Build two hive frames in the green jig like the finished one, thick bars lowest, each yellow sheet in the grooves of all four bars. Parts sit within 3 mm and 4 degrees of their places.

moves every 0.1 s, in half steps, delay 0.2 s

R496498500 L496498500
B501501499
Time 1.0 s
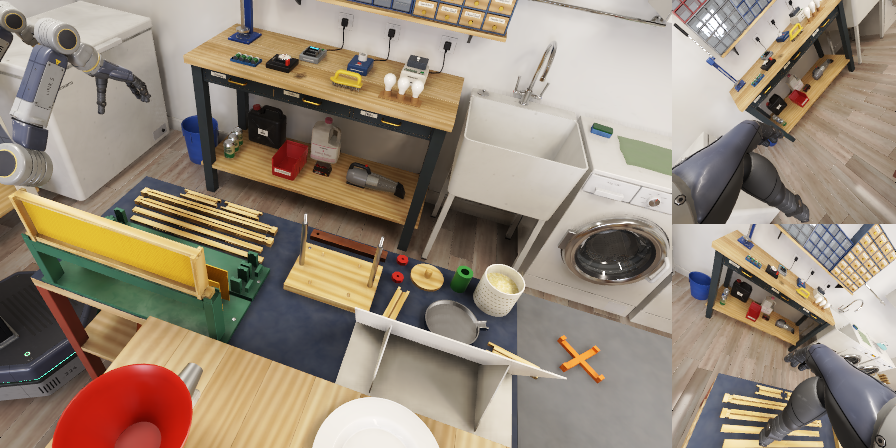C543 R367655514500600500557500582096t515488623i521606624m504606625r487607622l472604602e336660443 L299676582500600500443500418096t515512623i521394624m504394625r487393622l472396602e248679522

B504503495
B509505489
B514508483
B519511478
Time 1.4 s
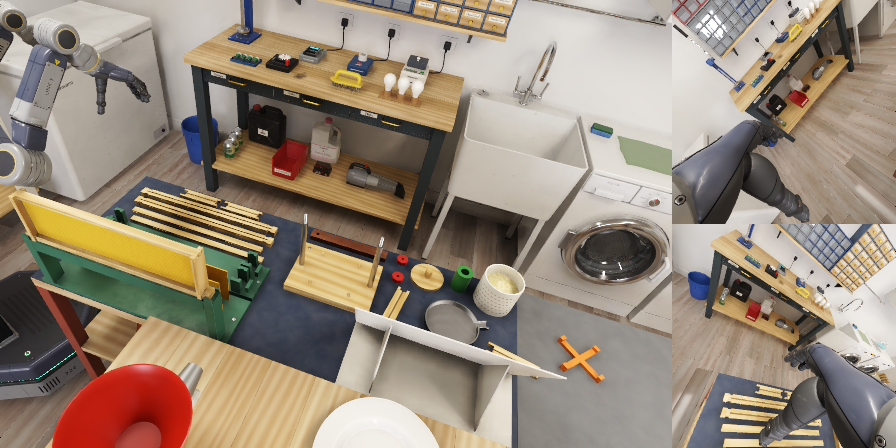C543 R367655514500600500558500581096t515488623i521606624m504606625r487607622l472604602e336660443 L300675582500600500442500419096t515512623i521394624m504394625r487393622l472396602e248679522

B523514473
L498500502 B527517468
B531519463
B535520458
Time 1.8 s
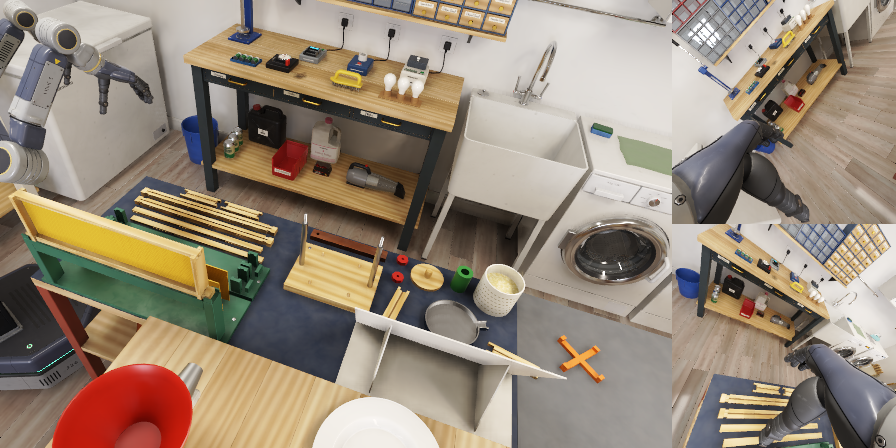C543 R369655514500600500564500577096t515488623i521606624m504606625r487607622l472604602e333660445 L307676587500600500436500423096t515512623i521394624m504394625r487393622l472396602e251679530

B539522453
B542524449
B546526446
B549528442
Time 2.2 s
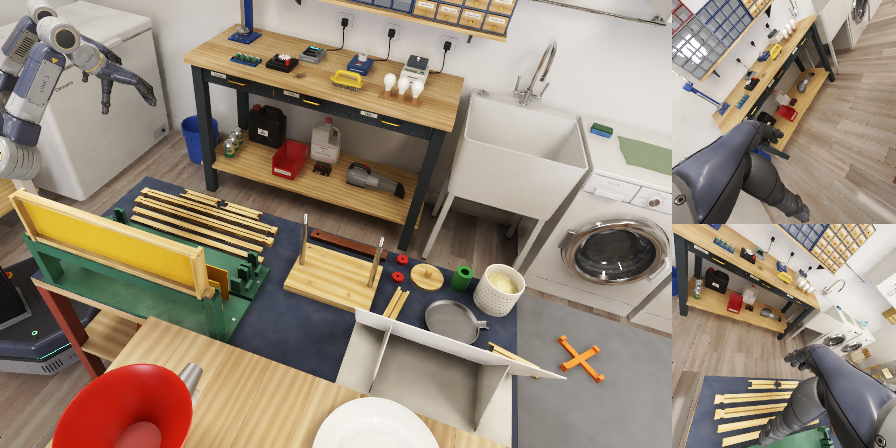C543 R372655512500600500574500568096t515488623i521606624m504606625r487607622l472604602e328660448 L321676593500600500426500432096t515512623i521394624m504394625r487393622l472396602e257679543

B552530438
B555531435
B557532433
B559532430
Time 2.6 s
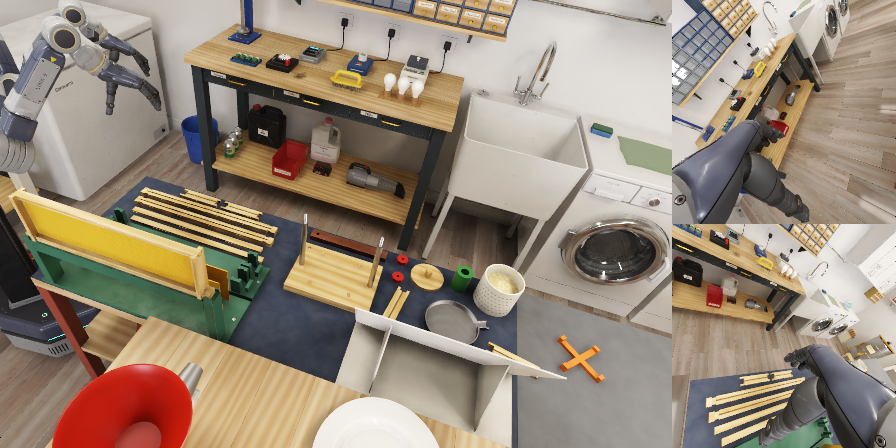C543 R376655510500600500585500553096t515488623i521606624m504606625r487607622l472604602e322660454 L341676598500600500415500447096t515512623i521394624m504394625r487393622l472396602e268679560

B561533428
B563534426
B564535425
B564535424
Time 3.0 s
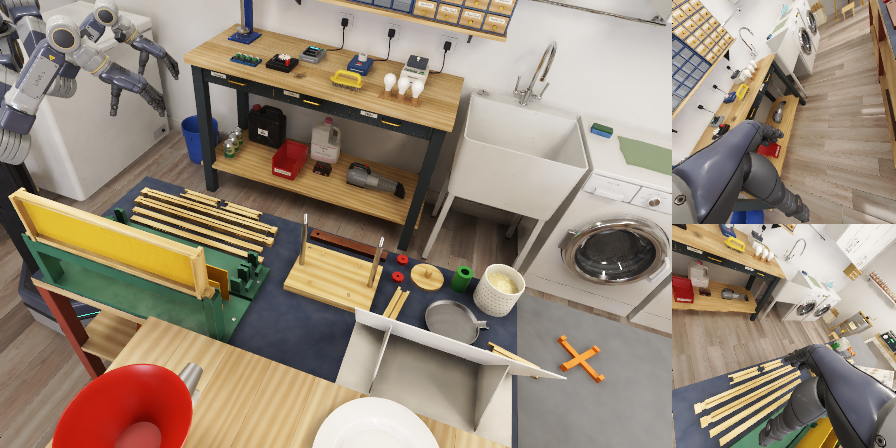C543 R381655506500600500594500534096t515488623i521606624m504606625r487607622l472604602e315660463 L365676600500600500406500466096t515512623i521394624m504394625r487393622l472396602e286679578

B564535424
B565535424
B565535424
B564535425
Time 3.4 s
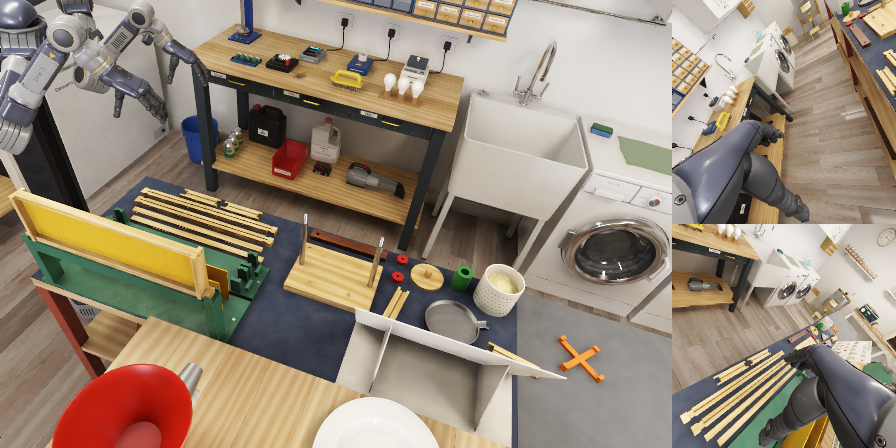C543 R384655501500600500599500511096t515488623i521606624m504606625r487607622l472604602e311660474 L391676596500600500401500489096t515512623i521394624m504394625r487393622l472396602e308679593

B563535426
B562534427
B560533429
B557532432
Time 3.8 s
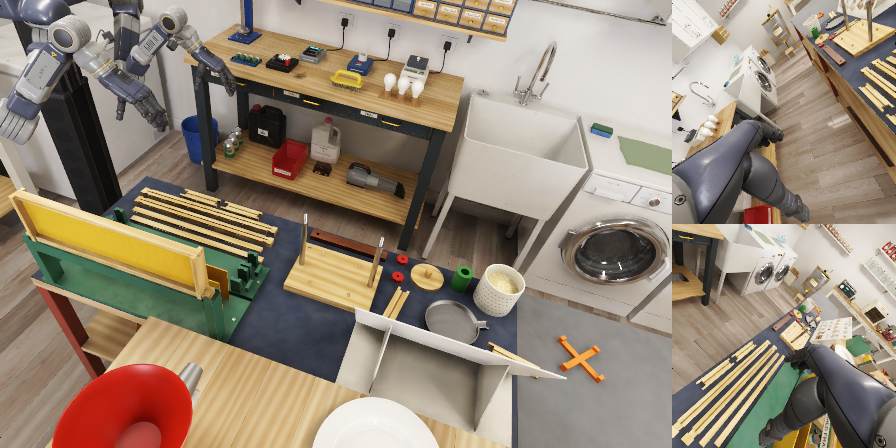C543 R387655495500600500599500488096t515488623i521606624m504606625r487607622l472604602e309660486 L415676586500600500401500512096t515512623i521394624m504394625r487393622l472396602e334679602

B555531434
B553530437
B551528440
B547527444
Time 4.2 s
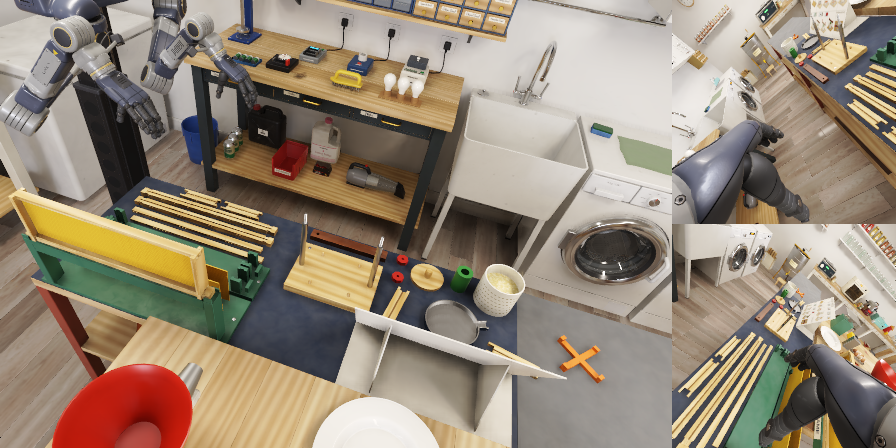C543 R387655489500600500595500468096t515488623i521606624m504606625r487607622l472604602e310660497 L434676572500600500405500532096t515512623i521394624m504394625r487393622l472396602e358679605

B544525448
B540523452
B536521457
B532519461
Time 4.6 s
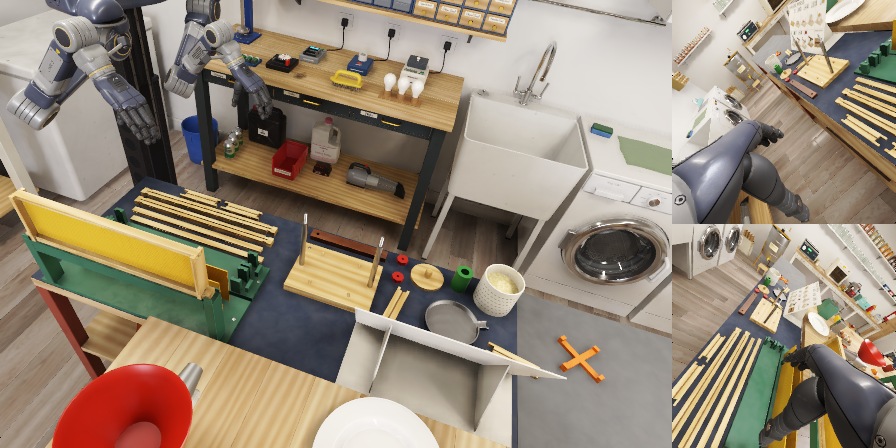C543 R388655484500600500588500452096t515488623i521606624m504606625r487607622l472604602e312660505 L447676559500600500412500548096t515512623i521394624m504394625r487393622l472396602e379679604

B528517466
B524515471
B520512476
B516509481
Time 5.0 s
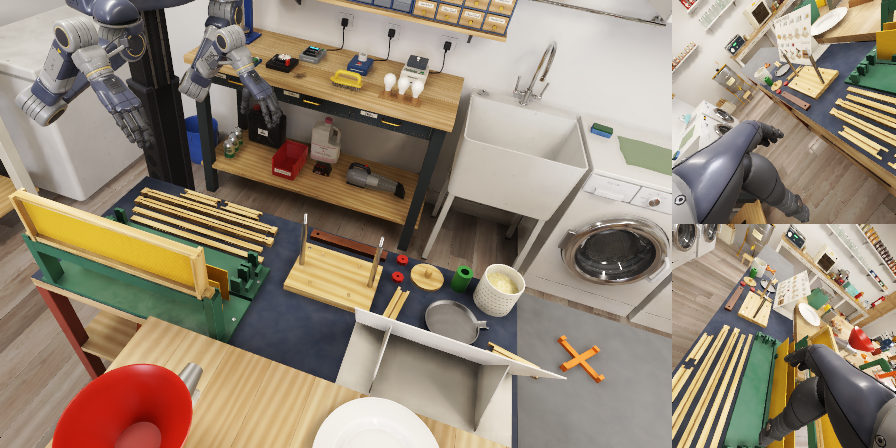C543 R387655481500600500582500443096t515488623i521606624m504606625r487607622l472604602e314660511 L455676548500600500418500557096t515512623i521394624m504394625r487393622l472396602e393679600

B511507487
B506504493
B502502497
B502502494
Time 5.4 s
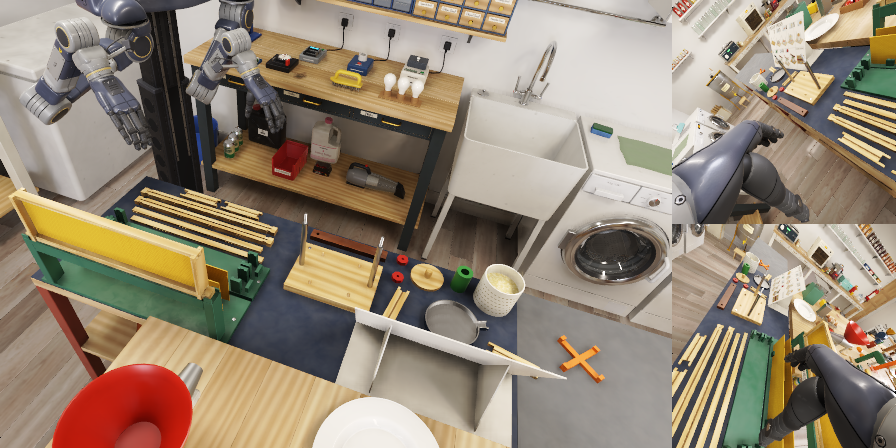C543 R387655479500600500579500439096t515488623i521606624m504606625r487607622l472604602e316660514 L458676543500600501421500561096t515512623i521394624m504394625r487393622l472396602e399679598

B504505487
B507509478
B509513470
B512516463
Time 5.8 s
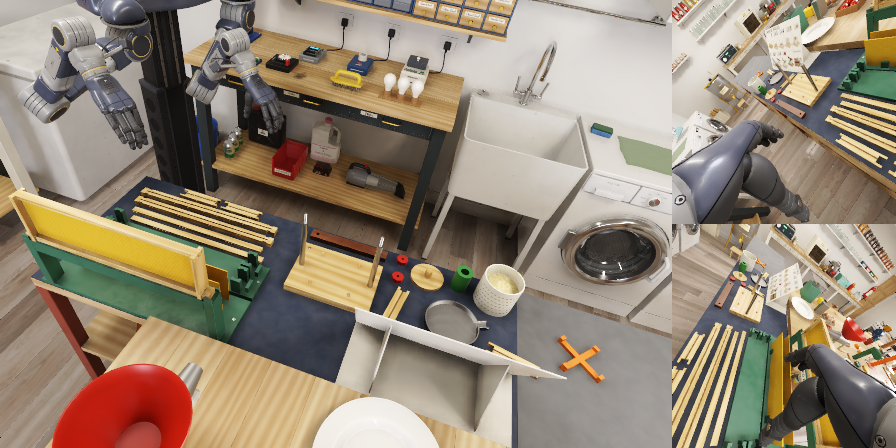C543 R384655480500600500577500436096t515488623i521606624m504606625r487607622l472604602e315660515 L457675541500600500423500564096t515512623i521394624m504394625r487393622l472396602e401679598

B515519456
B517521448
B519523441
B521526436
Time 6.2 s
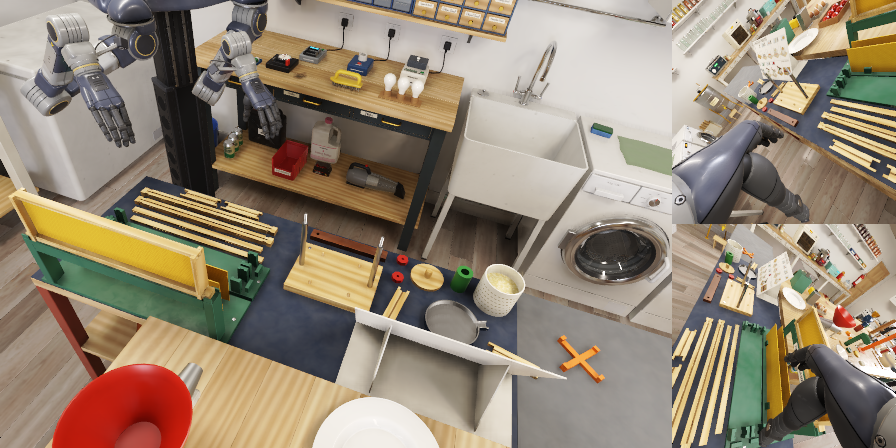C543 R376655482500600500569500427096t515488623i521606624m504606625r487607622l472604602e312660524 L456676534500600500431500573096t515512623i521394624m504394625r487393622l472396602e406679597

B522528432
B524529428
B525530424
B526532421
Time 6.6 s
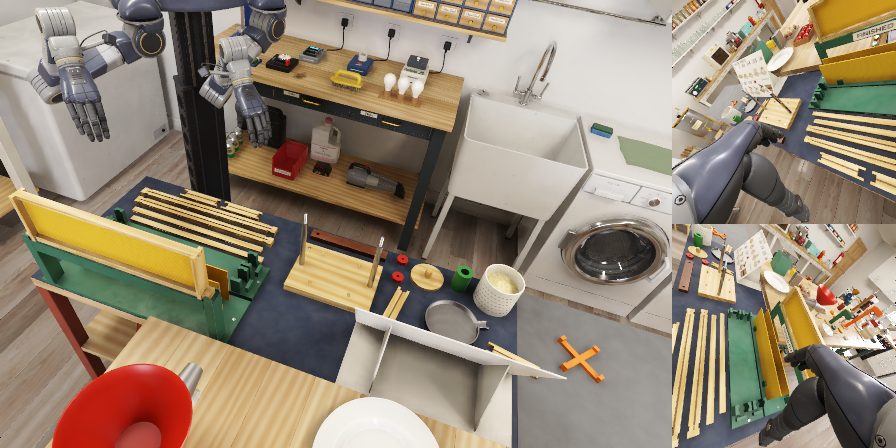C543 R361655487500600500553500415096t515488623i521606624m504606625r487607622l472604602e308660540 L450676522500600500447500585096t515512623i521394624m504394625r487393622l472396602e414679594

B527532419
B528532418
B528532418
B527533418
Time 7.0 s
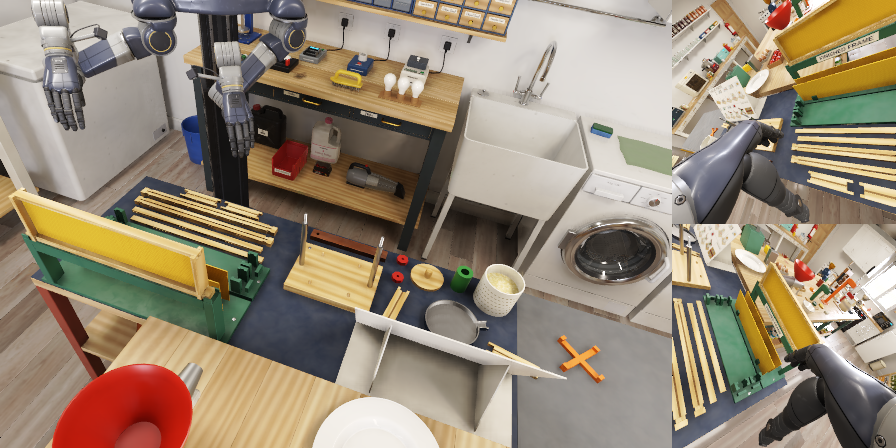C543 R346655497500600500531500405096t515488623i521606624m504606625r487607622l472604602e307660561 L441676510500600500469500595096t515512623i521394624m504394625r487393622l472396602e422679588

B527532420
B526531423
B525530426
B523528429
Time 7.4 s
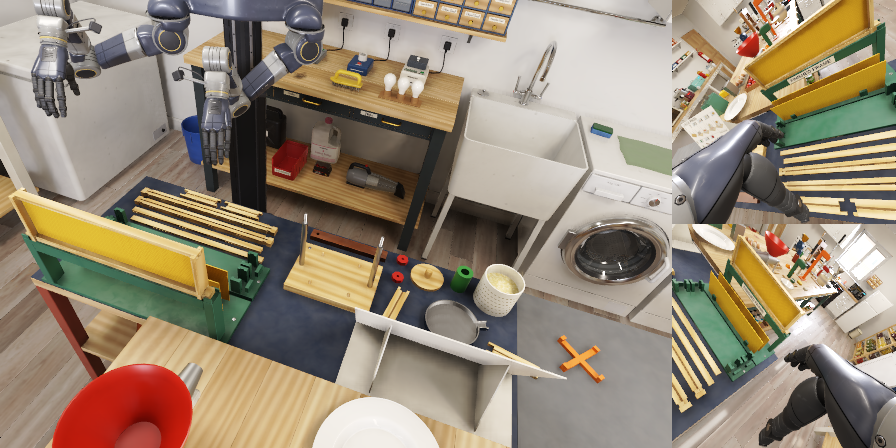C543 R334655510500600500507500400096t515488623i521606624m504606625r487607622l472604602e311660583 L429676500500600500493500600096t515512623i521394624m504394625r487393622l472396602e430679580

B521526434
B519524440
B518522446
B516519453
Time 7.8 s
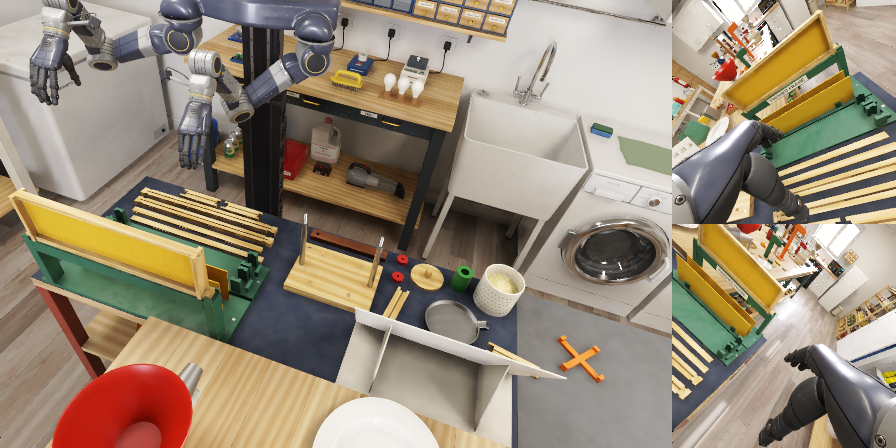C543 R326655524500600500486500401096t515488623i521606624m504606625r487607622l472604602e319660600 L416676493500600500514500599096t515512623i521394624m504394625r487393622l472396602e435679572

B513516460
B510514467
B507511475
B505507483
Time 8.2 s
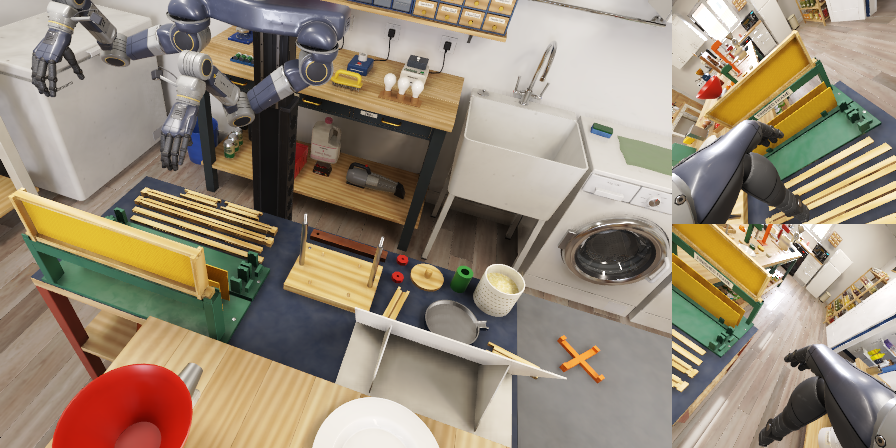C543 R322655533500600500472500404096t515488623i521606624m504606625r487607622l472604602e327660610 L408676491500600500528500596096t515512623i521394624m504394625r487393622l472396602e437679566

B503503492
hold
hold
hold
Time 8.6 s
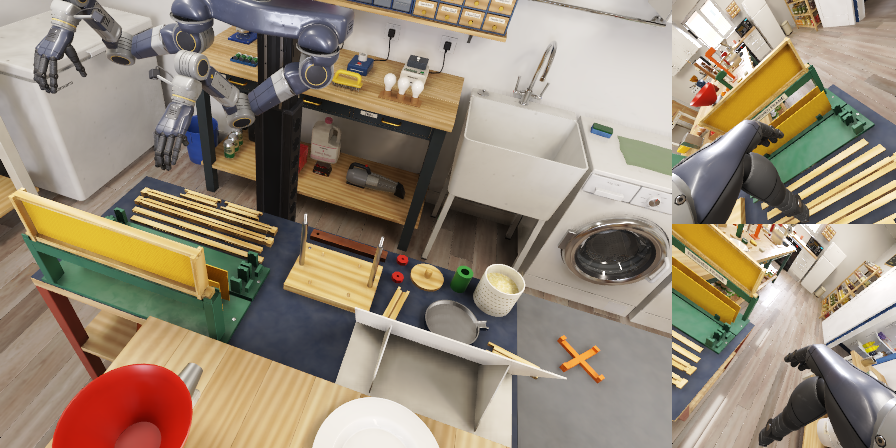C543 R321655537500600500468500405096t515488623i521606624m504606625r487607622l472604602e330660614 L405676491500600500532500595096t515512623i521394624m504394625r487393622l472396602e437679563

hold
hold
R504504500 L504504500
R502518502e500520500 L502518502e500518500
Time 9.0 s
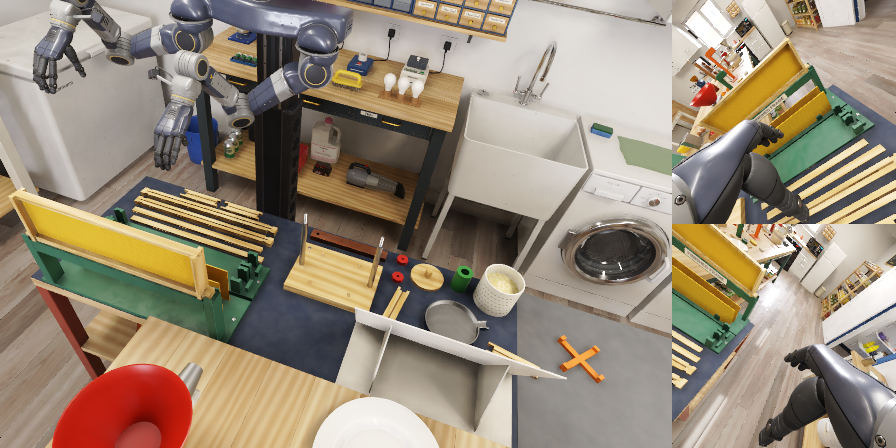C543 R321655537500600500468500405096t515488623i521606624m504606625r487607622l472604602e330660614 L405676491500600500532500595096t515512623i521394624m504394625r487393622l472396602e437679563

R502534502e500536500 L502536502e500536500
R502542502e500544500 L502544502e500544500
R502540500e500542500 L502540500e500540500
R504532500e498534498 L504532502e496534498
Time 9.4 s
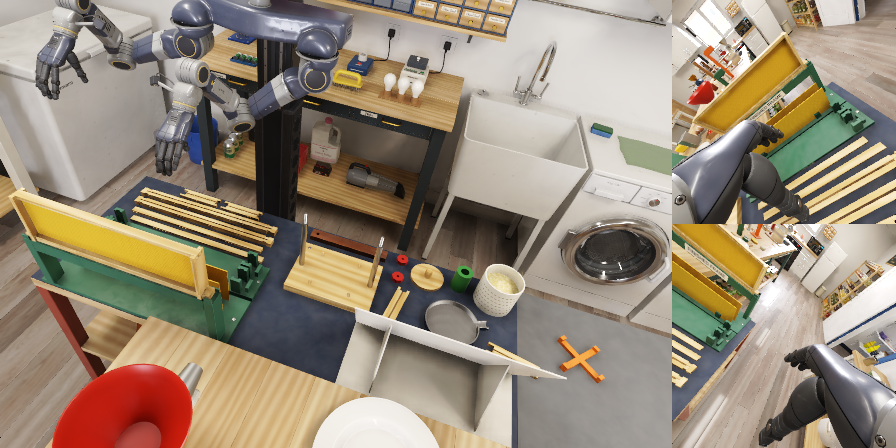C543 R321661537500600500468500405096t515488623i521606624m504606625r487607622l472604602e330664614 L405681491500600500532500595096t515512623i521394624m504394625r487393622l472396602e438684563

R504514502e498520498 L504516502e496520498
hold
hold
hold
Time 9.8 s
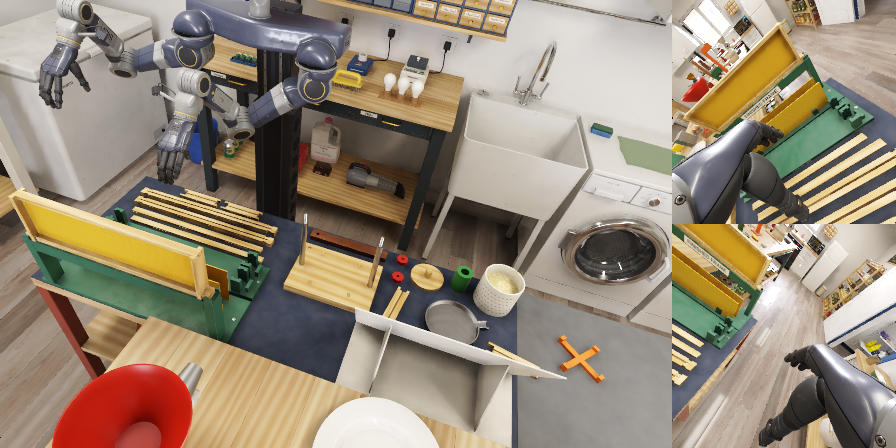C543 R321666537500600500468500405096t515488623i521606624m504606625r487607622l472604602e330671614 L405687490500600500532500595096t515512623i521394624m504394625r487393622l472396602e437691563

R504500500
hold
Li499500500m500504500
Li498500500m500524497r500516501l500505502
Li496500500m501551480r500543492l502529507
Li495500500m502556456r502563465l506558492
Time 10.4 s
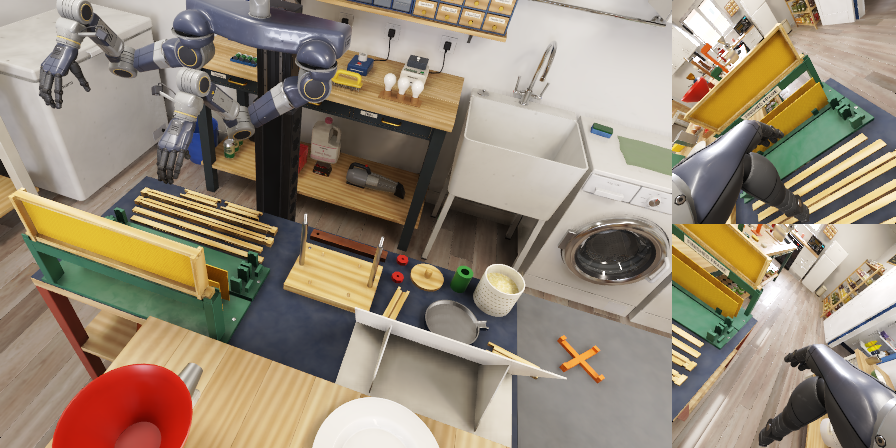C543 R321666536500600500468500405096t515488623i521606624m504606625r487607622l472604602e330671614 L405687490500600500532500595096t515512623i521394624m504394625r487393622l472396602e437691563

Lm502536456r503549448l507559464
Lm501513472r502524457l505535455
Lm501503491r501504479l502509465
Lm500501495l500500488
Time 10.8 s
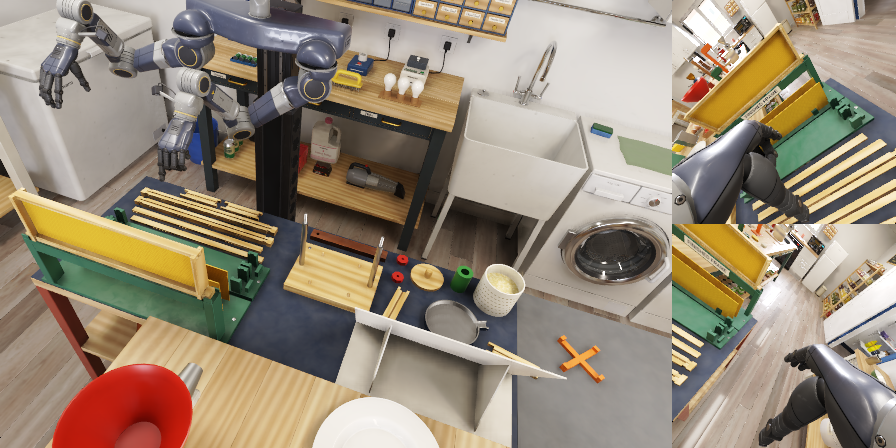C543 R321666536500600500468500405096t515488623i521606624m504606625r487607622l472604602e330671614 L405687491500600500532500595072t515512623i516395624m506454587r489456591l477453596e437691563

Lr500500498l501500498
Ri499500500m500496500 Lr500500498l500500498
Ri497500500m500476497r500484501l500495502 Lr500500498
Ri496500500m501449480r500456492l502471507 Lr500500498l500500498
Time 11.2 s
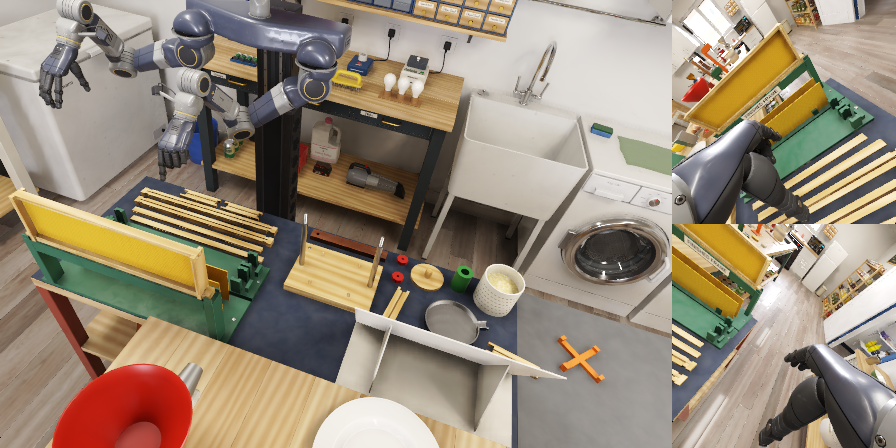C543 R321666536500600500468500405096t515488623i521606624m504606625r487607622l472604602e330671614 L405687491500600500532500595071t515512623i515396624m506457575r490460570l479462563e437691563

Ri495500500m502444456r502437465l506442492 Lr500500498l500500499
Rm502464456r503451448l507441464 Ll500499499
Rm501487472r502477456l505465455 Lr500499499
Rm501497491r501496479l501492465
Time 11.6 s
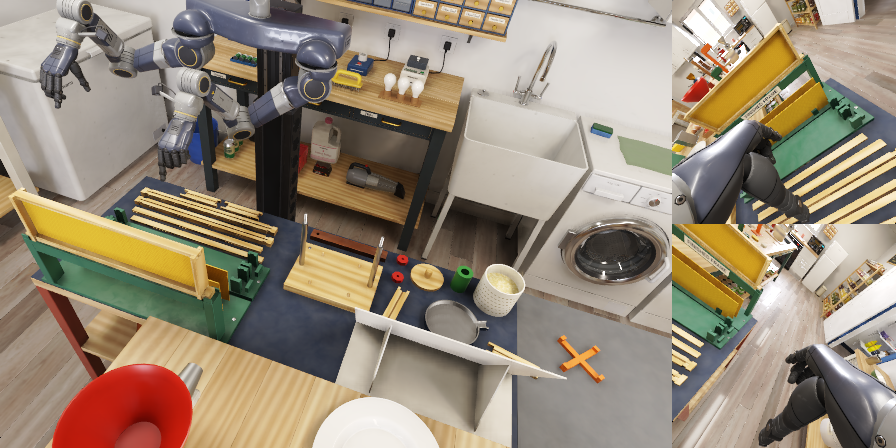C543 R321666536500600500468500405078t515488623i517605624m505557606r488562613l473574609e330671614 L405687491500600500532500595071t515512623i515396624m506457575r490461567l479462561e437691563

Rm500499495r500500495l500500488
Rr500500498l501500498
Rr500501496l501500497
Rl501500498
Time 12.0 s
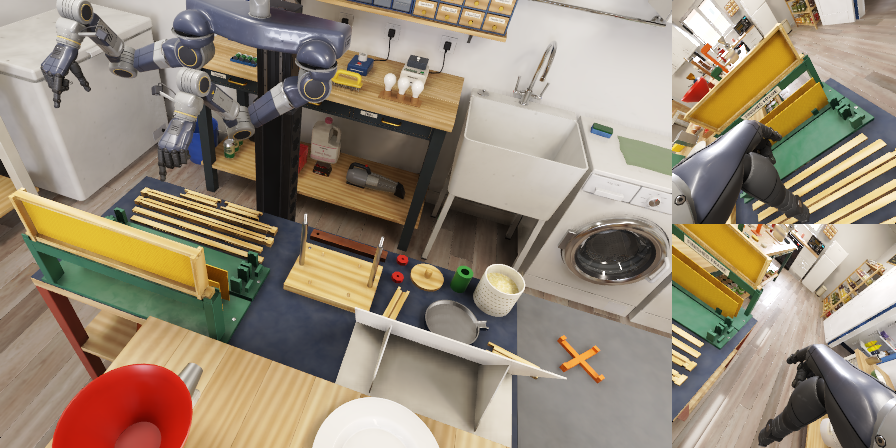C543 R321666536500600500468500405072t515488623i515605624m506543577r490539570l478539562e330671614 L405687491500600500532500595071t515512623i515396624m506457575r490460566l478461560e437691563

Rr500500498l500500498 L502498500
Rl500500499 L500492498500500504500
L496482496497500508500e499498488
L493472491497500512500e498498478
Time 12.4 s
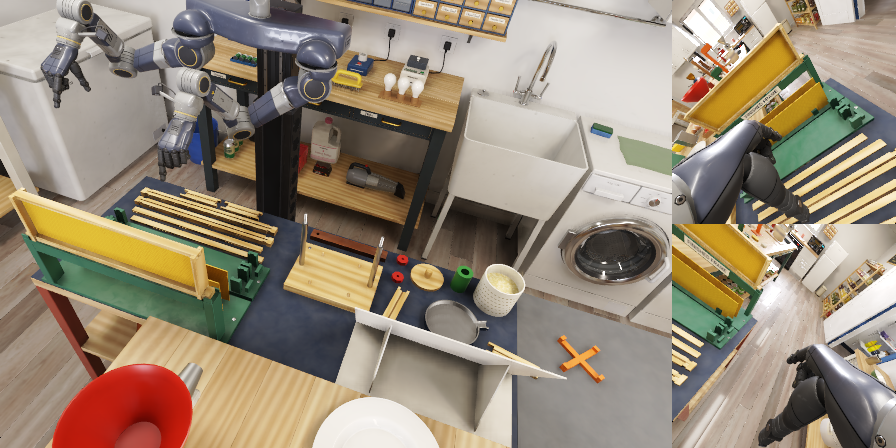C543 R321666536500600500468500405072t515488623i515605624m506544575r490540566l479539560e330671614 L405687490500600500532500595071t515512623i515396624m506457575r490460566l478461560e437691563

L491462485494500518500e498496472
L487450483494500522500e497494464
L486440481492500525500e500494454
L484430480491500529500e501492448
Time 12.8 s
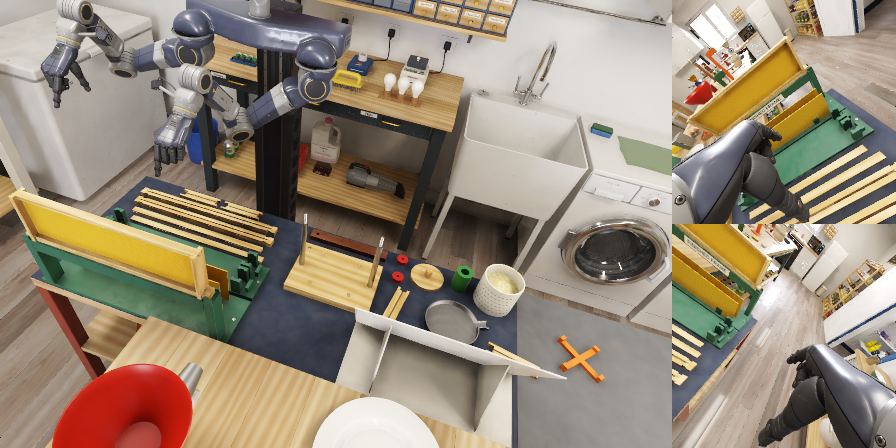C543 R321666536500600500468500405072t515488623i515605624m506544575r490540566l479539560e330671614 L402681488492600498532505595071t515512623i515396624m506457575r490460566l478461560e437690559

L485420483489504531500e505492438
L487414485489506531500e510490431
L489414489487508529500e514488427
L492414497488510527500e521488422
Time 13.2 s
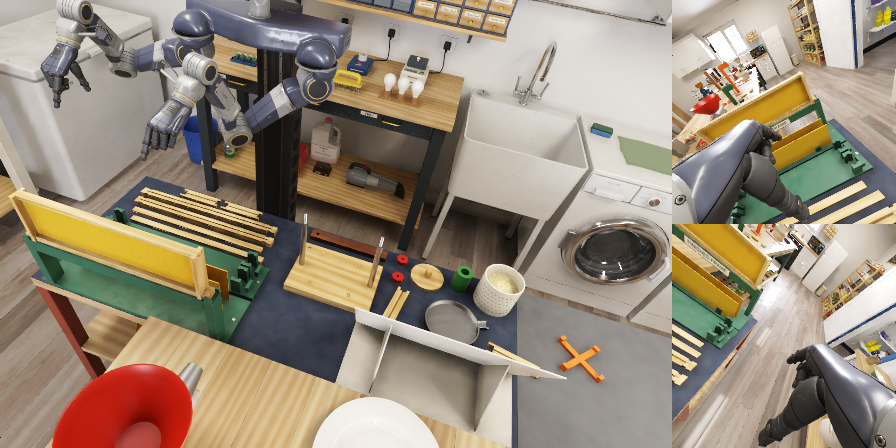C543 R321666536500600500468500405072t515488623i515605624m506544575r490540566l479539560e330671614 L398666483472595491531518594071t515512623i515396624m506457575r490460566l478461560e437689548

L495418506488512525500e529488416
L497428514488516521500e538488415
L498442522489518515500e548486414
L502462528491520509500e558484415
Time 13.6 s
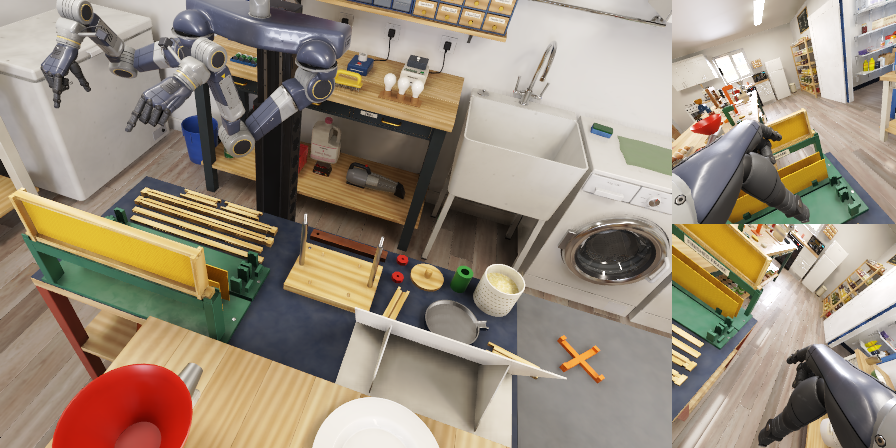C543 R321666536500600500468500405072t515488623i515605624m506544575r490540566l479539560e330671614 L394647482453587485532533589071t515512623i515396624m506457575r490460566l478461560e442686530

L505484533496520502500e565482417
L511502533499520494500e573478420
L517514530499516490500e581472425
L528516523495510488500e589464427
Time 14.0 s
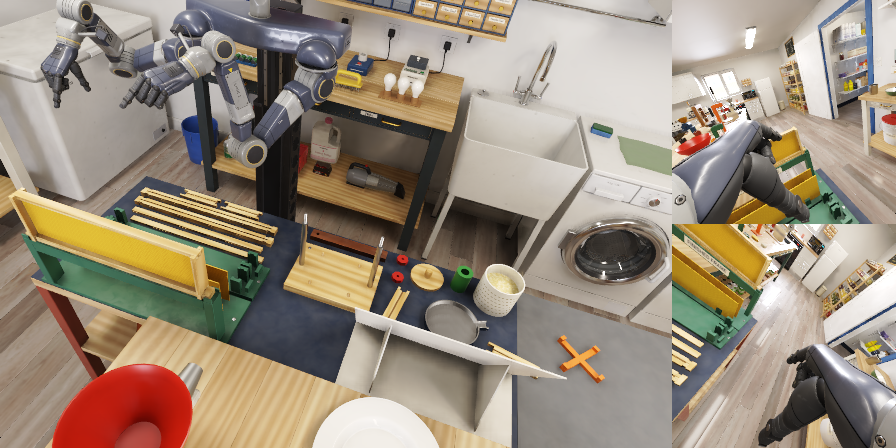C543 R321666536500600500468500405072t515488623i515605624m506544575r490540566l479539560e330671614 L394639487445583486541541581071t515512623i515396624m506457575r490460566l478461560e454682512

L537514513491504487500e594454432
L544516506487500487500e598446440
L550528500487496483500e601440451
L557544495492494477500e606438461
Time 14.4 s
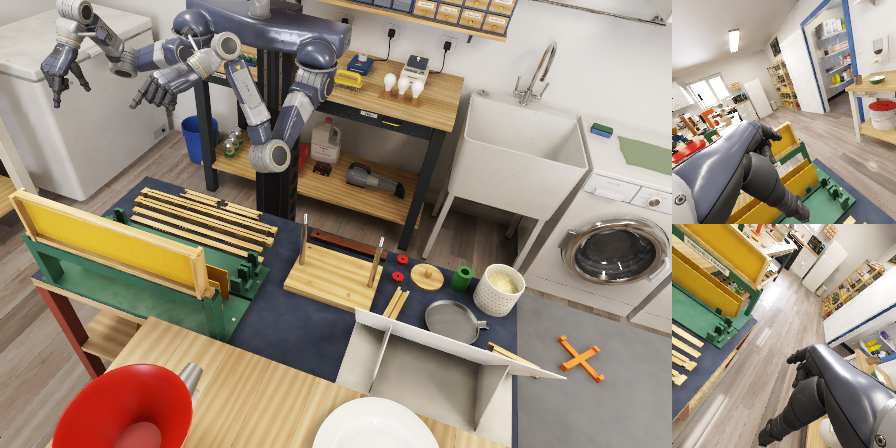C543 R321666536500600500468500405072t515488623i515605624m506544575r490540566l479539560e330671614 L399642492452587487551540576071t515512623i515396624m506457575r490460566l478461560e473674496

L563558489496490474500e605438473
L570570484498488472500e600442487
L576576483502484472500e599446495
L584580481506482472500e592444506
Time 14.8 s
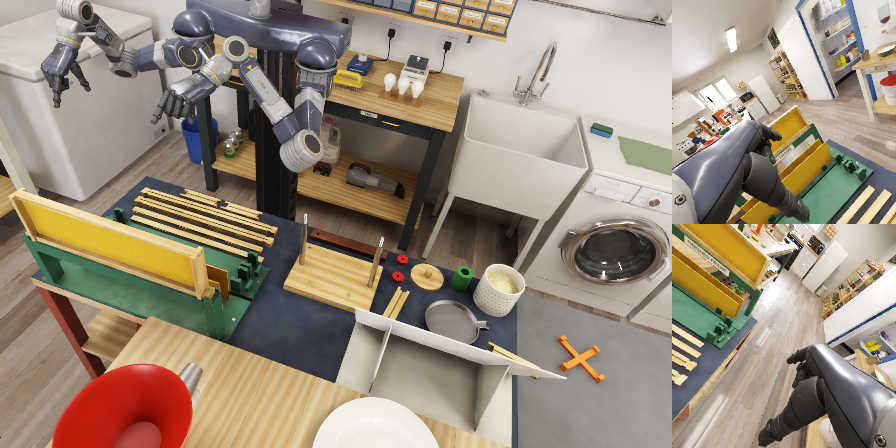C543 R321666536500600500468500405072t515488623i515605624m506544575r490540566l479539560e330671614 L411652490468592478553537576071t515512623i515396624m506457575r490460566l478461560e496661488

L590578484511480471500e583448511
L591572488512480473500e573454516
L589566492512480475500e567456520
L585558495512480479500e558464521
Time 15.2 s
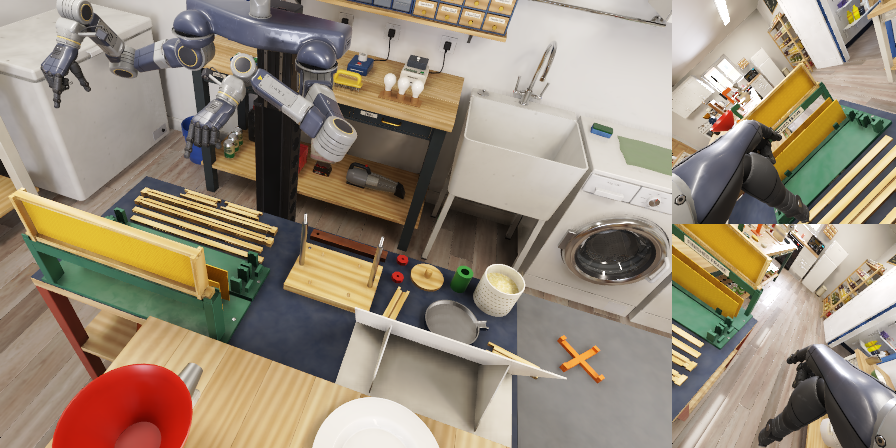C543 R321666536500600500468500405072t515488623i515605624m506544575r490540566l479539560e330671614 L430670487491598480549522584071t515512623i515396624m506457575r490460566l478461560e516649489

L576548499512482481500e548470520
L566540502509484485500e536472519
L554530505507486489500e527476516
L540520505505490490500e517486510
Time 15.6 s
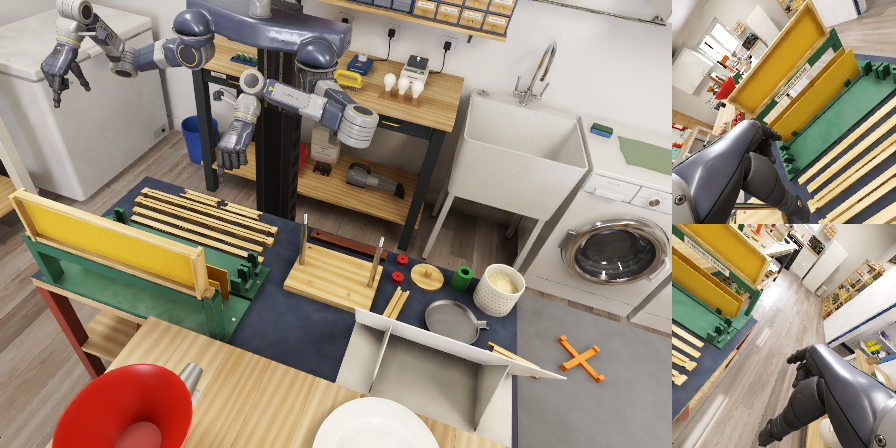C543 R321666536500600500468500405072t515488623i515605624m506544575r490540566l479539560e330671614 L448683486509599489538507592071t515512623i515396624m506457575r490460566l478461560e530641494

L524510502505494494500e507490507
L510504501
hold
hold
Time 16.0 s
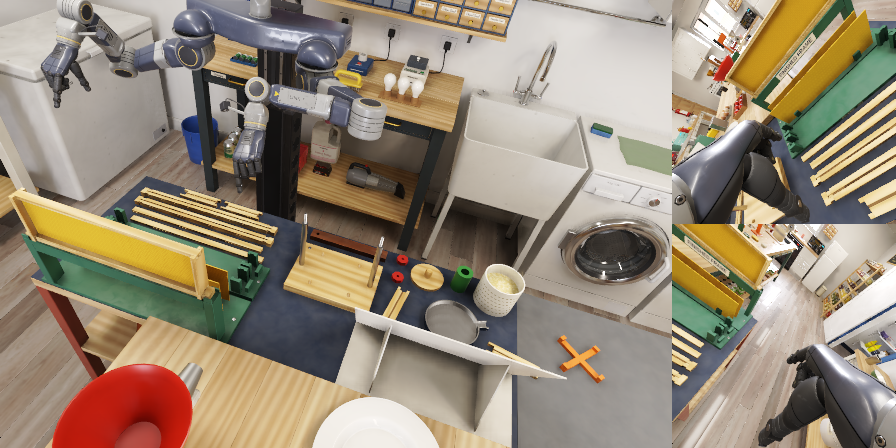C543 R321666536500600500468500405072t515488623i515605624m506544575r490540566l479539560e330671614 L457688486516599495531500595071t515512623i515396624m506457575r490460566l478461560e534637496

hold
hold
L502498502
L504498504
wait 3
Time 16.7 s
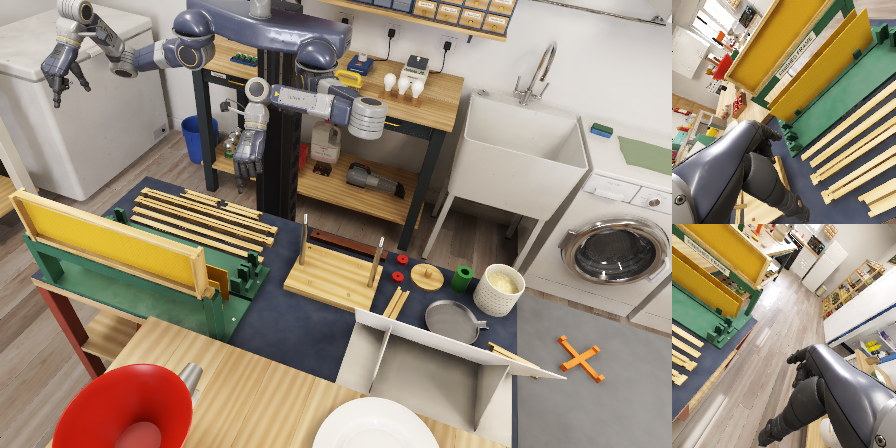C543 R321666536500600500468500405072t515488623i515605624m506544575r490540566l479539560e330671614 L458688487517599495531500595071t515512623i515396624m506457575r490460566l478461560e534637496

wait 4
R506500501t500501500i500498501 Lt500499500i500501500
R523514494500500502500t500509502i500485502 L502508500t500491501i500509501
R544530484502500504500t500511501i500483501 L502518502t500488502i500512501
R562544475501500506500t500515501 L502526502t500485501i500508500
R577552469501498506500t500512500i500490500e508528483 L504530500t500487500i500504498
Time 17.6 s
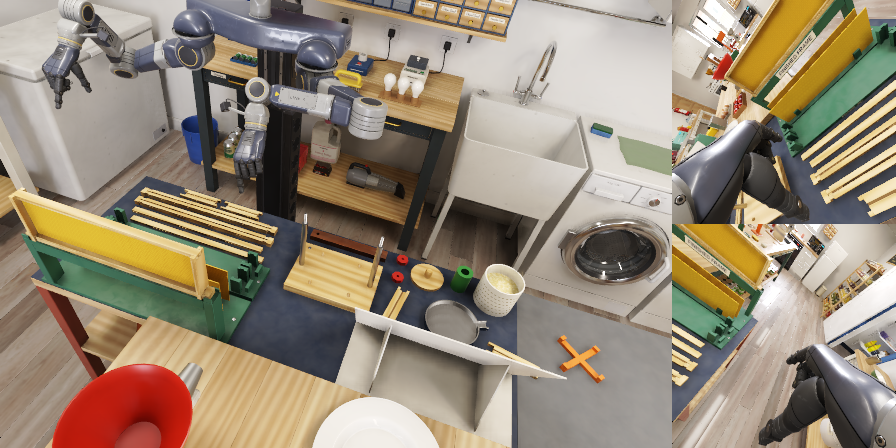C543 R323668536500600500468500405068t515490624i515601625m506544575r490540566l479539560e331672614 L458689487517598495531500595066t515510623i515401626m506457575r490460566l478461560e535637496

R581556467501498506500t500511500i500487500e508528479 L504534500t500489500i500506499
R581558469501500506500t500512500i500487500e509528471 L502538502t500489500i500509500
R581560469501500506500t500511500i500494500e507526466 L502540502t500489500i500512500
R579560467501500506500t500510500i500496500 L502540502t500490500i500511500
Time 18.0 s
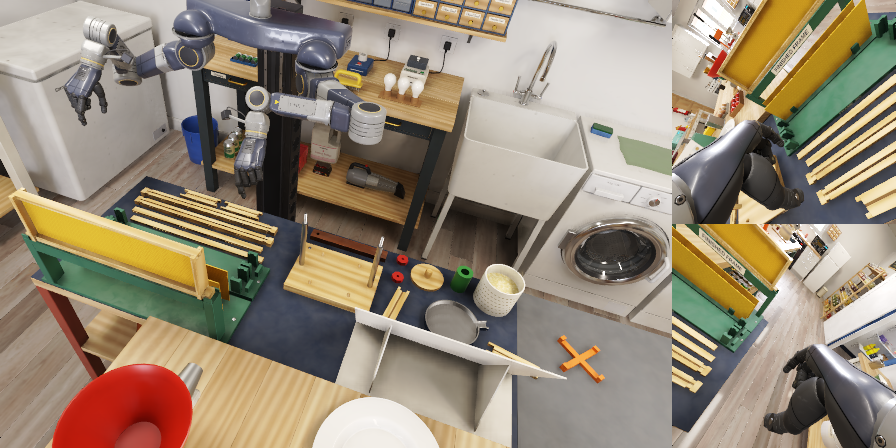C543 R338679529495600502469500405042t515506625i515583626m506544575r490540566l479539560e332679610 L458696486517598495531500595044t515493624i515411625m506457575r490460566l478461560e535641496

R579558467501500506500t500502500i500495500m500500499r500501499 L502540502498498500500t500498500i500503500
R579558469502498504500t501513498i502481497m500500497r500501498l500501498 L500540502t501485497i501515497m500500497r500500498l500500498
R579560469502498504500t500503500i500499500m501500500r500501500l500501500 L502536502t500498500i500503500m500500499r500500499l501500500
R579562469501500506500t501514498i501490498m500500499r500500499l500500499e511516439 L502530500t500498500i500504500e498508500
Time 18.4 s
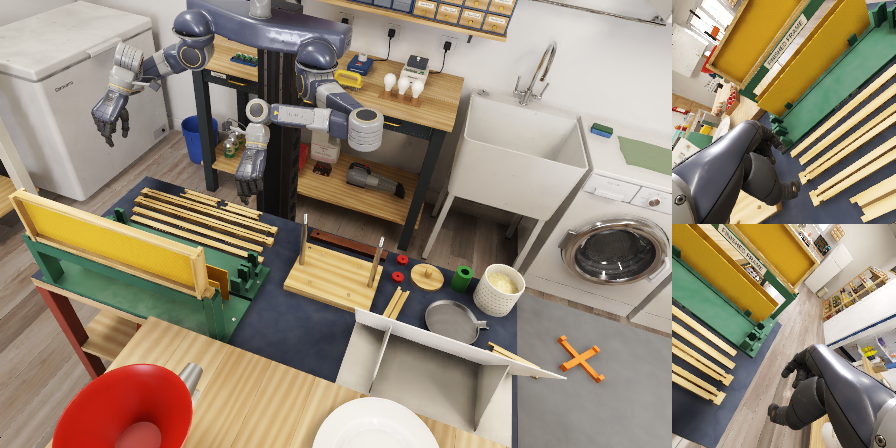C543 R355692522490599503468500405027t515517625i515574625m506543574r490540566l479539560e334684601 L458705487517598495530500595027t515482625i515424626m506457575r490460566l478461560e534646495

R577562471501500506500t499497500i498509501m500500502r500500501l500499501e514514437 L502526500t499505501i499496501m500500502r500500501l500500501
R571560472501500506500i499506501 L502522502m500500501
R554552479501500506500t499493501i499508501 L502518502t500501500
R537542485 L502512502
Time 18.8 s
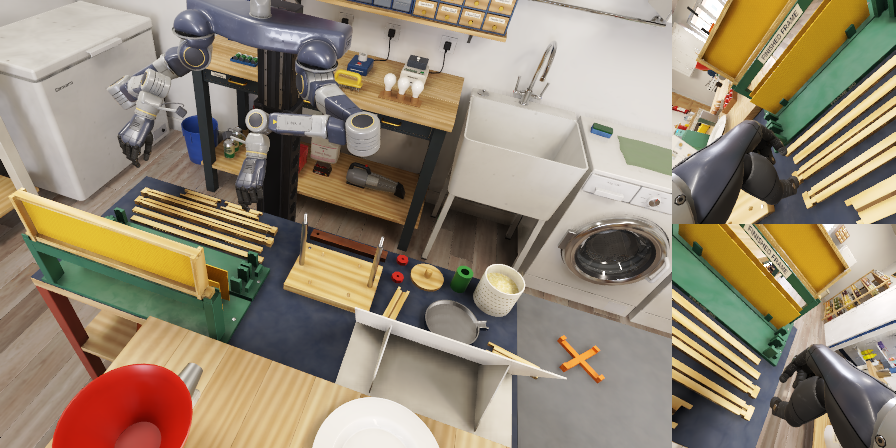C543 R372706515486599505469500405012t516527623i516565624m506543573r490540565l479539559e337688588 L458712486517598494530500595021t515479624i516428625m506457574r490460566l479461559e533649495

R519524494500498502500 L500506502
R506506501
hold
hold
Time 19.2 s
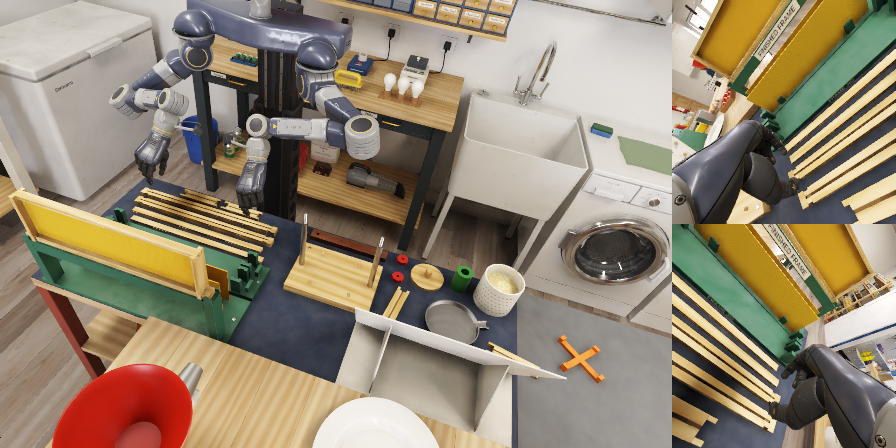C543 R381715511483598505470500405023t515520624i515573625m506543574r490540566l478539560e340692581 L458715486517598495530500595023t515480624i515427625m506457574r490460566l478461560e533651495

hold
hold
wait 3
R498520496t500504500i500498500 L498520496t500497500i500502500
R495544488t501510499i501492499m500500498r500500499l501501499 L495544488t501490498i501509498m500500498r500500498l501500499
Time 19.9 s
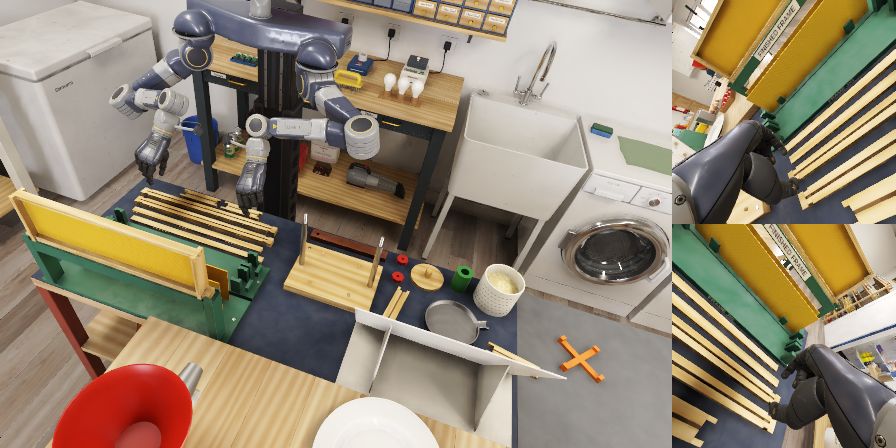C543 R381715512483598505470500405023t515520624i515573625m506543574r490540566l478539560e340692581 L458715486517598494530500595023t515480624i515427625m506457574r490460566l478461560e533651495

R494564479500502500500t500504500i500497500m500500499r500499500l501500500e507512517 L494564481t500497500i500503500m500499500r500500499l501500500e492530499
R494574477t501511498i501490498m500500498r500500498l500501498e507512515 L492574479t501490498i501510498m500500498r500500498l501500498e488532499
R495572486t499497500i499502500m500500501r500500501l500500501 L493574485t499500500i500501500m500500501r500500501l500500501e490536499
R498564496 L499564494t499503501i499497501m500500501e492532501
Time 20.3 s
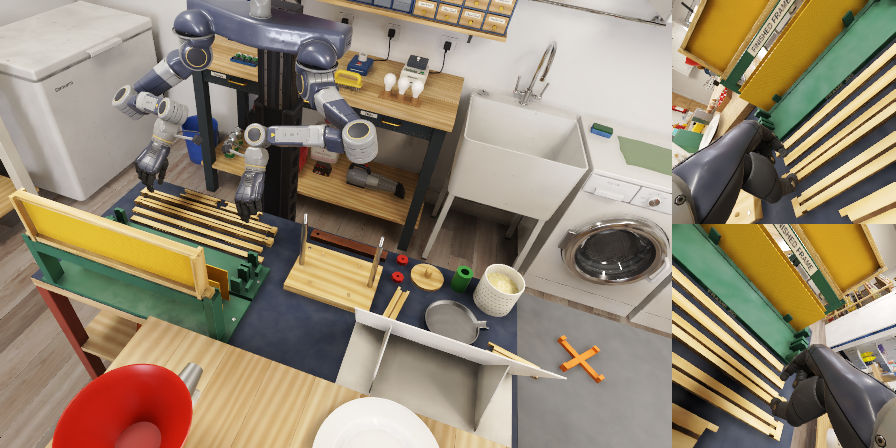C543 R380724509483598506469500405014t515527624i516568625m506543573r490540565l479539559e341694584 L457724484517598495530500595014t516473623i516433624m506457573r490460565l479461559e532655495

R500548500t499493501i499505501 L500548500e496524502
R500532502 L500532502i499496501e498520502
R502516502 L502516502
hold
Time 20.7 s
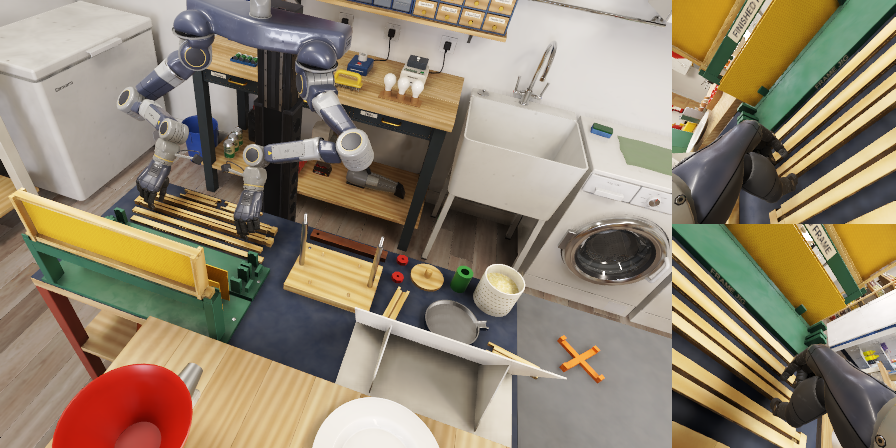C543 R379738506483598506469500405017t515525624i515569625m506543574r490540566l479539560e343697587 L456738481517598495530500595017t515475624i515431626m506456574r490460566l479461560e529662495

Rt501500500
Rt501505500i500497500 Lt500494500i500505500
Ri500496500 Lt500493500i500506500
Rt500505500i500496500
Rt500504500i500496500 Lt500498500i500502500
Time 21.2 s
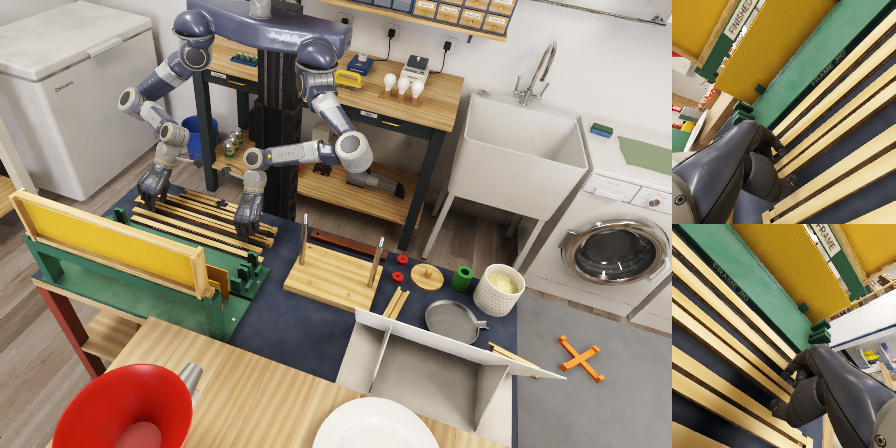C543 R379740506483598506469500405018t515524624i515570625m506543574r490540566l479539560e344697588 L456740481517598494530500595017t515476625i515430626m506456574r490460566l479461560e529663495

Ri500497499 Lt501491497i501510497m500500499r500500499l500500499
Rt501510497i502490497m500500498r500500498l500500498 Lt502483495i503517495m500500497r500500497l500500497
Rt502518494i503482494m500500497r500500497 Lt503478492i504523492l501500497
Rt502521493i503480494m500500497l501500497 Lt502478493i503521493m500500497r500500497
Rm500500497r500500497l501501497 Li503522492m500500497r500500497l501499498
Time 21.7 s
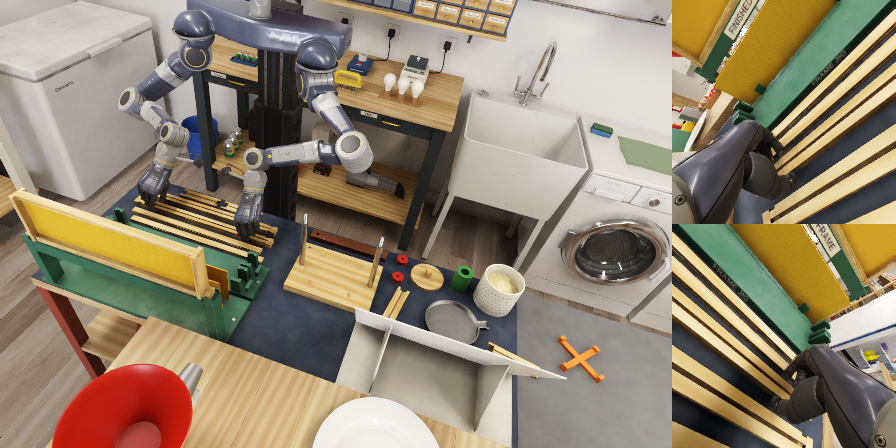C543 R379740506483598506469500405011t515528624i516566625m506543573r490540565l479539559e344697588 L456740481517598494530500595011t515471624i515435625m506456572r490460564l478461558e529663495

Rm500500497r500500497 Lm500500497l501500498
Rm500500497r500500497l501500498 Lm500500497r500500497l500500498
Rm500500497r500500497l500500498 Lm500500497r500500497l500500498
hold
R500494500m500500497r500501497l500500498 L500494500m500500497r500499497l500499498
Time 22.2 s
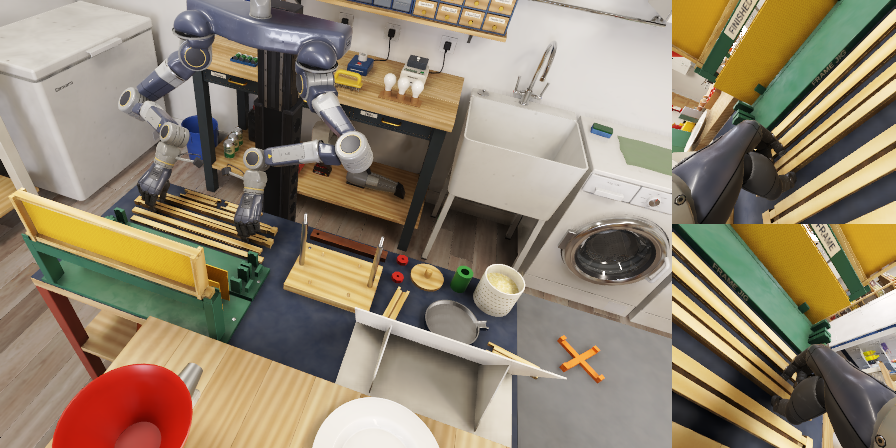C543 R379740506483598506469500405010t515529624i516565625m506544569r490540561l479540556e344697588 L456740481517598494530500595010t515471624i515435625m506456568r490460561l479460555e529663495

R498474496 L499474494
R495452486m500500497r500501498l500501498 L496452482
R489442461 L490442459m500499498r499499499l500499498e499458492
R482440436m500501498r499501498 L484440434
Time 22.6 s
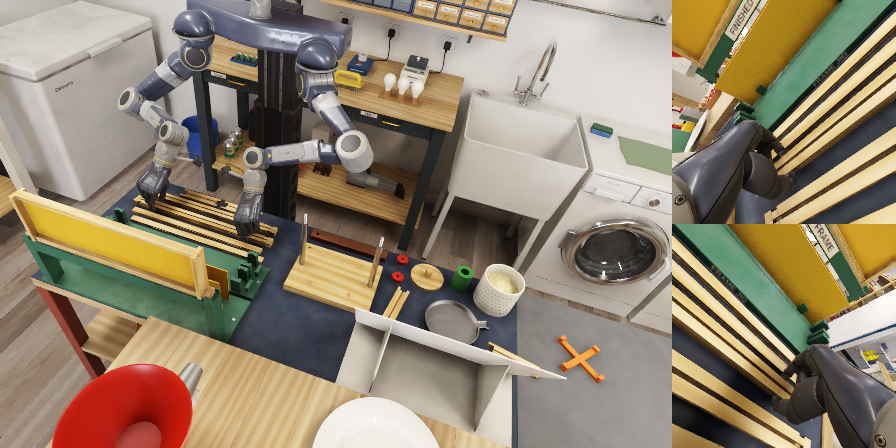C543 R379738506483598505469500405010t515529624i516565625m507544565r490541558l479540553e343697587 L456738480517598494530500595010t515471624i515435625m506456565r490459558l479459553e529662495

R477448418e493464423 L479446418
R476458410m500501499l500501499e497460423 L476458412r500498499
R474466407e502462428 L476468408
R474474407e508464432 L474474405
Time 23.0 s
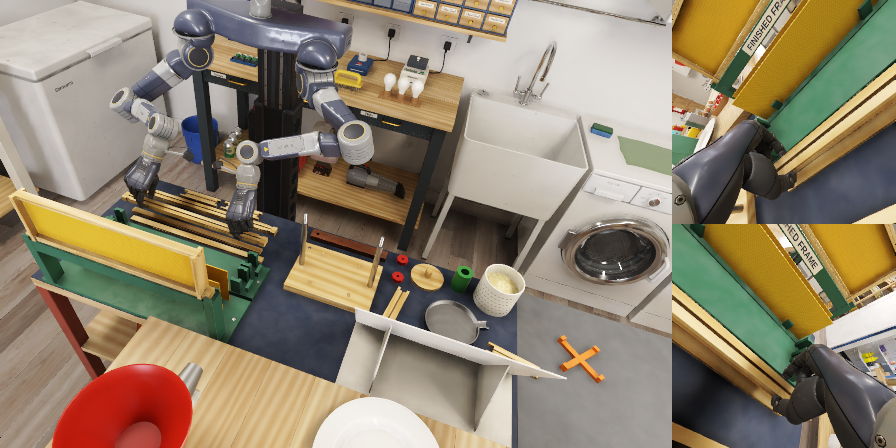C543 R375726493483598506469500405011t516529624i516565625m507544563r490542556l478541552e342691574 L453726467517598495530500595011t515471624i515435625m506455563r490458557l478458551e529654493

R474484407e514466437 L476484408
R476494412e519470443 L478492412
R482506432 L482504432
R486514457 L488512457
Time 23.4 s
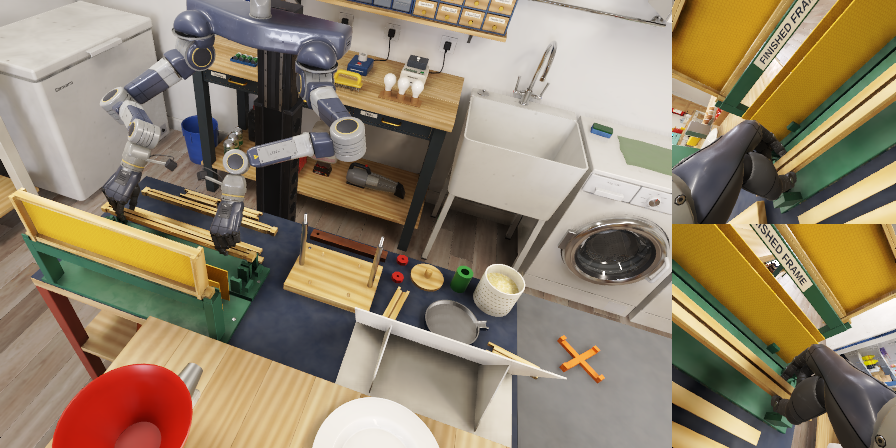C543 R370720472483598506469501405011t516529624i516565625m507545563r490542556l478542551e344683559 L447720446517598495530500595011t515471624i515435625m506455563r490457556l478458551e522650491

R494510481 L496510482
R498502496
hold
R500500504
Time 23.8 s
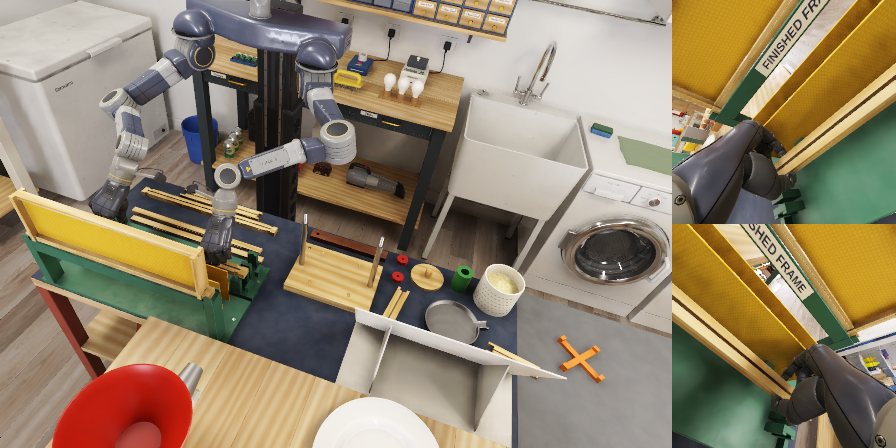C543 R367722461483598506469501405011t516529624i516565625m507545563r490542556l478542551e347681553 L444722435517598495530500595011t515471624i515435625m506455563r490457556l478458551e517652489

hold
hold
hold
hold
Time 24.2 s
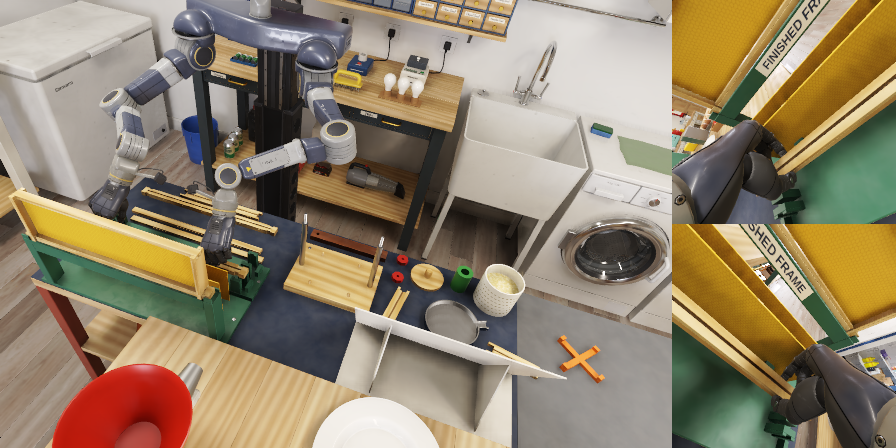C543 R367722461483598505469500405011t516529624i516565625m507545563r490542556l478542551e347681553 L444722435517598495530500595011t515471624i515435625m506455563r490457556l478458551e517652489

R500498504
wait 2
R500506504 L502506504498498500500
R498514504498500502500 L501514506498498502500
R498520504 L499522506
R498520504 L500524504
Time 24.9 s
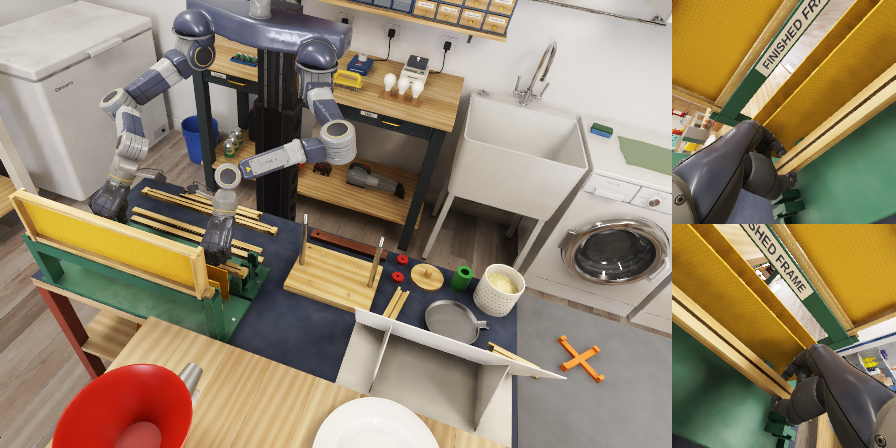C543 R367723461483598505469500405011t516529624i516565625m507545563r490542556l478542551e347681553 L444723435517598494530501596011t515471624i515435625m506455563r490457556l478458551e517653489

R498520504502500502500 L500528502500500502500e492512499
R500520502 L502526502
R502516502500500502500 L504522502500500502500
R502512502500500502500 L502518500
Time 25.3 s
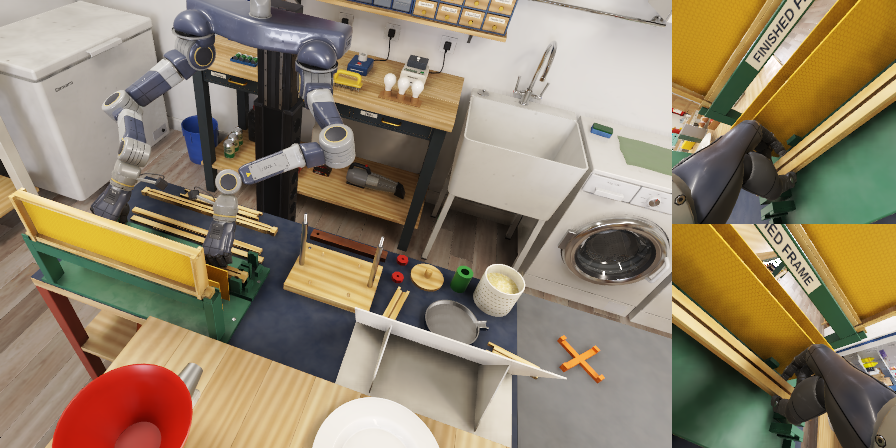C543 R366727461482598505469499405011t516529624i516565625m507545563r490542556l478542551e348683554 L444728436515599494529501596011t515471624i515435625m506455563r490457556l478458551e516656489

R502506502 L504510500500500502500
R504504502 L506504501
R502510502 L504504500500500498500
R500518502498500498500 L502508502498500496500
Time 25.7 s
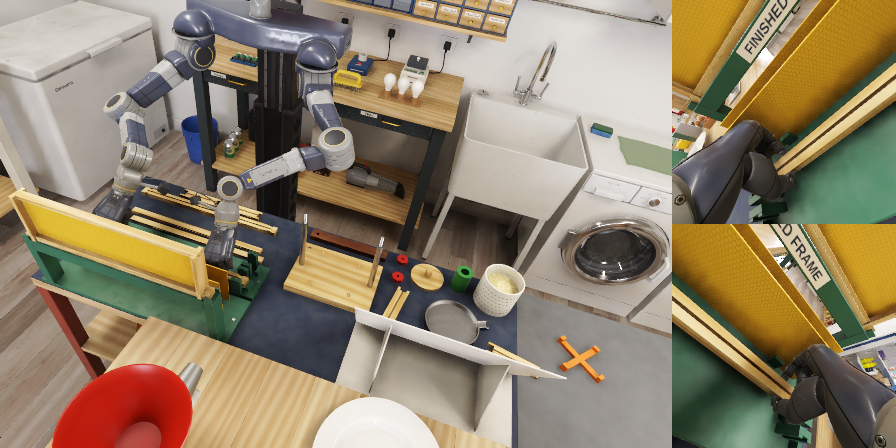C543 R367730461481598505469499405011t516529624i516565625m507545563r490542556l478542551e349685554 L444732436514599494529501596011t515471624i515435625m506455563r490457556l478458551e517658490

R498522502498500496500e500504504 L500512502
R498520504 L500514502
R498514502 L500512502
R500510502 L502508502
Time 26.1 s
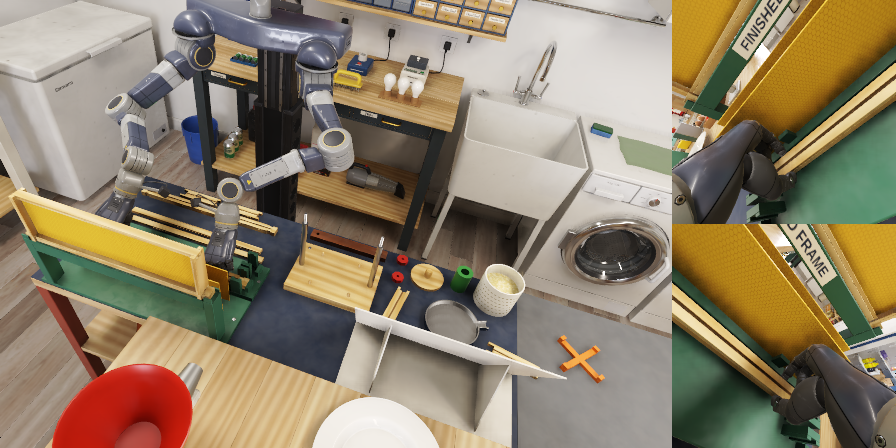C543 R367734461482598505470499405011t516529624i516565625m507545563r490542556l478542551e349686555 L445734436516599494529501596011t515471624i515435625m506455563r490457556l478458551e516659490

hold
hold
hold
L500498502
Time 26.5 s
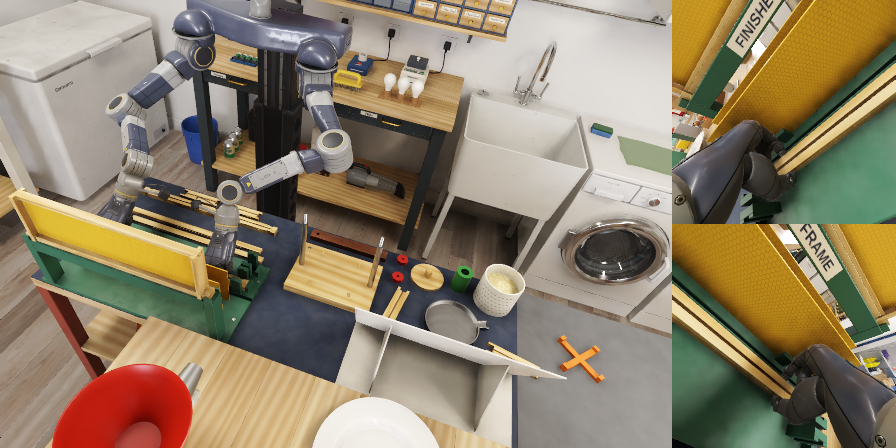C543 R367736461483598504469499405011t516529624i516566625m507545563r490542556l478542551e349686555 L444736436516599493530502596011t515471624i515435625m506455563r490457556l478458551e515660490

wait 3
Rt501512497i501488497r500501500 L500500500t501487496i502513496
Rt500502500i500498500r500501500 Lt500498500i500502500
Rt500499500i500501500r500499500 Lt500501500i500499500
Rt500497500i500502500r500499500 L502500502t500502500i500497500
Rt500496500i500503500 Lt500503500i500496500
Rt500492500i500505500m500500502r500500501l500499501 Lt500507500i500494500m500500502r500501501l500501501
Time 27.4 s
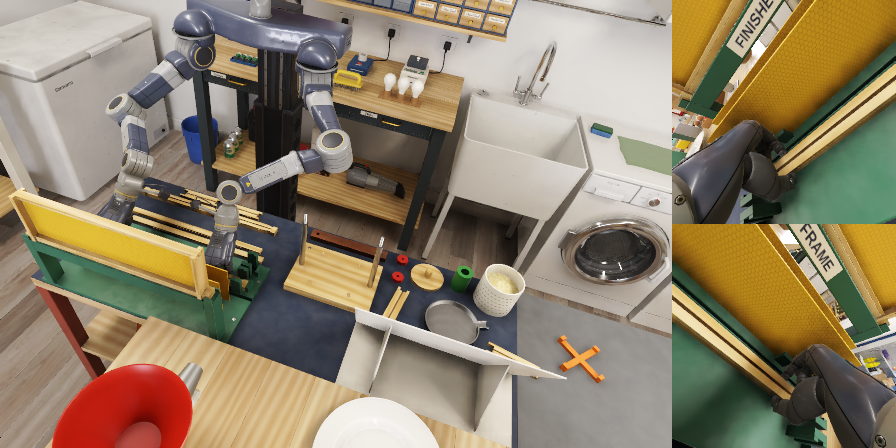C543 R367736461483598504469499405013t515528624i515568626m507545563r490542556l478542551e349686555 L444736436516599494529501596013t515473625i515433626m506455563r490457556l478458551e515660490

Rt500491500i500506500m500499506r500499504l500500503 Lt500508500m500501505r500500503
Rt500491501i500507500m500498507l501498505 Lt500508500m500500506r500501504l501502505
Rt500493501i500506500m500499507r500499507l500499503 Lt501506500m500500506r500503505l501501504
Rm500500506l501498505 Lt501505500m500500506r500502506
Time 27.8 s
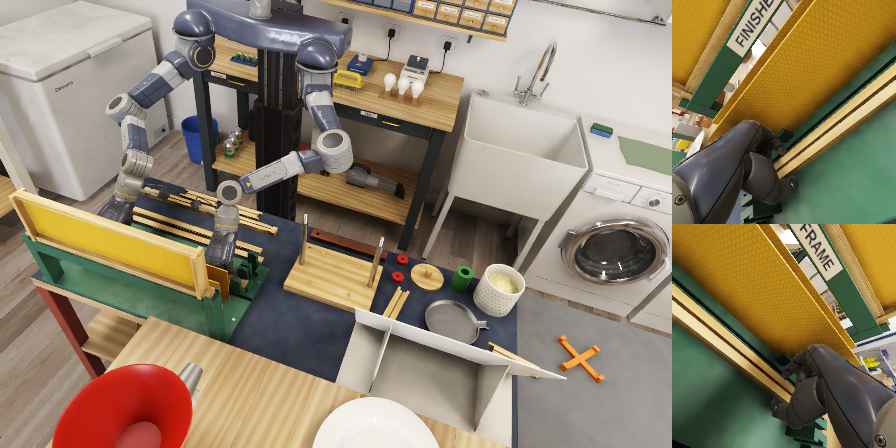C543 R367736461482598505469499405021t515522624i515572625m507544566r490541558l478541553e349686555 L444736436516599494529501596021t515478624i515427626m506456566r490457558l478459552e515660490

R502492504i500499500r500500504 L500490502m500501505r500500504l500499503
R504468504i500497500r500500502l501499503 L502466504r500499503l500500503
R503438508t501500500r500500502l500500502 L503440508t500498500r500500502
R506416519t500503500m500500501 L508418521t500497500e514454497
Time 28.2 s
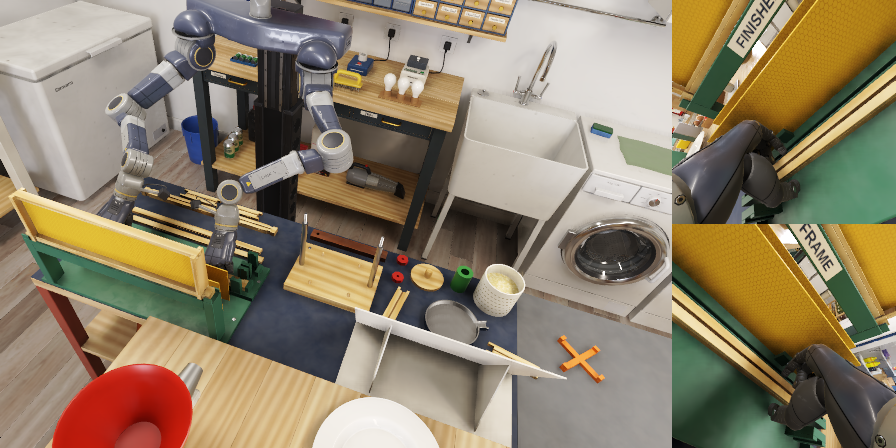C543 R367735461483598505469499405027t515517625i515576625m507543573r490540564l479539558e349686555 L444735436516599494529501596027t515483624i515427626m507456573r490459564l478460557e515660490

R511412535 L511410535500500498500t500496500r500501501l500500501e520446500
R517422554 L515422554e526452504
R520442572e476490526 L520444574
R522470590e478506542 L524470594l501501501
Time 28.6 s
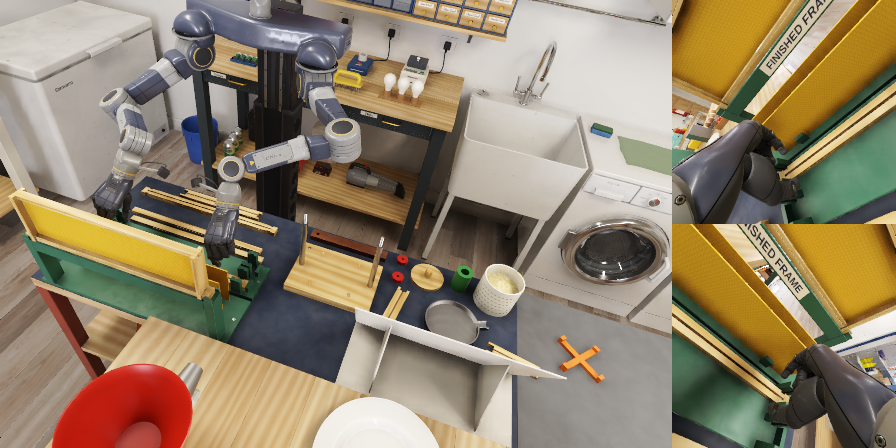C543 R368718466482598504469499405024t515519625i515574625m507543574r490540566l478539560e345682556 L446718441516598493529502596024t515480624i515427626m507457574r490460566l478460559e520651490

R525490605e483520555 L525490607502500500500
R529498609502500498500e487526557 L525498609
R529500609e491526557 L525500609
R527502609e493524558 L527502609
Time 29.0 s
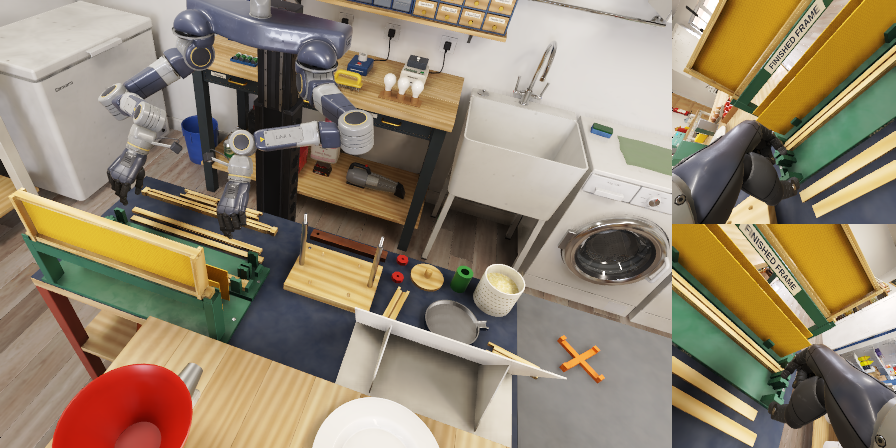C543 R373712486483598504469498405024t515520625i515574625m507543574r490540566l478539560e341683565 L451712462516598494530501596023t515480624i515427626m507457574r490460566l479461560e528646493

R527502609e497522558 L527504609
R527506607504498498500e501522558 L525506609
R524510594e503518556 L521508598502500498500
R520514574e504514549 L517514576
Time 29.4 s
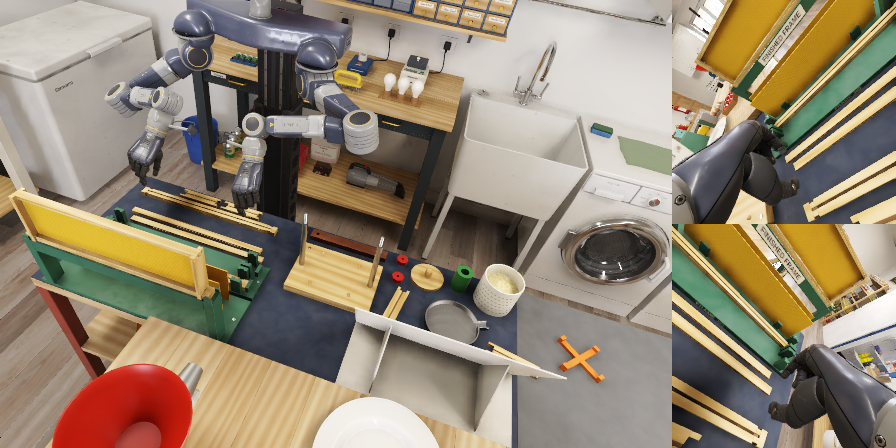C543 R378712509483598504470499405024t515520625i515574625m507543574r490540566l478539560e339689578 L456712485516598493530501596023t515480624i515427626m507457574r490460566l479461560e531646494

R514514549 L510516549
R506510523 L504510522
hold
hold
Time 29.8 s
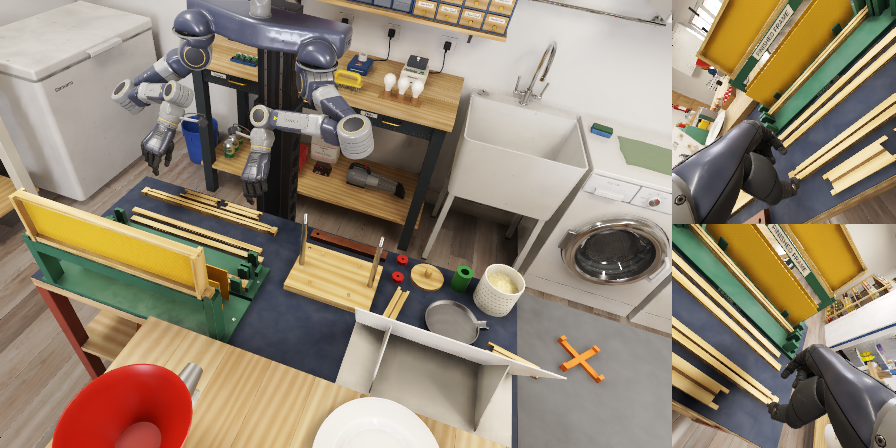C543 R382714523483598505470500404024t515520625i515574625m507543574r490540566l478539560e339692590 L459715499517598494530501595023t515480624i515427626m507457574r490460566l479461560e528650493

hold
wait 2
R504498502
hold
hold
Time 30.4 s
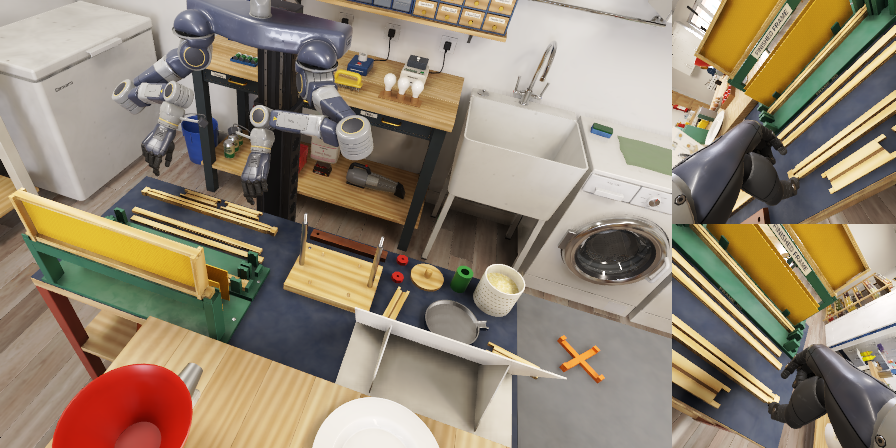C543 R382715523484598506470501404024t515520625i515574625m507543574r490540566l478539560e339692590 L459715499517598495530500596023t515480624i515427626m507457574r490460566l479461560e528650493

hold
R499520494 L499520494
R495544486 L495544484
R494564479 L492564477
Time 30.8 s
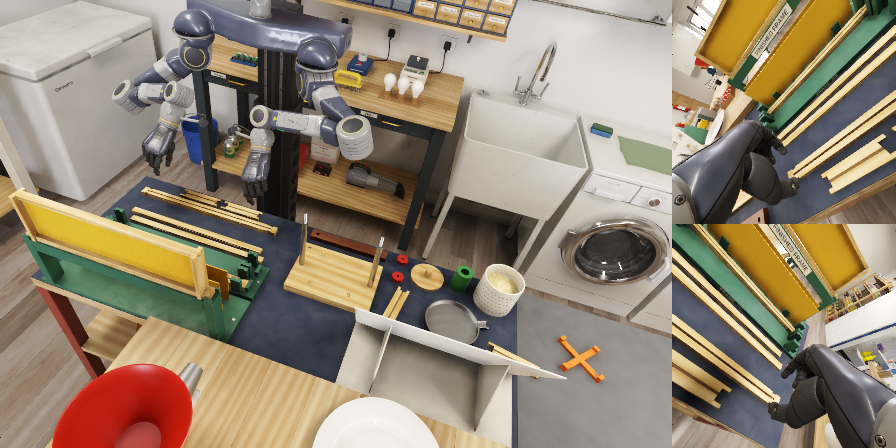C543 R382715523484598506470501404024t515520625i515574625m507543574r490540566l478539560e339692590 L459715499517598495530500596023t515480624i515427626m507457574r490460566l479461560e528650493

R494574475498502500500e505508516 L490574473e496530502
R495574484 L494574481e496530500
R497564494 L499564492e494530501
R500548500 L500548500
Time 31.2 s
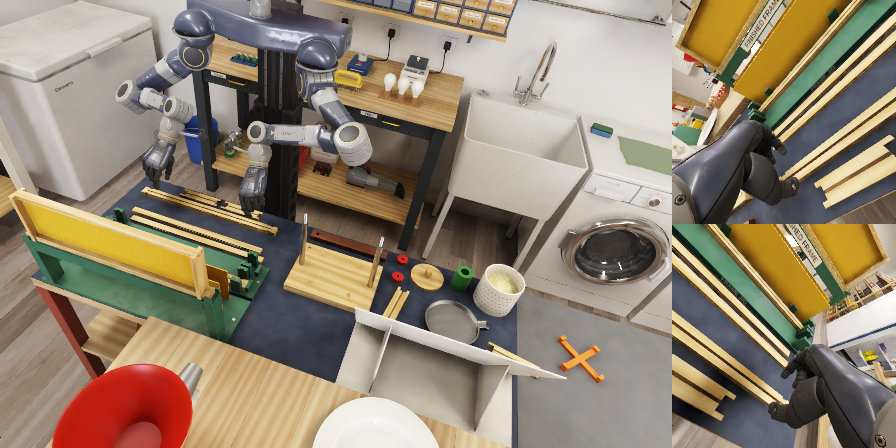C543 R381728519484598506470501405024t515520625i515574625m507543574r490540566l478539560e340694593 L458728494517598495530500596023t515480624i515427626m507457574r490460566l479461560e527656493

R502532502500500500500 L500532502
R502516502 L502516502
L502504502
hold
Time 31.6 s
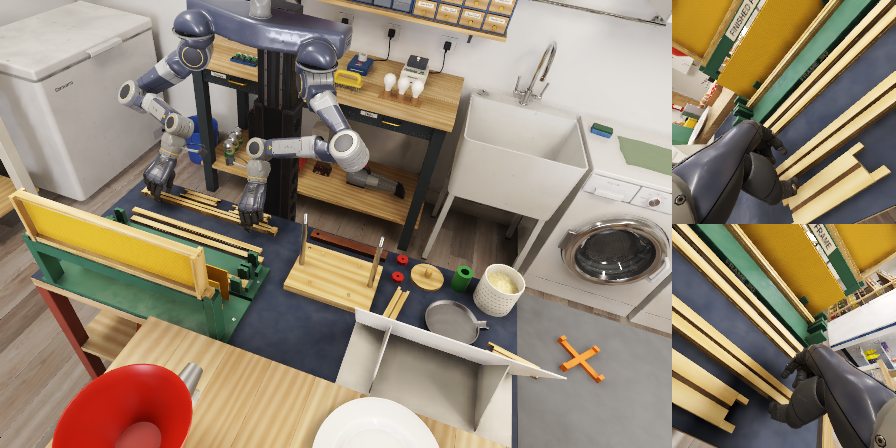C543 R380739518484598506470500405024t515520625i515574625m507543574r490540566l478539560e341695596 L457739493517598495530500595023t515480624i515427626m507457574r490460566l479461560e525662493

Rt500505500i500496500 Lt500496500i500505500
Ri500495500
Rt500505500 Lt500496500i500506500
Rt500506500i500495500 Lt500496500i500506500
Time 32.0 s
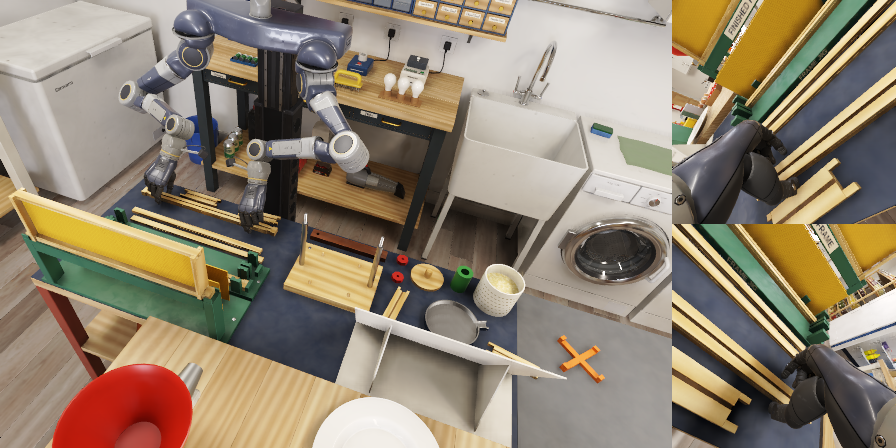C543 R380740518484598506470500405023t515521625i515573625m507543574r490540566l478539560e341695596 L457740493517598495530500595022t515479624i515427626m507457574r490460566l479461560e525663494

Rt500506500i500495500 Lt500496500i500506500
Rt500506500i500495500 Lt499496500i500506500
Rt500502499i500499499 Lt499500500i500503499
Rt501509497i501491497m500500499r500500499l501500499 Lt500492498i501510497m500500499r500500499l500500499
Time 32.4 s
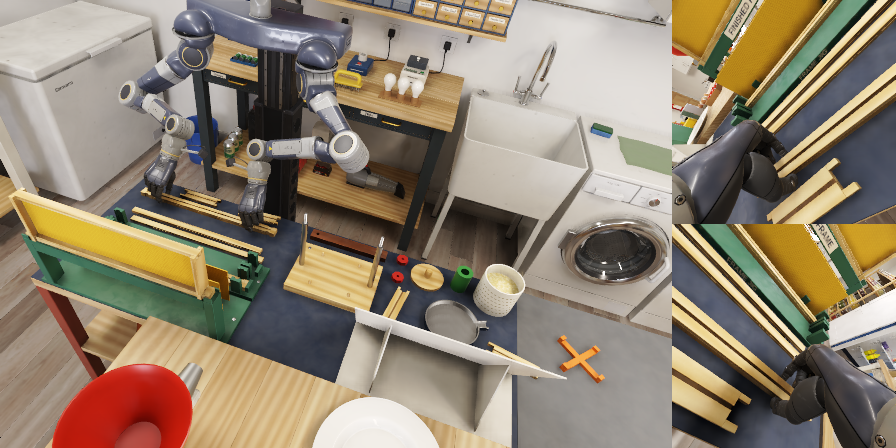C543 R380740518484598506470500405013t515527625i515567626m507543574r490540566l478539560e341695596 L457740493517598494530500596014t516474624i515434626m507457574r490460566l479461560e525662494

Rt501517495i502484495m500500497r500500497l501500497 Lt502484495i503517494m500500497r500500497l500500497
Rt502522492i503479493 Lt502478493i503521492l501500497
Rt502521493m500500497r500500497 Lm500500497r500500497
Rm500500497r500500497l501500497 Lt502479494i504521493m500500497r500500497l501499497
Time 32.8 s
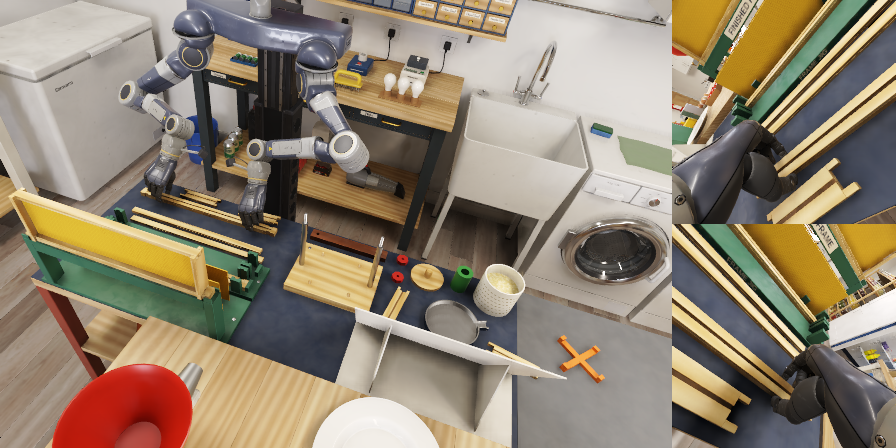C543 R380740518484598506470500405011t515529624i515566625m507544573r490540565l479539559e341695596 L457740493517598495530500596012t515474624i515436625m507456573r490460565l479461559e525663494

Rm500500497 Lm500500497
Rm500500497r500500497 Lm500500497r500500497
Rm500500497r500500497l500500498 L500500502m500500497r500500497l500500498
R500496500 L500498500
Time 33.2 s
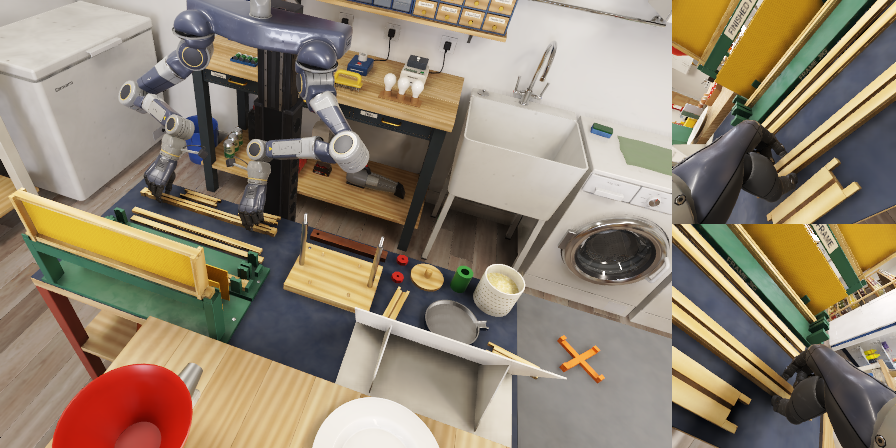C543 R380740518484598506470500405010t515530624i515566625m507544569r490540561l479539555e341695596 L458740493517598495530500596011t516473624i516437625m507456569r490460561l479460555e525662494

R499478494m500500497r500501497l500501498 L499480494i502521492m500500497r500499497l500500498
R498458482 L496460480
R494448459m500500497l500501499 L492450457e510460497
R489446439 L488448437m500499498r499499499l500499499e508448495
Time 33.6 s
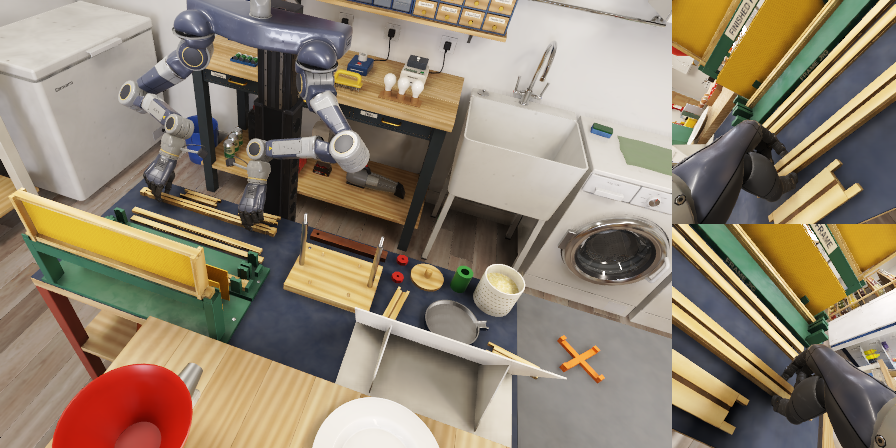C543 R380738517484599506469500405010t515530624i515566625m507544566r490540558l479540553e341695596 L457738492517598494530500596011t516473624i516437626m507456566r491460558l479460553e526662493

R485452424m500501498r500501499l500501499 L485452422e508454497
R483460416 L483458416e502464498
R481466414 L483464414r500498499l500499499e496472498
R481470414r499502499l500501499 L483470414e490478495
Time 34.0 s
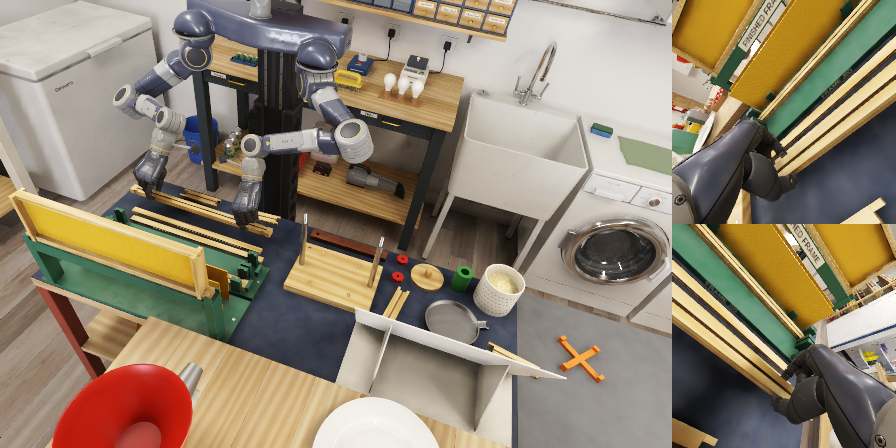C543 R378727505484598506470501405010t515530624i515566625m507544563r490541557l478541552e341693583 L455728479517598495530500595012t515473624i515437625m507455563r490459557l479459551e528652493

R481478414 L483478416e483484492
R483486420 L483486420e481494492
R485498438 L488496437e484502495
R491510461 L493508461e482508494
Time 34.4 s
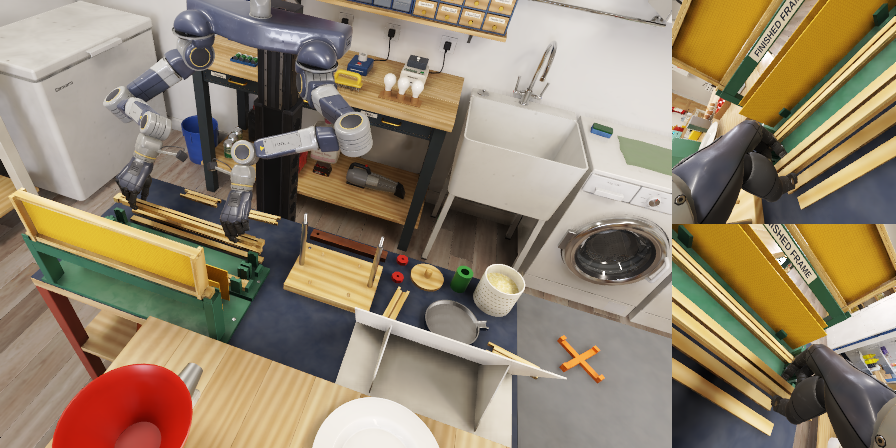C543 R374721485484598506470501405011t515530624i515566625m507545563r490543556l478542551e342687567 L451722460517598495530500596012t515473624i515437625m507455563r490457556l478458551e526647492

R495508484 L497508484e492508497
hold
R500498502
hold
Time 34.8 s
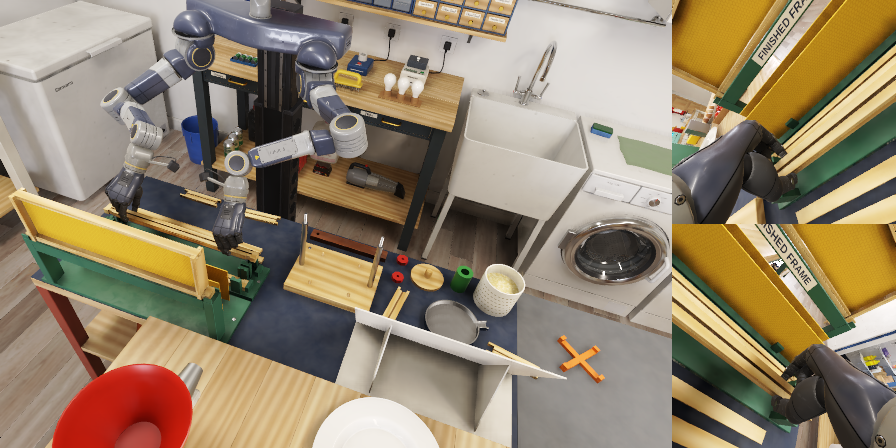C543 R372722475484598506470501405011t515530624i515566625m507545563r490543556l478542551e343685561 L449722450517598495530500595012t515473624i515437625m507455563r490457556l478458551e523647491

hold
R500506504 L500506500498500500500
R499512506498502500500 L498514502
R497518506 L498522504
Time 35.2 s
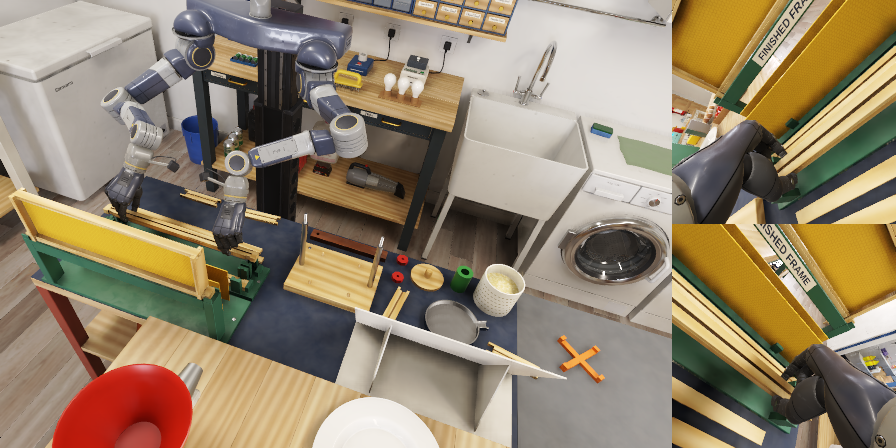C543 R372722475484598506470501405011t515530624i515566625m507545563r490543556l478542551e344685561 L449722450517598495530500595012t515473624i515437625m507455563r490457556l478458551e523648491

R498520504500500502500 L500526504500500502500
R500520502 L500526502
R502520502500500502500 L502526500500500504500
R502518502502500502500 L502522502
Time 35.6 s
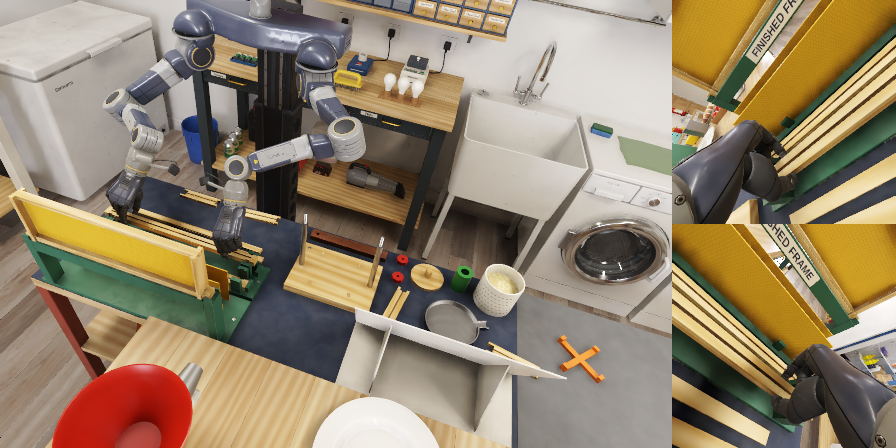C543 R371726475483598505469500405011t515530624i515566625m507545563r490543556l478542551e344687563 L448727450516598494530501595012t515473624i515437625m507455563r490457556l478458551e522651491

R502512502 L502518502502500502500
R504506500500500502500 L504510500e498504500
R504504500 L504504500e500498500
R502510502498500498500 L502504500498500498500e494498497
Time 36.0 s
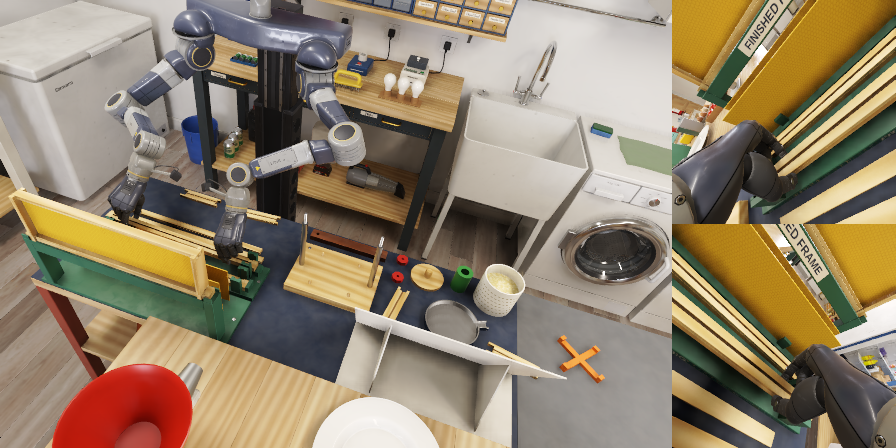C543 R372730475482598506469500405011t515530624i515566625m507545563r490543556l478542551e345688563 L448732450515599495530501595012t515473624i515437625m507455563r490457556l478458551e523655491

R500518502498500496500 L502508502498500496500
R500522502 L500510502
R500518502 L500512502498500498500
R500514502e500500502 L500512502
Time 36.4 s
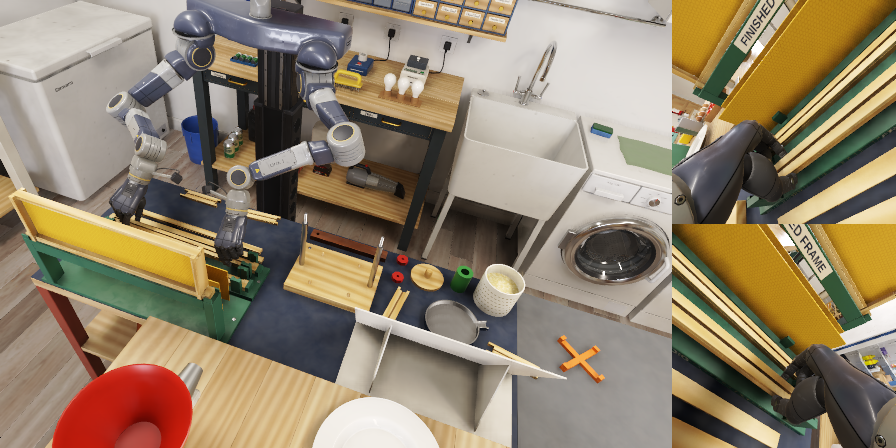C543 R372732475483598505469500405011t515530624i515566625m507545563r490543556l478542551e346690564 L449734450516599494530501595012t515473624i515437625m507455563r490457556l478458551e522655491

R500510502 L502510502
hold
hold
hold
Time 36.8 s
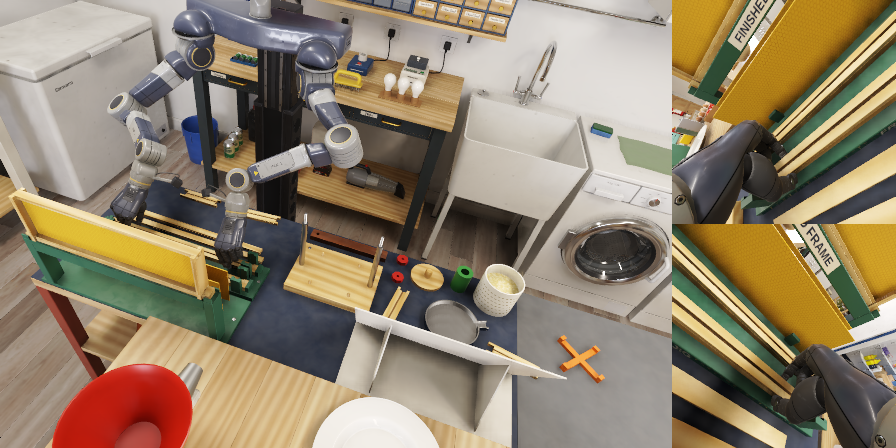C543 R372736475483598505469500405011t515530624i515566625m507545563r490543556l478542551e346690564 L449736450517598493530501595012t515473624i515437625m507455563r490457556l478458551e521656491

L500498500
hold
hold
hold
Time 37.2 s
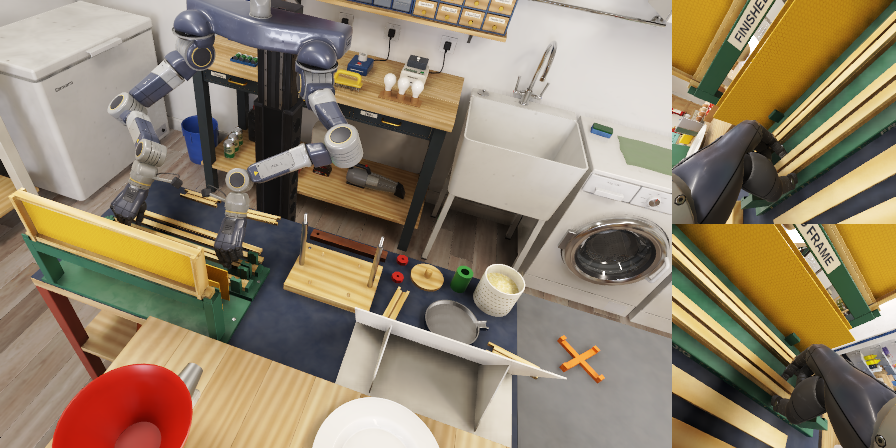C543 R372736475483598505469500405011t515530624i515566625m507545563r490543556l478542551e346690564 L449736450517598494530501595012t515473624i515437625m507455563r490457556l478458551e521656491

Rt501517495i503482495 L502500502t502482494i503517494
Rt500507498i501493498 Lt501492498i501507498
Rt500499500i500501500 Lt500501500i500499500
Rt500498500i499502500 Lt500502500i500498500
Rt500497500i500503500 Lt500503500i500497500
Rt500496500i500503500 Lt500504500i500497500
Rt500493500i500505500m500499504r500499504l500498503 Lt500507500i500491500m500501504r500501504l500501503
Ri500503500m500498507 Lt500507500i500493500m500502507
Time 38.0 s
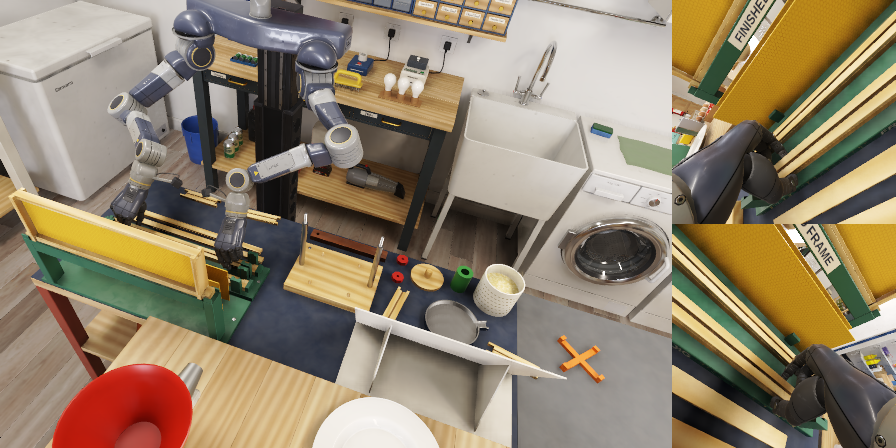C543 R372736475483598505469500405015t515527624i515569625m507545563r490543556l478542551e346690565 L449736450517598494530501595016t516476624i515434625m507455563r490457556l478458551e521656491

Rt500494500i500502500m500498508r500498507l501498506 Lt500507500i500494500m500502508r500502507l501502506
Rt500498500m499500506 Li500498500m499500506l500501503
R502498502m499501505r500500503l501500502 L500498502t500501501m499499505r500500504
R502484502i500501500r500500502l500500502 L500484502t500497500r500500502l500500502
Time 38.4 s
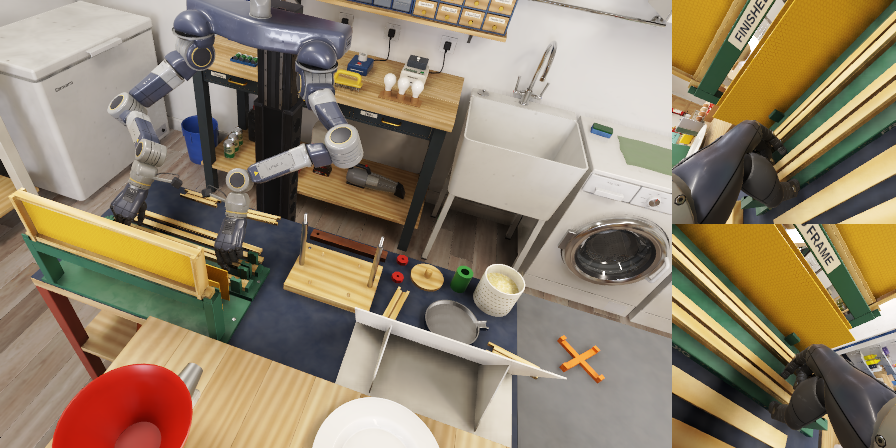C543 R372736475483598505469500405023t515520624i515572625m507542570r490541561l478540555e346690565 L449736449517598494530501595026t515483624i515427625m507458570r490459561l479460555e521656491

R502464502r500500502 L500468502t500496500r500500502
R501446508 L503448506i500501500
R503434512r500500502l500500502 L505436514r500500502l500500502e514462501
R506430521r500499501 L506430521e512454501
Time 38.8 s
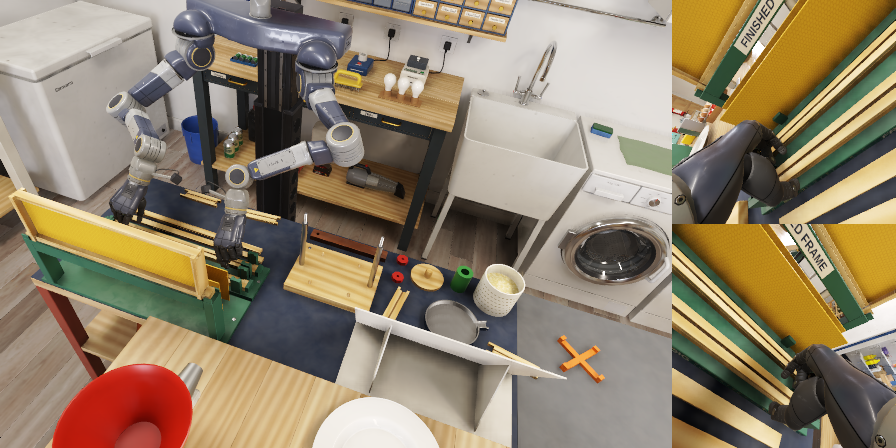C543 R372731475483598505469500405024t515520624i515574625m506543574r490541564l478540558e346689564 L449732450517598494530501595025t515481624i515426625m506457574r490459565l478461558e522655491

R508430525l501500501e485474493 L508430525e514458503
R508444523e488478495 L508442523r500501500l501500501e514468505
R506458519e492482495 L506458519e508476505
R503478510 L503478512
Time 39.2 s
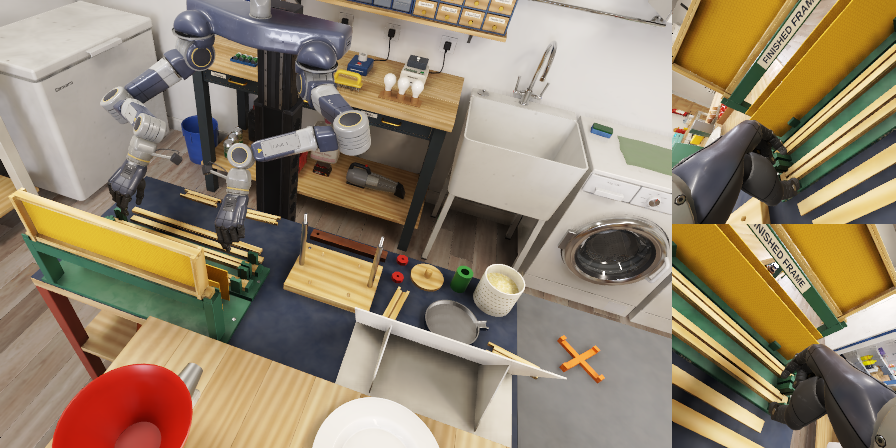C543 R373716479483598505469499405024t515520624i515574625m506543574r490540566l479540559e343685563 L450717454517598493530501595024t515480624i515426625m506457574r490459566l478461559e525646492

R500492504
hold
hold
hold
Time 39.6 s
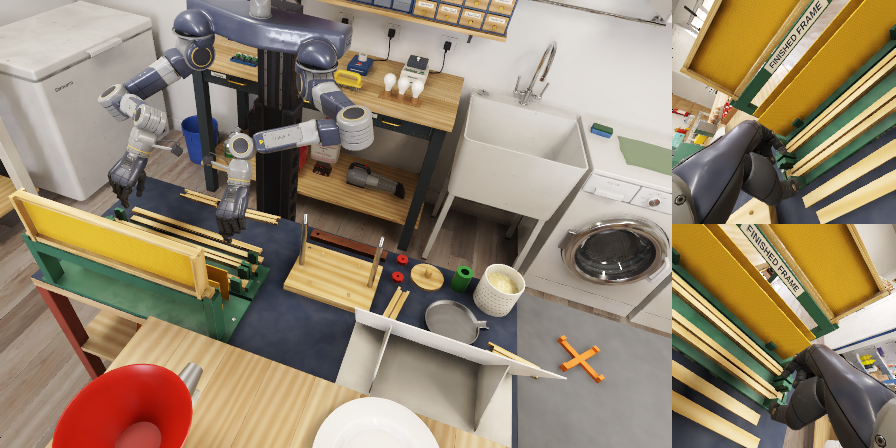C543 R374713481483598505469500405024t515520624i515574625m506543574r490540566l479540559e342682562 L451713456517598493530501595024t515480624i515426625m506457574r490460566l479461560e527642492

hold
Li500499500
Lt499505501i499493501
Lt499516502i499482501
Lt500526500i500475499
Lt501526498i501476497
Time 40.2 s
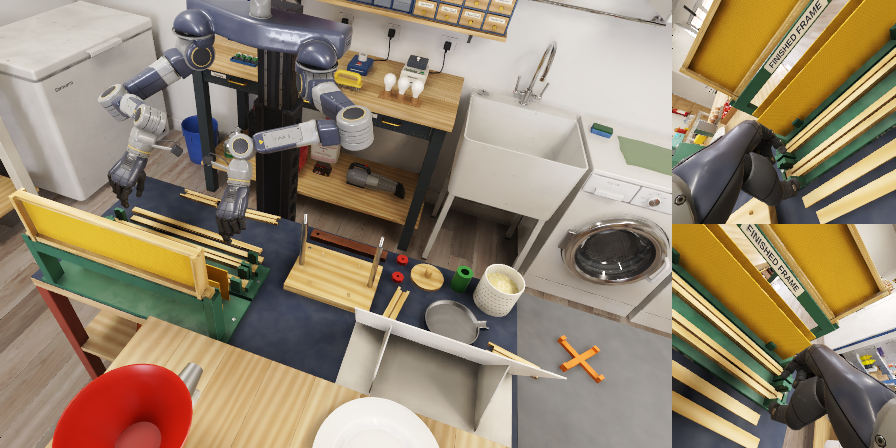C543 R374713481483598505469500405024t515520624i515574625m506543574r490540566l479540559e342682562 L451713456517598494530501595028t515482625i515422626m506456574r490460566l479461560e527642492

Lt501518497i501485497
hold
hold
hold
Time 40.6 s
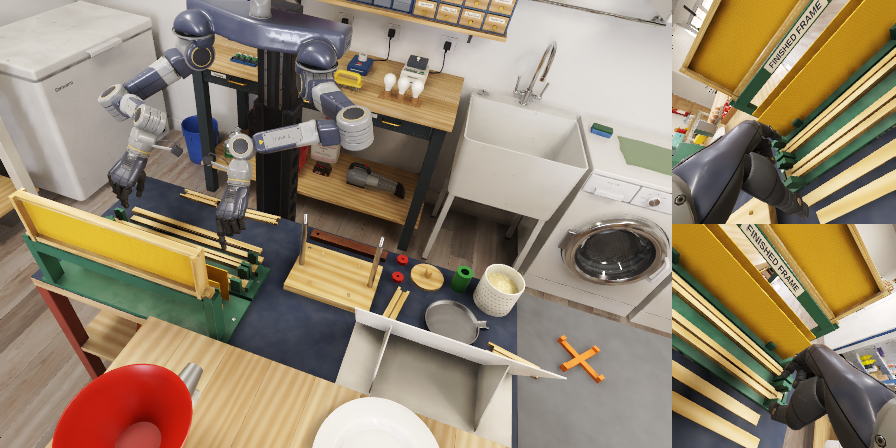C543 R374713481483598505469500405024t515520624i515574625m506543574r490540566l479540559e342682562 L451713456517598494530501595070t515511624i515395624m506456574r490460566l479461560e527642492

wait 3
Rt500496501i499505501
Rt500486502i499516502
Rt500475501i500526500
Rt500473498i500525497
Rt500481497i501516497
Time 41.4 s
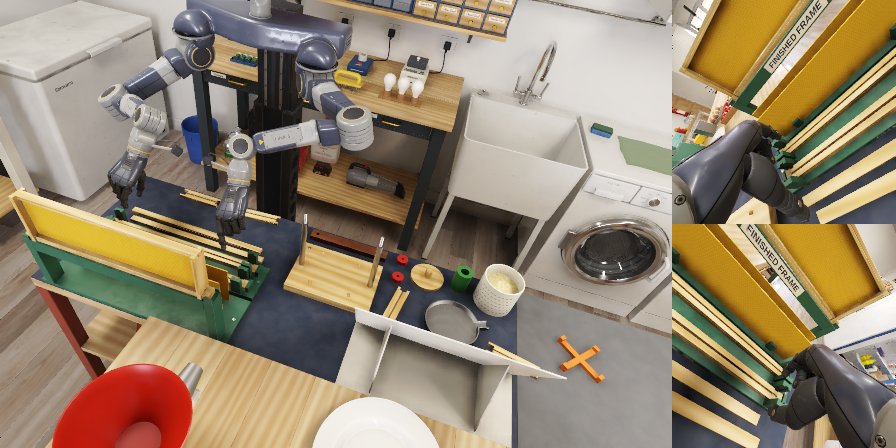C543 R374713481483598505469500405032t515515625i515580627m506544574r490540566l479540559e342682562 L451713456517598494530501595072t515512623i515395624m506456574r490460566l479461560e527642492

hold
hold
hold
hold
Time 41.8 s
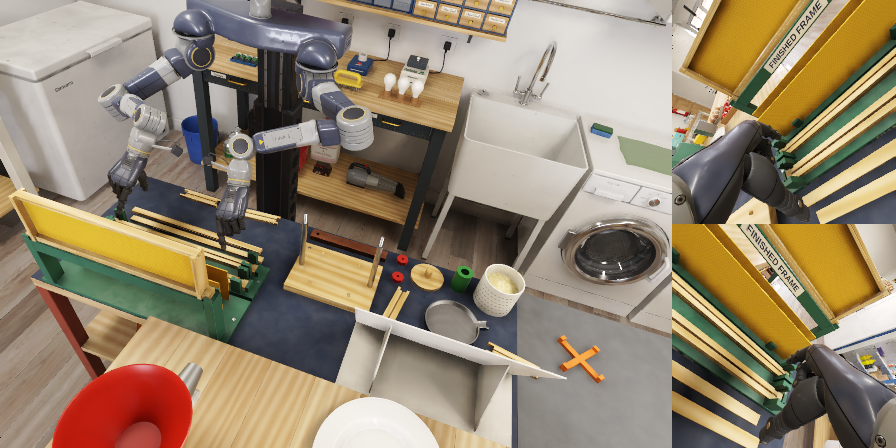C543 R374713481483598505469500405071t515489623i515605624m506544574r490540566l479540559e342682562 L451713456517598494530501595072t515512623i515395624m506456574r490460566l479461560e527642492

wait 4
R503498506502484498500t500513502i500487502 L501500508502500504500t500492502i500514502
R507500509506468497500t500516500i500483499 L501502514501500506500t500488501i500518497
R513502515510458497500t500515499i500485497 L502502520501500506500t500487501i500516496
R517504518510454497500t500510494i500488488 L500502524503500506500t500490498i500512486
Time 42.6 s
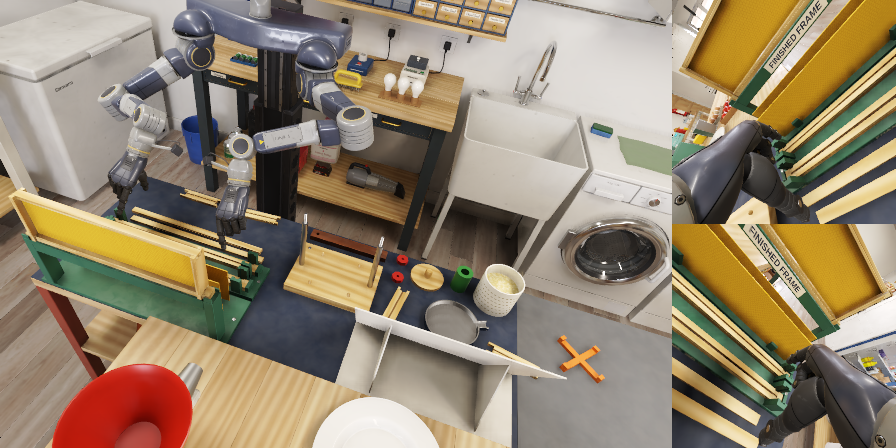C543 R374713481483598505474501404068t515490624i515603625m506544574r490540566l479540559e341682563 L451713456516599494530501595069t515511623i515397624m506456574r490460566l479461560e527643492

R520504520510452495500t500511487i500489484 L500504528503500508500t500491493i501510485
R520506522512450495500t500510485i500493489e487488515 L501506530501500508500t500488486i500504493
R520506524512450495500t500504491i501497493e487486511 L501506534501500508500t500489484i500503495
R522506526512452497500t500501497i500501500 L501508536503500508500t500494494i500501499
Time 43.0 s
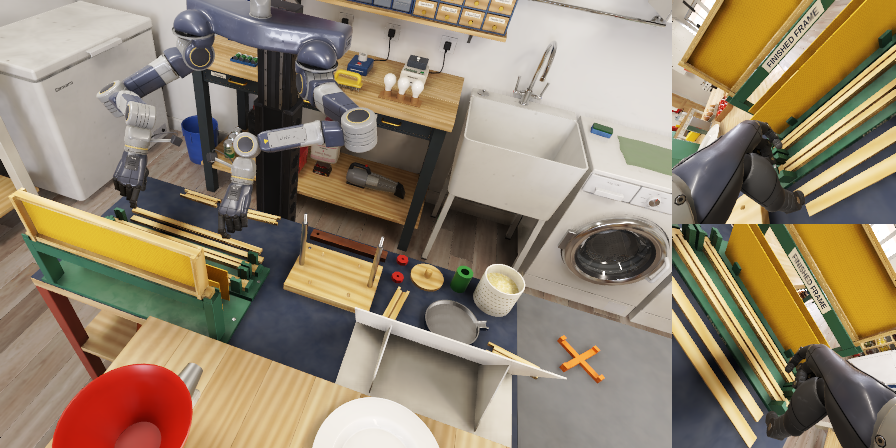C543 R377714485484598508507509401038t515509619i516581614m506544574r490540566l479540559e338682568 L450714461510599496530501595042t516495623i516420613m506456574r490460566l479461560e530645494

R524506526510452497500t500503500i500497499 L499508536503500508500t499497503i501507496m500500499r500499498l500500499e510508505
R524508524510452495500t501502497i500499499 L499508536503500508500t500498497i500500499m500500501r500499500l500501500
R524508526512452495500t500503500i500496499 L501508536503500506500t500495496i501503498m500500499r500500499l500500499
R524508526512450497500t500508497i501492497m500500497r500500497l500500498 L501508538503500506500t500501495i499497501m500500501r500500501l500500501
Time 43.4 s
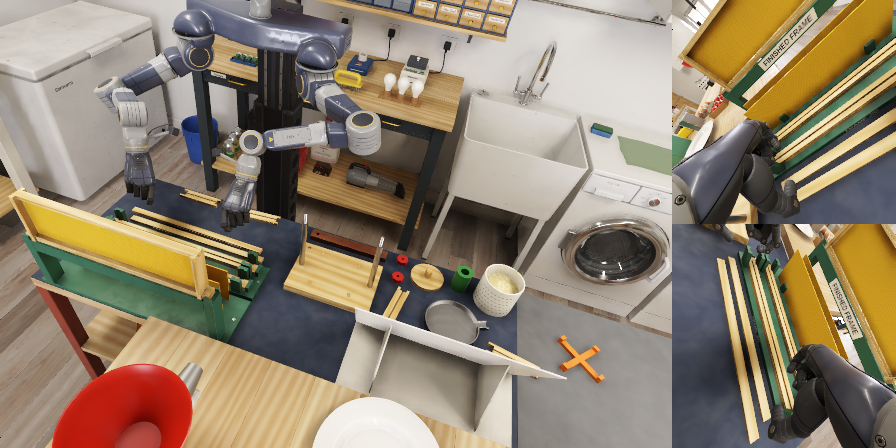C543 R382715490483598510543517411032t515514610i516578609m506544574r490540566l479540559e336680569 L450716468504600498530501595030t516485612i516423608m506456574r490460566l479461560e533647495

R524508526512450497500t500500499i500501500m500500501r500500501l500499500 L501508538503500508500t499501501i500501500l501500500
R526508526512452495500m500500501r500500501 L501508538503500508500t500502499i499498501l500500501
R526508526510452495500e506492478 L499508536503500508500i500499500e508512505
R526508526510450497500l500500501e506490476 L499508536503500508500
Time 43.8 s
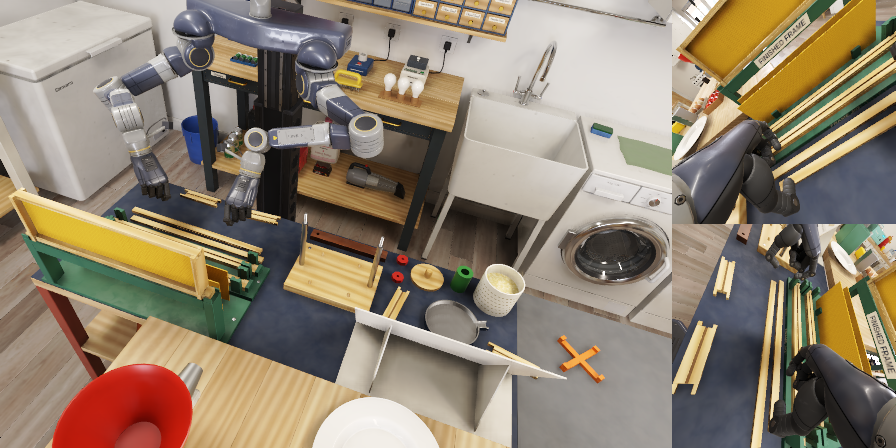C543 R387717495481597513573522435022t516521607i517572607m506544572r490540564l479539558e337679568 L449718476498600500530500595028t516483608i516424608m506456574r490460566l479461560e536651497

R524508528512450497500e510492473 L499508536501500506500
R524508528512452497500e513496471 L501510538501500506500
R526508526512452495500e515496469 L501510538503500508500
R526508526512452495500e517496467 L501508536503500508500
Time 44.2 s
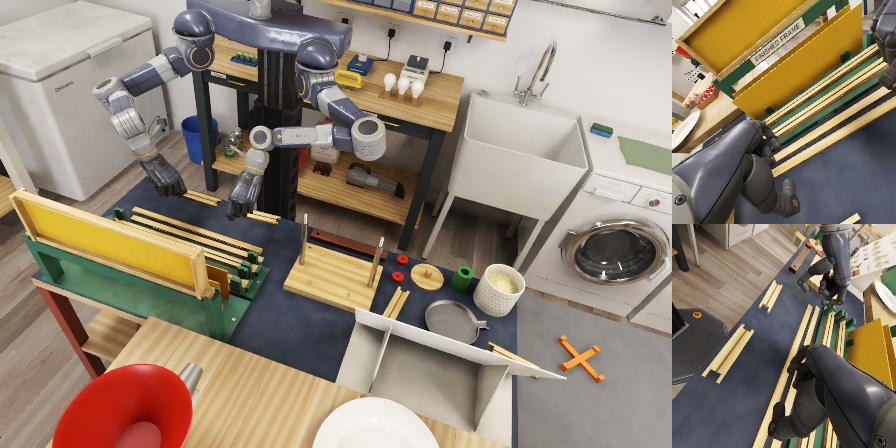C543 R392719501479597514592524468029t516517607i516577608m506544574r490540566l478539560e338678563 L449720484493600502530500595029t516484607i516423608m506456575r490460566l479461560e538654498

R526510526510452497500e519496468 L499508536503500508500
R526510528510452497500e521496468 L499510536503500508500
R524510528512452497500 L499510538503500506500
R524510526512452497500 L501510536501500506500
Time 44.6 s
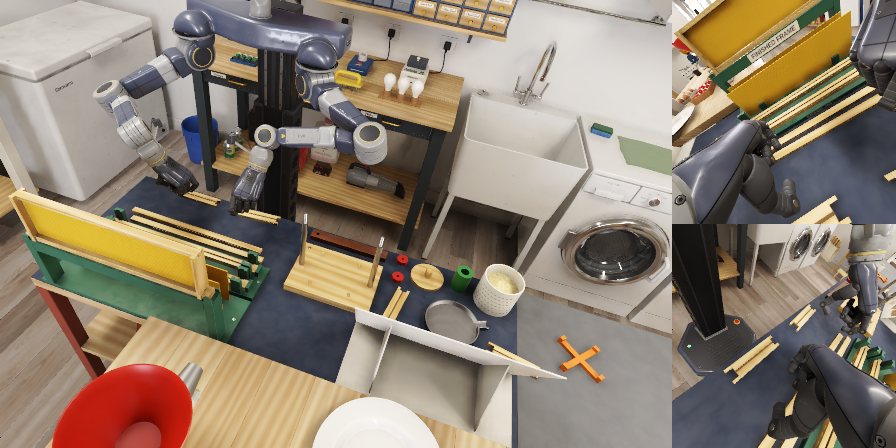C543 R398721506477596514597523506029t516517607i516577608m506544574r490540566l478539560e342677557 L448722491486599504530500595029t516484607i516423608m506456575r490460566l479461560e540658500

R524510526512452495500 L499512536501500508500
R524510526512452495500 L499512536503502508500
R524510526510450497500e527488462 L499512534503500508500
R524510526510450497500e522468458 L501512532503500508500
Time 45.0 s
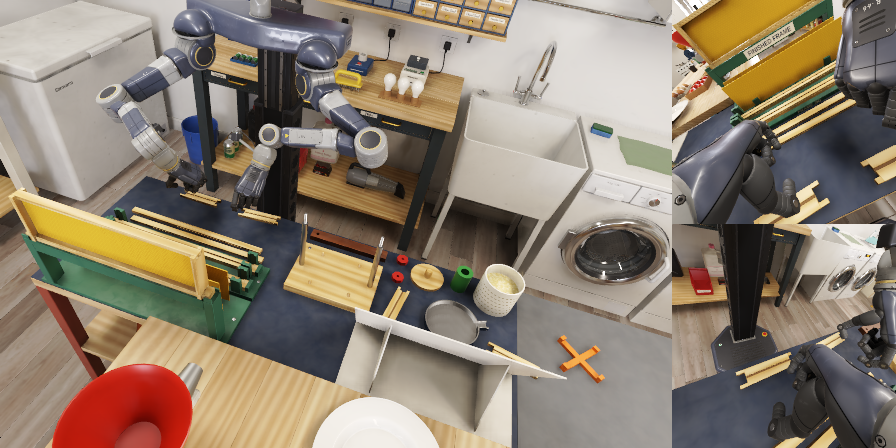C543 R403723512474596514589518543029t516517607i516577608m506544574r490540566l478539560e347677550 L448724499481598506530500595029t516484607i516423608m506456575r490460566l479461560e542664503

R522510524512452497500e524458456 L502510528503500506500
R520512522512452497500e532468459 L500510524501500506500
R518512522510452495500e534468461 L498510522501500506500
R516512520510454495500e536464461 L498510518502500504500
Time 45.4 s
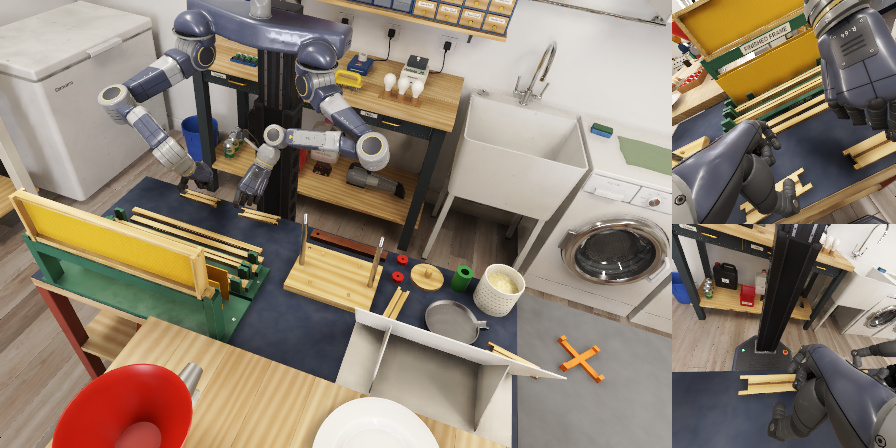C543 R408726517472595512567511574029t516517607i516577608m506544574r490540566l478539560e353671541 L448727506475597508530500595029t516484607i516423608m506456575r490460566l479461560e544669507

R511512515510460497500e535466465 L499508514502500504500
R507510511508468499500e530484477 L501508510502500504500
R501506506504482498500e517498489
R500502504
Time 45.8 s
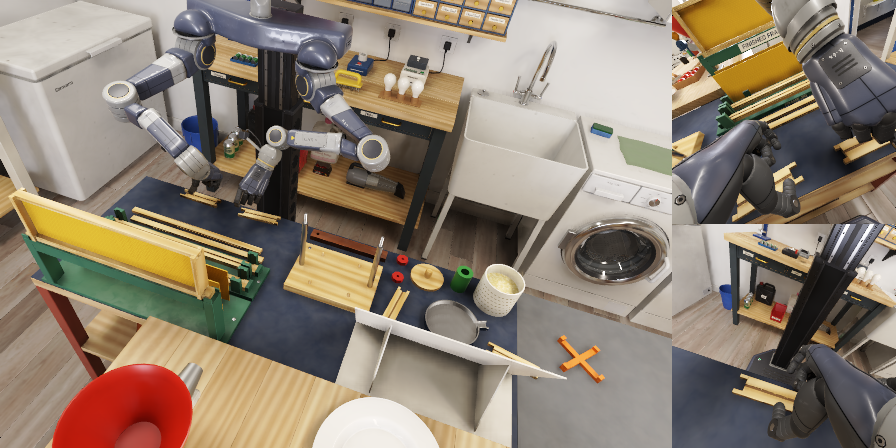C543 R411729521471595510538502593029t516517607i516577608m506544574r490540566l478539560e360664533 L447729509471595509530500595029t516484607i516423608m506456575r490460566l479461560e545672509

L498500502
hold
hold
hold
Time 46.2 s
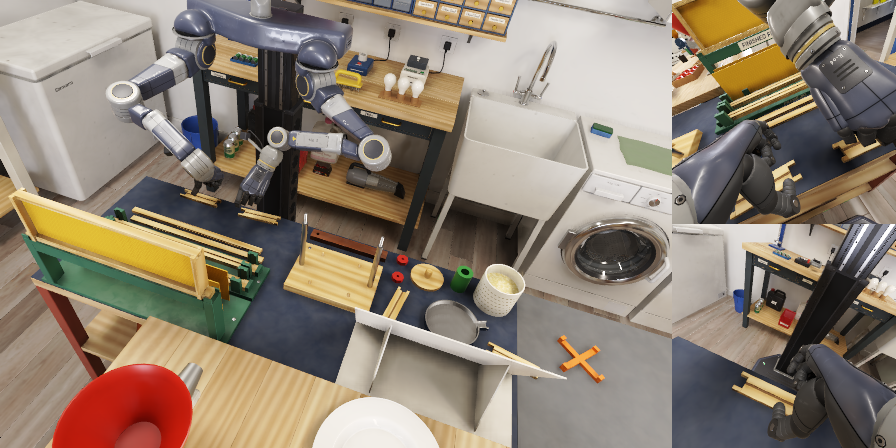C543 R411730521471595509530500595029t516517607i516577608m506544574r490540566l478539560e362664532 L447730510470595510530500595029t516484607i516423608m506456575r490460566l479461560e546672510

R500518502 L522504496500498500500
R500540504 L543510490500494500500
R500550504 L562516483500490500500e554464543
R500548504 L568524482500488500500e554464549
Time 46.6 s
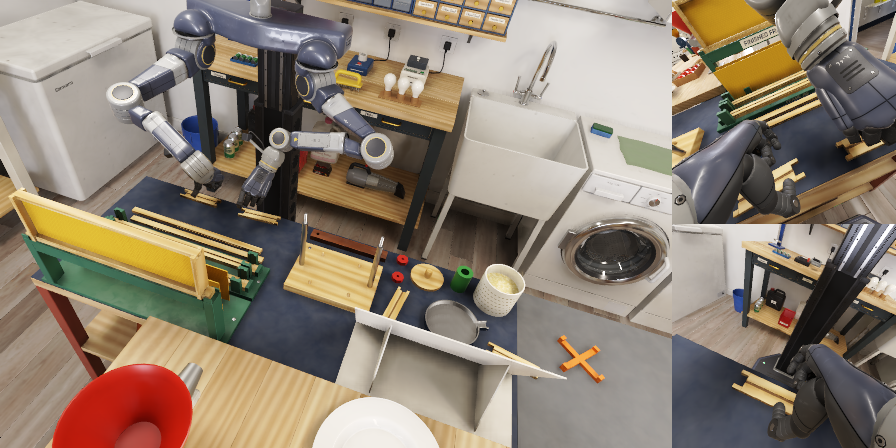C543 R411733521471595510531500595029t516517607i516577608m506544574r490540566l478539560e362664532 L450731509470595509529500596029t516484607i516423608m506456575r490460566l479461560e548671511

R500538502 L551538488500492500500
R500526502 L524548496500496500500
R498514502 L508544499
L500532500
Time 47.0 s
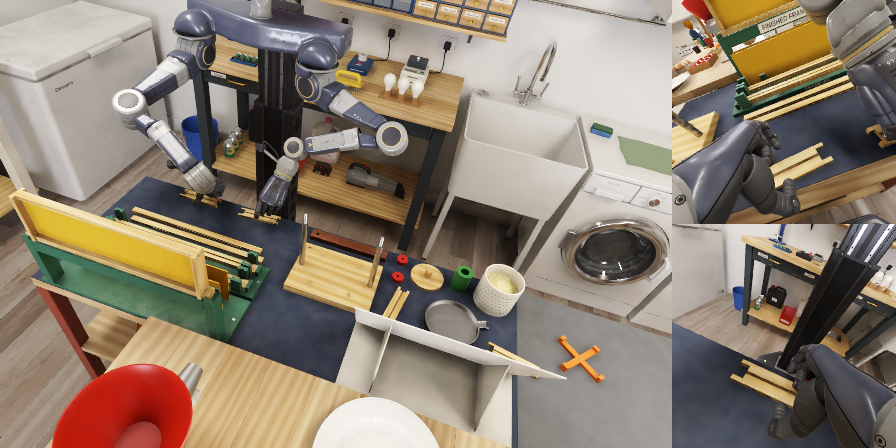C543 R412742522470595510531500595029t516517607i516577608m506544574r490540566l478539560e365670532 L462738505470595507522500597029t516484607i516423608m506456575r490460566l479461560e559666521

L498516502
hold
hold
Rt501505499i501496500 Lt500496499i500504500
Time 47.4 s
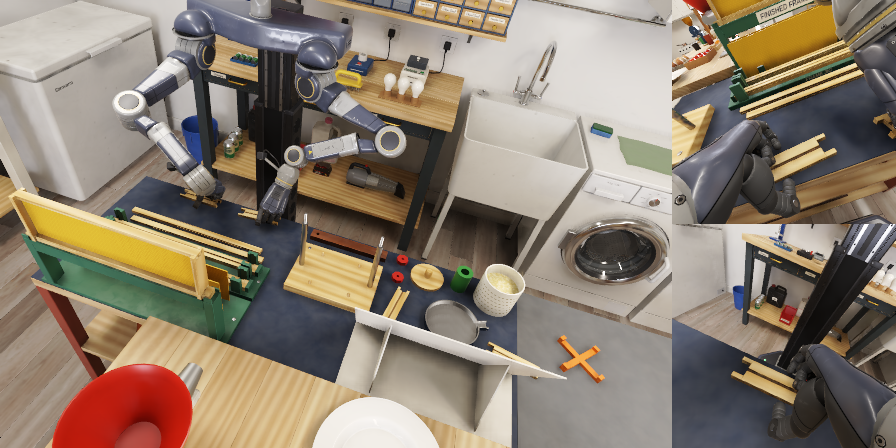C543 R411743522471595509530500595029t516517607i516577608m506544574r490540566l478539560e365671533 L463743505470595507522500598029t516484607i516423608m506456575r490460566l479461560e559670524

Rt501506499i501495500 Lt501495499i501505500
Lt501494500i501505500
Ri500495500 Lt501496500i501505500
Ri500495500 Li500505500
Rt500501500i500495500 Li500505500
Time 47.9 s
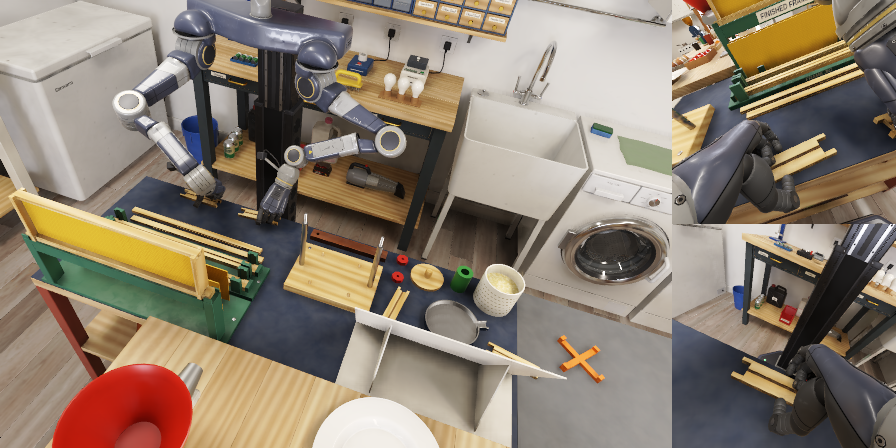C543 R411743522471595509530500595021t517522606i517573608m506544574r490540566l478539560e365671533 L463743505470595507522500598022t517479606i517428608m506456575r490460566l479461560e559670524

Rt499496500i500495500 Lt500501500i499500500
Rt500502500i501497499m500500499r500500499l500500499 Lt500499499i501503498m500500499r500500499l500500499
Rt500504499m500500497r500500498l501501498 Lt500495498i501506497m500500497r500500497l501500497
Rt501507499i501498499r500500497l501500497 L500500502t500492497i502510496
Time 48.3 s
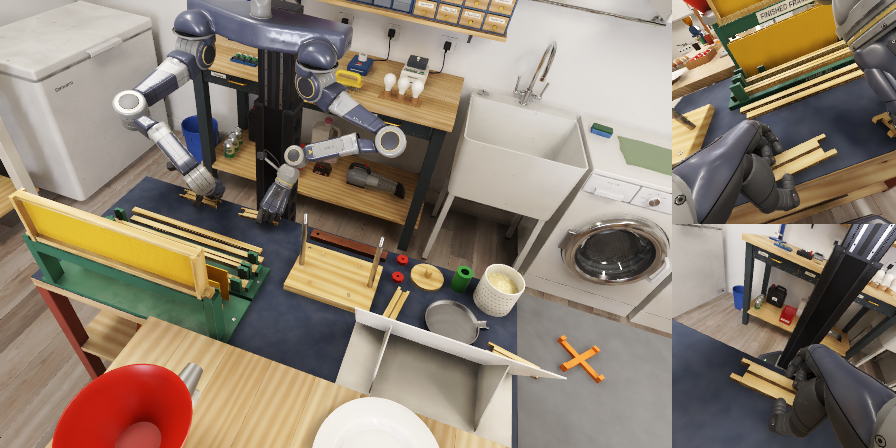C543 R411743522471595509530500595020t517521606i517568608m506544574r490540566l478539560e365671533 L463743505470595507522500598020t517478607i517431608m506456574r490460566l479461560e559670524

Ri500496499m500500497l501500498 Lt500493498i501508497m500500497r500500497
Rt500505499i500494498m501500497r500500497l500500498 Lt500491497i501511496m500500497r500500497l501500497
Rt500506498l500501498 Lt500490497m501500497
Ri501493497m500500497r500501498 Lt500489497i502513496m501500497r500500497
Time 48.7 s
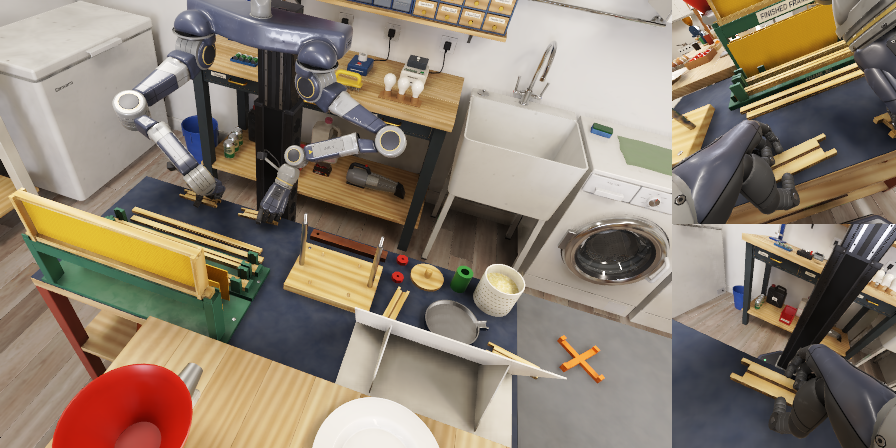C543 R411743522471595509530500595018t517523607i517569608m506544571r490540563l479539557e365671533 L463743505470595507522500598018t517477606i517431607m506456571r490460563l479461557e559670524

Rt500507498i501492497r500501498l500501498 Lm500500497r500500497l500500498
R500496502500502500500m500500498r500501498 Li502513495m500500497l500500498
R498476500498506500500t501508497i502491496r500501498e490482499 Lt500489496m500500497r499499497l500500498
R496454498494510501500
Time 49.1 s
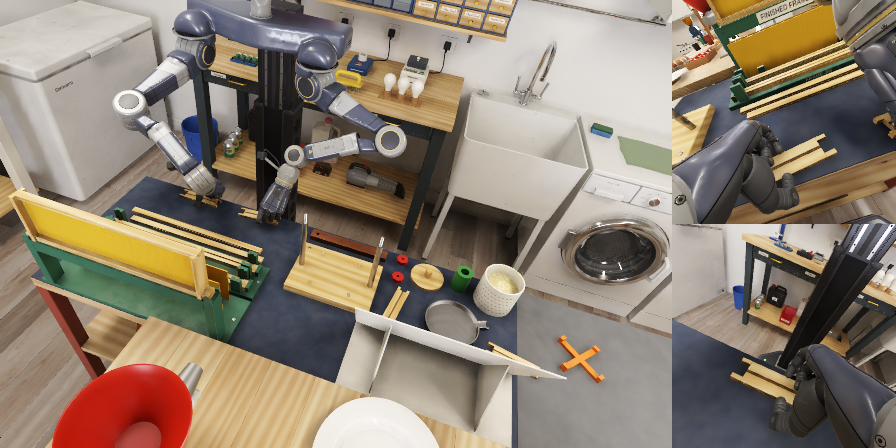C543 R411743522471595509531500595018t517523607i517569608m506544568r490541561l479540555e365671533 L463743505470595507522500598018t517477607i517432608m506456567r491460559l479461554e559670524

R488452495484524505500t501510496i502490496m500501498r500501498l500500499 Lm500499497l500499499
R479460490475538506500
R470468481473544506500t500511496i501489496m500501498r500501498l500501498
R468470477471544508500i501488495e447470533 Lr500499499l500499499
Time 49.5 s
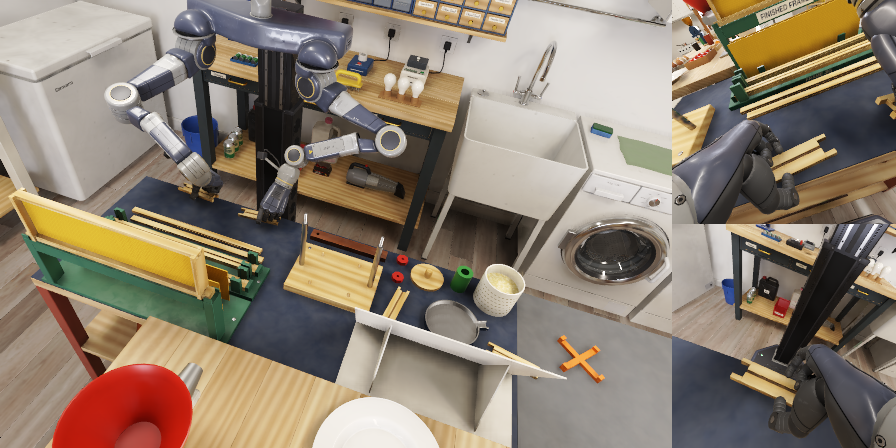C543 R410735520469595505543509590018t517523607i518569608m507544566r490542559l478541554e360666534 L463743505470595507522500598018t517477607i517432608m507456564r490459557l479460552e559670524

R466472475471544508500t501512495m500500498r500501498e451466534
R464472475471544508500
R462474473471544506500 Lr500498499l500499499
R460476470471542506500
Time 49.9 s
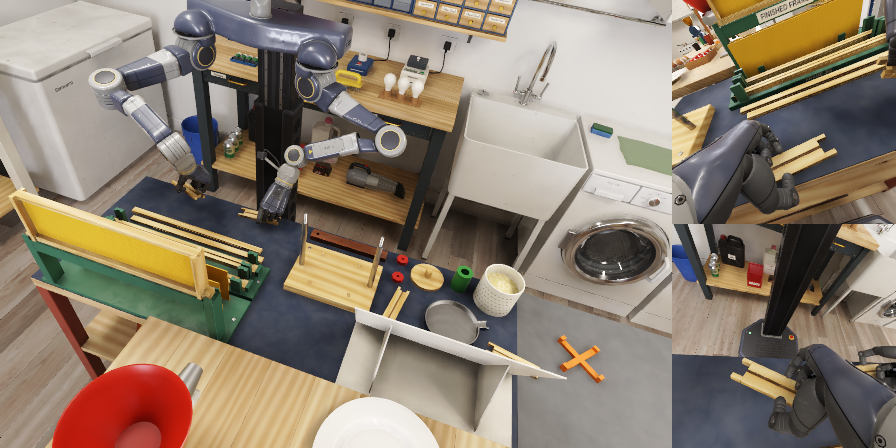C543 R402728514465593496569529566018t518524607i517569608m507545564r490542557l478542552e348660541 L463743505470595507522500598018t517477607i517432608m507455563r490458556l478459551e559670524

R460476470473542508500
R460476470473544508500e473476532
R461478468471544508500e473476534
R460478470471544508500e477480532
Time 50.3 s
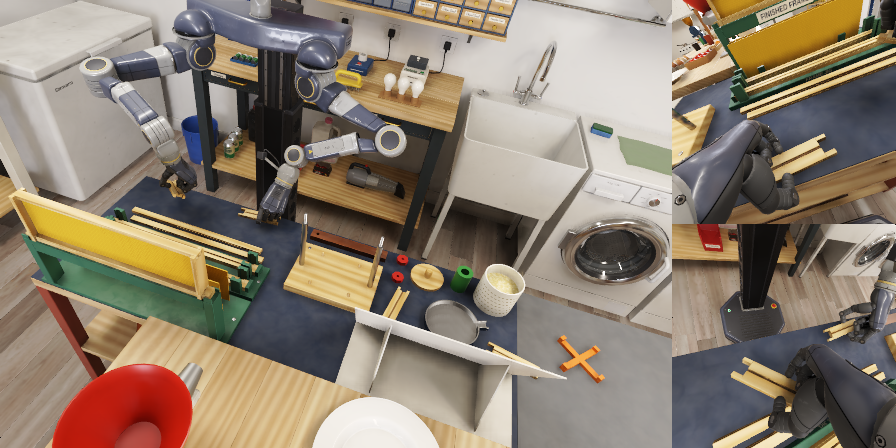C543 R394723507458590490584543533018t518524607i517569608m507545563r490543556l478542552e339656550 L463743505470595507522500598018t517477607i517432608m507455563r490457555l478458551e559670524

R461478468471544506500e481484528
R459480468471544506500
R459480468471544508500
R461480466471542508500
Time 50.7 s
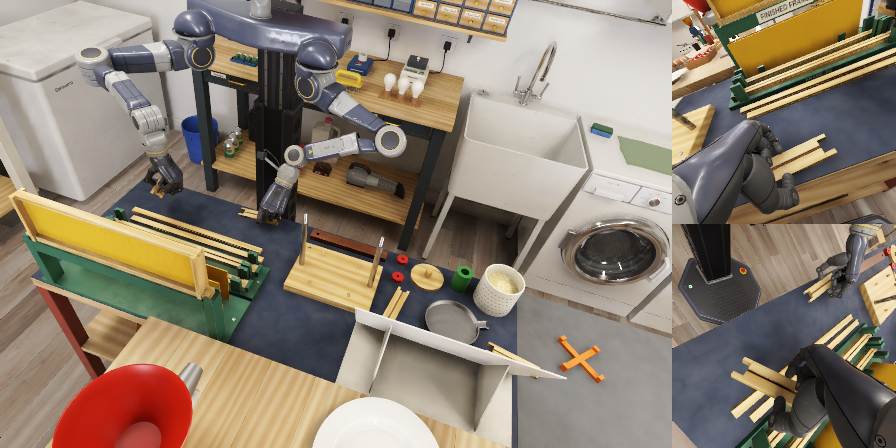C543 R385718499449585486586550494018t518524607i517569608m507545563r490543556l478542552e334651557 L463743505470595507522500598018t517477607i517432608m507455563r490457555l478458551e559670524

R461480466471542508500
R459480468471544508500
R459482466471544508500e500490502
R459482466471544508500
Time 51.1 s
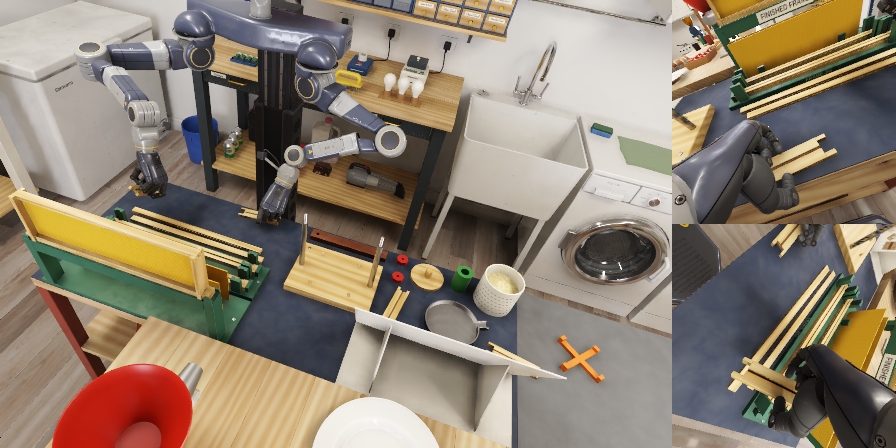C543 R375714492440579487575549456018t518524607i517569608m507545563r490543556l478542552e332649561 L463743505470595507522500598018t517477607i517432608m507455563r490457555l478458551e559670524

R461484466471544508500
R461486468471544508500t499512495l500500499 Lt501490496i502511496
R461484468471544508500 Lt501489495i502513495
R463484467471544508500
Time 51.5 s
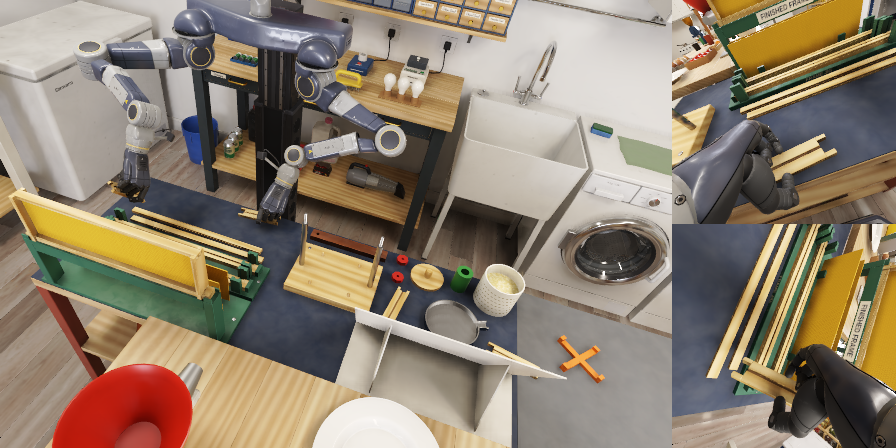C543 R366710484433574492552539424018t518524607i517569608m507545563r490543556l478542552e332648561 L463743505470595507522500598018t517477607i517432608m507455563r490457555l478458551e559670524

R463486467471544508500e517508471
R463488469471544508500e519508470
R462488471471544508500e519514472
R466492471471544508500e523518468
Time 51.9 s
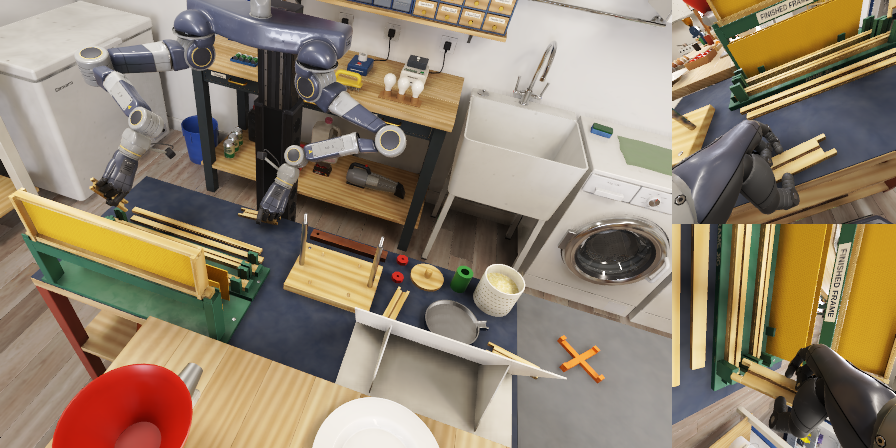C543 R357707477428569500521523405018t517524607i517569608m507545563r490543556l478542551e334651557 L463743505470595507522500598018t517477607i517432608m507455563r490457555l478458551e559670524

R468496473471544508500e527520464
R472498475473542508500e529520464
R479502482475536508500e529522468
R487506491479530506500e527518472
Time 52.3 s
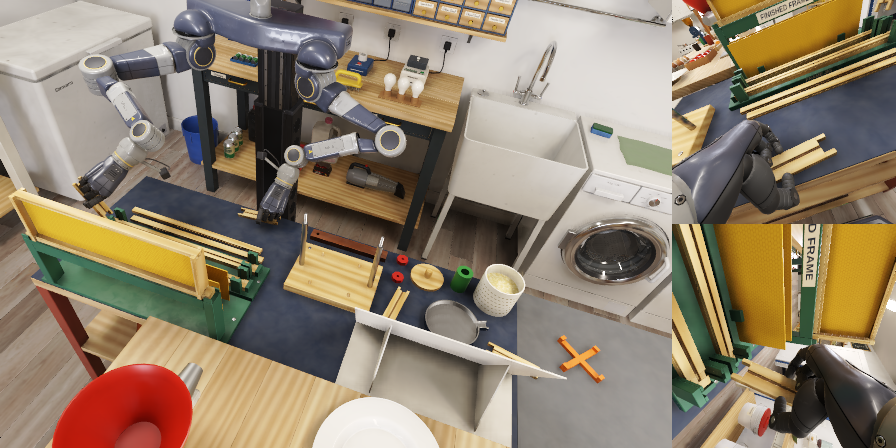C543 R350706470426567511487502401018t517524607i517569608m507545563r490543556l478542551e339654550 L463743505470595507522500598018t517477607i517432608m507455563r490457555l478458551e559670524

R492504497488518503500
hold
hold
R502500502
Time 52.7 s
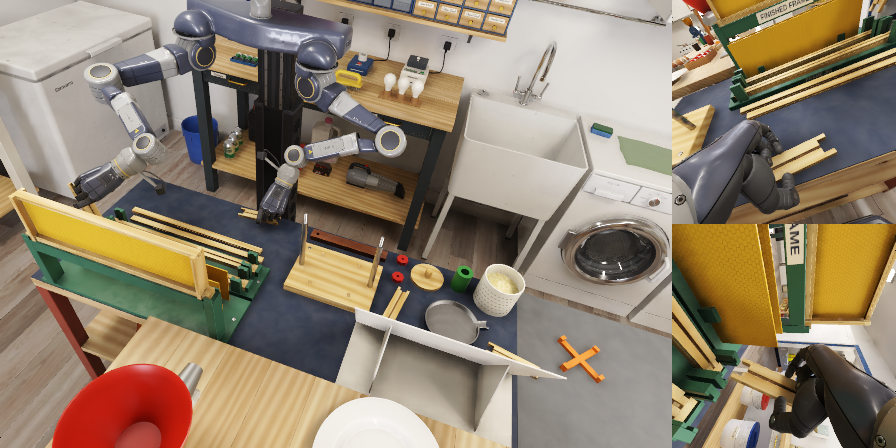C543 R347706468427566516469489405018t517524607i517569608m507545563r490543556l478542551e344658545 L463743505470595507522500598018t517477607i517432608m507455563r490457555l478458551e559670524

hold
R500504502500500502500
R498508502
R500510502
R500508502500498500500
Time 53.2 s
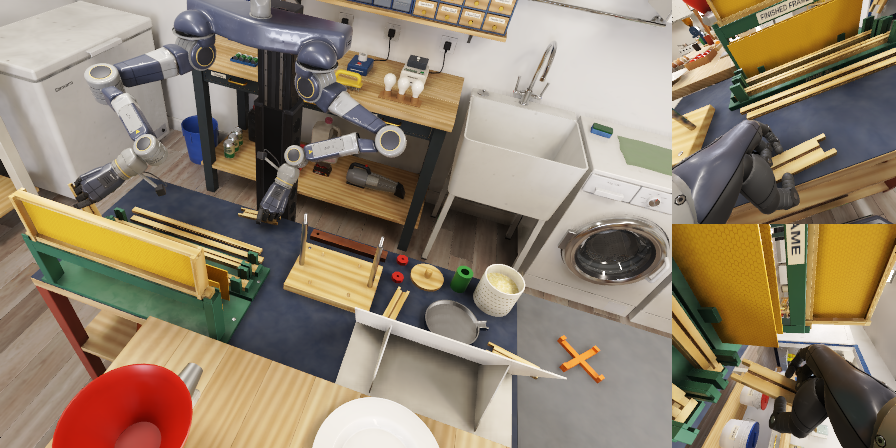C543 R347707468426565516470489405018t517524607i517569608m507545563r490543556l478542551e344658545 L463743505470595507522500598018t517477607i517432608m507455563r490457555l478458551e559670524

R500508504
R499506506
R501504506502500500500
R502500504506500499500
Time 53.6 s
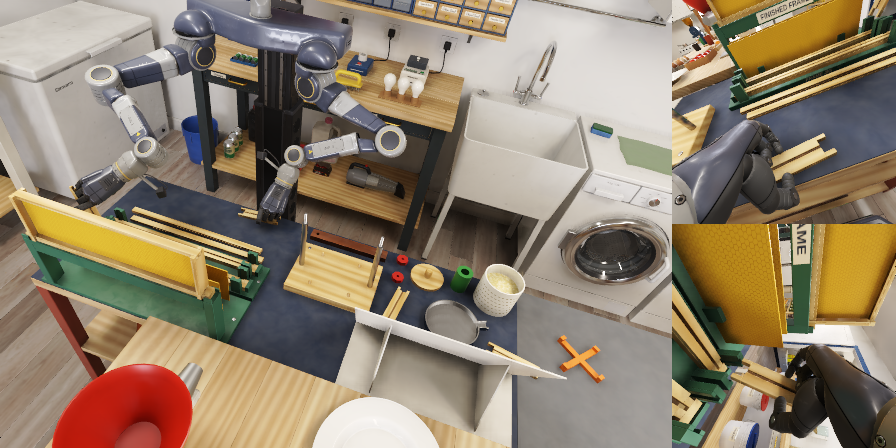C543 R347709468426565516470489405018t517524607i517569608m507545563r490543556l478542551e344659545 L463743505470595507522500598018t517477607i517432608m507455563r490457555l478458551e559670524

R498500496512500495500
R495500490516500495500
R495500493512500499500
R496500498506500503500
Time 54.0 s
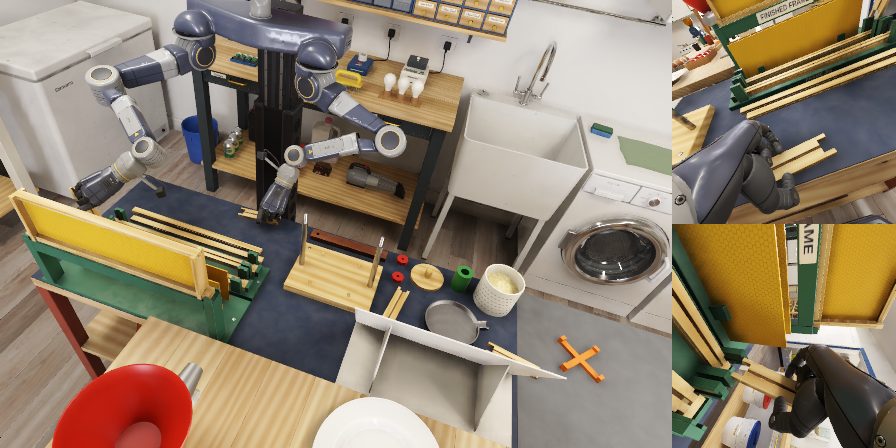C543 R347710468427566520470496405018t517524607i517569608m507545563r490543556l478542551e345659544 L463743505470595507522500598018t517477607i517432608m507455563r490457555l478458551e559670524

R504502498505500514500
R514502497508500523500
R514502497505500516500t500510496i502489496
R506500501501500508500t499506497i501492497m500500499r499501499
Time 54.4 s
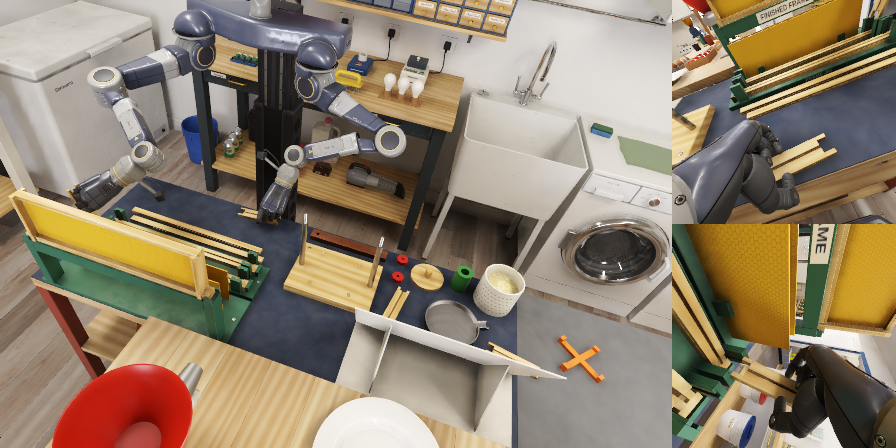C543 R347710467423559524470500405018t517524607i517569608m507545563r490543556l478542551e347659542 L463743505470595507522500598018t517477607i517432608m507455563r490457555l478458551e559670524

Rt499505498i501493498
hold
hold
hold
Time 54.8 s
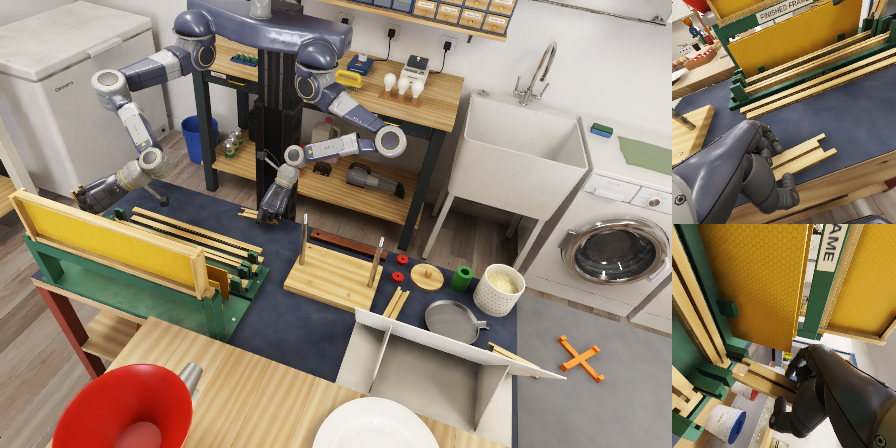C543 R348710467420554525470500405018t517524607i517569609m507545562r490543556l478542551e351659539 L463743505470595507522500598018t517477607i517432608m507455563r490457555l478458551e559670524

R506500501503500508500
R510502497507500517500
R512504497506500521500e537504471
R514506497506502523500e541504471
R516508497508500525500
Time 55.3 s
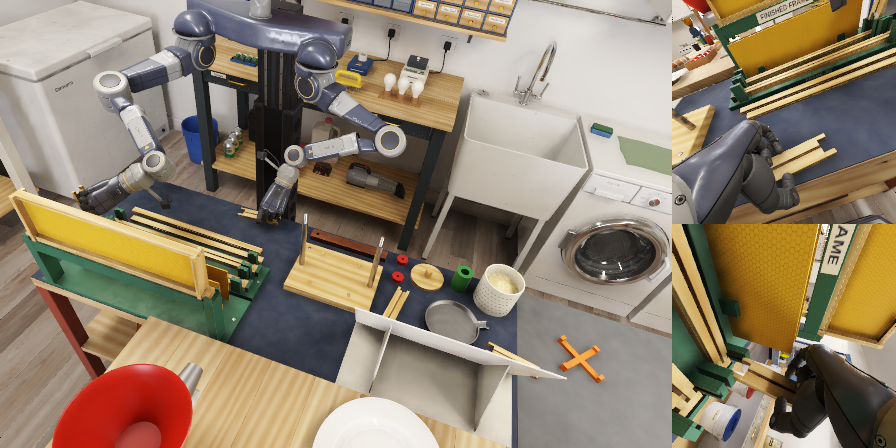C543 R349710466416548526470500405018t516524607i517569609m507545562r489543556l478542551e353660537 L463743505470595507522500598018t517477607i517432608m507455563r490457555l478458551e559670524

R518512496508500525500
R512518499503500516500
R506524505497500508500i501493497
R499526506498500502500
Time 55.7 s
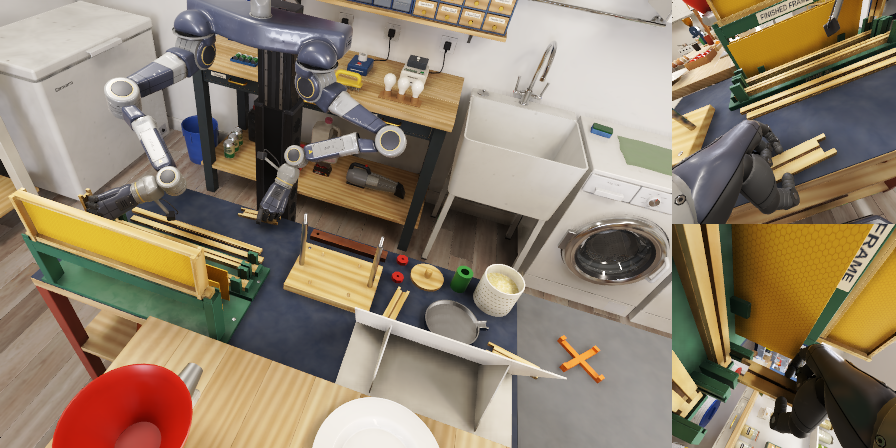C543 R352712465409531529470500405018t516524607i517569609m507545562r489543556l478542551e362662531 L463743505470595507522500598018t517477607i517432608m507455563r490457555l478458551e559670524

R500526504
R500524502t500506497i501492497
R500520502t501507497i502491496
R500514502t500506497i501493497
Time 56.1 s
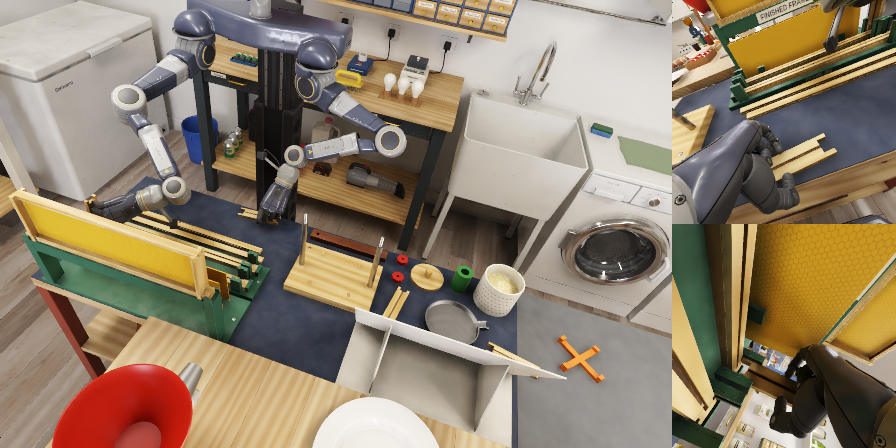C543 R353717465409528529470498405018t516524607i517569609m507545562r489543556l478542551e365666531 L463743505470595507522500598018t517477607i517432608m507455563r490457555l478458551e559670524

R500510502t500505498
hold
hold
Rt500504498i501494498
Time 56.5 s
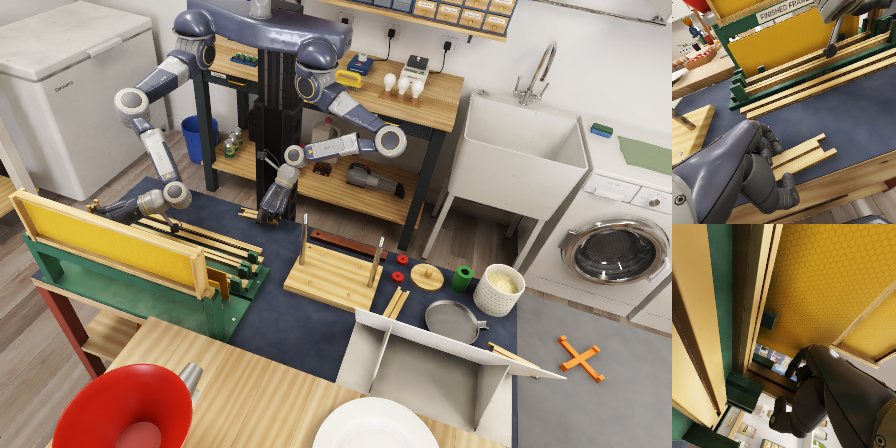C543 R353721465408528529470498405018t516524607i517569609m507545562r489543556l478542551e366668531 L463743505470595507522500598018t517477607i517432608m507455563r490457555l478458551e559670524

Rt500501499i500498499
Rt500499500i500501500
Rt500497500i500502500
Rt500496501i500504500
R498500502t499495500i499505500
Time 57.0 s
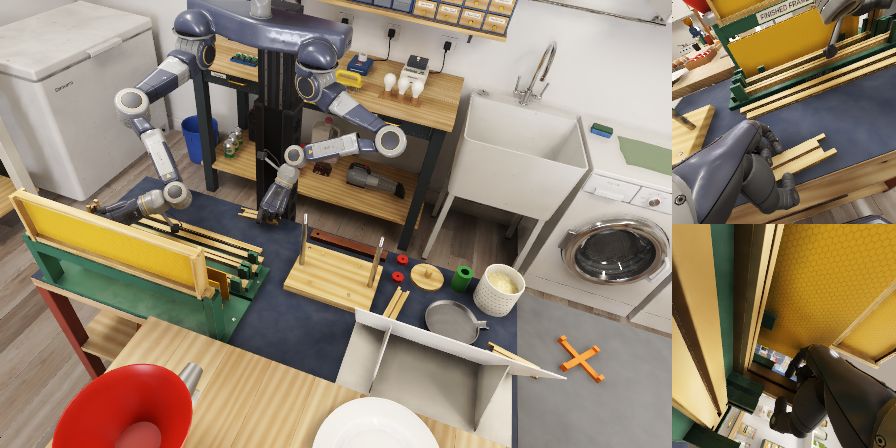C543 R353721465408529528470498405019t516524606i517569609m507545562r489543556l478542551e366668531 L463743505470595507522500598018t517477607i517432608m507455563r490457555l478458551e559670524

Rt500497500i499507499m500499505r500498504l501499504
Ri499507499m500499506r500499503l500499503
Rm500500506r500498507l501498506
Ri499506499m500500506r500499504l500500503
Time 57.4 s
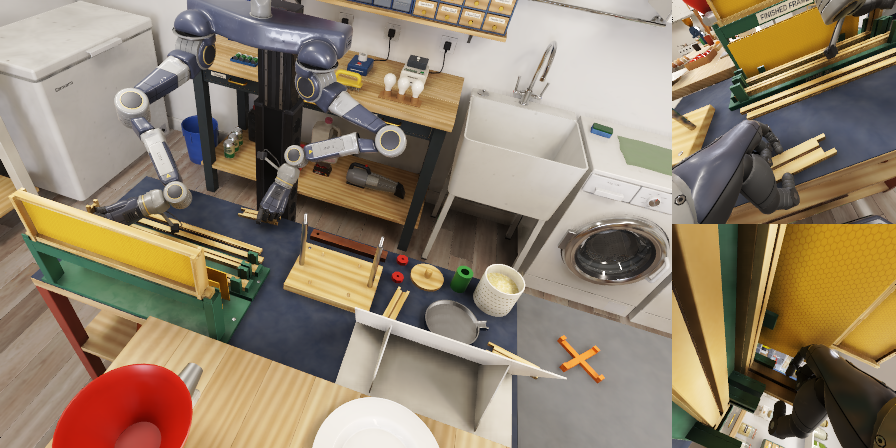C543 R353721466409529528470498405025t516519607i516573608m507544565r490542557l478541553e366668531 L463743505470595507522500598018t517477607i517432608m507455563r490457555l478458551e559670524

R502496496m500500506r500500504l500500503 L500498502
R521488492r500500502l501500502 L500478500500500498500
R541474490t500498500i499508499r500500502l501500502 L499456494498500496500t499491496i502511496e494468475
R550452500r500500502 L498440472493500483500t498495497i501508497e473454441
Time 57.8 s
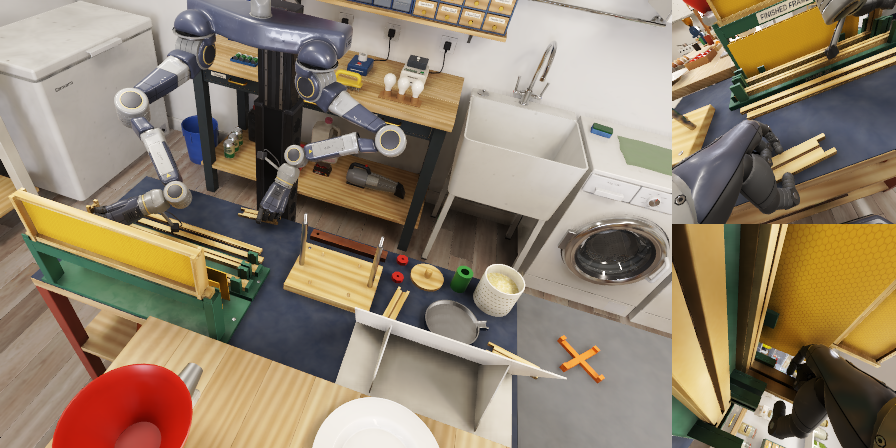C543 R353721466409529529470498405026t516518607i516575607m507544572r490541563l478540557e366668531 L463743505470595507522500598018t518477607i517432608m507455563r490457555l478458551e559670524

R549436514m500500501r500500502l500500501e505464486 L499436446487500469500t498496498i501506498e447446415
R539422532i500499501r500499501e491456493 L494440429485502463500t499495498i501508497e437442412
R529420541502498502500i501496501e480456500 L493448419487502463500t500494497i502509496e432438426
R517444536514490505500r500499501l501499501e478464504 L495452415487500465500t500493497i502510496e435436440
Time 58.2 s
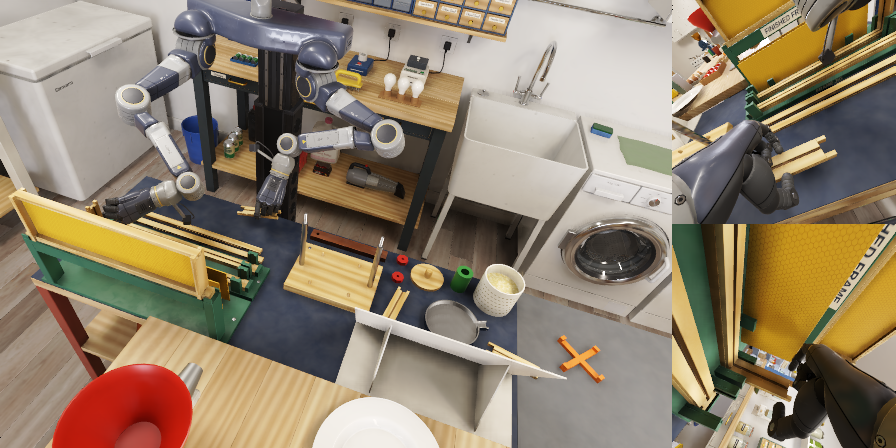C543 R364710467408529528470498405031t516517607i516582606m507544574r490541565l478540559e369664528 L464730496486599501522502597018t516477607i517431609m507455563r490457555l478458551e554661513

R508470523527480508500i500497500 L496454413485500465500e438440448
R503490512535474511500e488484503 L496458411485500465500t500492496i501511495e437448458
R501500506537470513500e483478507 L496462409487500465500t500491496e439450465
R499502506537468513500 L498464409487500465500t500490496i502513494e438458472
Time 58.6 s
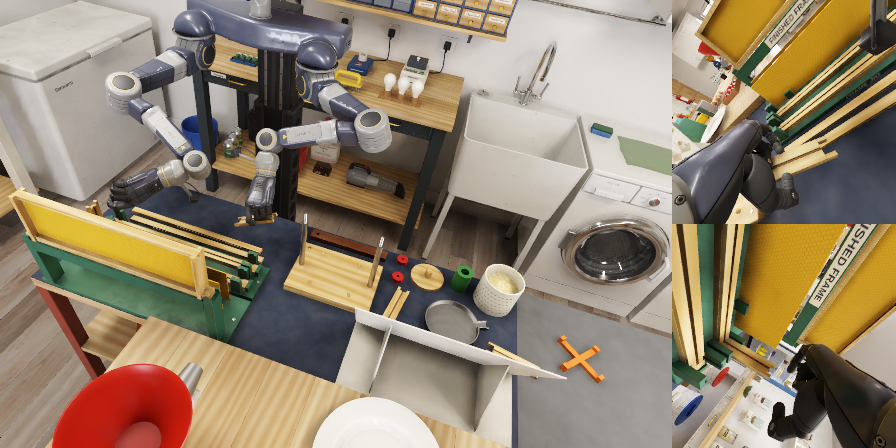C543 R367700473405521521481510402029t516517607i516578607m506544574r490540566l479539560e364655529 L464720476513599491524505597018t516477607i517431609m507455563r490457555l478458551e540647499

R499500508537470511500 L498464409485500465500e438468476
R499502508537470511500 L498468409485502465500t501489496e438476478
R499498506535470511500 L498468407485502465500e435478480
R499502508537470511500 L500474408485500463500e431486482
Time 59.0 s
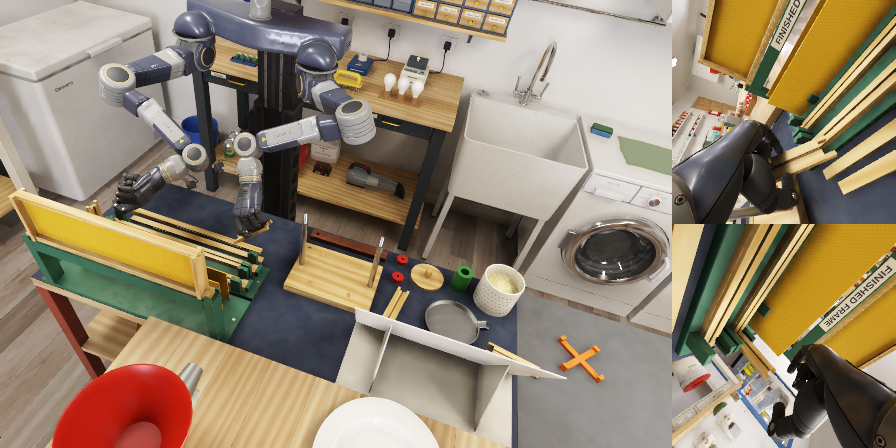C543 R367700473400508502501537407029t516517607i516577607m506544574r490540566l479539560e359651531 L464712456539591483526508596018t516477607i517431609m507455563r490457555l478458551e526638493

R499500508537470511500 L498480411485500463500e429494486
R499500506537470511500 L498490430485502465500
R499498506537470511500 L500500454487502471500
R497496508535470513500 L502502478491502483500
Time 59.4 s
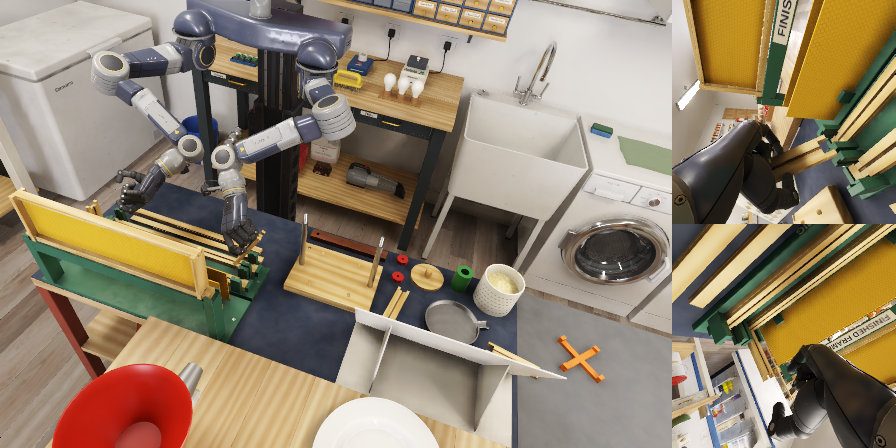C543 R367700473402501480517562423029t516517607i516577607m506544574r490540566l479539560e355644534 L465707435562574474529509595018t517477607i517432609m507455563r490457555l478458551e512634489

R499498508535470513500 Lt500493497i502510496
R499498506531474511500 L502498502t499496497i501507497
R500498504526480506500e495472510
R500498504514490503500 Lt500496498
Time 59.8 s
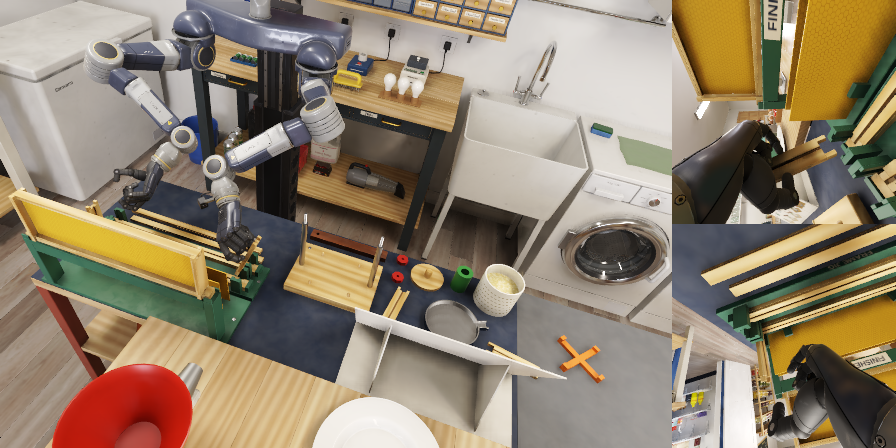C543 R367700473409500458524582448029t516517607i516577607m506544574r490540566l479539560e351637538 L465706431569566470530510595018t517477607i517432609m507455563r490457555l478458551e505636488

hold
R500500502
hold
L500500502
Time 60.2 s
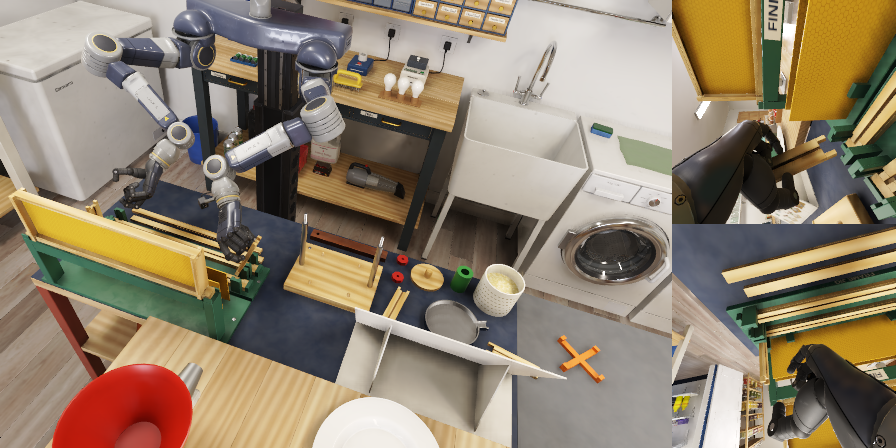C543 R367700473412502452526586457029t516517607i516577607m506544574r490540566l479539560e351633539 L465707430569566470531511595018t517477607i517431609m507455563r490457555l478458551e505636488

L500504502
L500508502500502502500
L500510502
L500510502
L500508504
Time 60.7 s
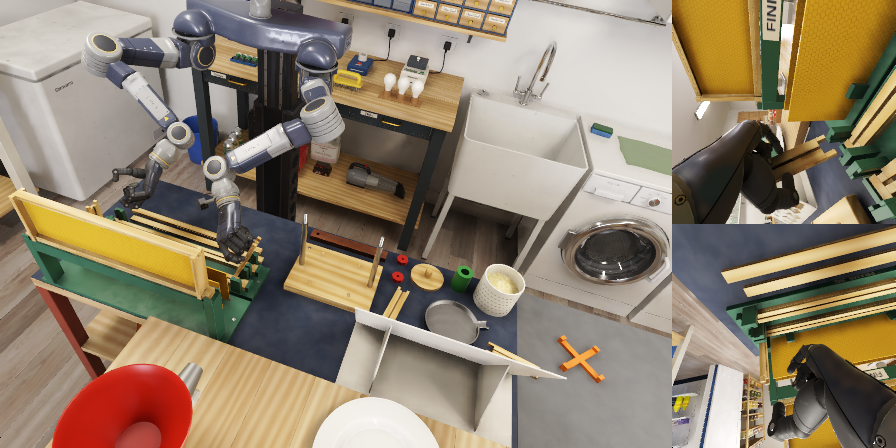C543 R367700473412502452526586456029t516517607i516577607m506544574r490540566l479539560e350633539 L465708430568566470531511594018t517477607i517431609m507455563r490457555l478458551e505636487

L502504504
L502502504502502500500
L502500504504502498500
L500500498510500497500
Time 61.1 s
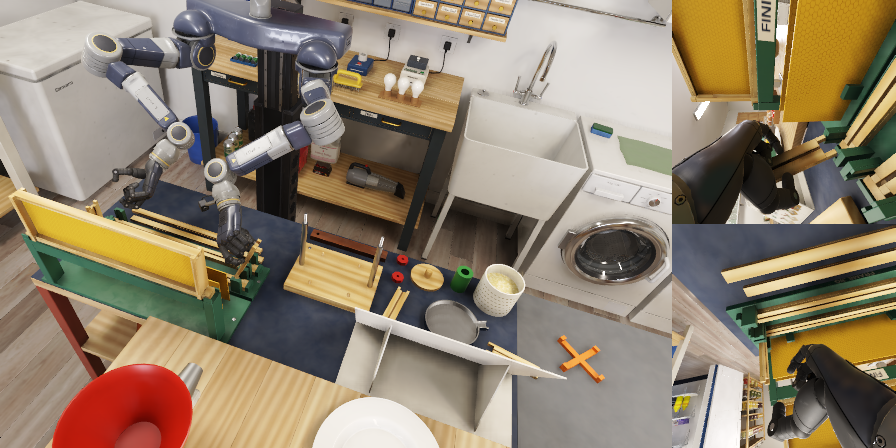C543 R367700473412502452526586456029t516517607i516577607m506544574r490540566l479539560e350633539 L465710431568567470531511594018t517477607i517431609m507455563r490457555l478458551e505638487

L499500490516500495500
L499500490512500495500
L500500496503500492500
L494502503495500484500
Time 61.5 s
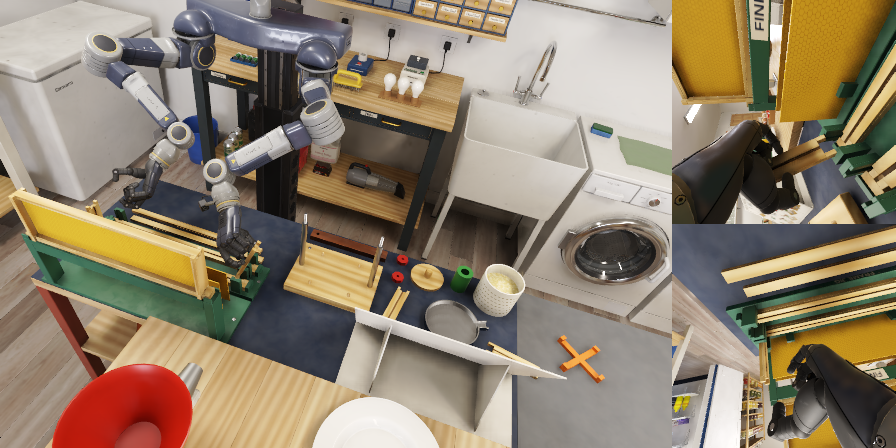C543 R367700473412502452526586456029t516517607i516577607m506544574r490540566l479539560e350633539 L465710430569567475532503595018t517477607i517431609m507455563r490457555l478458551e505638487

L485502507492500477500e442512497
L487500507493500483500
hold
hold
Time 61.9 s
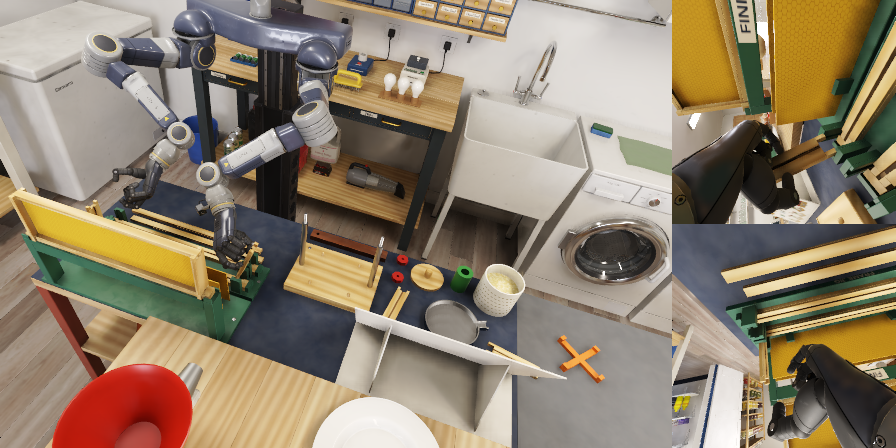C543 R367700473412502452526586456029t516517607i516577607m506544574r490540566l479539560e350633539 L464711429577559474532500595018t517477607i517431609m507455563r490457555l478458551e498639487

hold
L496500504497500492500
L490502505494500481500
L485504507492500477500
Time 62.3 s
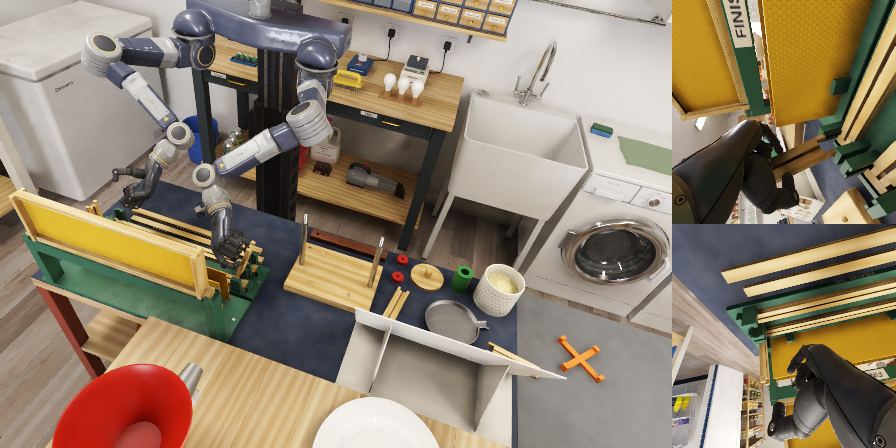C543 R367700473412502452526586456029t516517607i516577607m506544574r490540566l479539560e350633539 L463710430578556473532500595018t517477607i517431609m507455563r490457555l478458551e497639487

L485506507492500477500
L485508507492500475500e459540504
L485512509492500475500e459544508
L489518509493500485500t500495498i502508497e467536507
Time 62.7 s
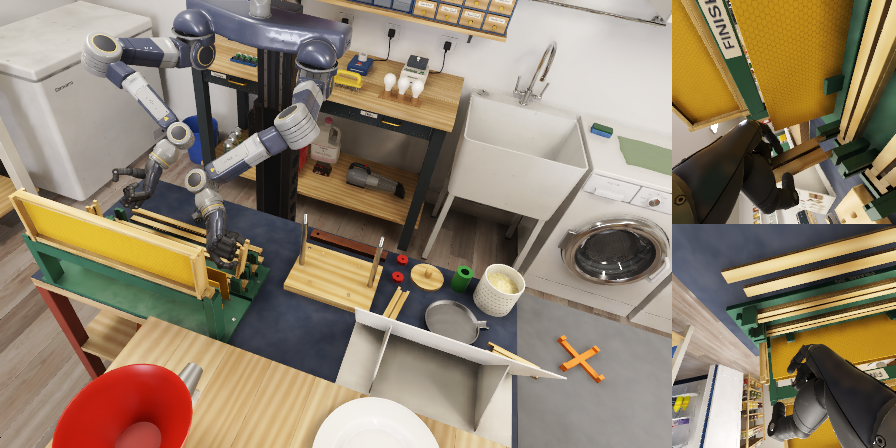C543 R367700473412502452526586456029t516517607i516577607m506544574r490540566l479539560e350633539 L461711430586542471532500595018t517477607i517431609m507455563r490457555l478458551e488643487

L495522506494500495500t499495498
R502500502 L502526504
L502524502t499496498i501507497e502532502
L502524502t500495497i501508496
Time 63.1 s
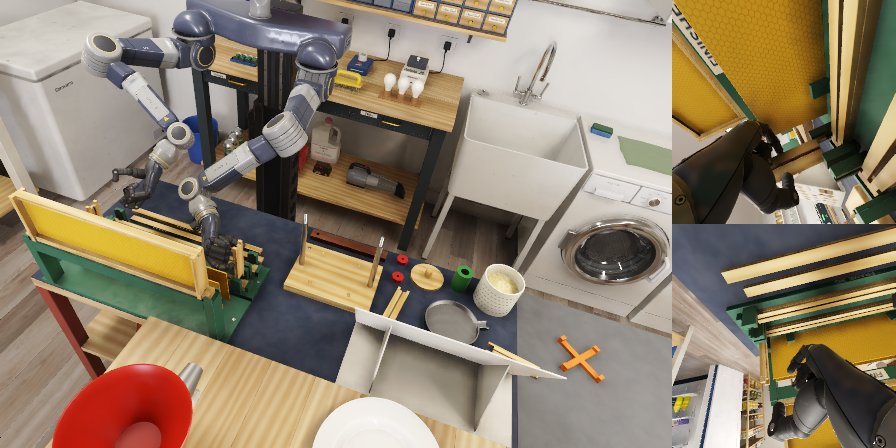C543 R367700473412502452526586456029t516517607i516577607m506544574r490540566l479539560e350633539 L458715431590531469532501595018t517477607i518431609m507455563r490457555l478458551e481651488

L502522502t500496498i501507497
L502514502
L502510502
hold
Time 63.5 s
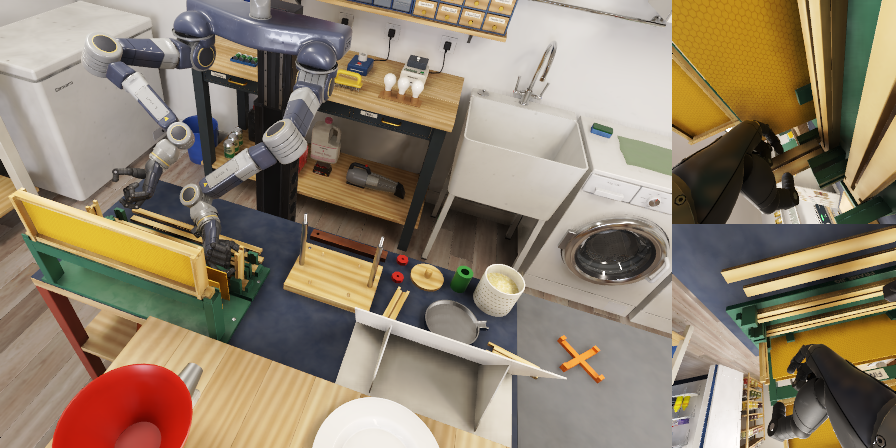C543 R367700473412502452526586456029t516517607i516577607m506544574r490540566l479539560e350633539 L458720431590531469532501595018t517477607i518432609m507455563r490457555l478458551e482656489

Lt500495498i501508497
Lt500494498i501509496
Lt500493497i501511495
Lt501491496
Lt501490496i502513494
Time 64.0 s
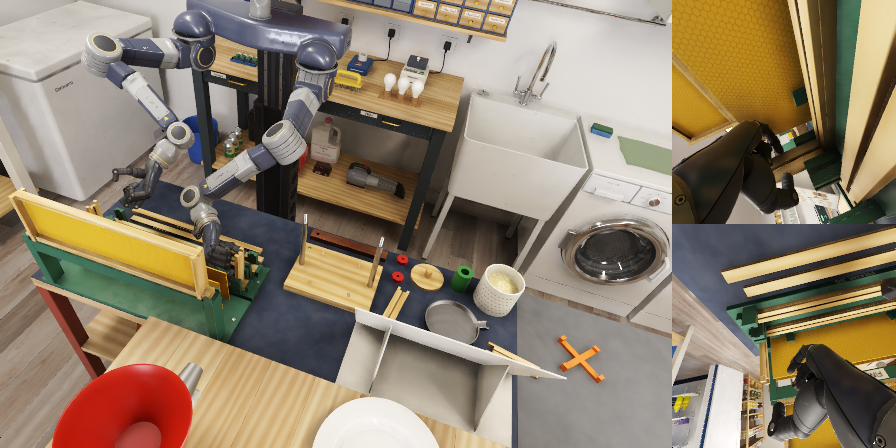C543 R367700473412502452526586456029t516517607i516577607m506544574r490540566l479539560e350633539 L458721431590531469532501595018t516477607i517431609m507455563r490457555l478458551e481657489

L502498502
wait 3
Lt501490497i502512495
Lt500496499i501506498
Lt500501500i500499500
Lt500502500i500498500
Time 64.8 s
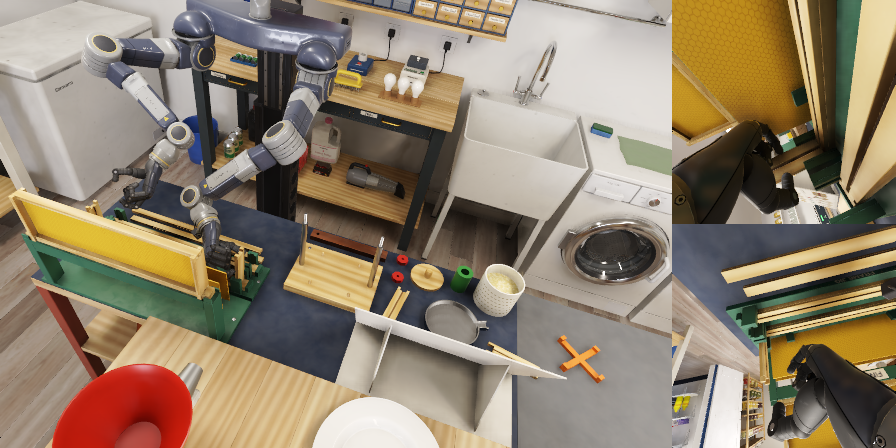C543 R367700473412502452526586456029t516517607i516577607m506544574r490540566l479539560e350633539 L458721432590531469532501595018t516477607i517432609m507455563r490457555l478458551e481657489

Lt500504500i500496500
Lt499505500i499495500
Li499492500m500501504r500501502l500501501
Lt500502500i499493499m500500506r500502506l501502505
Li499493499m500500506r500502504l500502504
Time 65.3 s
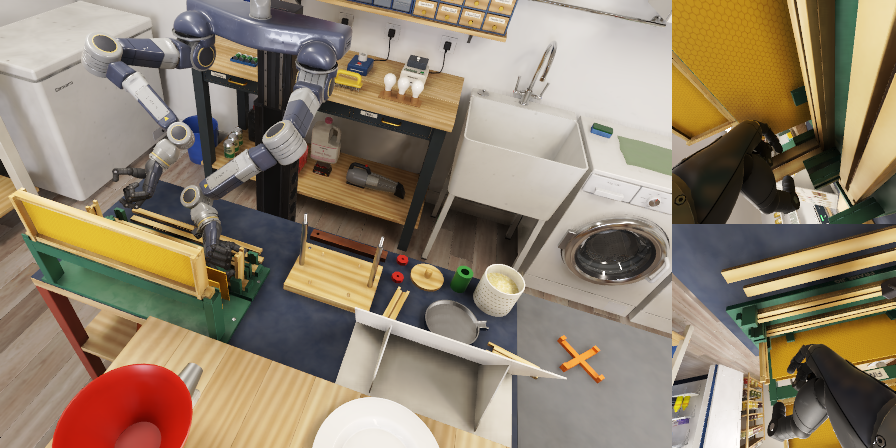C543 R367700473412502452526586456029t516517607i516577607m506544574r490540566l479539560e350633539 L459721432590531469532501595024t516481607i517429609m507455563r490457555l478458551e481657489

L498498498i499494498m500500506r500503504l501502504
Lm500501505r500502504l501501504
R499494506510492503500 L484492503t500500499m500501504
R499484514524482504500 L467482511l500499503
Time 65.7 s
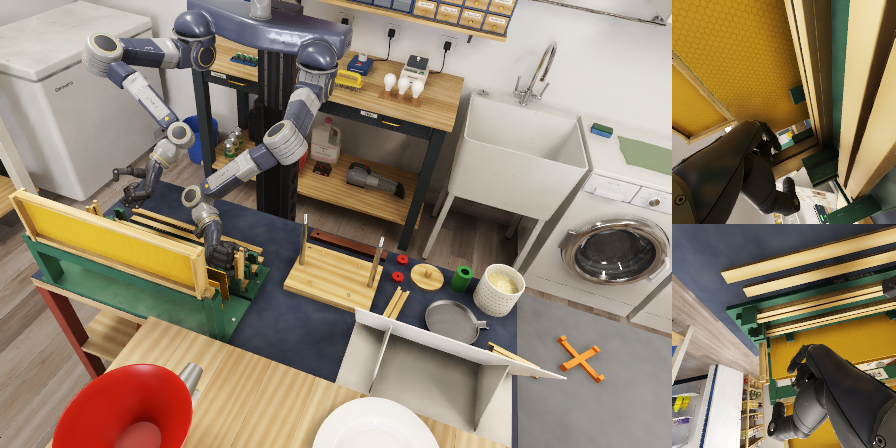C543 R367700473412502452526586456029t516517607i516577607m506544574r490540566l479539560e350633539 L459721432590531469532501595026t516482607i516426607m507456571r490460561l478461555e482657489

R498482524534476507500 L458466522i499495500m500500501r500500502l500500502
R499488532538472507500 L459448535i499495500
R499494538539470507500 L476432544
R500496540539468509500 L495420552i500502501r500499501e509446493
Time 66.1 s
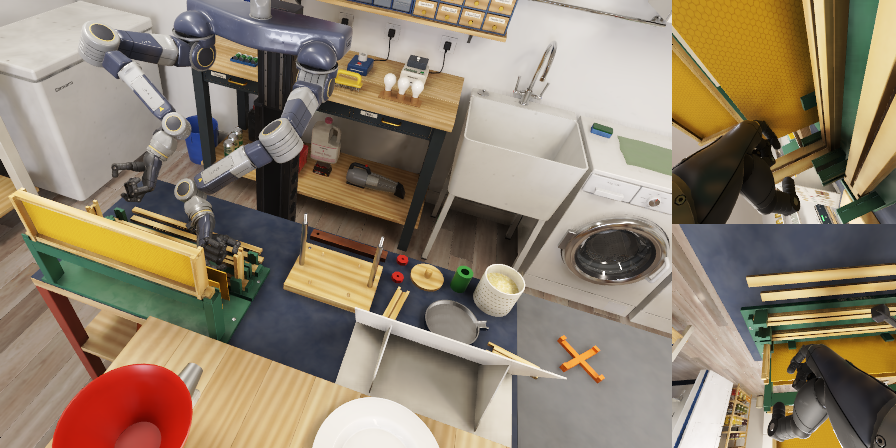C543 R367697476419508441526594477029t516517607i516577607m506544574r490540566l479539560e348628543 L453716435590531469532501595028t516482606i516421607m506457574r490461565l479461559e479656489

R502498542541470510500e477490532 L510424549503502506500i500504501e529440492
R504502543541470510500e467516531 L516436542511504517500e551444490
R502504540539470507500e465530529 L525458540520506526500
R500506540539470507500e474524526 L530478545525510532500i500501500
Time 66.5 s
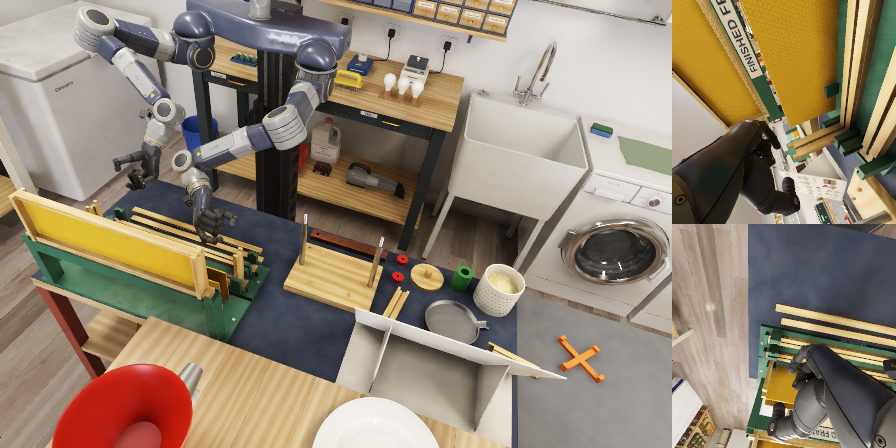C543 R367698484434524429521597512029t516517607i516577607m506544574r490540566l479539560e344621550 L451701445588535468534500594027t516482606i516423608m506457574r490460566l479461559e481645488

R500506540541470510500e480520518 L536492549525512536500
R502506540541470510500e485520513 L541500554525512536500
R502506540539468509500 L543502556527510536500
R502508540539468509500 L543506558527510536500
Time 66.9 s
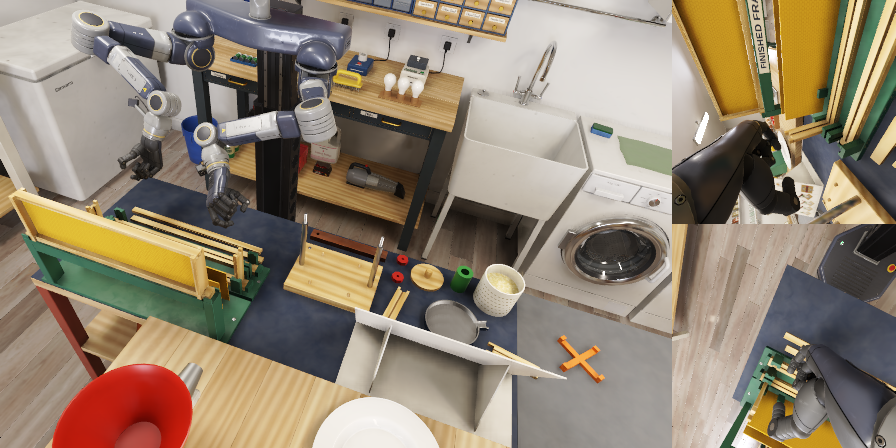C543 R368700493449543425509589545029t516517607i516577607m506544574r490540566l479539560e338626556 L457698455573561470543494590026t516482606i516424608m506457574r490460566l479461559e501637487

R503508538541470510500e502502496 L543510560527512536500
R501510538541470510500e503508492 L543512560527512536500
R501510538541470510500 L543514558527512536500
R501510538539470509500 L543514558527512536500
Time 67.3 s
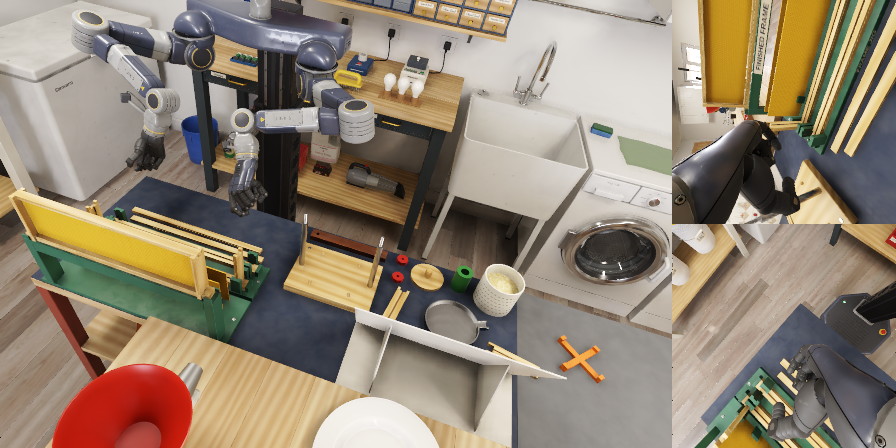C543 R369703502463562431489571569029t516517607i516577607m506544574r490540566l479539560e337626558 L465700468551583478553490584026t516482606i516424608m506457574r490460566l479461559e527638493

R503510536539470509500e505500490 L545516558527512536500e616538601
R503510536539470509500e516496479 L545516556527512536500
R501512534541470510500 L543518556527512536500
R501512532541470510500 L541518554527512536500
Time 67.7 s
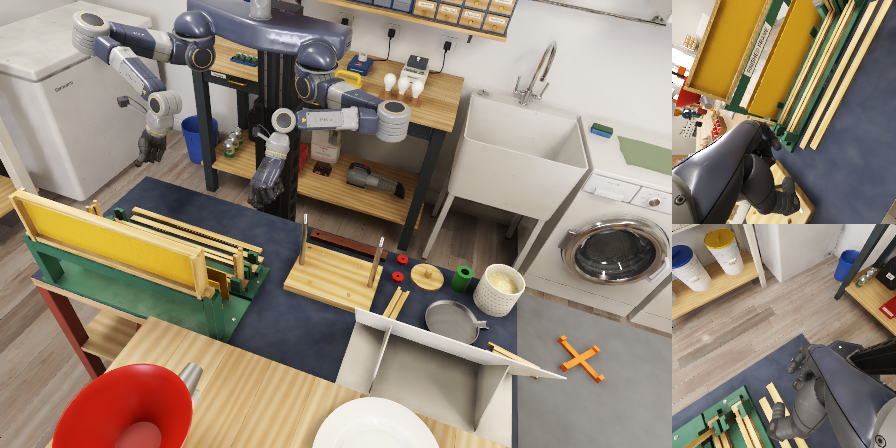C543 R369706510472579445467546582029t516517607i516577607m506544574r490540566l479539560e338626556 L473704481524597493564490576026t516482606i516424608m506457574r490460566l479461559e554645511

R501512530541470508500 L540520552527512536500
R502510528539472507500 L536518547527512536500
R502510522536474507500 L529514537525510532500
R501506514530476507500 L520510524520510528500
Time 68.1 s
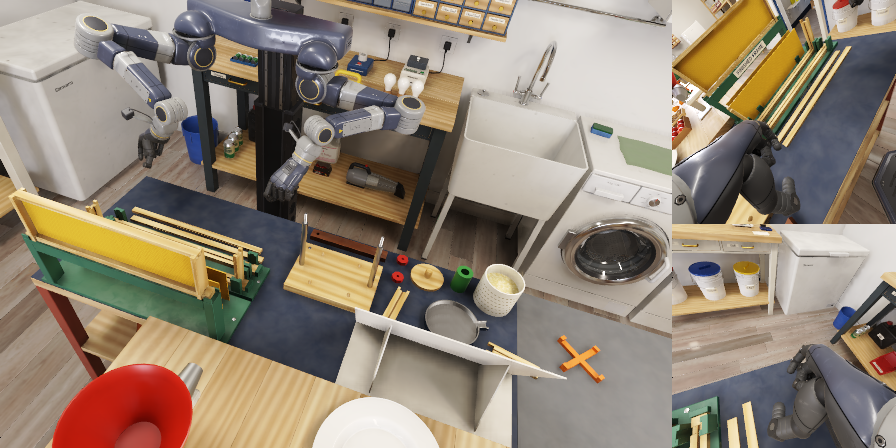C543 R370709518477591465445517582029t516517607i516577607m506544574r490540566l479539560e341626551 L481709494496599511573495568026t516482606i516424608m506457574r490460566l479461559e570655540

R499502508520486506500 L511506513513508517500
hold
hold
hold
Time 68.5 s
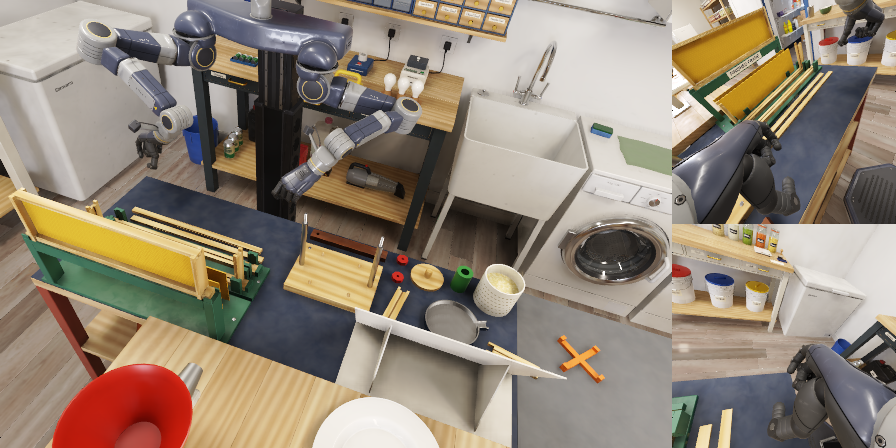C543 R370710521477595480434499575029t516517607i516577607m506544574r490540566l479539560e345628546 L484710498480595524577500564026t516482606i516424608m506457574r490460566l479461559e571664555

hold
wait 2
L498500504
R500500502
hold
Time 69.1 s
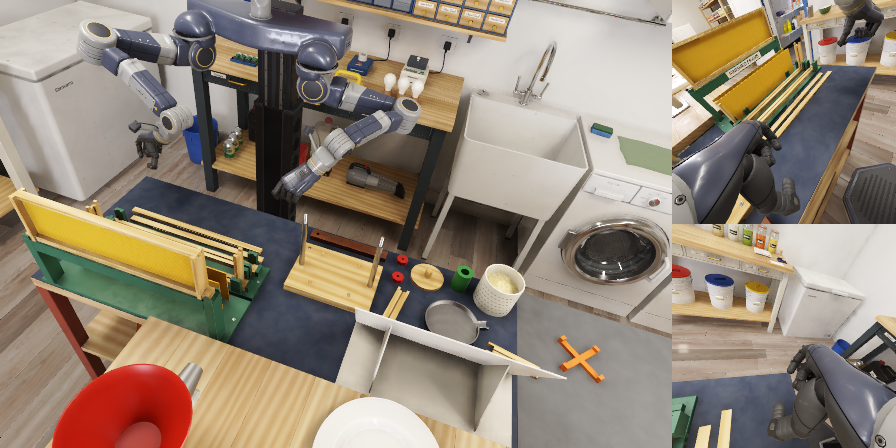C543 R370710521476595480434500575029t516517607i516577607m506544574r490540566l479539560e345628546 L484710498481595524577500564026t516482606i516424608m506457574r490460566l479461559e571663555

L500498502
hold
B500501500
B500506502
B500514504
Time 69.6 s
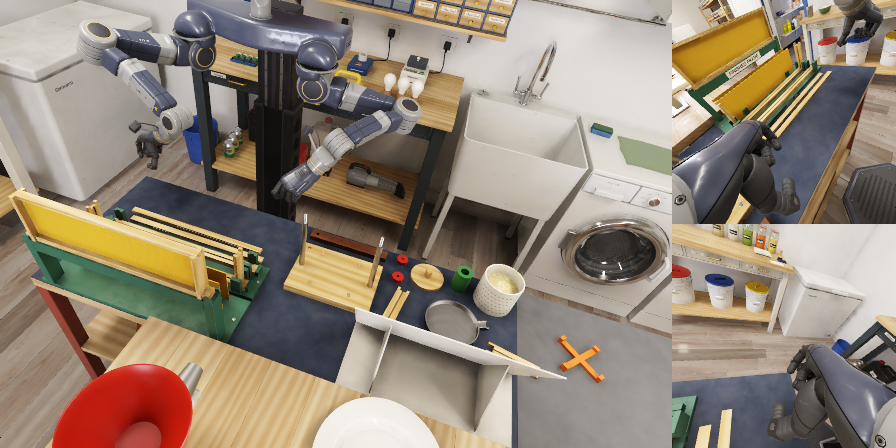C543 R370710521476595480434500575029t516517607i516577607m506544574r490540566l479539560e345628546 L484710498481595524577500564026t516482606i516424608m506457574r490460566l479461559e571663555

B500524506
B500533508
B500540511
B500547513
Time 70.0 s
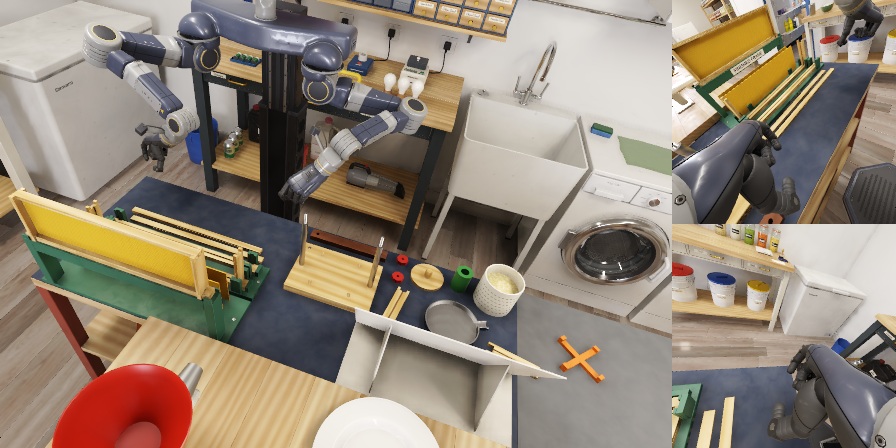C543 R377710517477595479433500574029t516517607i516577607m506544574r490540566l479539560e351628543 L491710497481595524576499565026t516482606i516424608m506457574r490460566l479461559e577663554

B500553514
B499557515
B499560517
B499562518
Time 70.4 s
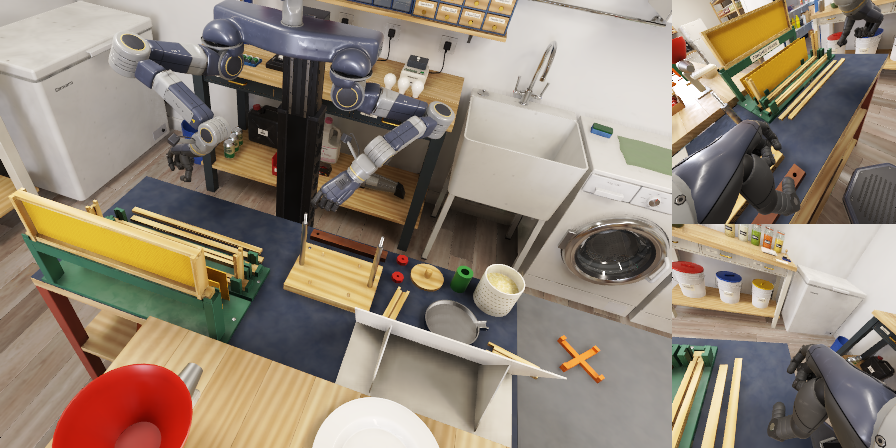C543 R402710507478595479430500572029t516517607i516577607m506544574r490540566l479539560e372628533 L516710491480595523574499568026t516482606i516424608m506457574r490460566l479461559e597663553

B500563517
B500562517
B500560516
B499557516
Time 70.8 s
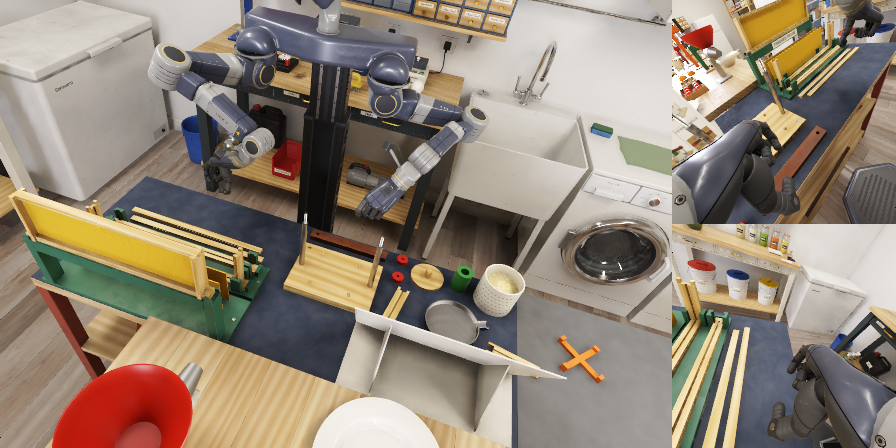C543 R433710497479595477426500568029t516517607i516577607m506544574r490540566l479539560e402628520 L548710487478595522570500571026t516482606i516424608m506457574r490460566l479461559e625663552

B499553514
B500547513
B500540511
B500532509
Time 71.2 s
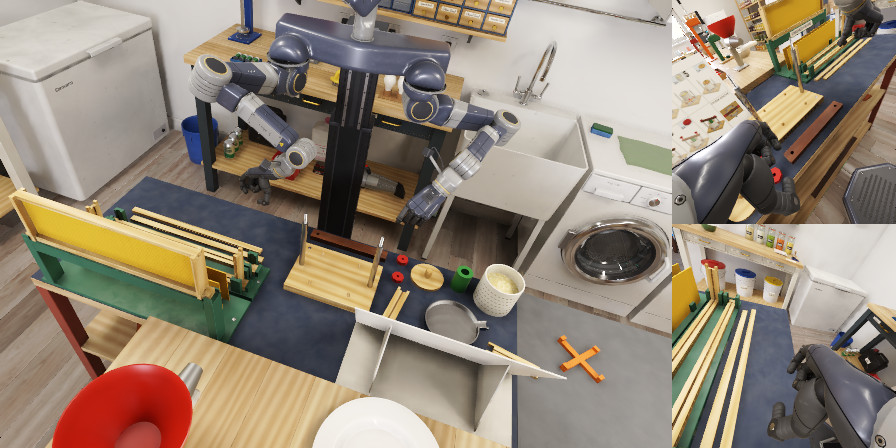C543 R461710488480595477423499564029t516517607i516577607m506544574r490540566l479539560e429628510 L577710484477595521567500575026t516482606i516424608m506457574r490460566l479461559e651663553

B500524506
B500515504
B500507502
B501505502
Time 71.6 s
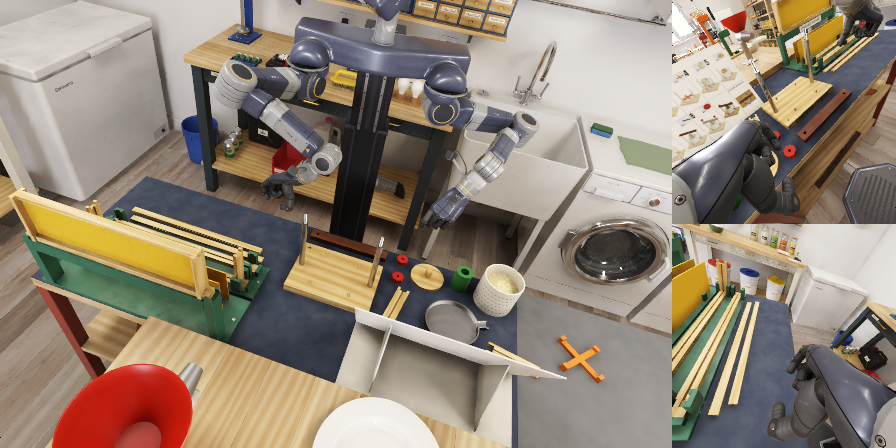C543 R476710484480595476422499562029t516517607i516577607m506544574r490540566l479539560e446628505 L592710482477595520565500576026t516482606i516424608m506457574r490460566l479461559e667663553

B503510503
B506519505
B509529507
B511537509
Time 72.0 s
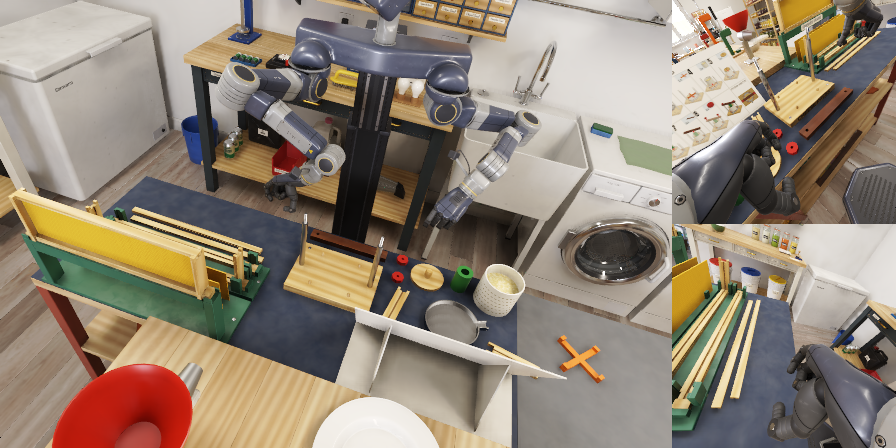C543 R479710483481595476421500562029t516517607i516577607m506544574r490540566l479539560e450628503 L595710482477595520564499577026t516482606i516424608m506457574r490460566l479461559e670663553

B513544511
B514549513
B516554514
B517558515
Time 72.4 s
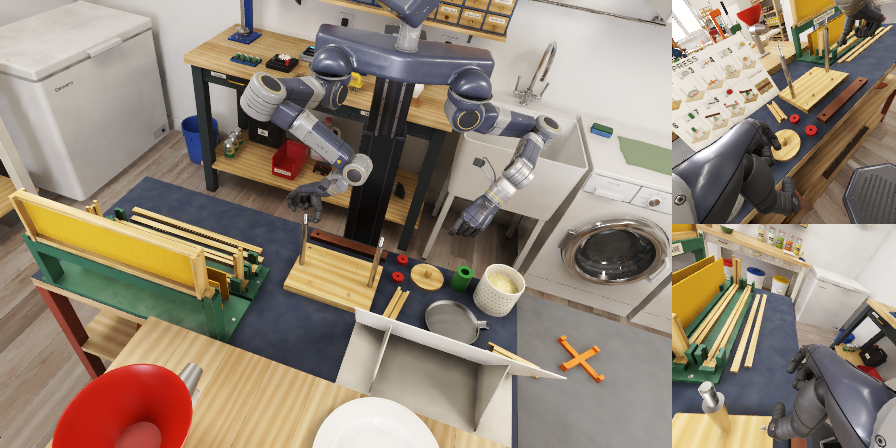C543 R499710473481595475419500559029t516517607i516577607m506544574r490540566l479539560e466628494 L615710475476595520562499579026t516482606i516424608m506457574r490460566l479461559e685664550

B517561516
B518562516
B518563516
B518563516
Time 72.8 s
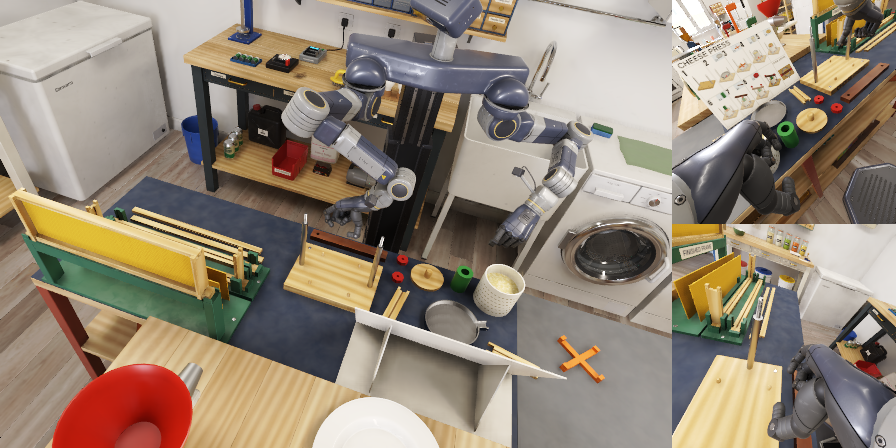C543 R528710460483595474417500555029t516517607i516577607m506544574r490540566l479539560e494628480 L644710468475595518558499581026t516482606i516424608m506457574r490460566l479461559e710663546

B517561516
B517557515
B516553514
B514548513
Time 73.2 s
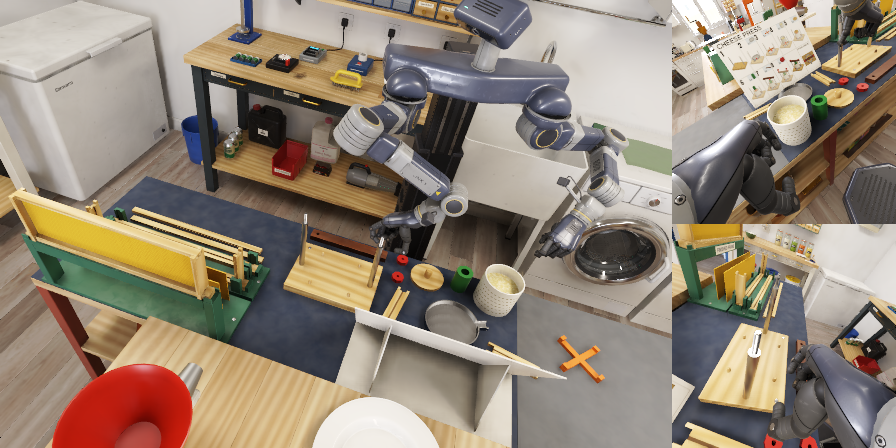C543 R560710448484595474414499551029t516517607i516577607m506544574r490540566l479539560e525628466 L675710461474595517554500584026t516482606i516424608m506457574r490460566l479461559e737663542

B512541511
B510534509
B508527507
B505519505
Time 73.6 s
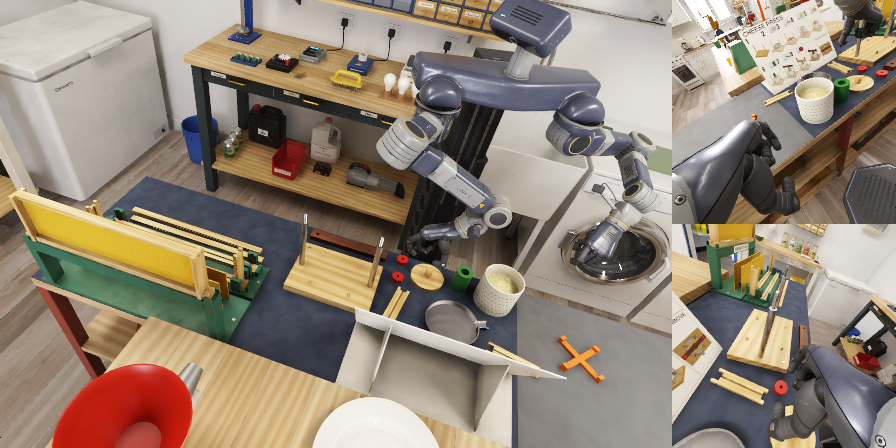C543 R584710440484595473412499548029t516517607i516577607m506544574r490540566l479539560e549628456 L698711457473595516551500586026t516482606i516424608m506457574r490460566l479461559e759663541

B503510502
hold
hold
hold
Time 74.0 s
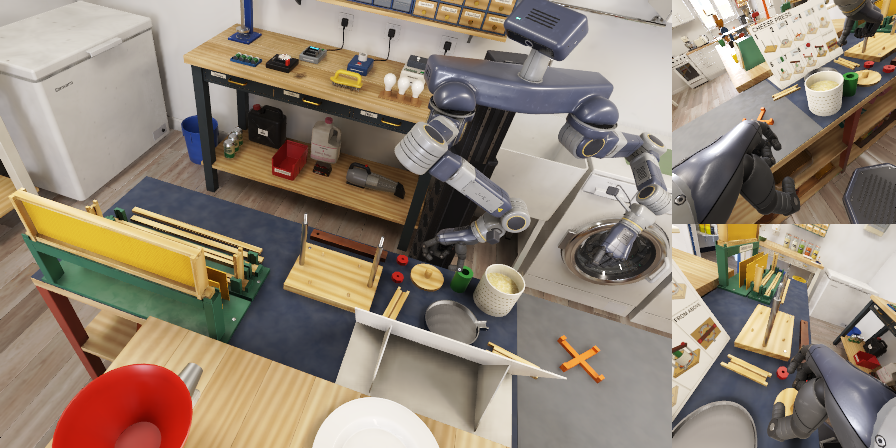C543 R592710437485595473412499547029t516517607i516577607m506544574r490540566l479539560e559628452 L707710456473595516550500587026t516482606i516424608m506457574r490460566l479461559e768663540

hold
hold
hold
hold
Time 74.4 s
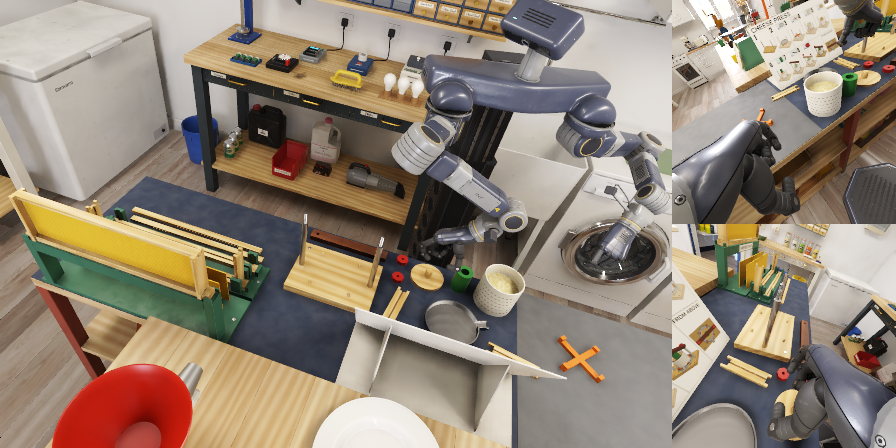C543 R591710437485595473412500547029t516517607i516577607m506544574r490540566l479539560e559628452 L706710457474595516550499587026t516482606i516424608m506457574r490460566l479461559e767663540

hold
hold
R490504499 L479498482t500502501i500498500
R484508495 L459498458
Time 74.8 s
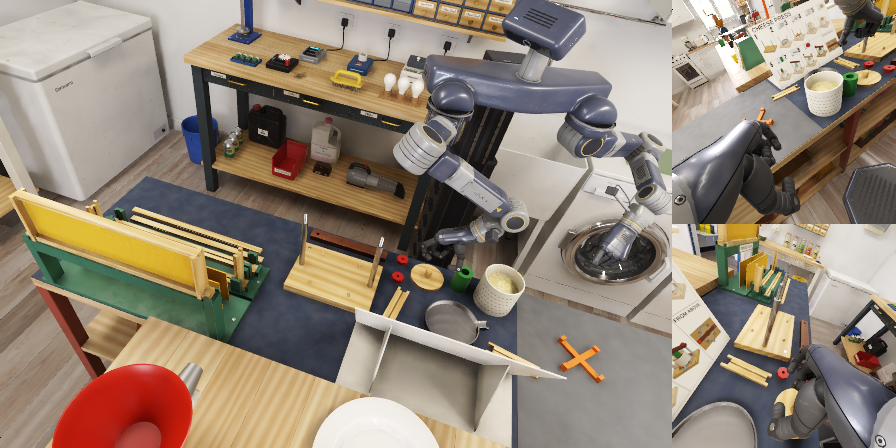C543 R592710437485595473412500547029t516517607i516577607m506544574r490540566l479539560e560628452 L706710456473595516550499587026t516482606i516424608m506457574r490460566l479461559e768663540

R479514492 L443500439
R475516490 L434500428500498500500
R469518489 L426498425e497492373
R467520489 L426498425
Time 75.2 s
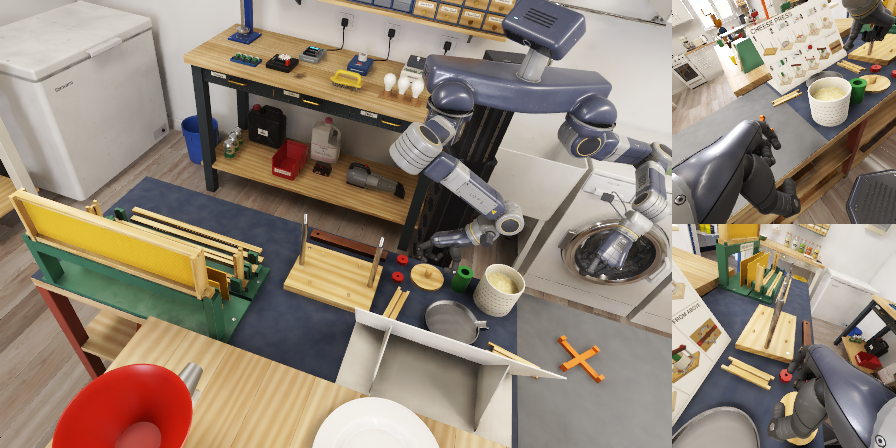C543 R588712436485595473412500547029t516517607i516577607m506544574r490540566l479539560e558629453 L697710446473595516550499587029t516484607i516423608m506457574r490460566l479461559e770664526

R465520489 L426498425
R467522489500502500500 L426498425498498500500
R467522489 L428500423e455496394
R467522487 L428500423e448494401
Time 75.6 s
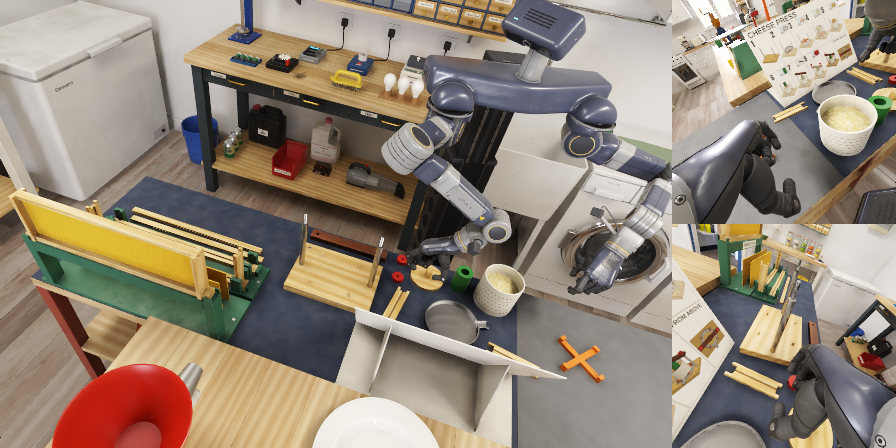C543 R581717433485595473412500547029t516517607i516577607m506544574r490540566l479539560e554631455 L681710429474595516549499587029t516484607i516422608m506457574r490460566l479461559e767663499

R467524489 L428502423e442498409
R469524489 L428502425498498500500e435502416
R473522492 L430502426e429500421
R476520494 L430504424e426498429
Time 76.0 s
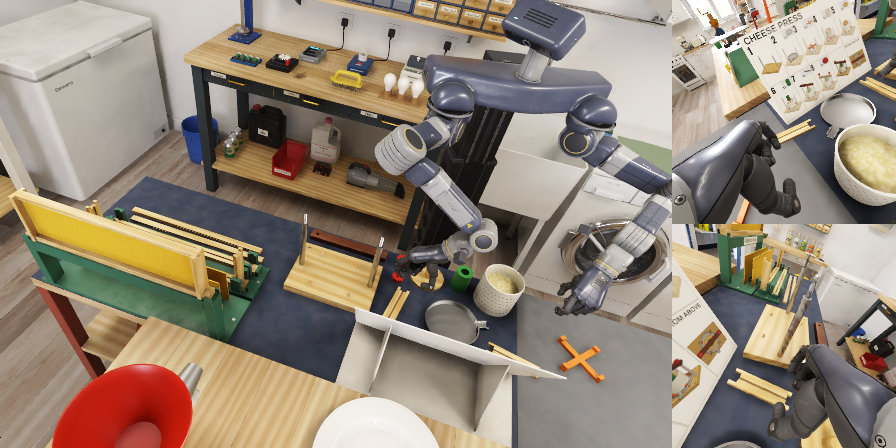C543 R574723430485595473412499548029t516517607i516577607m506544574r490540566l479539560e550633456 L665711411473595516549499587029t516484607i516422608m506457574r490460566l479461559e756662477

R480518494 L432504426e419500435
R486518495 L436506430e422502447
R492516499 L451510445e433502460
R494512499 L467514463498498500500e452508476
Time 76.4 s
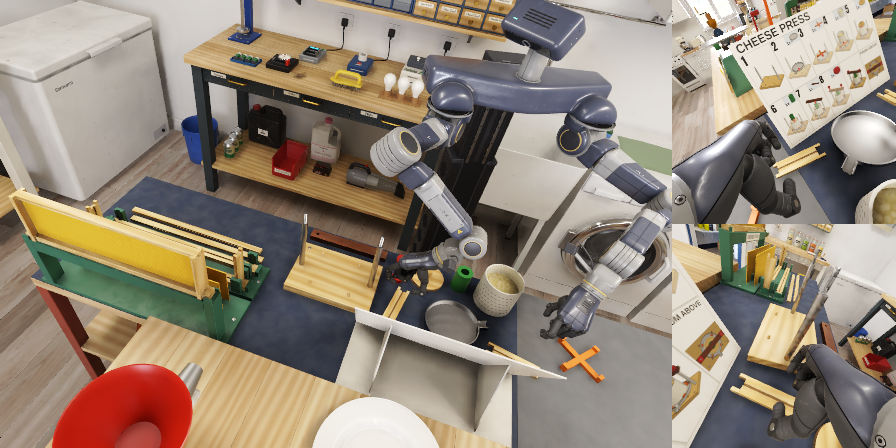C543 R569727427485595473412500548029t516517607i516577607m506544574r490540566l479539560e548635457 L650712395474595516549499587029t516484607i516422608m506457574r490460566l479461559e740662461

L485508483e475508490
R502500502500500498500 Le492504497
L504498502
hold
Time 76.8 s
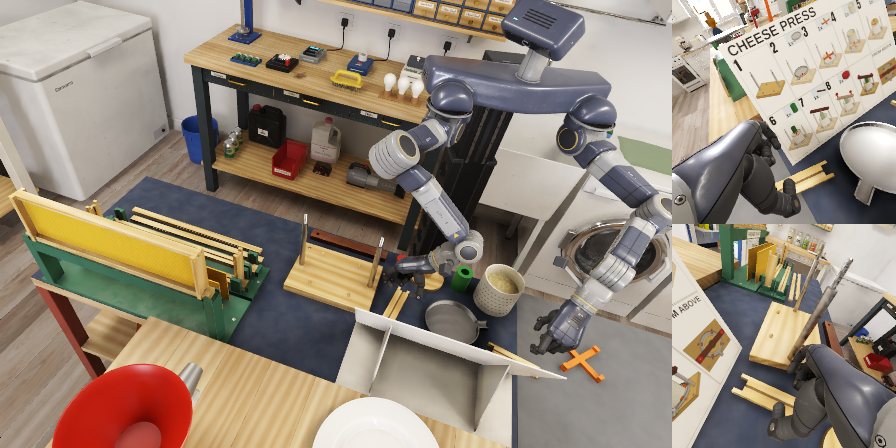C543 R568730427485595473412500548029t516517607i516577607m506544574r490540566l479539560e548637457 L643714387474595515548499588029t516484607i516422608m506457574r490460566l479461559e729663455

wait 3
L502498502
hold
hold
L502498502t499506507i499493510
Lt499510514i499488518
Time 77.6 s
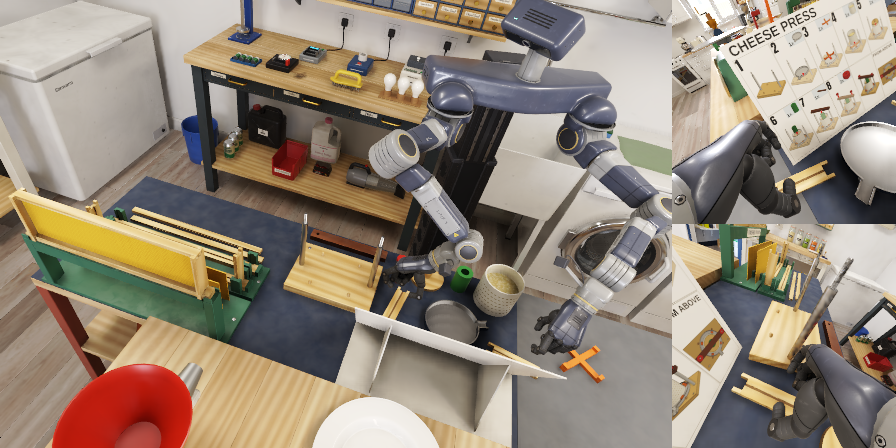C543 R568730427486595473412500548029t516517607i516577607m506544574r490540566l479539560e548637457 L644714387473595515548499588029t516484607i516422608m506457574r490460566l479461559e729663455

Lt498513516
Lt500508510
Lt502504504i500498501
Lt501502501i500498500
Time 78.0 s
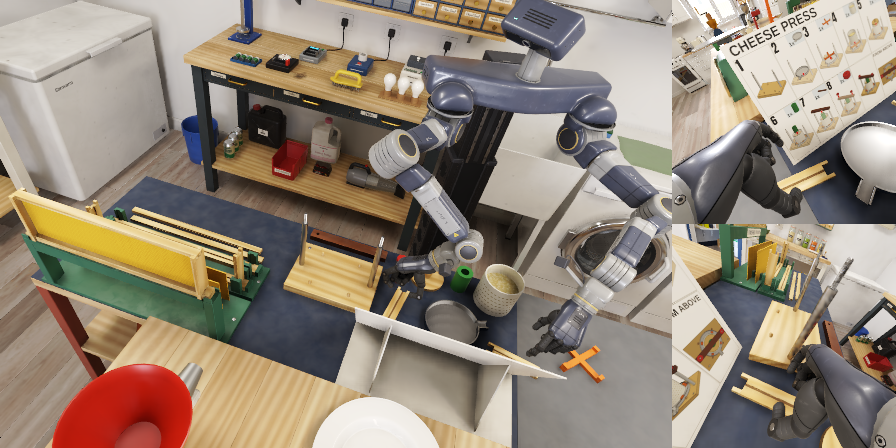C543 R568730427486595473412500548029t516517607i516577607m506544574r490540566l479539560e548637457 L644714387473595515548499588047t515496622i515410625m506457574r490460566l479461559e729663455

hold
hold
L504508504502500500500t499501500
L505524510504500498500t499500500
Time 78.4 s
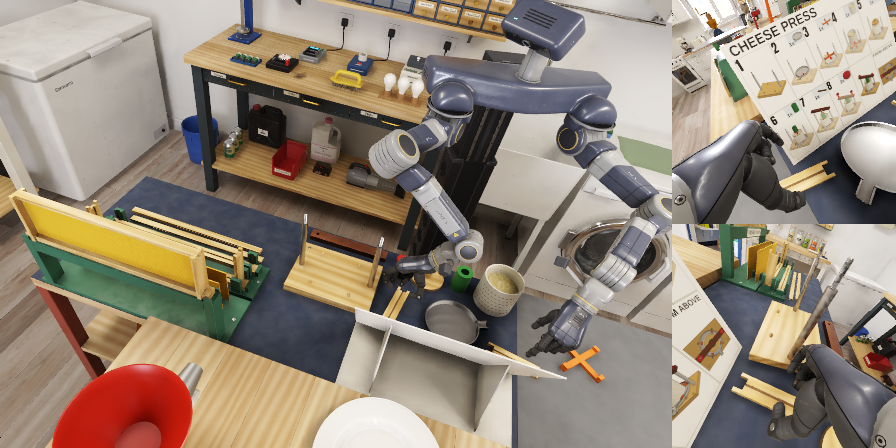C543 R568730427486595473412500548029t516517607i516577607m506544574r490540566l479539560e548637457 L644714387473595515548499588051t516498625i515408625m506457574r490460566l479461559e729663455

L509542517506500497500
L512556521510502495500
L512562519510502495500e490522501
L509564515507500495500e488522501
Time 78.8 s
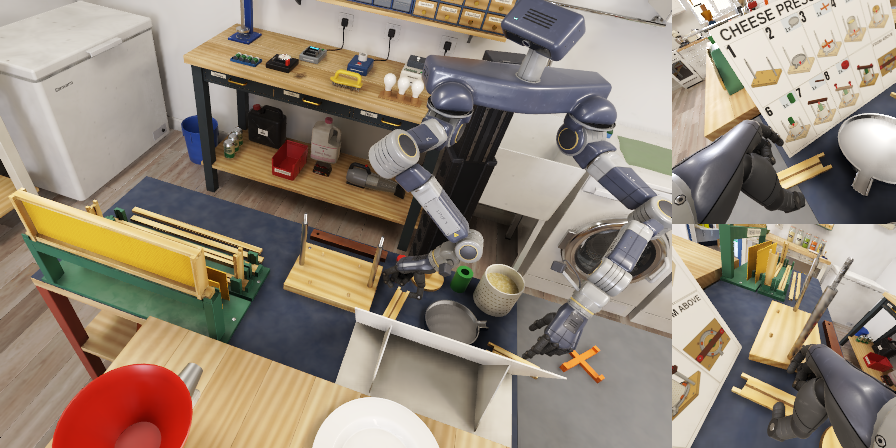C543 R568730427486595473412500548029t516517607i516577607m506544574r490540566l479539560e548637457 L645721389475595519548495588051t515499624i515408625m506457574r490460566l479461559e729665455

L505556508e488524503
L502542504502500500500e488522503
L502528504
L502514502
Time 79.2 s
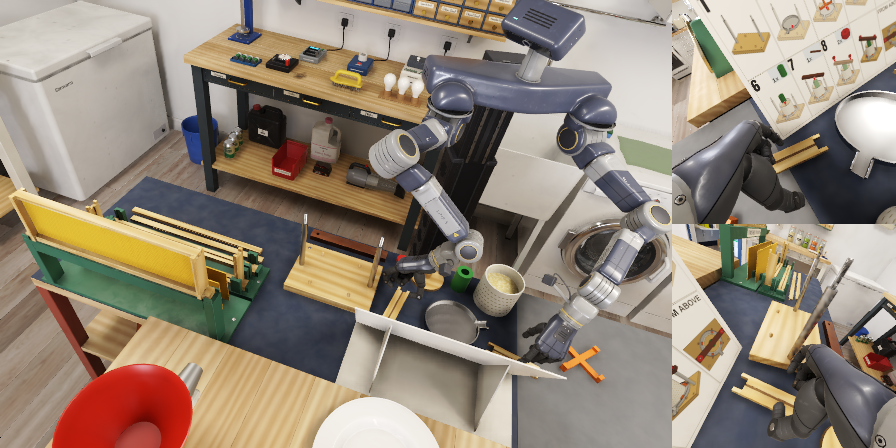C543 R568730427486595473412500548029t516517607i516577607m506544574r490540566l479539560e548637457 L647734392478595524548490587051t515499624i515408625m506457574r490460566l479461559e728670456

L502506504
L503504508
L507504513
L509502513
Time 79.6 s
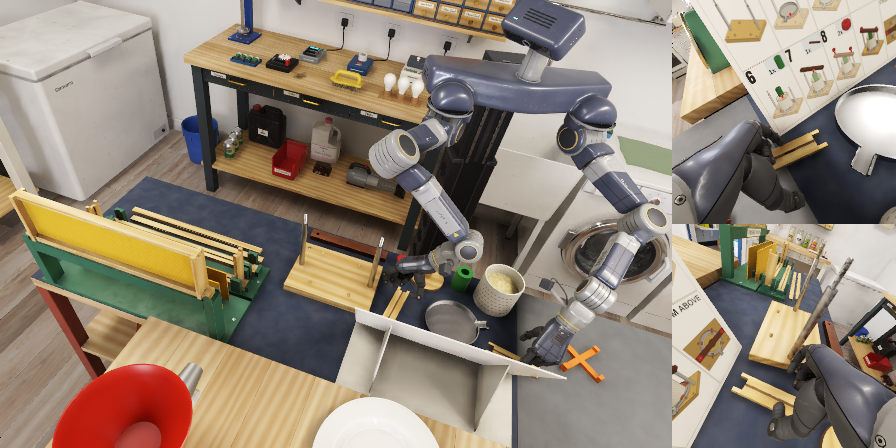C543 R568730427486595473412500548029t516517607i516577607m506544574r490540566l479539560e548637457 L647738392478594524548489587051t515499624i515408625m506457574r490460566l479461559e727673457

L509500513
L507500515
L505494512
L503486506
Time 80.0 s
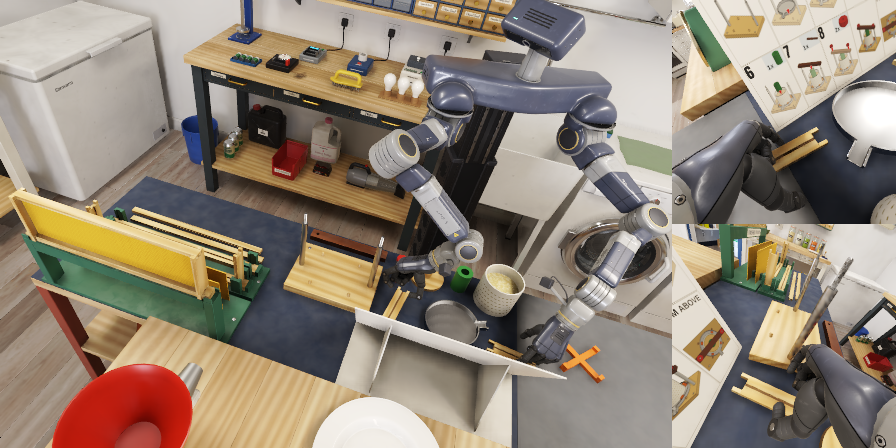C543 R568730427486595473412500548029t516517607i516577607m506544574r490540566l479539560e548637457 L648738395478594524548489587051t515499624i515408625m506457574r490460566l479461559e729673458

L495484492494500501500t501496498i500507493
L484488475483500509500t501491492i500512485
L482482474483500511500t501488484i501512483
L489468487t500490484i500503492e499488494
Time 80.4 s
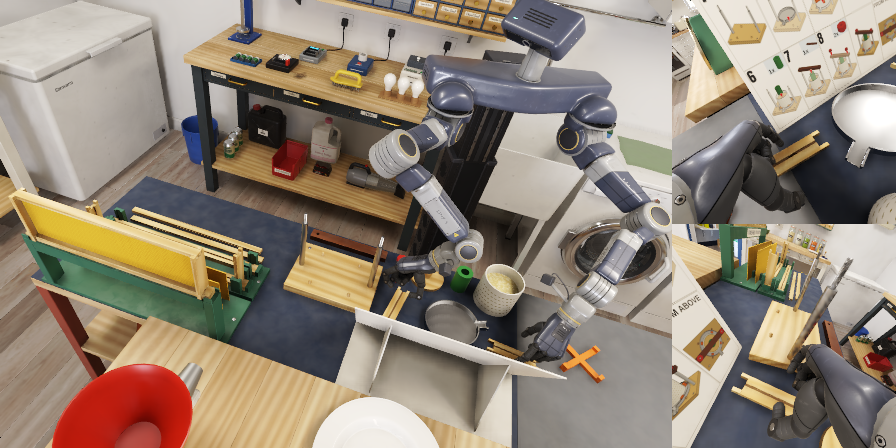C543 R568730427486595473412500548029t516517607i516577607m506544574r490540566l479539560e548637457 L648736394476595521548493587046t515496624i515413622m506457574r490460566l479461559e730673459

L496466500t500497491i501502495
Lt499500499i500501499
L502494502t500496501i501506498m500500499r500500499l500500499
L502498502t500497499i500501500m500500501r499500500l501500500
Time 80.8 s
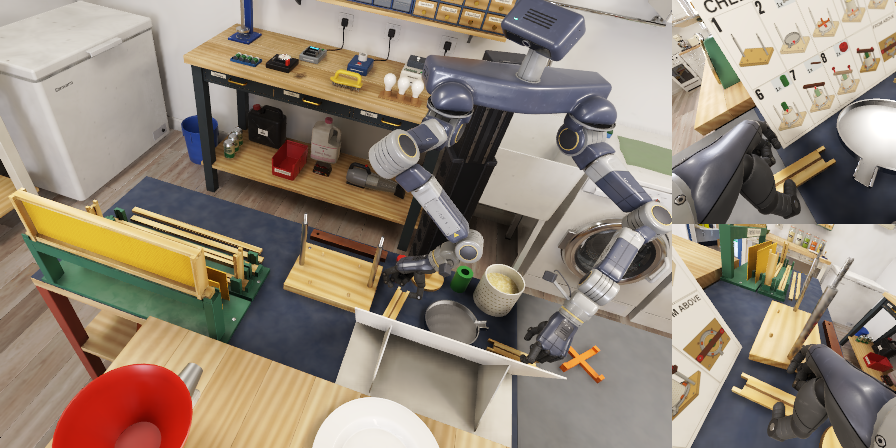C543 R568730427486595473412500548029t516517607i516577607m506544574r490540566l479539560e548637457 L646731391473595515548500588031t516485608i516421609m506457574r490460566l479461559e730672458

Lt501492497i501505498m500500498r500500498l500499498
R502510502 L502508504500494500500t500501498i500498500m500500501r500500501l500500501
R502528504 L503524508500486500500i500498500
R500544504 L501538508498484500500
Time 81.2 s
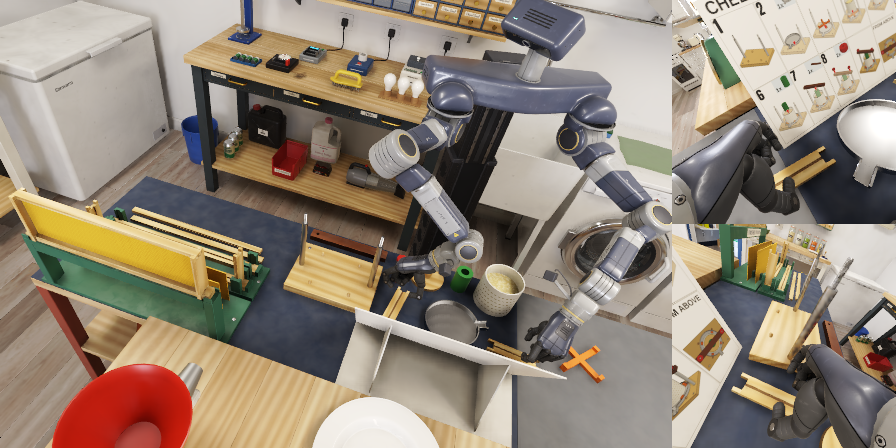C543 R568730427486595473412500548029t516517607i516577607m506544574r490540566l479539560e548637457 L646731390473595515548500588024t516480607i516426607m506457573r490460565l479461558e730671458

R500550502e513530487 L501546506498490500500
R502544500 L500542504500496500500
R502532500 L502532502
R500520502 L502520502
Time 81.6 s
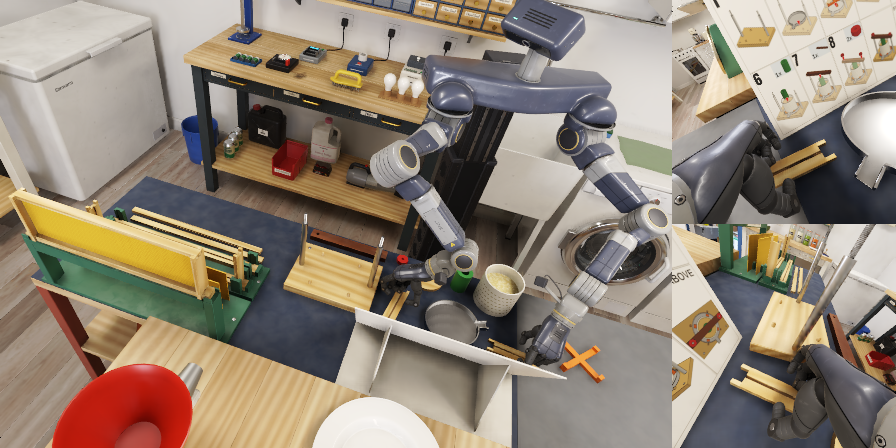C543 R568740427486595474412500548029t516517607i516577607m506544574r490540566l479539560e549642455 L646739392472595512540500592029t516484607i516423608m506457574r490460566l478461560e730674459

hold
hold
Rt500504500i500496501 Lt500496500i500504500
R502498502t500505500 Lt501495499i501505500
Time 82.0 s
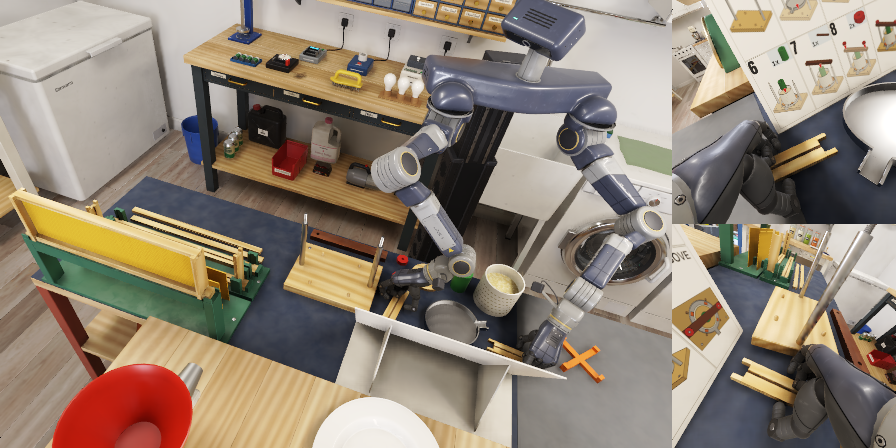C543 R568743427486595473412500548029t516517607i516577607m506544574r490540566l479539560e550646455 L646743391472595512540500592029t516484607i516423608m506457574r490460566l478461560e729677460

Ri501495500
Rt501503500i501495500 Lt501496500i501505500
Rt501502500i501495500 Li500505500
Ri500495500 Lt500498500i500505500
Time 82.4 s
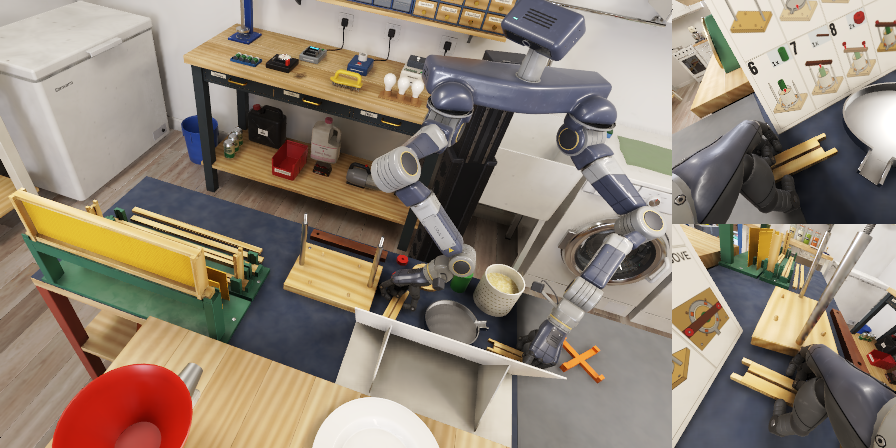C543 R568743427486595473412500548022t516521607i517573608m506544574r490540566l479539560e550646455 L646743391472595512540500592022t517479606i517427608m506457574r490460566l478461560e729677460

Rt500501500i500495500 Li500505500
Ri500498499 Li500502499
Rt500503498i501497498m500500498r500500498l500500498 Lt500497499i500503499m500500498r500500498l501500498
Rm500500497r500500497 Lt501494498i501504498m500500497r500500497
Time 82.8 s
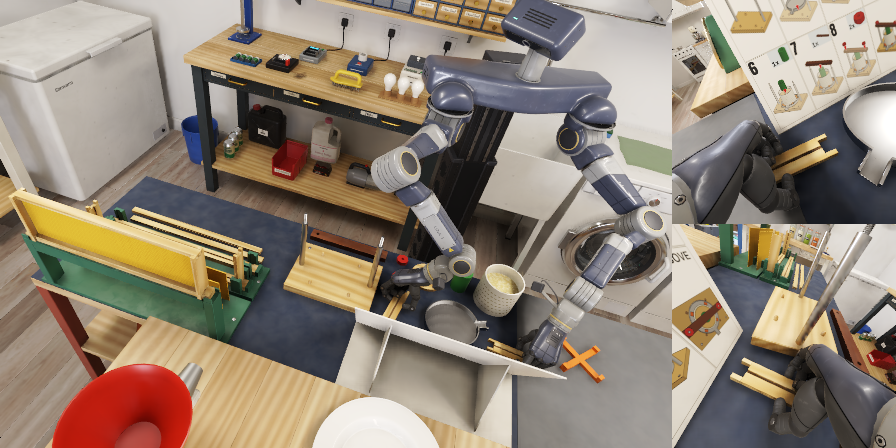C543 R568743427486595473412500548019t517522607i517568608m507544574r490540566l479539560e550646455 L646743391472595512540500592019t517478607i517432608m506457574r490460566l478461560e729677460

Rt500505498i501495498l500500497 Li501506498m500500497l501500497
Ri501494498m500500497r500500497 Lt500494498m500500497r500500497
Rt500505499i501493498m500500497l501501498 Lt500494498i501508497m500500497l500500498
R500494502t500506498i501492498m500500497r500501498l501501498 Lt500493498m500500497r500500497l500500498
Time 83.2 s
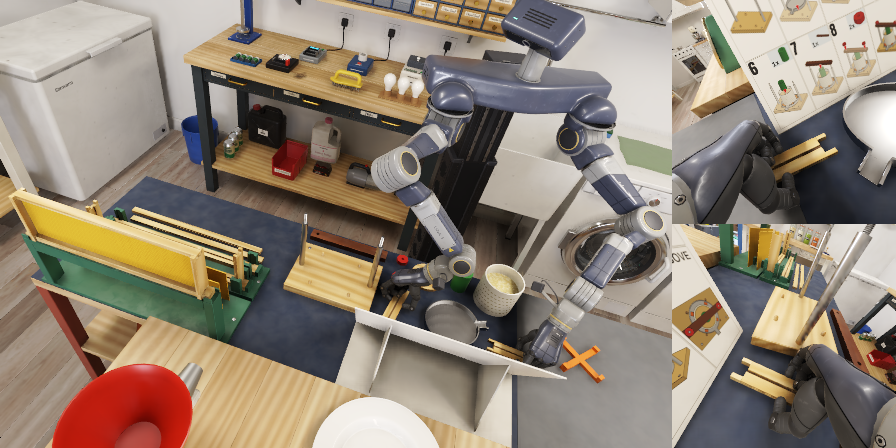C543 R568743427486595473412500548018t517523606i517569608m507544572r490540564l479539557e550646455 L646743391472595512540500592018t517477607i517431608m507457571r490460564l479461557e729677460

R500474502496504500500 L500490502t500495498i501507498m500500497r500500497l500500498
R502454502494510497500t500507498i501491497m500500497r500501498l500501498 L500480502m500500497l501499498e503486494
R504454504489526493500t500508497r500501498 L502472504m500500497r500499497l501499498e507480495
R505464508483540490500t500509497i501490496r500501497l500501498 L503468506500498498500m500500497l501499498
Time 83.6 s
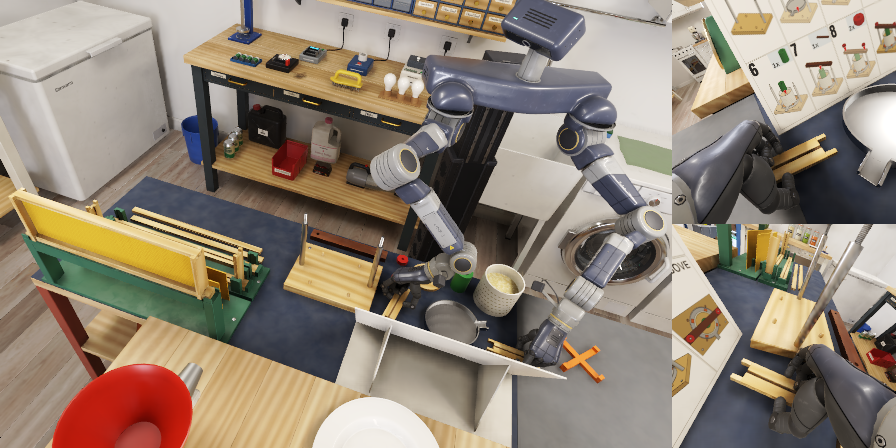C543 R568740427485595472413501550018t517523607i517568608m507544568r490541561l479540555e550644455 L646742391472595512540500592018t517477607i517432608m507456568r490460560l479461555e729677460

R507470509481544488500i502489495m500501498 L511466511499496492500
R509472507479546488500t500508497i502491496m500501498r500501498l500501498 L520468520497494488500m500499498r499499498l500499498
R511470509479546488500t500505497i501493497m500501497r500501498e482492517 L528470527497494488500
R513470509481546488500r500501498l500500498e482490517 L534474529497494488500t499494498i501507497l499499499
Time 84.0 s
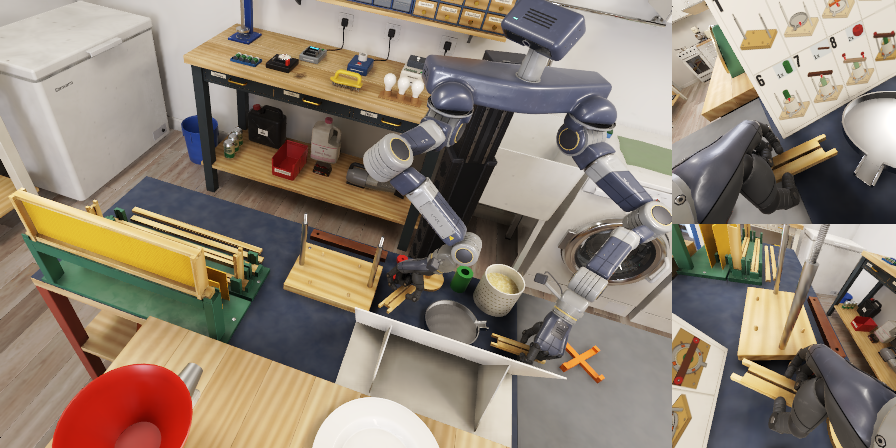C543 R569732428484592465432515571018t517523607i517568608m507544565r490542559l478541553e545641459 L648735393475596511538499593018t517477607i517432608m507456564r490459558l479460553e732672459

R513472509481546488500l500500499e480494518 L535480531497494488500t500493497i502509496m500499499r500499499
R513474509479546488500e482496519 L535482531499494488500t499495498i501507497l500499499
R513474509479544488500 L535482531499496490500t500495498r500498499
R513472509481544488500 L535482531499496490500
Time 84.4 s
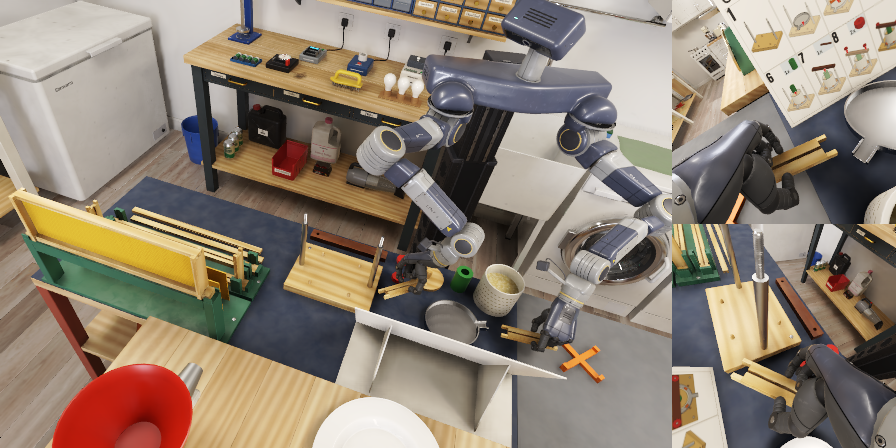C543 R572726429478588458462532587019t518523607i517569608m507545563r490543557l478542551e540639463 L655730399484598508533498594018t517477607i517432608m507455563r490458556l478459551e738667461

R513472509481546486500 L535484533499494488500t500494498
R513474509479546488500 L535486533497494488500t500495498e521478512
R513474509479546488500 L535484531497496490500
R513474509479544488500 L535486531499496490500
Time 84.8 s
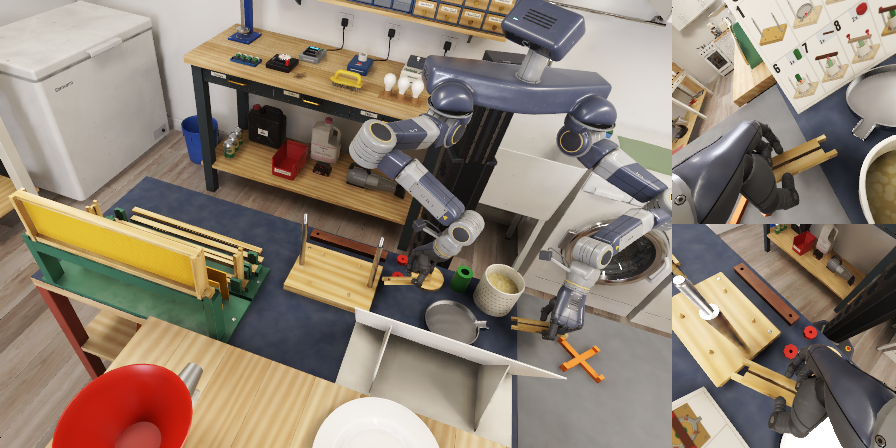C543 R574720430471584454497547588018t518523607i517569608m507545563r490543556l478542551e536638468 L663727405492599506529496596019t517477607i517432608m507455563r490457556l478458551e744664464

R515474509479544488500e486490523 L537488531499494490500
R515474507481546488500 L537486531499494490500
R515474507481546488500 L535486533499496490500
R513474507479546488500 L535486531499496488500e517478514
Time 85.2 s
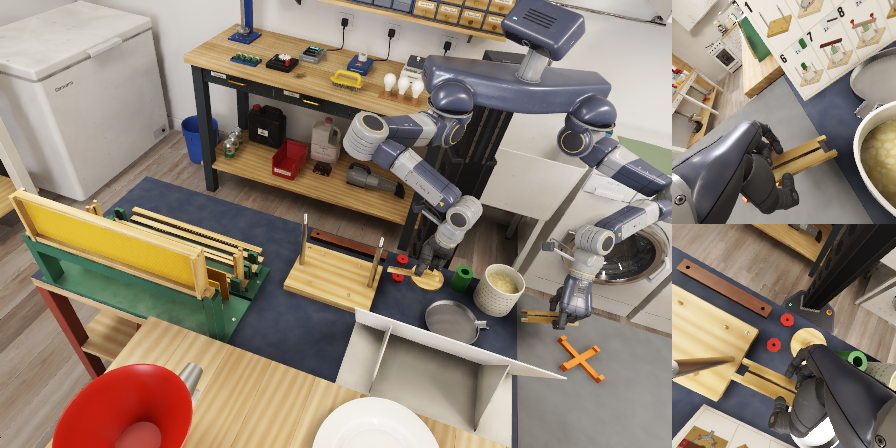C543 R577714432462579453530559575018t518523607i517569608m507545563r490543556l478542551e532637474 L671724412499600504525496597019t517477607i517432608m507455563r490457556l478458551e749660468

R513474509479546488500 L535486531499494488500e517478514
R513474509479546488500 L535488533499494490500e517480516
R513474507479544486500 L537490533497496490500
R515474507479544486500 L537488531497496490500
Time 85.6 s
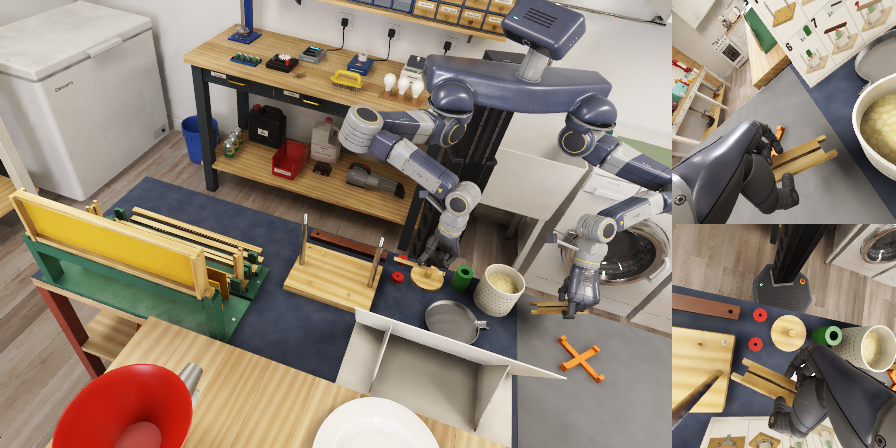C543 R580708433453576456558564550018t518523607i517569608m507545563r490543556l478542551e528635479 L679721419507600503520495598019t517477607i517432608m507455563r490457556l478458551e753656472

R515474507481546488500e493492515 L535488531499494490500
R513476507481546488500 L535488531499494488500
R513476507481546488500e491514511 L537490531499496488500
R513474507479546488500e493522507 L535490531499496490500
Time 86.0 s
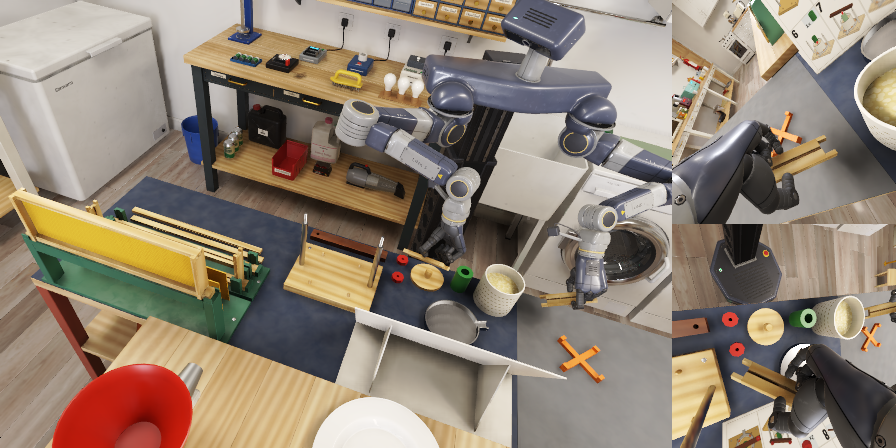C543 R583703435446575462576563517018t518523607i517569608m507545563r490543556l478542551e526634484 L687719425515599502516496599019t517477607i517432608m507455563r490457556l478458551e757653476

R513474507479546488500e496512504 L535488531499494490500
R511476507479546488500t498505498e502496500 L537488533499494490500
R513476507479546488500 L537490533497494490500
R513476507481546488500 L537490531497496490500
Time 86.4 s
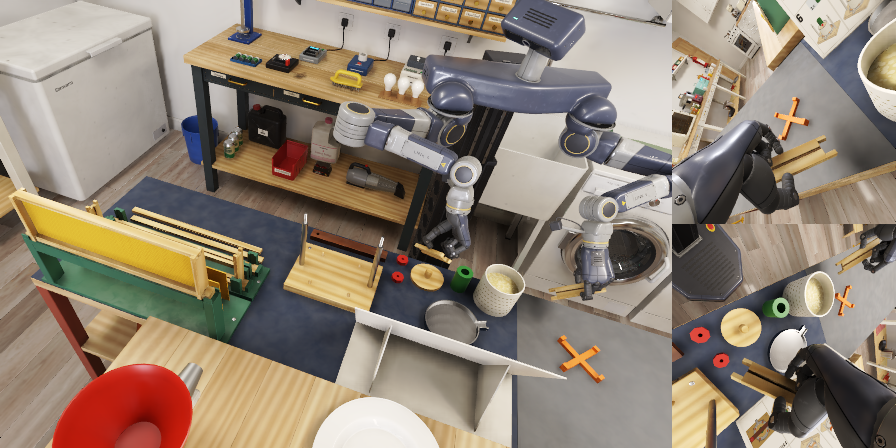C543 R585697436441575470581555480018t518523607i517569608m507545563r490543556l478542551e524636486 L696716432523597502512496599019t517477607i517432608m506455563r490457556l478458551e761649481

R514476505481546488500t500505498 L535488531499496488500e512476519
R512476505479546488500 L535490531499494488500
R509476507479546488500e508506479 L535490531497494488500
R509478507481546488500 L535490533497494488500
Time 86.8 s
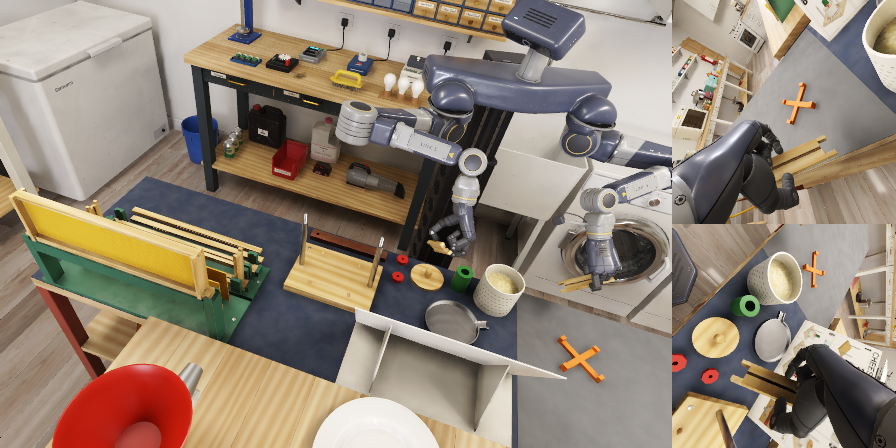C543 R588692438439577480572542445018t516523607i517569608m507545563r490543556l478542551e525634484 L704714439530595501508496600019t517477607i517432608m507455563r490457556l478458551e764645487

R511478507481546488500e521508462 L535490533499494488500
R511478507479546488500e522510460 L535490531499494488500
R510480505479546488500e526502460 L534492529499494490500
R508480505481546488500e532490461 L532492527497494490500
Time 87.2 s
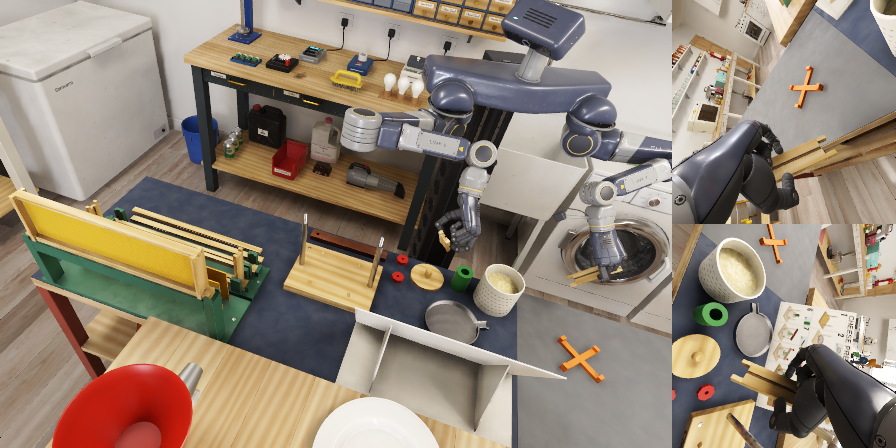C543 R590688439441580489552526418018t517523607i517569608m507545563r490543556l478542551e528635479 L712712445539592501503497600019t517477607i517432608m507455563r490457556l478458551e766642491

R507482507481546488500e532488461 L526494524497494490500
R507484507479546488500 L520494520499496490500
R504488504483540490500 L515496515499496490500
R502492502487530493500e522482480 L511496509499496492500
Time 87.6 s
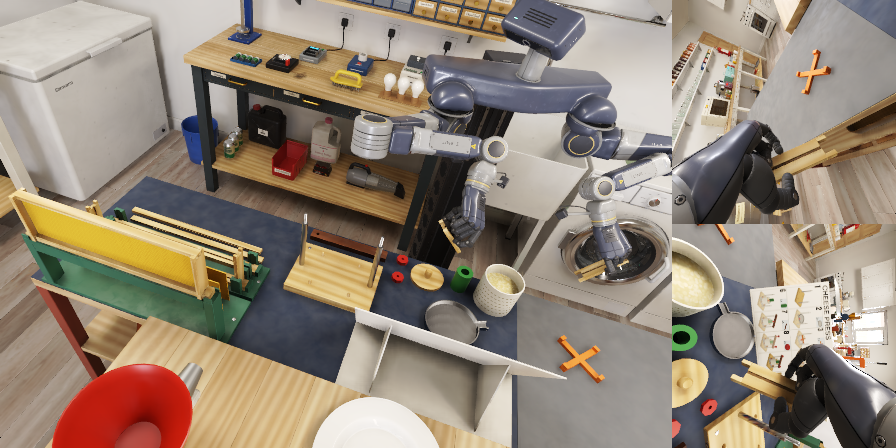C543 R592684440446584496522509403018t517523607i517569608m507545563r490543556l478542551e534635470 L719711451545589501499499600019t517477607i517432608m507455563r490457556l478458551e767639496

R500496502492516495500e513480493 L505498507499498494500
hold
R500500504500502500500 L498498504500500500500
hold
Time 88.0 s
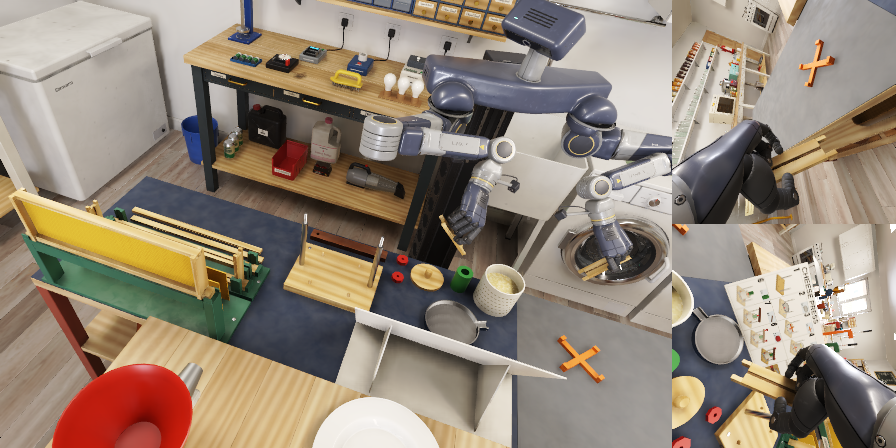C543 R593683440450587498503500400018t517523607i517569608m507545563r490543556l478542551e539632466 L721710452550586501497500600019t517477607i517432608m507455563r490457556l478458551e767639495

hold
L500500500
Re498520496
Re497540492
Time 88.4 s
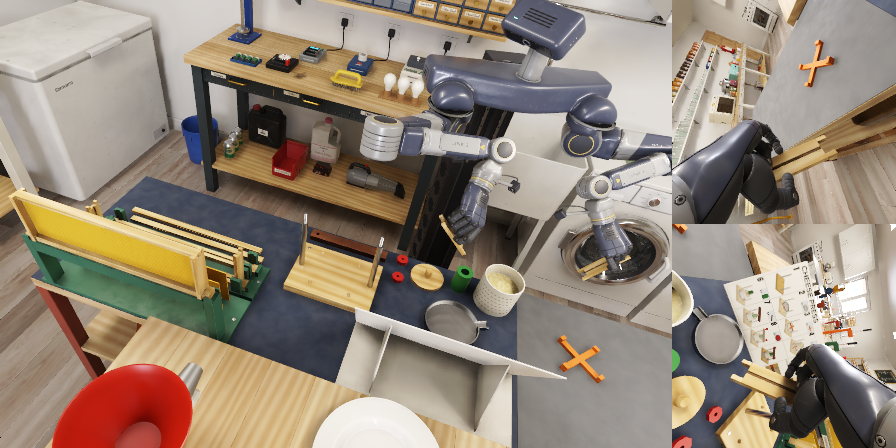C543 R593683441450587499503500400018t517523607i517569608m507545563r490543556l478542551e540632465 L721710452550587502497500600019t517477607i517432608m507455563r490457556l478458551e767639495

Re501542490
hold
hold
hold
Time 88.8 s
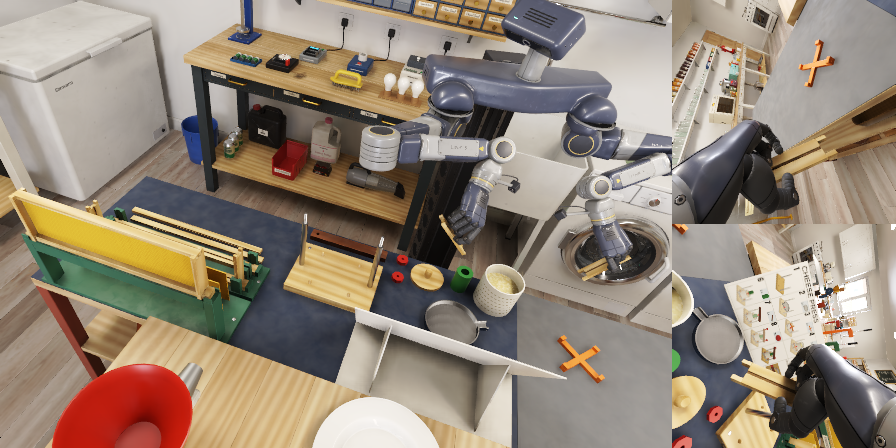C543 R593683440450587499503500400018t517523607i517569608m507545563r490543556l478542551e539638464 L721710452550587502497500600019t517477607i517432608m507455563r490457556l478458551e767639495

hold
B499497499
B497490498
B494481496
B490472493
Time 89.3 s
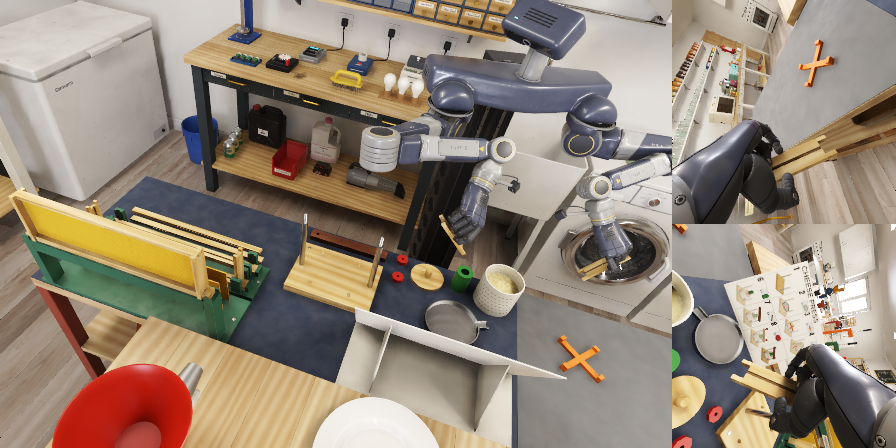C543 R593683441450587499503500400018t517523607i517569608m507545563r490543556l478542551e539639464 L721710452550587502497500600019t517477607i517432608m506455563r490457556l478458551e767639495

B487463490
B485455489
B483449488
B481445486
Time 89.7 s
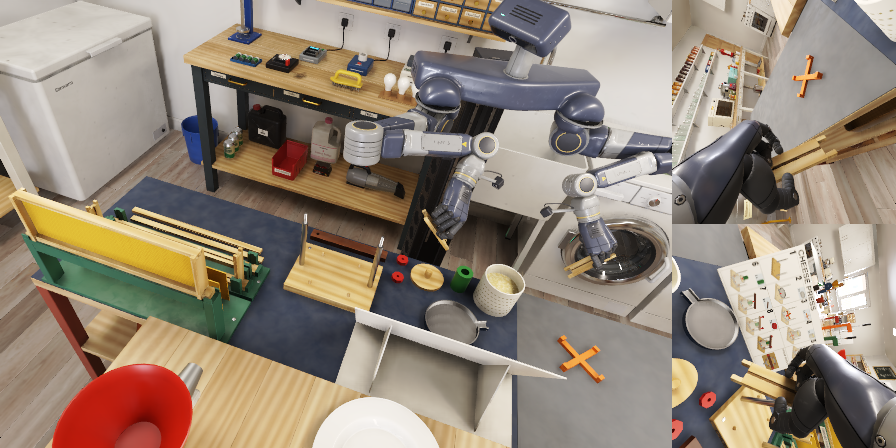C543 R579683445450586500501500400018t517523607i517569608m507545563r490543556l478542551e526639470 L708710454550587501499500600019t517477607i517432608m506455563r490457556l478458551e754639495

B480441485
B479438484
B478436484
B477435484
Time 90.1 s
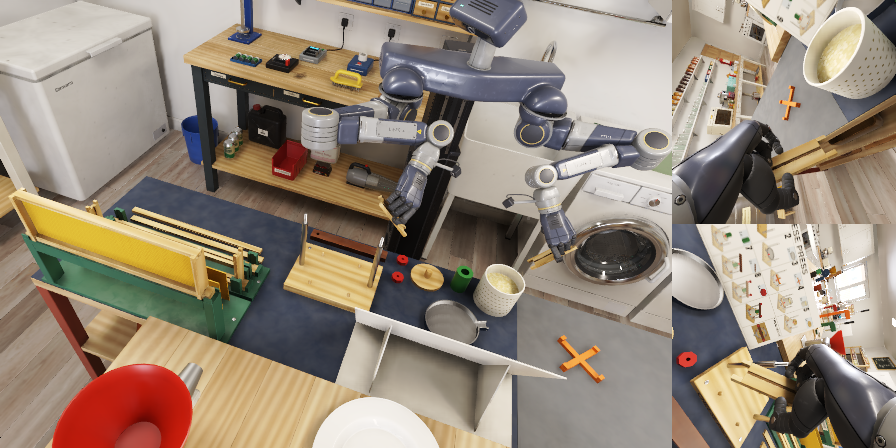C543 R551683455450587502497500400018t517523607i517569608m507545563r490543556l478542551e499639482 L680710459550587498503500600019t517477607i517432608m507455563r490457556l478458551e728639499

B478436484
B479439484
B480442485
B482447487
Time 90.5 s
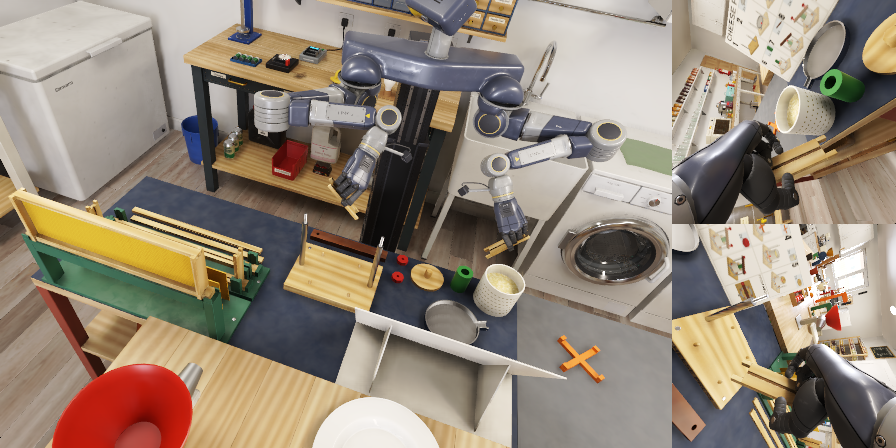C543 R518683469450587504492500400018t517523607i517569608m507545563r490543556l478542551e468639498 L647710467550587496508500600019t517477607i517432608m507455563r490457556l478458551e697639504

B484453489
B486460490
B489467492
B492476494
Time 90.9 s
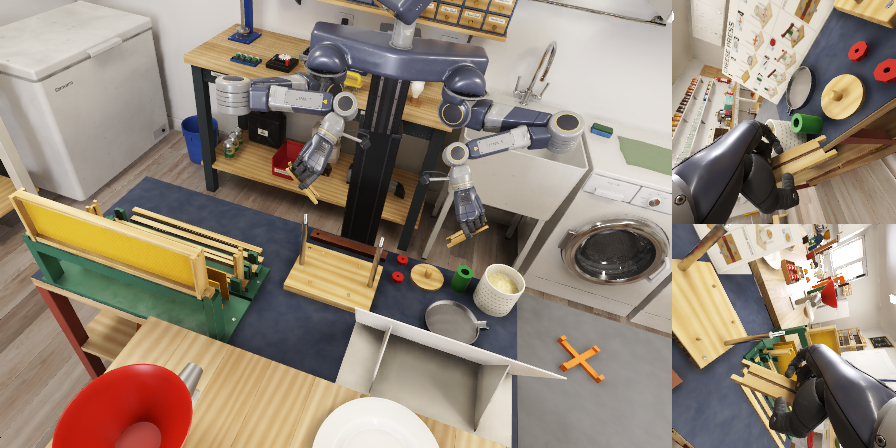C543 R491683482451587506488500401018t517523607i517569608m507545563r490543556l478542551e443639513 L619710474550586494512500599019t517477607i517432608m507455563r490457556l478458551e672639509

B495484496
hold
Lt499495497 B500495498
B500488497
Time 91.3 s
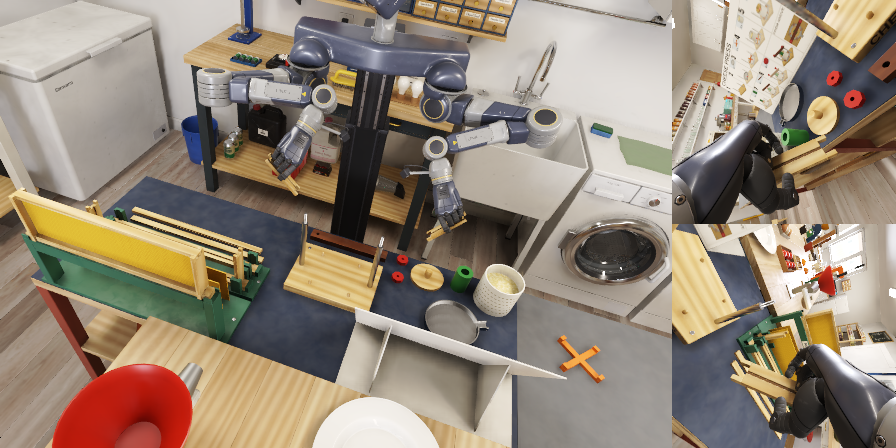C543 R478683489451587507486500401018t517523607i517569608m507545563r490543556l478542551e431639520 L607710478550586493514500599019t517477607i517432608m507455563r490457556l478458551e660639512

B499477494
B498468492
B498459489
B498451487
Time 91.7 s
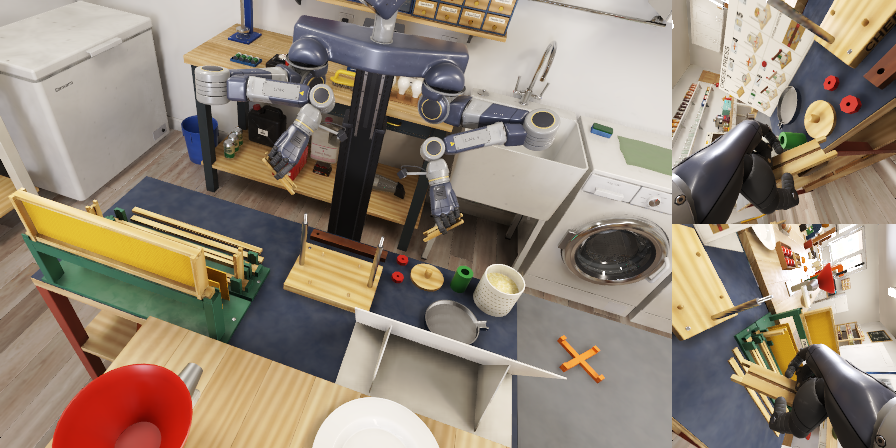C543 R475682489450586508485500401018t517523607i517569608m507545563r490543556l478542551e425639522 L603711478549587493515500599019t517477607i517431608m507455563r490457556l478458551e654639512

B497445486
B497441485
B497438483
B496436482
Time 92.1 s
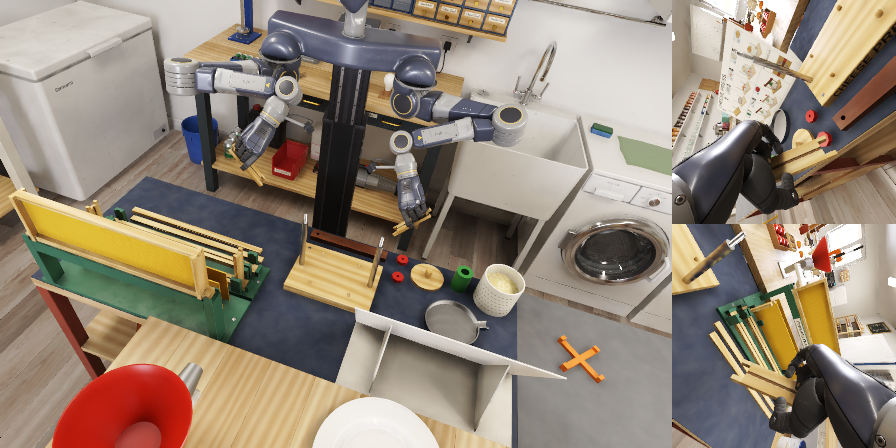C543 R450683497451587510481500402018t517523607i517569608m507545563r490543556l478542551e403639532 L577710480549587491519500598019t516477607i517431608m507455563r490457556l478458551e631639511

B496435483
B497435483
B497438483
B497442484
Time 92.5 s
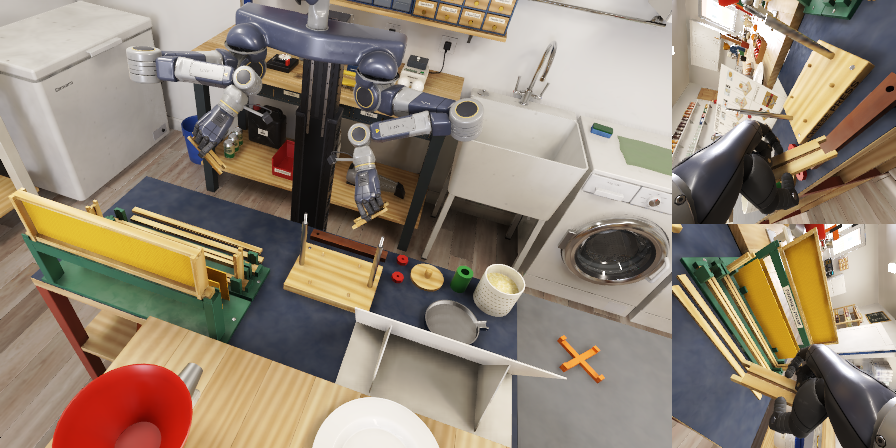C543 R418683508451587512476500403018t517523607i517569608m507545563r490543556l478542551e373639544 L545710484549587488524500597019t516477607i517431608m506455563r490457556l478458551e601639513

B497447486
B498453488
B498461490
B499470492
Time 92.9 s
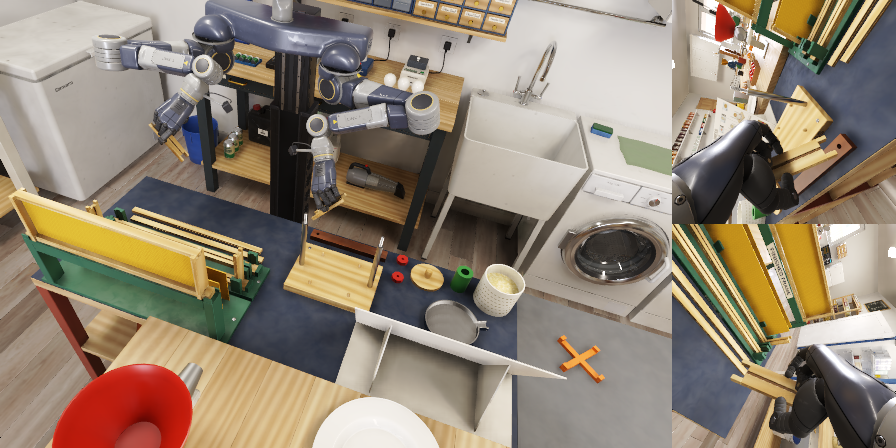C543 R389683519452587514471500404018t517523607i517569608m507545563r490543556l478542551e347639558 L514710490548586486528500596019t516477607i517431608m507455563r490457556l478458551e572639515

B499479494
B500488497
hold
hold
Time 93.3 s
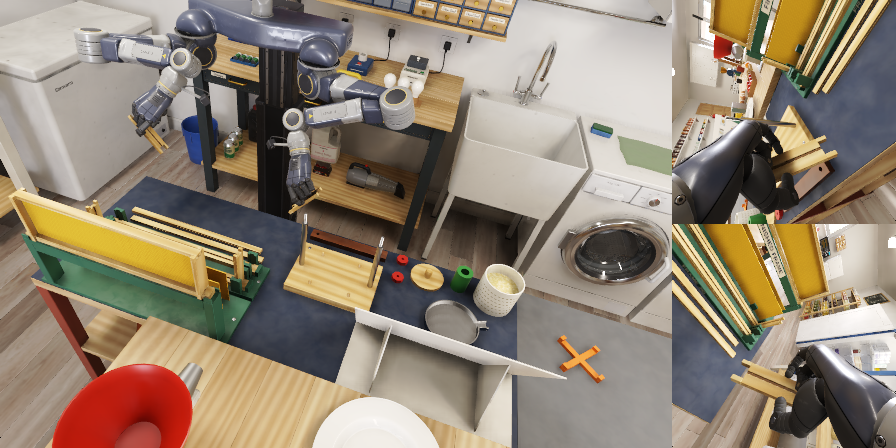C543 R374683526453587515469500405018t517523607i517569608m507545563r490543556l478542551e332639565 L498710493548586484531500595019t516477607i517431608m507455563r490457556l478458551e557639518

hold
hold
hold
hold
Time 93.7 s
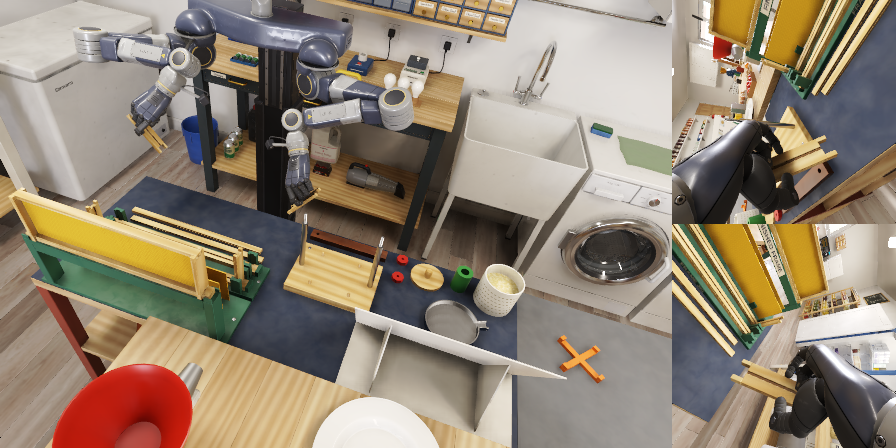C543 R374683526452587516469500405018t517523607i517569608m507545563r490543556l478542551e331639566 L498710493548587485531500595019t516477607i517431608m506455563r490457556l478458551e556639518

hold
hold
hold
L485498487497500486500
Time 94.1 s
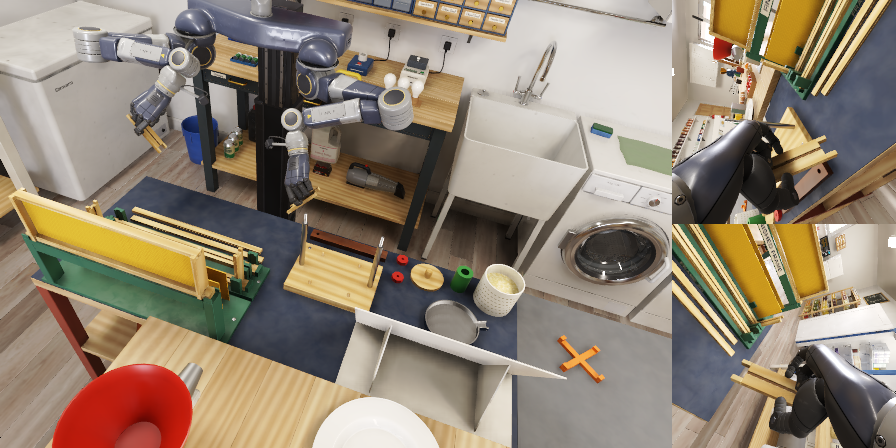C543 R373683526453587516469500405018t517523607i517569608m507545563r490543556l478542551e331639566 L498710493548587484531500595019t516477607i517431608m507455563r490457556l478458551e556639518

L467496469492502471500
L446492449491502461500t499494498
L435490436490502457500t499495498e363510416
L432490434490502457500e359494433
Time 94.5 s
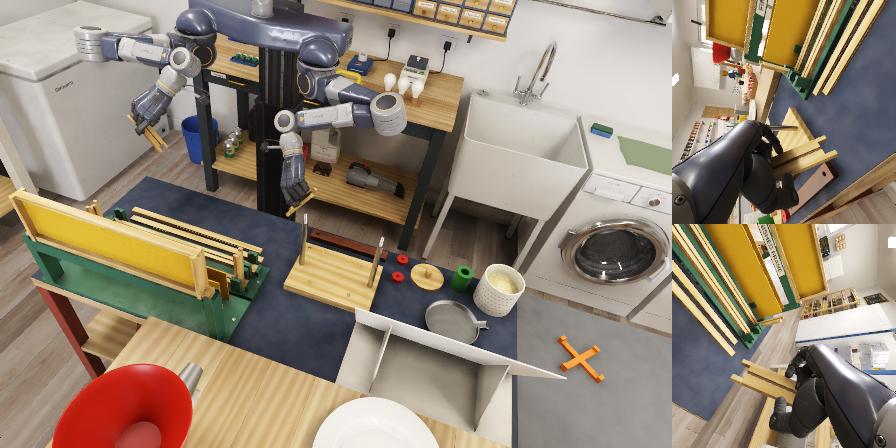C543 R374683526452587516469500405018t517523607i517569608m507545563r490543556l478542551e331639566 L495710490556581482532499595019t516477607i517431608m507455563r490457556l478458551e547641508

L432490434490502457500t500494498i502509497e356478453
L434490432490504459500t500493497i502510496e362480472
L432492430489504461500t501491497i502511495e381498484
L434494430489502461500t501490496i502512494e386510494
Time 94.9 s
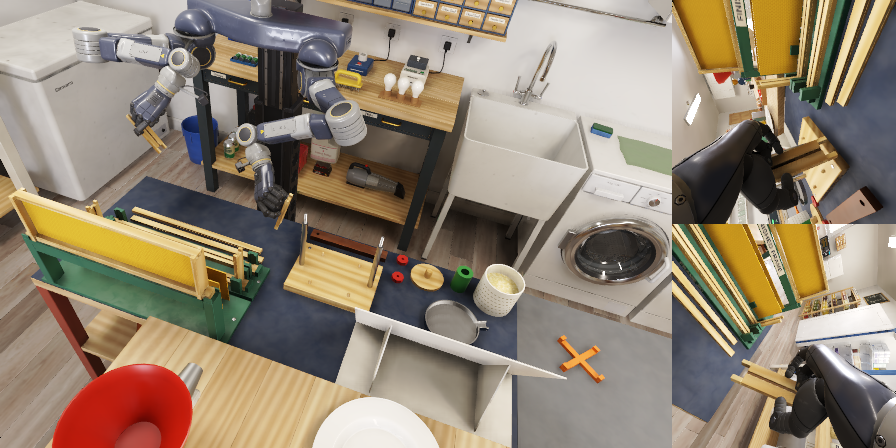C543 R373683526452587516469500405018t517523607i517569608m507545563r490543556l478542551e331639566 L482707475579557477531495595019t516477607i517431608m507455563r490457556l478458551e517640493

L436498430490504459500t501489496i502513494
L436500430490504459500t501488496
L442504435490504459500
L456510448491504463500
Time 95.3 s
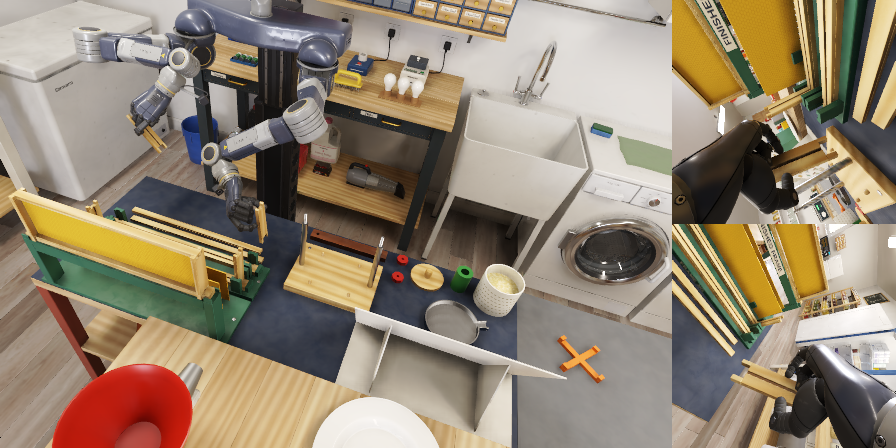C543 R373683526452587516469500405018t517523607i517569608m507545563r490543556l478542551e331639566 L467705459592528472531492595018t516477607i518432608m507455563r490457556l478458551e491641491

L471514463493504469500
L487510483495504484500
L500504496
L504500500t501490496i502511495
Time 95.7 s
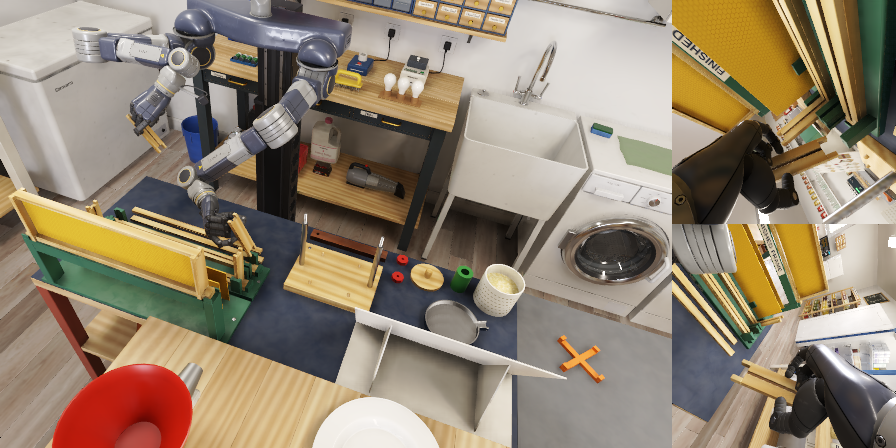C543 R373683526453587516469500405018t517523607i517569608m507545563r490543556l478542551e331639566 L457705447596500470529489595018t516477607i518432608m507455563r490457556l478458551e474650495

Lt500493497i501508496
Lt500495498i501507497
L502504500498500504500
L502510500497500508500
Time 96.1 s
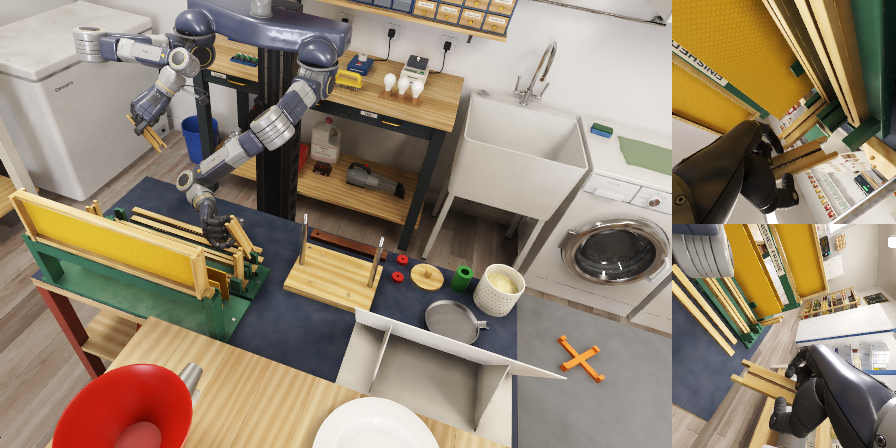C543 R373683526453587516469500405018t517523607i517569608m507545563r490543556l478542551e331639566 L457706446595498469530489595018t517477607i518432608m507455563r490457556l478458551e473651496

L502510500
L502508502
L502508502
L502506500
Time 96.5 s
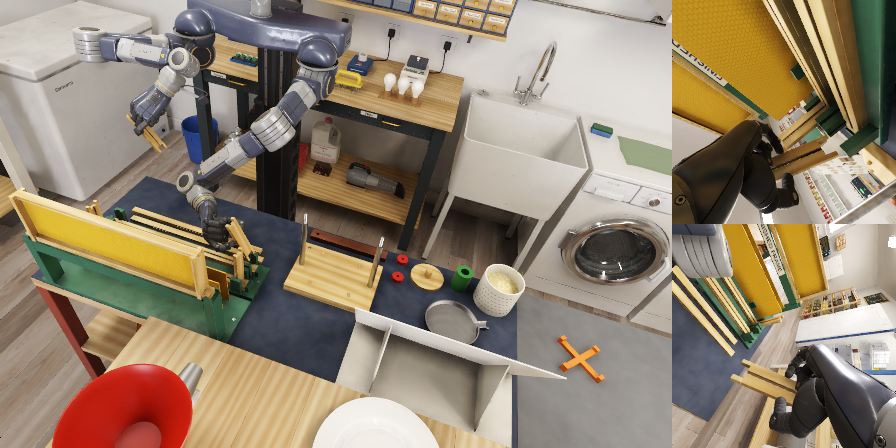C543 R373683526453587516469500405018t517523607i517569608m507545563r490543556l478542551e331639566 L456708446595501469531491595019t517477607i518432608m507455563r490457556l478458551e473652495

L500504498498500502500
L500500500494500501500
L503500506488500503500
L505500512483500507500
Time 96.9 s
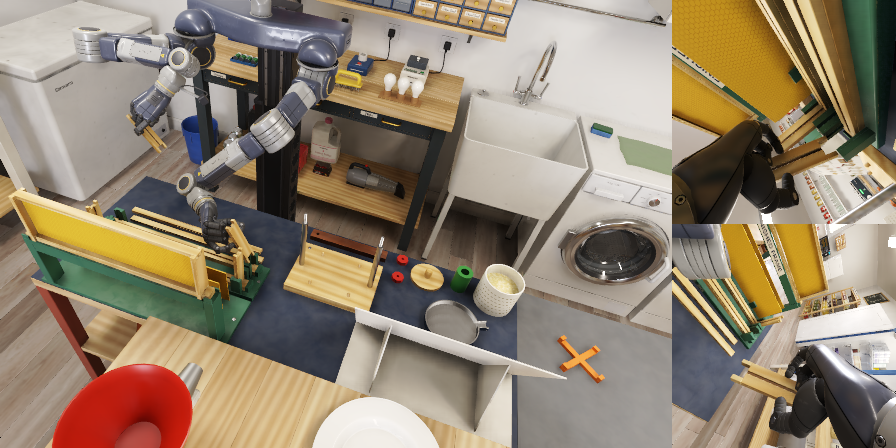C543 R373683526453587516469500405018t517523607i517569608m507545563r490543556l478542551e331639566 L456709445595501469531492595019t516477607i518432608m507455563r490457556l478458551e473653496

L503500512487500507500
L501500508497500506500
L508500501505500514500
L518498498508500525500
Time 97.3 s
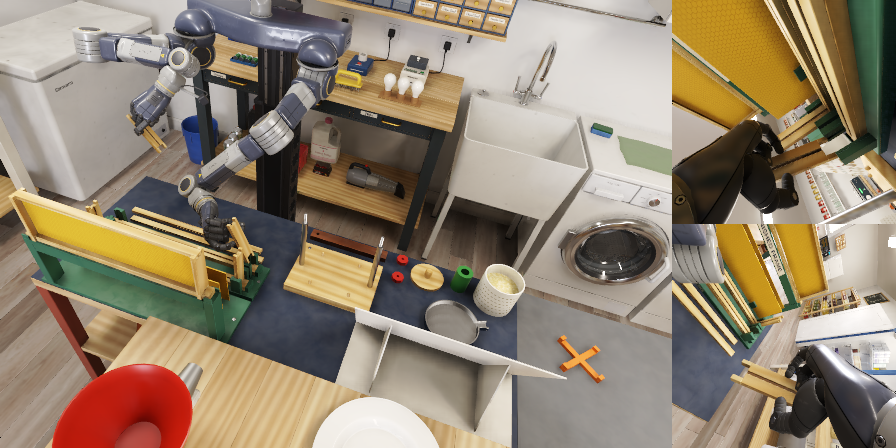C543 R373683526453587516469500405018t517523607i517569608m507545563r490543556l478542551e331639566 L456709447595501469531502595019t516477607i518432608m506455563r490457556l478458551e472655496

L516496497504500518500
hold
hold
hold
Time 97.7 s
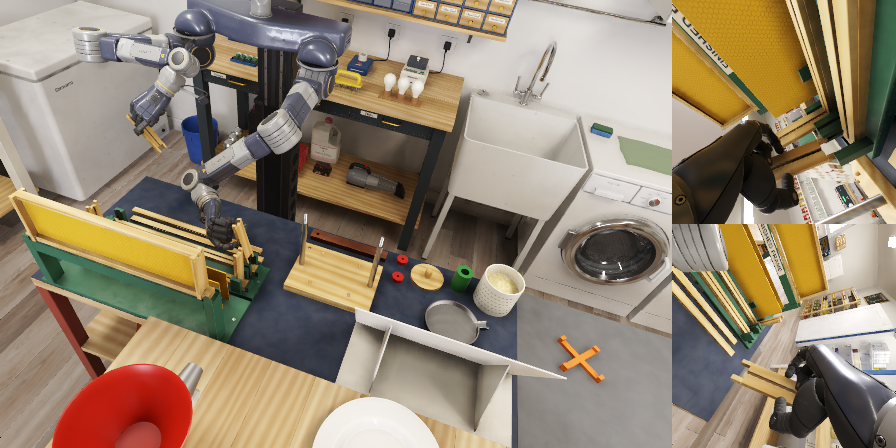C543 R373683526453587516469500405018t517523607i517569608m507545563r490543556l478542551e331639566 L459710447594514469531502595019t516477607i518432608m507455563r490457556l478458551e478652494

L510500499505500514500
L522500496508500527500
L527502494510500529500t501495498
L522508496508500525500e543486492
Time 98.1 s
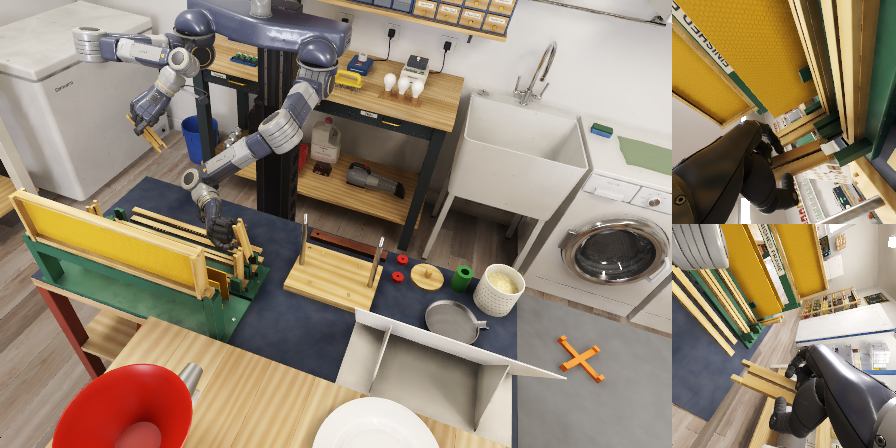C543 R373683526453587516469500405018t517523607i517569608m507545563r490543556l478542551e331639566 L459710446593519470530502595019t516477607i518432608m507455563r490457556l478458551e480651493

L512514497505500514500e516494497
L504522500e502512500
L500528502e496522502
L502528502t501493497e494524501
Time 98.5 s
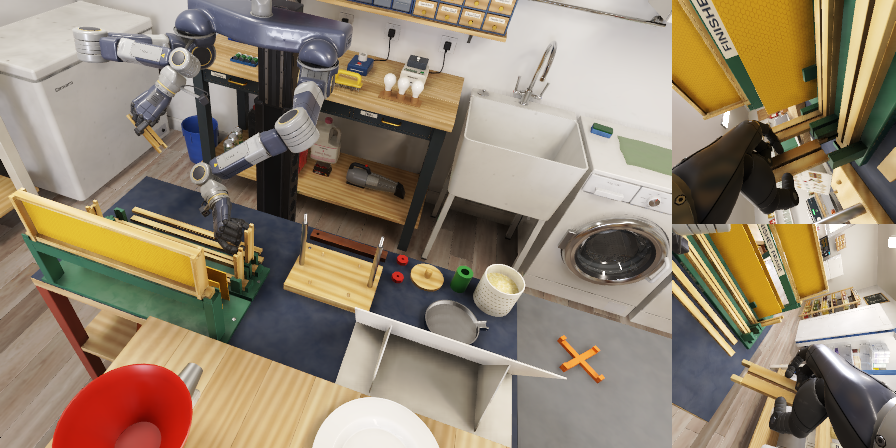C543 R373683526452587516469500405018t517523607i517569608m507545563r490543556l478542551e331638566 L463713445589536471530502595019t517477607i518432608m507455563r490457556l478458551e489648491

L502522500e490516503
L504520500i500508497
L502514500t501495498i500506498
L502512502t502493498i501508497
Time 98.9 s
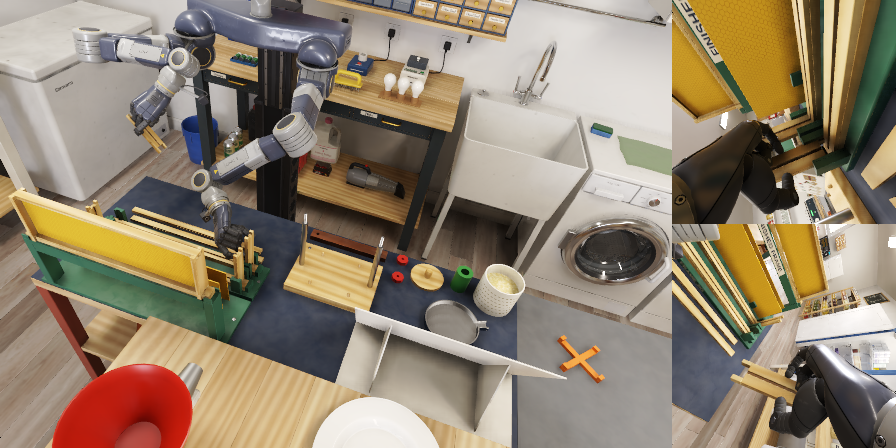C543 R373683526453587516469500405018t517523607i517569608m507545563r490543556l478542551e331638566 L463719445589536471530502595019t517477607i518432608m507455563r490457556l478458551e488652492

L502504500t502492497i502509496
Lt501493498i501508497
Lt501492497i501509496
Lt501491497i501510496
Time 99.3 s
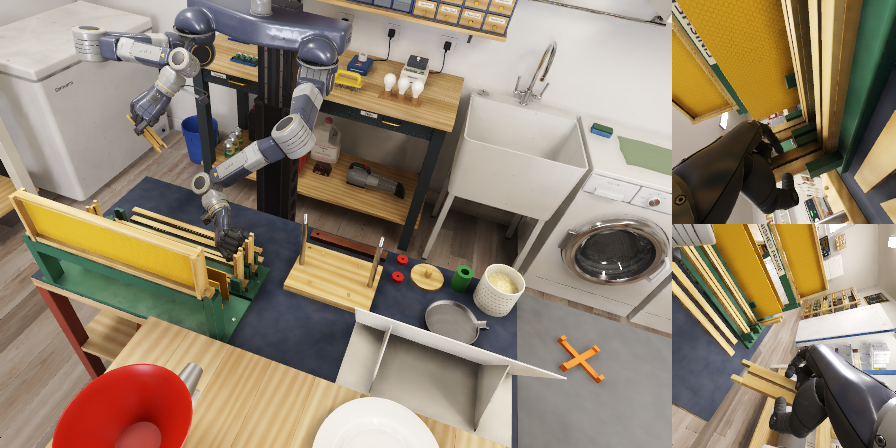C543 R373683526453587516469500405018t517523607i517569608m507545563r490543556l478542551e331638566 L463721445589536471530502595019t517477607i517432608m507455563r490457556l478458551e487654492

Lt501492498i501508497
Lt501497499i501503499
Lt500501500i500499500
Lt500503500i500498500
Lt500504500i500496500
Lt499505500i499494500m500500501
Lt500503500i499495500m500501505r500501502l500501501
Li499497499m500501506r500502506l501502505
L498496504m500500506r500502504l500502504
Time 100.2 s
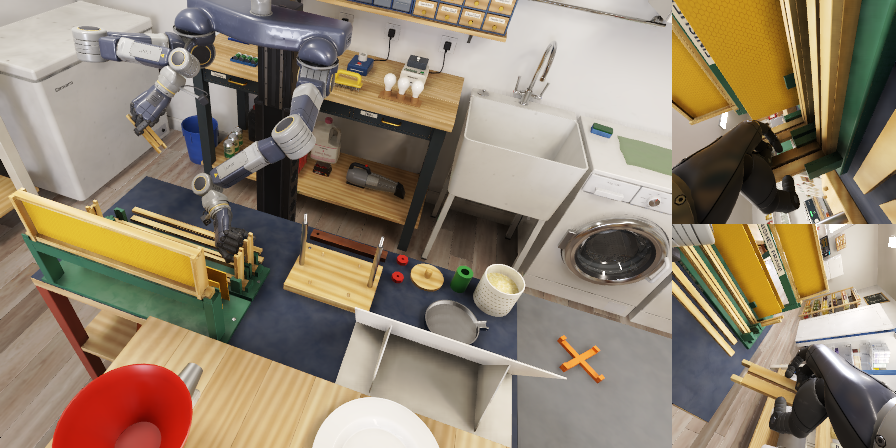C543 R373683526453587516469500405018t517523607i517569608m507545563r490543556l478542551e331638566 L463721445589536471530502595024t516481607i517428608m506455563r490457556l478458551e487654492

L481488510m500500506r500502507l501502506
L466474521t500501500i500498500m500501505
L465452535m500501504r500501505l501501504
L474432548r500500502e490460499
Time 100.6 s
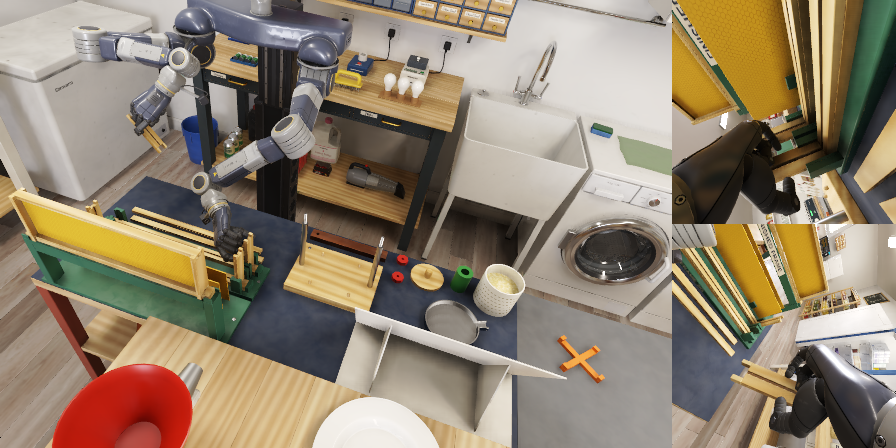C543 R373683526452587516469500405018t517523607i517569608m507545563r490543556l478542551e331638566 L461720446589536471530502595027t516482607i516425607m506455570r490459561l478460555e486654492

Re502504500 L489420553e500450498
L505420553500498504500e516448497
L518446544506498521500
R502500498502500502500 L527478533515500537500
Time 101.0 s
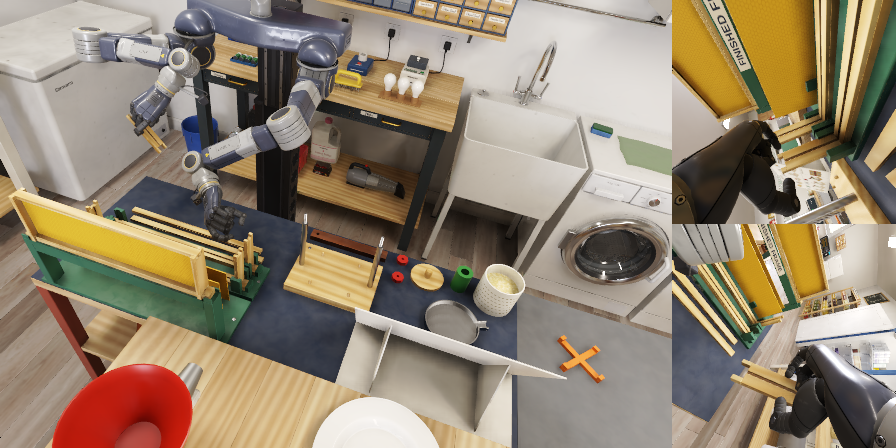C543 R373683526453587516469500405018t517523607i517569608m507545563r490543556l478542551e331639566 L455707455588536471531502595028t516483607i516423608m506456574r490460566l479461559e484646492

R502508478507498517500e523464468 L536498529518500546500e591468496
R500518456513498533500e548428438 L539504532518500548500e594466502
R496528433518498542500t501506498e575418418 L541506534518500550500e609484512
R491534415520498546500t501507497i501491496e586446411 L543508534518500550500e623502519
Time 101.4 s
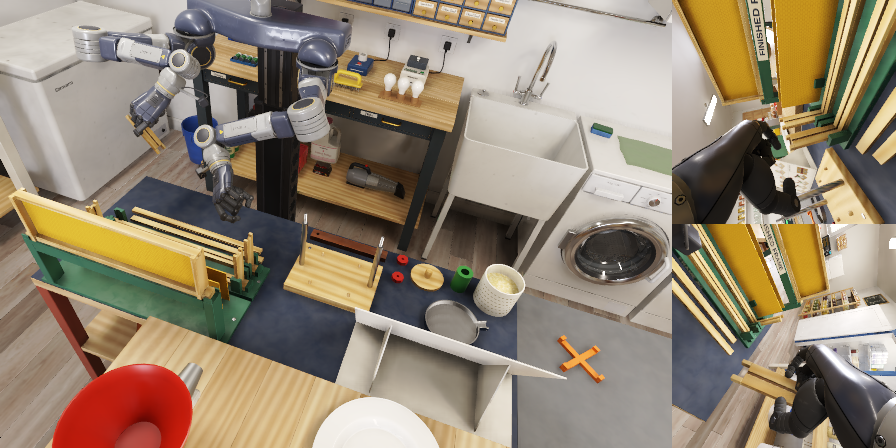C543 R373684524448584517469501405018t517523607i517569608m507545563r490543556l478542551e333635563 L459701463577558474530502595028t516483607i516423608m506456574r490460566l479461559e499638491

R488536407520496546500t501508497i502490496e582500411 L543506534518500550500e627510535
R486540406520496546500t501510496i502489495 L541506536518500548500e632532546
R484546408520496546500t500511496i502488495 L533506531514500541500
R482548408520494548500t500512495i502487494 L524504522511500533500
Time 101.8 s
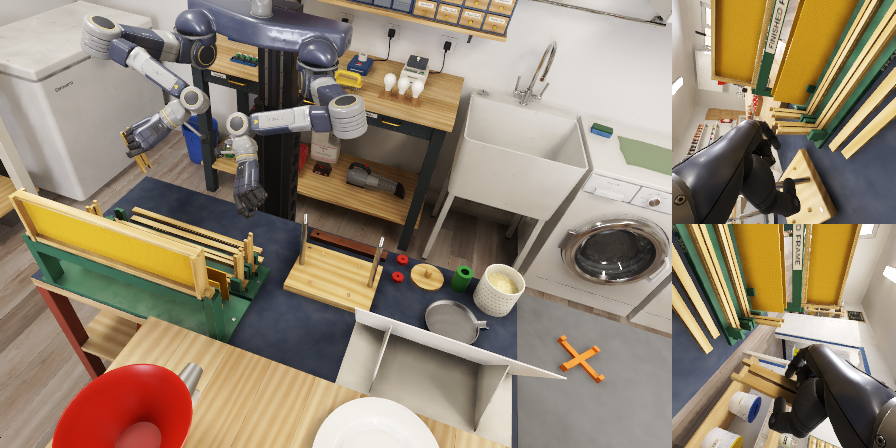C543 R370690507424559527470505405018t517523607i517569608m507545563r490543556l478542551e351625545 L467703471549585483530501595028t516483607i516423608m506456574r490460566l479461559e525637496

R482552412520494548500 L513502513507500517500
R481552418520494546500
R484548434517496540500 L498500502500500500500
R488542457513496531500
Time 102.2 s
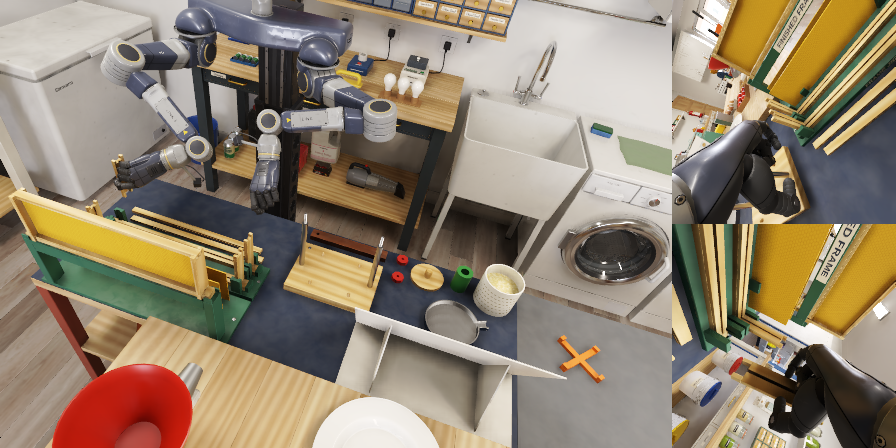C543 R366698487408523532470508405018t518523607i517568608m507545563r490543556l478542551e369636530 L472705476527596491530501595028t516483607i516423608m506456574r490460566l479461559e544643506

R496526482509496517500
R498508500503498506500
Rt500510496i502488495r500501499 L500498504500500500500
Rt500507497i502492497m500500499
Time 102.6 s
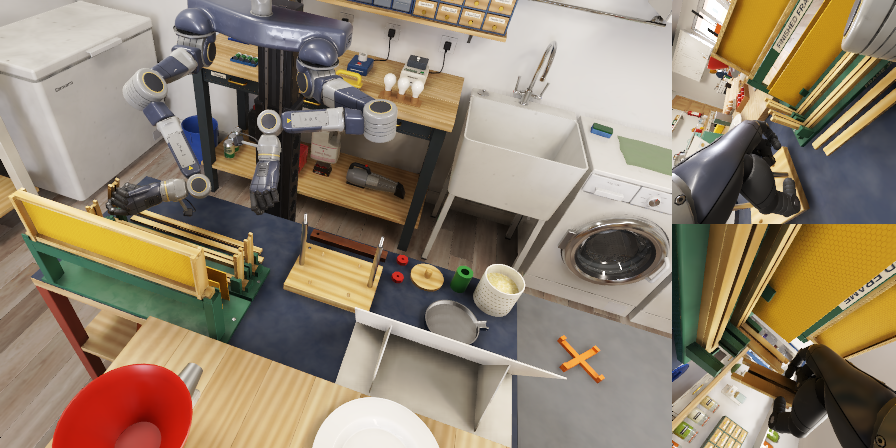C543 R363706475405498531469510405018t518523607i517568608m507545563r490543556l478542551e381649525 L472705476527596491530500595028t516483607i516423608m506456574r490460566l479461559e544643506

R500502504t499505498i501493498
hold
R500502504i501493497
Rt500505498 L498498504
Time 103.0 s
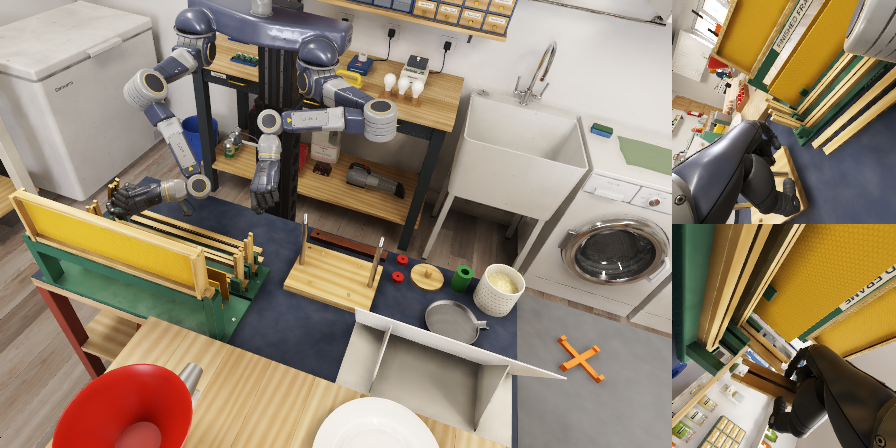C543 R363706476405497530470510405018t517523607i517569608m507545562r490543556l478542551e381649525 L472705476527596491530500595028t516483607i516423608m506456574r490460566l479461559e544643506

R498500504
hold
hold
hold
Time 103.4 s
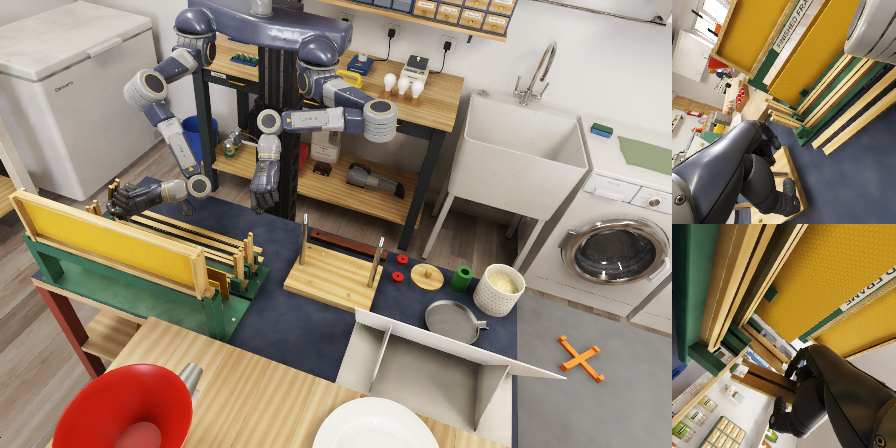C543 R363706476405497530470511405018t517523607i517569608m507545562r490543556l478542551e381649525 L471705476527596491530500595028t516483607i516423608m506456574r490460566l479461559e544643506

R500504502
R498508504498498500500
R498510504e492516503
R498508502e492520503
R498508502e494518503
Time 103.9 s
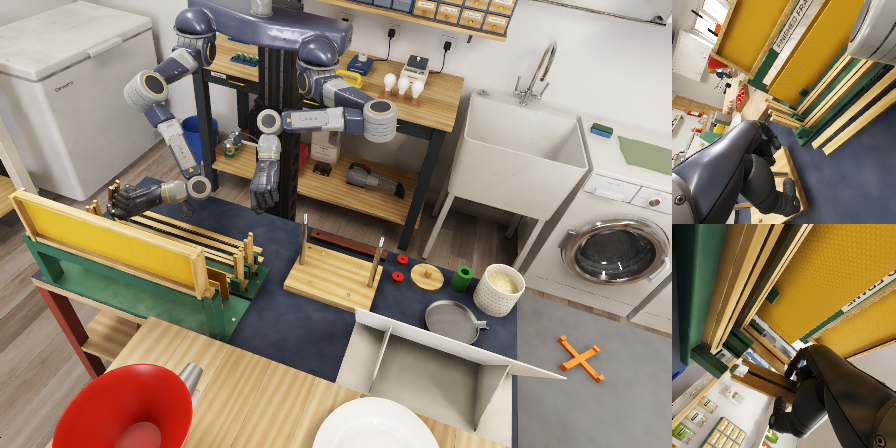C543 R363707476404497530470510405018t517523607i517569608m507545562r490543556l478542551e381650525 L471705476527596491530500595028t516483607i516423608m506456574r490460566l479461559e544643506

R498504500e498514502
R498504500498500500500
R500500500496500502500
R501500508488500503500
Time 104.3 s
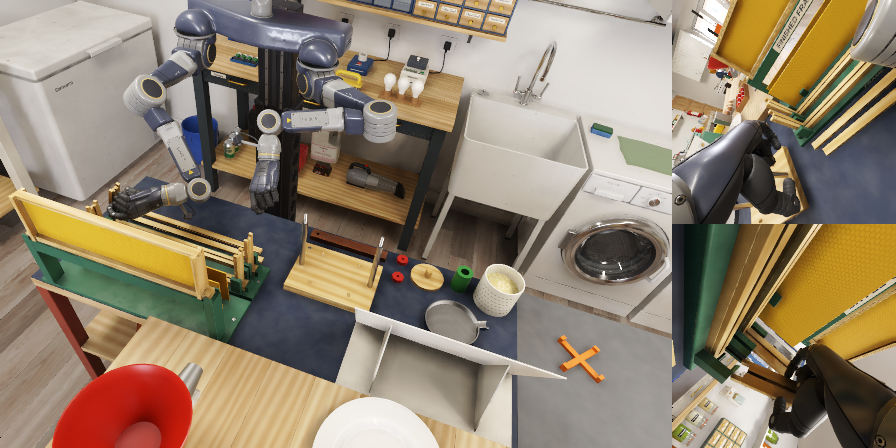C543 R363709475405497530470510405018t517523607i517569608m507545562r490543556l478542551e380654526 L471705476527596491530500595028t516483607i516423608m506456574r490460566l479461559e544643506

R503500512482500504500
R505500510488500503500
R503500506494500497500
R495500508493500485500
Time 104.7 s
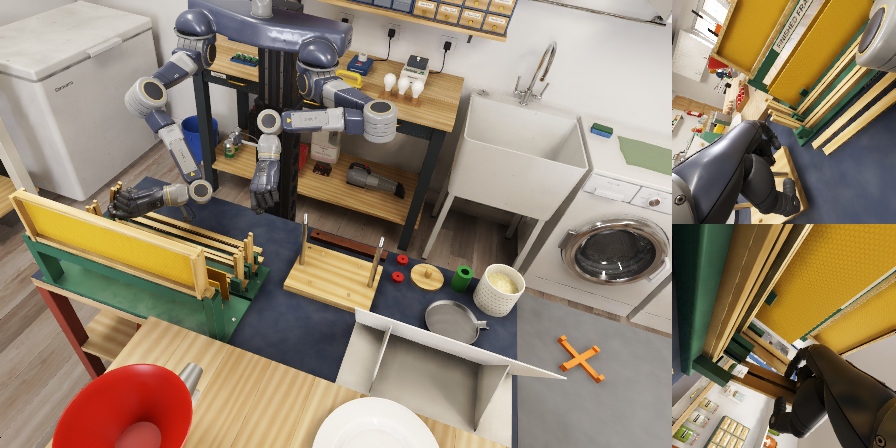C543 R364710477405498530470500405018t517523607i518569608m507545562r490543556l478542551e380655526 L471705476527596491530500595028t516483607i516423608m506456574r490460566l479461559e544643506

R485498509492500477500
R487498507494500481500
hold
hold
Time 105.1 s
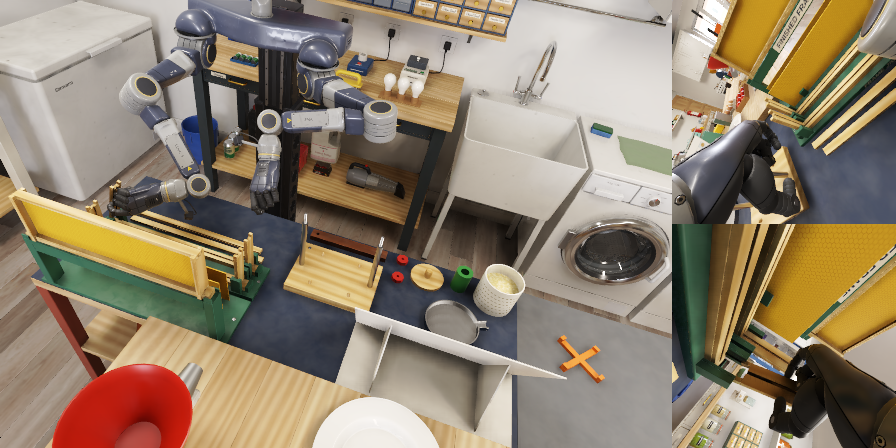C543 R362710478405510530470499405018t517523607i517569608m507545562r490543556l478542551e376654527 L471705476527596491530500595028t516483607i516423608m506456574r490460566l479461559e544643506

R500498502
hold
R494498503497500494500
R489500507493500485500
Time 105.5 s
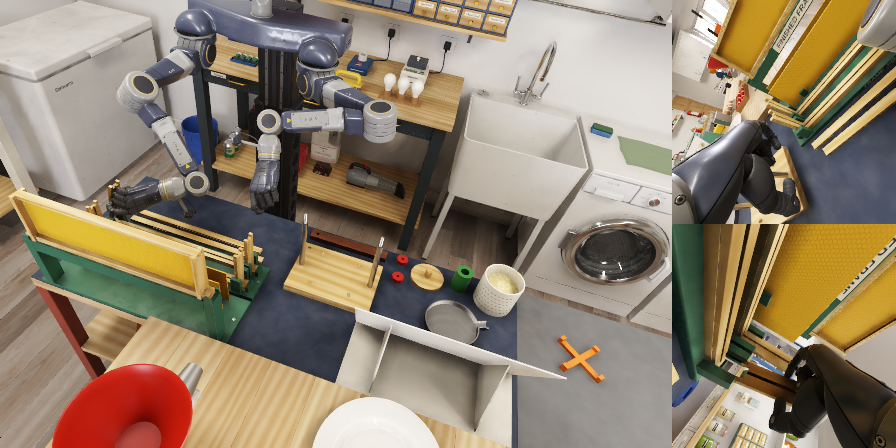C543 R362710478405512530470499405018t517523607i517569608m507545562r490543556l478542551e374653528 L471705476527596491530500595028t516483607i516423608m506456574r490460566l479461559e544643506

R487500507494500481500
R485500507494500481500
R483502507492500479500e467484515
R483506509492500477500e464486517
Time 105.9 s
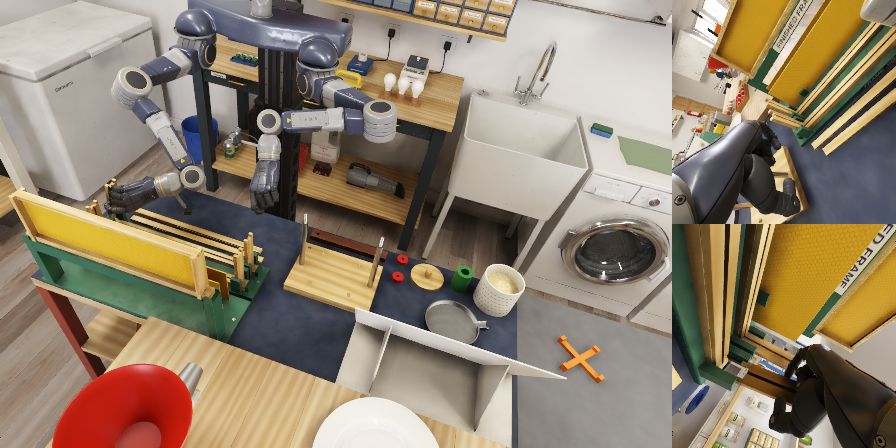C543 R360711478407523529470499405018t517523607i517569608m507545562r490543556l478542551e370651529 L471705476527596491530500595028t516483607i516423608m506456574r490460566l479461559e544643506

R489514507495500486500e483500509
R496524504
R500526502
R502528504
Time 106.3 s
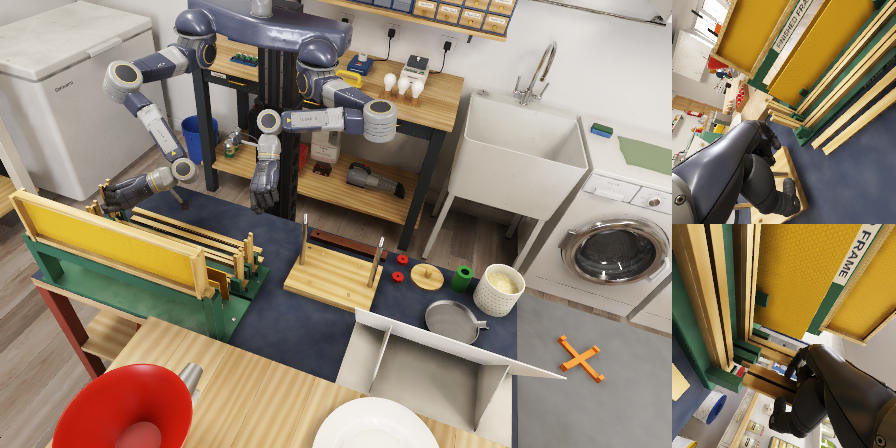C543 R357713479411535528470498405018t517523607i517569608m507545562r490543556l478542551e363649532 L471705476527596491530500595028t516483607i516423608m506456574r490460566l479461559e544643506

R500522502
R500518502
R500514504
R500510502
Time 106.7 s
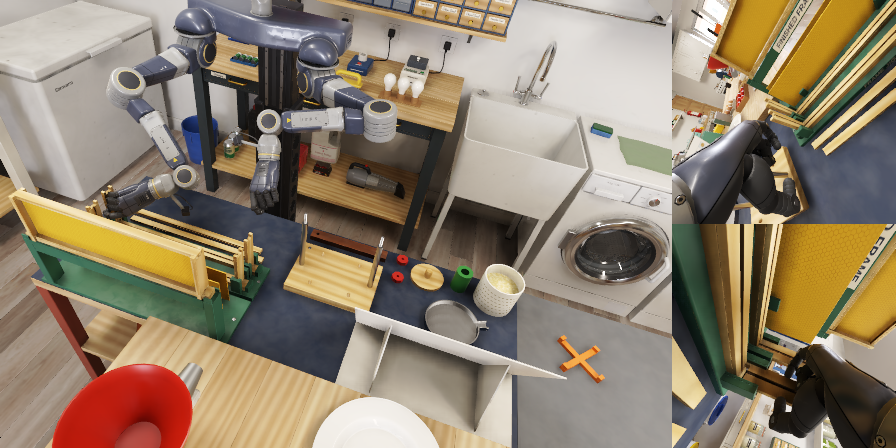C543 R358719479410535528470498405018t517523607i517569608m507545562r490543556l478542551e365653532 L471705476527596491530500595028t516483607i516423608m506456574r490460566l479461559e544643506

R500504502
Rt501506498i501492497
Rt501507497i501491496
Rt501508497i501490496
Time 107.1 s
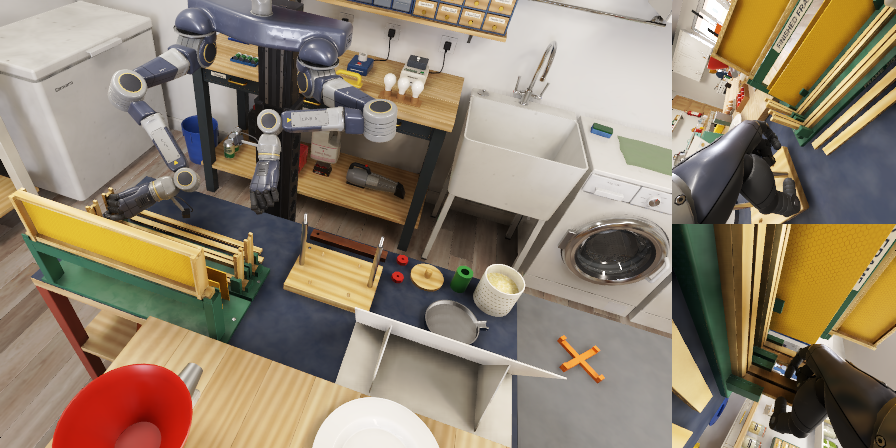C543 R358721479410535528470498405018t516523607i517569608m507545562r490543556l478542551e365655532 L471705476527596491530500595028t516483607i516423608m506456574r490460566l479461559e544643506

Rt501507498i501492497
Rt501502499i501497499
Rt500499500i500501500
Rt500497500i500502500
Rt500496501i500504500
Rt499495500i499507500m500499503r500498502l500499502
Rt500497499i499505499m500498507r500497504l501498503
Rm500498508r500498507l501497504
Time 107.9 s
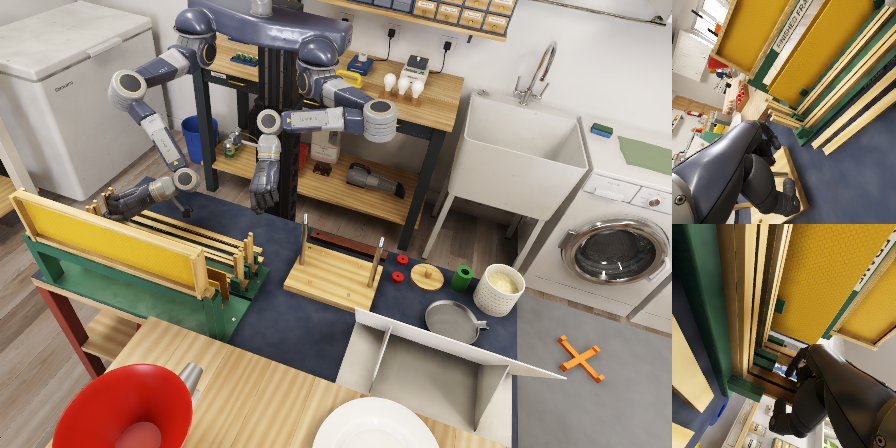C543 R358721479410535528470498405022t516521607i517571608m507545562r490543556l478542551e365655532 L471705476527596491530500595028t516483607i516423608m506456574r490460566l479461559e544643506

R502498502m500499507r500500505l501499505
R518490500m500501505r500500503
R536478497m500501504r500500502l500500503
R548460502r500500502e523482486
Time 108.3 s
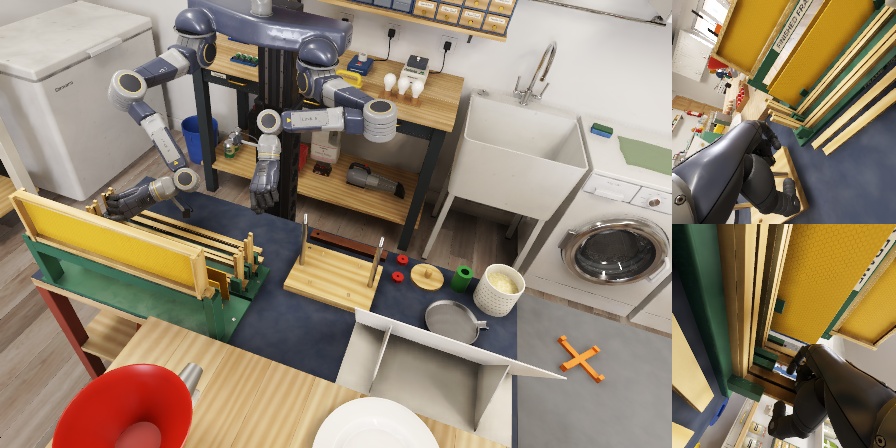C543 R358721479410535528470498405026t516518606i516576607m507543570r490541562l479539555e365655532 L471705476527596491530500595028t516483607i516423608m506456574r490460566l479461559e544643506

R547444514l500500502e513468491
R538432527r500500502e502458496
R525428536
R517440534
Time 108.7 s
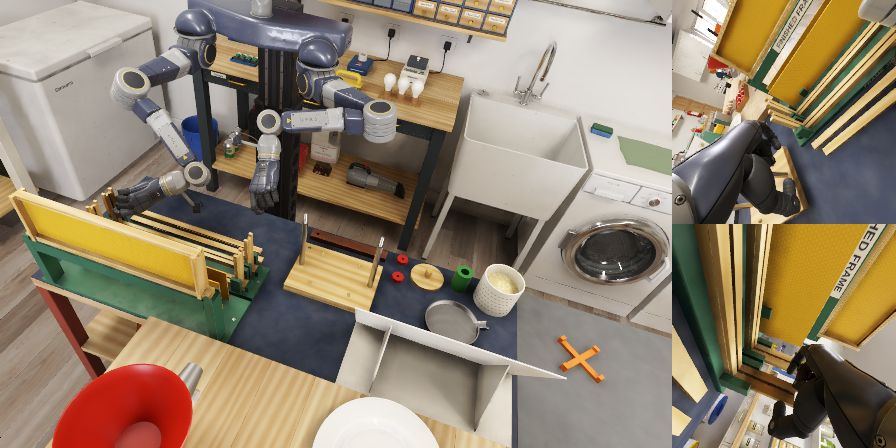C543 R367713480410535527470498405027t516518606i516576607m507544574r490541564l478539559e369651530 L471705476527596491530500595028t516483607i516423608m506456574r490460566l479461559e544643506

R510458525500502500500r500499501
R505478512
hold
hold
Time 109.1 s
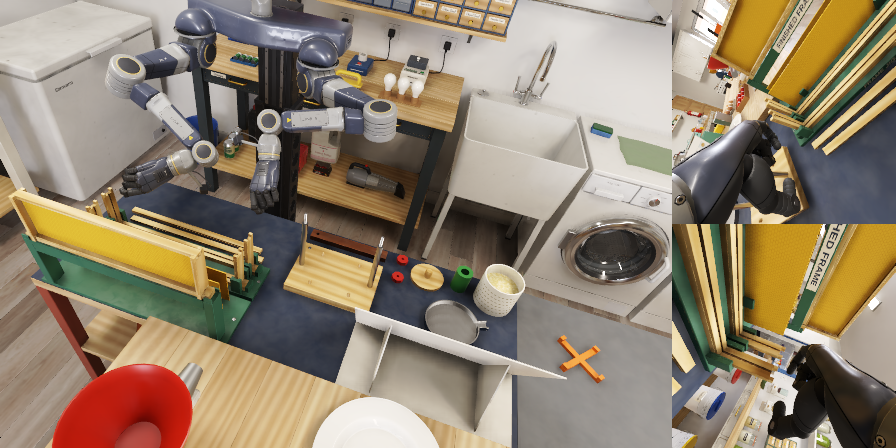C543 R371701486411535527470498405027t516518606i516576607m507544574r490541566l478539559e366643531 L471705476527596491530500595028t516483607i516423608m506456574r490460566l479461559e544643506

hold
hold
hold
hold
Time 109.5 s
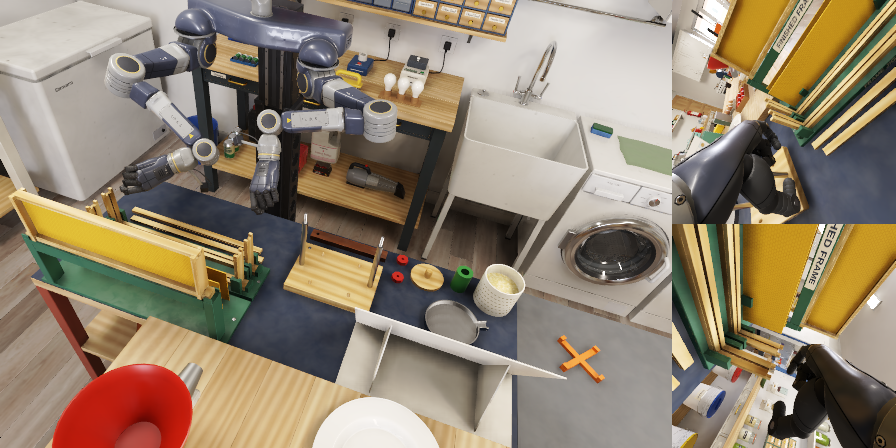C543 R372700486411535528470498405027t516518606i516576607m507544574r490540566l478539559e367643531 L471705476527596491530500595028t516483607i516423608m506456574r490460566l479461559e544643506

R498498502
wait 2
R500498504
hold
Lt500501501i500499502
Lt501505508i498493510
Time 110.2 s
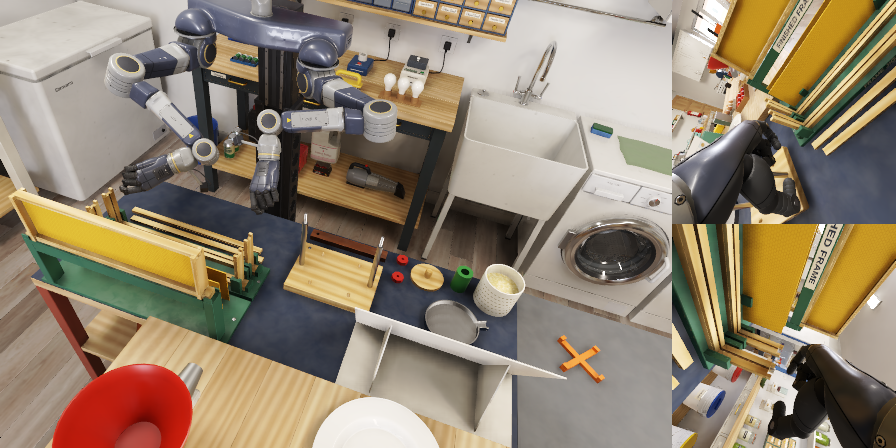C543 R372700486411535528470498405027t516518606i516576607m507544574r490540566l478539559e366642531 L471705476527596491530500595028t516483607i516423608m506456574r490460566l479461559e544643506

Lt503514515i498483516
Lt499523515i499478514
Lt498522509i501483507
Lt499515502
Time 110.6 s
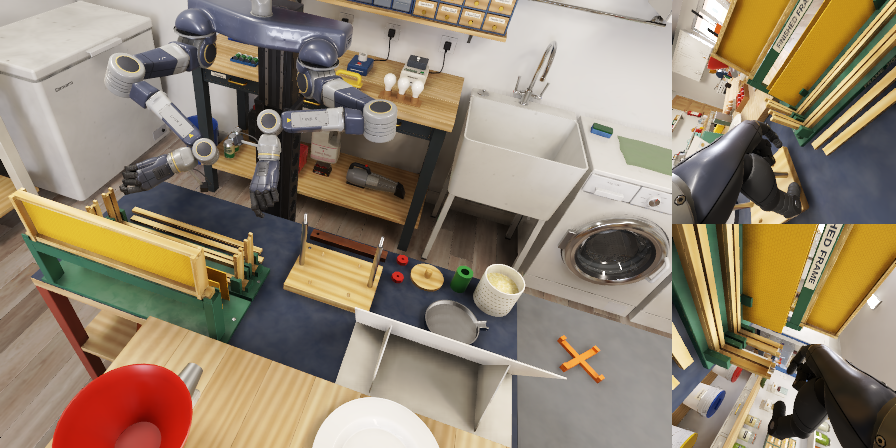C543 R372700486411535528470498405027t516518606i516576607m507544574r490540566l478539559e366642531 L471705476527596491530500595044t518492619i514410621m506456574r490460566l479461559e544643506

Lt499507499i501496499
Lt499503499i500497499
hold
Rt500500501i500501502
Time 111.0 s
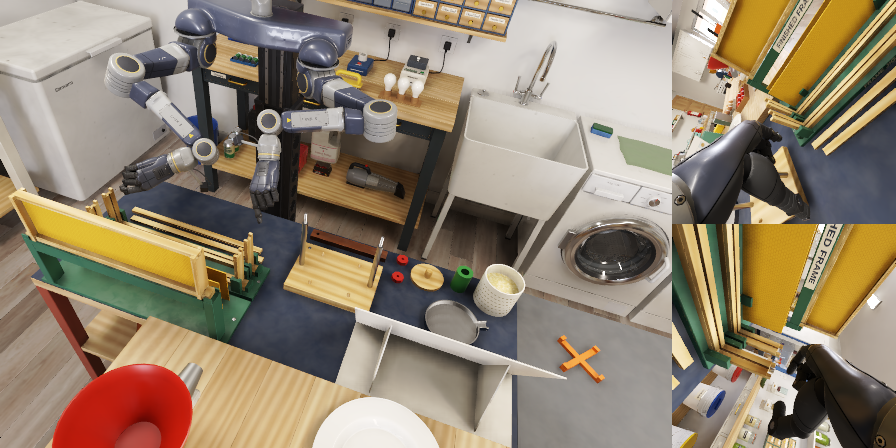C543 R372700486411535528470498405027t516518606i516576607m507544574r490540566l478539559e366642531 L471705476527596491530500595069t516511623i515397625m506456574r490460566l479461559e544643506

Rt501496508i499507510
Rt502487515i498518516
Rt499476516i499524514
Rt498475509i500518507
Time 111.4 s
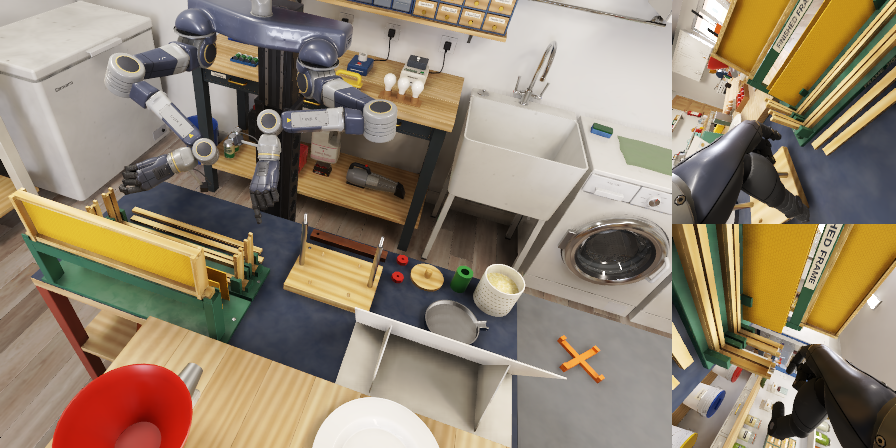C543 R372700486411535528470498405031t517516611i515580614m507544574r490540566l478539559e366642531 L471705476527596491530500595072t515512623i515395624m506456574r490460566l479461559e544643506

Rt498483502i501508501
Rt499493499i501504499
Rt500497499
hold
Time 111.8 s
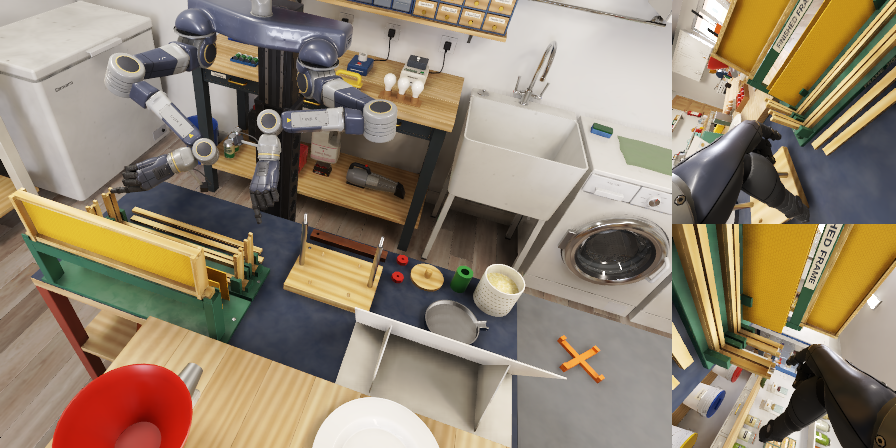C543 R372700486411535528470498405068t516490623i515602625m507544574r490540566l478539559e366642531 L471705476527596491530500595072t515512623i515394624m506456574r490460566l479461559e544643506

hold
hold
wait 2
R495494490493498485500t500513502i500494502 L487482483498500502500t500494502i500506502
R488488473487498471500t500518502i500488502 L475468460t500488502i500511502
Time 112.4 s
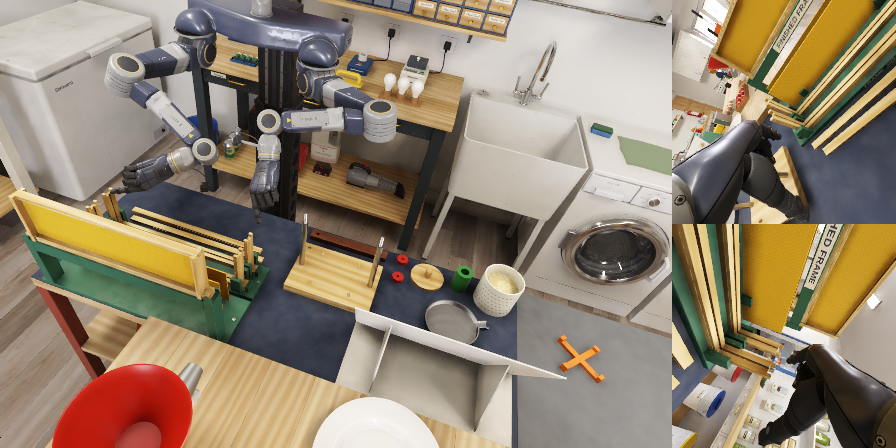C543 R372700486411535528470498405071t516488623i515605624m507544574r490540566l478539559e366642531 L471705476527596491530500595072t515512623i515394624m506456574r490460566l479461559e544643506

R480484456483498464500i500488501e460480525 L461466436496500502500t500489501i500512501e468484479
R477484446481496460500t500512500i500490500e457482528 L451470417494500503500t500489500i500511500e456488474
R475482438480496456500t499512500i499491499e455490532 L446474409494500503500t500491499i500510499e446496469
R474480435480496456500t499514500i499489500e457498530 L446480407494500503500t500489500i500511500e444502471
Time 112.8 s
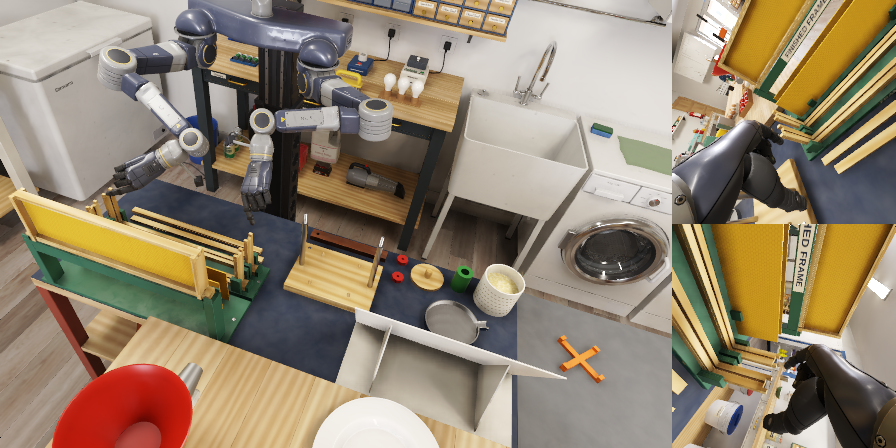C543 R369698479420556522470496405049t516505625i515592626m507544574r490540566l478539559e360640534 L465699465526596489530503595054t515501625i515407626m506456574r490460566l479461559e540641503

R473482437480496458500t500513500i500489500e461506529 L448484407494502503500t500487500i500512500e440508473
R473486437480496458500t500510500i500488500e465514527 L448488407494502503500t500488500i500513500e438510474
R475490440480496456500t500508500i500488500e470520523 L450492409492500503500t500490500i500512500e438510478
R475494444480496458500t500507500i500487500e474524522 L451498413492500503500t500491500i500512500e435512480
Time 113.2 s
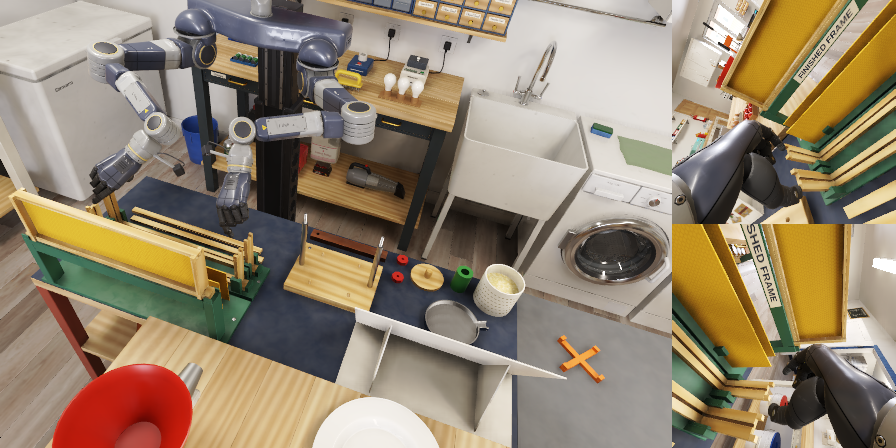C543 R365696464442581511471491405027t515519625i515580626m507544574r490540566l478539559e351639541 L454695443524596486531507595034t515488625i515420625m506456574r490460566l479461559e528641497

R480502458483496464500t501502499i501496499r500500499 L460506430494500503500t500491500i500505500e445516485
R486508475486498473500t501510497i502489497m500500498r500500498l500500498 L474512454494500503500t500491500i500505500e461514491
R495506490491500485500t500501499i500497499m499500500r499500500l501500500 L488508477t500497499i500506499e480510496
Rt500508498i500490498m500500499r500500499l501500499 Lt500499500i500503500e494508499
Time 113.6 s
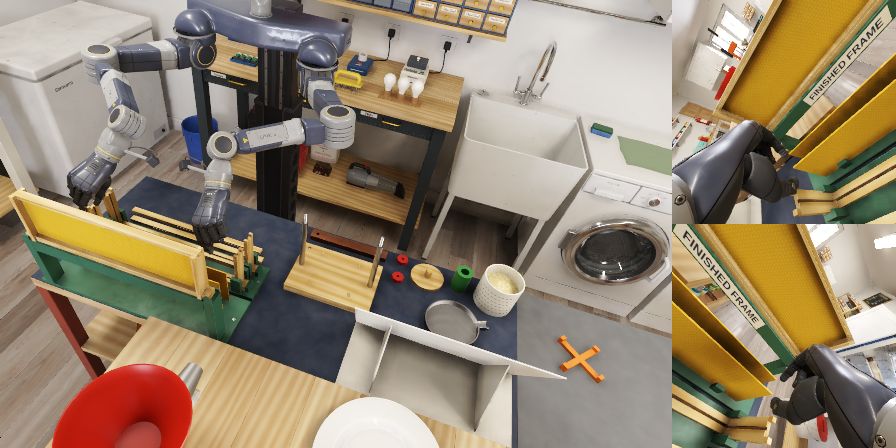C543 R361696452468595498470488405015t515526624i515568625m507544574r490540566l478539559e345643546 L444696426522596482530511595017t515477625i515432625m507456574r490460566l479461559e515643493

Rt501512497i502487497m500500497r500500497l500500498 Lt500496499i500504499
Rt502517495i503483495r500500497l500500497 Lt501488497i502510497m500500498r500500498l500499498
Rt499495502i499505502m500500502r500500501l500500501 L502500502t500499500i500501500m499500500r500500501l500499500
Rt499488504i498513504m500500502r500500502l500500502 Lt500495499i500505499m500500499r500500499l500500499
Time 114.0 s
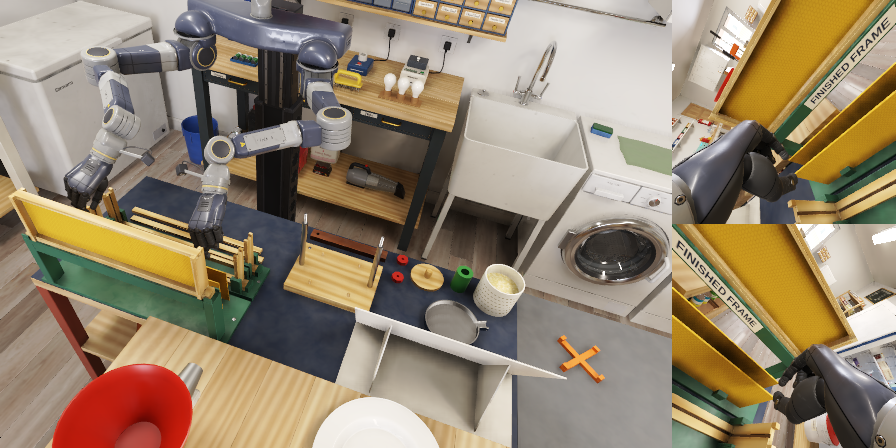C543 R361696451472596496469487406000t516537621i517555622m507544571r490540564l479539557e344645547 L443696424521596480530513594011t515472624i515437625m507456574r490460566l479461559e513644492

Rm500500502 Lt499505502i498493502m500500501r500500501l500500502
R502500502i499506501m500500501r500500502l500500501 L502500504i499495501m500500501
Lr500500501
hold
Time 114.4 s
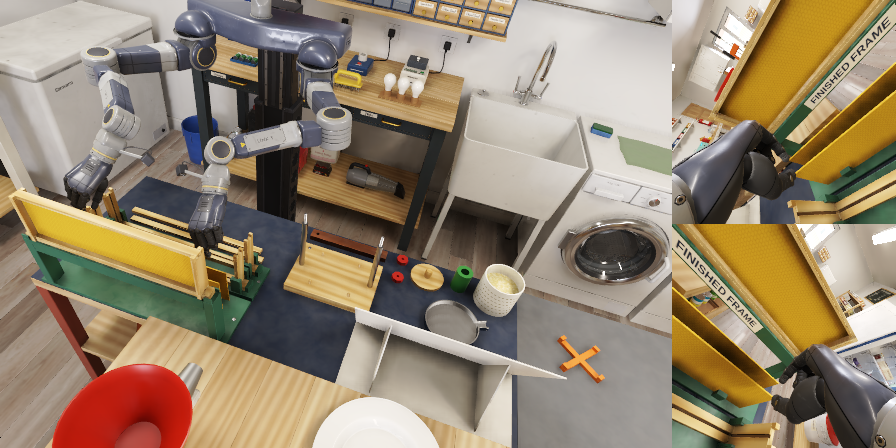C543 R361697451472596496469487406010t515529624i516564625m507544573r490540565l478539559e344645547 L443697424521596480530513594006t515469624i515439625m506456573r490460565l479461559e513644492

hold
hold
R499522494500498500500 L499522494
R495544486 L495544486
R495556486e513528487 L495556488
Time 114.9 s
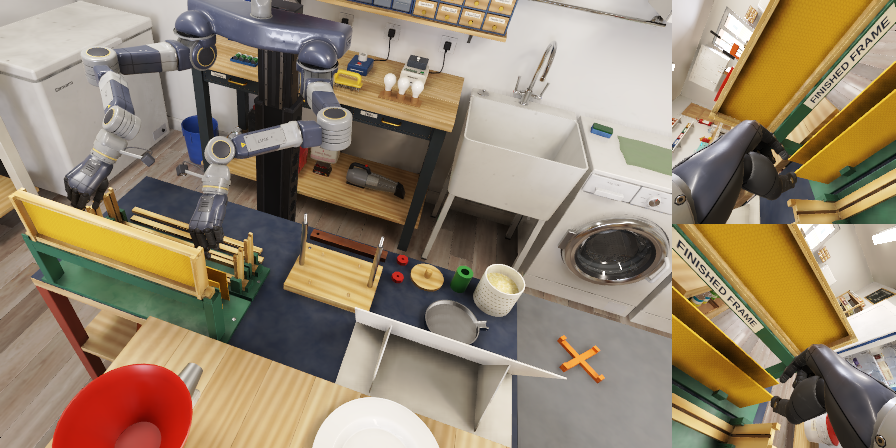C543 R361697450472596496470487406012t515528625i515565625m507544574r490540566l478539559e344646547 L443697424521596480530513594010t515471625i515436625m506456574r490460566l479461560e513644492

R497556492500500500500e513524487 L497556492
R502550498 L498550498
R502540502 L502540502
R502522504 L502522504
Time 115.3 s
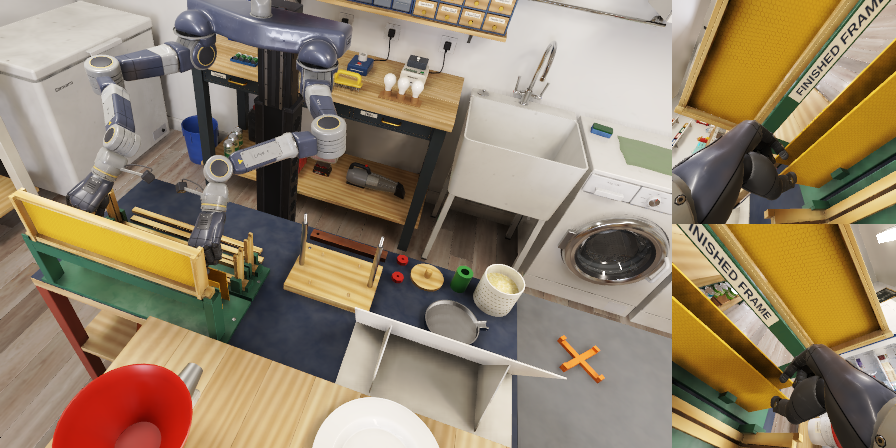C543 R360709447472596496470488405012t515528625i515565625m507544574r490540566l478539559e346651545 L442709421521596481530513595011t515471625i515435625m506456574r490460566l479461560e510650492

R500506504 L502506504
hold
Rt500505500i500497500 Lt500495500i500504500
Rt500506500i500496500 Lt500494500
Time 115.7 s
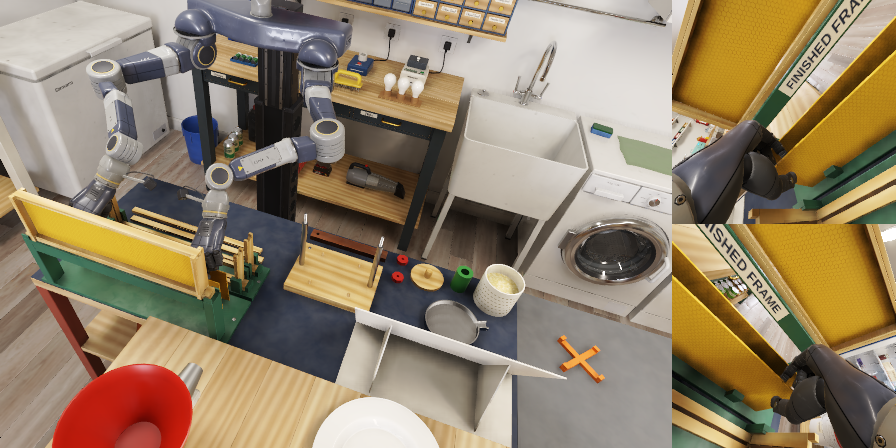C543 R360714447472596496470487405012t515528625i515565625m507544574r490540566l478539559e347654545 L442714421521596480530513594011t515471625i515435625m506456574r490460566l479461560e510654492

Rt500506500 Lt500494500i500505500
Rt499505500i500496500 Lt500495500i500505500
Rt499505500i500496500 Lt500495500i500505500
Rt500505500i501496500 Lt500495500i501505500
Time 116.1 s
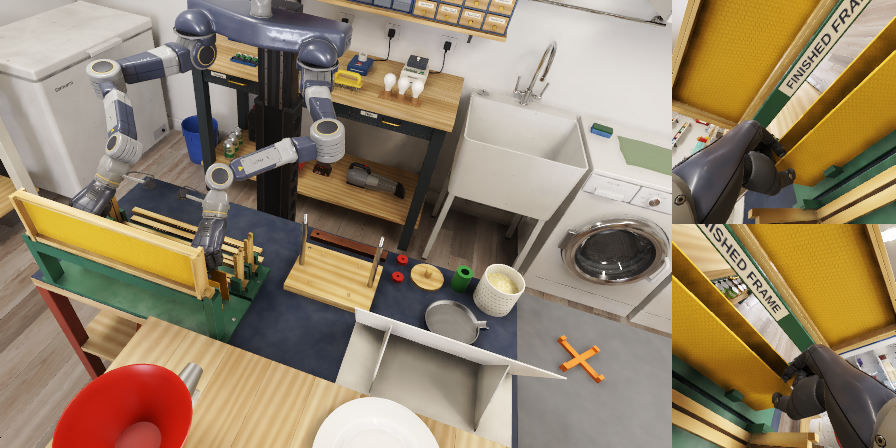C543 R360714447472596496470487405004t515534625i516562625m507544574r490540566l478539559e347654545 L442714421521596480530513594003t515466625i516440625m506456574r490460566l479461560e510654492

Rt500505500i500496500 Lt500495500i501505500
Rt500505500i500496500 Lt500495500i501505500
Rt500501499i500496500 Lt500497499i500502499
Rt500500499i500495500 Lt501493497i501506497m500500499r500500499l500500498
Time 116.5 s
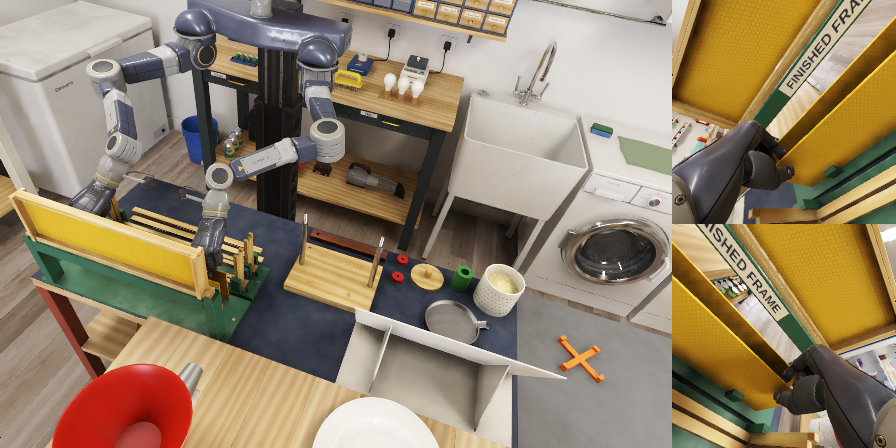C543 R360714447472596496470487405000t515539625i516557625m507544574r490540566l478539559e347654545 L442714421521596480530513594000t515461625i516445626m506456574r490460566l479461560e510654492

Ri500495500 Lt501489495i501510495m500500497r500500497
Rt501507499i501497499r500501499 Lt501488496i502511496l501500497
Rt501512497i501494497m500500498r500500498l500500498 Lt501489496m500500497r500500497
Rt502516495i502491495m500500497r500500497l501500497 Lm500500497r500500497l501499497
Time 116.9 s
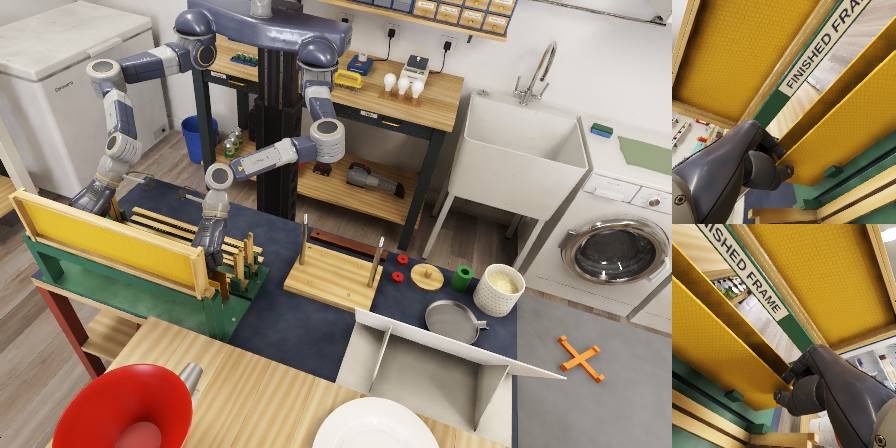C543 R360714447472596496470487405000t515538624i516554626m507544574r490540566l478539559e347654545 L442714421521596480530513595000t515460624i516446625m506456572r490460564l478461558e510654492

Rt502514495m500500497r500500497 Lm500500497
Rt501513496i502489496m500500497r500500497l501501497 Lm500500497r500500497l500500498
Rt501512496m500500497r500500497 Lm500500497r500500497l500500498
Rm500500497r500500497l500500498
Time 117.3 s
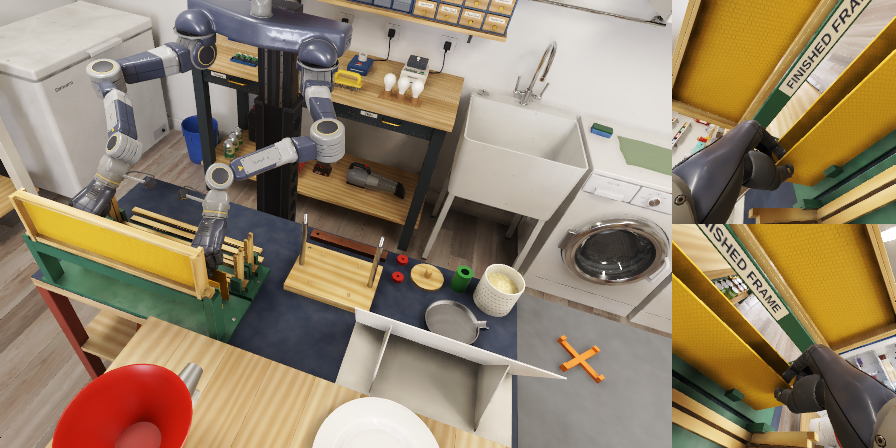C543 R360714448472596496470487405000t515541624i517554625m507544571r490540563l479539556e346654545 L443714421521596480530513595000t515459624i517446625m506456569r490460561l479460555e510654492

Rm500500497r500500497l500500498 Lm500500497r500499497l500499498
hold
Rm500500497r500501497l500501498 Lm500500497l500499498
L500496502
Rm500500497l500501498 Lm500499498r499499499
Rm500501498r499501499
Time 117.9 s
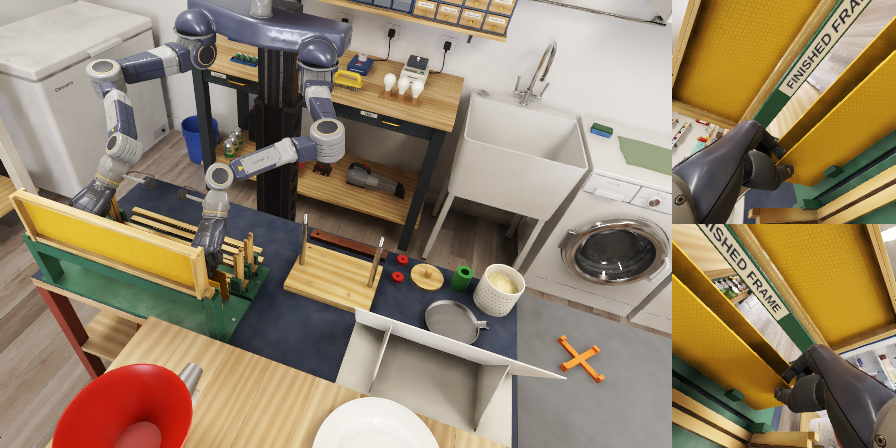C543 R360714448472596496470487405000t515541625i517554625m507544567r491540559l479540553e346654545 L442714421521596480530513595000t515460624i517446625m506456565r490459557l478459552e510654492

hold
Lr500498499
Rt502512496m500500499r500501499l500501500
R502484500 L500484502
R502460500 L500458500
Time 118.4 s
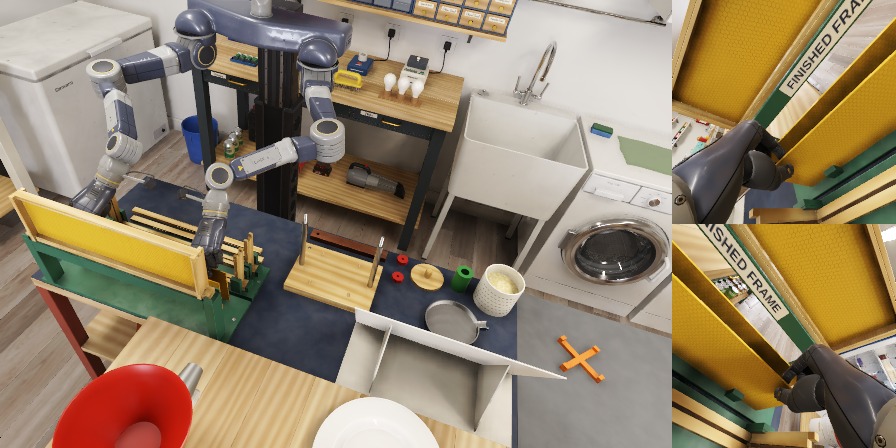C543 R360714448472596496470487405000t515541625i517554625m507545564r490541557l478541551e346654545 L442714421521596480530513595000t515460624i517447625m506455563r490458556l478459551e510654492

R502432502 L502432502e502462498
R501412506e496454500 L502412504
R503400510e498448502 L503400510e498472498
R507394517e498450504 L505396516e510454505
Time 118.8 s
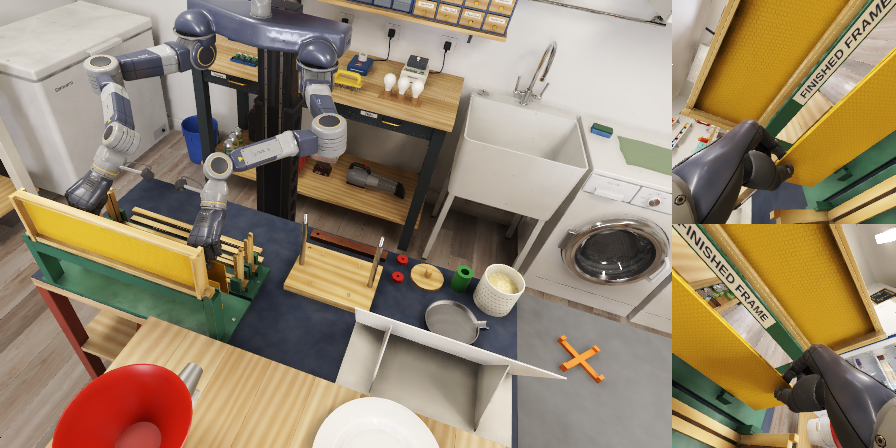C543 R360704447472596496470487405000t515542625i517554626m507545563r490542556l478542551e346651545 L442703421521596480530513594000t515460624i517446625m506455563r490457556l478459551e511649492

R511400529e493452511 L511404529e515442507
R516410546e488452519 L516412548e525448510
R519438556 L519440558e529470511
R519472556 L521474556e531484511
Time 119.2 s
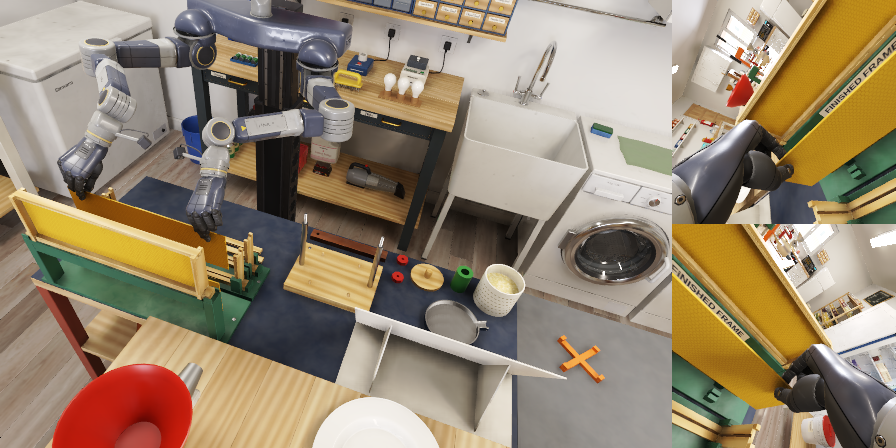C543 R361682452472596496470487405000t515542625i517554626m507545563r490542556l478542551e344639547 L444682425521596480530513594000t515460624i517446625m506455563r490457556l478459551e514638493

R514496541502500500500 L514498541e520498506
R506502519 L506502519e510500503
hold
R500500500 L500500500
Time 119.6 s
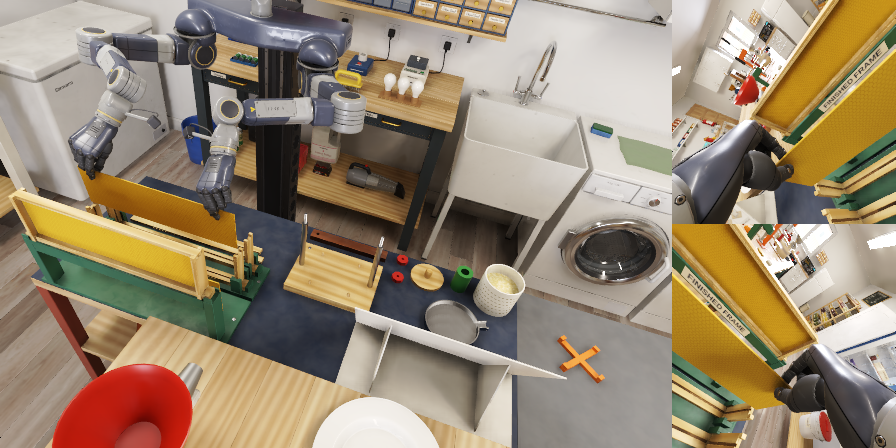C543 R365676462471596496470487405000t515542625i517554626m507545563r490542556l478542551e340634553 L447677436521596480530513594000t515460624i517446625m506455563r490457556l478459551e520634495

hold
hold
R502496504
R502494504 L502498504
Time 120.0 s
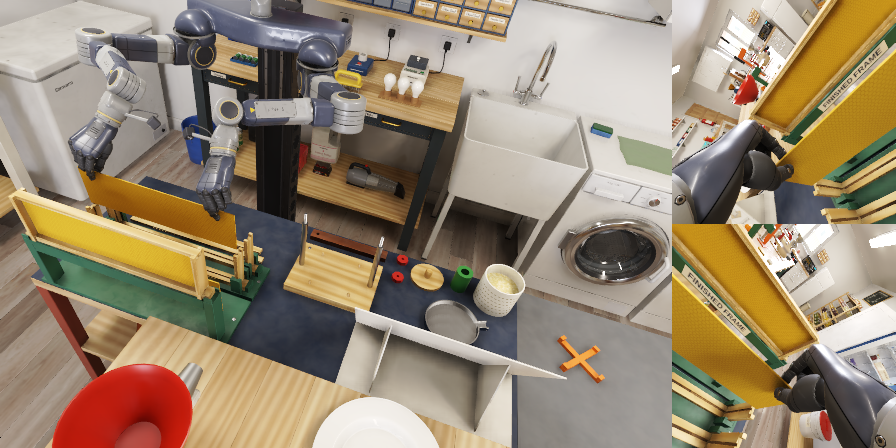C543 R365677462472596497470488405000t515542625i517554626m507545563r490542556l478542551e340634553 L447677435521596480530513595000t515460624i517446625m506455563r490457556l478459551e520633495

hold
hold
hold
R502506504498500502500 L502508502498500502500
R502512504 L502518502
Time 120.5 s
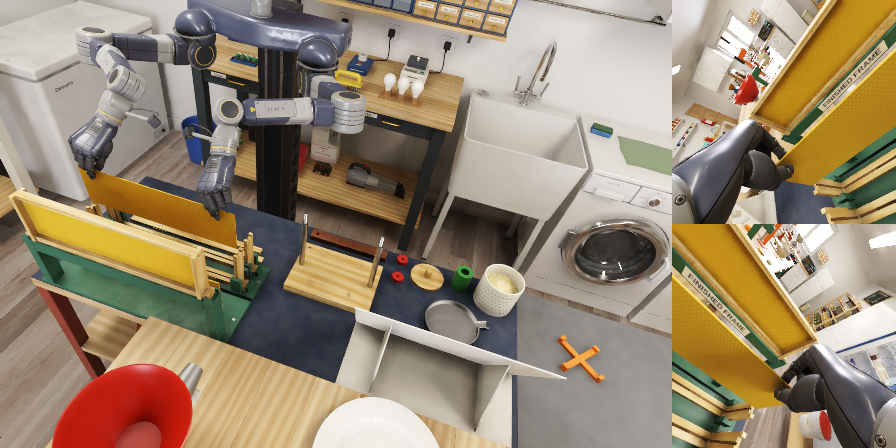C543 R365676462472596497470488405000t515542625i517554626m507545563r490542556l478542551e340634553 L447677435521596480530513594000t515460624i517446625m506455563r490457556l478459551e520633495

R502514502 L502518502498502502500
R502510502 L502512502
R502508502 L502510502
R502506502 L502506502
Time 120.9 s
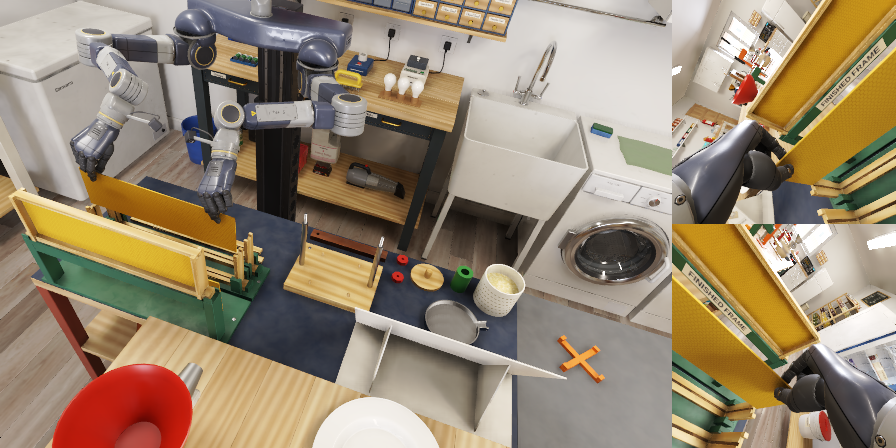C543 R365678462471596496470487405000t515542625i517554626m507545563r490542556l478542551e340635553 L447680435520596479531514594000t515460624i517446625m506455563r490457556l478459551e521635495

R502506502500500502500 L502506502
R504504502 L502506502t502490497
R502504502 L502506502
R500506502 L500506502
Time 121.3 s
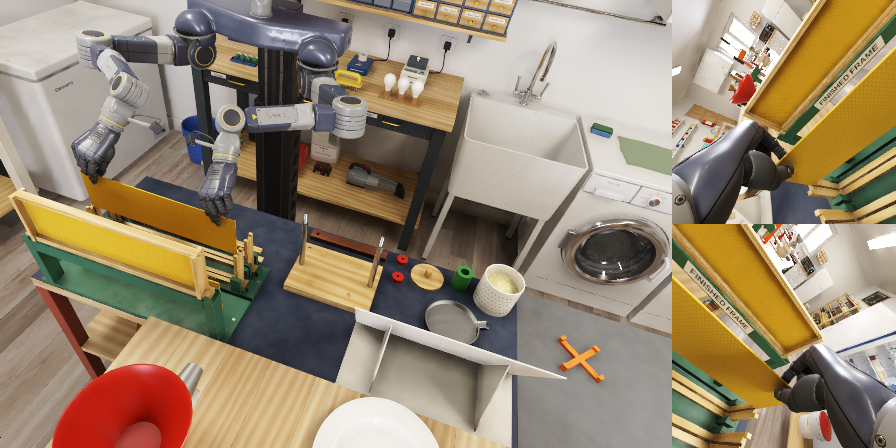C543 R365680462470595496470487405000t515542625i517554626m507545563r490542556l478542551e340636553 L447682435520596479531515594000t515460624i517446625m506455563r490457556l478459551e522637495

R500508504 L500506504
R500508504498500498500 L500504504
R500508504 L500502504
R498508504500500498500 L498500504500500498500
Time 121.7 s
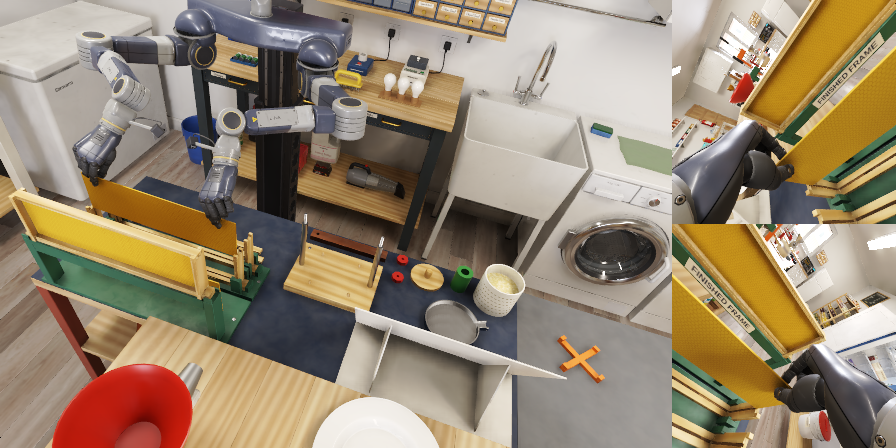C543 R365682462470595496470487405000t515542625i517554626m507545563r490542556l478542551e340637553 L448684435520596479531515594000t515460624i517447625m506455563r490457556l478459551e522638495

R500504504500500498500
L500498502
hold
hold
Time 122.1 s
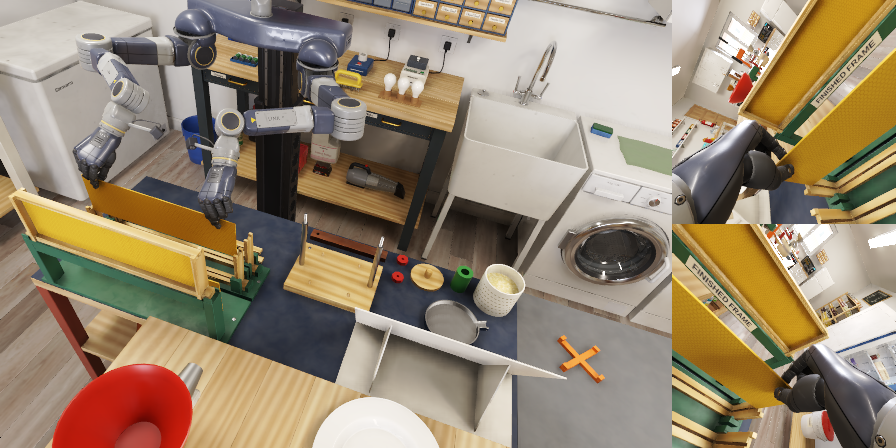C543 R365684462472596495470487406000t515542625i517554626m507545563r490542556l478542551e339638553 L447684435520596479531514594000t515460624i517447625m506455563r490457556l478459551e521638495

hold
R500520500 L500520502e494506497
R500544500 L500544502e492518495
R500556500 L500556502e494530495
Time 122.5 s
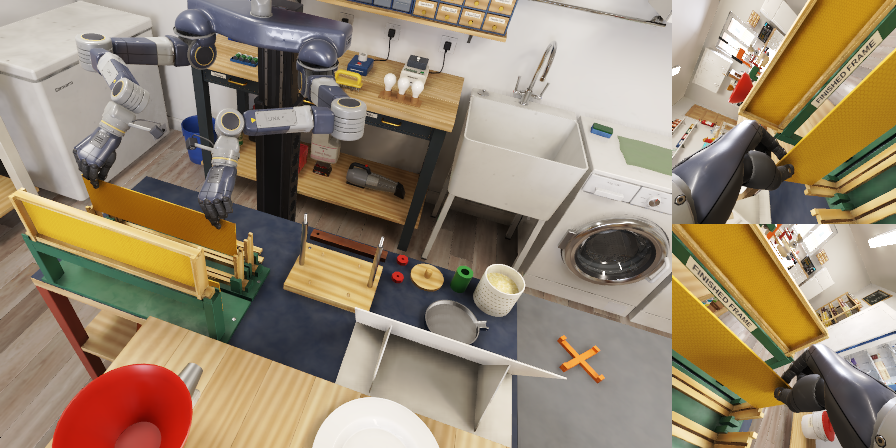C543 R365684462472596495470487406000t515542625i517554626m507545563r490542556l478542551e339638553 L447684435520596479531514594000t515460624i517447625m506455563r490457556l478459551e521638495

R500560502 L500560502e492534495
R502562502500500498500 L500560502e496530498
R502558502e503526494 L502558502500500500500
R502552502 L502554502
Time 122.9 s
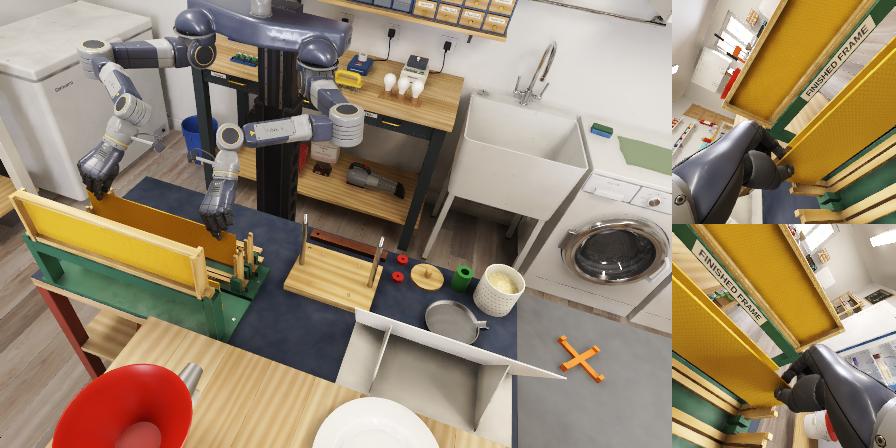C543 R364695462472596496470487406000t515542625i517554626m507545563r490542556l478542551e339644553 L447696435521596479531514594000t516460624i517447625m506455563r490457556l478459551e521643494

R502544502 L500544502
R502534502 L500532502
R502522504 L500520502
L500510504
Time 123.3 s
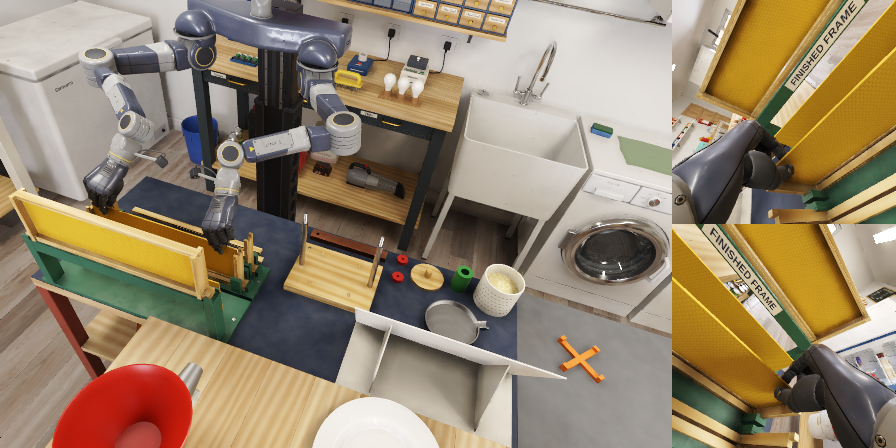C543 R365707462473596496470487406000t515542625i517554626m507545563r490542556l478542551e339650552 L447708435521596479531514594000t515460624i517447625m506455563r490457556l478459551e520649494

hold
R502498502 L502500504502500500500
hold
hold
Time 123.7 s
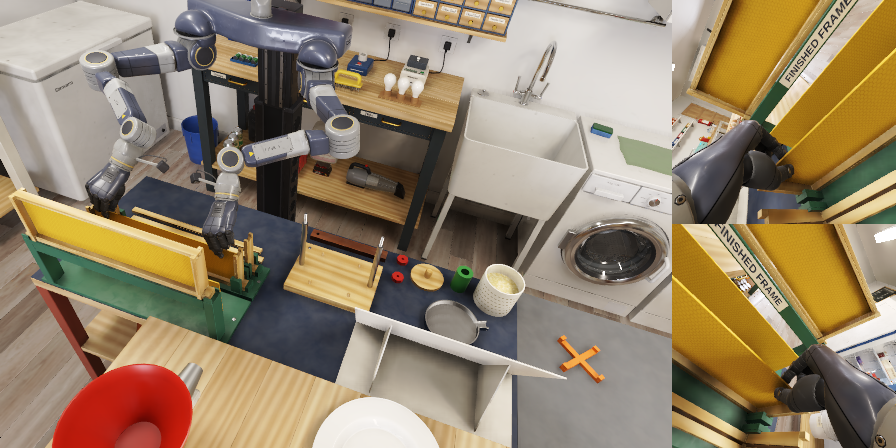C543 R365710462473596496470487406000t515542625i517554626m507545563r490542556l478542551e339652552 L447711435521596479531514594000t515460624i517447625m506455563r490457556l478459551e520651494

Ri502488495r500501499
hold
Rt501506498i501494498 Lt501495498i501505498
Rt500501500i500500501r500499500 Lt500499500i500501500
Rt500498500i500502500 Lt500502500i500499500
R500498502502500500500t500497500i500502500 Lt500503500i500497500
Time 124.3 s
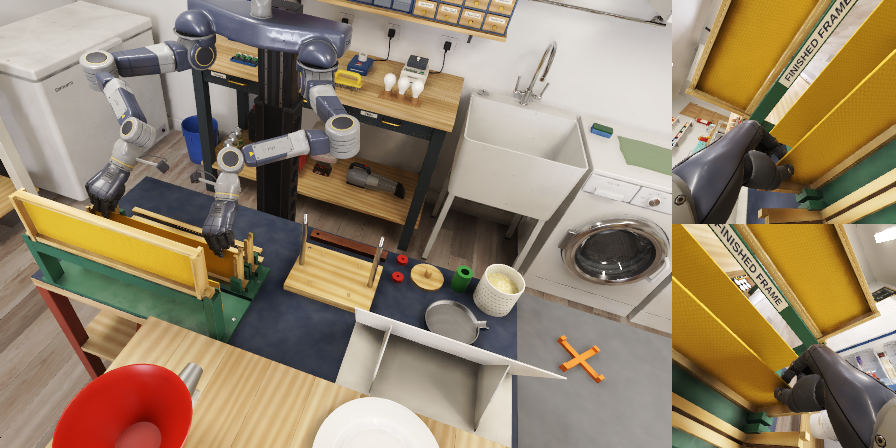C543 R365711462473596496470487406000t515541625i517555625m507545563r490543556l478542551e339652552 L447711435521596480531513594000t515460624i517446625m506455563r490457556l478459551e520651494

R500500502t500496500i499503499 Lt500504500i499496500
Rt500491500i499507500m500500502r500499502l500499501 Lt500507500i499493500m500500502r500501502l500501502
Rt500493500i499505500m500497504r500499503l501498505 Lm500503504r500504503l500501504
Rm500499507r500499507l500499503 Lm500500505r500501505l500501503
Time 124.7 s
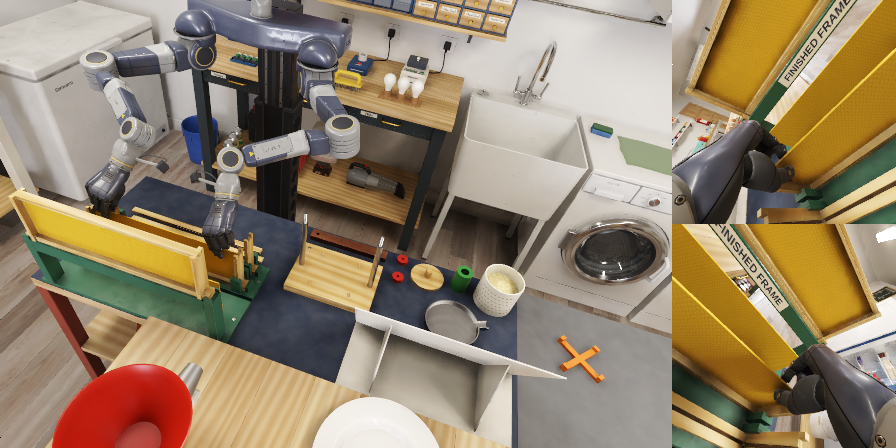C543 R365710462473596496470488405000t515538625i516557626m507545563r490542556l478542551e340652552 L447711435521596480531513594000t515463624i517444625m506455563r490457556l478459551e520651494

Rm500500504l501498505 Lm500502506r500501503l501501505
Rm500500503l500499504 Lm500500507r500498505l501501504
Rm500500502r500500502 Lr500501505l501501504
Rr500500502l500500502 Lm500499504r500501505
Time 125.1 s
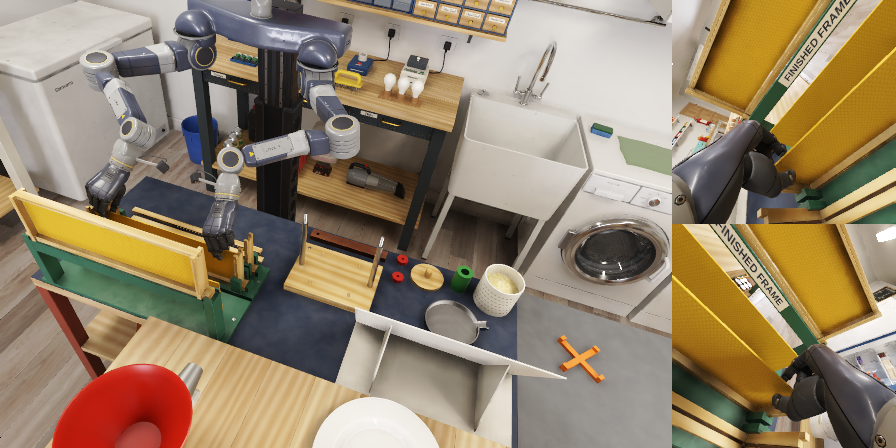C543 R365711462473596496470488405006t515532625i516562626m507543569r490540562l478540555e340652552 L447711435521596480531513594006t515468624i516438626m506456568r490459560l478460555e520651494

R500486502m500500502r500500502 L500486500
R500462500m499500502r500500502l501500501 L500464500l500500501
R497440490t500497500i499503500m499500502e503468494 L497442492t500503500i499497500e494466497
R490428473m500500502e511462485 L492428473e492476497
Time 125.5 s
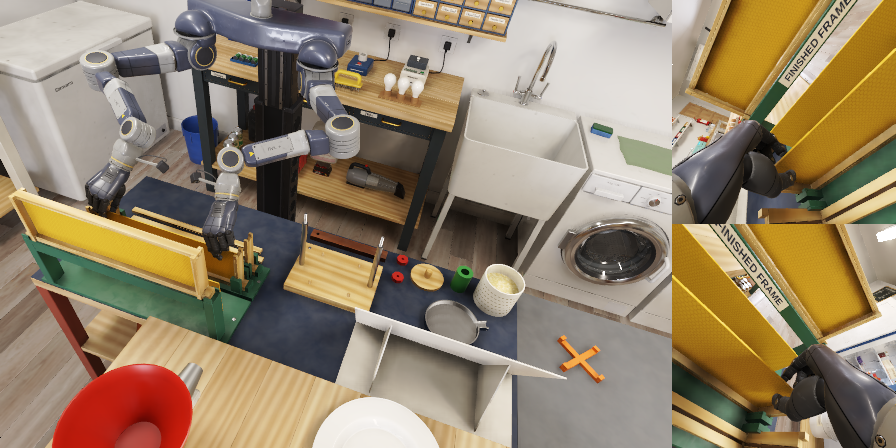C543 R365710462473596497470488405006t515532625i516562626m507543571r490540565l478539559e340651552 L447710435521596480531513594006t515469624i516438626m506457574r490460566l479461559e520650494

R484436448m500500502e523472472 L484434450e466472493
R476460426m500501502e536488459 L476460430e447480489
R476486426500500502500 L474482427e443500489
R481508444 L481506444e453512492
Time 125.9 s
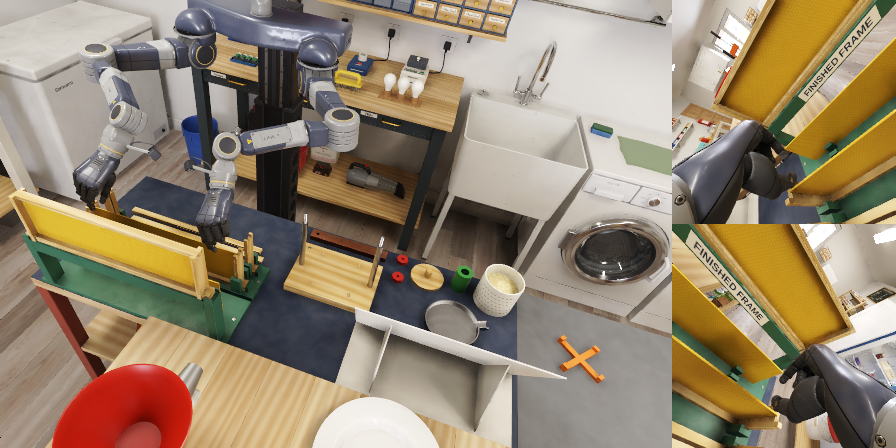C543 R362696456473596496470488405010t515529625i515565626m506543573r490540566l479539559e342644549 L445697429521596480531513594010t515471624i515435626m506456574r490460566l478461560e517644493

R490516471 L491514469
R497508494
L502498504498498500500
R502496504
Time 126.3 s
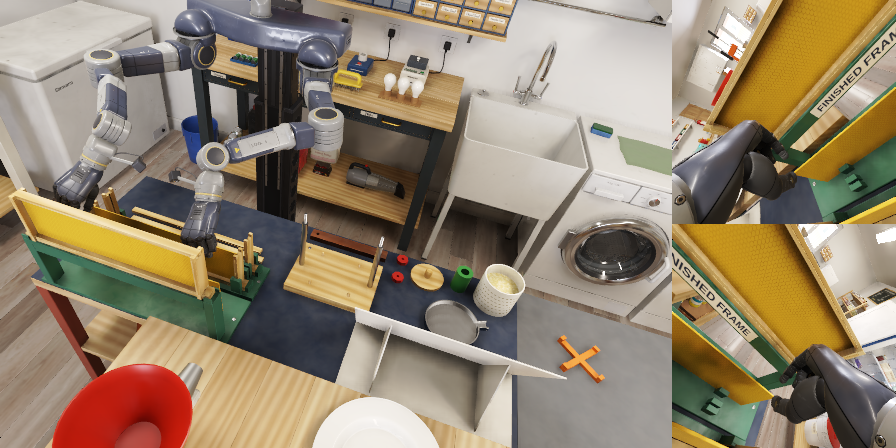C543 R358697442472596497470489405011t515529625i515565626m506544574r490540566l479539559e349645542 L441697416521596481531512594011t515471624i515435626m506456574r490460566l478461560e507645491

L502500502500500500500
hold
hold
L500498502
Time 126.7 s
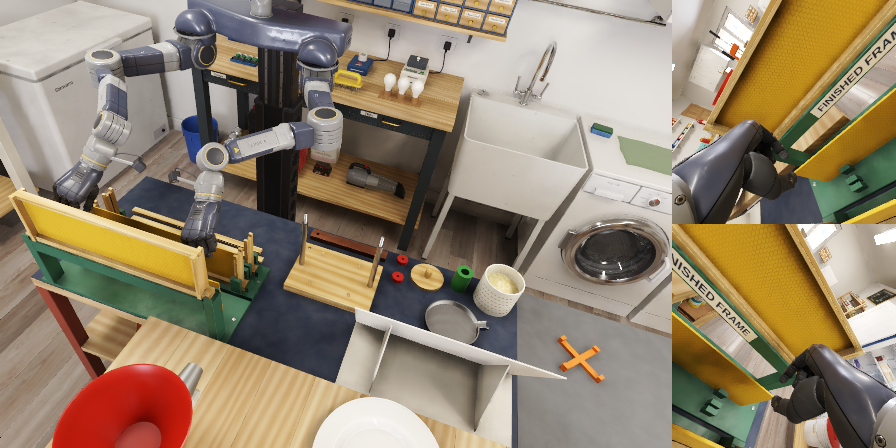C543 R358696443472596496470488405011t515529625i515565626m506544574r490540566l479539559e349645542 L441697416521596480530513595011t515471624i515435626m506456574r490460566l478461560e507645491

R500502502 L500500502
R498520496 L499520494
R497542488 L495542488
R497556486 L495554486
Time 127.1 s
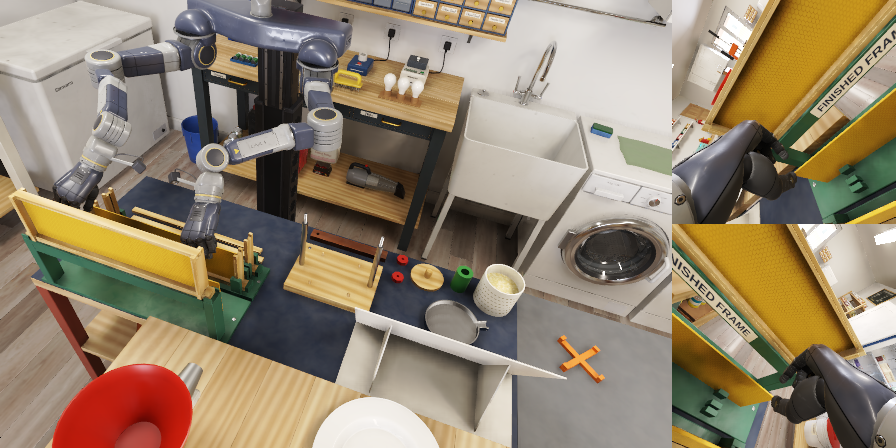C543 R358697442472596496470488405011t515529625i515565626m506544574r490540566l479539559e349646542 L441697416521596481530513595011t515471624i515435626m506456574r490460566l478461560e507645491

R497556490 L497556490
R500550498498500500500 L498552498
R500540504e508518497 L502542504e490518499
R500522504 L504522504
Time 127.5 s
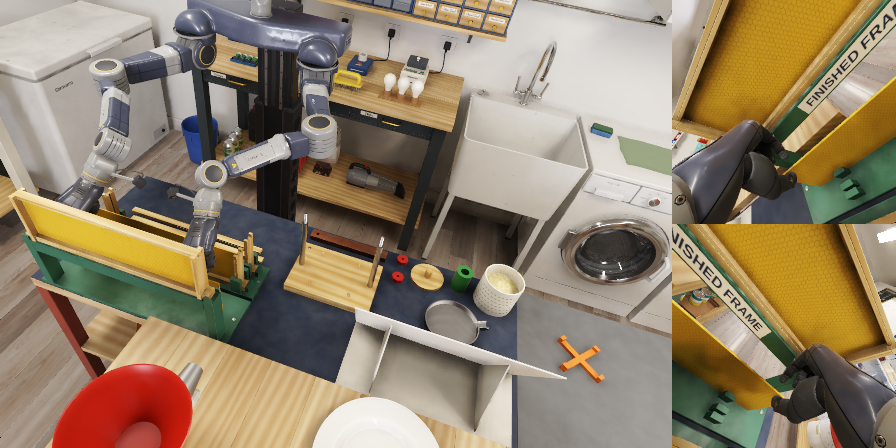C543 R358708439472596497470488405011t515529625i515565626m506544574r490540566l479539559e352652540 L440708413521596481530512595011t515471624i515435626m506456574r490460566l478461560e504651491

hold
hold
R502498502t500505500i501494500 Lt500495500i500505500
Rt500506500i501493500 Lt500494500i500506500
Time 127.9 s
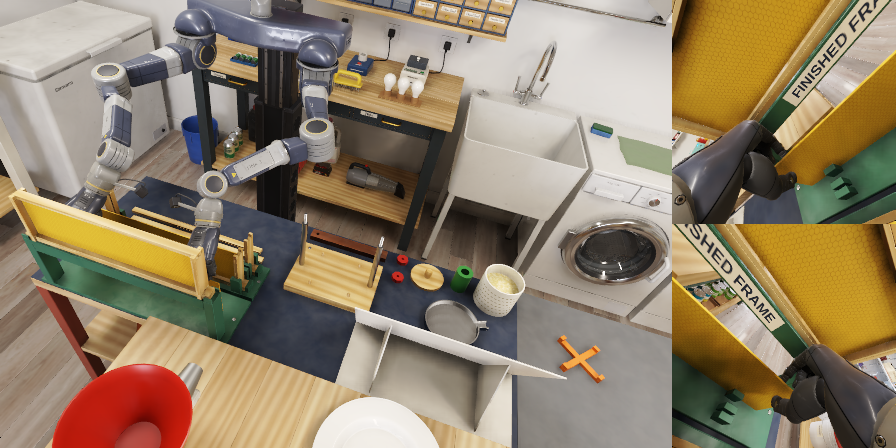C543 R357714439472596496470487406011t515529625i515565626m506544574r490540566l479539559e352654540 L440714413521596481530513594011t515471624i515435626m506456574r490460566l478461560e503654491

Rt500506500i501493500 Lt500494500i501506500
Rt500505500i501493500 Lt500495500i501506500
Rt500505500i501493500 Lt500495500i501506500
Rt500505500i501493499 Lt500495500i501506500
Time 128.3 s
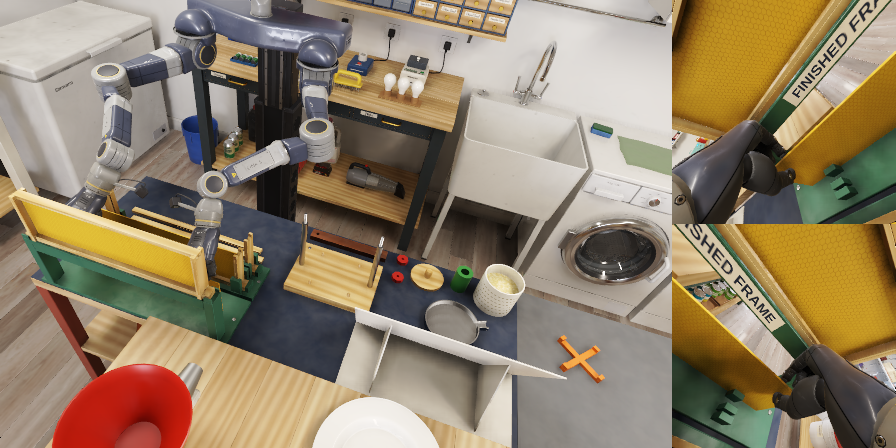C543 R358714439472596496470487406002t515535625i516559626m506544574r490540566l479539559e352654540 L440714413521596481530513595002t515466625i516441626m506456574r490460566l478461560e503654491

Rt500505500 Lt500495500i501506500
Rt500502499 Lt500495500
Rt501506498i501493498m500500499r500500499 Lt500497498i500505498
Rt501510496i502488496m500500497r500500497l500500498 Lt501492497i501508497m500500498r500499498l500500498
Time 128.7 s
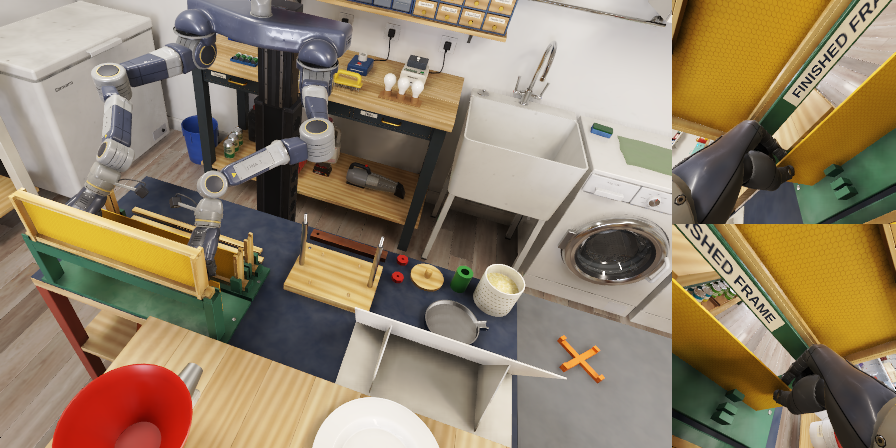C543 R358713439472596496470487406000t515538625i517553626m506544574r490540566l479539559e352654540 L440714413521596481530513594000t515461625i517446626m506456574r490460566l478461560e503654491

Rt501513495i502487495 Lt502487494i502511495m500500497r500500497l501500497
Rm500500497r500500497l501500497 Lt502485495i502509496m500500497
Rm500500497r500500497 Lt501487496i501508497m500500497r500500497l501499497
Rt501512496i502489496m500500497l501500498 Lm500500497r500500497
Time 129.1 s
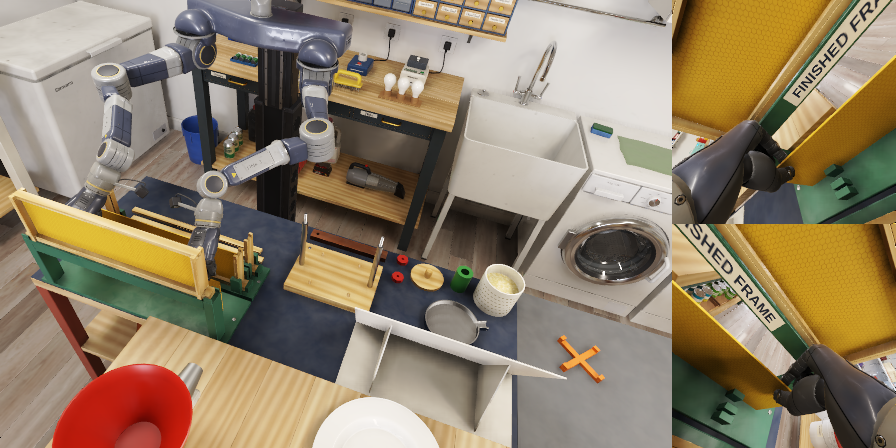C543 R357714439472596496470487406000t515538624i517551625m506544572r490540563l479539558e352654540 L440714413521596481530512595000t515463625i517450625m506456572r490460564l479461558e503654491

Rm500500497r500500497l500500498
Lm500500497r500500497l500500498
Rm500500497r500500497l500500498
R502494502 L500494504i501507497m500500497r500499497l500500498
R500470502m500500497r500501498l500501498 L500472504
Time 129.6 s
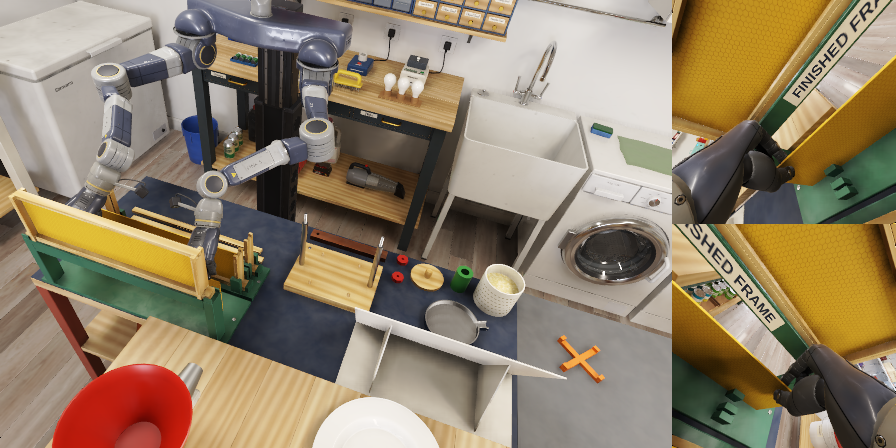C543 R357714439472596496470487406000t515538624i517551626m506544568r491540560l479539554e352654540 L440714413521596481530512595000t515463625i517450625m506456568r490460560l479460554e503654491

R500440502 L500444502m500500497r500499498l500499498
R502414504m500501497r499501499l500501498 L502416504
R503398508e498480498 L503398508e504452498
R507392517t502513496r499501499l500501499e496442504 L505390514m500499498r499499499l500499499e508442503
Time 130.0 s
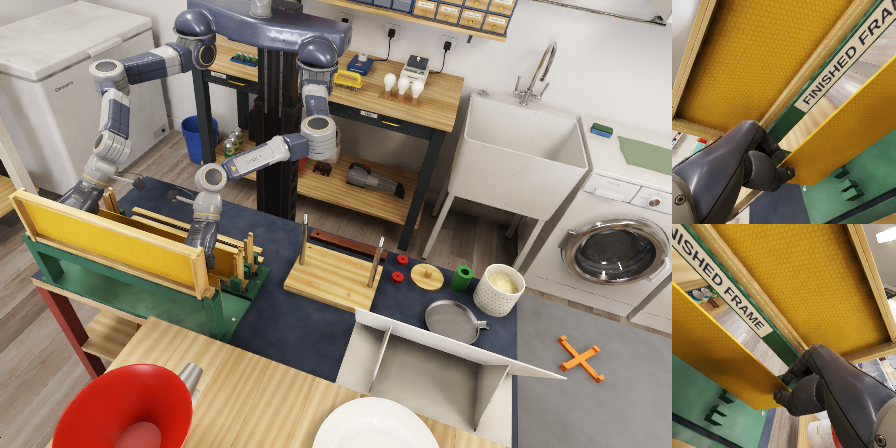C543 R357705439472596496470487406000t515538624i517551626m506544565r491541557l479540552e351652540 L440706413521596481530512595000t515463625i517450625m506456565r490459558l478460552e504651491

R508394527 L508392525
R514398543 L514400543t502486495
R521412560r500501499 L521412560i501506497r500499499
R527434581e470458540 L527436581e547460514
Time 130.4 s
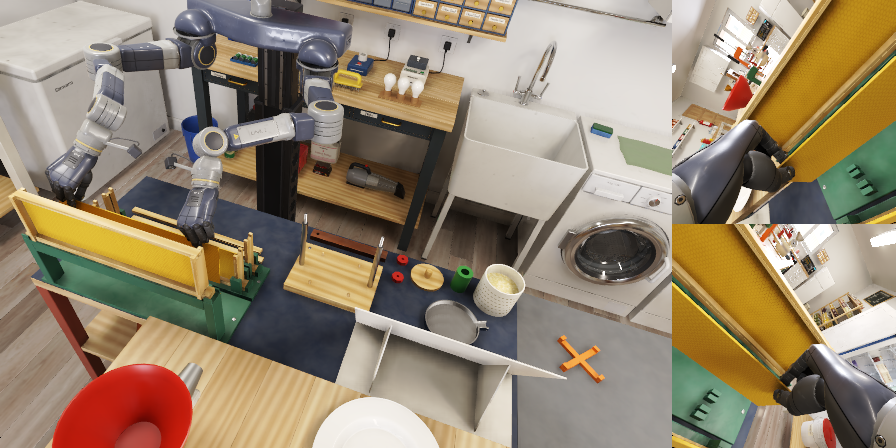C543 R359682443472596496470487406000t515539625i517552626m506545563r490542557l478541551e349640543 L441683417521596480530513594000t515463625i517450625m506455562r490458556l478458551e507640492

R532462595e466466547 L532462595e557466519
R533492601e466484547 L533492601e559482519
R533512599502500500500e470496542 L532514597502500502500e553494519
R527526579e477504532 L525528579
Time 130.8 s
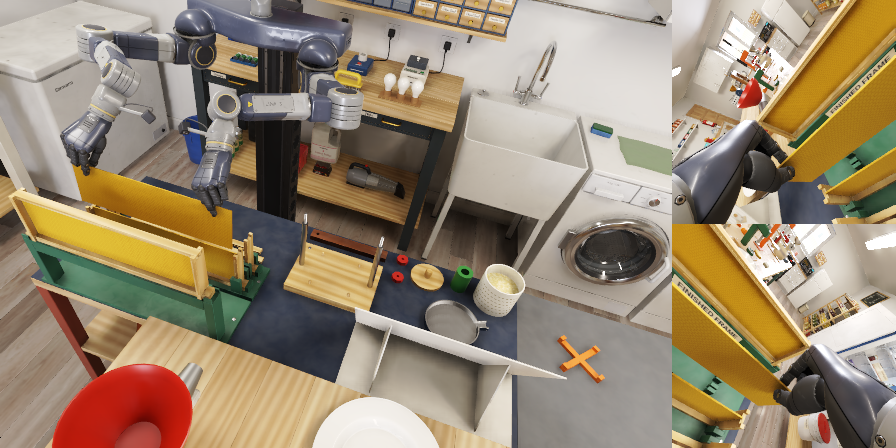C543 R364671461472596495470486406000t515539625i517552626m506545563r490542556l478541551e342631552 L447671434521596480530513594000t515463625i517450625m506455562r490457556l478458551e518631495

R519530554 L519530554
R510520529 L510520529
hold
hold
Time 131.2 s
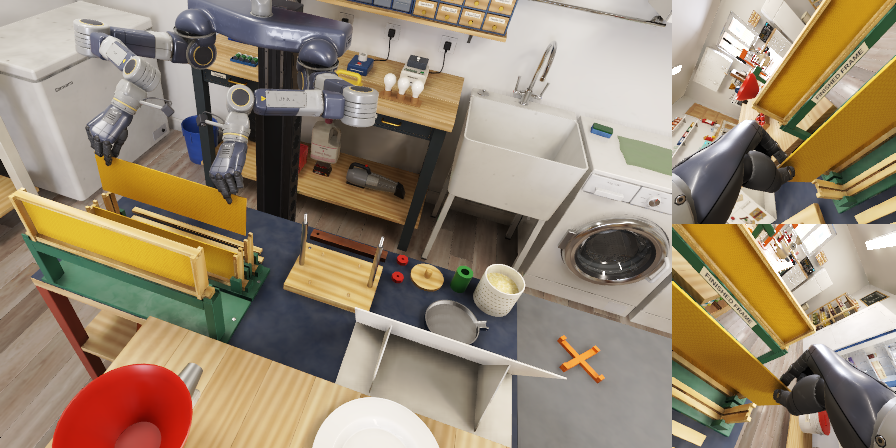C543 R369676476471596496470487405000t516539625i517552626m506545563r490542556l478541551e336631560 L452676449520596480530513594000t515463625i517450625m506455562r490457556l478458551e528630499

hold
R500506500510500497500 L500506498510500497500
R500512496516500495500 L499514494518502496500
R500514496512500497500 L499516494512502497500
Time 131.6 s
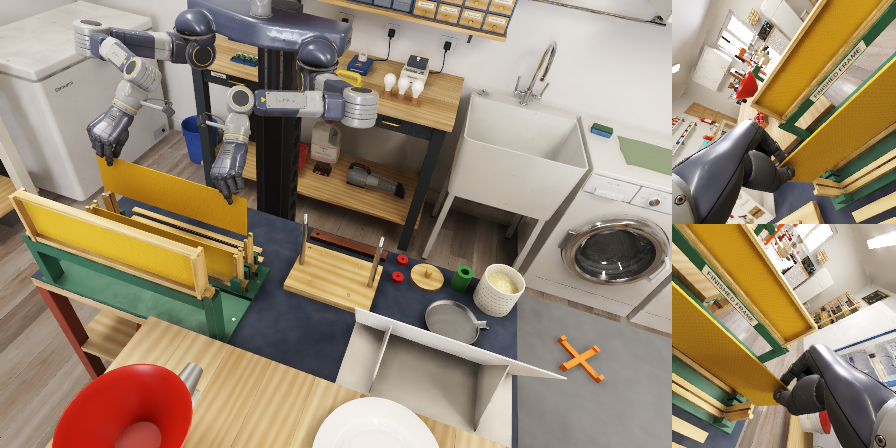C543 R369676476472596497470488405000t516539625i517552626m506545563r490542556l478541551e336632560 L452677449520596482530512595000t515463625i517450625m506455562r490457556l478458551e528631499

R500512498 L500514498
R502508502 L502510502
R502504504 L502506504
R502504504 L502504504
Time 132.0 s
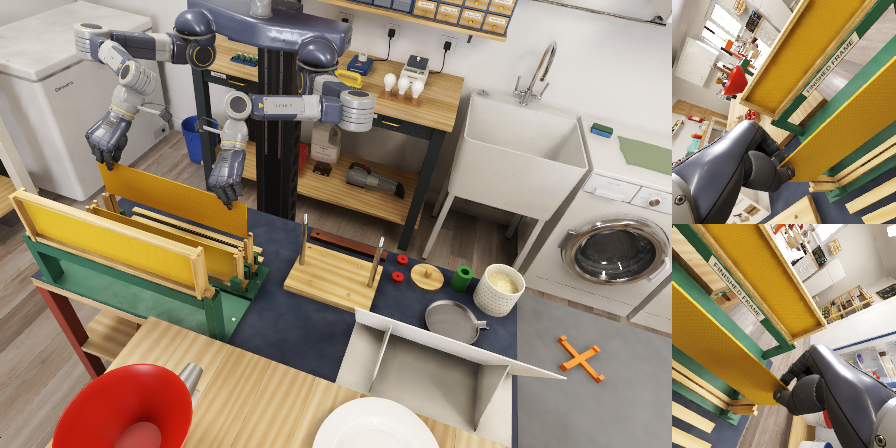C543 R369679475474596504470496405000t516539625i517552626m506545563r490542556l478541551e337633557 L452681448522597489531504595000t515463625i517450625m506455562r490457556l478458551e526632497

R502506502 L502506502
R502506502 L502508500
R502506502 L502506502
R500508502 L500504504
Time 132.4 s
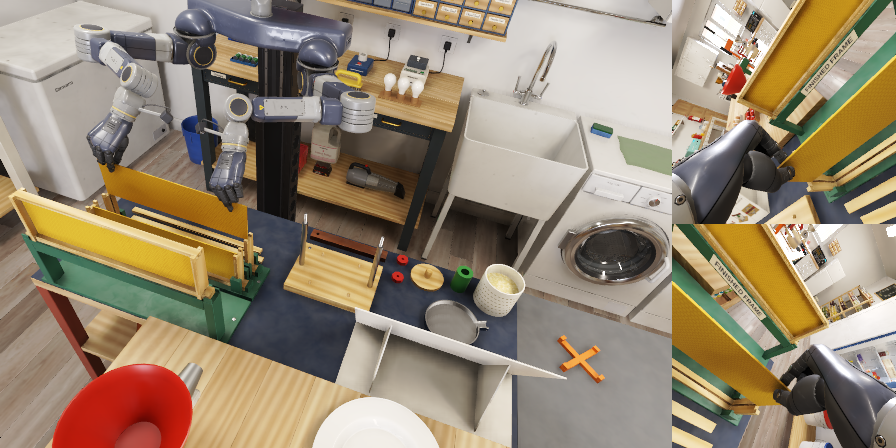C543 R369681475474596504470496405000t516539625i517552626m506545563r490542556l478541551e337634557 L452682448522597489531504595000t515463625i517450625m506455562r490457556l478458551e526634497

R500508504 L500504504
R498508504500500498500 L498504504500500498500
R498508504
L500500502498500498500
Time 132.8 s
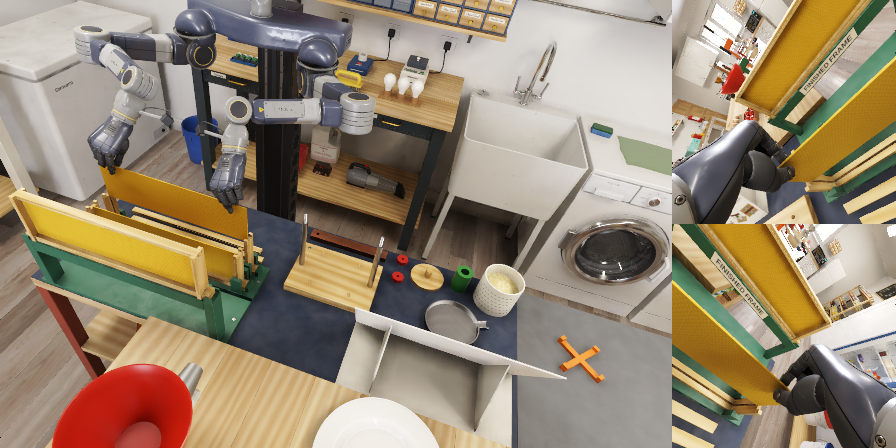C543 R369683476474596504470496405000t516539625i517552626m506545563r490542556l478541551e337635557 L452684449522597489531504595000t515463625i517450625m506455562r490457556l478458551e526634497

hold
hold
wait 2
R500500502
hold
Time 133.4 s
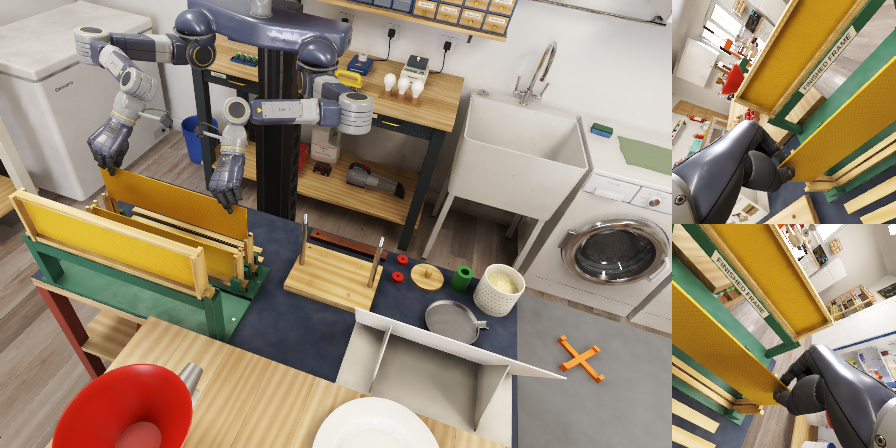C543 R369684476474597504470496405000t516539625i517552626m506545563r490542556l478541551e337636558 L451684449524596488531504595000t515463625i517450625m506455562r490457556l478458551e525634497

R500500500
Re502494498 Lt502485495i501505498
L502498500
hold
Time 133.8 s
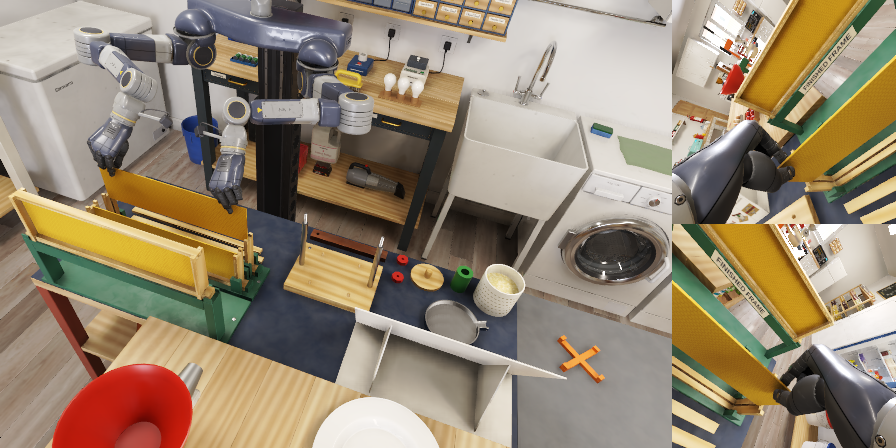C543 R369684475474597504470496405000t516539625i517552626m506545563r490542556l478541551e337636558 L451684449524596488531504595000t515463625i517450625m506455562r490457556l478458551e525634497

R500502504 L500502502
R500520504 L500520502
R500542502 L502540502e496518496
R500554500 L502554502e496524496
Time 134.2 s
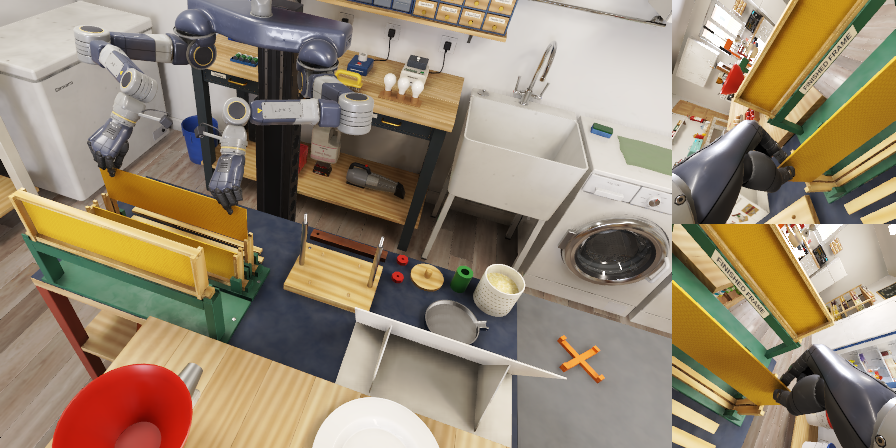C543 R369685475474597504470496405000t516539625i517552626m506545563r490542556l478541551e337635558 L451685448524596488531504595000t516463625i517450625m506455562r490457556l478458551e525635497

R500558502 L502558502e496528496
R500560502 L502560502e494530495
R500558504 L502560502
R502554504 L502554502
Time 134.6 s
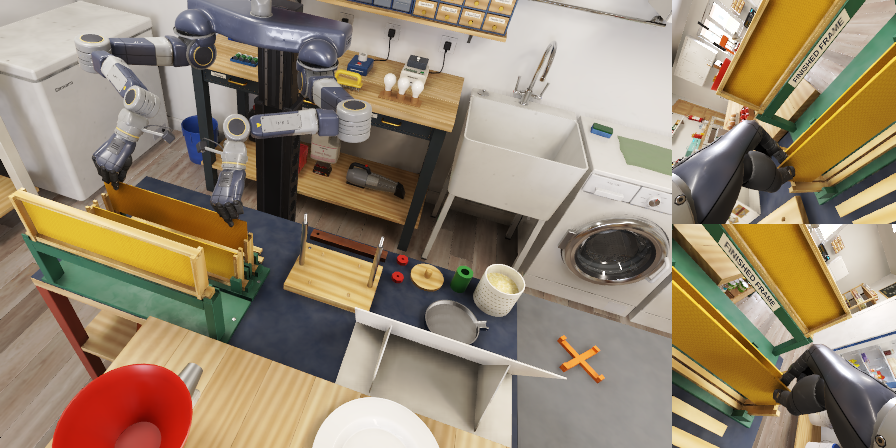C543 R369697475475597505470497405000t516539625i517552626m506545563r490542556l478541551e336641557 L451697448524596488531504595000t516463625i517450625m506455562r490457556l478458551e525639496

R502548502 L502546502
R500534502e505516494 L500534502
R500520502e502504496 L500522502
R502508502
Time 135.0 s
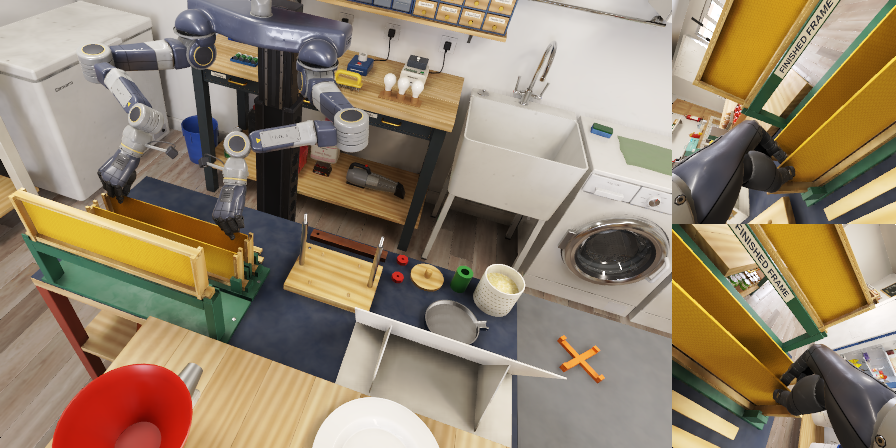C543 R369709475474597505470497405000t516539625i517552626m506545563r490542556l478541551e336648556 L452708448524596488531504595000t516463625i517450625m506455562r490457556l478458551e525646496

R502502504
L502498502
hold
Rt501510497i501492497 Lt501489496i501504498
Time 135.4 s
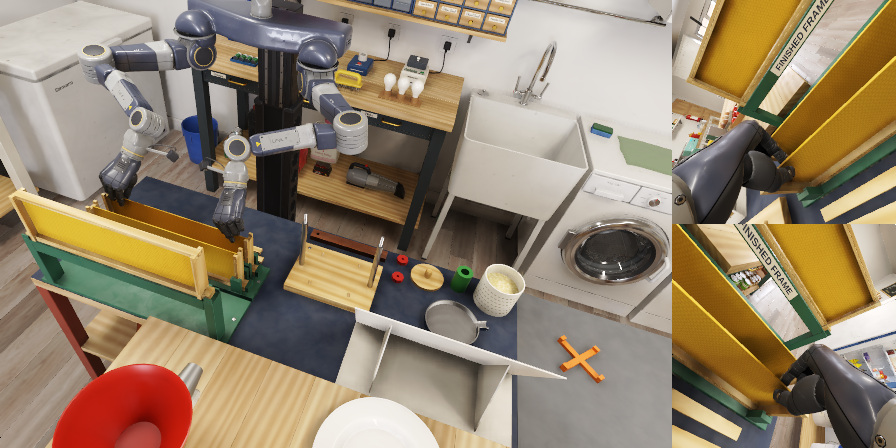C543 R369710475474597504470496405000t516539625i517552626m506545563r490542556l478541551e337648556 L452710448524596488531504595000t516463625i517450625m506455562r490457556l478458551e525648495

Rt500503499i500497499 Lt500496499i500501500
Rt500499500i500501500 Lt500501500i500499500
Rt500498500i500502500 Lt500502500i499498501
Rt500497500i500503500 Lt500503500i499497501
Rt500496500i500504500 Lt500504499i499495501
Rt500493500i499509500m500500502r500500503l500499502 Lt500509499i499488500m500501505r500500503l500502504
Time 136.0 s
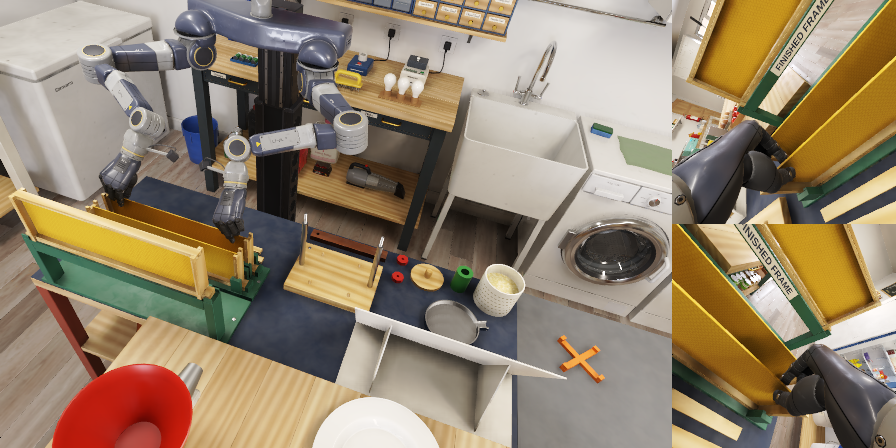C543 R369710475474597504470496405000t516537625i517553626m506545563r490542556l478541551e337648556 L452710448524596488531504595000t515465625i517449625m506455562r490457556l478458551e525648495

Rt500496500m500499507r500499504l500498505 Lt500505500i499490500m500501506r500501504l500501503
Rm500499505r500498507l500499504 Lt500501500i499492499m500499507r500502507l501502506
Ri499502500m500499507r500499504 Lt500497500m500500506r500501504
R500494502m500500505r500500504l501499503 L500496502m500501505r500499504l500500503
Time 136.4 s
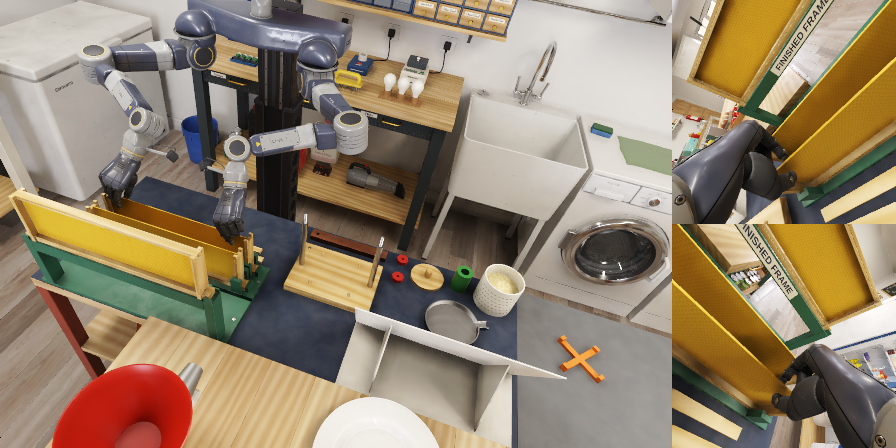C543 R369711475474597505470496405006t515531625i517561626m506545565r490542558l478540553e337648556 L452710448524596488531504595008t515472624i516441626m506456566r490458558l478460554e525648495

R500474502m500500505r500500502 L500476504m500501504r500500502l500500502
R501450506r500500502l501499503 L501450506r500500502e502470502
R508432523m500500502r500500502 L508432523i500501500e508454505
R513428537r500500502l500500502 L513428537r500501501l501500501
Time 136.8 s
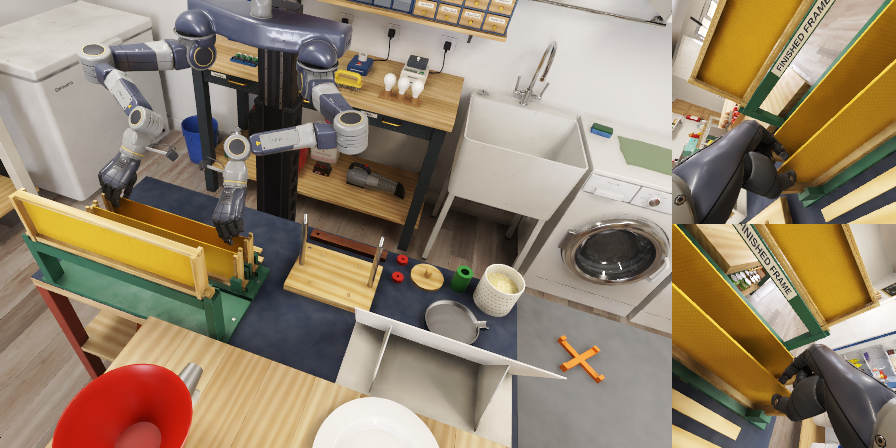C543 R369708475474597504470496405007t516531625i516563626m506544573r490541564l479539557e336647556 L451708448524596488531504595007t515469624i515437626m507457573r490458564l478460558e525647495

R513440539 L515440539r500501501
R511458533 L511458533
R506478519 L506478519r500500501
hold
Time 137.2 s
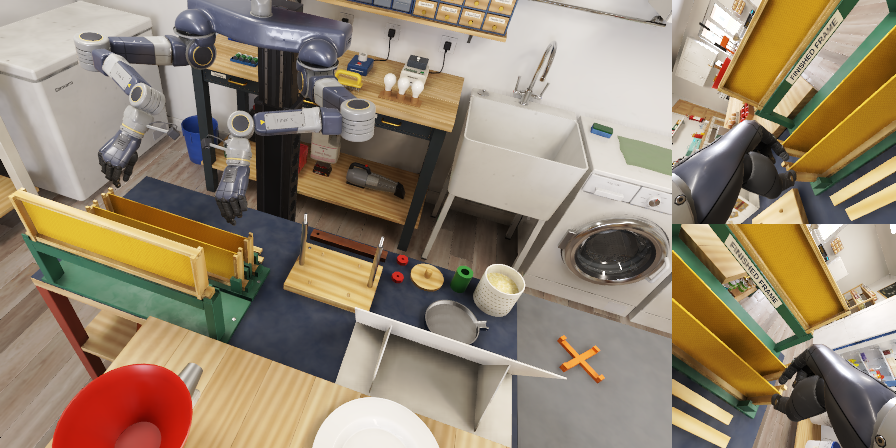C543 R371694481474597504470496405007t516531625i516563626m506544574r490541566l478539560e335640560 L453694454523596488531504595007t515469624i515438626m507456574r490459565l479461559e528639497

hold
hold
hold
R502498504 Lt500501500i500498500
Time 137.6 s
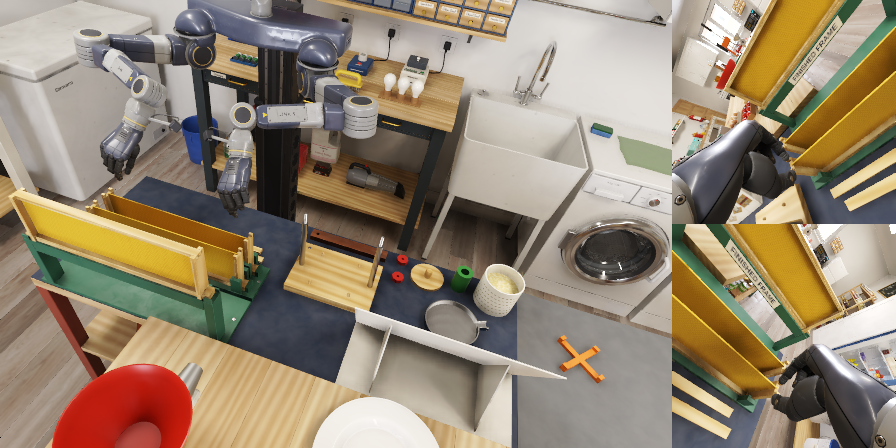C543 R371692483474597504470496405007t516531625i516563626m506544574r490541566l478539560e334639561 L454692456524596488531504595007t515469624i515438626m507456574r490460566l479461559e529637498

Lt499510502i499487502
Lt499525503i499472502
Lt500537500i500465499
Lt501534497i501469496
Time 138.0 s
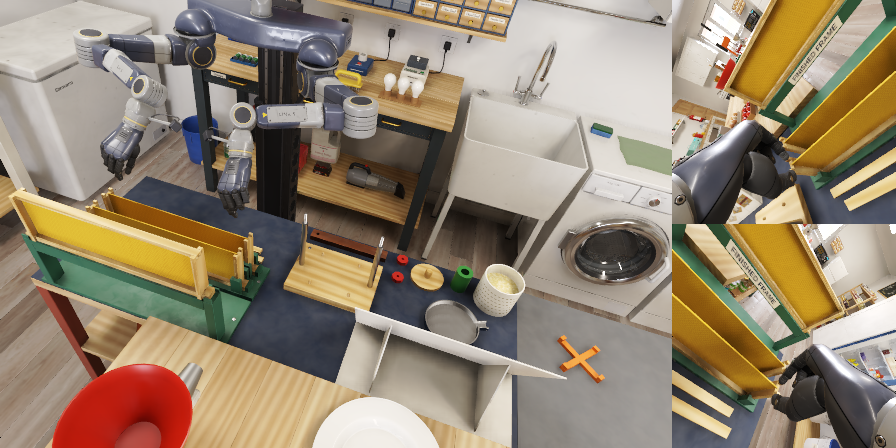C543 R371692484474597504470496405007t516531625i516563626m506544574r490541566l478539560e334639561 L454692457524596488531504595010t515471625i515435626m507456574r490460566l479461559e529637498

hold
hold
Lt500503499
hold
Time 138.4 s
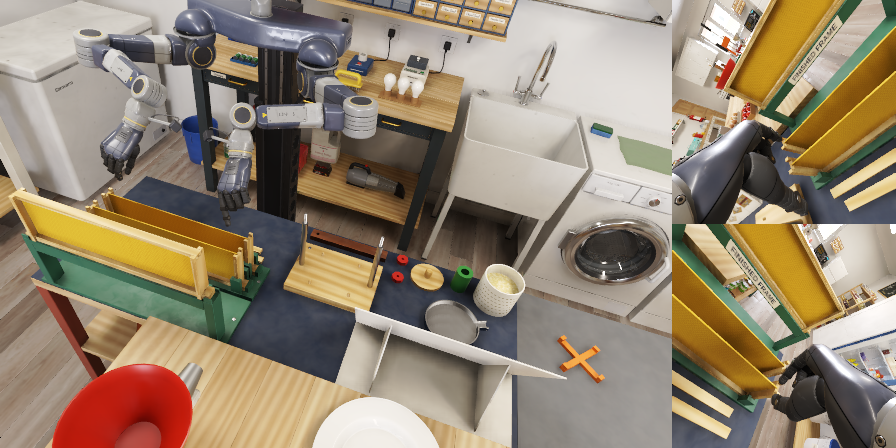C543 R371692484474597504470496405007t516531625i516563626m506544574r490541566l478539560e334639561 L454692456524596488531504595068t515509624i515396624m506456574r490460566l479461559e529637498

Rt499499500i499502500
Rt499490502i498512502
Rt499475502i498528502
Rt500463499i499537498
Rt501466497i501530496
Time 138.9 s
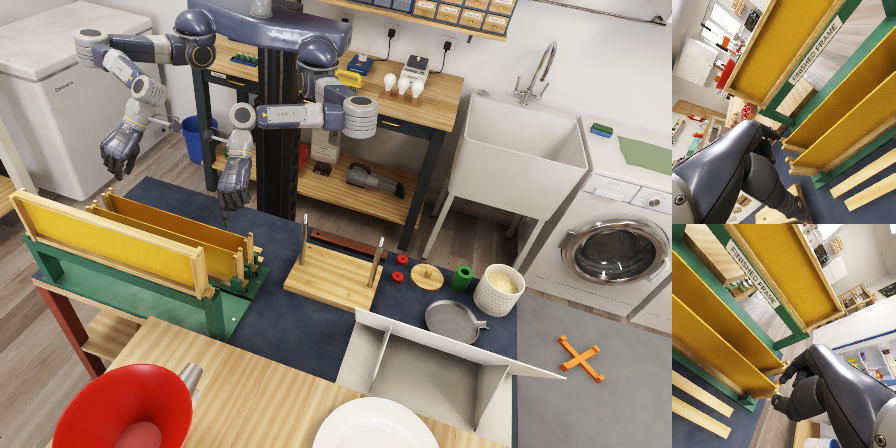C543 R371692484474597504470496405011t515529625i515566626m506544574r490541566l478539560e334639561 L454692456524596488531504595072t515512623i515394624m506456574r490460566l479461559e529637498

hold
hold
hold
hold
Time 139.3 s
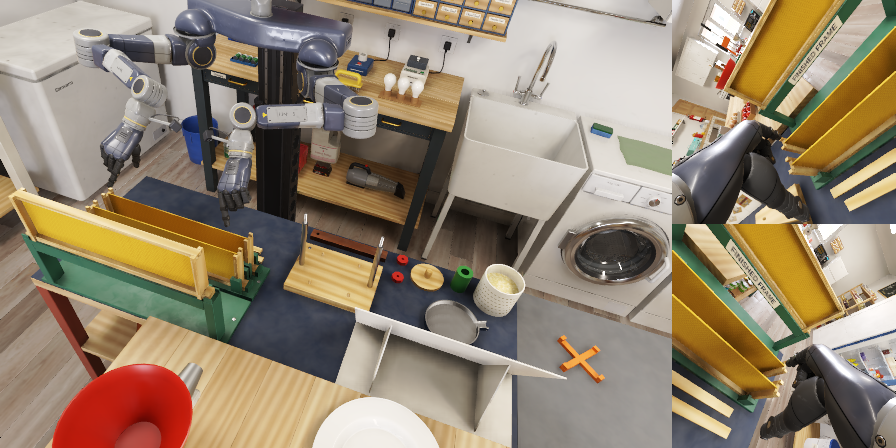C543 R371692484474597504470496405067t515491624i515602625m506544574r490541566l478539560e334639561 L454692456524596488531504595072t515512623i515394624m506456574r490460566l479461559e529637498

hold
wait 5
R506518523500500498500t500510501i500493501 L506520525502500502500t500490502i500507502
R510542545501500494500i500488501e486520521 L510542547504500504500i500511502e516520505
R514560564501500492500e483528529 L512558563506500505500t500492501i500511501e518528506
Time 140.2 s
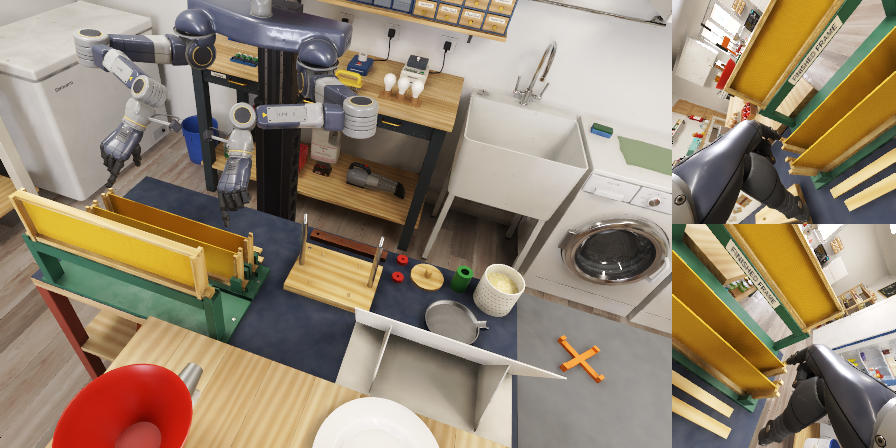C543 R371692484475597504470496405071t515488623i515604624m506544574r490541566l478539560e334639561 L454692457523597488531504595071t515512623i515394624m506456574r490460566l479461559e529637498

R516568572501502492500t499506500i500500499e483540531 L514568569506500505500t500496500i500505500e520538506
R516574570501502492500t499502500i500502499e483544533 L514574569505500507500t499497500i499503500e518544506
R512574563501500494500t500508501i500496501m500500499r500500499l501500499e489542531 L512574563505500507500t499499500i499500500e514544505
R510562547501500494500t500501500i500497500m500499500r500499500l501500500e492536525 L510562549t500497500i500506500r500500499
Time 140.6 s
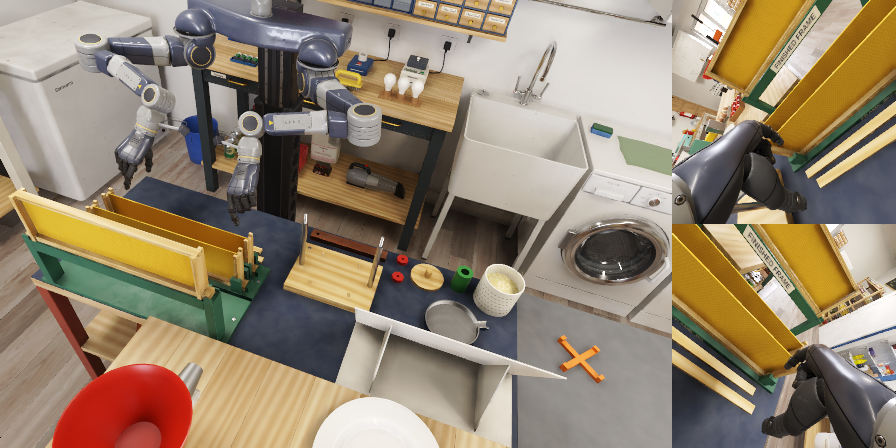C543 R375706498480598505469499405055t515500624i515595625m506544574r490541566l478539560e331645567 L457706471520598492531502595055t516502625i516406625m506456574r490460566l479461559e533643499

R507546531t500505501i500497501m500500499 L507546531504500502500t500498500i500501500r500501500
R505524514t500498500i500501500m500500501 L505524514t500497500i500503500r500501500
R501508506 Lt500500499i500498500r500500501
hold
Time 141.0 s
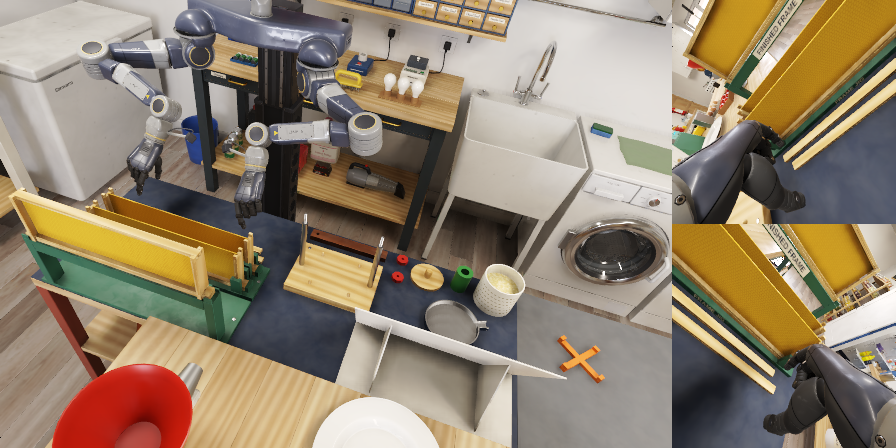C543 R376718506484598505469500405049t515504625i515592626m506543574r490540566l479539560e328653573 L458718480517598495531500595051t515499625i515409626m506456574r490460566l479461559e535651501

Ri500500499 L500498502t500501500
R502502500502500498500m500500499 L500502502
R500520496506500497500 L498520496506500499500
R497542492512500497500 L497542492512500497500
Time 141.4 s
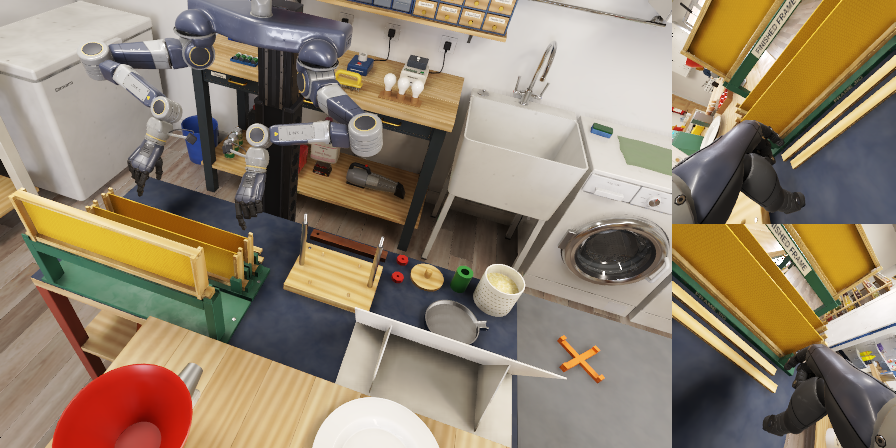C543 R376719507484598506469500405051t515502625i515592626m506544575r490540566l479539560e328654573 L458719480517598495531499595052t515499624i515408626m506456574r490460566l479461559e536652501

R497560490512500497500e510522483 L497560490512500495500
R499566492510500497500e509526485 L497568492510500497500
R500558496506500499500e509528489 L498558496506500499500
R500544500e507524495 L500542502
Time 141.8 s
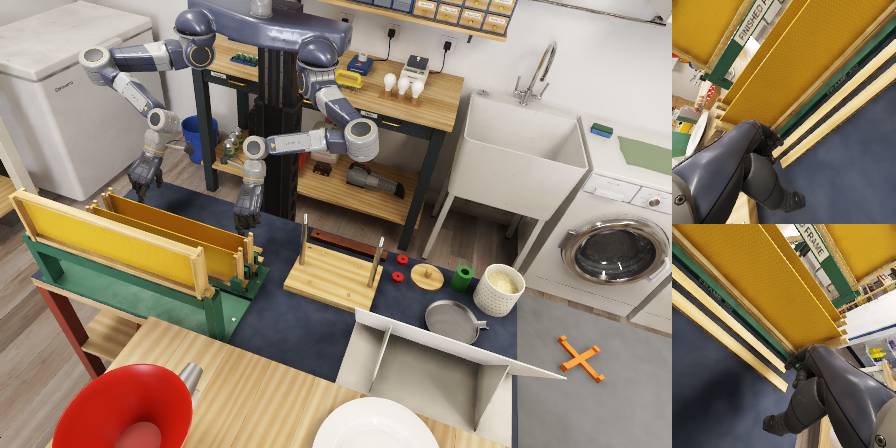C543 R376729505486598514469509405051t515502625i515592625m506544574r490540566l479539560e330657570 L458729478519598503531491595052t515499625i515408626m506456574r490460566l479461559e534656500

R502524502 L502524504
R502510504 L502512504
R501504506 L501504506
R503504510 L503504508
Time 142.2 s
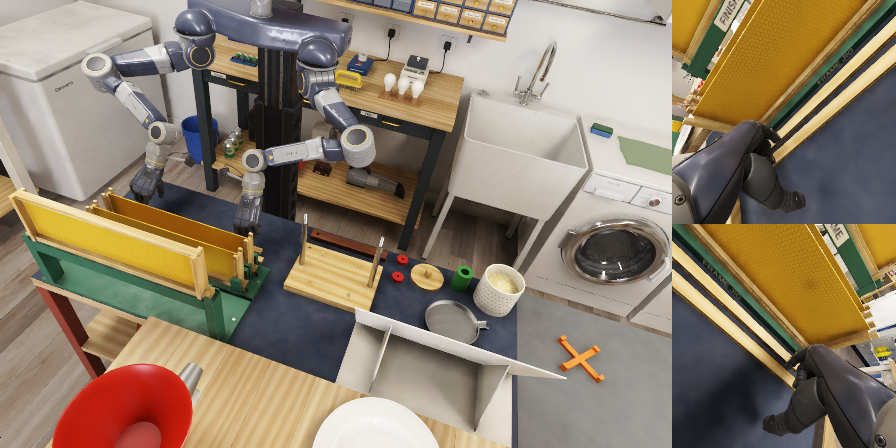C543 R376737504486598515469511406051t515502625i515592625m506544574r490540566l479539560e331662569 L457737478520598505531489594052t515499625i515408626m506456574r490460566l479461559e532661500

R505504512 L505502512
R505502514 L505502514
R505500514 L505502514
R505498514 L505498514
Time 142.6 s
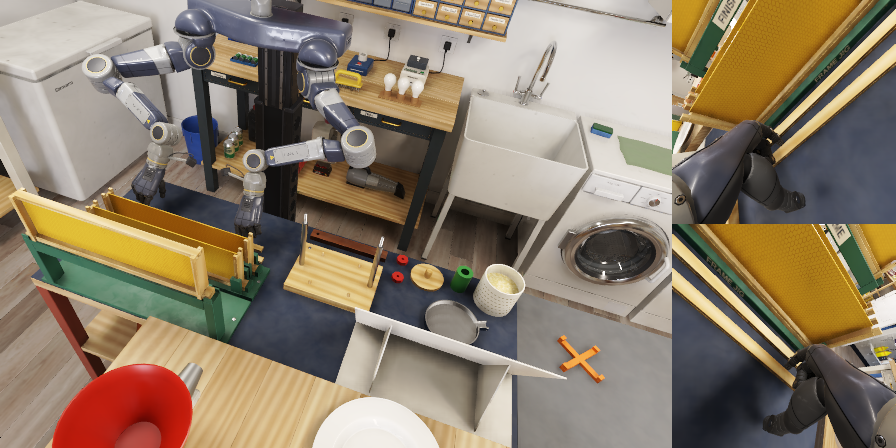C543 R377738506486598515469510406051t515502625i515592625m506544574r490540566l479539560e331663570 L458738480519598505531489594052t515499625i515408626m506456574r490460566l479461559e532662501

R503492508 L503490508
R500486498498500500500t500502500i500496497 L500486498498500500500t500498500i500503499e496488496
R490486473490500503500t501506495i501487483 L492488473490500503500t500493496i500511487e494492495
R482488454481500506500t500510488i501487483 L486490455481500506500t500489488i500512484e494496495
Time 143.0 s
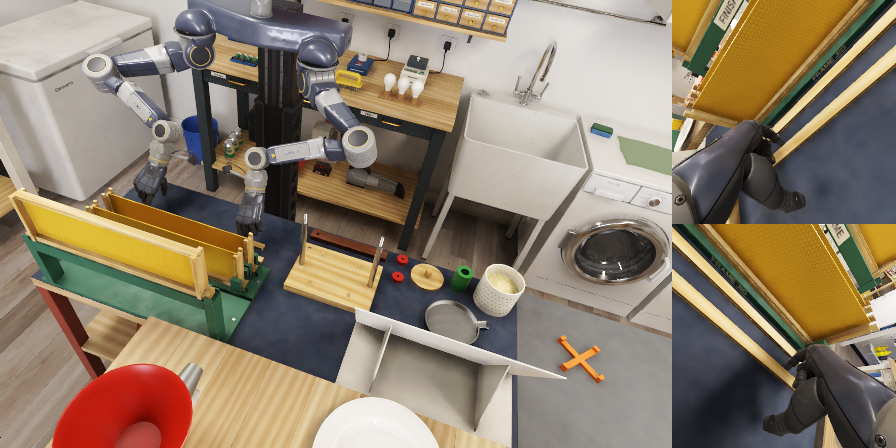C543 R377738508486598515469510406051t515502625i515592625m506544574r490540566l479539560e331663571 L459737481519598505531489595052t515499625i515408626m506456574r490460566l479461559e533663501

R487478467486500505500t500512483i501490487 L489478465486500505500t501488483i501510484e496490496
R497466490t500509486i501490496 L497464488t501491485i502509492
R500472500t501511492i500497499 L502472502t501489492i501509498
Rt501509497i501495500 Lt499498498i500501499r500500499
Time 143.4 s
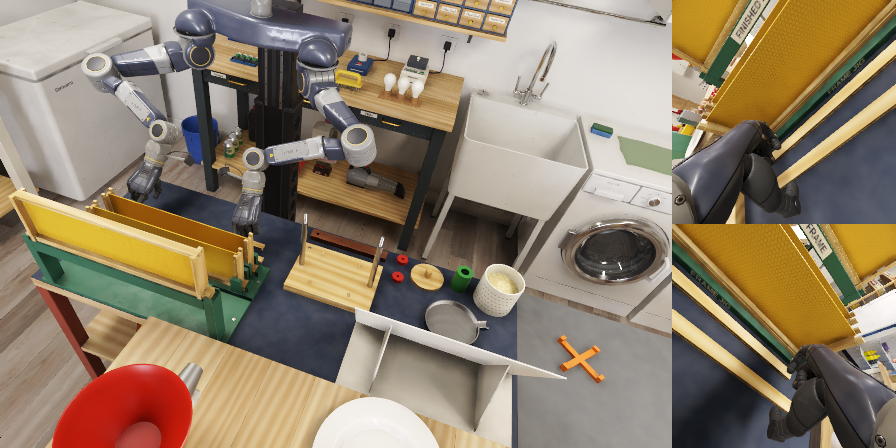C543 R375734501484598506469501405031t516514612i516577608m506544574r490540566l479539560e331662570 L456733474517598495531499595032t516486612i516422609m506456574r490460566l479461559e532660500

R502498502t500501499i500497499 Lt500495499i500503499m500500498r500500498l500500499
Rt500500499i501494498m500500498r500501498l500501498 Li500502500m500500501r500500499l500501500
Rt500501500i500499500m500500501r500501500l500501500 Lm500500501r500500501
Rm500500501 Lt501498500r500500501l500500501
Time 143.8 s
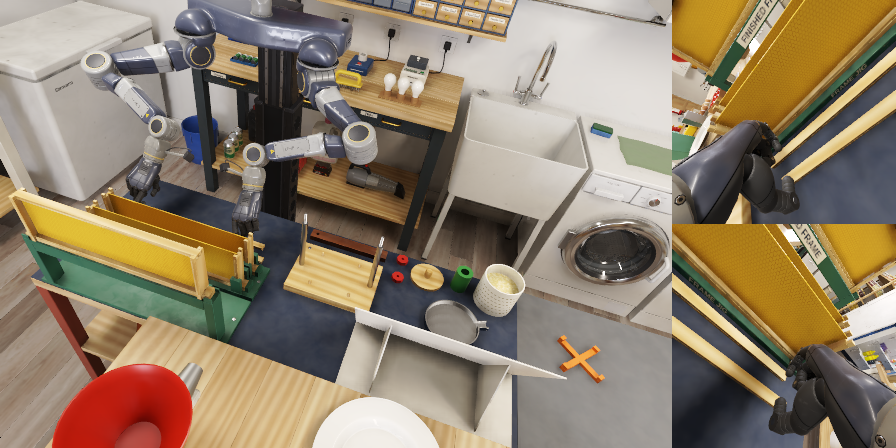C543 R375731501484598506469501405020t516522606i517570607m506544574r490540566l479539560e330661570 L457731474517598495531499595022t516480607i517428607m507456573r490460565l479461559e533659500

Rt500501500i500501501r500500501l500500501 Li500501500
R501510506t500502499i500497499m500500499r500500499l500499500 L502508504t500498500
R503528508t500501500i500499500m500500499r500499500 L501528506i501503499m500500499r500500499l500500499
R503542508i500501500m499500500e504520498 L501542506t500499500i500499500m499500500r499500500l501500500
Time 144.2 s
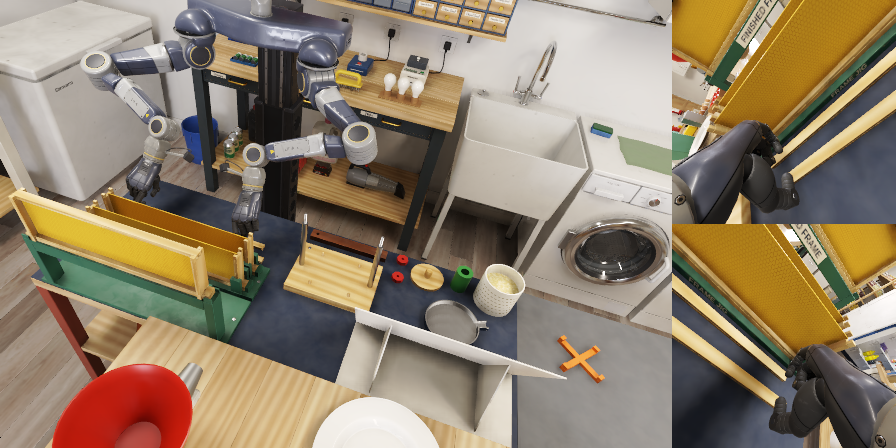C543 R375731501484598506469501405018t516523606i517569607m506544574r490541566l479540560e331661570 L456731474517598495531499595018t517477606i517431608m506456574r490460566l479461560e533659500

R500544504m500500501e506520497 L501546506i500499500
R500540502e506520499 L502540504
R502530502 L500530502
R502518502 L500516502m501500500r501500500
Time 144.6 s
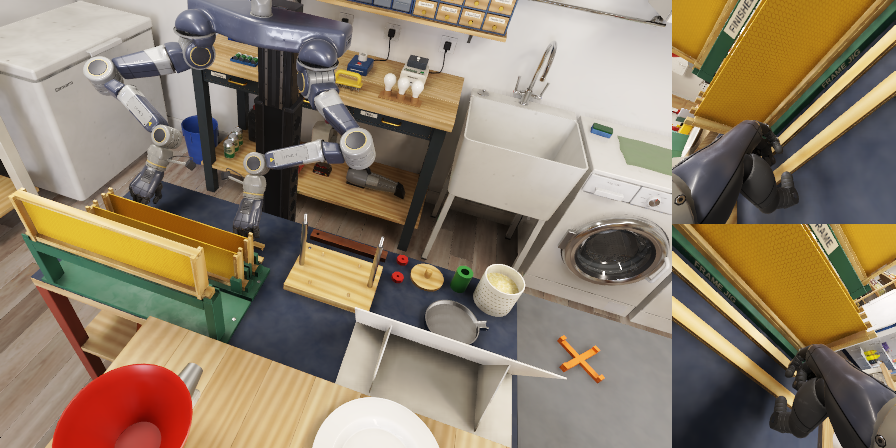C543 R375740502484598506469501405017t516524606i517570607m506543574r490540566l479539559e331665570 L457740475517598495531499595017t517475606i517430608m506456574r490460566l479461560e532664501

L502506502
hold
L502502500500500500500
Rt501505500i500496501 Lt501495500i501505500
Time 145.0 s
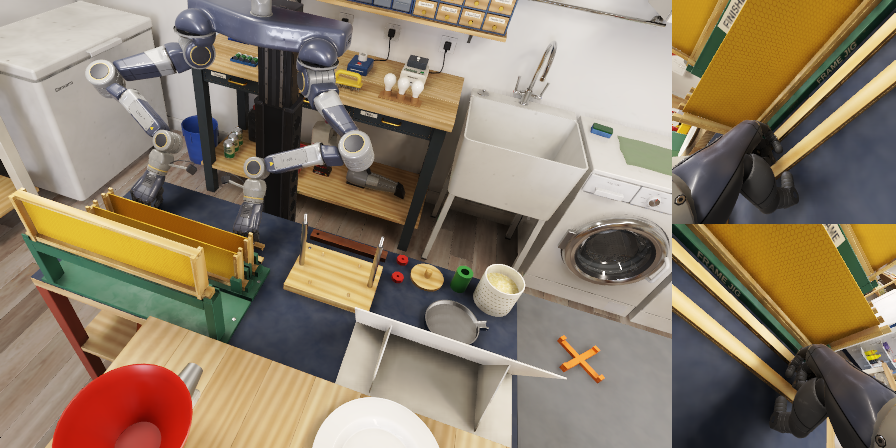C543 R375744502484598506469500405017t516524606i517570607m506543574r490540566l479539559e332667570 L457743475517598495531500595017t517475606i517430607m506456574r490460566l479461560e531666501

L502502502
Ri501495500
Ri501495500 Lt500498500i500504501
Rt500501500i500495500 Li500504501
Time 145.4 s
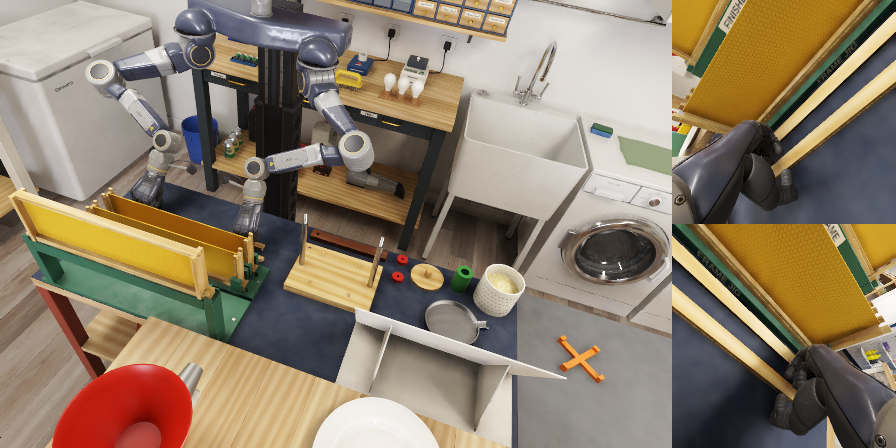C543 R375744502484598506469500405012t517528606i517566608m506543574r490540566l479539559e332667570 L457743475516598494531500595011t518471606i518435607m507456574r490460566l479461560e531666501

Rt500501500i500495500 Lt500499500i500504501
Rt500503500i500495500 Lt500497500i501505500
Rt500500499i500498499 Lt500499499i500502499
Rt501504498i501496497m500500498r500501498l500501499 Lt500496498i501505497m500500498r500500498l500500498
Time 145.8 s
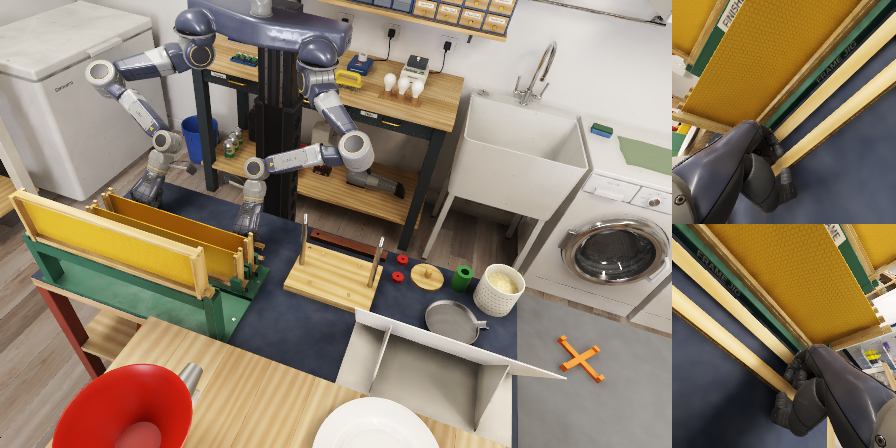C543 R375744502484598506469501405008t517530607i518561608m506543574r490540566l479539559e332667570 L457744475516598495531500595008t518470606i518438608m507456574r490460566l479461560e531667501

Rt501507496i502493495m500500497r500500497l501500497 Lt501493496i502508495m500500497r500500497l500500497
Rt501509497i502492496m500500497l501501497 Lt501492496m500500497
Rt501509496i502490495m500500497r500500497 Lt501491496i502510495m500500497r500500497l501500497
Rm500500497r500500497l501501498 Lm500500497r500500497
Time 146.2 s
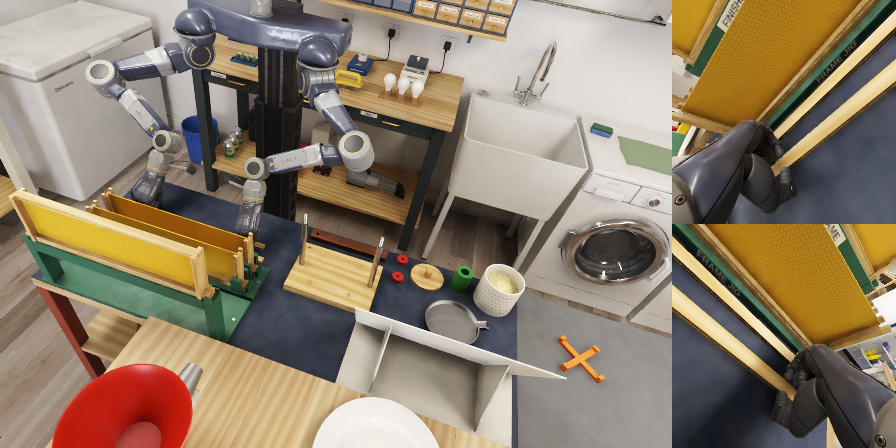C543 R375744502484598506469501405006t518531606i518561608m506544572r490540564l479539558e332667570 L457744475517598495531500595006t518469606i518439608m507456572r491460564l479461558e531667501

Rm500500497l500500498 Lm500500497l501499498
Rm500500497r500500497l500500498 Lm500500497r499500497l500500498
R502484500 L500484502
R500458500m500500497r500501497l500501498 L502458500m500500497r500500497l500500498e503474494
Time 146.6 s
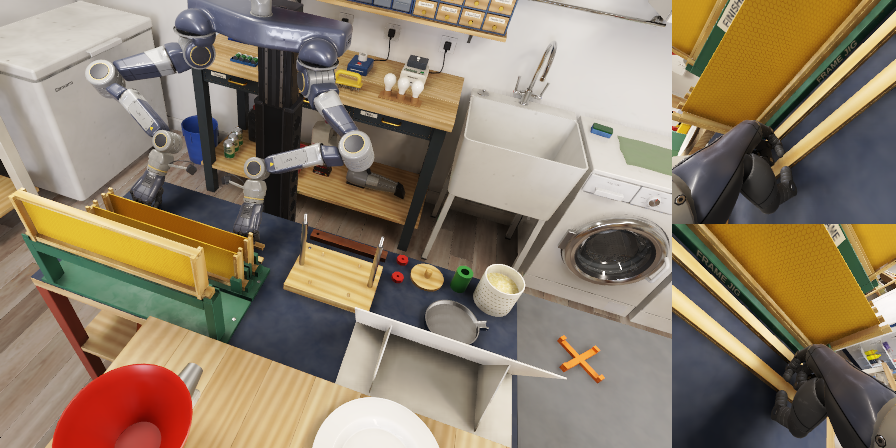C543 R375744502484598506469501405006t518531606i519561608m506544569r490540561l479540555e332667570 L457744475517598495531500595006t518468606i519439608m507456568r491460561l480460555e532666501

R498430496498500500500 L500430496498500500500e509460493
R497408488496500502500m500500497r500501498l500501498e490446495 L497408488m500500497r500499498l500499498e507448491
R494396477e493440491 L494398477496498502500e505440490
R491396467498500502500e497444488 L491398467
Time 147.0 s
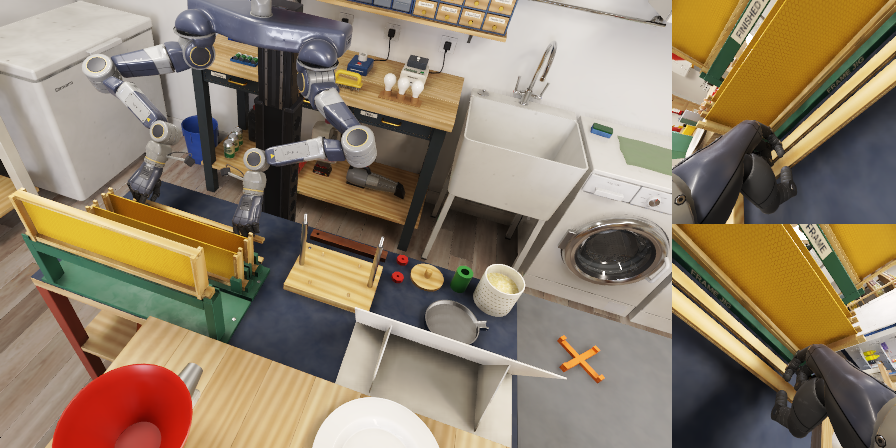C543 R374733501484599505469500405006t518531606i519561608m506544566r490541558l479541553e331663571 L457733474516598494531500595006t518468606i519439608m507456565r491460558l479460553e533662501

R486404453496500502500m500501498r499501499l500501499e501446484 L488404453496500502500m500499499r500499499l500499499
R483412438494500501500 L485412438494500501500
R482424426494500501500 L482424428494500501500
R479438418494500503500r500501499 L479436418494500501500r499498499l500499500
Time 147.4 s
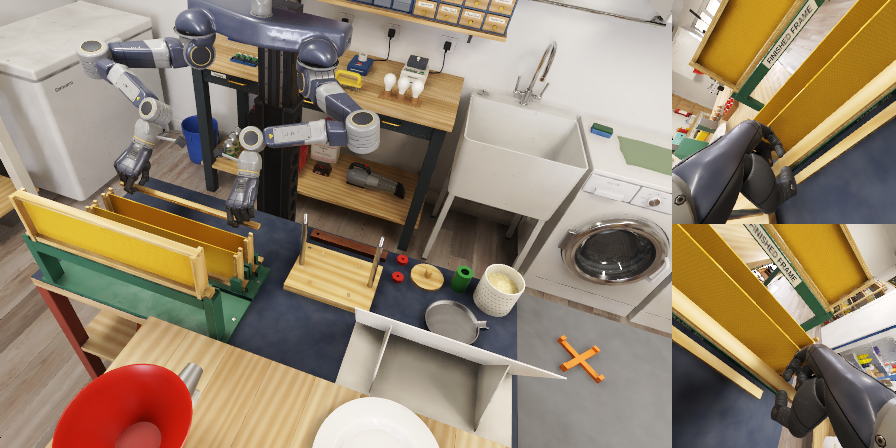C543 R372711492482598502469496405006t518531606i519561608m506544563r490542557l478542551e330650568 L454711465515598491531504595006t518468606i519439608m507456563r490459557l478459551e533649499

R476454410492500503500e522482460 L478454410492500503500e469484487
R476474408490500503500e524492458 L476474408490500503500e469492487
R479494420490500503500e523506462 L479494420490500503500e469510487
R485514444e519516472 L485514444492500503500e475520490
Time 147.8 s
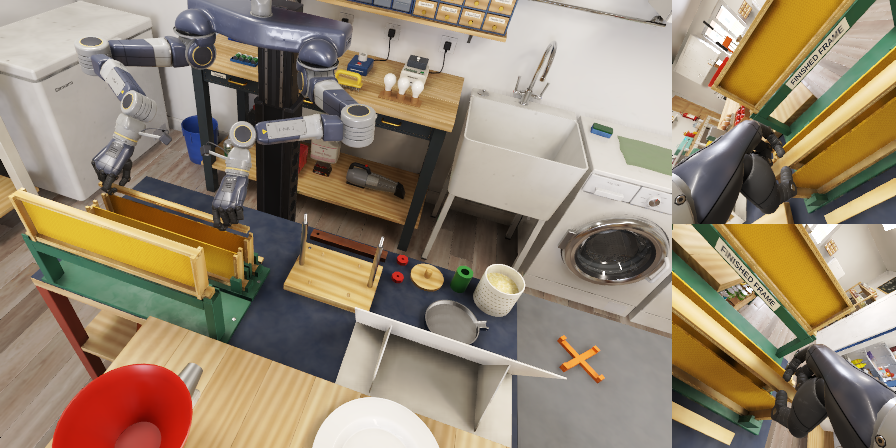C543 R367699472481598497469491405006t518532606i519561608m506545562r490542556l478542551e334645561 L449699446514598486530509595006t518468606i519439608m507455563r490457556l478458551e529643497

R492518471496500502500 L492518471e486514495
R499510492496500502500 L499510492
hold
R500498504
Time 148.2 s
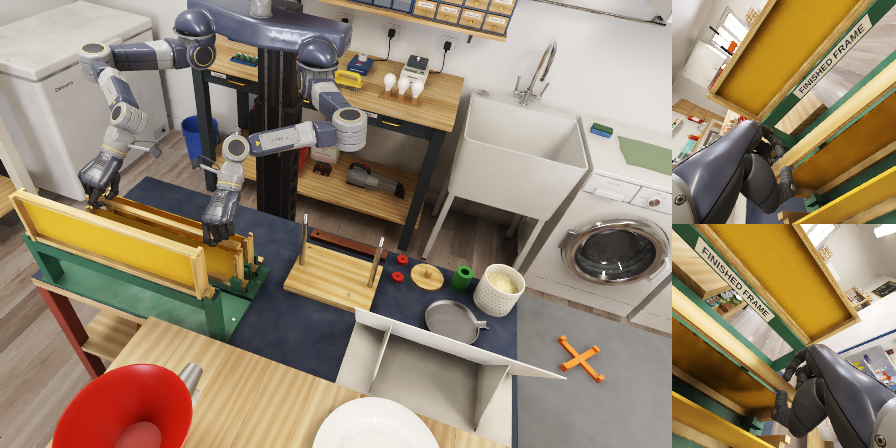C543 R364701461480598494469487406006t518532606i519561608m506545562r490543556l478542551e337646555 L447701435513598483530513594006t518468606i519439608m507455563r490457556l478458551e523645495

hold
R500504500 L500504500
R500510500498500500500 L500508500498500500500
R500512500496500502500 L500512500496500502500
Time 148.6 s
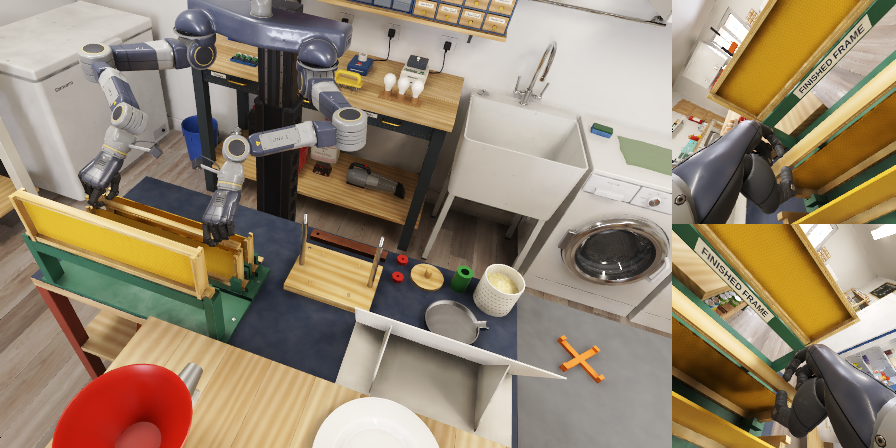C543 R364701461479598493469487406006t518532606i519561608m506545562r490543556l478542551e337647555 L447701435512598482530514594006t518468606i519439608m507455563r490457556l478458551e523645495

R500512502496500502500 L500514502
R502512504 L502512504498500502500
R502510504 L502510504
R502508504 L502508504500500498500
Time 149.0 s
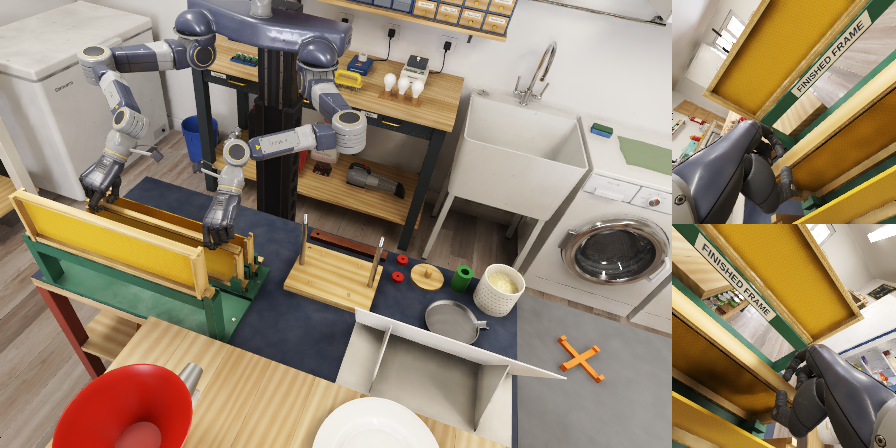C543 R364704461479597491469484406006t518532606i519561608m506545562r490543556l478542551e337649555 L446704434512597480530515594006t518468606i519439608m507455563r490457556l478458551e523647495

R502504504504500498500 L501506506504500498500
R500502504514500495500 L502504504514500495500
R500502502525500492500 L502502500525498490500
R500504498527500492500e521486472 L500502498527500490500
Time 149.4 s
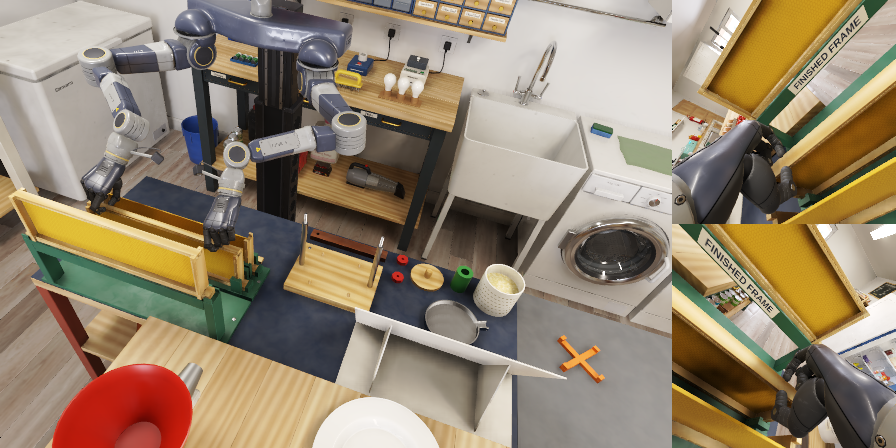C543 R364706461480598493469487406006t518532606i519561608m506545562r490543556l478542551e337650555 L447706435512598483530513594006t518468606i519439608m507455563r490457556l478458551e523648495

R500504498519500494500 L498502498518500496500
R500502500508500497500 L500502500508500499500
R500502502 L500502502
R502502502 L502502502
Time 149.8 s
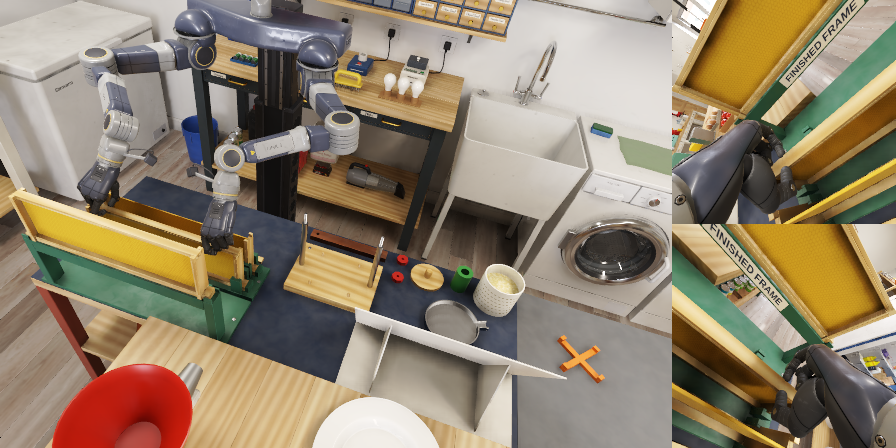C543 R364707461485598509469504405006t518532606i519561608m506545562r490543556l478542551e341648551 L447707435517598499530496595006t518468606i519439608m507455563r490457556l478458551e518647493

R502502502 L502502502
R502502502 L502502502
L500502502
Le492494497
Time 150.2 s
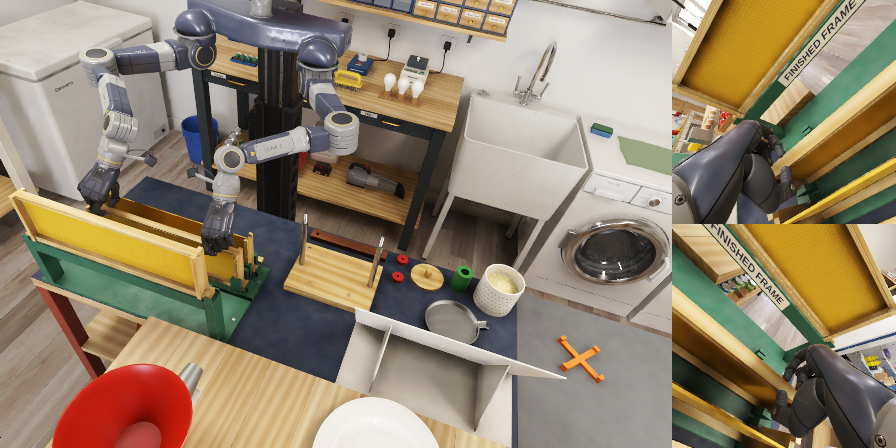C543 R364708461485598509469504405006t518532606i519561608m506545562r490543556l478542551e341648550 L447708435518598499531496595006t518468606i519439608m507455563r490457556l478458551e518648493

hold
hold
hold
Rt500504498i500494498 Lt500496498i500506497
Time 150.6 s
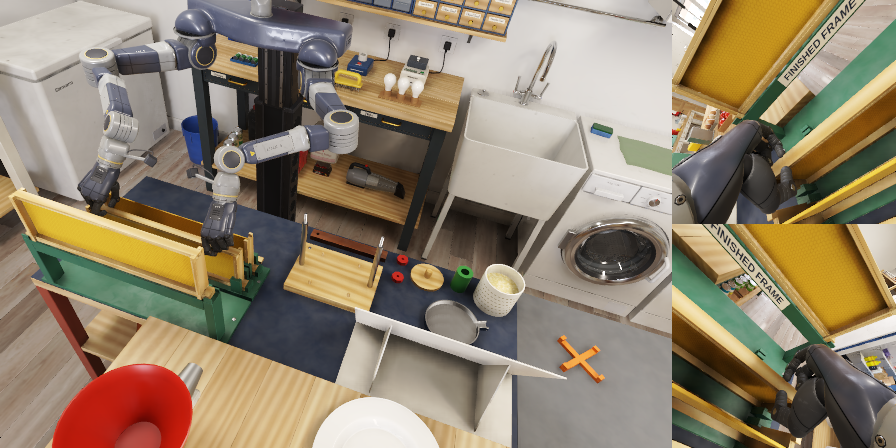C543 R364708461485598509469504405006t518532606i519561608m506545562r490543556l478542551e341648551 L447708435518598499530496595006t518468606i519439608m507455563r490457556l478458551e518647493

Rt501500500i500499500 Lt501500500i500501500
Rt500498500i500501500 Lt500502500i500499500
Rt500496501i500503500 Lt500503500i500497500
R500500502t500496500i500504499 Lt500505501i500496500
Rt499494500i499507500m500499503r500499502l500499501 Lt499506501i499493499m500501503r500501502l500501501
Rt499497500i499505500m500499507r500497503l500500503 Lt499503500i499495500m500500506r501503503l501502505
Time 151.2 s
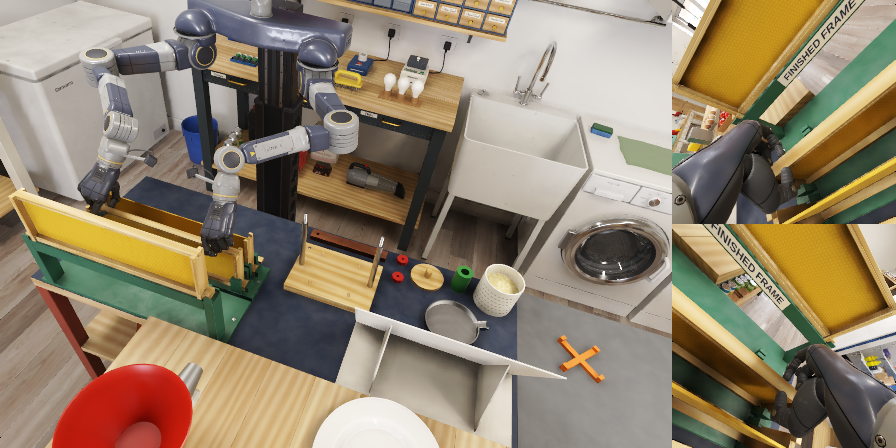C543 R365708461485598509469504405009t518530607i519562608m506545562r490543556l478542551e341648550 L447708435518598499531496595009t518470607i518438608m507455563r490457556l478458551e518647493

Rt499499500i499503500m500499509r500498506l500499503 Lt499501499m500500506r500502506l500501503
Rr500499504l501498506 Lm500500506r500501504l501502506
Rm500500505r500500503 Lm500501505r500500503
R502488504r500500502l500500503 L504486504m500501504r500500502
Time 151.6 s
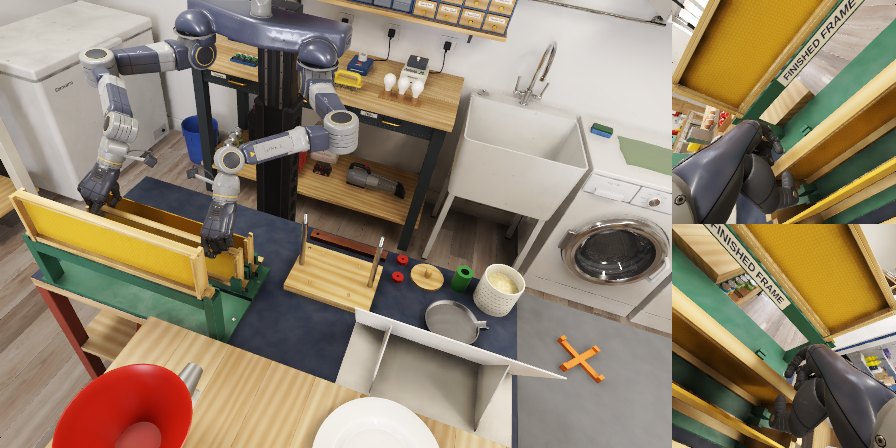C543 R364708461485598509469504405016t517525607i518569608m506543569r490540559l478541553e341648551 L447708435518598499531496595016t517475607i517431608m507456568r490460559l478460554e518647493

R501466510m500500502r500500502l500500502 L505466508r500500502l500500502
R499452530t499492500i499508500r500500502 L516454523t499507500i499492499r500500502
R499450560t497486507i497516509r500500502e475468536 L536454547t498514507i498484509m500500501r500500502
R499452580t498482514i498520517r500500502 L549452563t498518515i498481517r500500502
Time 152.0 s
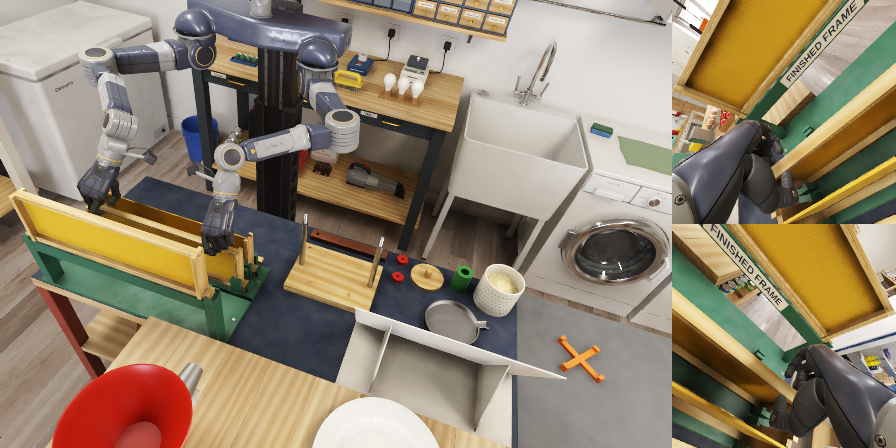C543 R365705462485598509469504405015t517526607i517569608m506543573r490540563l478540558e340647551 L447705435517598499531496595016t517475606i517431608m507457573r490460563l479461558e519646494

R501454584t499483516i499514515r500500502l501499501 L550454569t500517516r500500502e556470525
R515472580500500500500t502489510 L540472572t501512511e548474524
R540504574498500500500t501494504i500503502 L525504579498500500500t500505504i500497502e536490519
R551538565498500500500 L513536579t500501501
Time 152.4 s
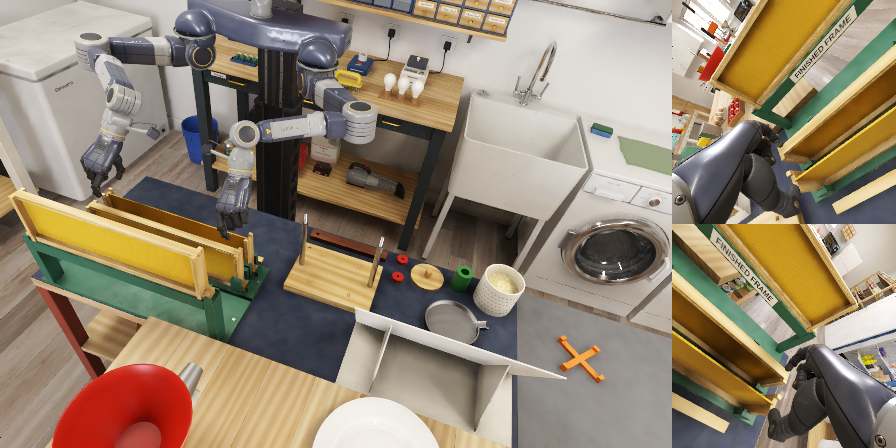C543 R364695477485598509469504405044t515507620i515590623m506543574r490540565l478539559e333640562 L456695447517598498531496595044t515493620i515411624m507457574r490460565l478461559e531640498

R549560555498500502500t499499500 L510560571498500500500t500501500
R542572546498500502500t499499500 L509572559498500502500t499501500
R533578537e503542494 L506578547498500502500e504540500
R522572526498498500500e505534494 L503572532e496534496
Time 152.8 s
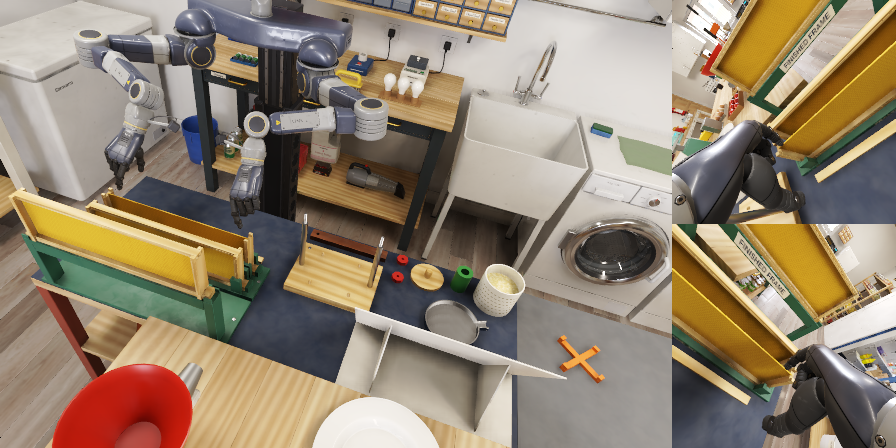C543 R373701491484598507469501405051t516502624i515593625m506543574r490540566l479539560e331643566 L460701463517598496531498595050t516498624i515408626m507457574r490460566l478461559e537641502

R513558515 L502558518
R505536508 L501536508
R502516504
hold
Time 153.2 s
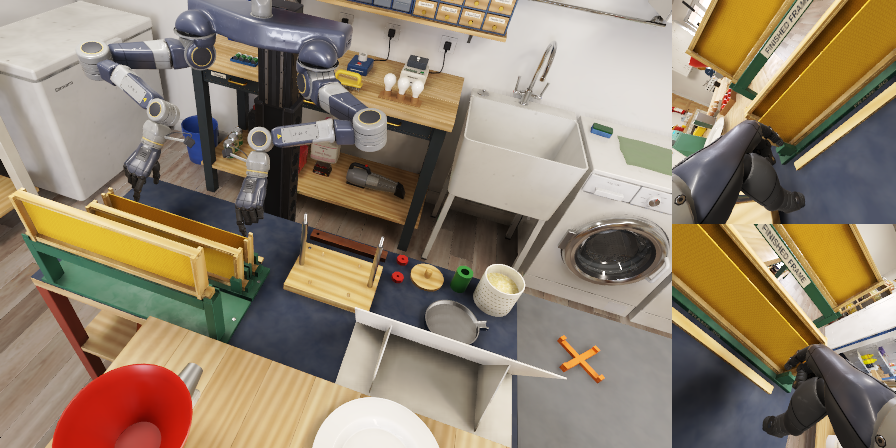C543 R378717496484599505470500405052t515501624i515593625m506543574r490540566l479539560e331651565 L460717470516599495531500595051t515499624i515408626m507457574r490460566l478461559e538649502

L500498502
hold
R500510498504500500500 L500510498502500498500
R499530492510500497500 L499532494508500497500
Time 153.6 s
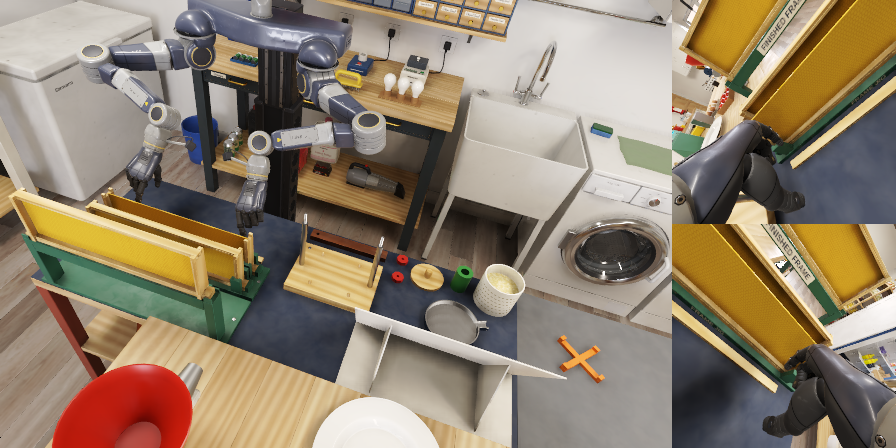C543 R378719497484599505470500405052t515501624i515593625m506543574r490540566l479539560e331652565 L460719471517599495531499595051t515499624i515408626m507457574r490460566l478461559e538651502

R497550490512500495500 L497552492512500497500
R497564490512500497500e514528483 L497564490512500497500e479528492
R499564494508500497500e513526485 L497564494508500497500e479526492
R500552500 L498552500
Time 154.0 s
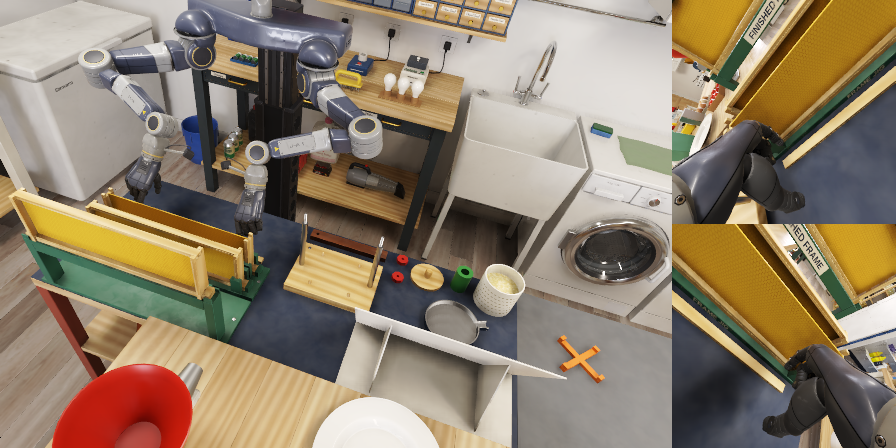C543 R378727495486598512470508405052t515501624i515593625m506543574r490540566l479539560e333655563 L460727469518598502531492595051t515499624i515408626m507457574r490460566l478461559e536654501

R500536502500500500500 L502534502
R502518502 L502516502
R502506504 L502506504
R503502508 L503502508
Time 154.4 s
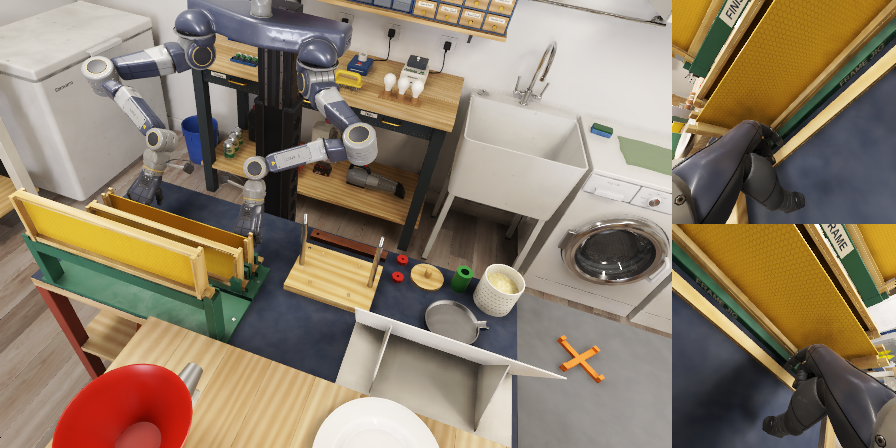C543 R378737494487598516470511405052t515501624i515593625m506543574r490540566l479539560e335661562 L460737468520598504530490595051t515499624i515408626m507457574r490460566l478461559e533659500

R503502512 L503502512
R505502514 L505502512
R505502514 L505502514
R505500514 L505502514
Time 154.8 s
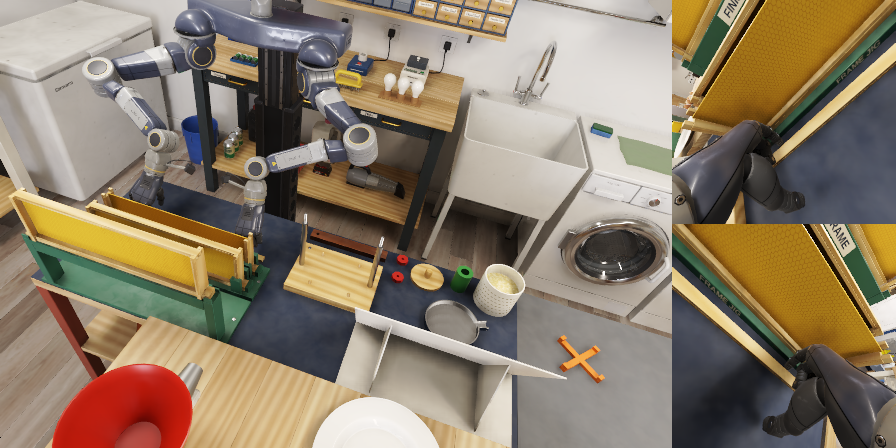C543 R378738496487598515470511405052t515501624i515593625m506543574r490540566l479539560e335662562 L460738470520598504531490595051t515499624i515408626m507457574r490460566l478461559e533660501

R505500514 L505500516
R505500516 L505500516
R505494512 L505494512
R501486506e498488498 L501486506e498488498
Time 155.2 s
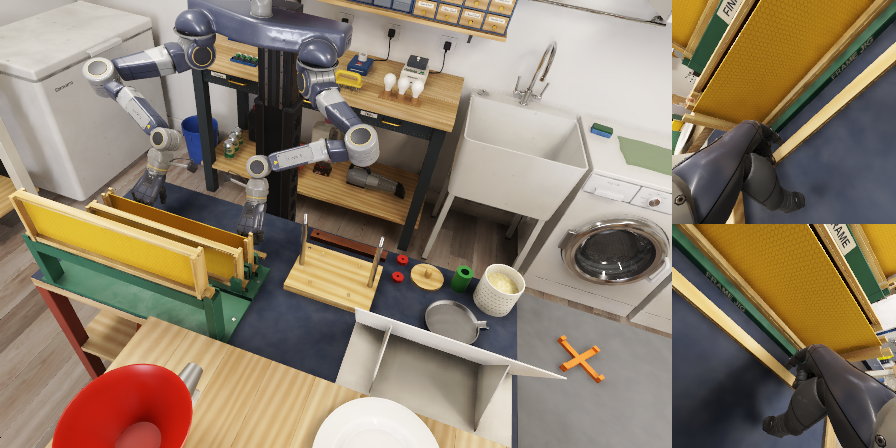C543 R379739499487598515470511405052t515501624i515593625m506543574r490540566l479539560e334663563 L461738473520598504530490595051t515499624i515408626m507457574r490460566l478461559e535661502

R495486488494500501500t500505498i500493494e501488494 L495486486494500501500t501496498i500506494e494488495
R487490461484500505500t500511491i500488486e505500492 L488490459484500505500t501491492i500511486e490500495
R486486457483500507500t500514483i501487483e505504492 L488484457483500507500t501487483i501512483
R492470477490500503500i501490488e500490496 L494470479t500490485i501510488
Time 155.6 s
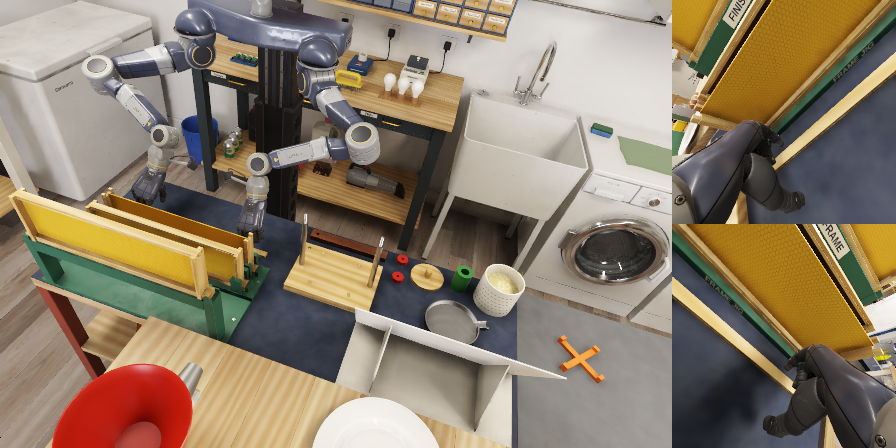C543 R379736497486598512470507405047t515504623i515588623m506543574r490540566l479539560e334661563 L461736471519598501530493595047t515496624i515413623m507457574r490460566l478461559e535660501

R498466496t501509490i502490495 L500466496t500490489i501510494
R500480504t500504499i500501500 L502480504498500500500t500493497i500502499
Rt501504498i501497498m500500499r500500499l500501499 Lt500497499i500502499m500500499r500500499
Rt500504499i500497499m500500501r500501500l500501500 Lt500498499i500503500m499500500r499500500
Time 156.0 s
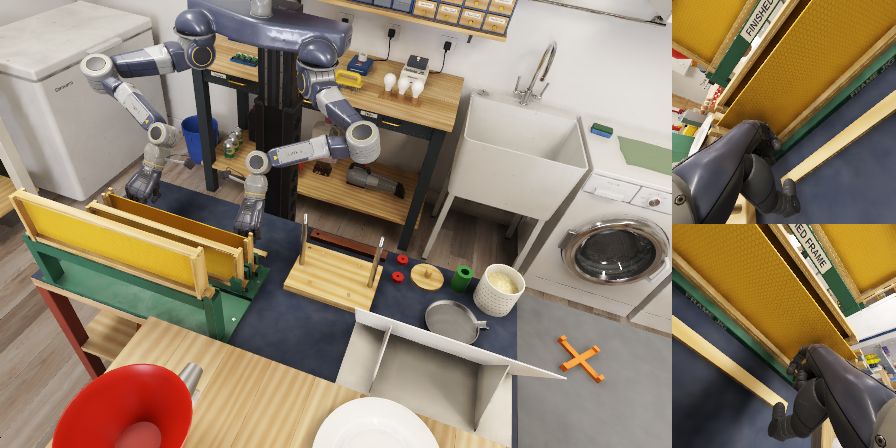C543 R377731492484599505470500405025t516518607i516573608m506543574r490540566l479539560e334659563 L459731466516599495531500595026t516482607i516427608m507457574r490460566l478461559e535658501

Rt501503499 Lt501498499r500500501
Rt500502500m500500501r500500501 Lt501497499r500500501
Rt500502500
Rt500502500l500499500 L500498502t499500500i500501500r500500499
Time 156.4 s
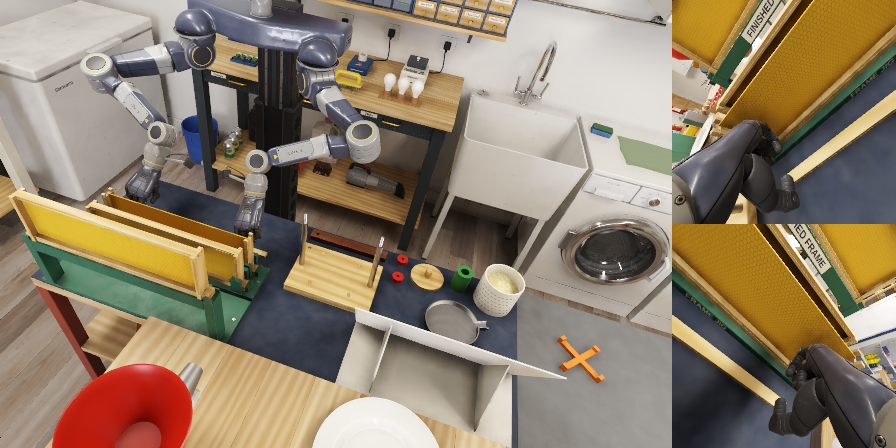C543 R377731492484599505470500405020t517522606i517570607m506543575r490541566l479540560e334659563 L459731466517598495531500595020t517479606i517430608m506457574r490460566l478461559e535658501

R502502504t500502499i500497499m500500499r500500499l500500499 L500502502t500497499i501505498m501500498r500500498l501500499
R502518504t500500499i500499500 L502520504t500501500i500502499m501500500r500500499l501500500
R501536506t501503499i501495499m500500498r500500498l500500498 L501538508t501496499i501504498m500500499r500500499l501500499
R501544506t501500501i500501501m500500501r500500501l500500501 L501544506500498500500t500500501i499497501m500500501r500500501l500500501
R502542504m500500501r500500501e508522495 L502542502e492522501
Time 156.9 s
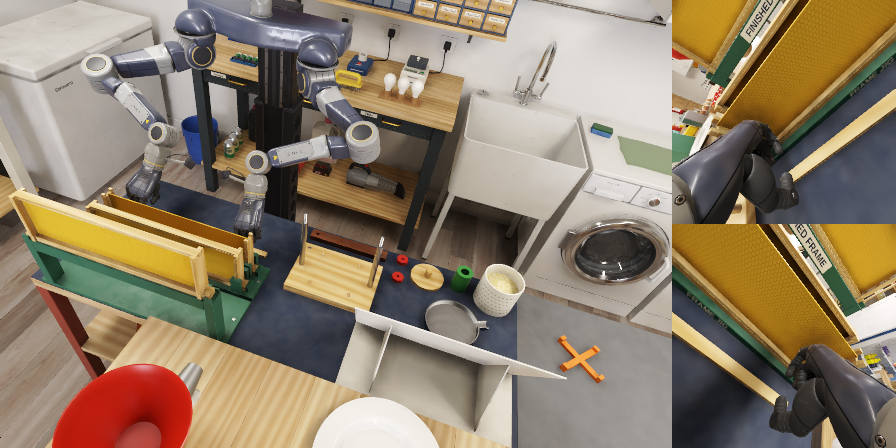C543 R377733493484599505470500405016t516525606i517568607m506543574r490540566l479539559e334660563 L459733467517598495531500595016t517476605i517433606m506457573r490460565l479461559e535659501

R502534502e509514493 L502534502e492514499
R502524502 L500524502
R500512502 L500512502
hold
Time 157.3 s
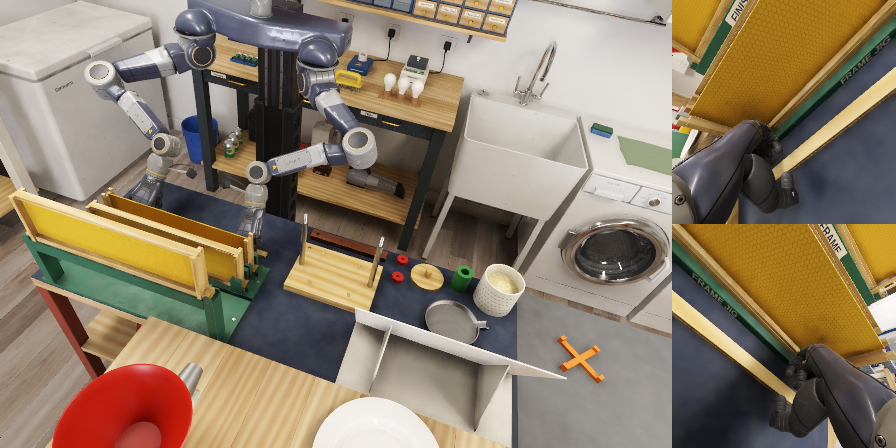C543 R377742493484599505470500405016t517525607i517569608m506543574r490540566l478539560e335665563 L459742467517599495530500595017t517476606i517430607m506457574r490460566l479461559e533664502

hold
Rt500505500i500496500 Lt501496500i501504500
Ri500495500 Lt501495500i501505500
Ri500495500
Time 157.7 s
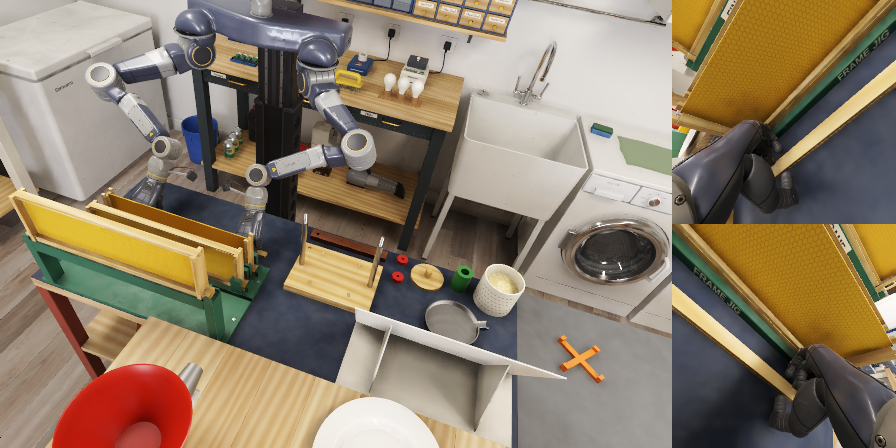C543 R377744493484599505470500405017t517525607i517569608m506543574r490540566l478539560e335666563 L459744467517598495530500595017t517476606i517430607m506457574r490460566l479461560e533665502

Ri501495500 Li500505500
Rt500501500i501495500 Li500505500
Rt500501500i501495500 Lt500499500i500505500
Ri500497500 Lt500498500i501505500
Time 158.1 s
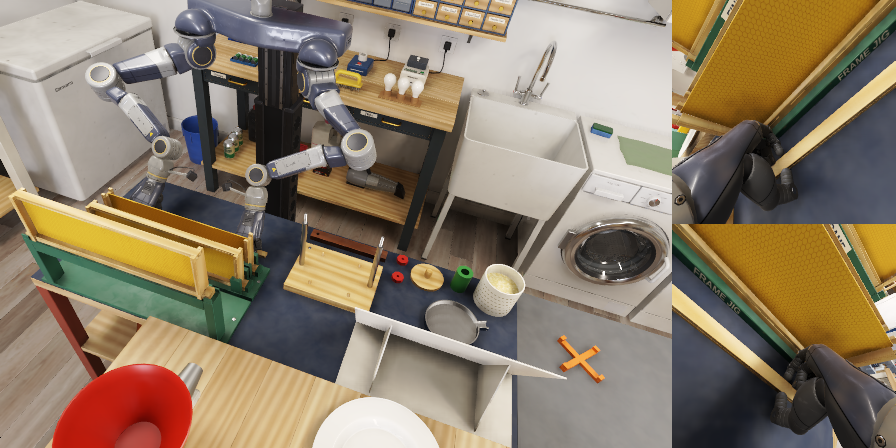C543 R377744493484599505470500405008t517530607i518563608m506543574r490540566l478539560e335666563 L459744467517598495530500595009t518471606i518436608m506457574r490460566l479461560e533665502

Rt500502498i500497498m500500499r500500499l501500499 Li500501500
Rt501506496i501495496m500500497r500500497l501500497 L502500502t500497498i500503498r500500499l500500499
Rt501509495i502492495 Lt500494497i501506497m500500497r500500497l500500497
Rm500500497r500500497 Lt501492496i502509495l501500497
Rt500509497i501490496m500500497r500500497l500500498 Lm500500497r500500497
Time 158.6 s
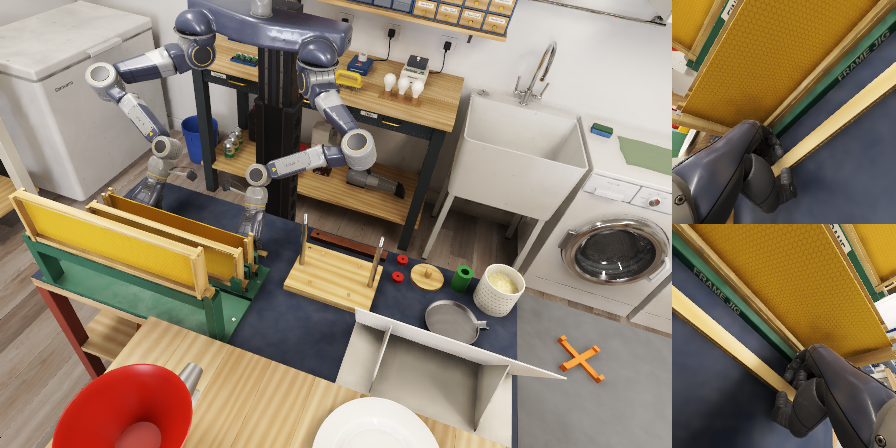C543 R377744493484599505470500405006t518531606i518561608m507543573r490540565l479539559e335666563 L459744467517598495530500595007t518470607i518439608m506457574r490460566l479461559e533665502

Rm500500497r500500497l500500498 Lt501491496i502511495m500500497r500500497l501499498
Rm500500497r500500497l500500498 Lm500500497l501499498
Rt501508496i502490495m500500497r500500497l501501498 Lm500500497r500500497l500500498
R500496502 L500496502m500500497r500500497l500500498
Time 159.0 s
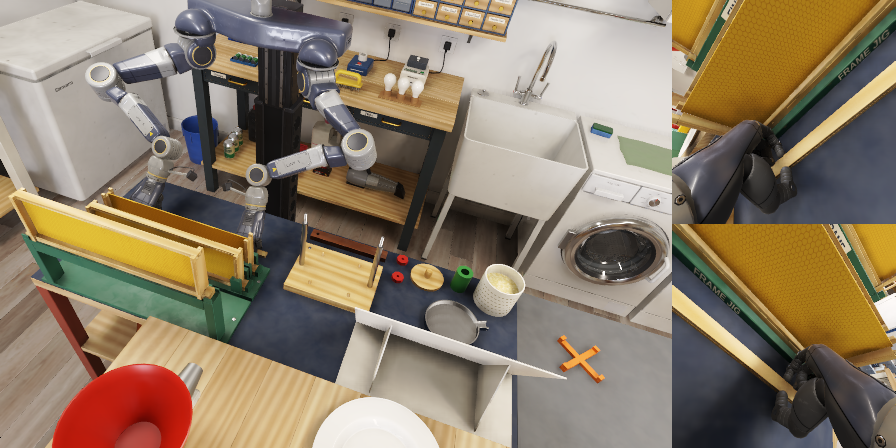C543 R377743493484599505470500405006t517531607i518561608m507543569r490540561l479540556e335666563 L459744467517598495530500595006t518469606i518439608m506457570r490460562l479461556e533665502

R500476502m500500497r500501497l500501498 L500476502
R500450502 L500452500m500500497r500499497l500499498
R500424500498500500500e490458499 L500426498498500502500e508456495
R498406496498500502500m500501498r499501499l500501498e490446497 L497406494e507444493
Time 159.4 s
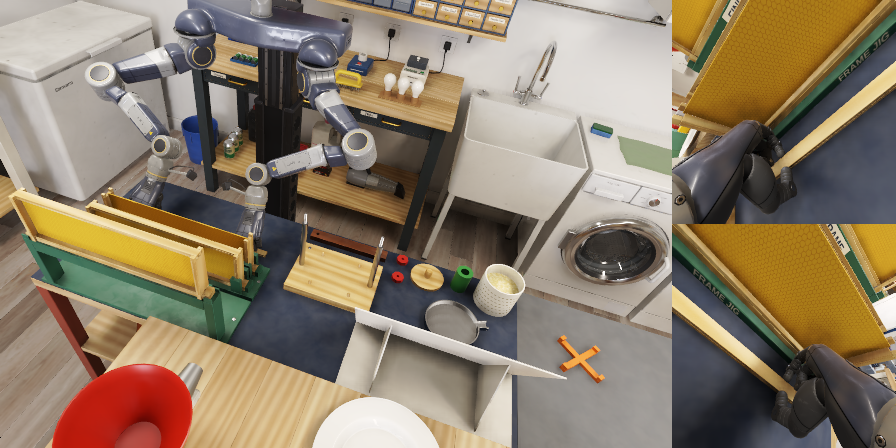C543 R377742493484599505470500405006t518531607i518561608m507543566r490540559l479541554e335665563 L459742467517599495530500595006t518469607i518439608m506457567r490460559l479460554e534664502

R495398490498500502500e492444499 L495398490496500500500m500499498r500499499l500499499e505442492
R491398483496500502500e494446499 L491398485496500502500e500446496
R488402477494500501500m500501499r500501499e496446500 L488402477496500502500e494450495
R485408469494500501500e498470498 L485406467494500501500m500499499r499499499l500500499e491454493
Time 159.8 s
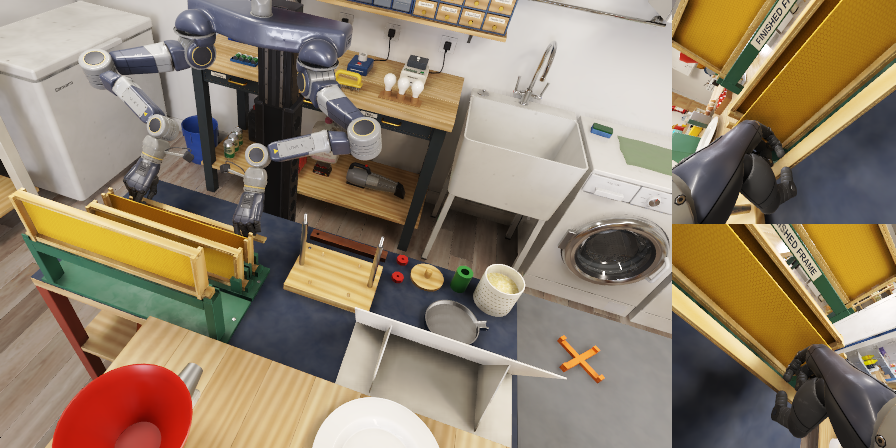C543 R377723492483599504470498405006t518531607i518561608m507544564r490541557l478542551e333655564 L459723465516599493530502595006t518469607i518439608m507456564r490459557l478459552e535653501

R478420454492502503500e503464492 L478420454490500503500e485464493
R473440445490500503500e509466487 L473438445488500503500e475478488
R476474452488500503500 L476474452490500503500e475498488
R483506466490500503500 L483506466492500503500e481512490
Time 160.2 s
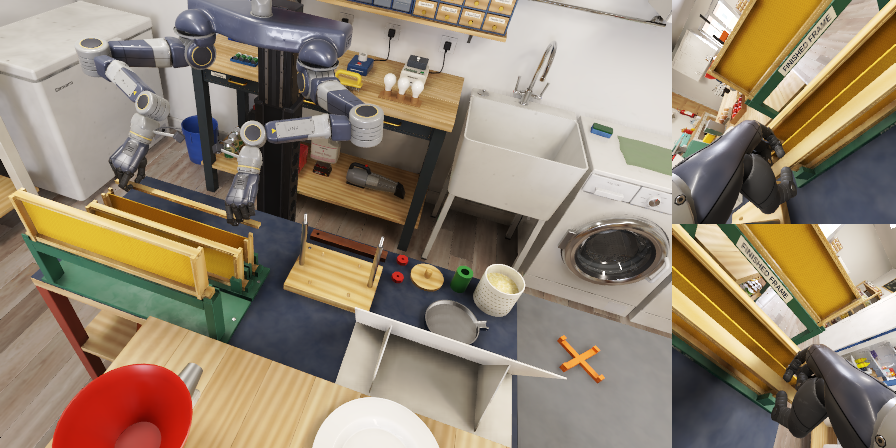C543 R373703484482598499470493405007t518531607i518561608m507545563r490542556l478542551e332645563 L455703458514598488530507595007t518469607i518439608m506455563r490458556l478458551e534644500

R493512483 L493512483494500501500e488510495
L500504498
R502498504
hold
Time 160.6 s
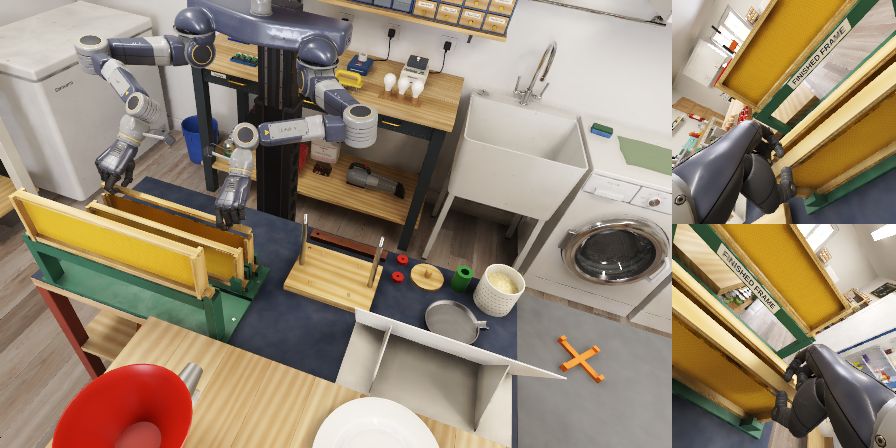C543 R369701475480598493470487405007t518531607i518561608m507545563r490542556l478542551e333644562 L451701449513598483530513595007t518469607i518439608m506455562r490458556l478459551e530644498

L500500502
R500506500498500502500 L498506498498500502500
R500512498496500502500 L498512498496500502500
R500512500494500501500 L500514500494500501500
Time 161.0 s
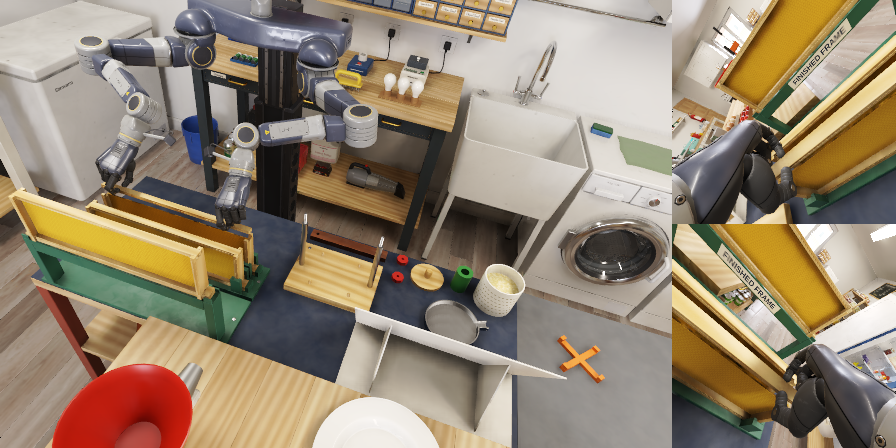C543 R369701476480598492470486406007t518531607i518561608m507545563r490542556l478542551e333645562 L451701449513598482530514594007t518469607i518439608m506455562r490458556l478459551e530644498

R502512502 L500512502494500501500
R502512504 L502510504
R502510502 L502510504
R502506504502500500500 L502506504504500498500
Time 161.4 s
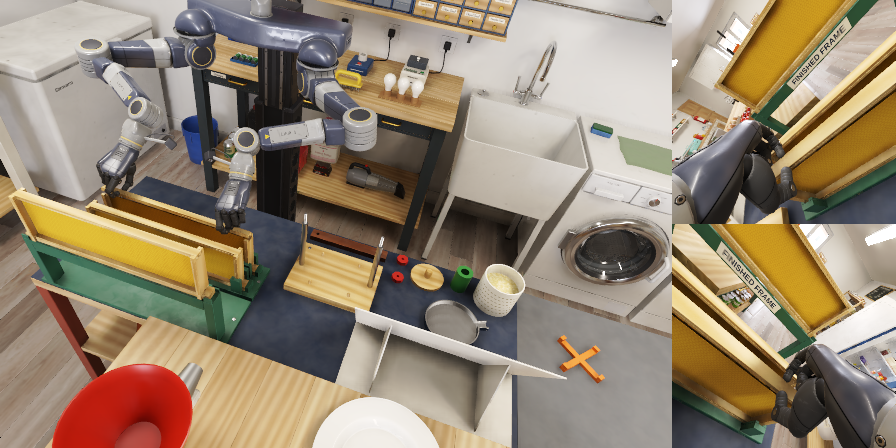C543 R369704475479597489470483406007t518531607i518561608m507545563r490542556l478542551e333647562 L451704448511597478530517594007t518469607i518439608m506455562r490458556l478459551e530646498

R502504504508500499500 L502504504508500497500
R500502502519500494500 L502502502519500494500
R500502500527500490500e503496490 L500504500527500490500e477482490
R500502498523500492500e512486479 L498504498523500492500e481486492
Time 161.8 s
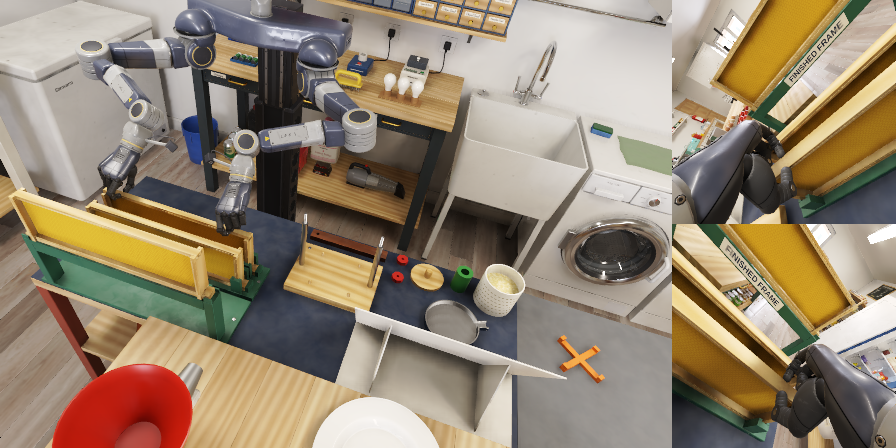C543 R369706475479597492470486406007t518531607i518561608m507545563r490542556l478542551e333648562 L451706449512597481530514594007t518469607i518439608m506455562r490458556l478459551e530647498

R500504498514500495500 L500504498514500497500
R500504500 L500502500
R502504502 L500502502
R500502502 L500502502
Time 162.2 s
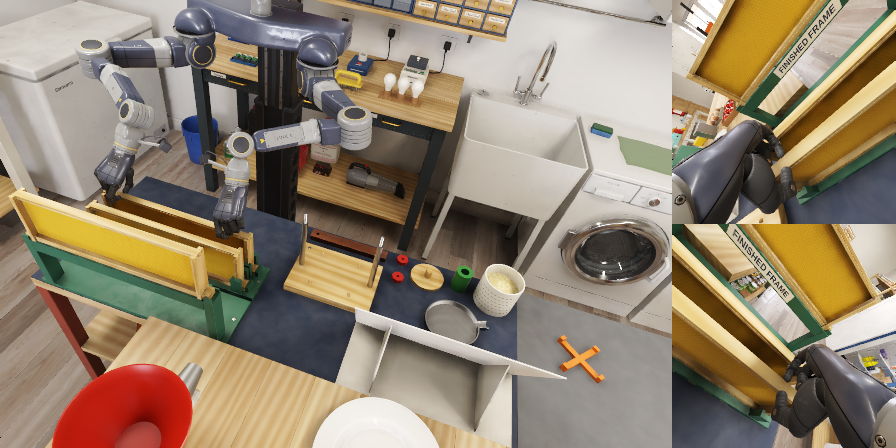C543 R369707475485599507470503405007t518531607i518561608m507545563r490542556l478542551e335645558 L451707449517598497530498595007t518469607i518439608m506455562r490458556l478459551e527645496

R500502502 L502504502500500498500
hold
hold
Rt500506497i501492496r500501500 Lt500493497i501508496r500499500
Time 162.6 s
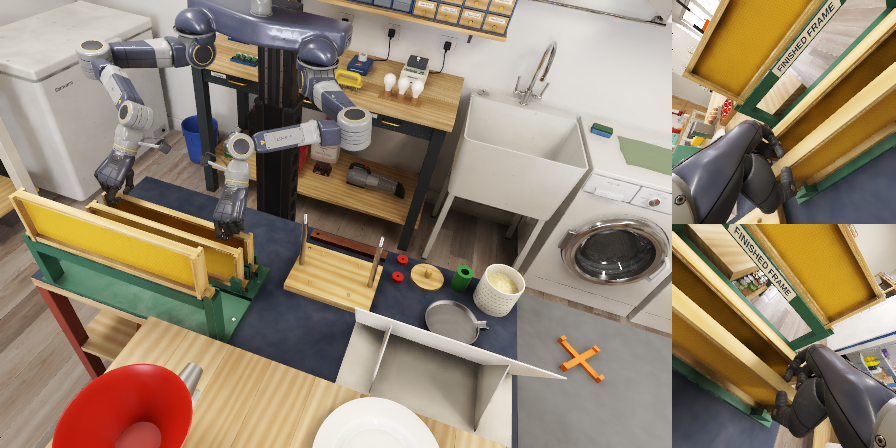C543 R369708475485599508470503405007t518531607i518561608m507545563r490542556l478542551e335646558 L451708449517598498531497595007t518469607i518439608m506455562r490458556l478459551e526645496

Rt500502499i500497499 Lt500498499i500503499
Rt500499500i500501500r500499500 Lt500501500i500499500r500501500
Rt500497500i500502500r500499500 Lt500503500i500498500r500501500
Rt500496501i500504500 Lt500504501i500496500
Rt500495501i500504500 L500500502t500505501i500496500
Rt499496500i499506500m500499505r500500503l500498504 Lt499505500i499494500m500501505r500500503l500501503
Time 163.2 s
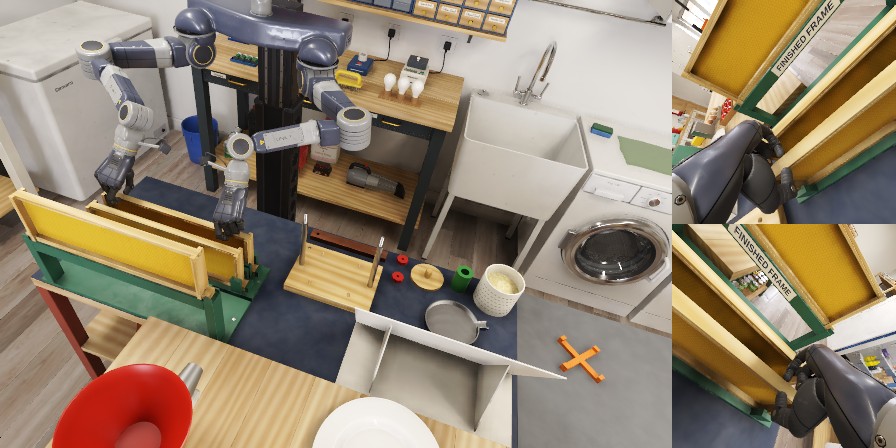C543 R369708475485599508470503405009t518529607i518562608m507545563r490542556l478542551e335646558 L451708449518598498530497595009t518471607i518438608m506455562r490458556l478459551e526645496

Rt499498499m500498507r500499503l500499503 Lt499502499m500502507r500501504
Rm500499508r500499507l501498506 Lm500502508r500501508l501502506
Ri500501499m500500506 Li500499499m500500506l501501503
R502496504m500500505l500500503 L502496502m500500505
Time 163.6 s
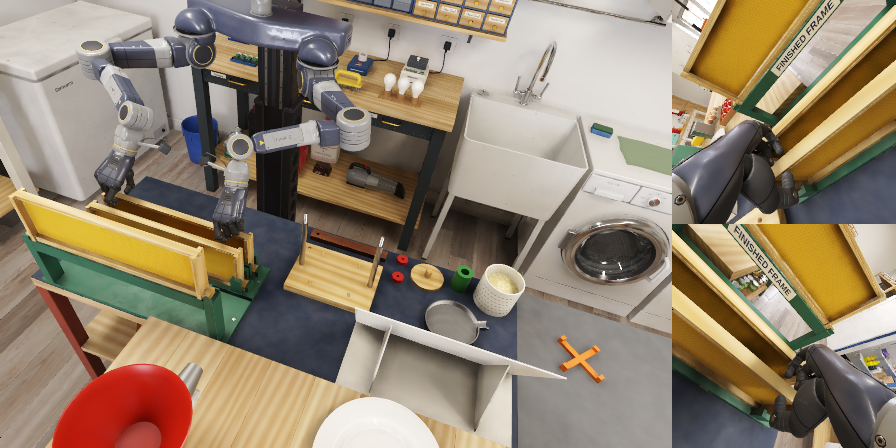C543 R369708475485599508470503405016t517525607i517568608m507544568r490541559l478540554e335646558 L451708449518598498530497595016t517475607i517432608m506457568r490459559l478460553e526645496

R501480506r500500502l500500502 L504478504r500500502l500500502
R501460514r500500502l500500502 L507460513r500500502
R503452536r500500502 L521452532e525470512
R505452563e483468537 L535452553l501500502e536468519
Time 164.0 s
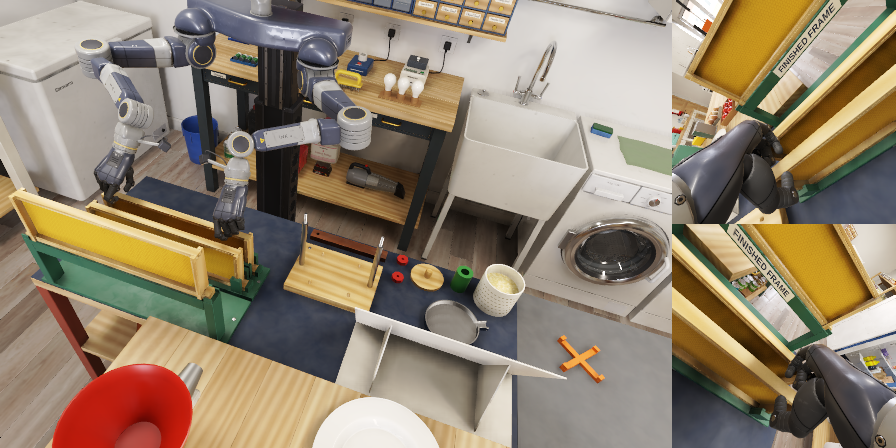C543 R369705476485599508470503405016t517525607i517569607m507543574r490540564l478540558e335645559 L451705449518598498530497595016t517475607i517431607m506457574r490460565l478461557e527645496

R505454579e480464546 L544454566e548472526
R505456585e479470552 L546456570e550474530
R503464583e481480553 L544464568e547478532
R502468572e486480549 L541468560e541480532
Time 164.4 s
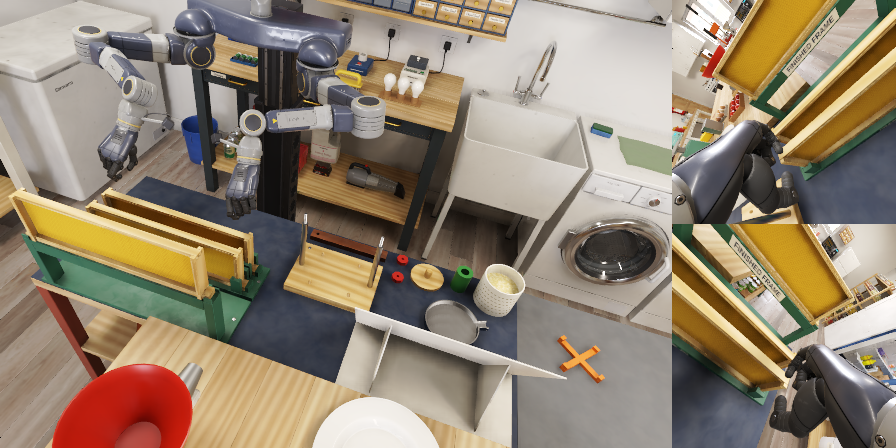C543 R370695489485599507470502405016t517525607i517569607m507543574r490541566l479539559e331639567 L459695461518598497531497595016t517475607i517431607m506457574r490459566l479461559e535638501

R503474556 L532474547
R502482542 L521482534e525502516
R502490522 L512490519e510514505
Le504508500
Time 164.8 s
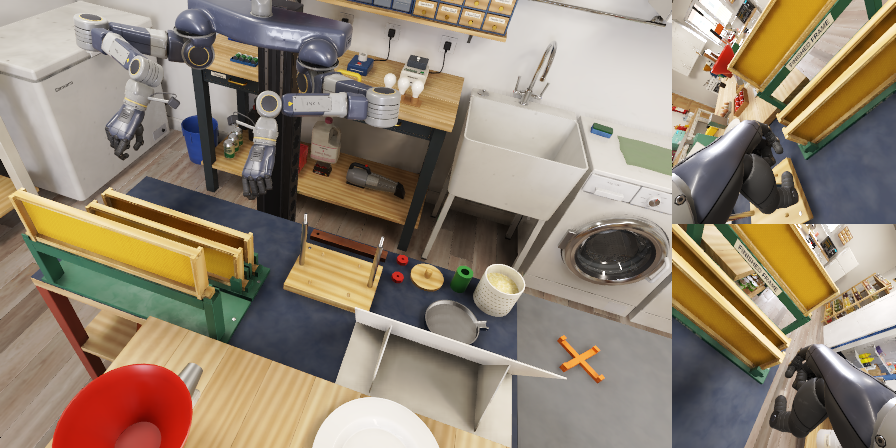C543 R370689504485599507470502405016t517525607i517569607m507543574r490541566l479539559e327635578 L467689473518598497531497595016t517475607i517431607m506457574r490459566l479461559e544634507

hold
hold
hold
hold
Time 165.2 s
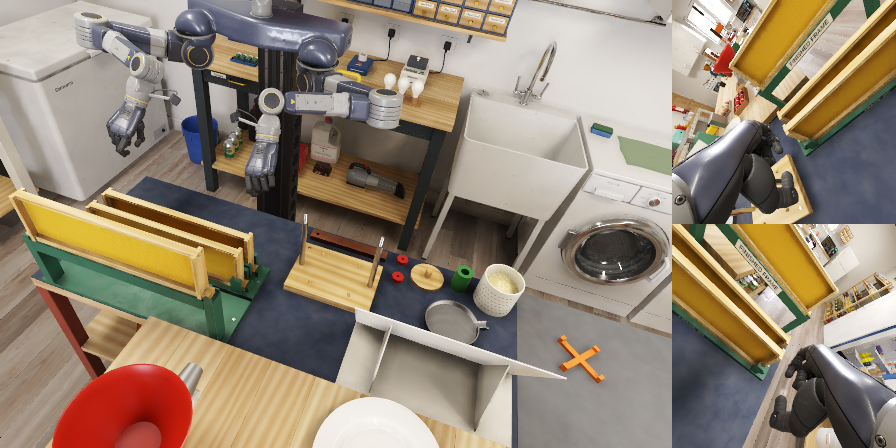C543 R370688505485599508470503405016t517525607i517569607m507543574r490541566l479539559e327634580 L468688474518598498530497595016t517475607i517431607m506457574r490459566l479461559e546635508

hold
hold
hold
hold
hold
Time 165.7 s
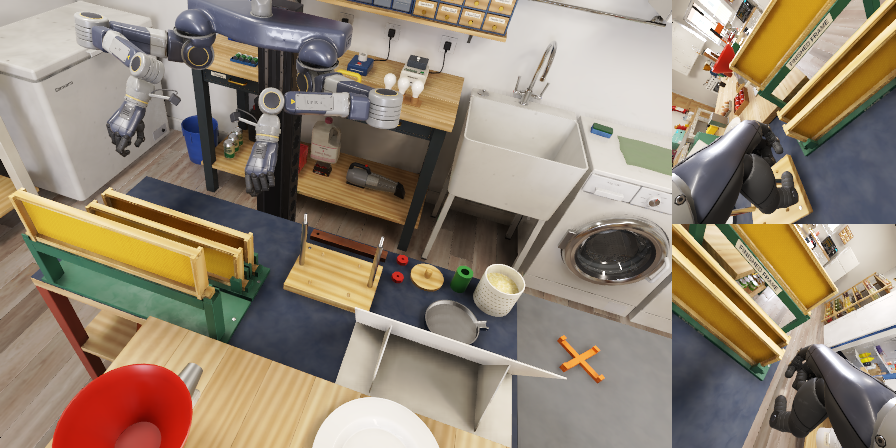C543 R370688505485599508470503405016t517525607i517569607m507543574r490541566l479539559e327634580 L468688474518598498530497595016t517475607i517431607m506457574r490459566l479461559e546635508

hold
hold
hold
hold
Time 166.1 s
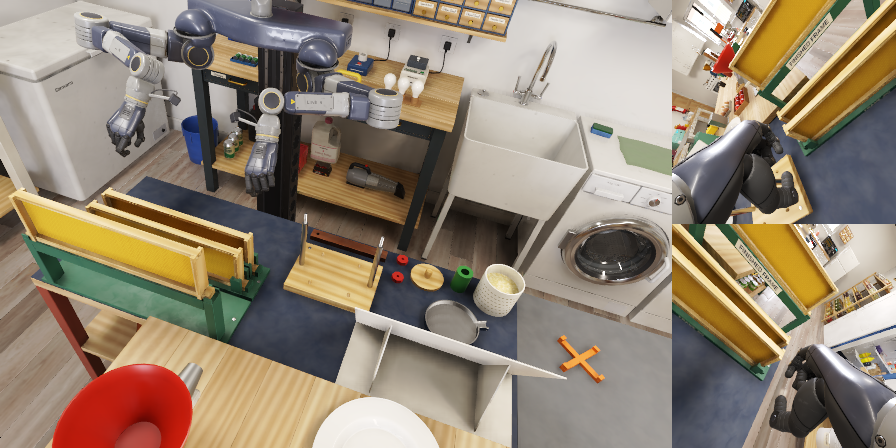C543 R370688505485599508470503405016t517525607i517569607m507543574r490541566l479539559e327634580 L467688474518598498530497595016t517475607i517431607m506457574r490459566l479461559e546635508

done
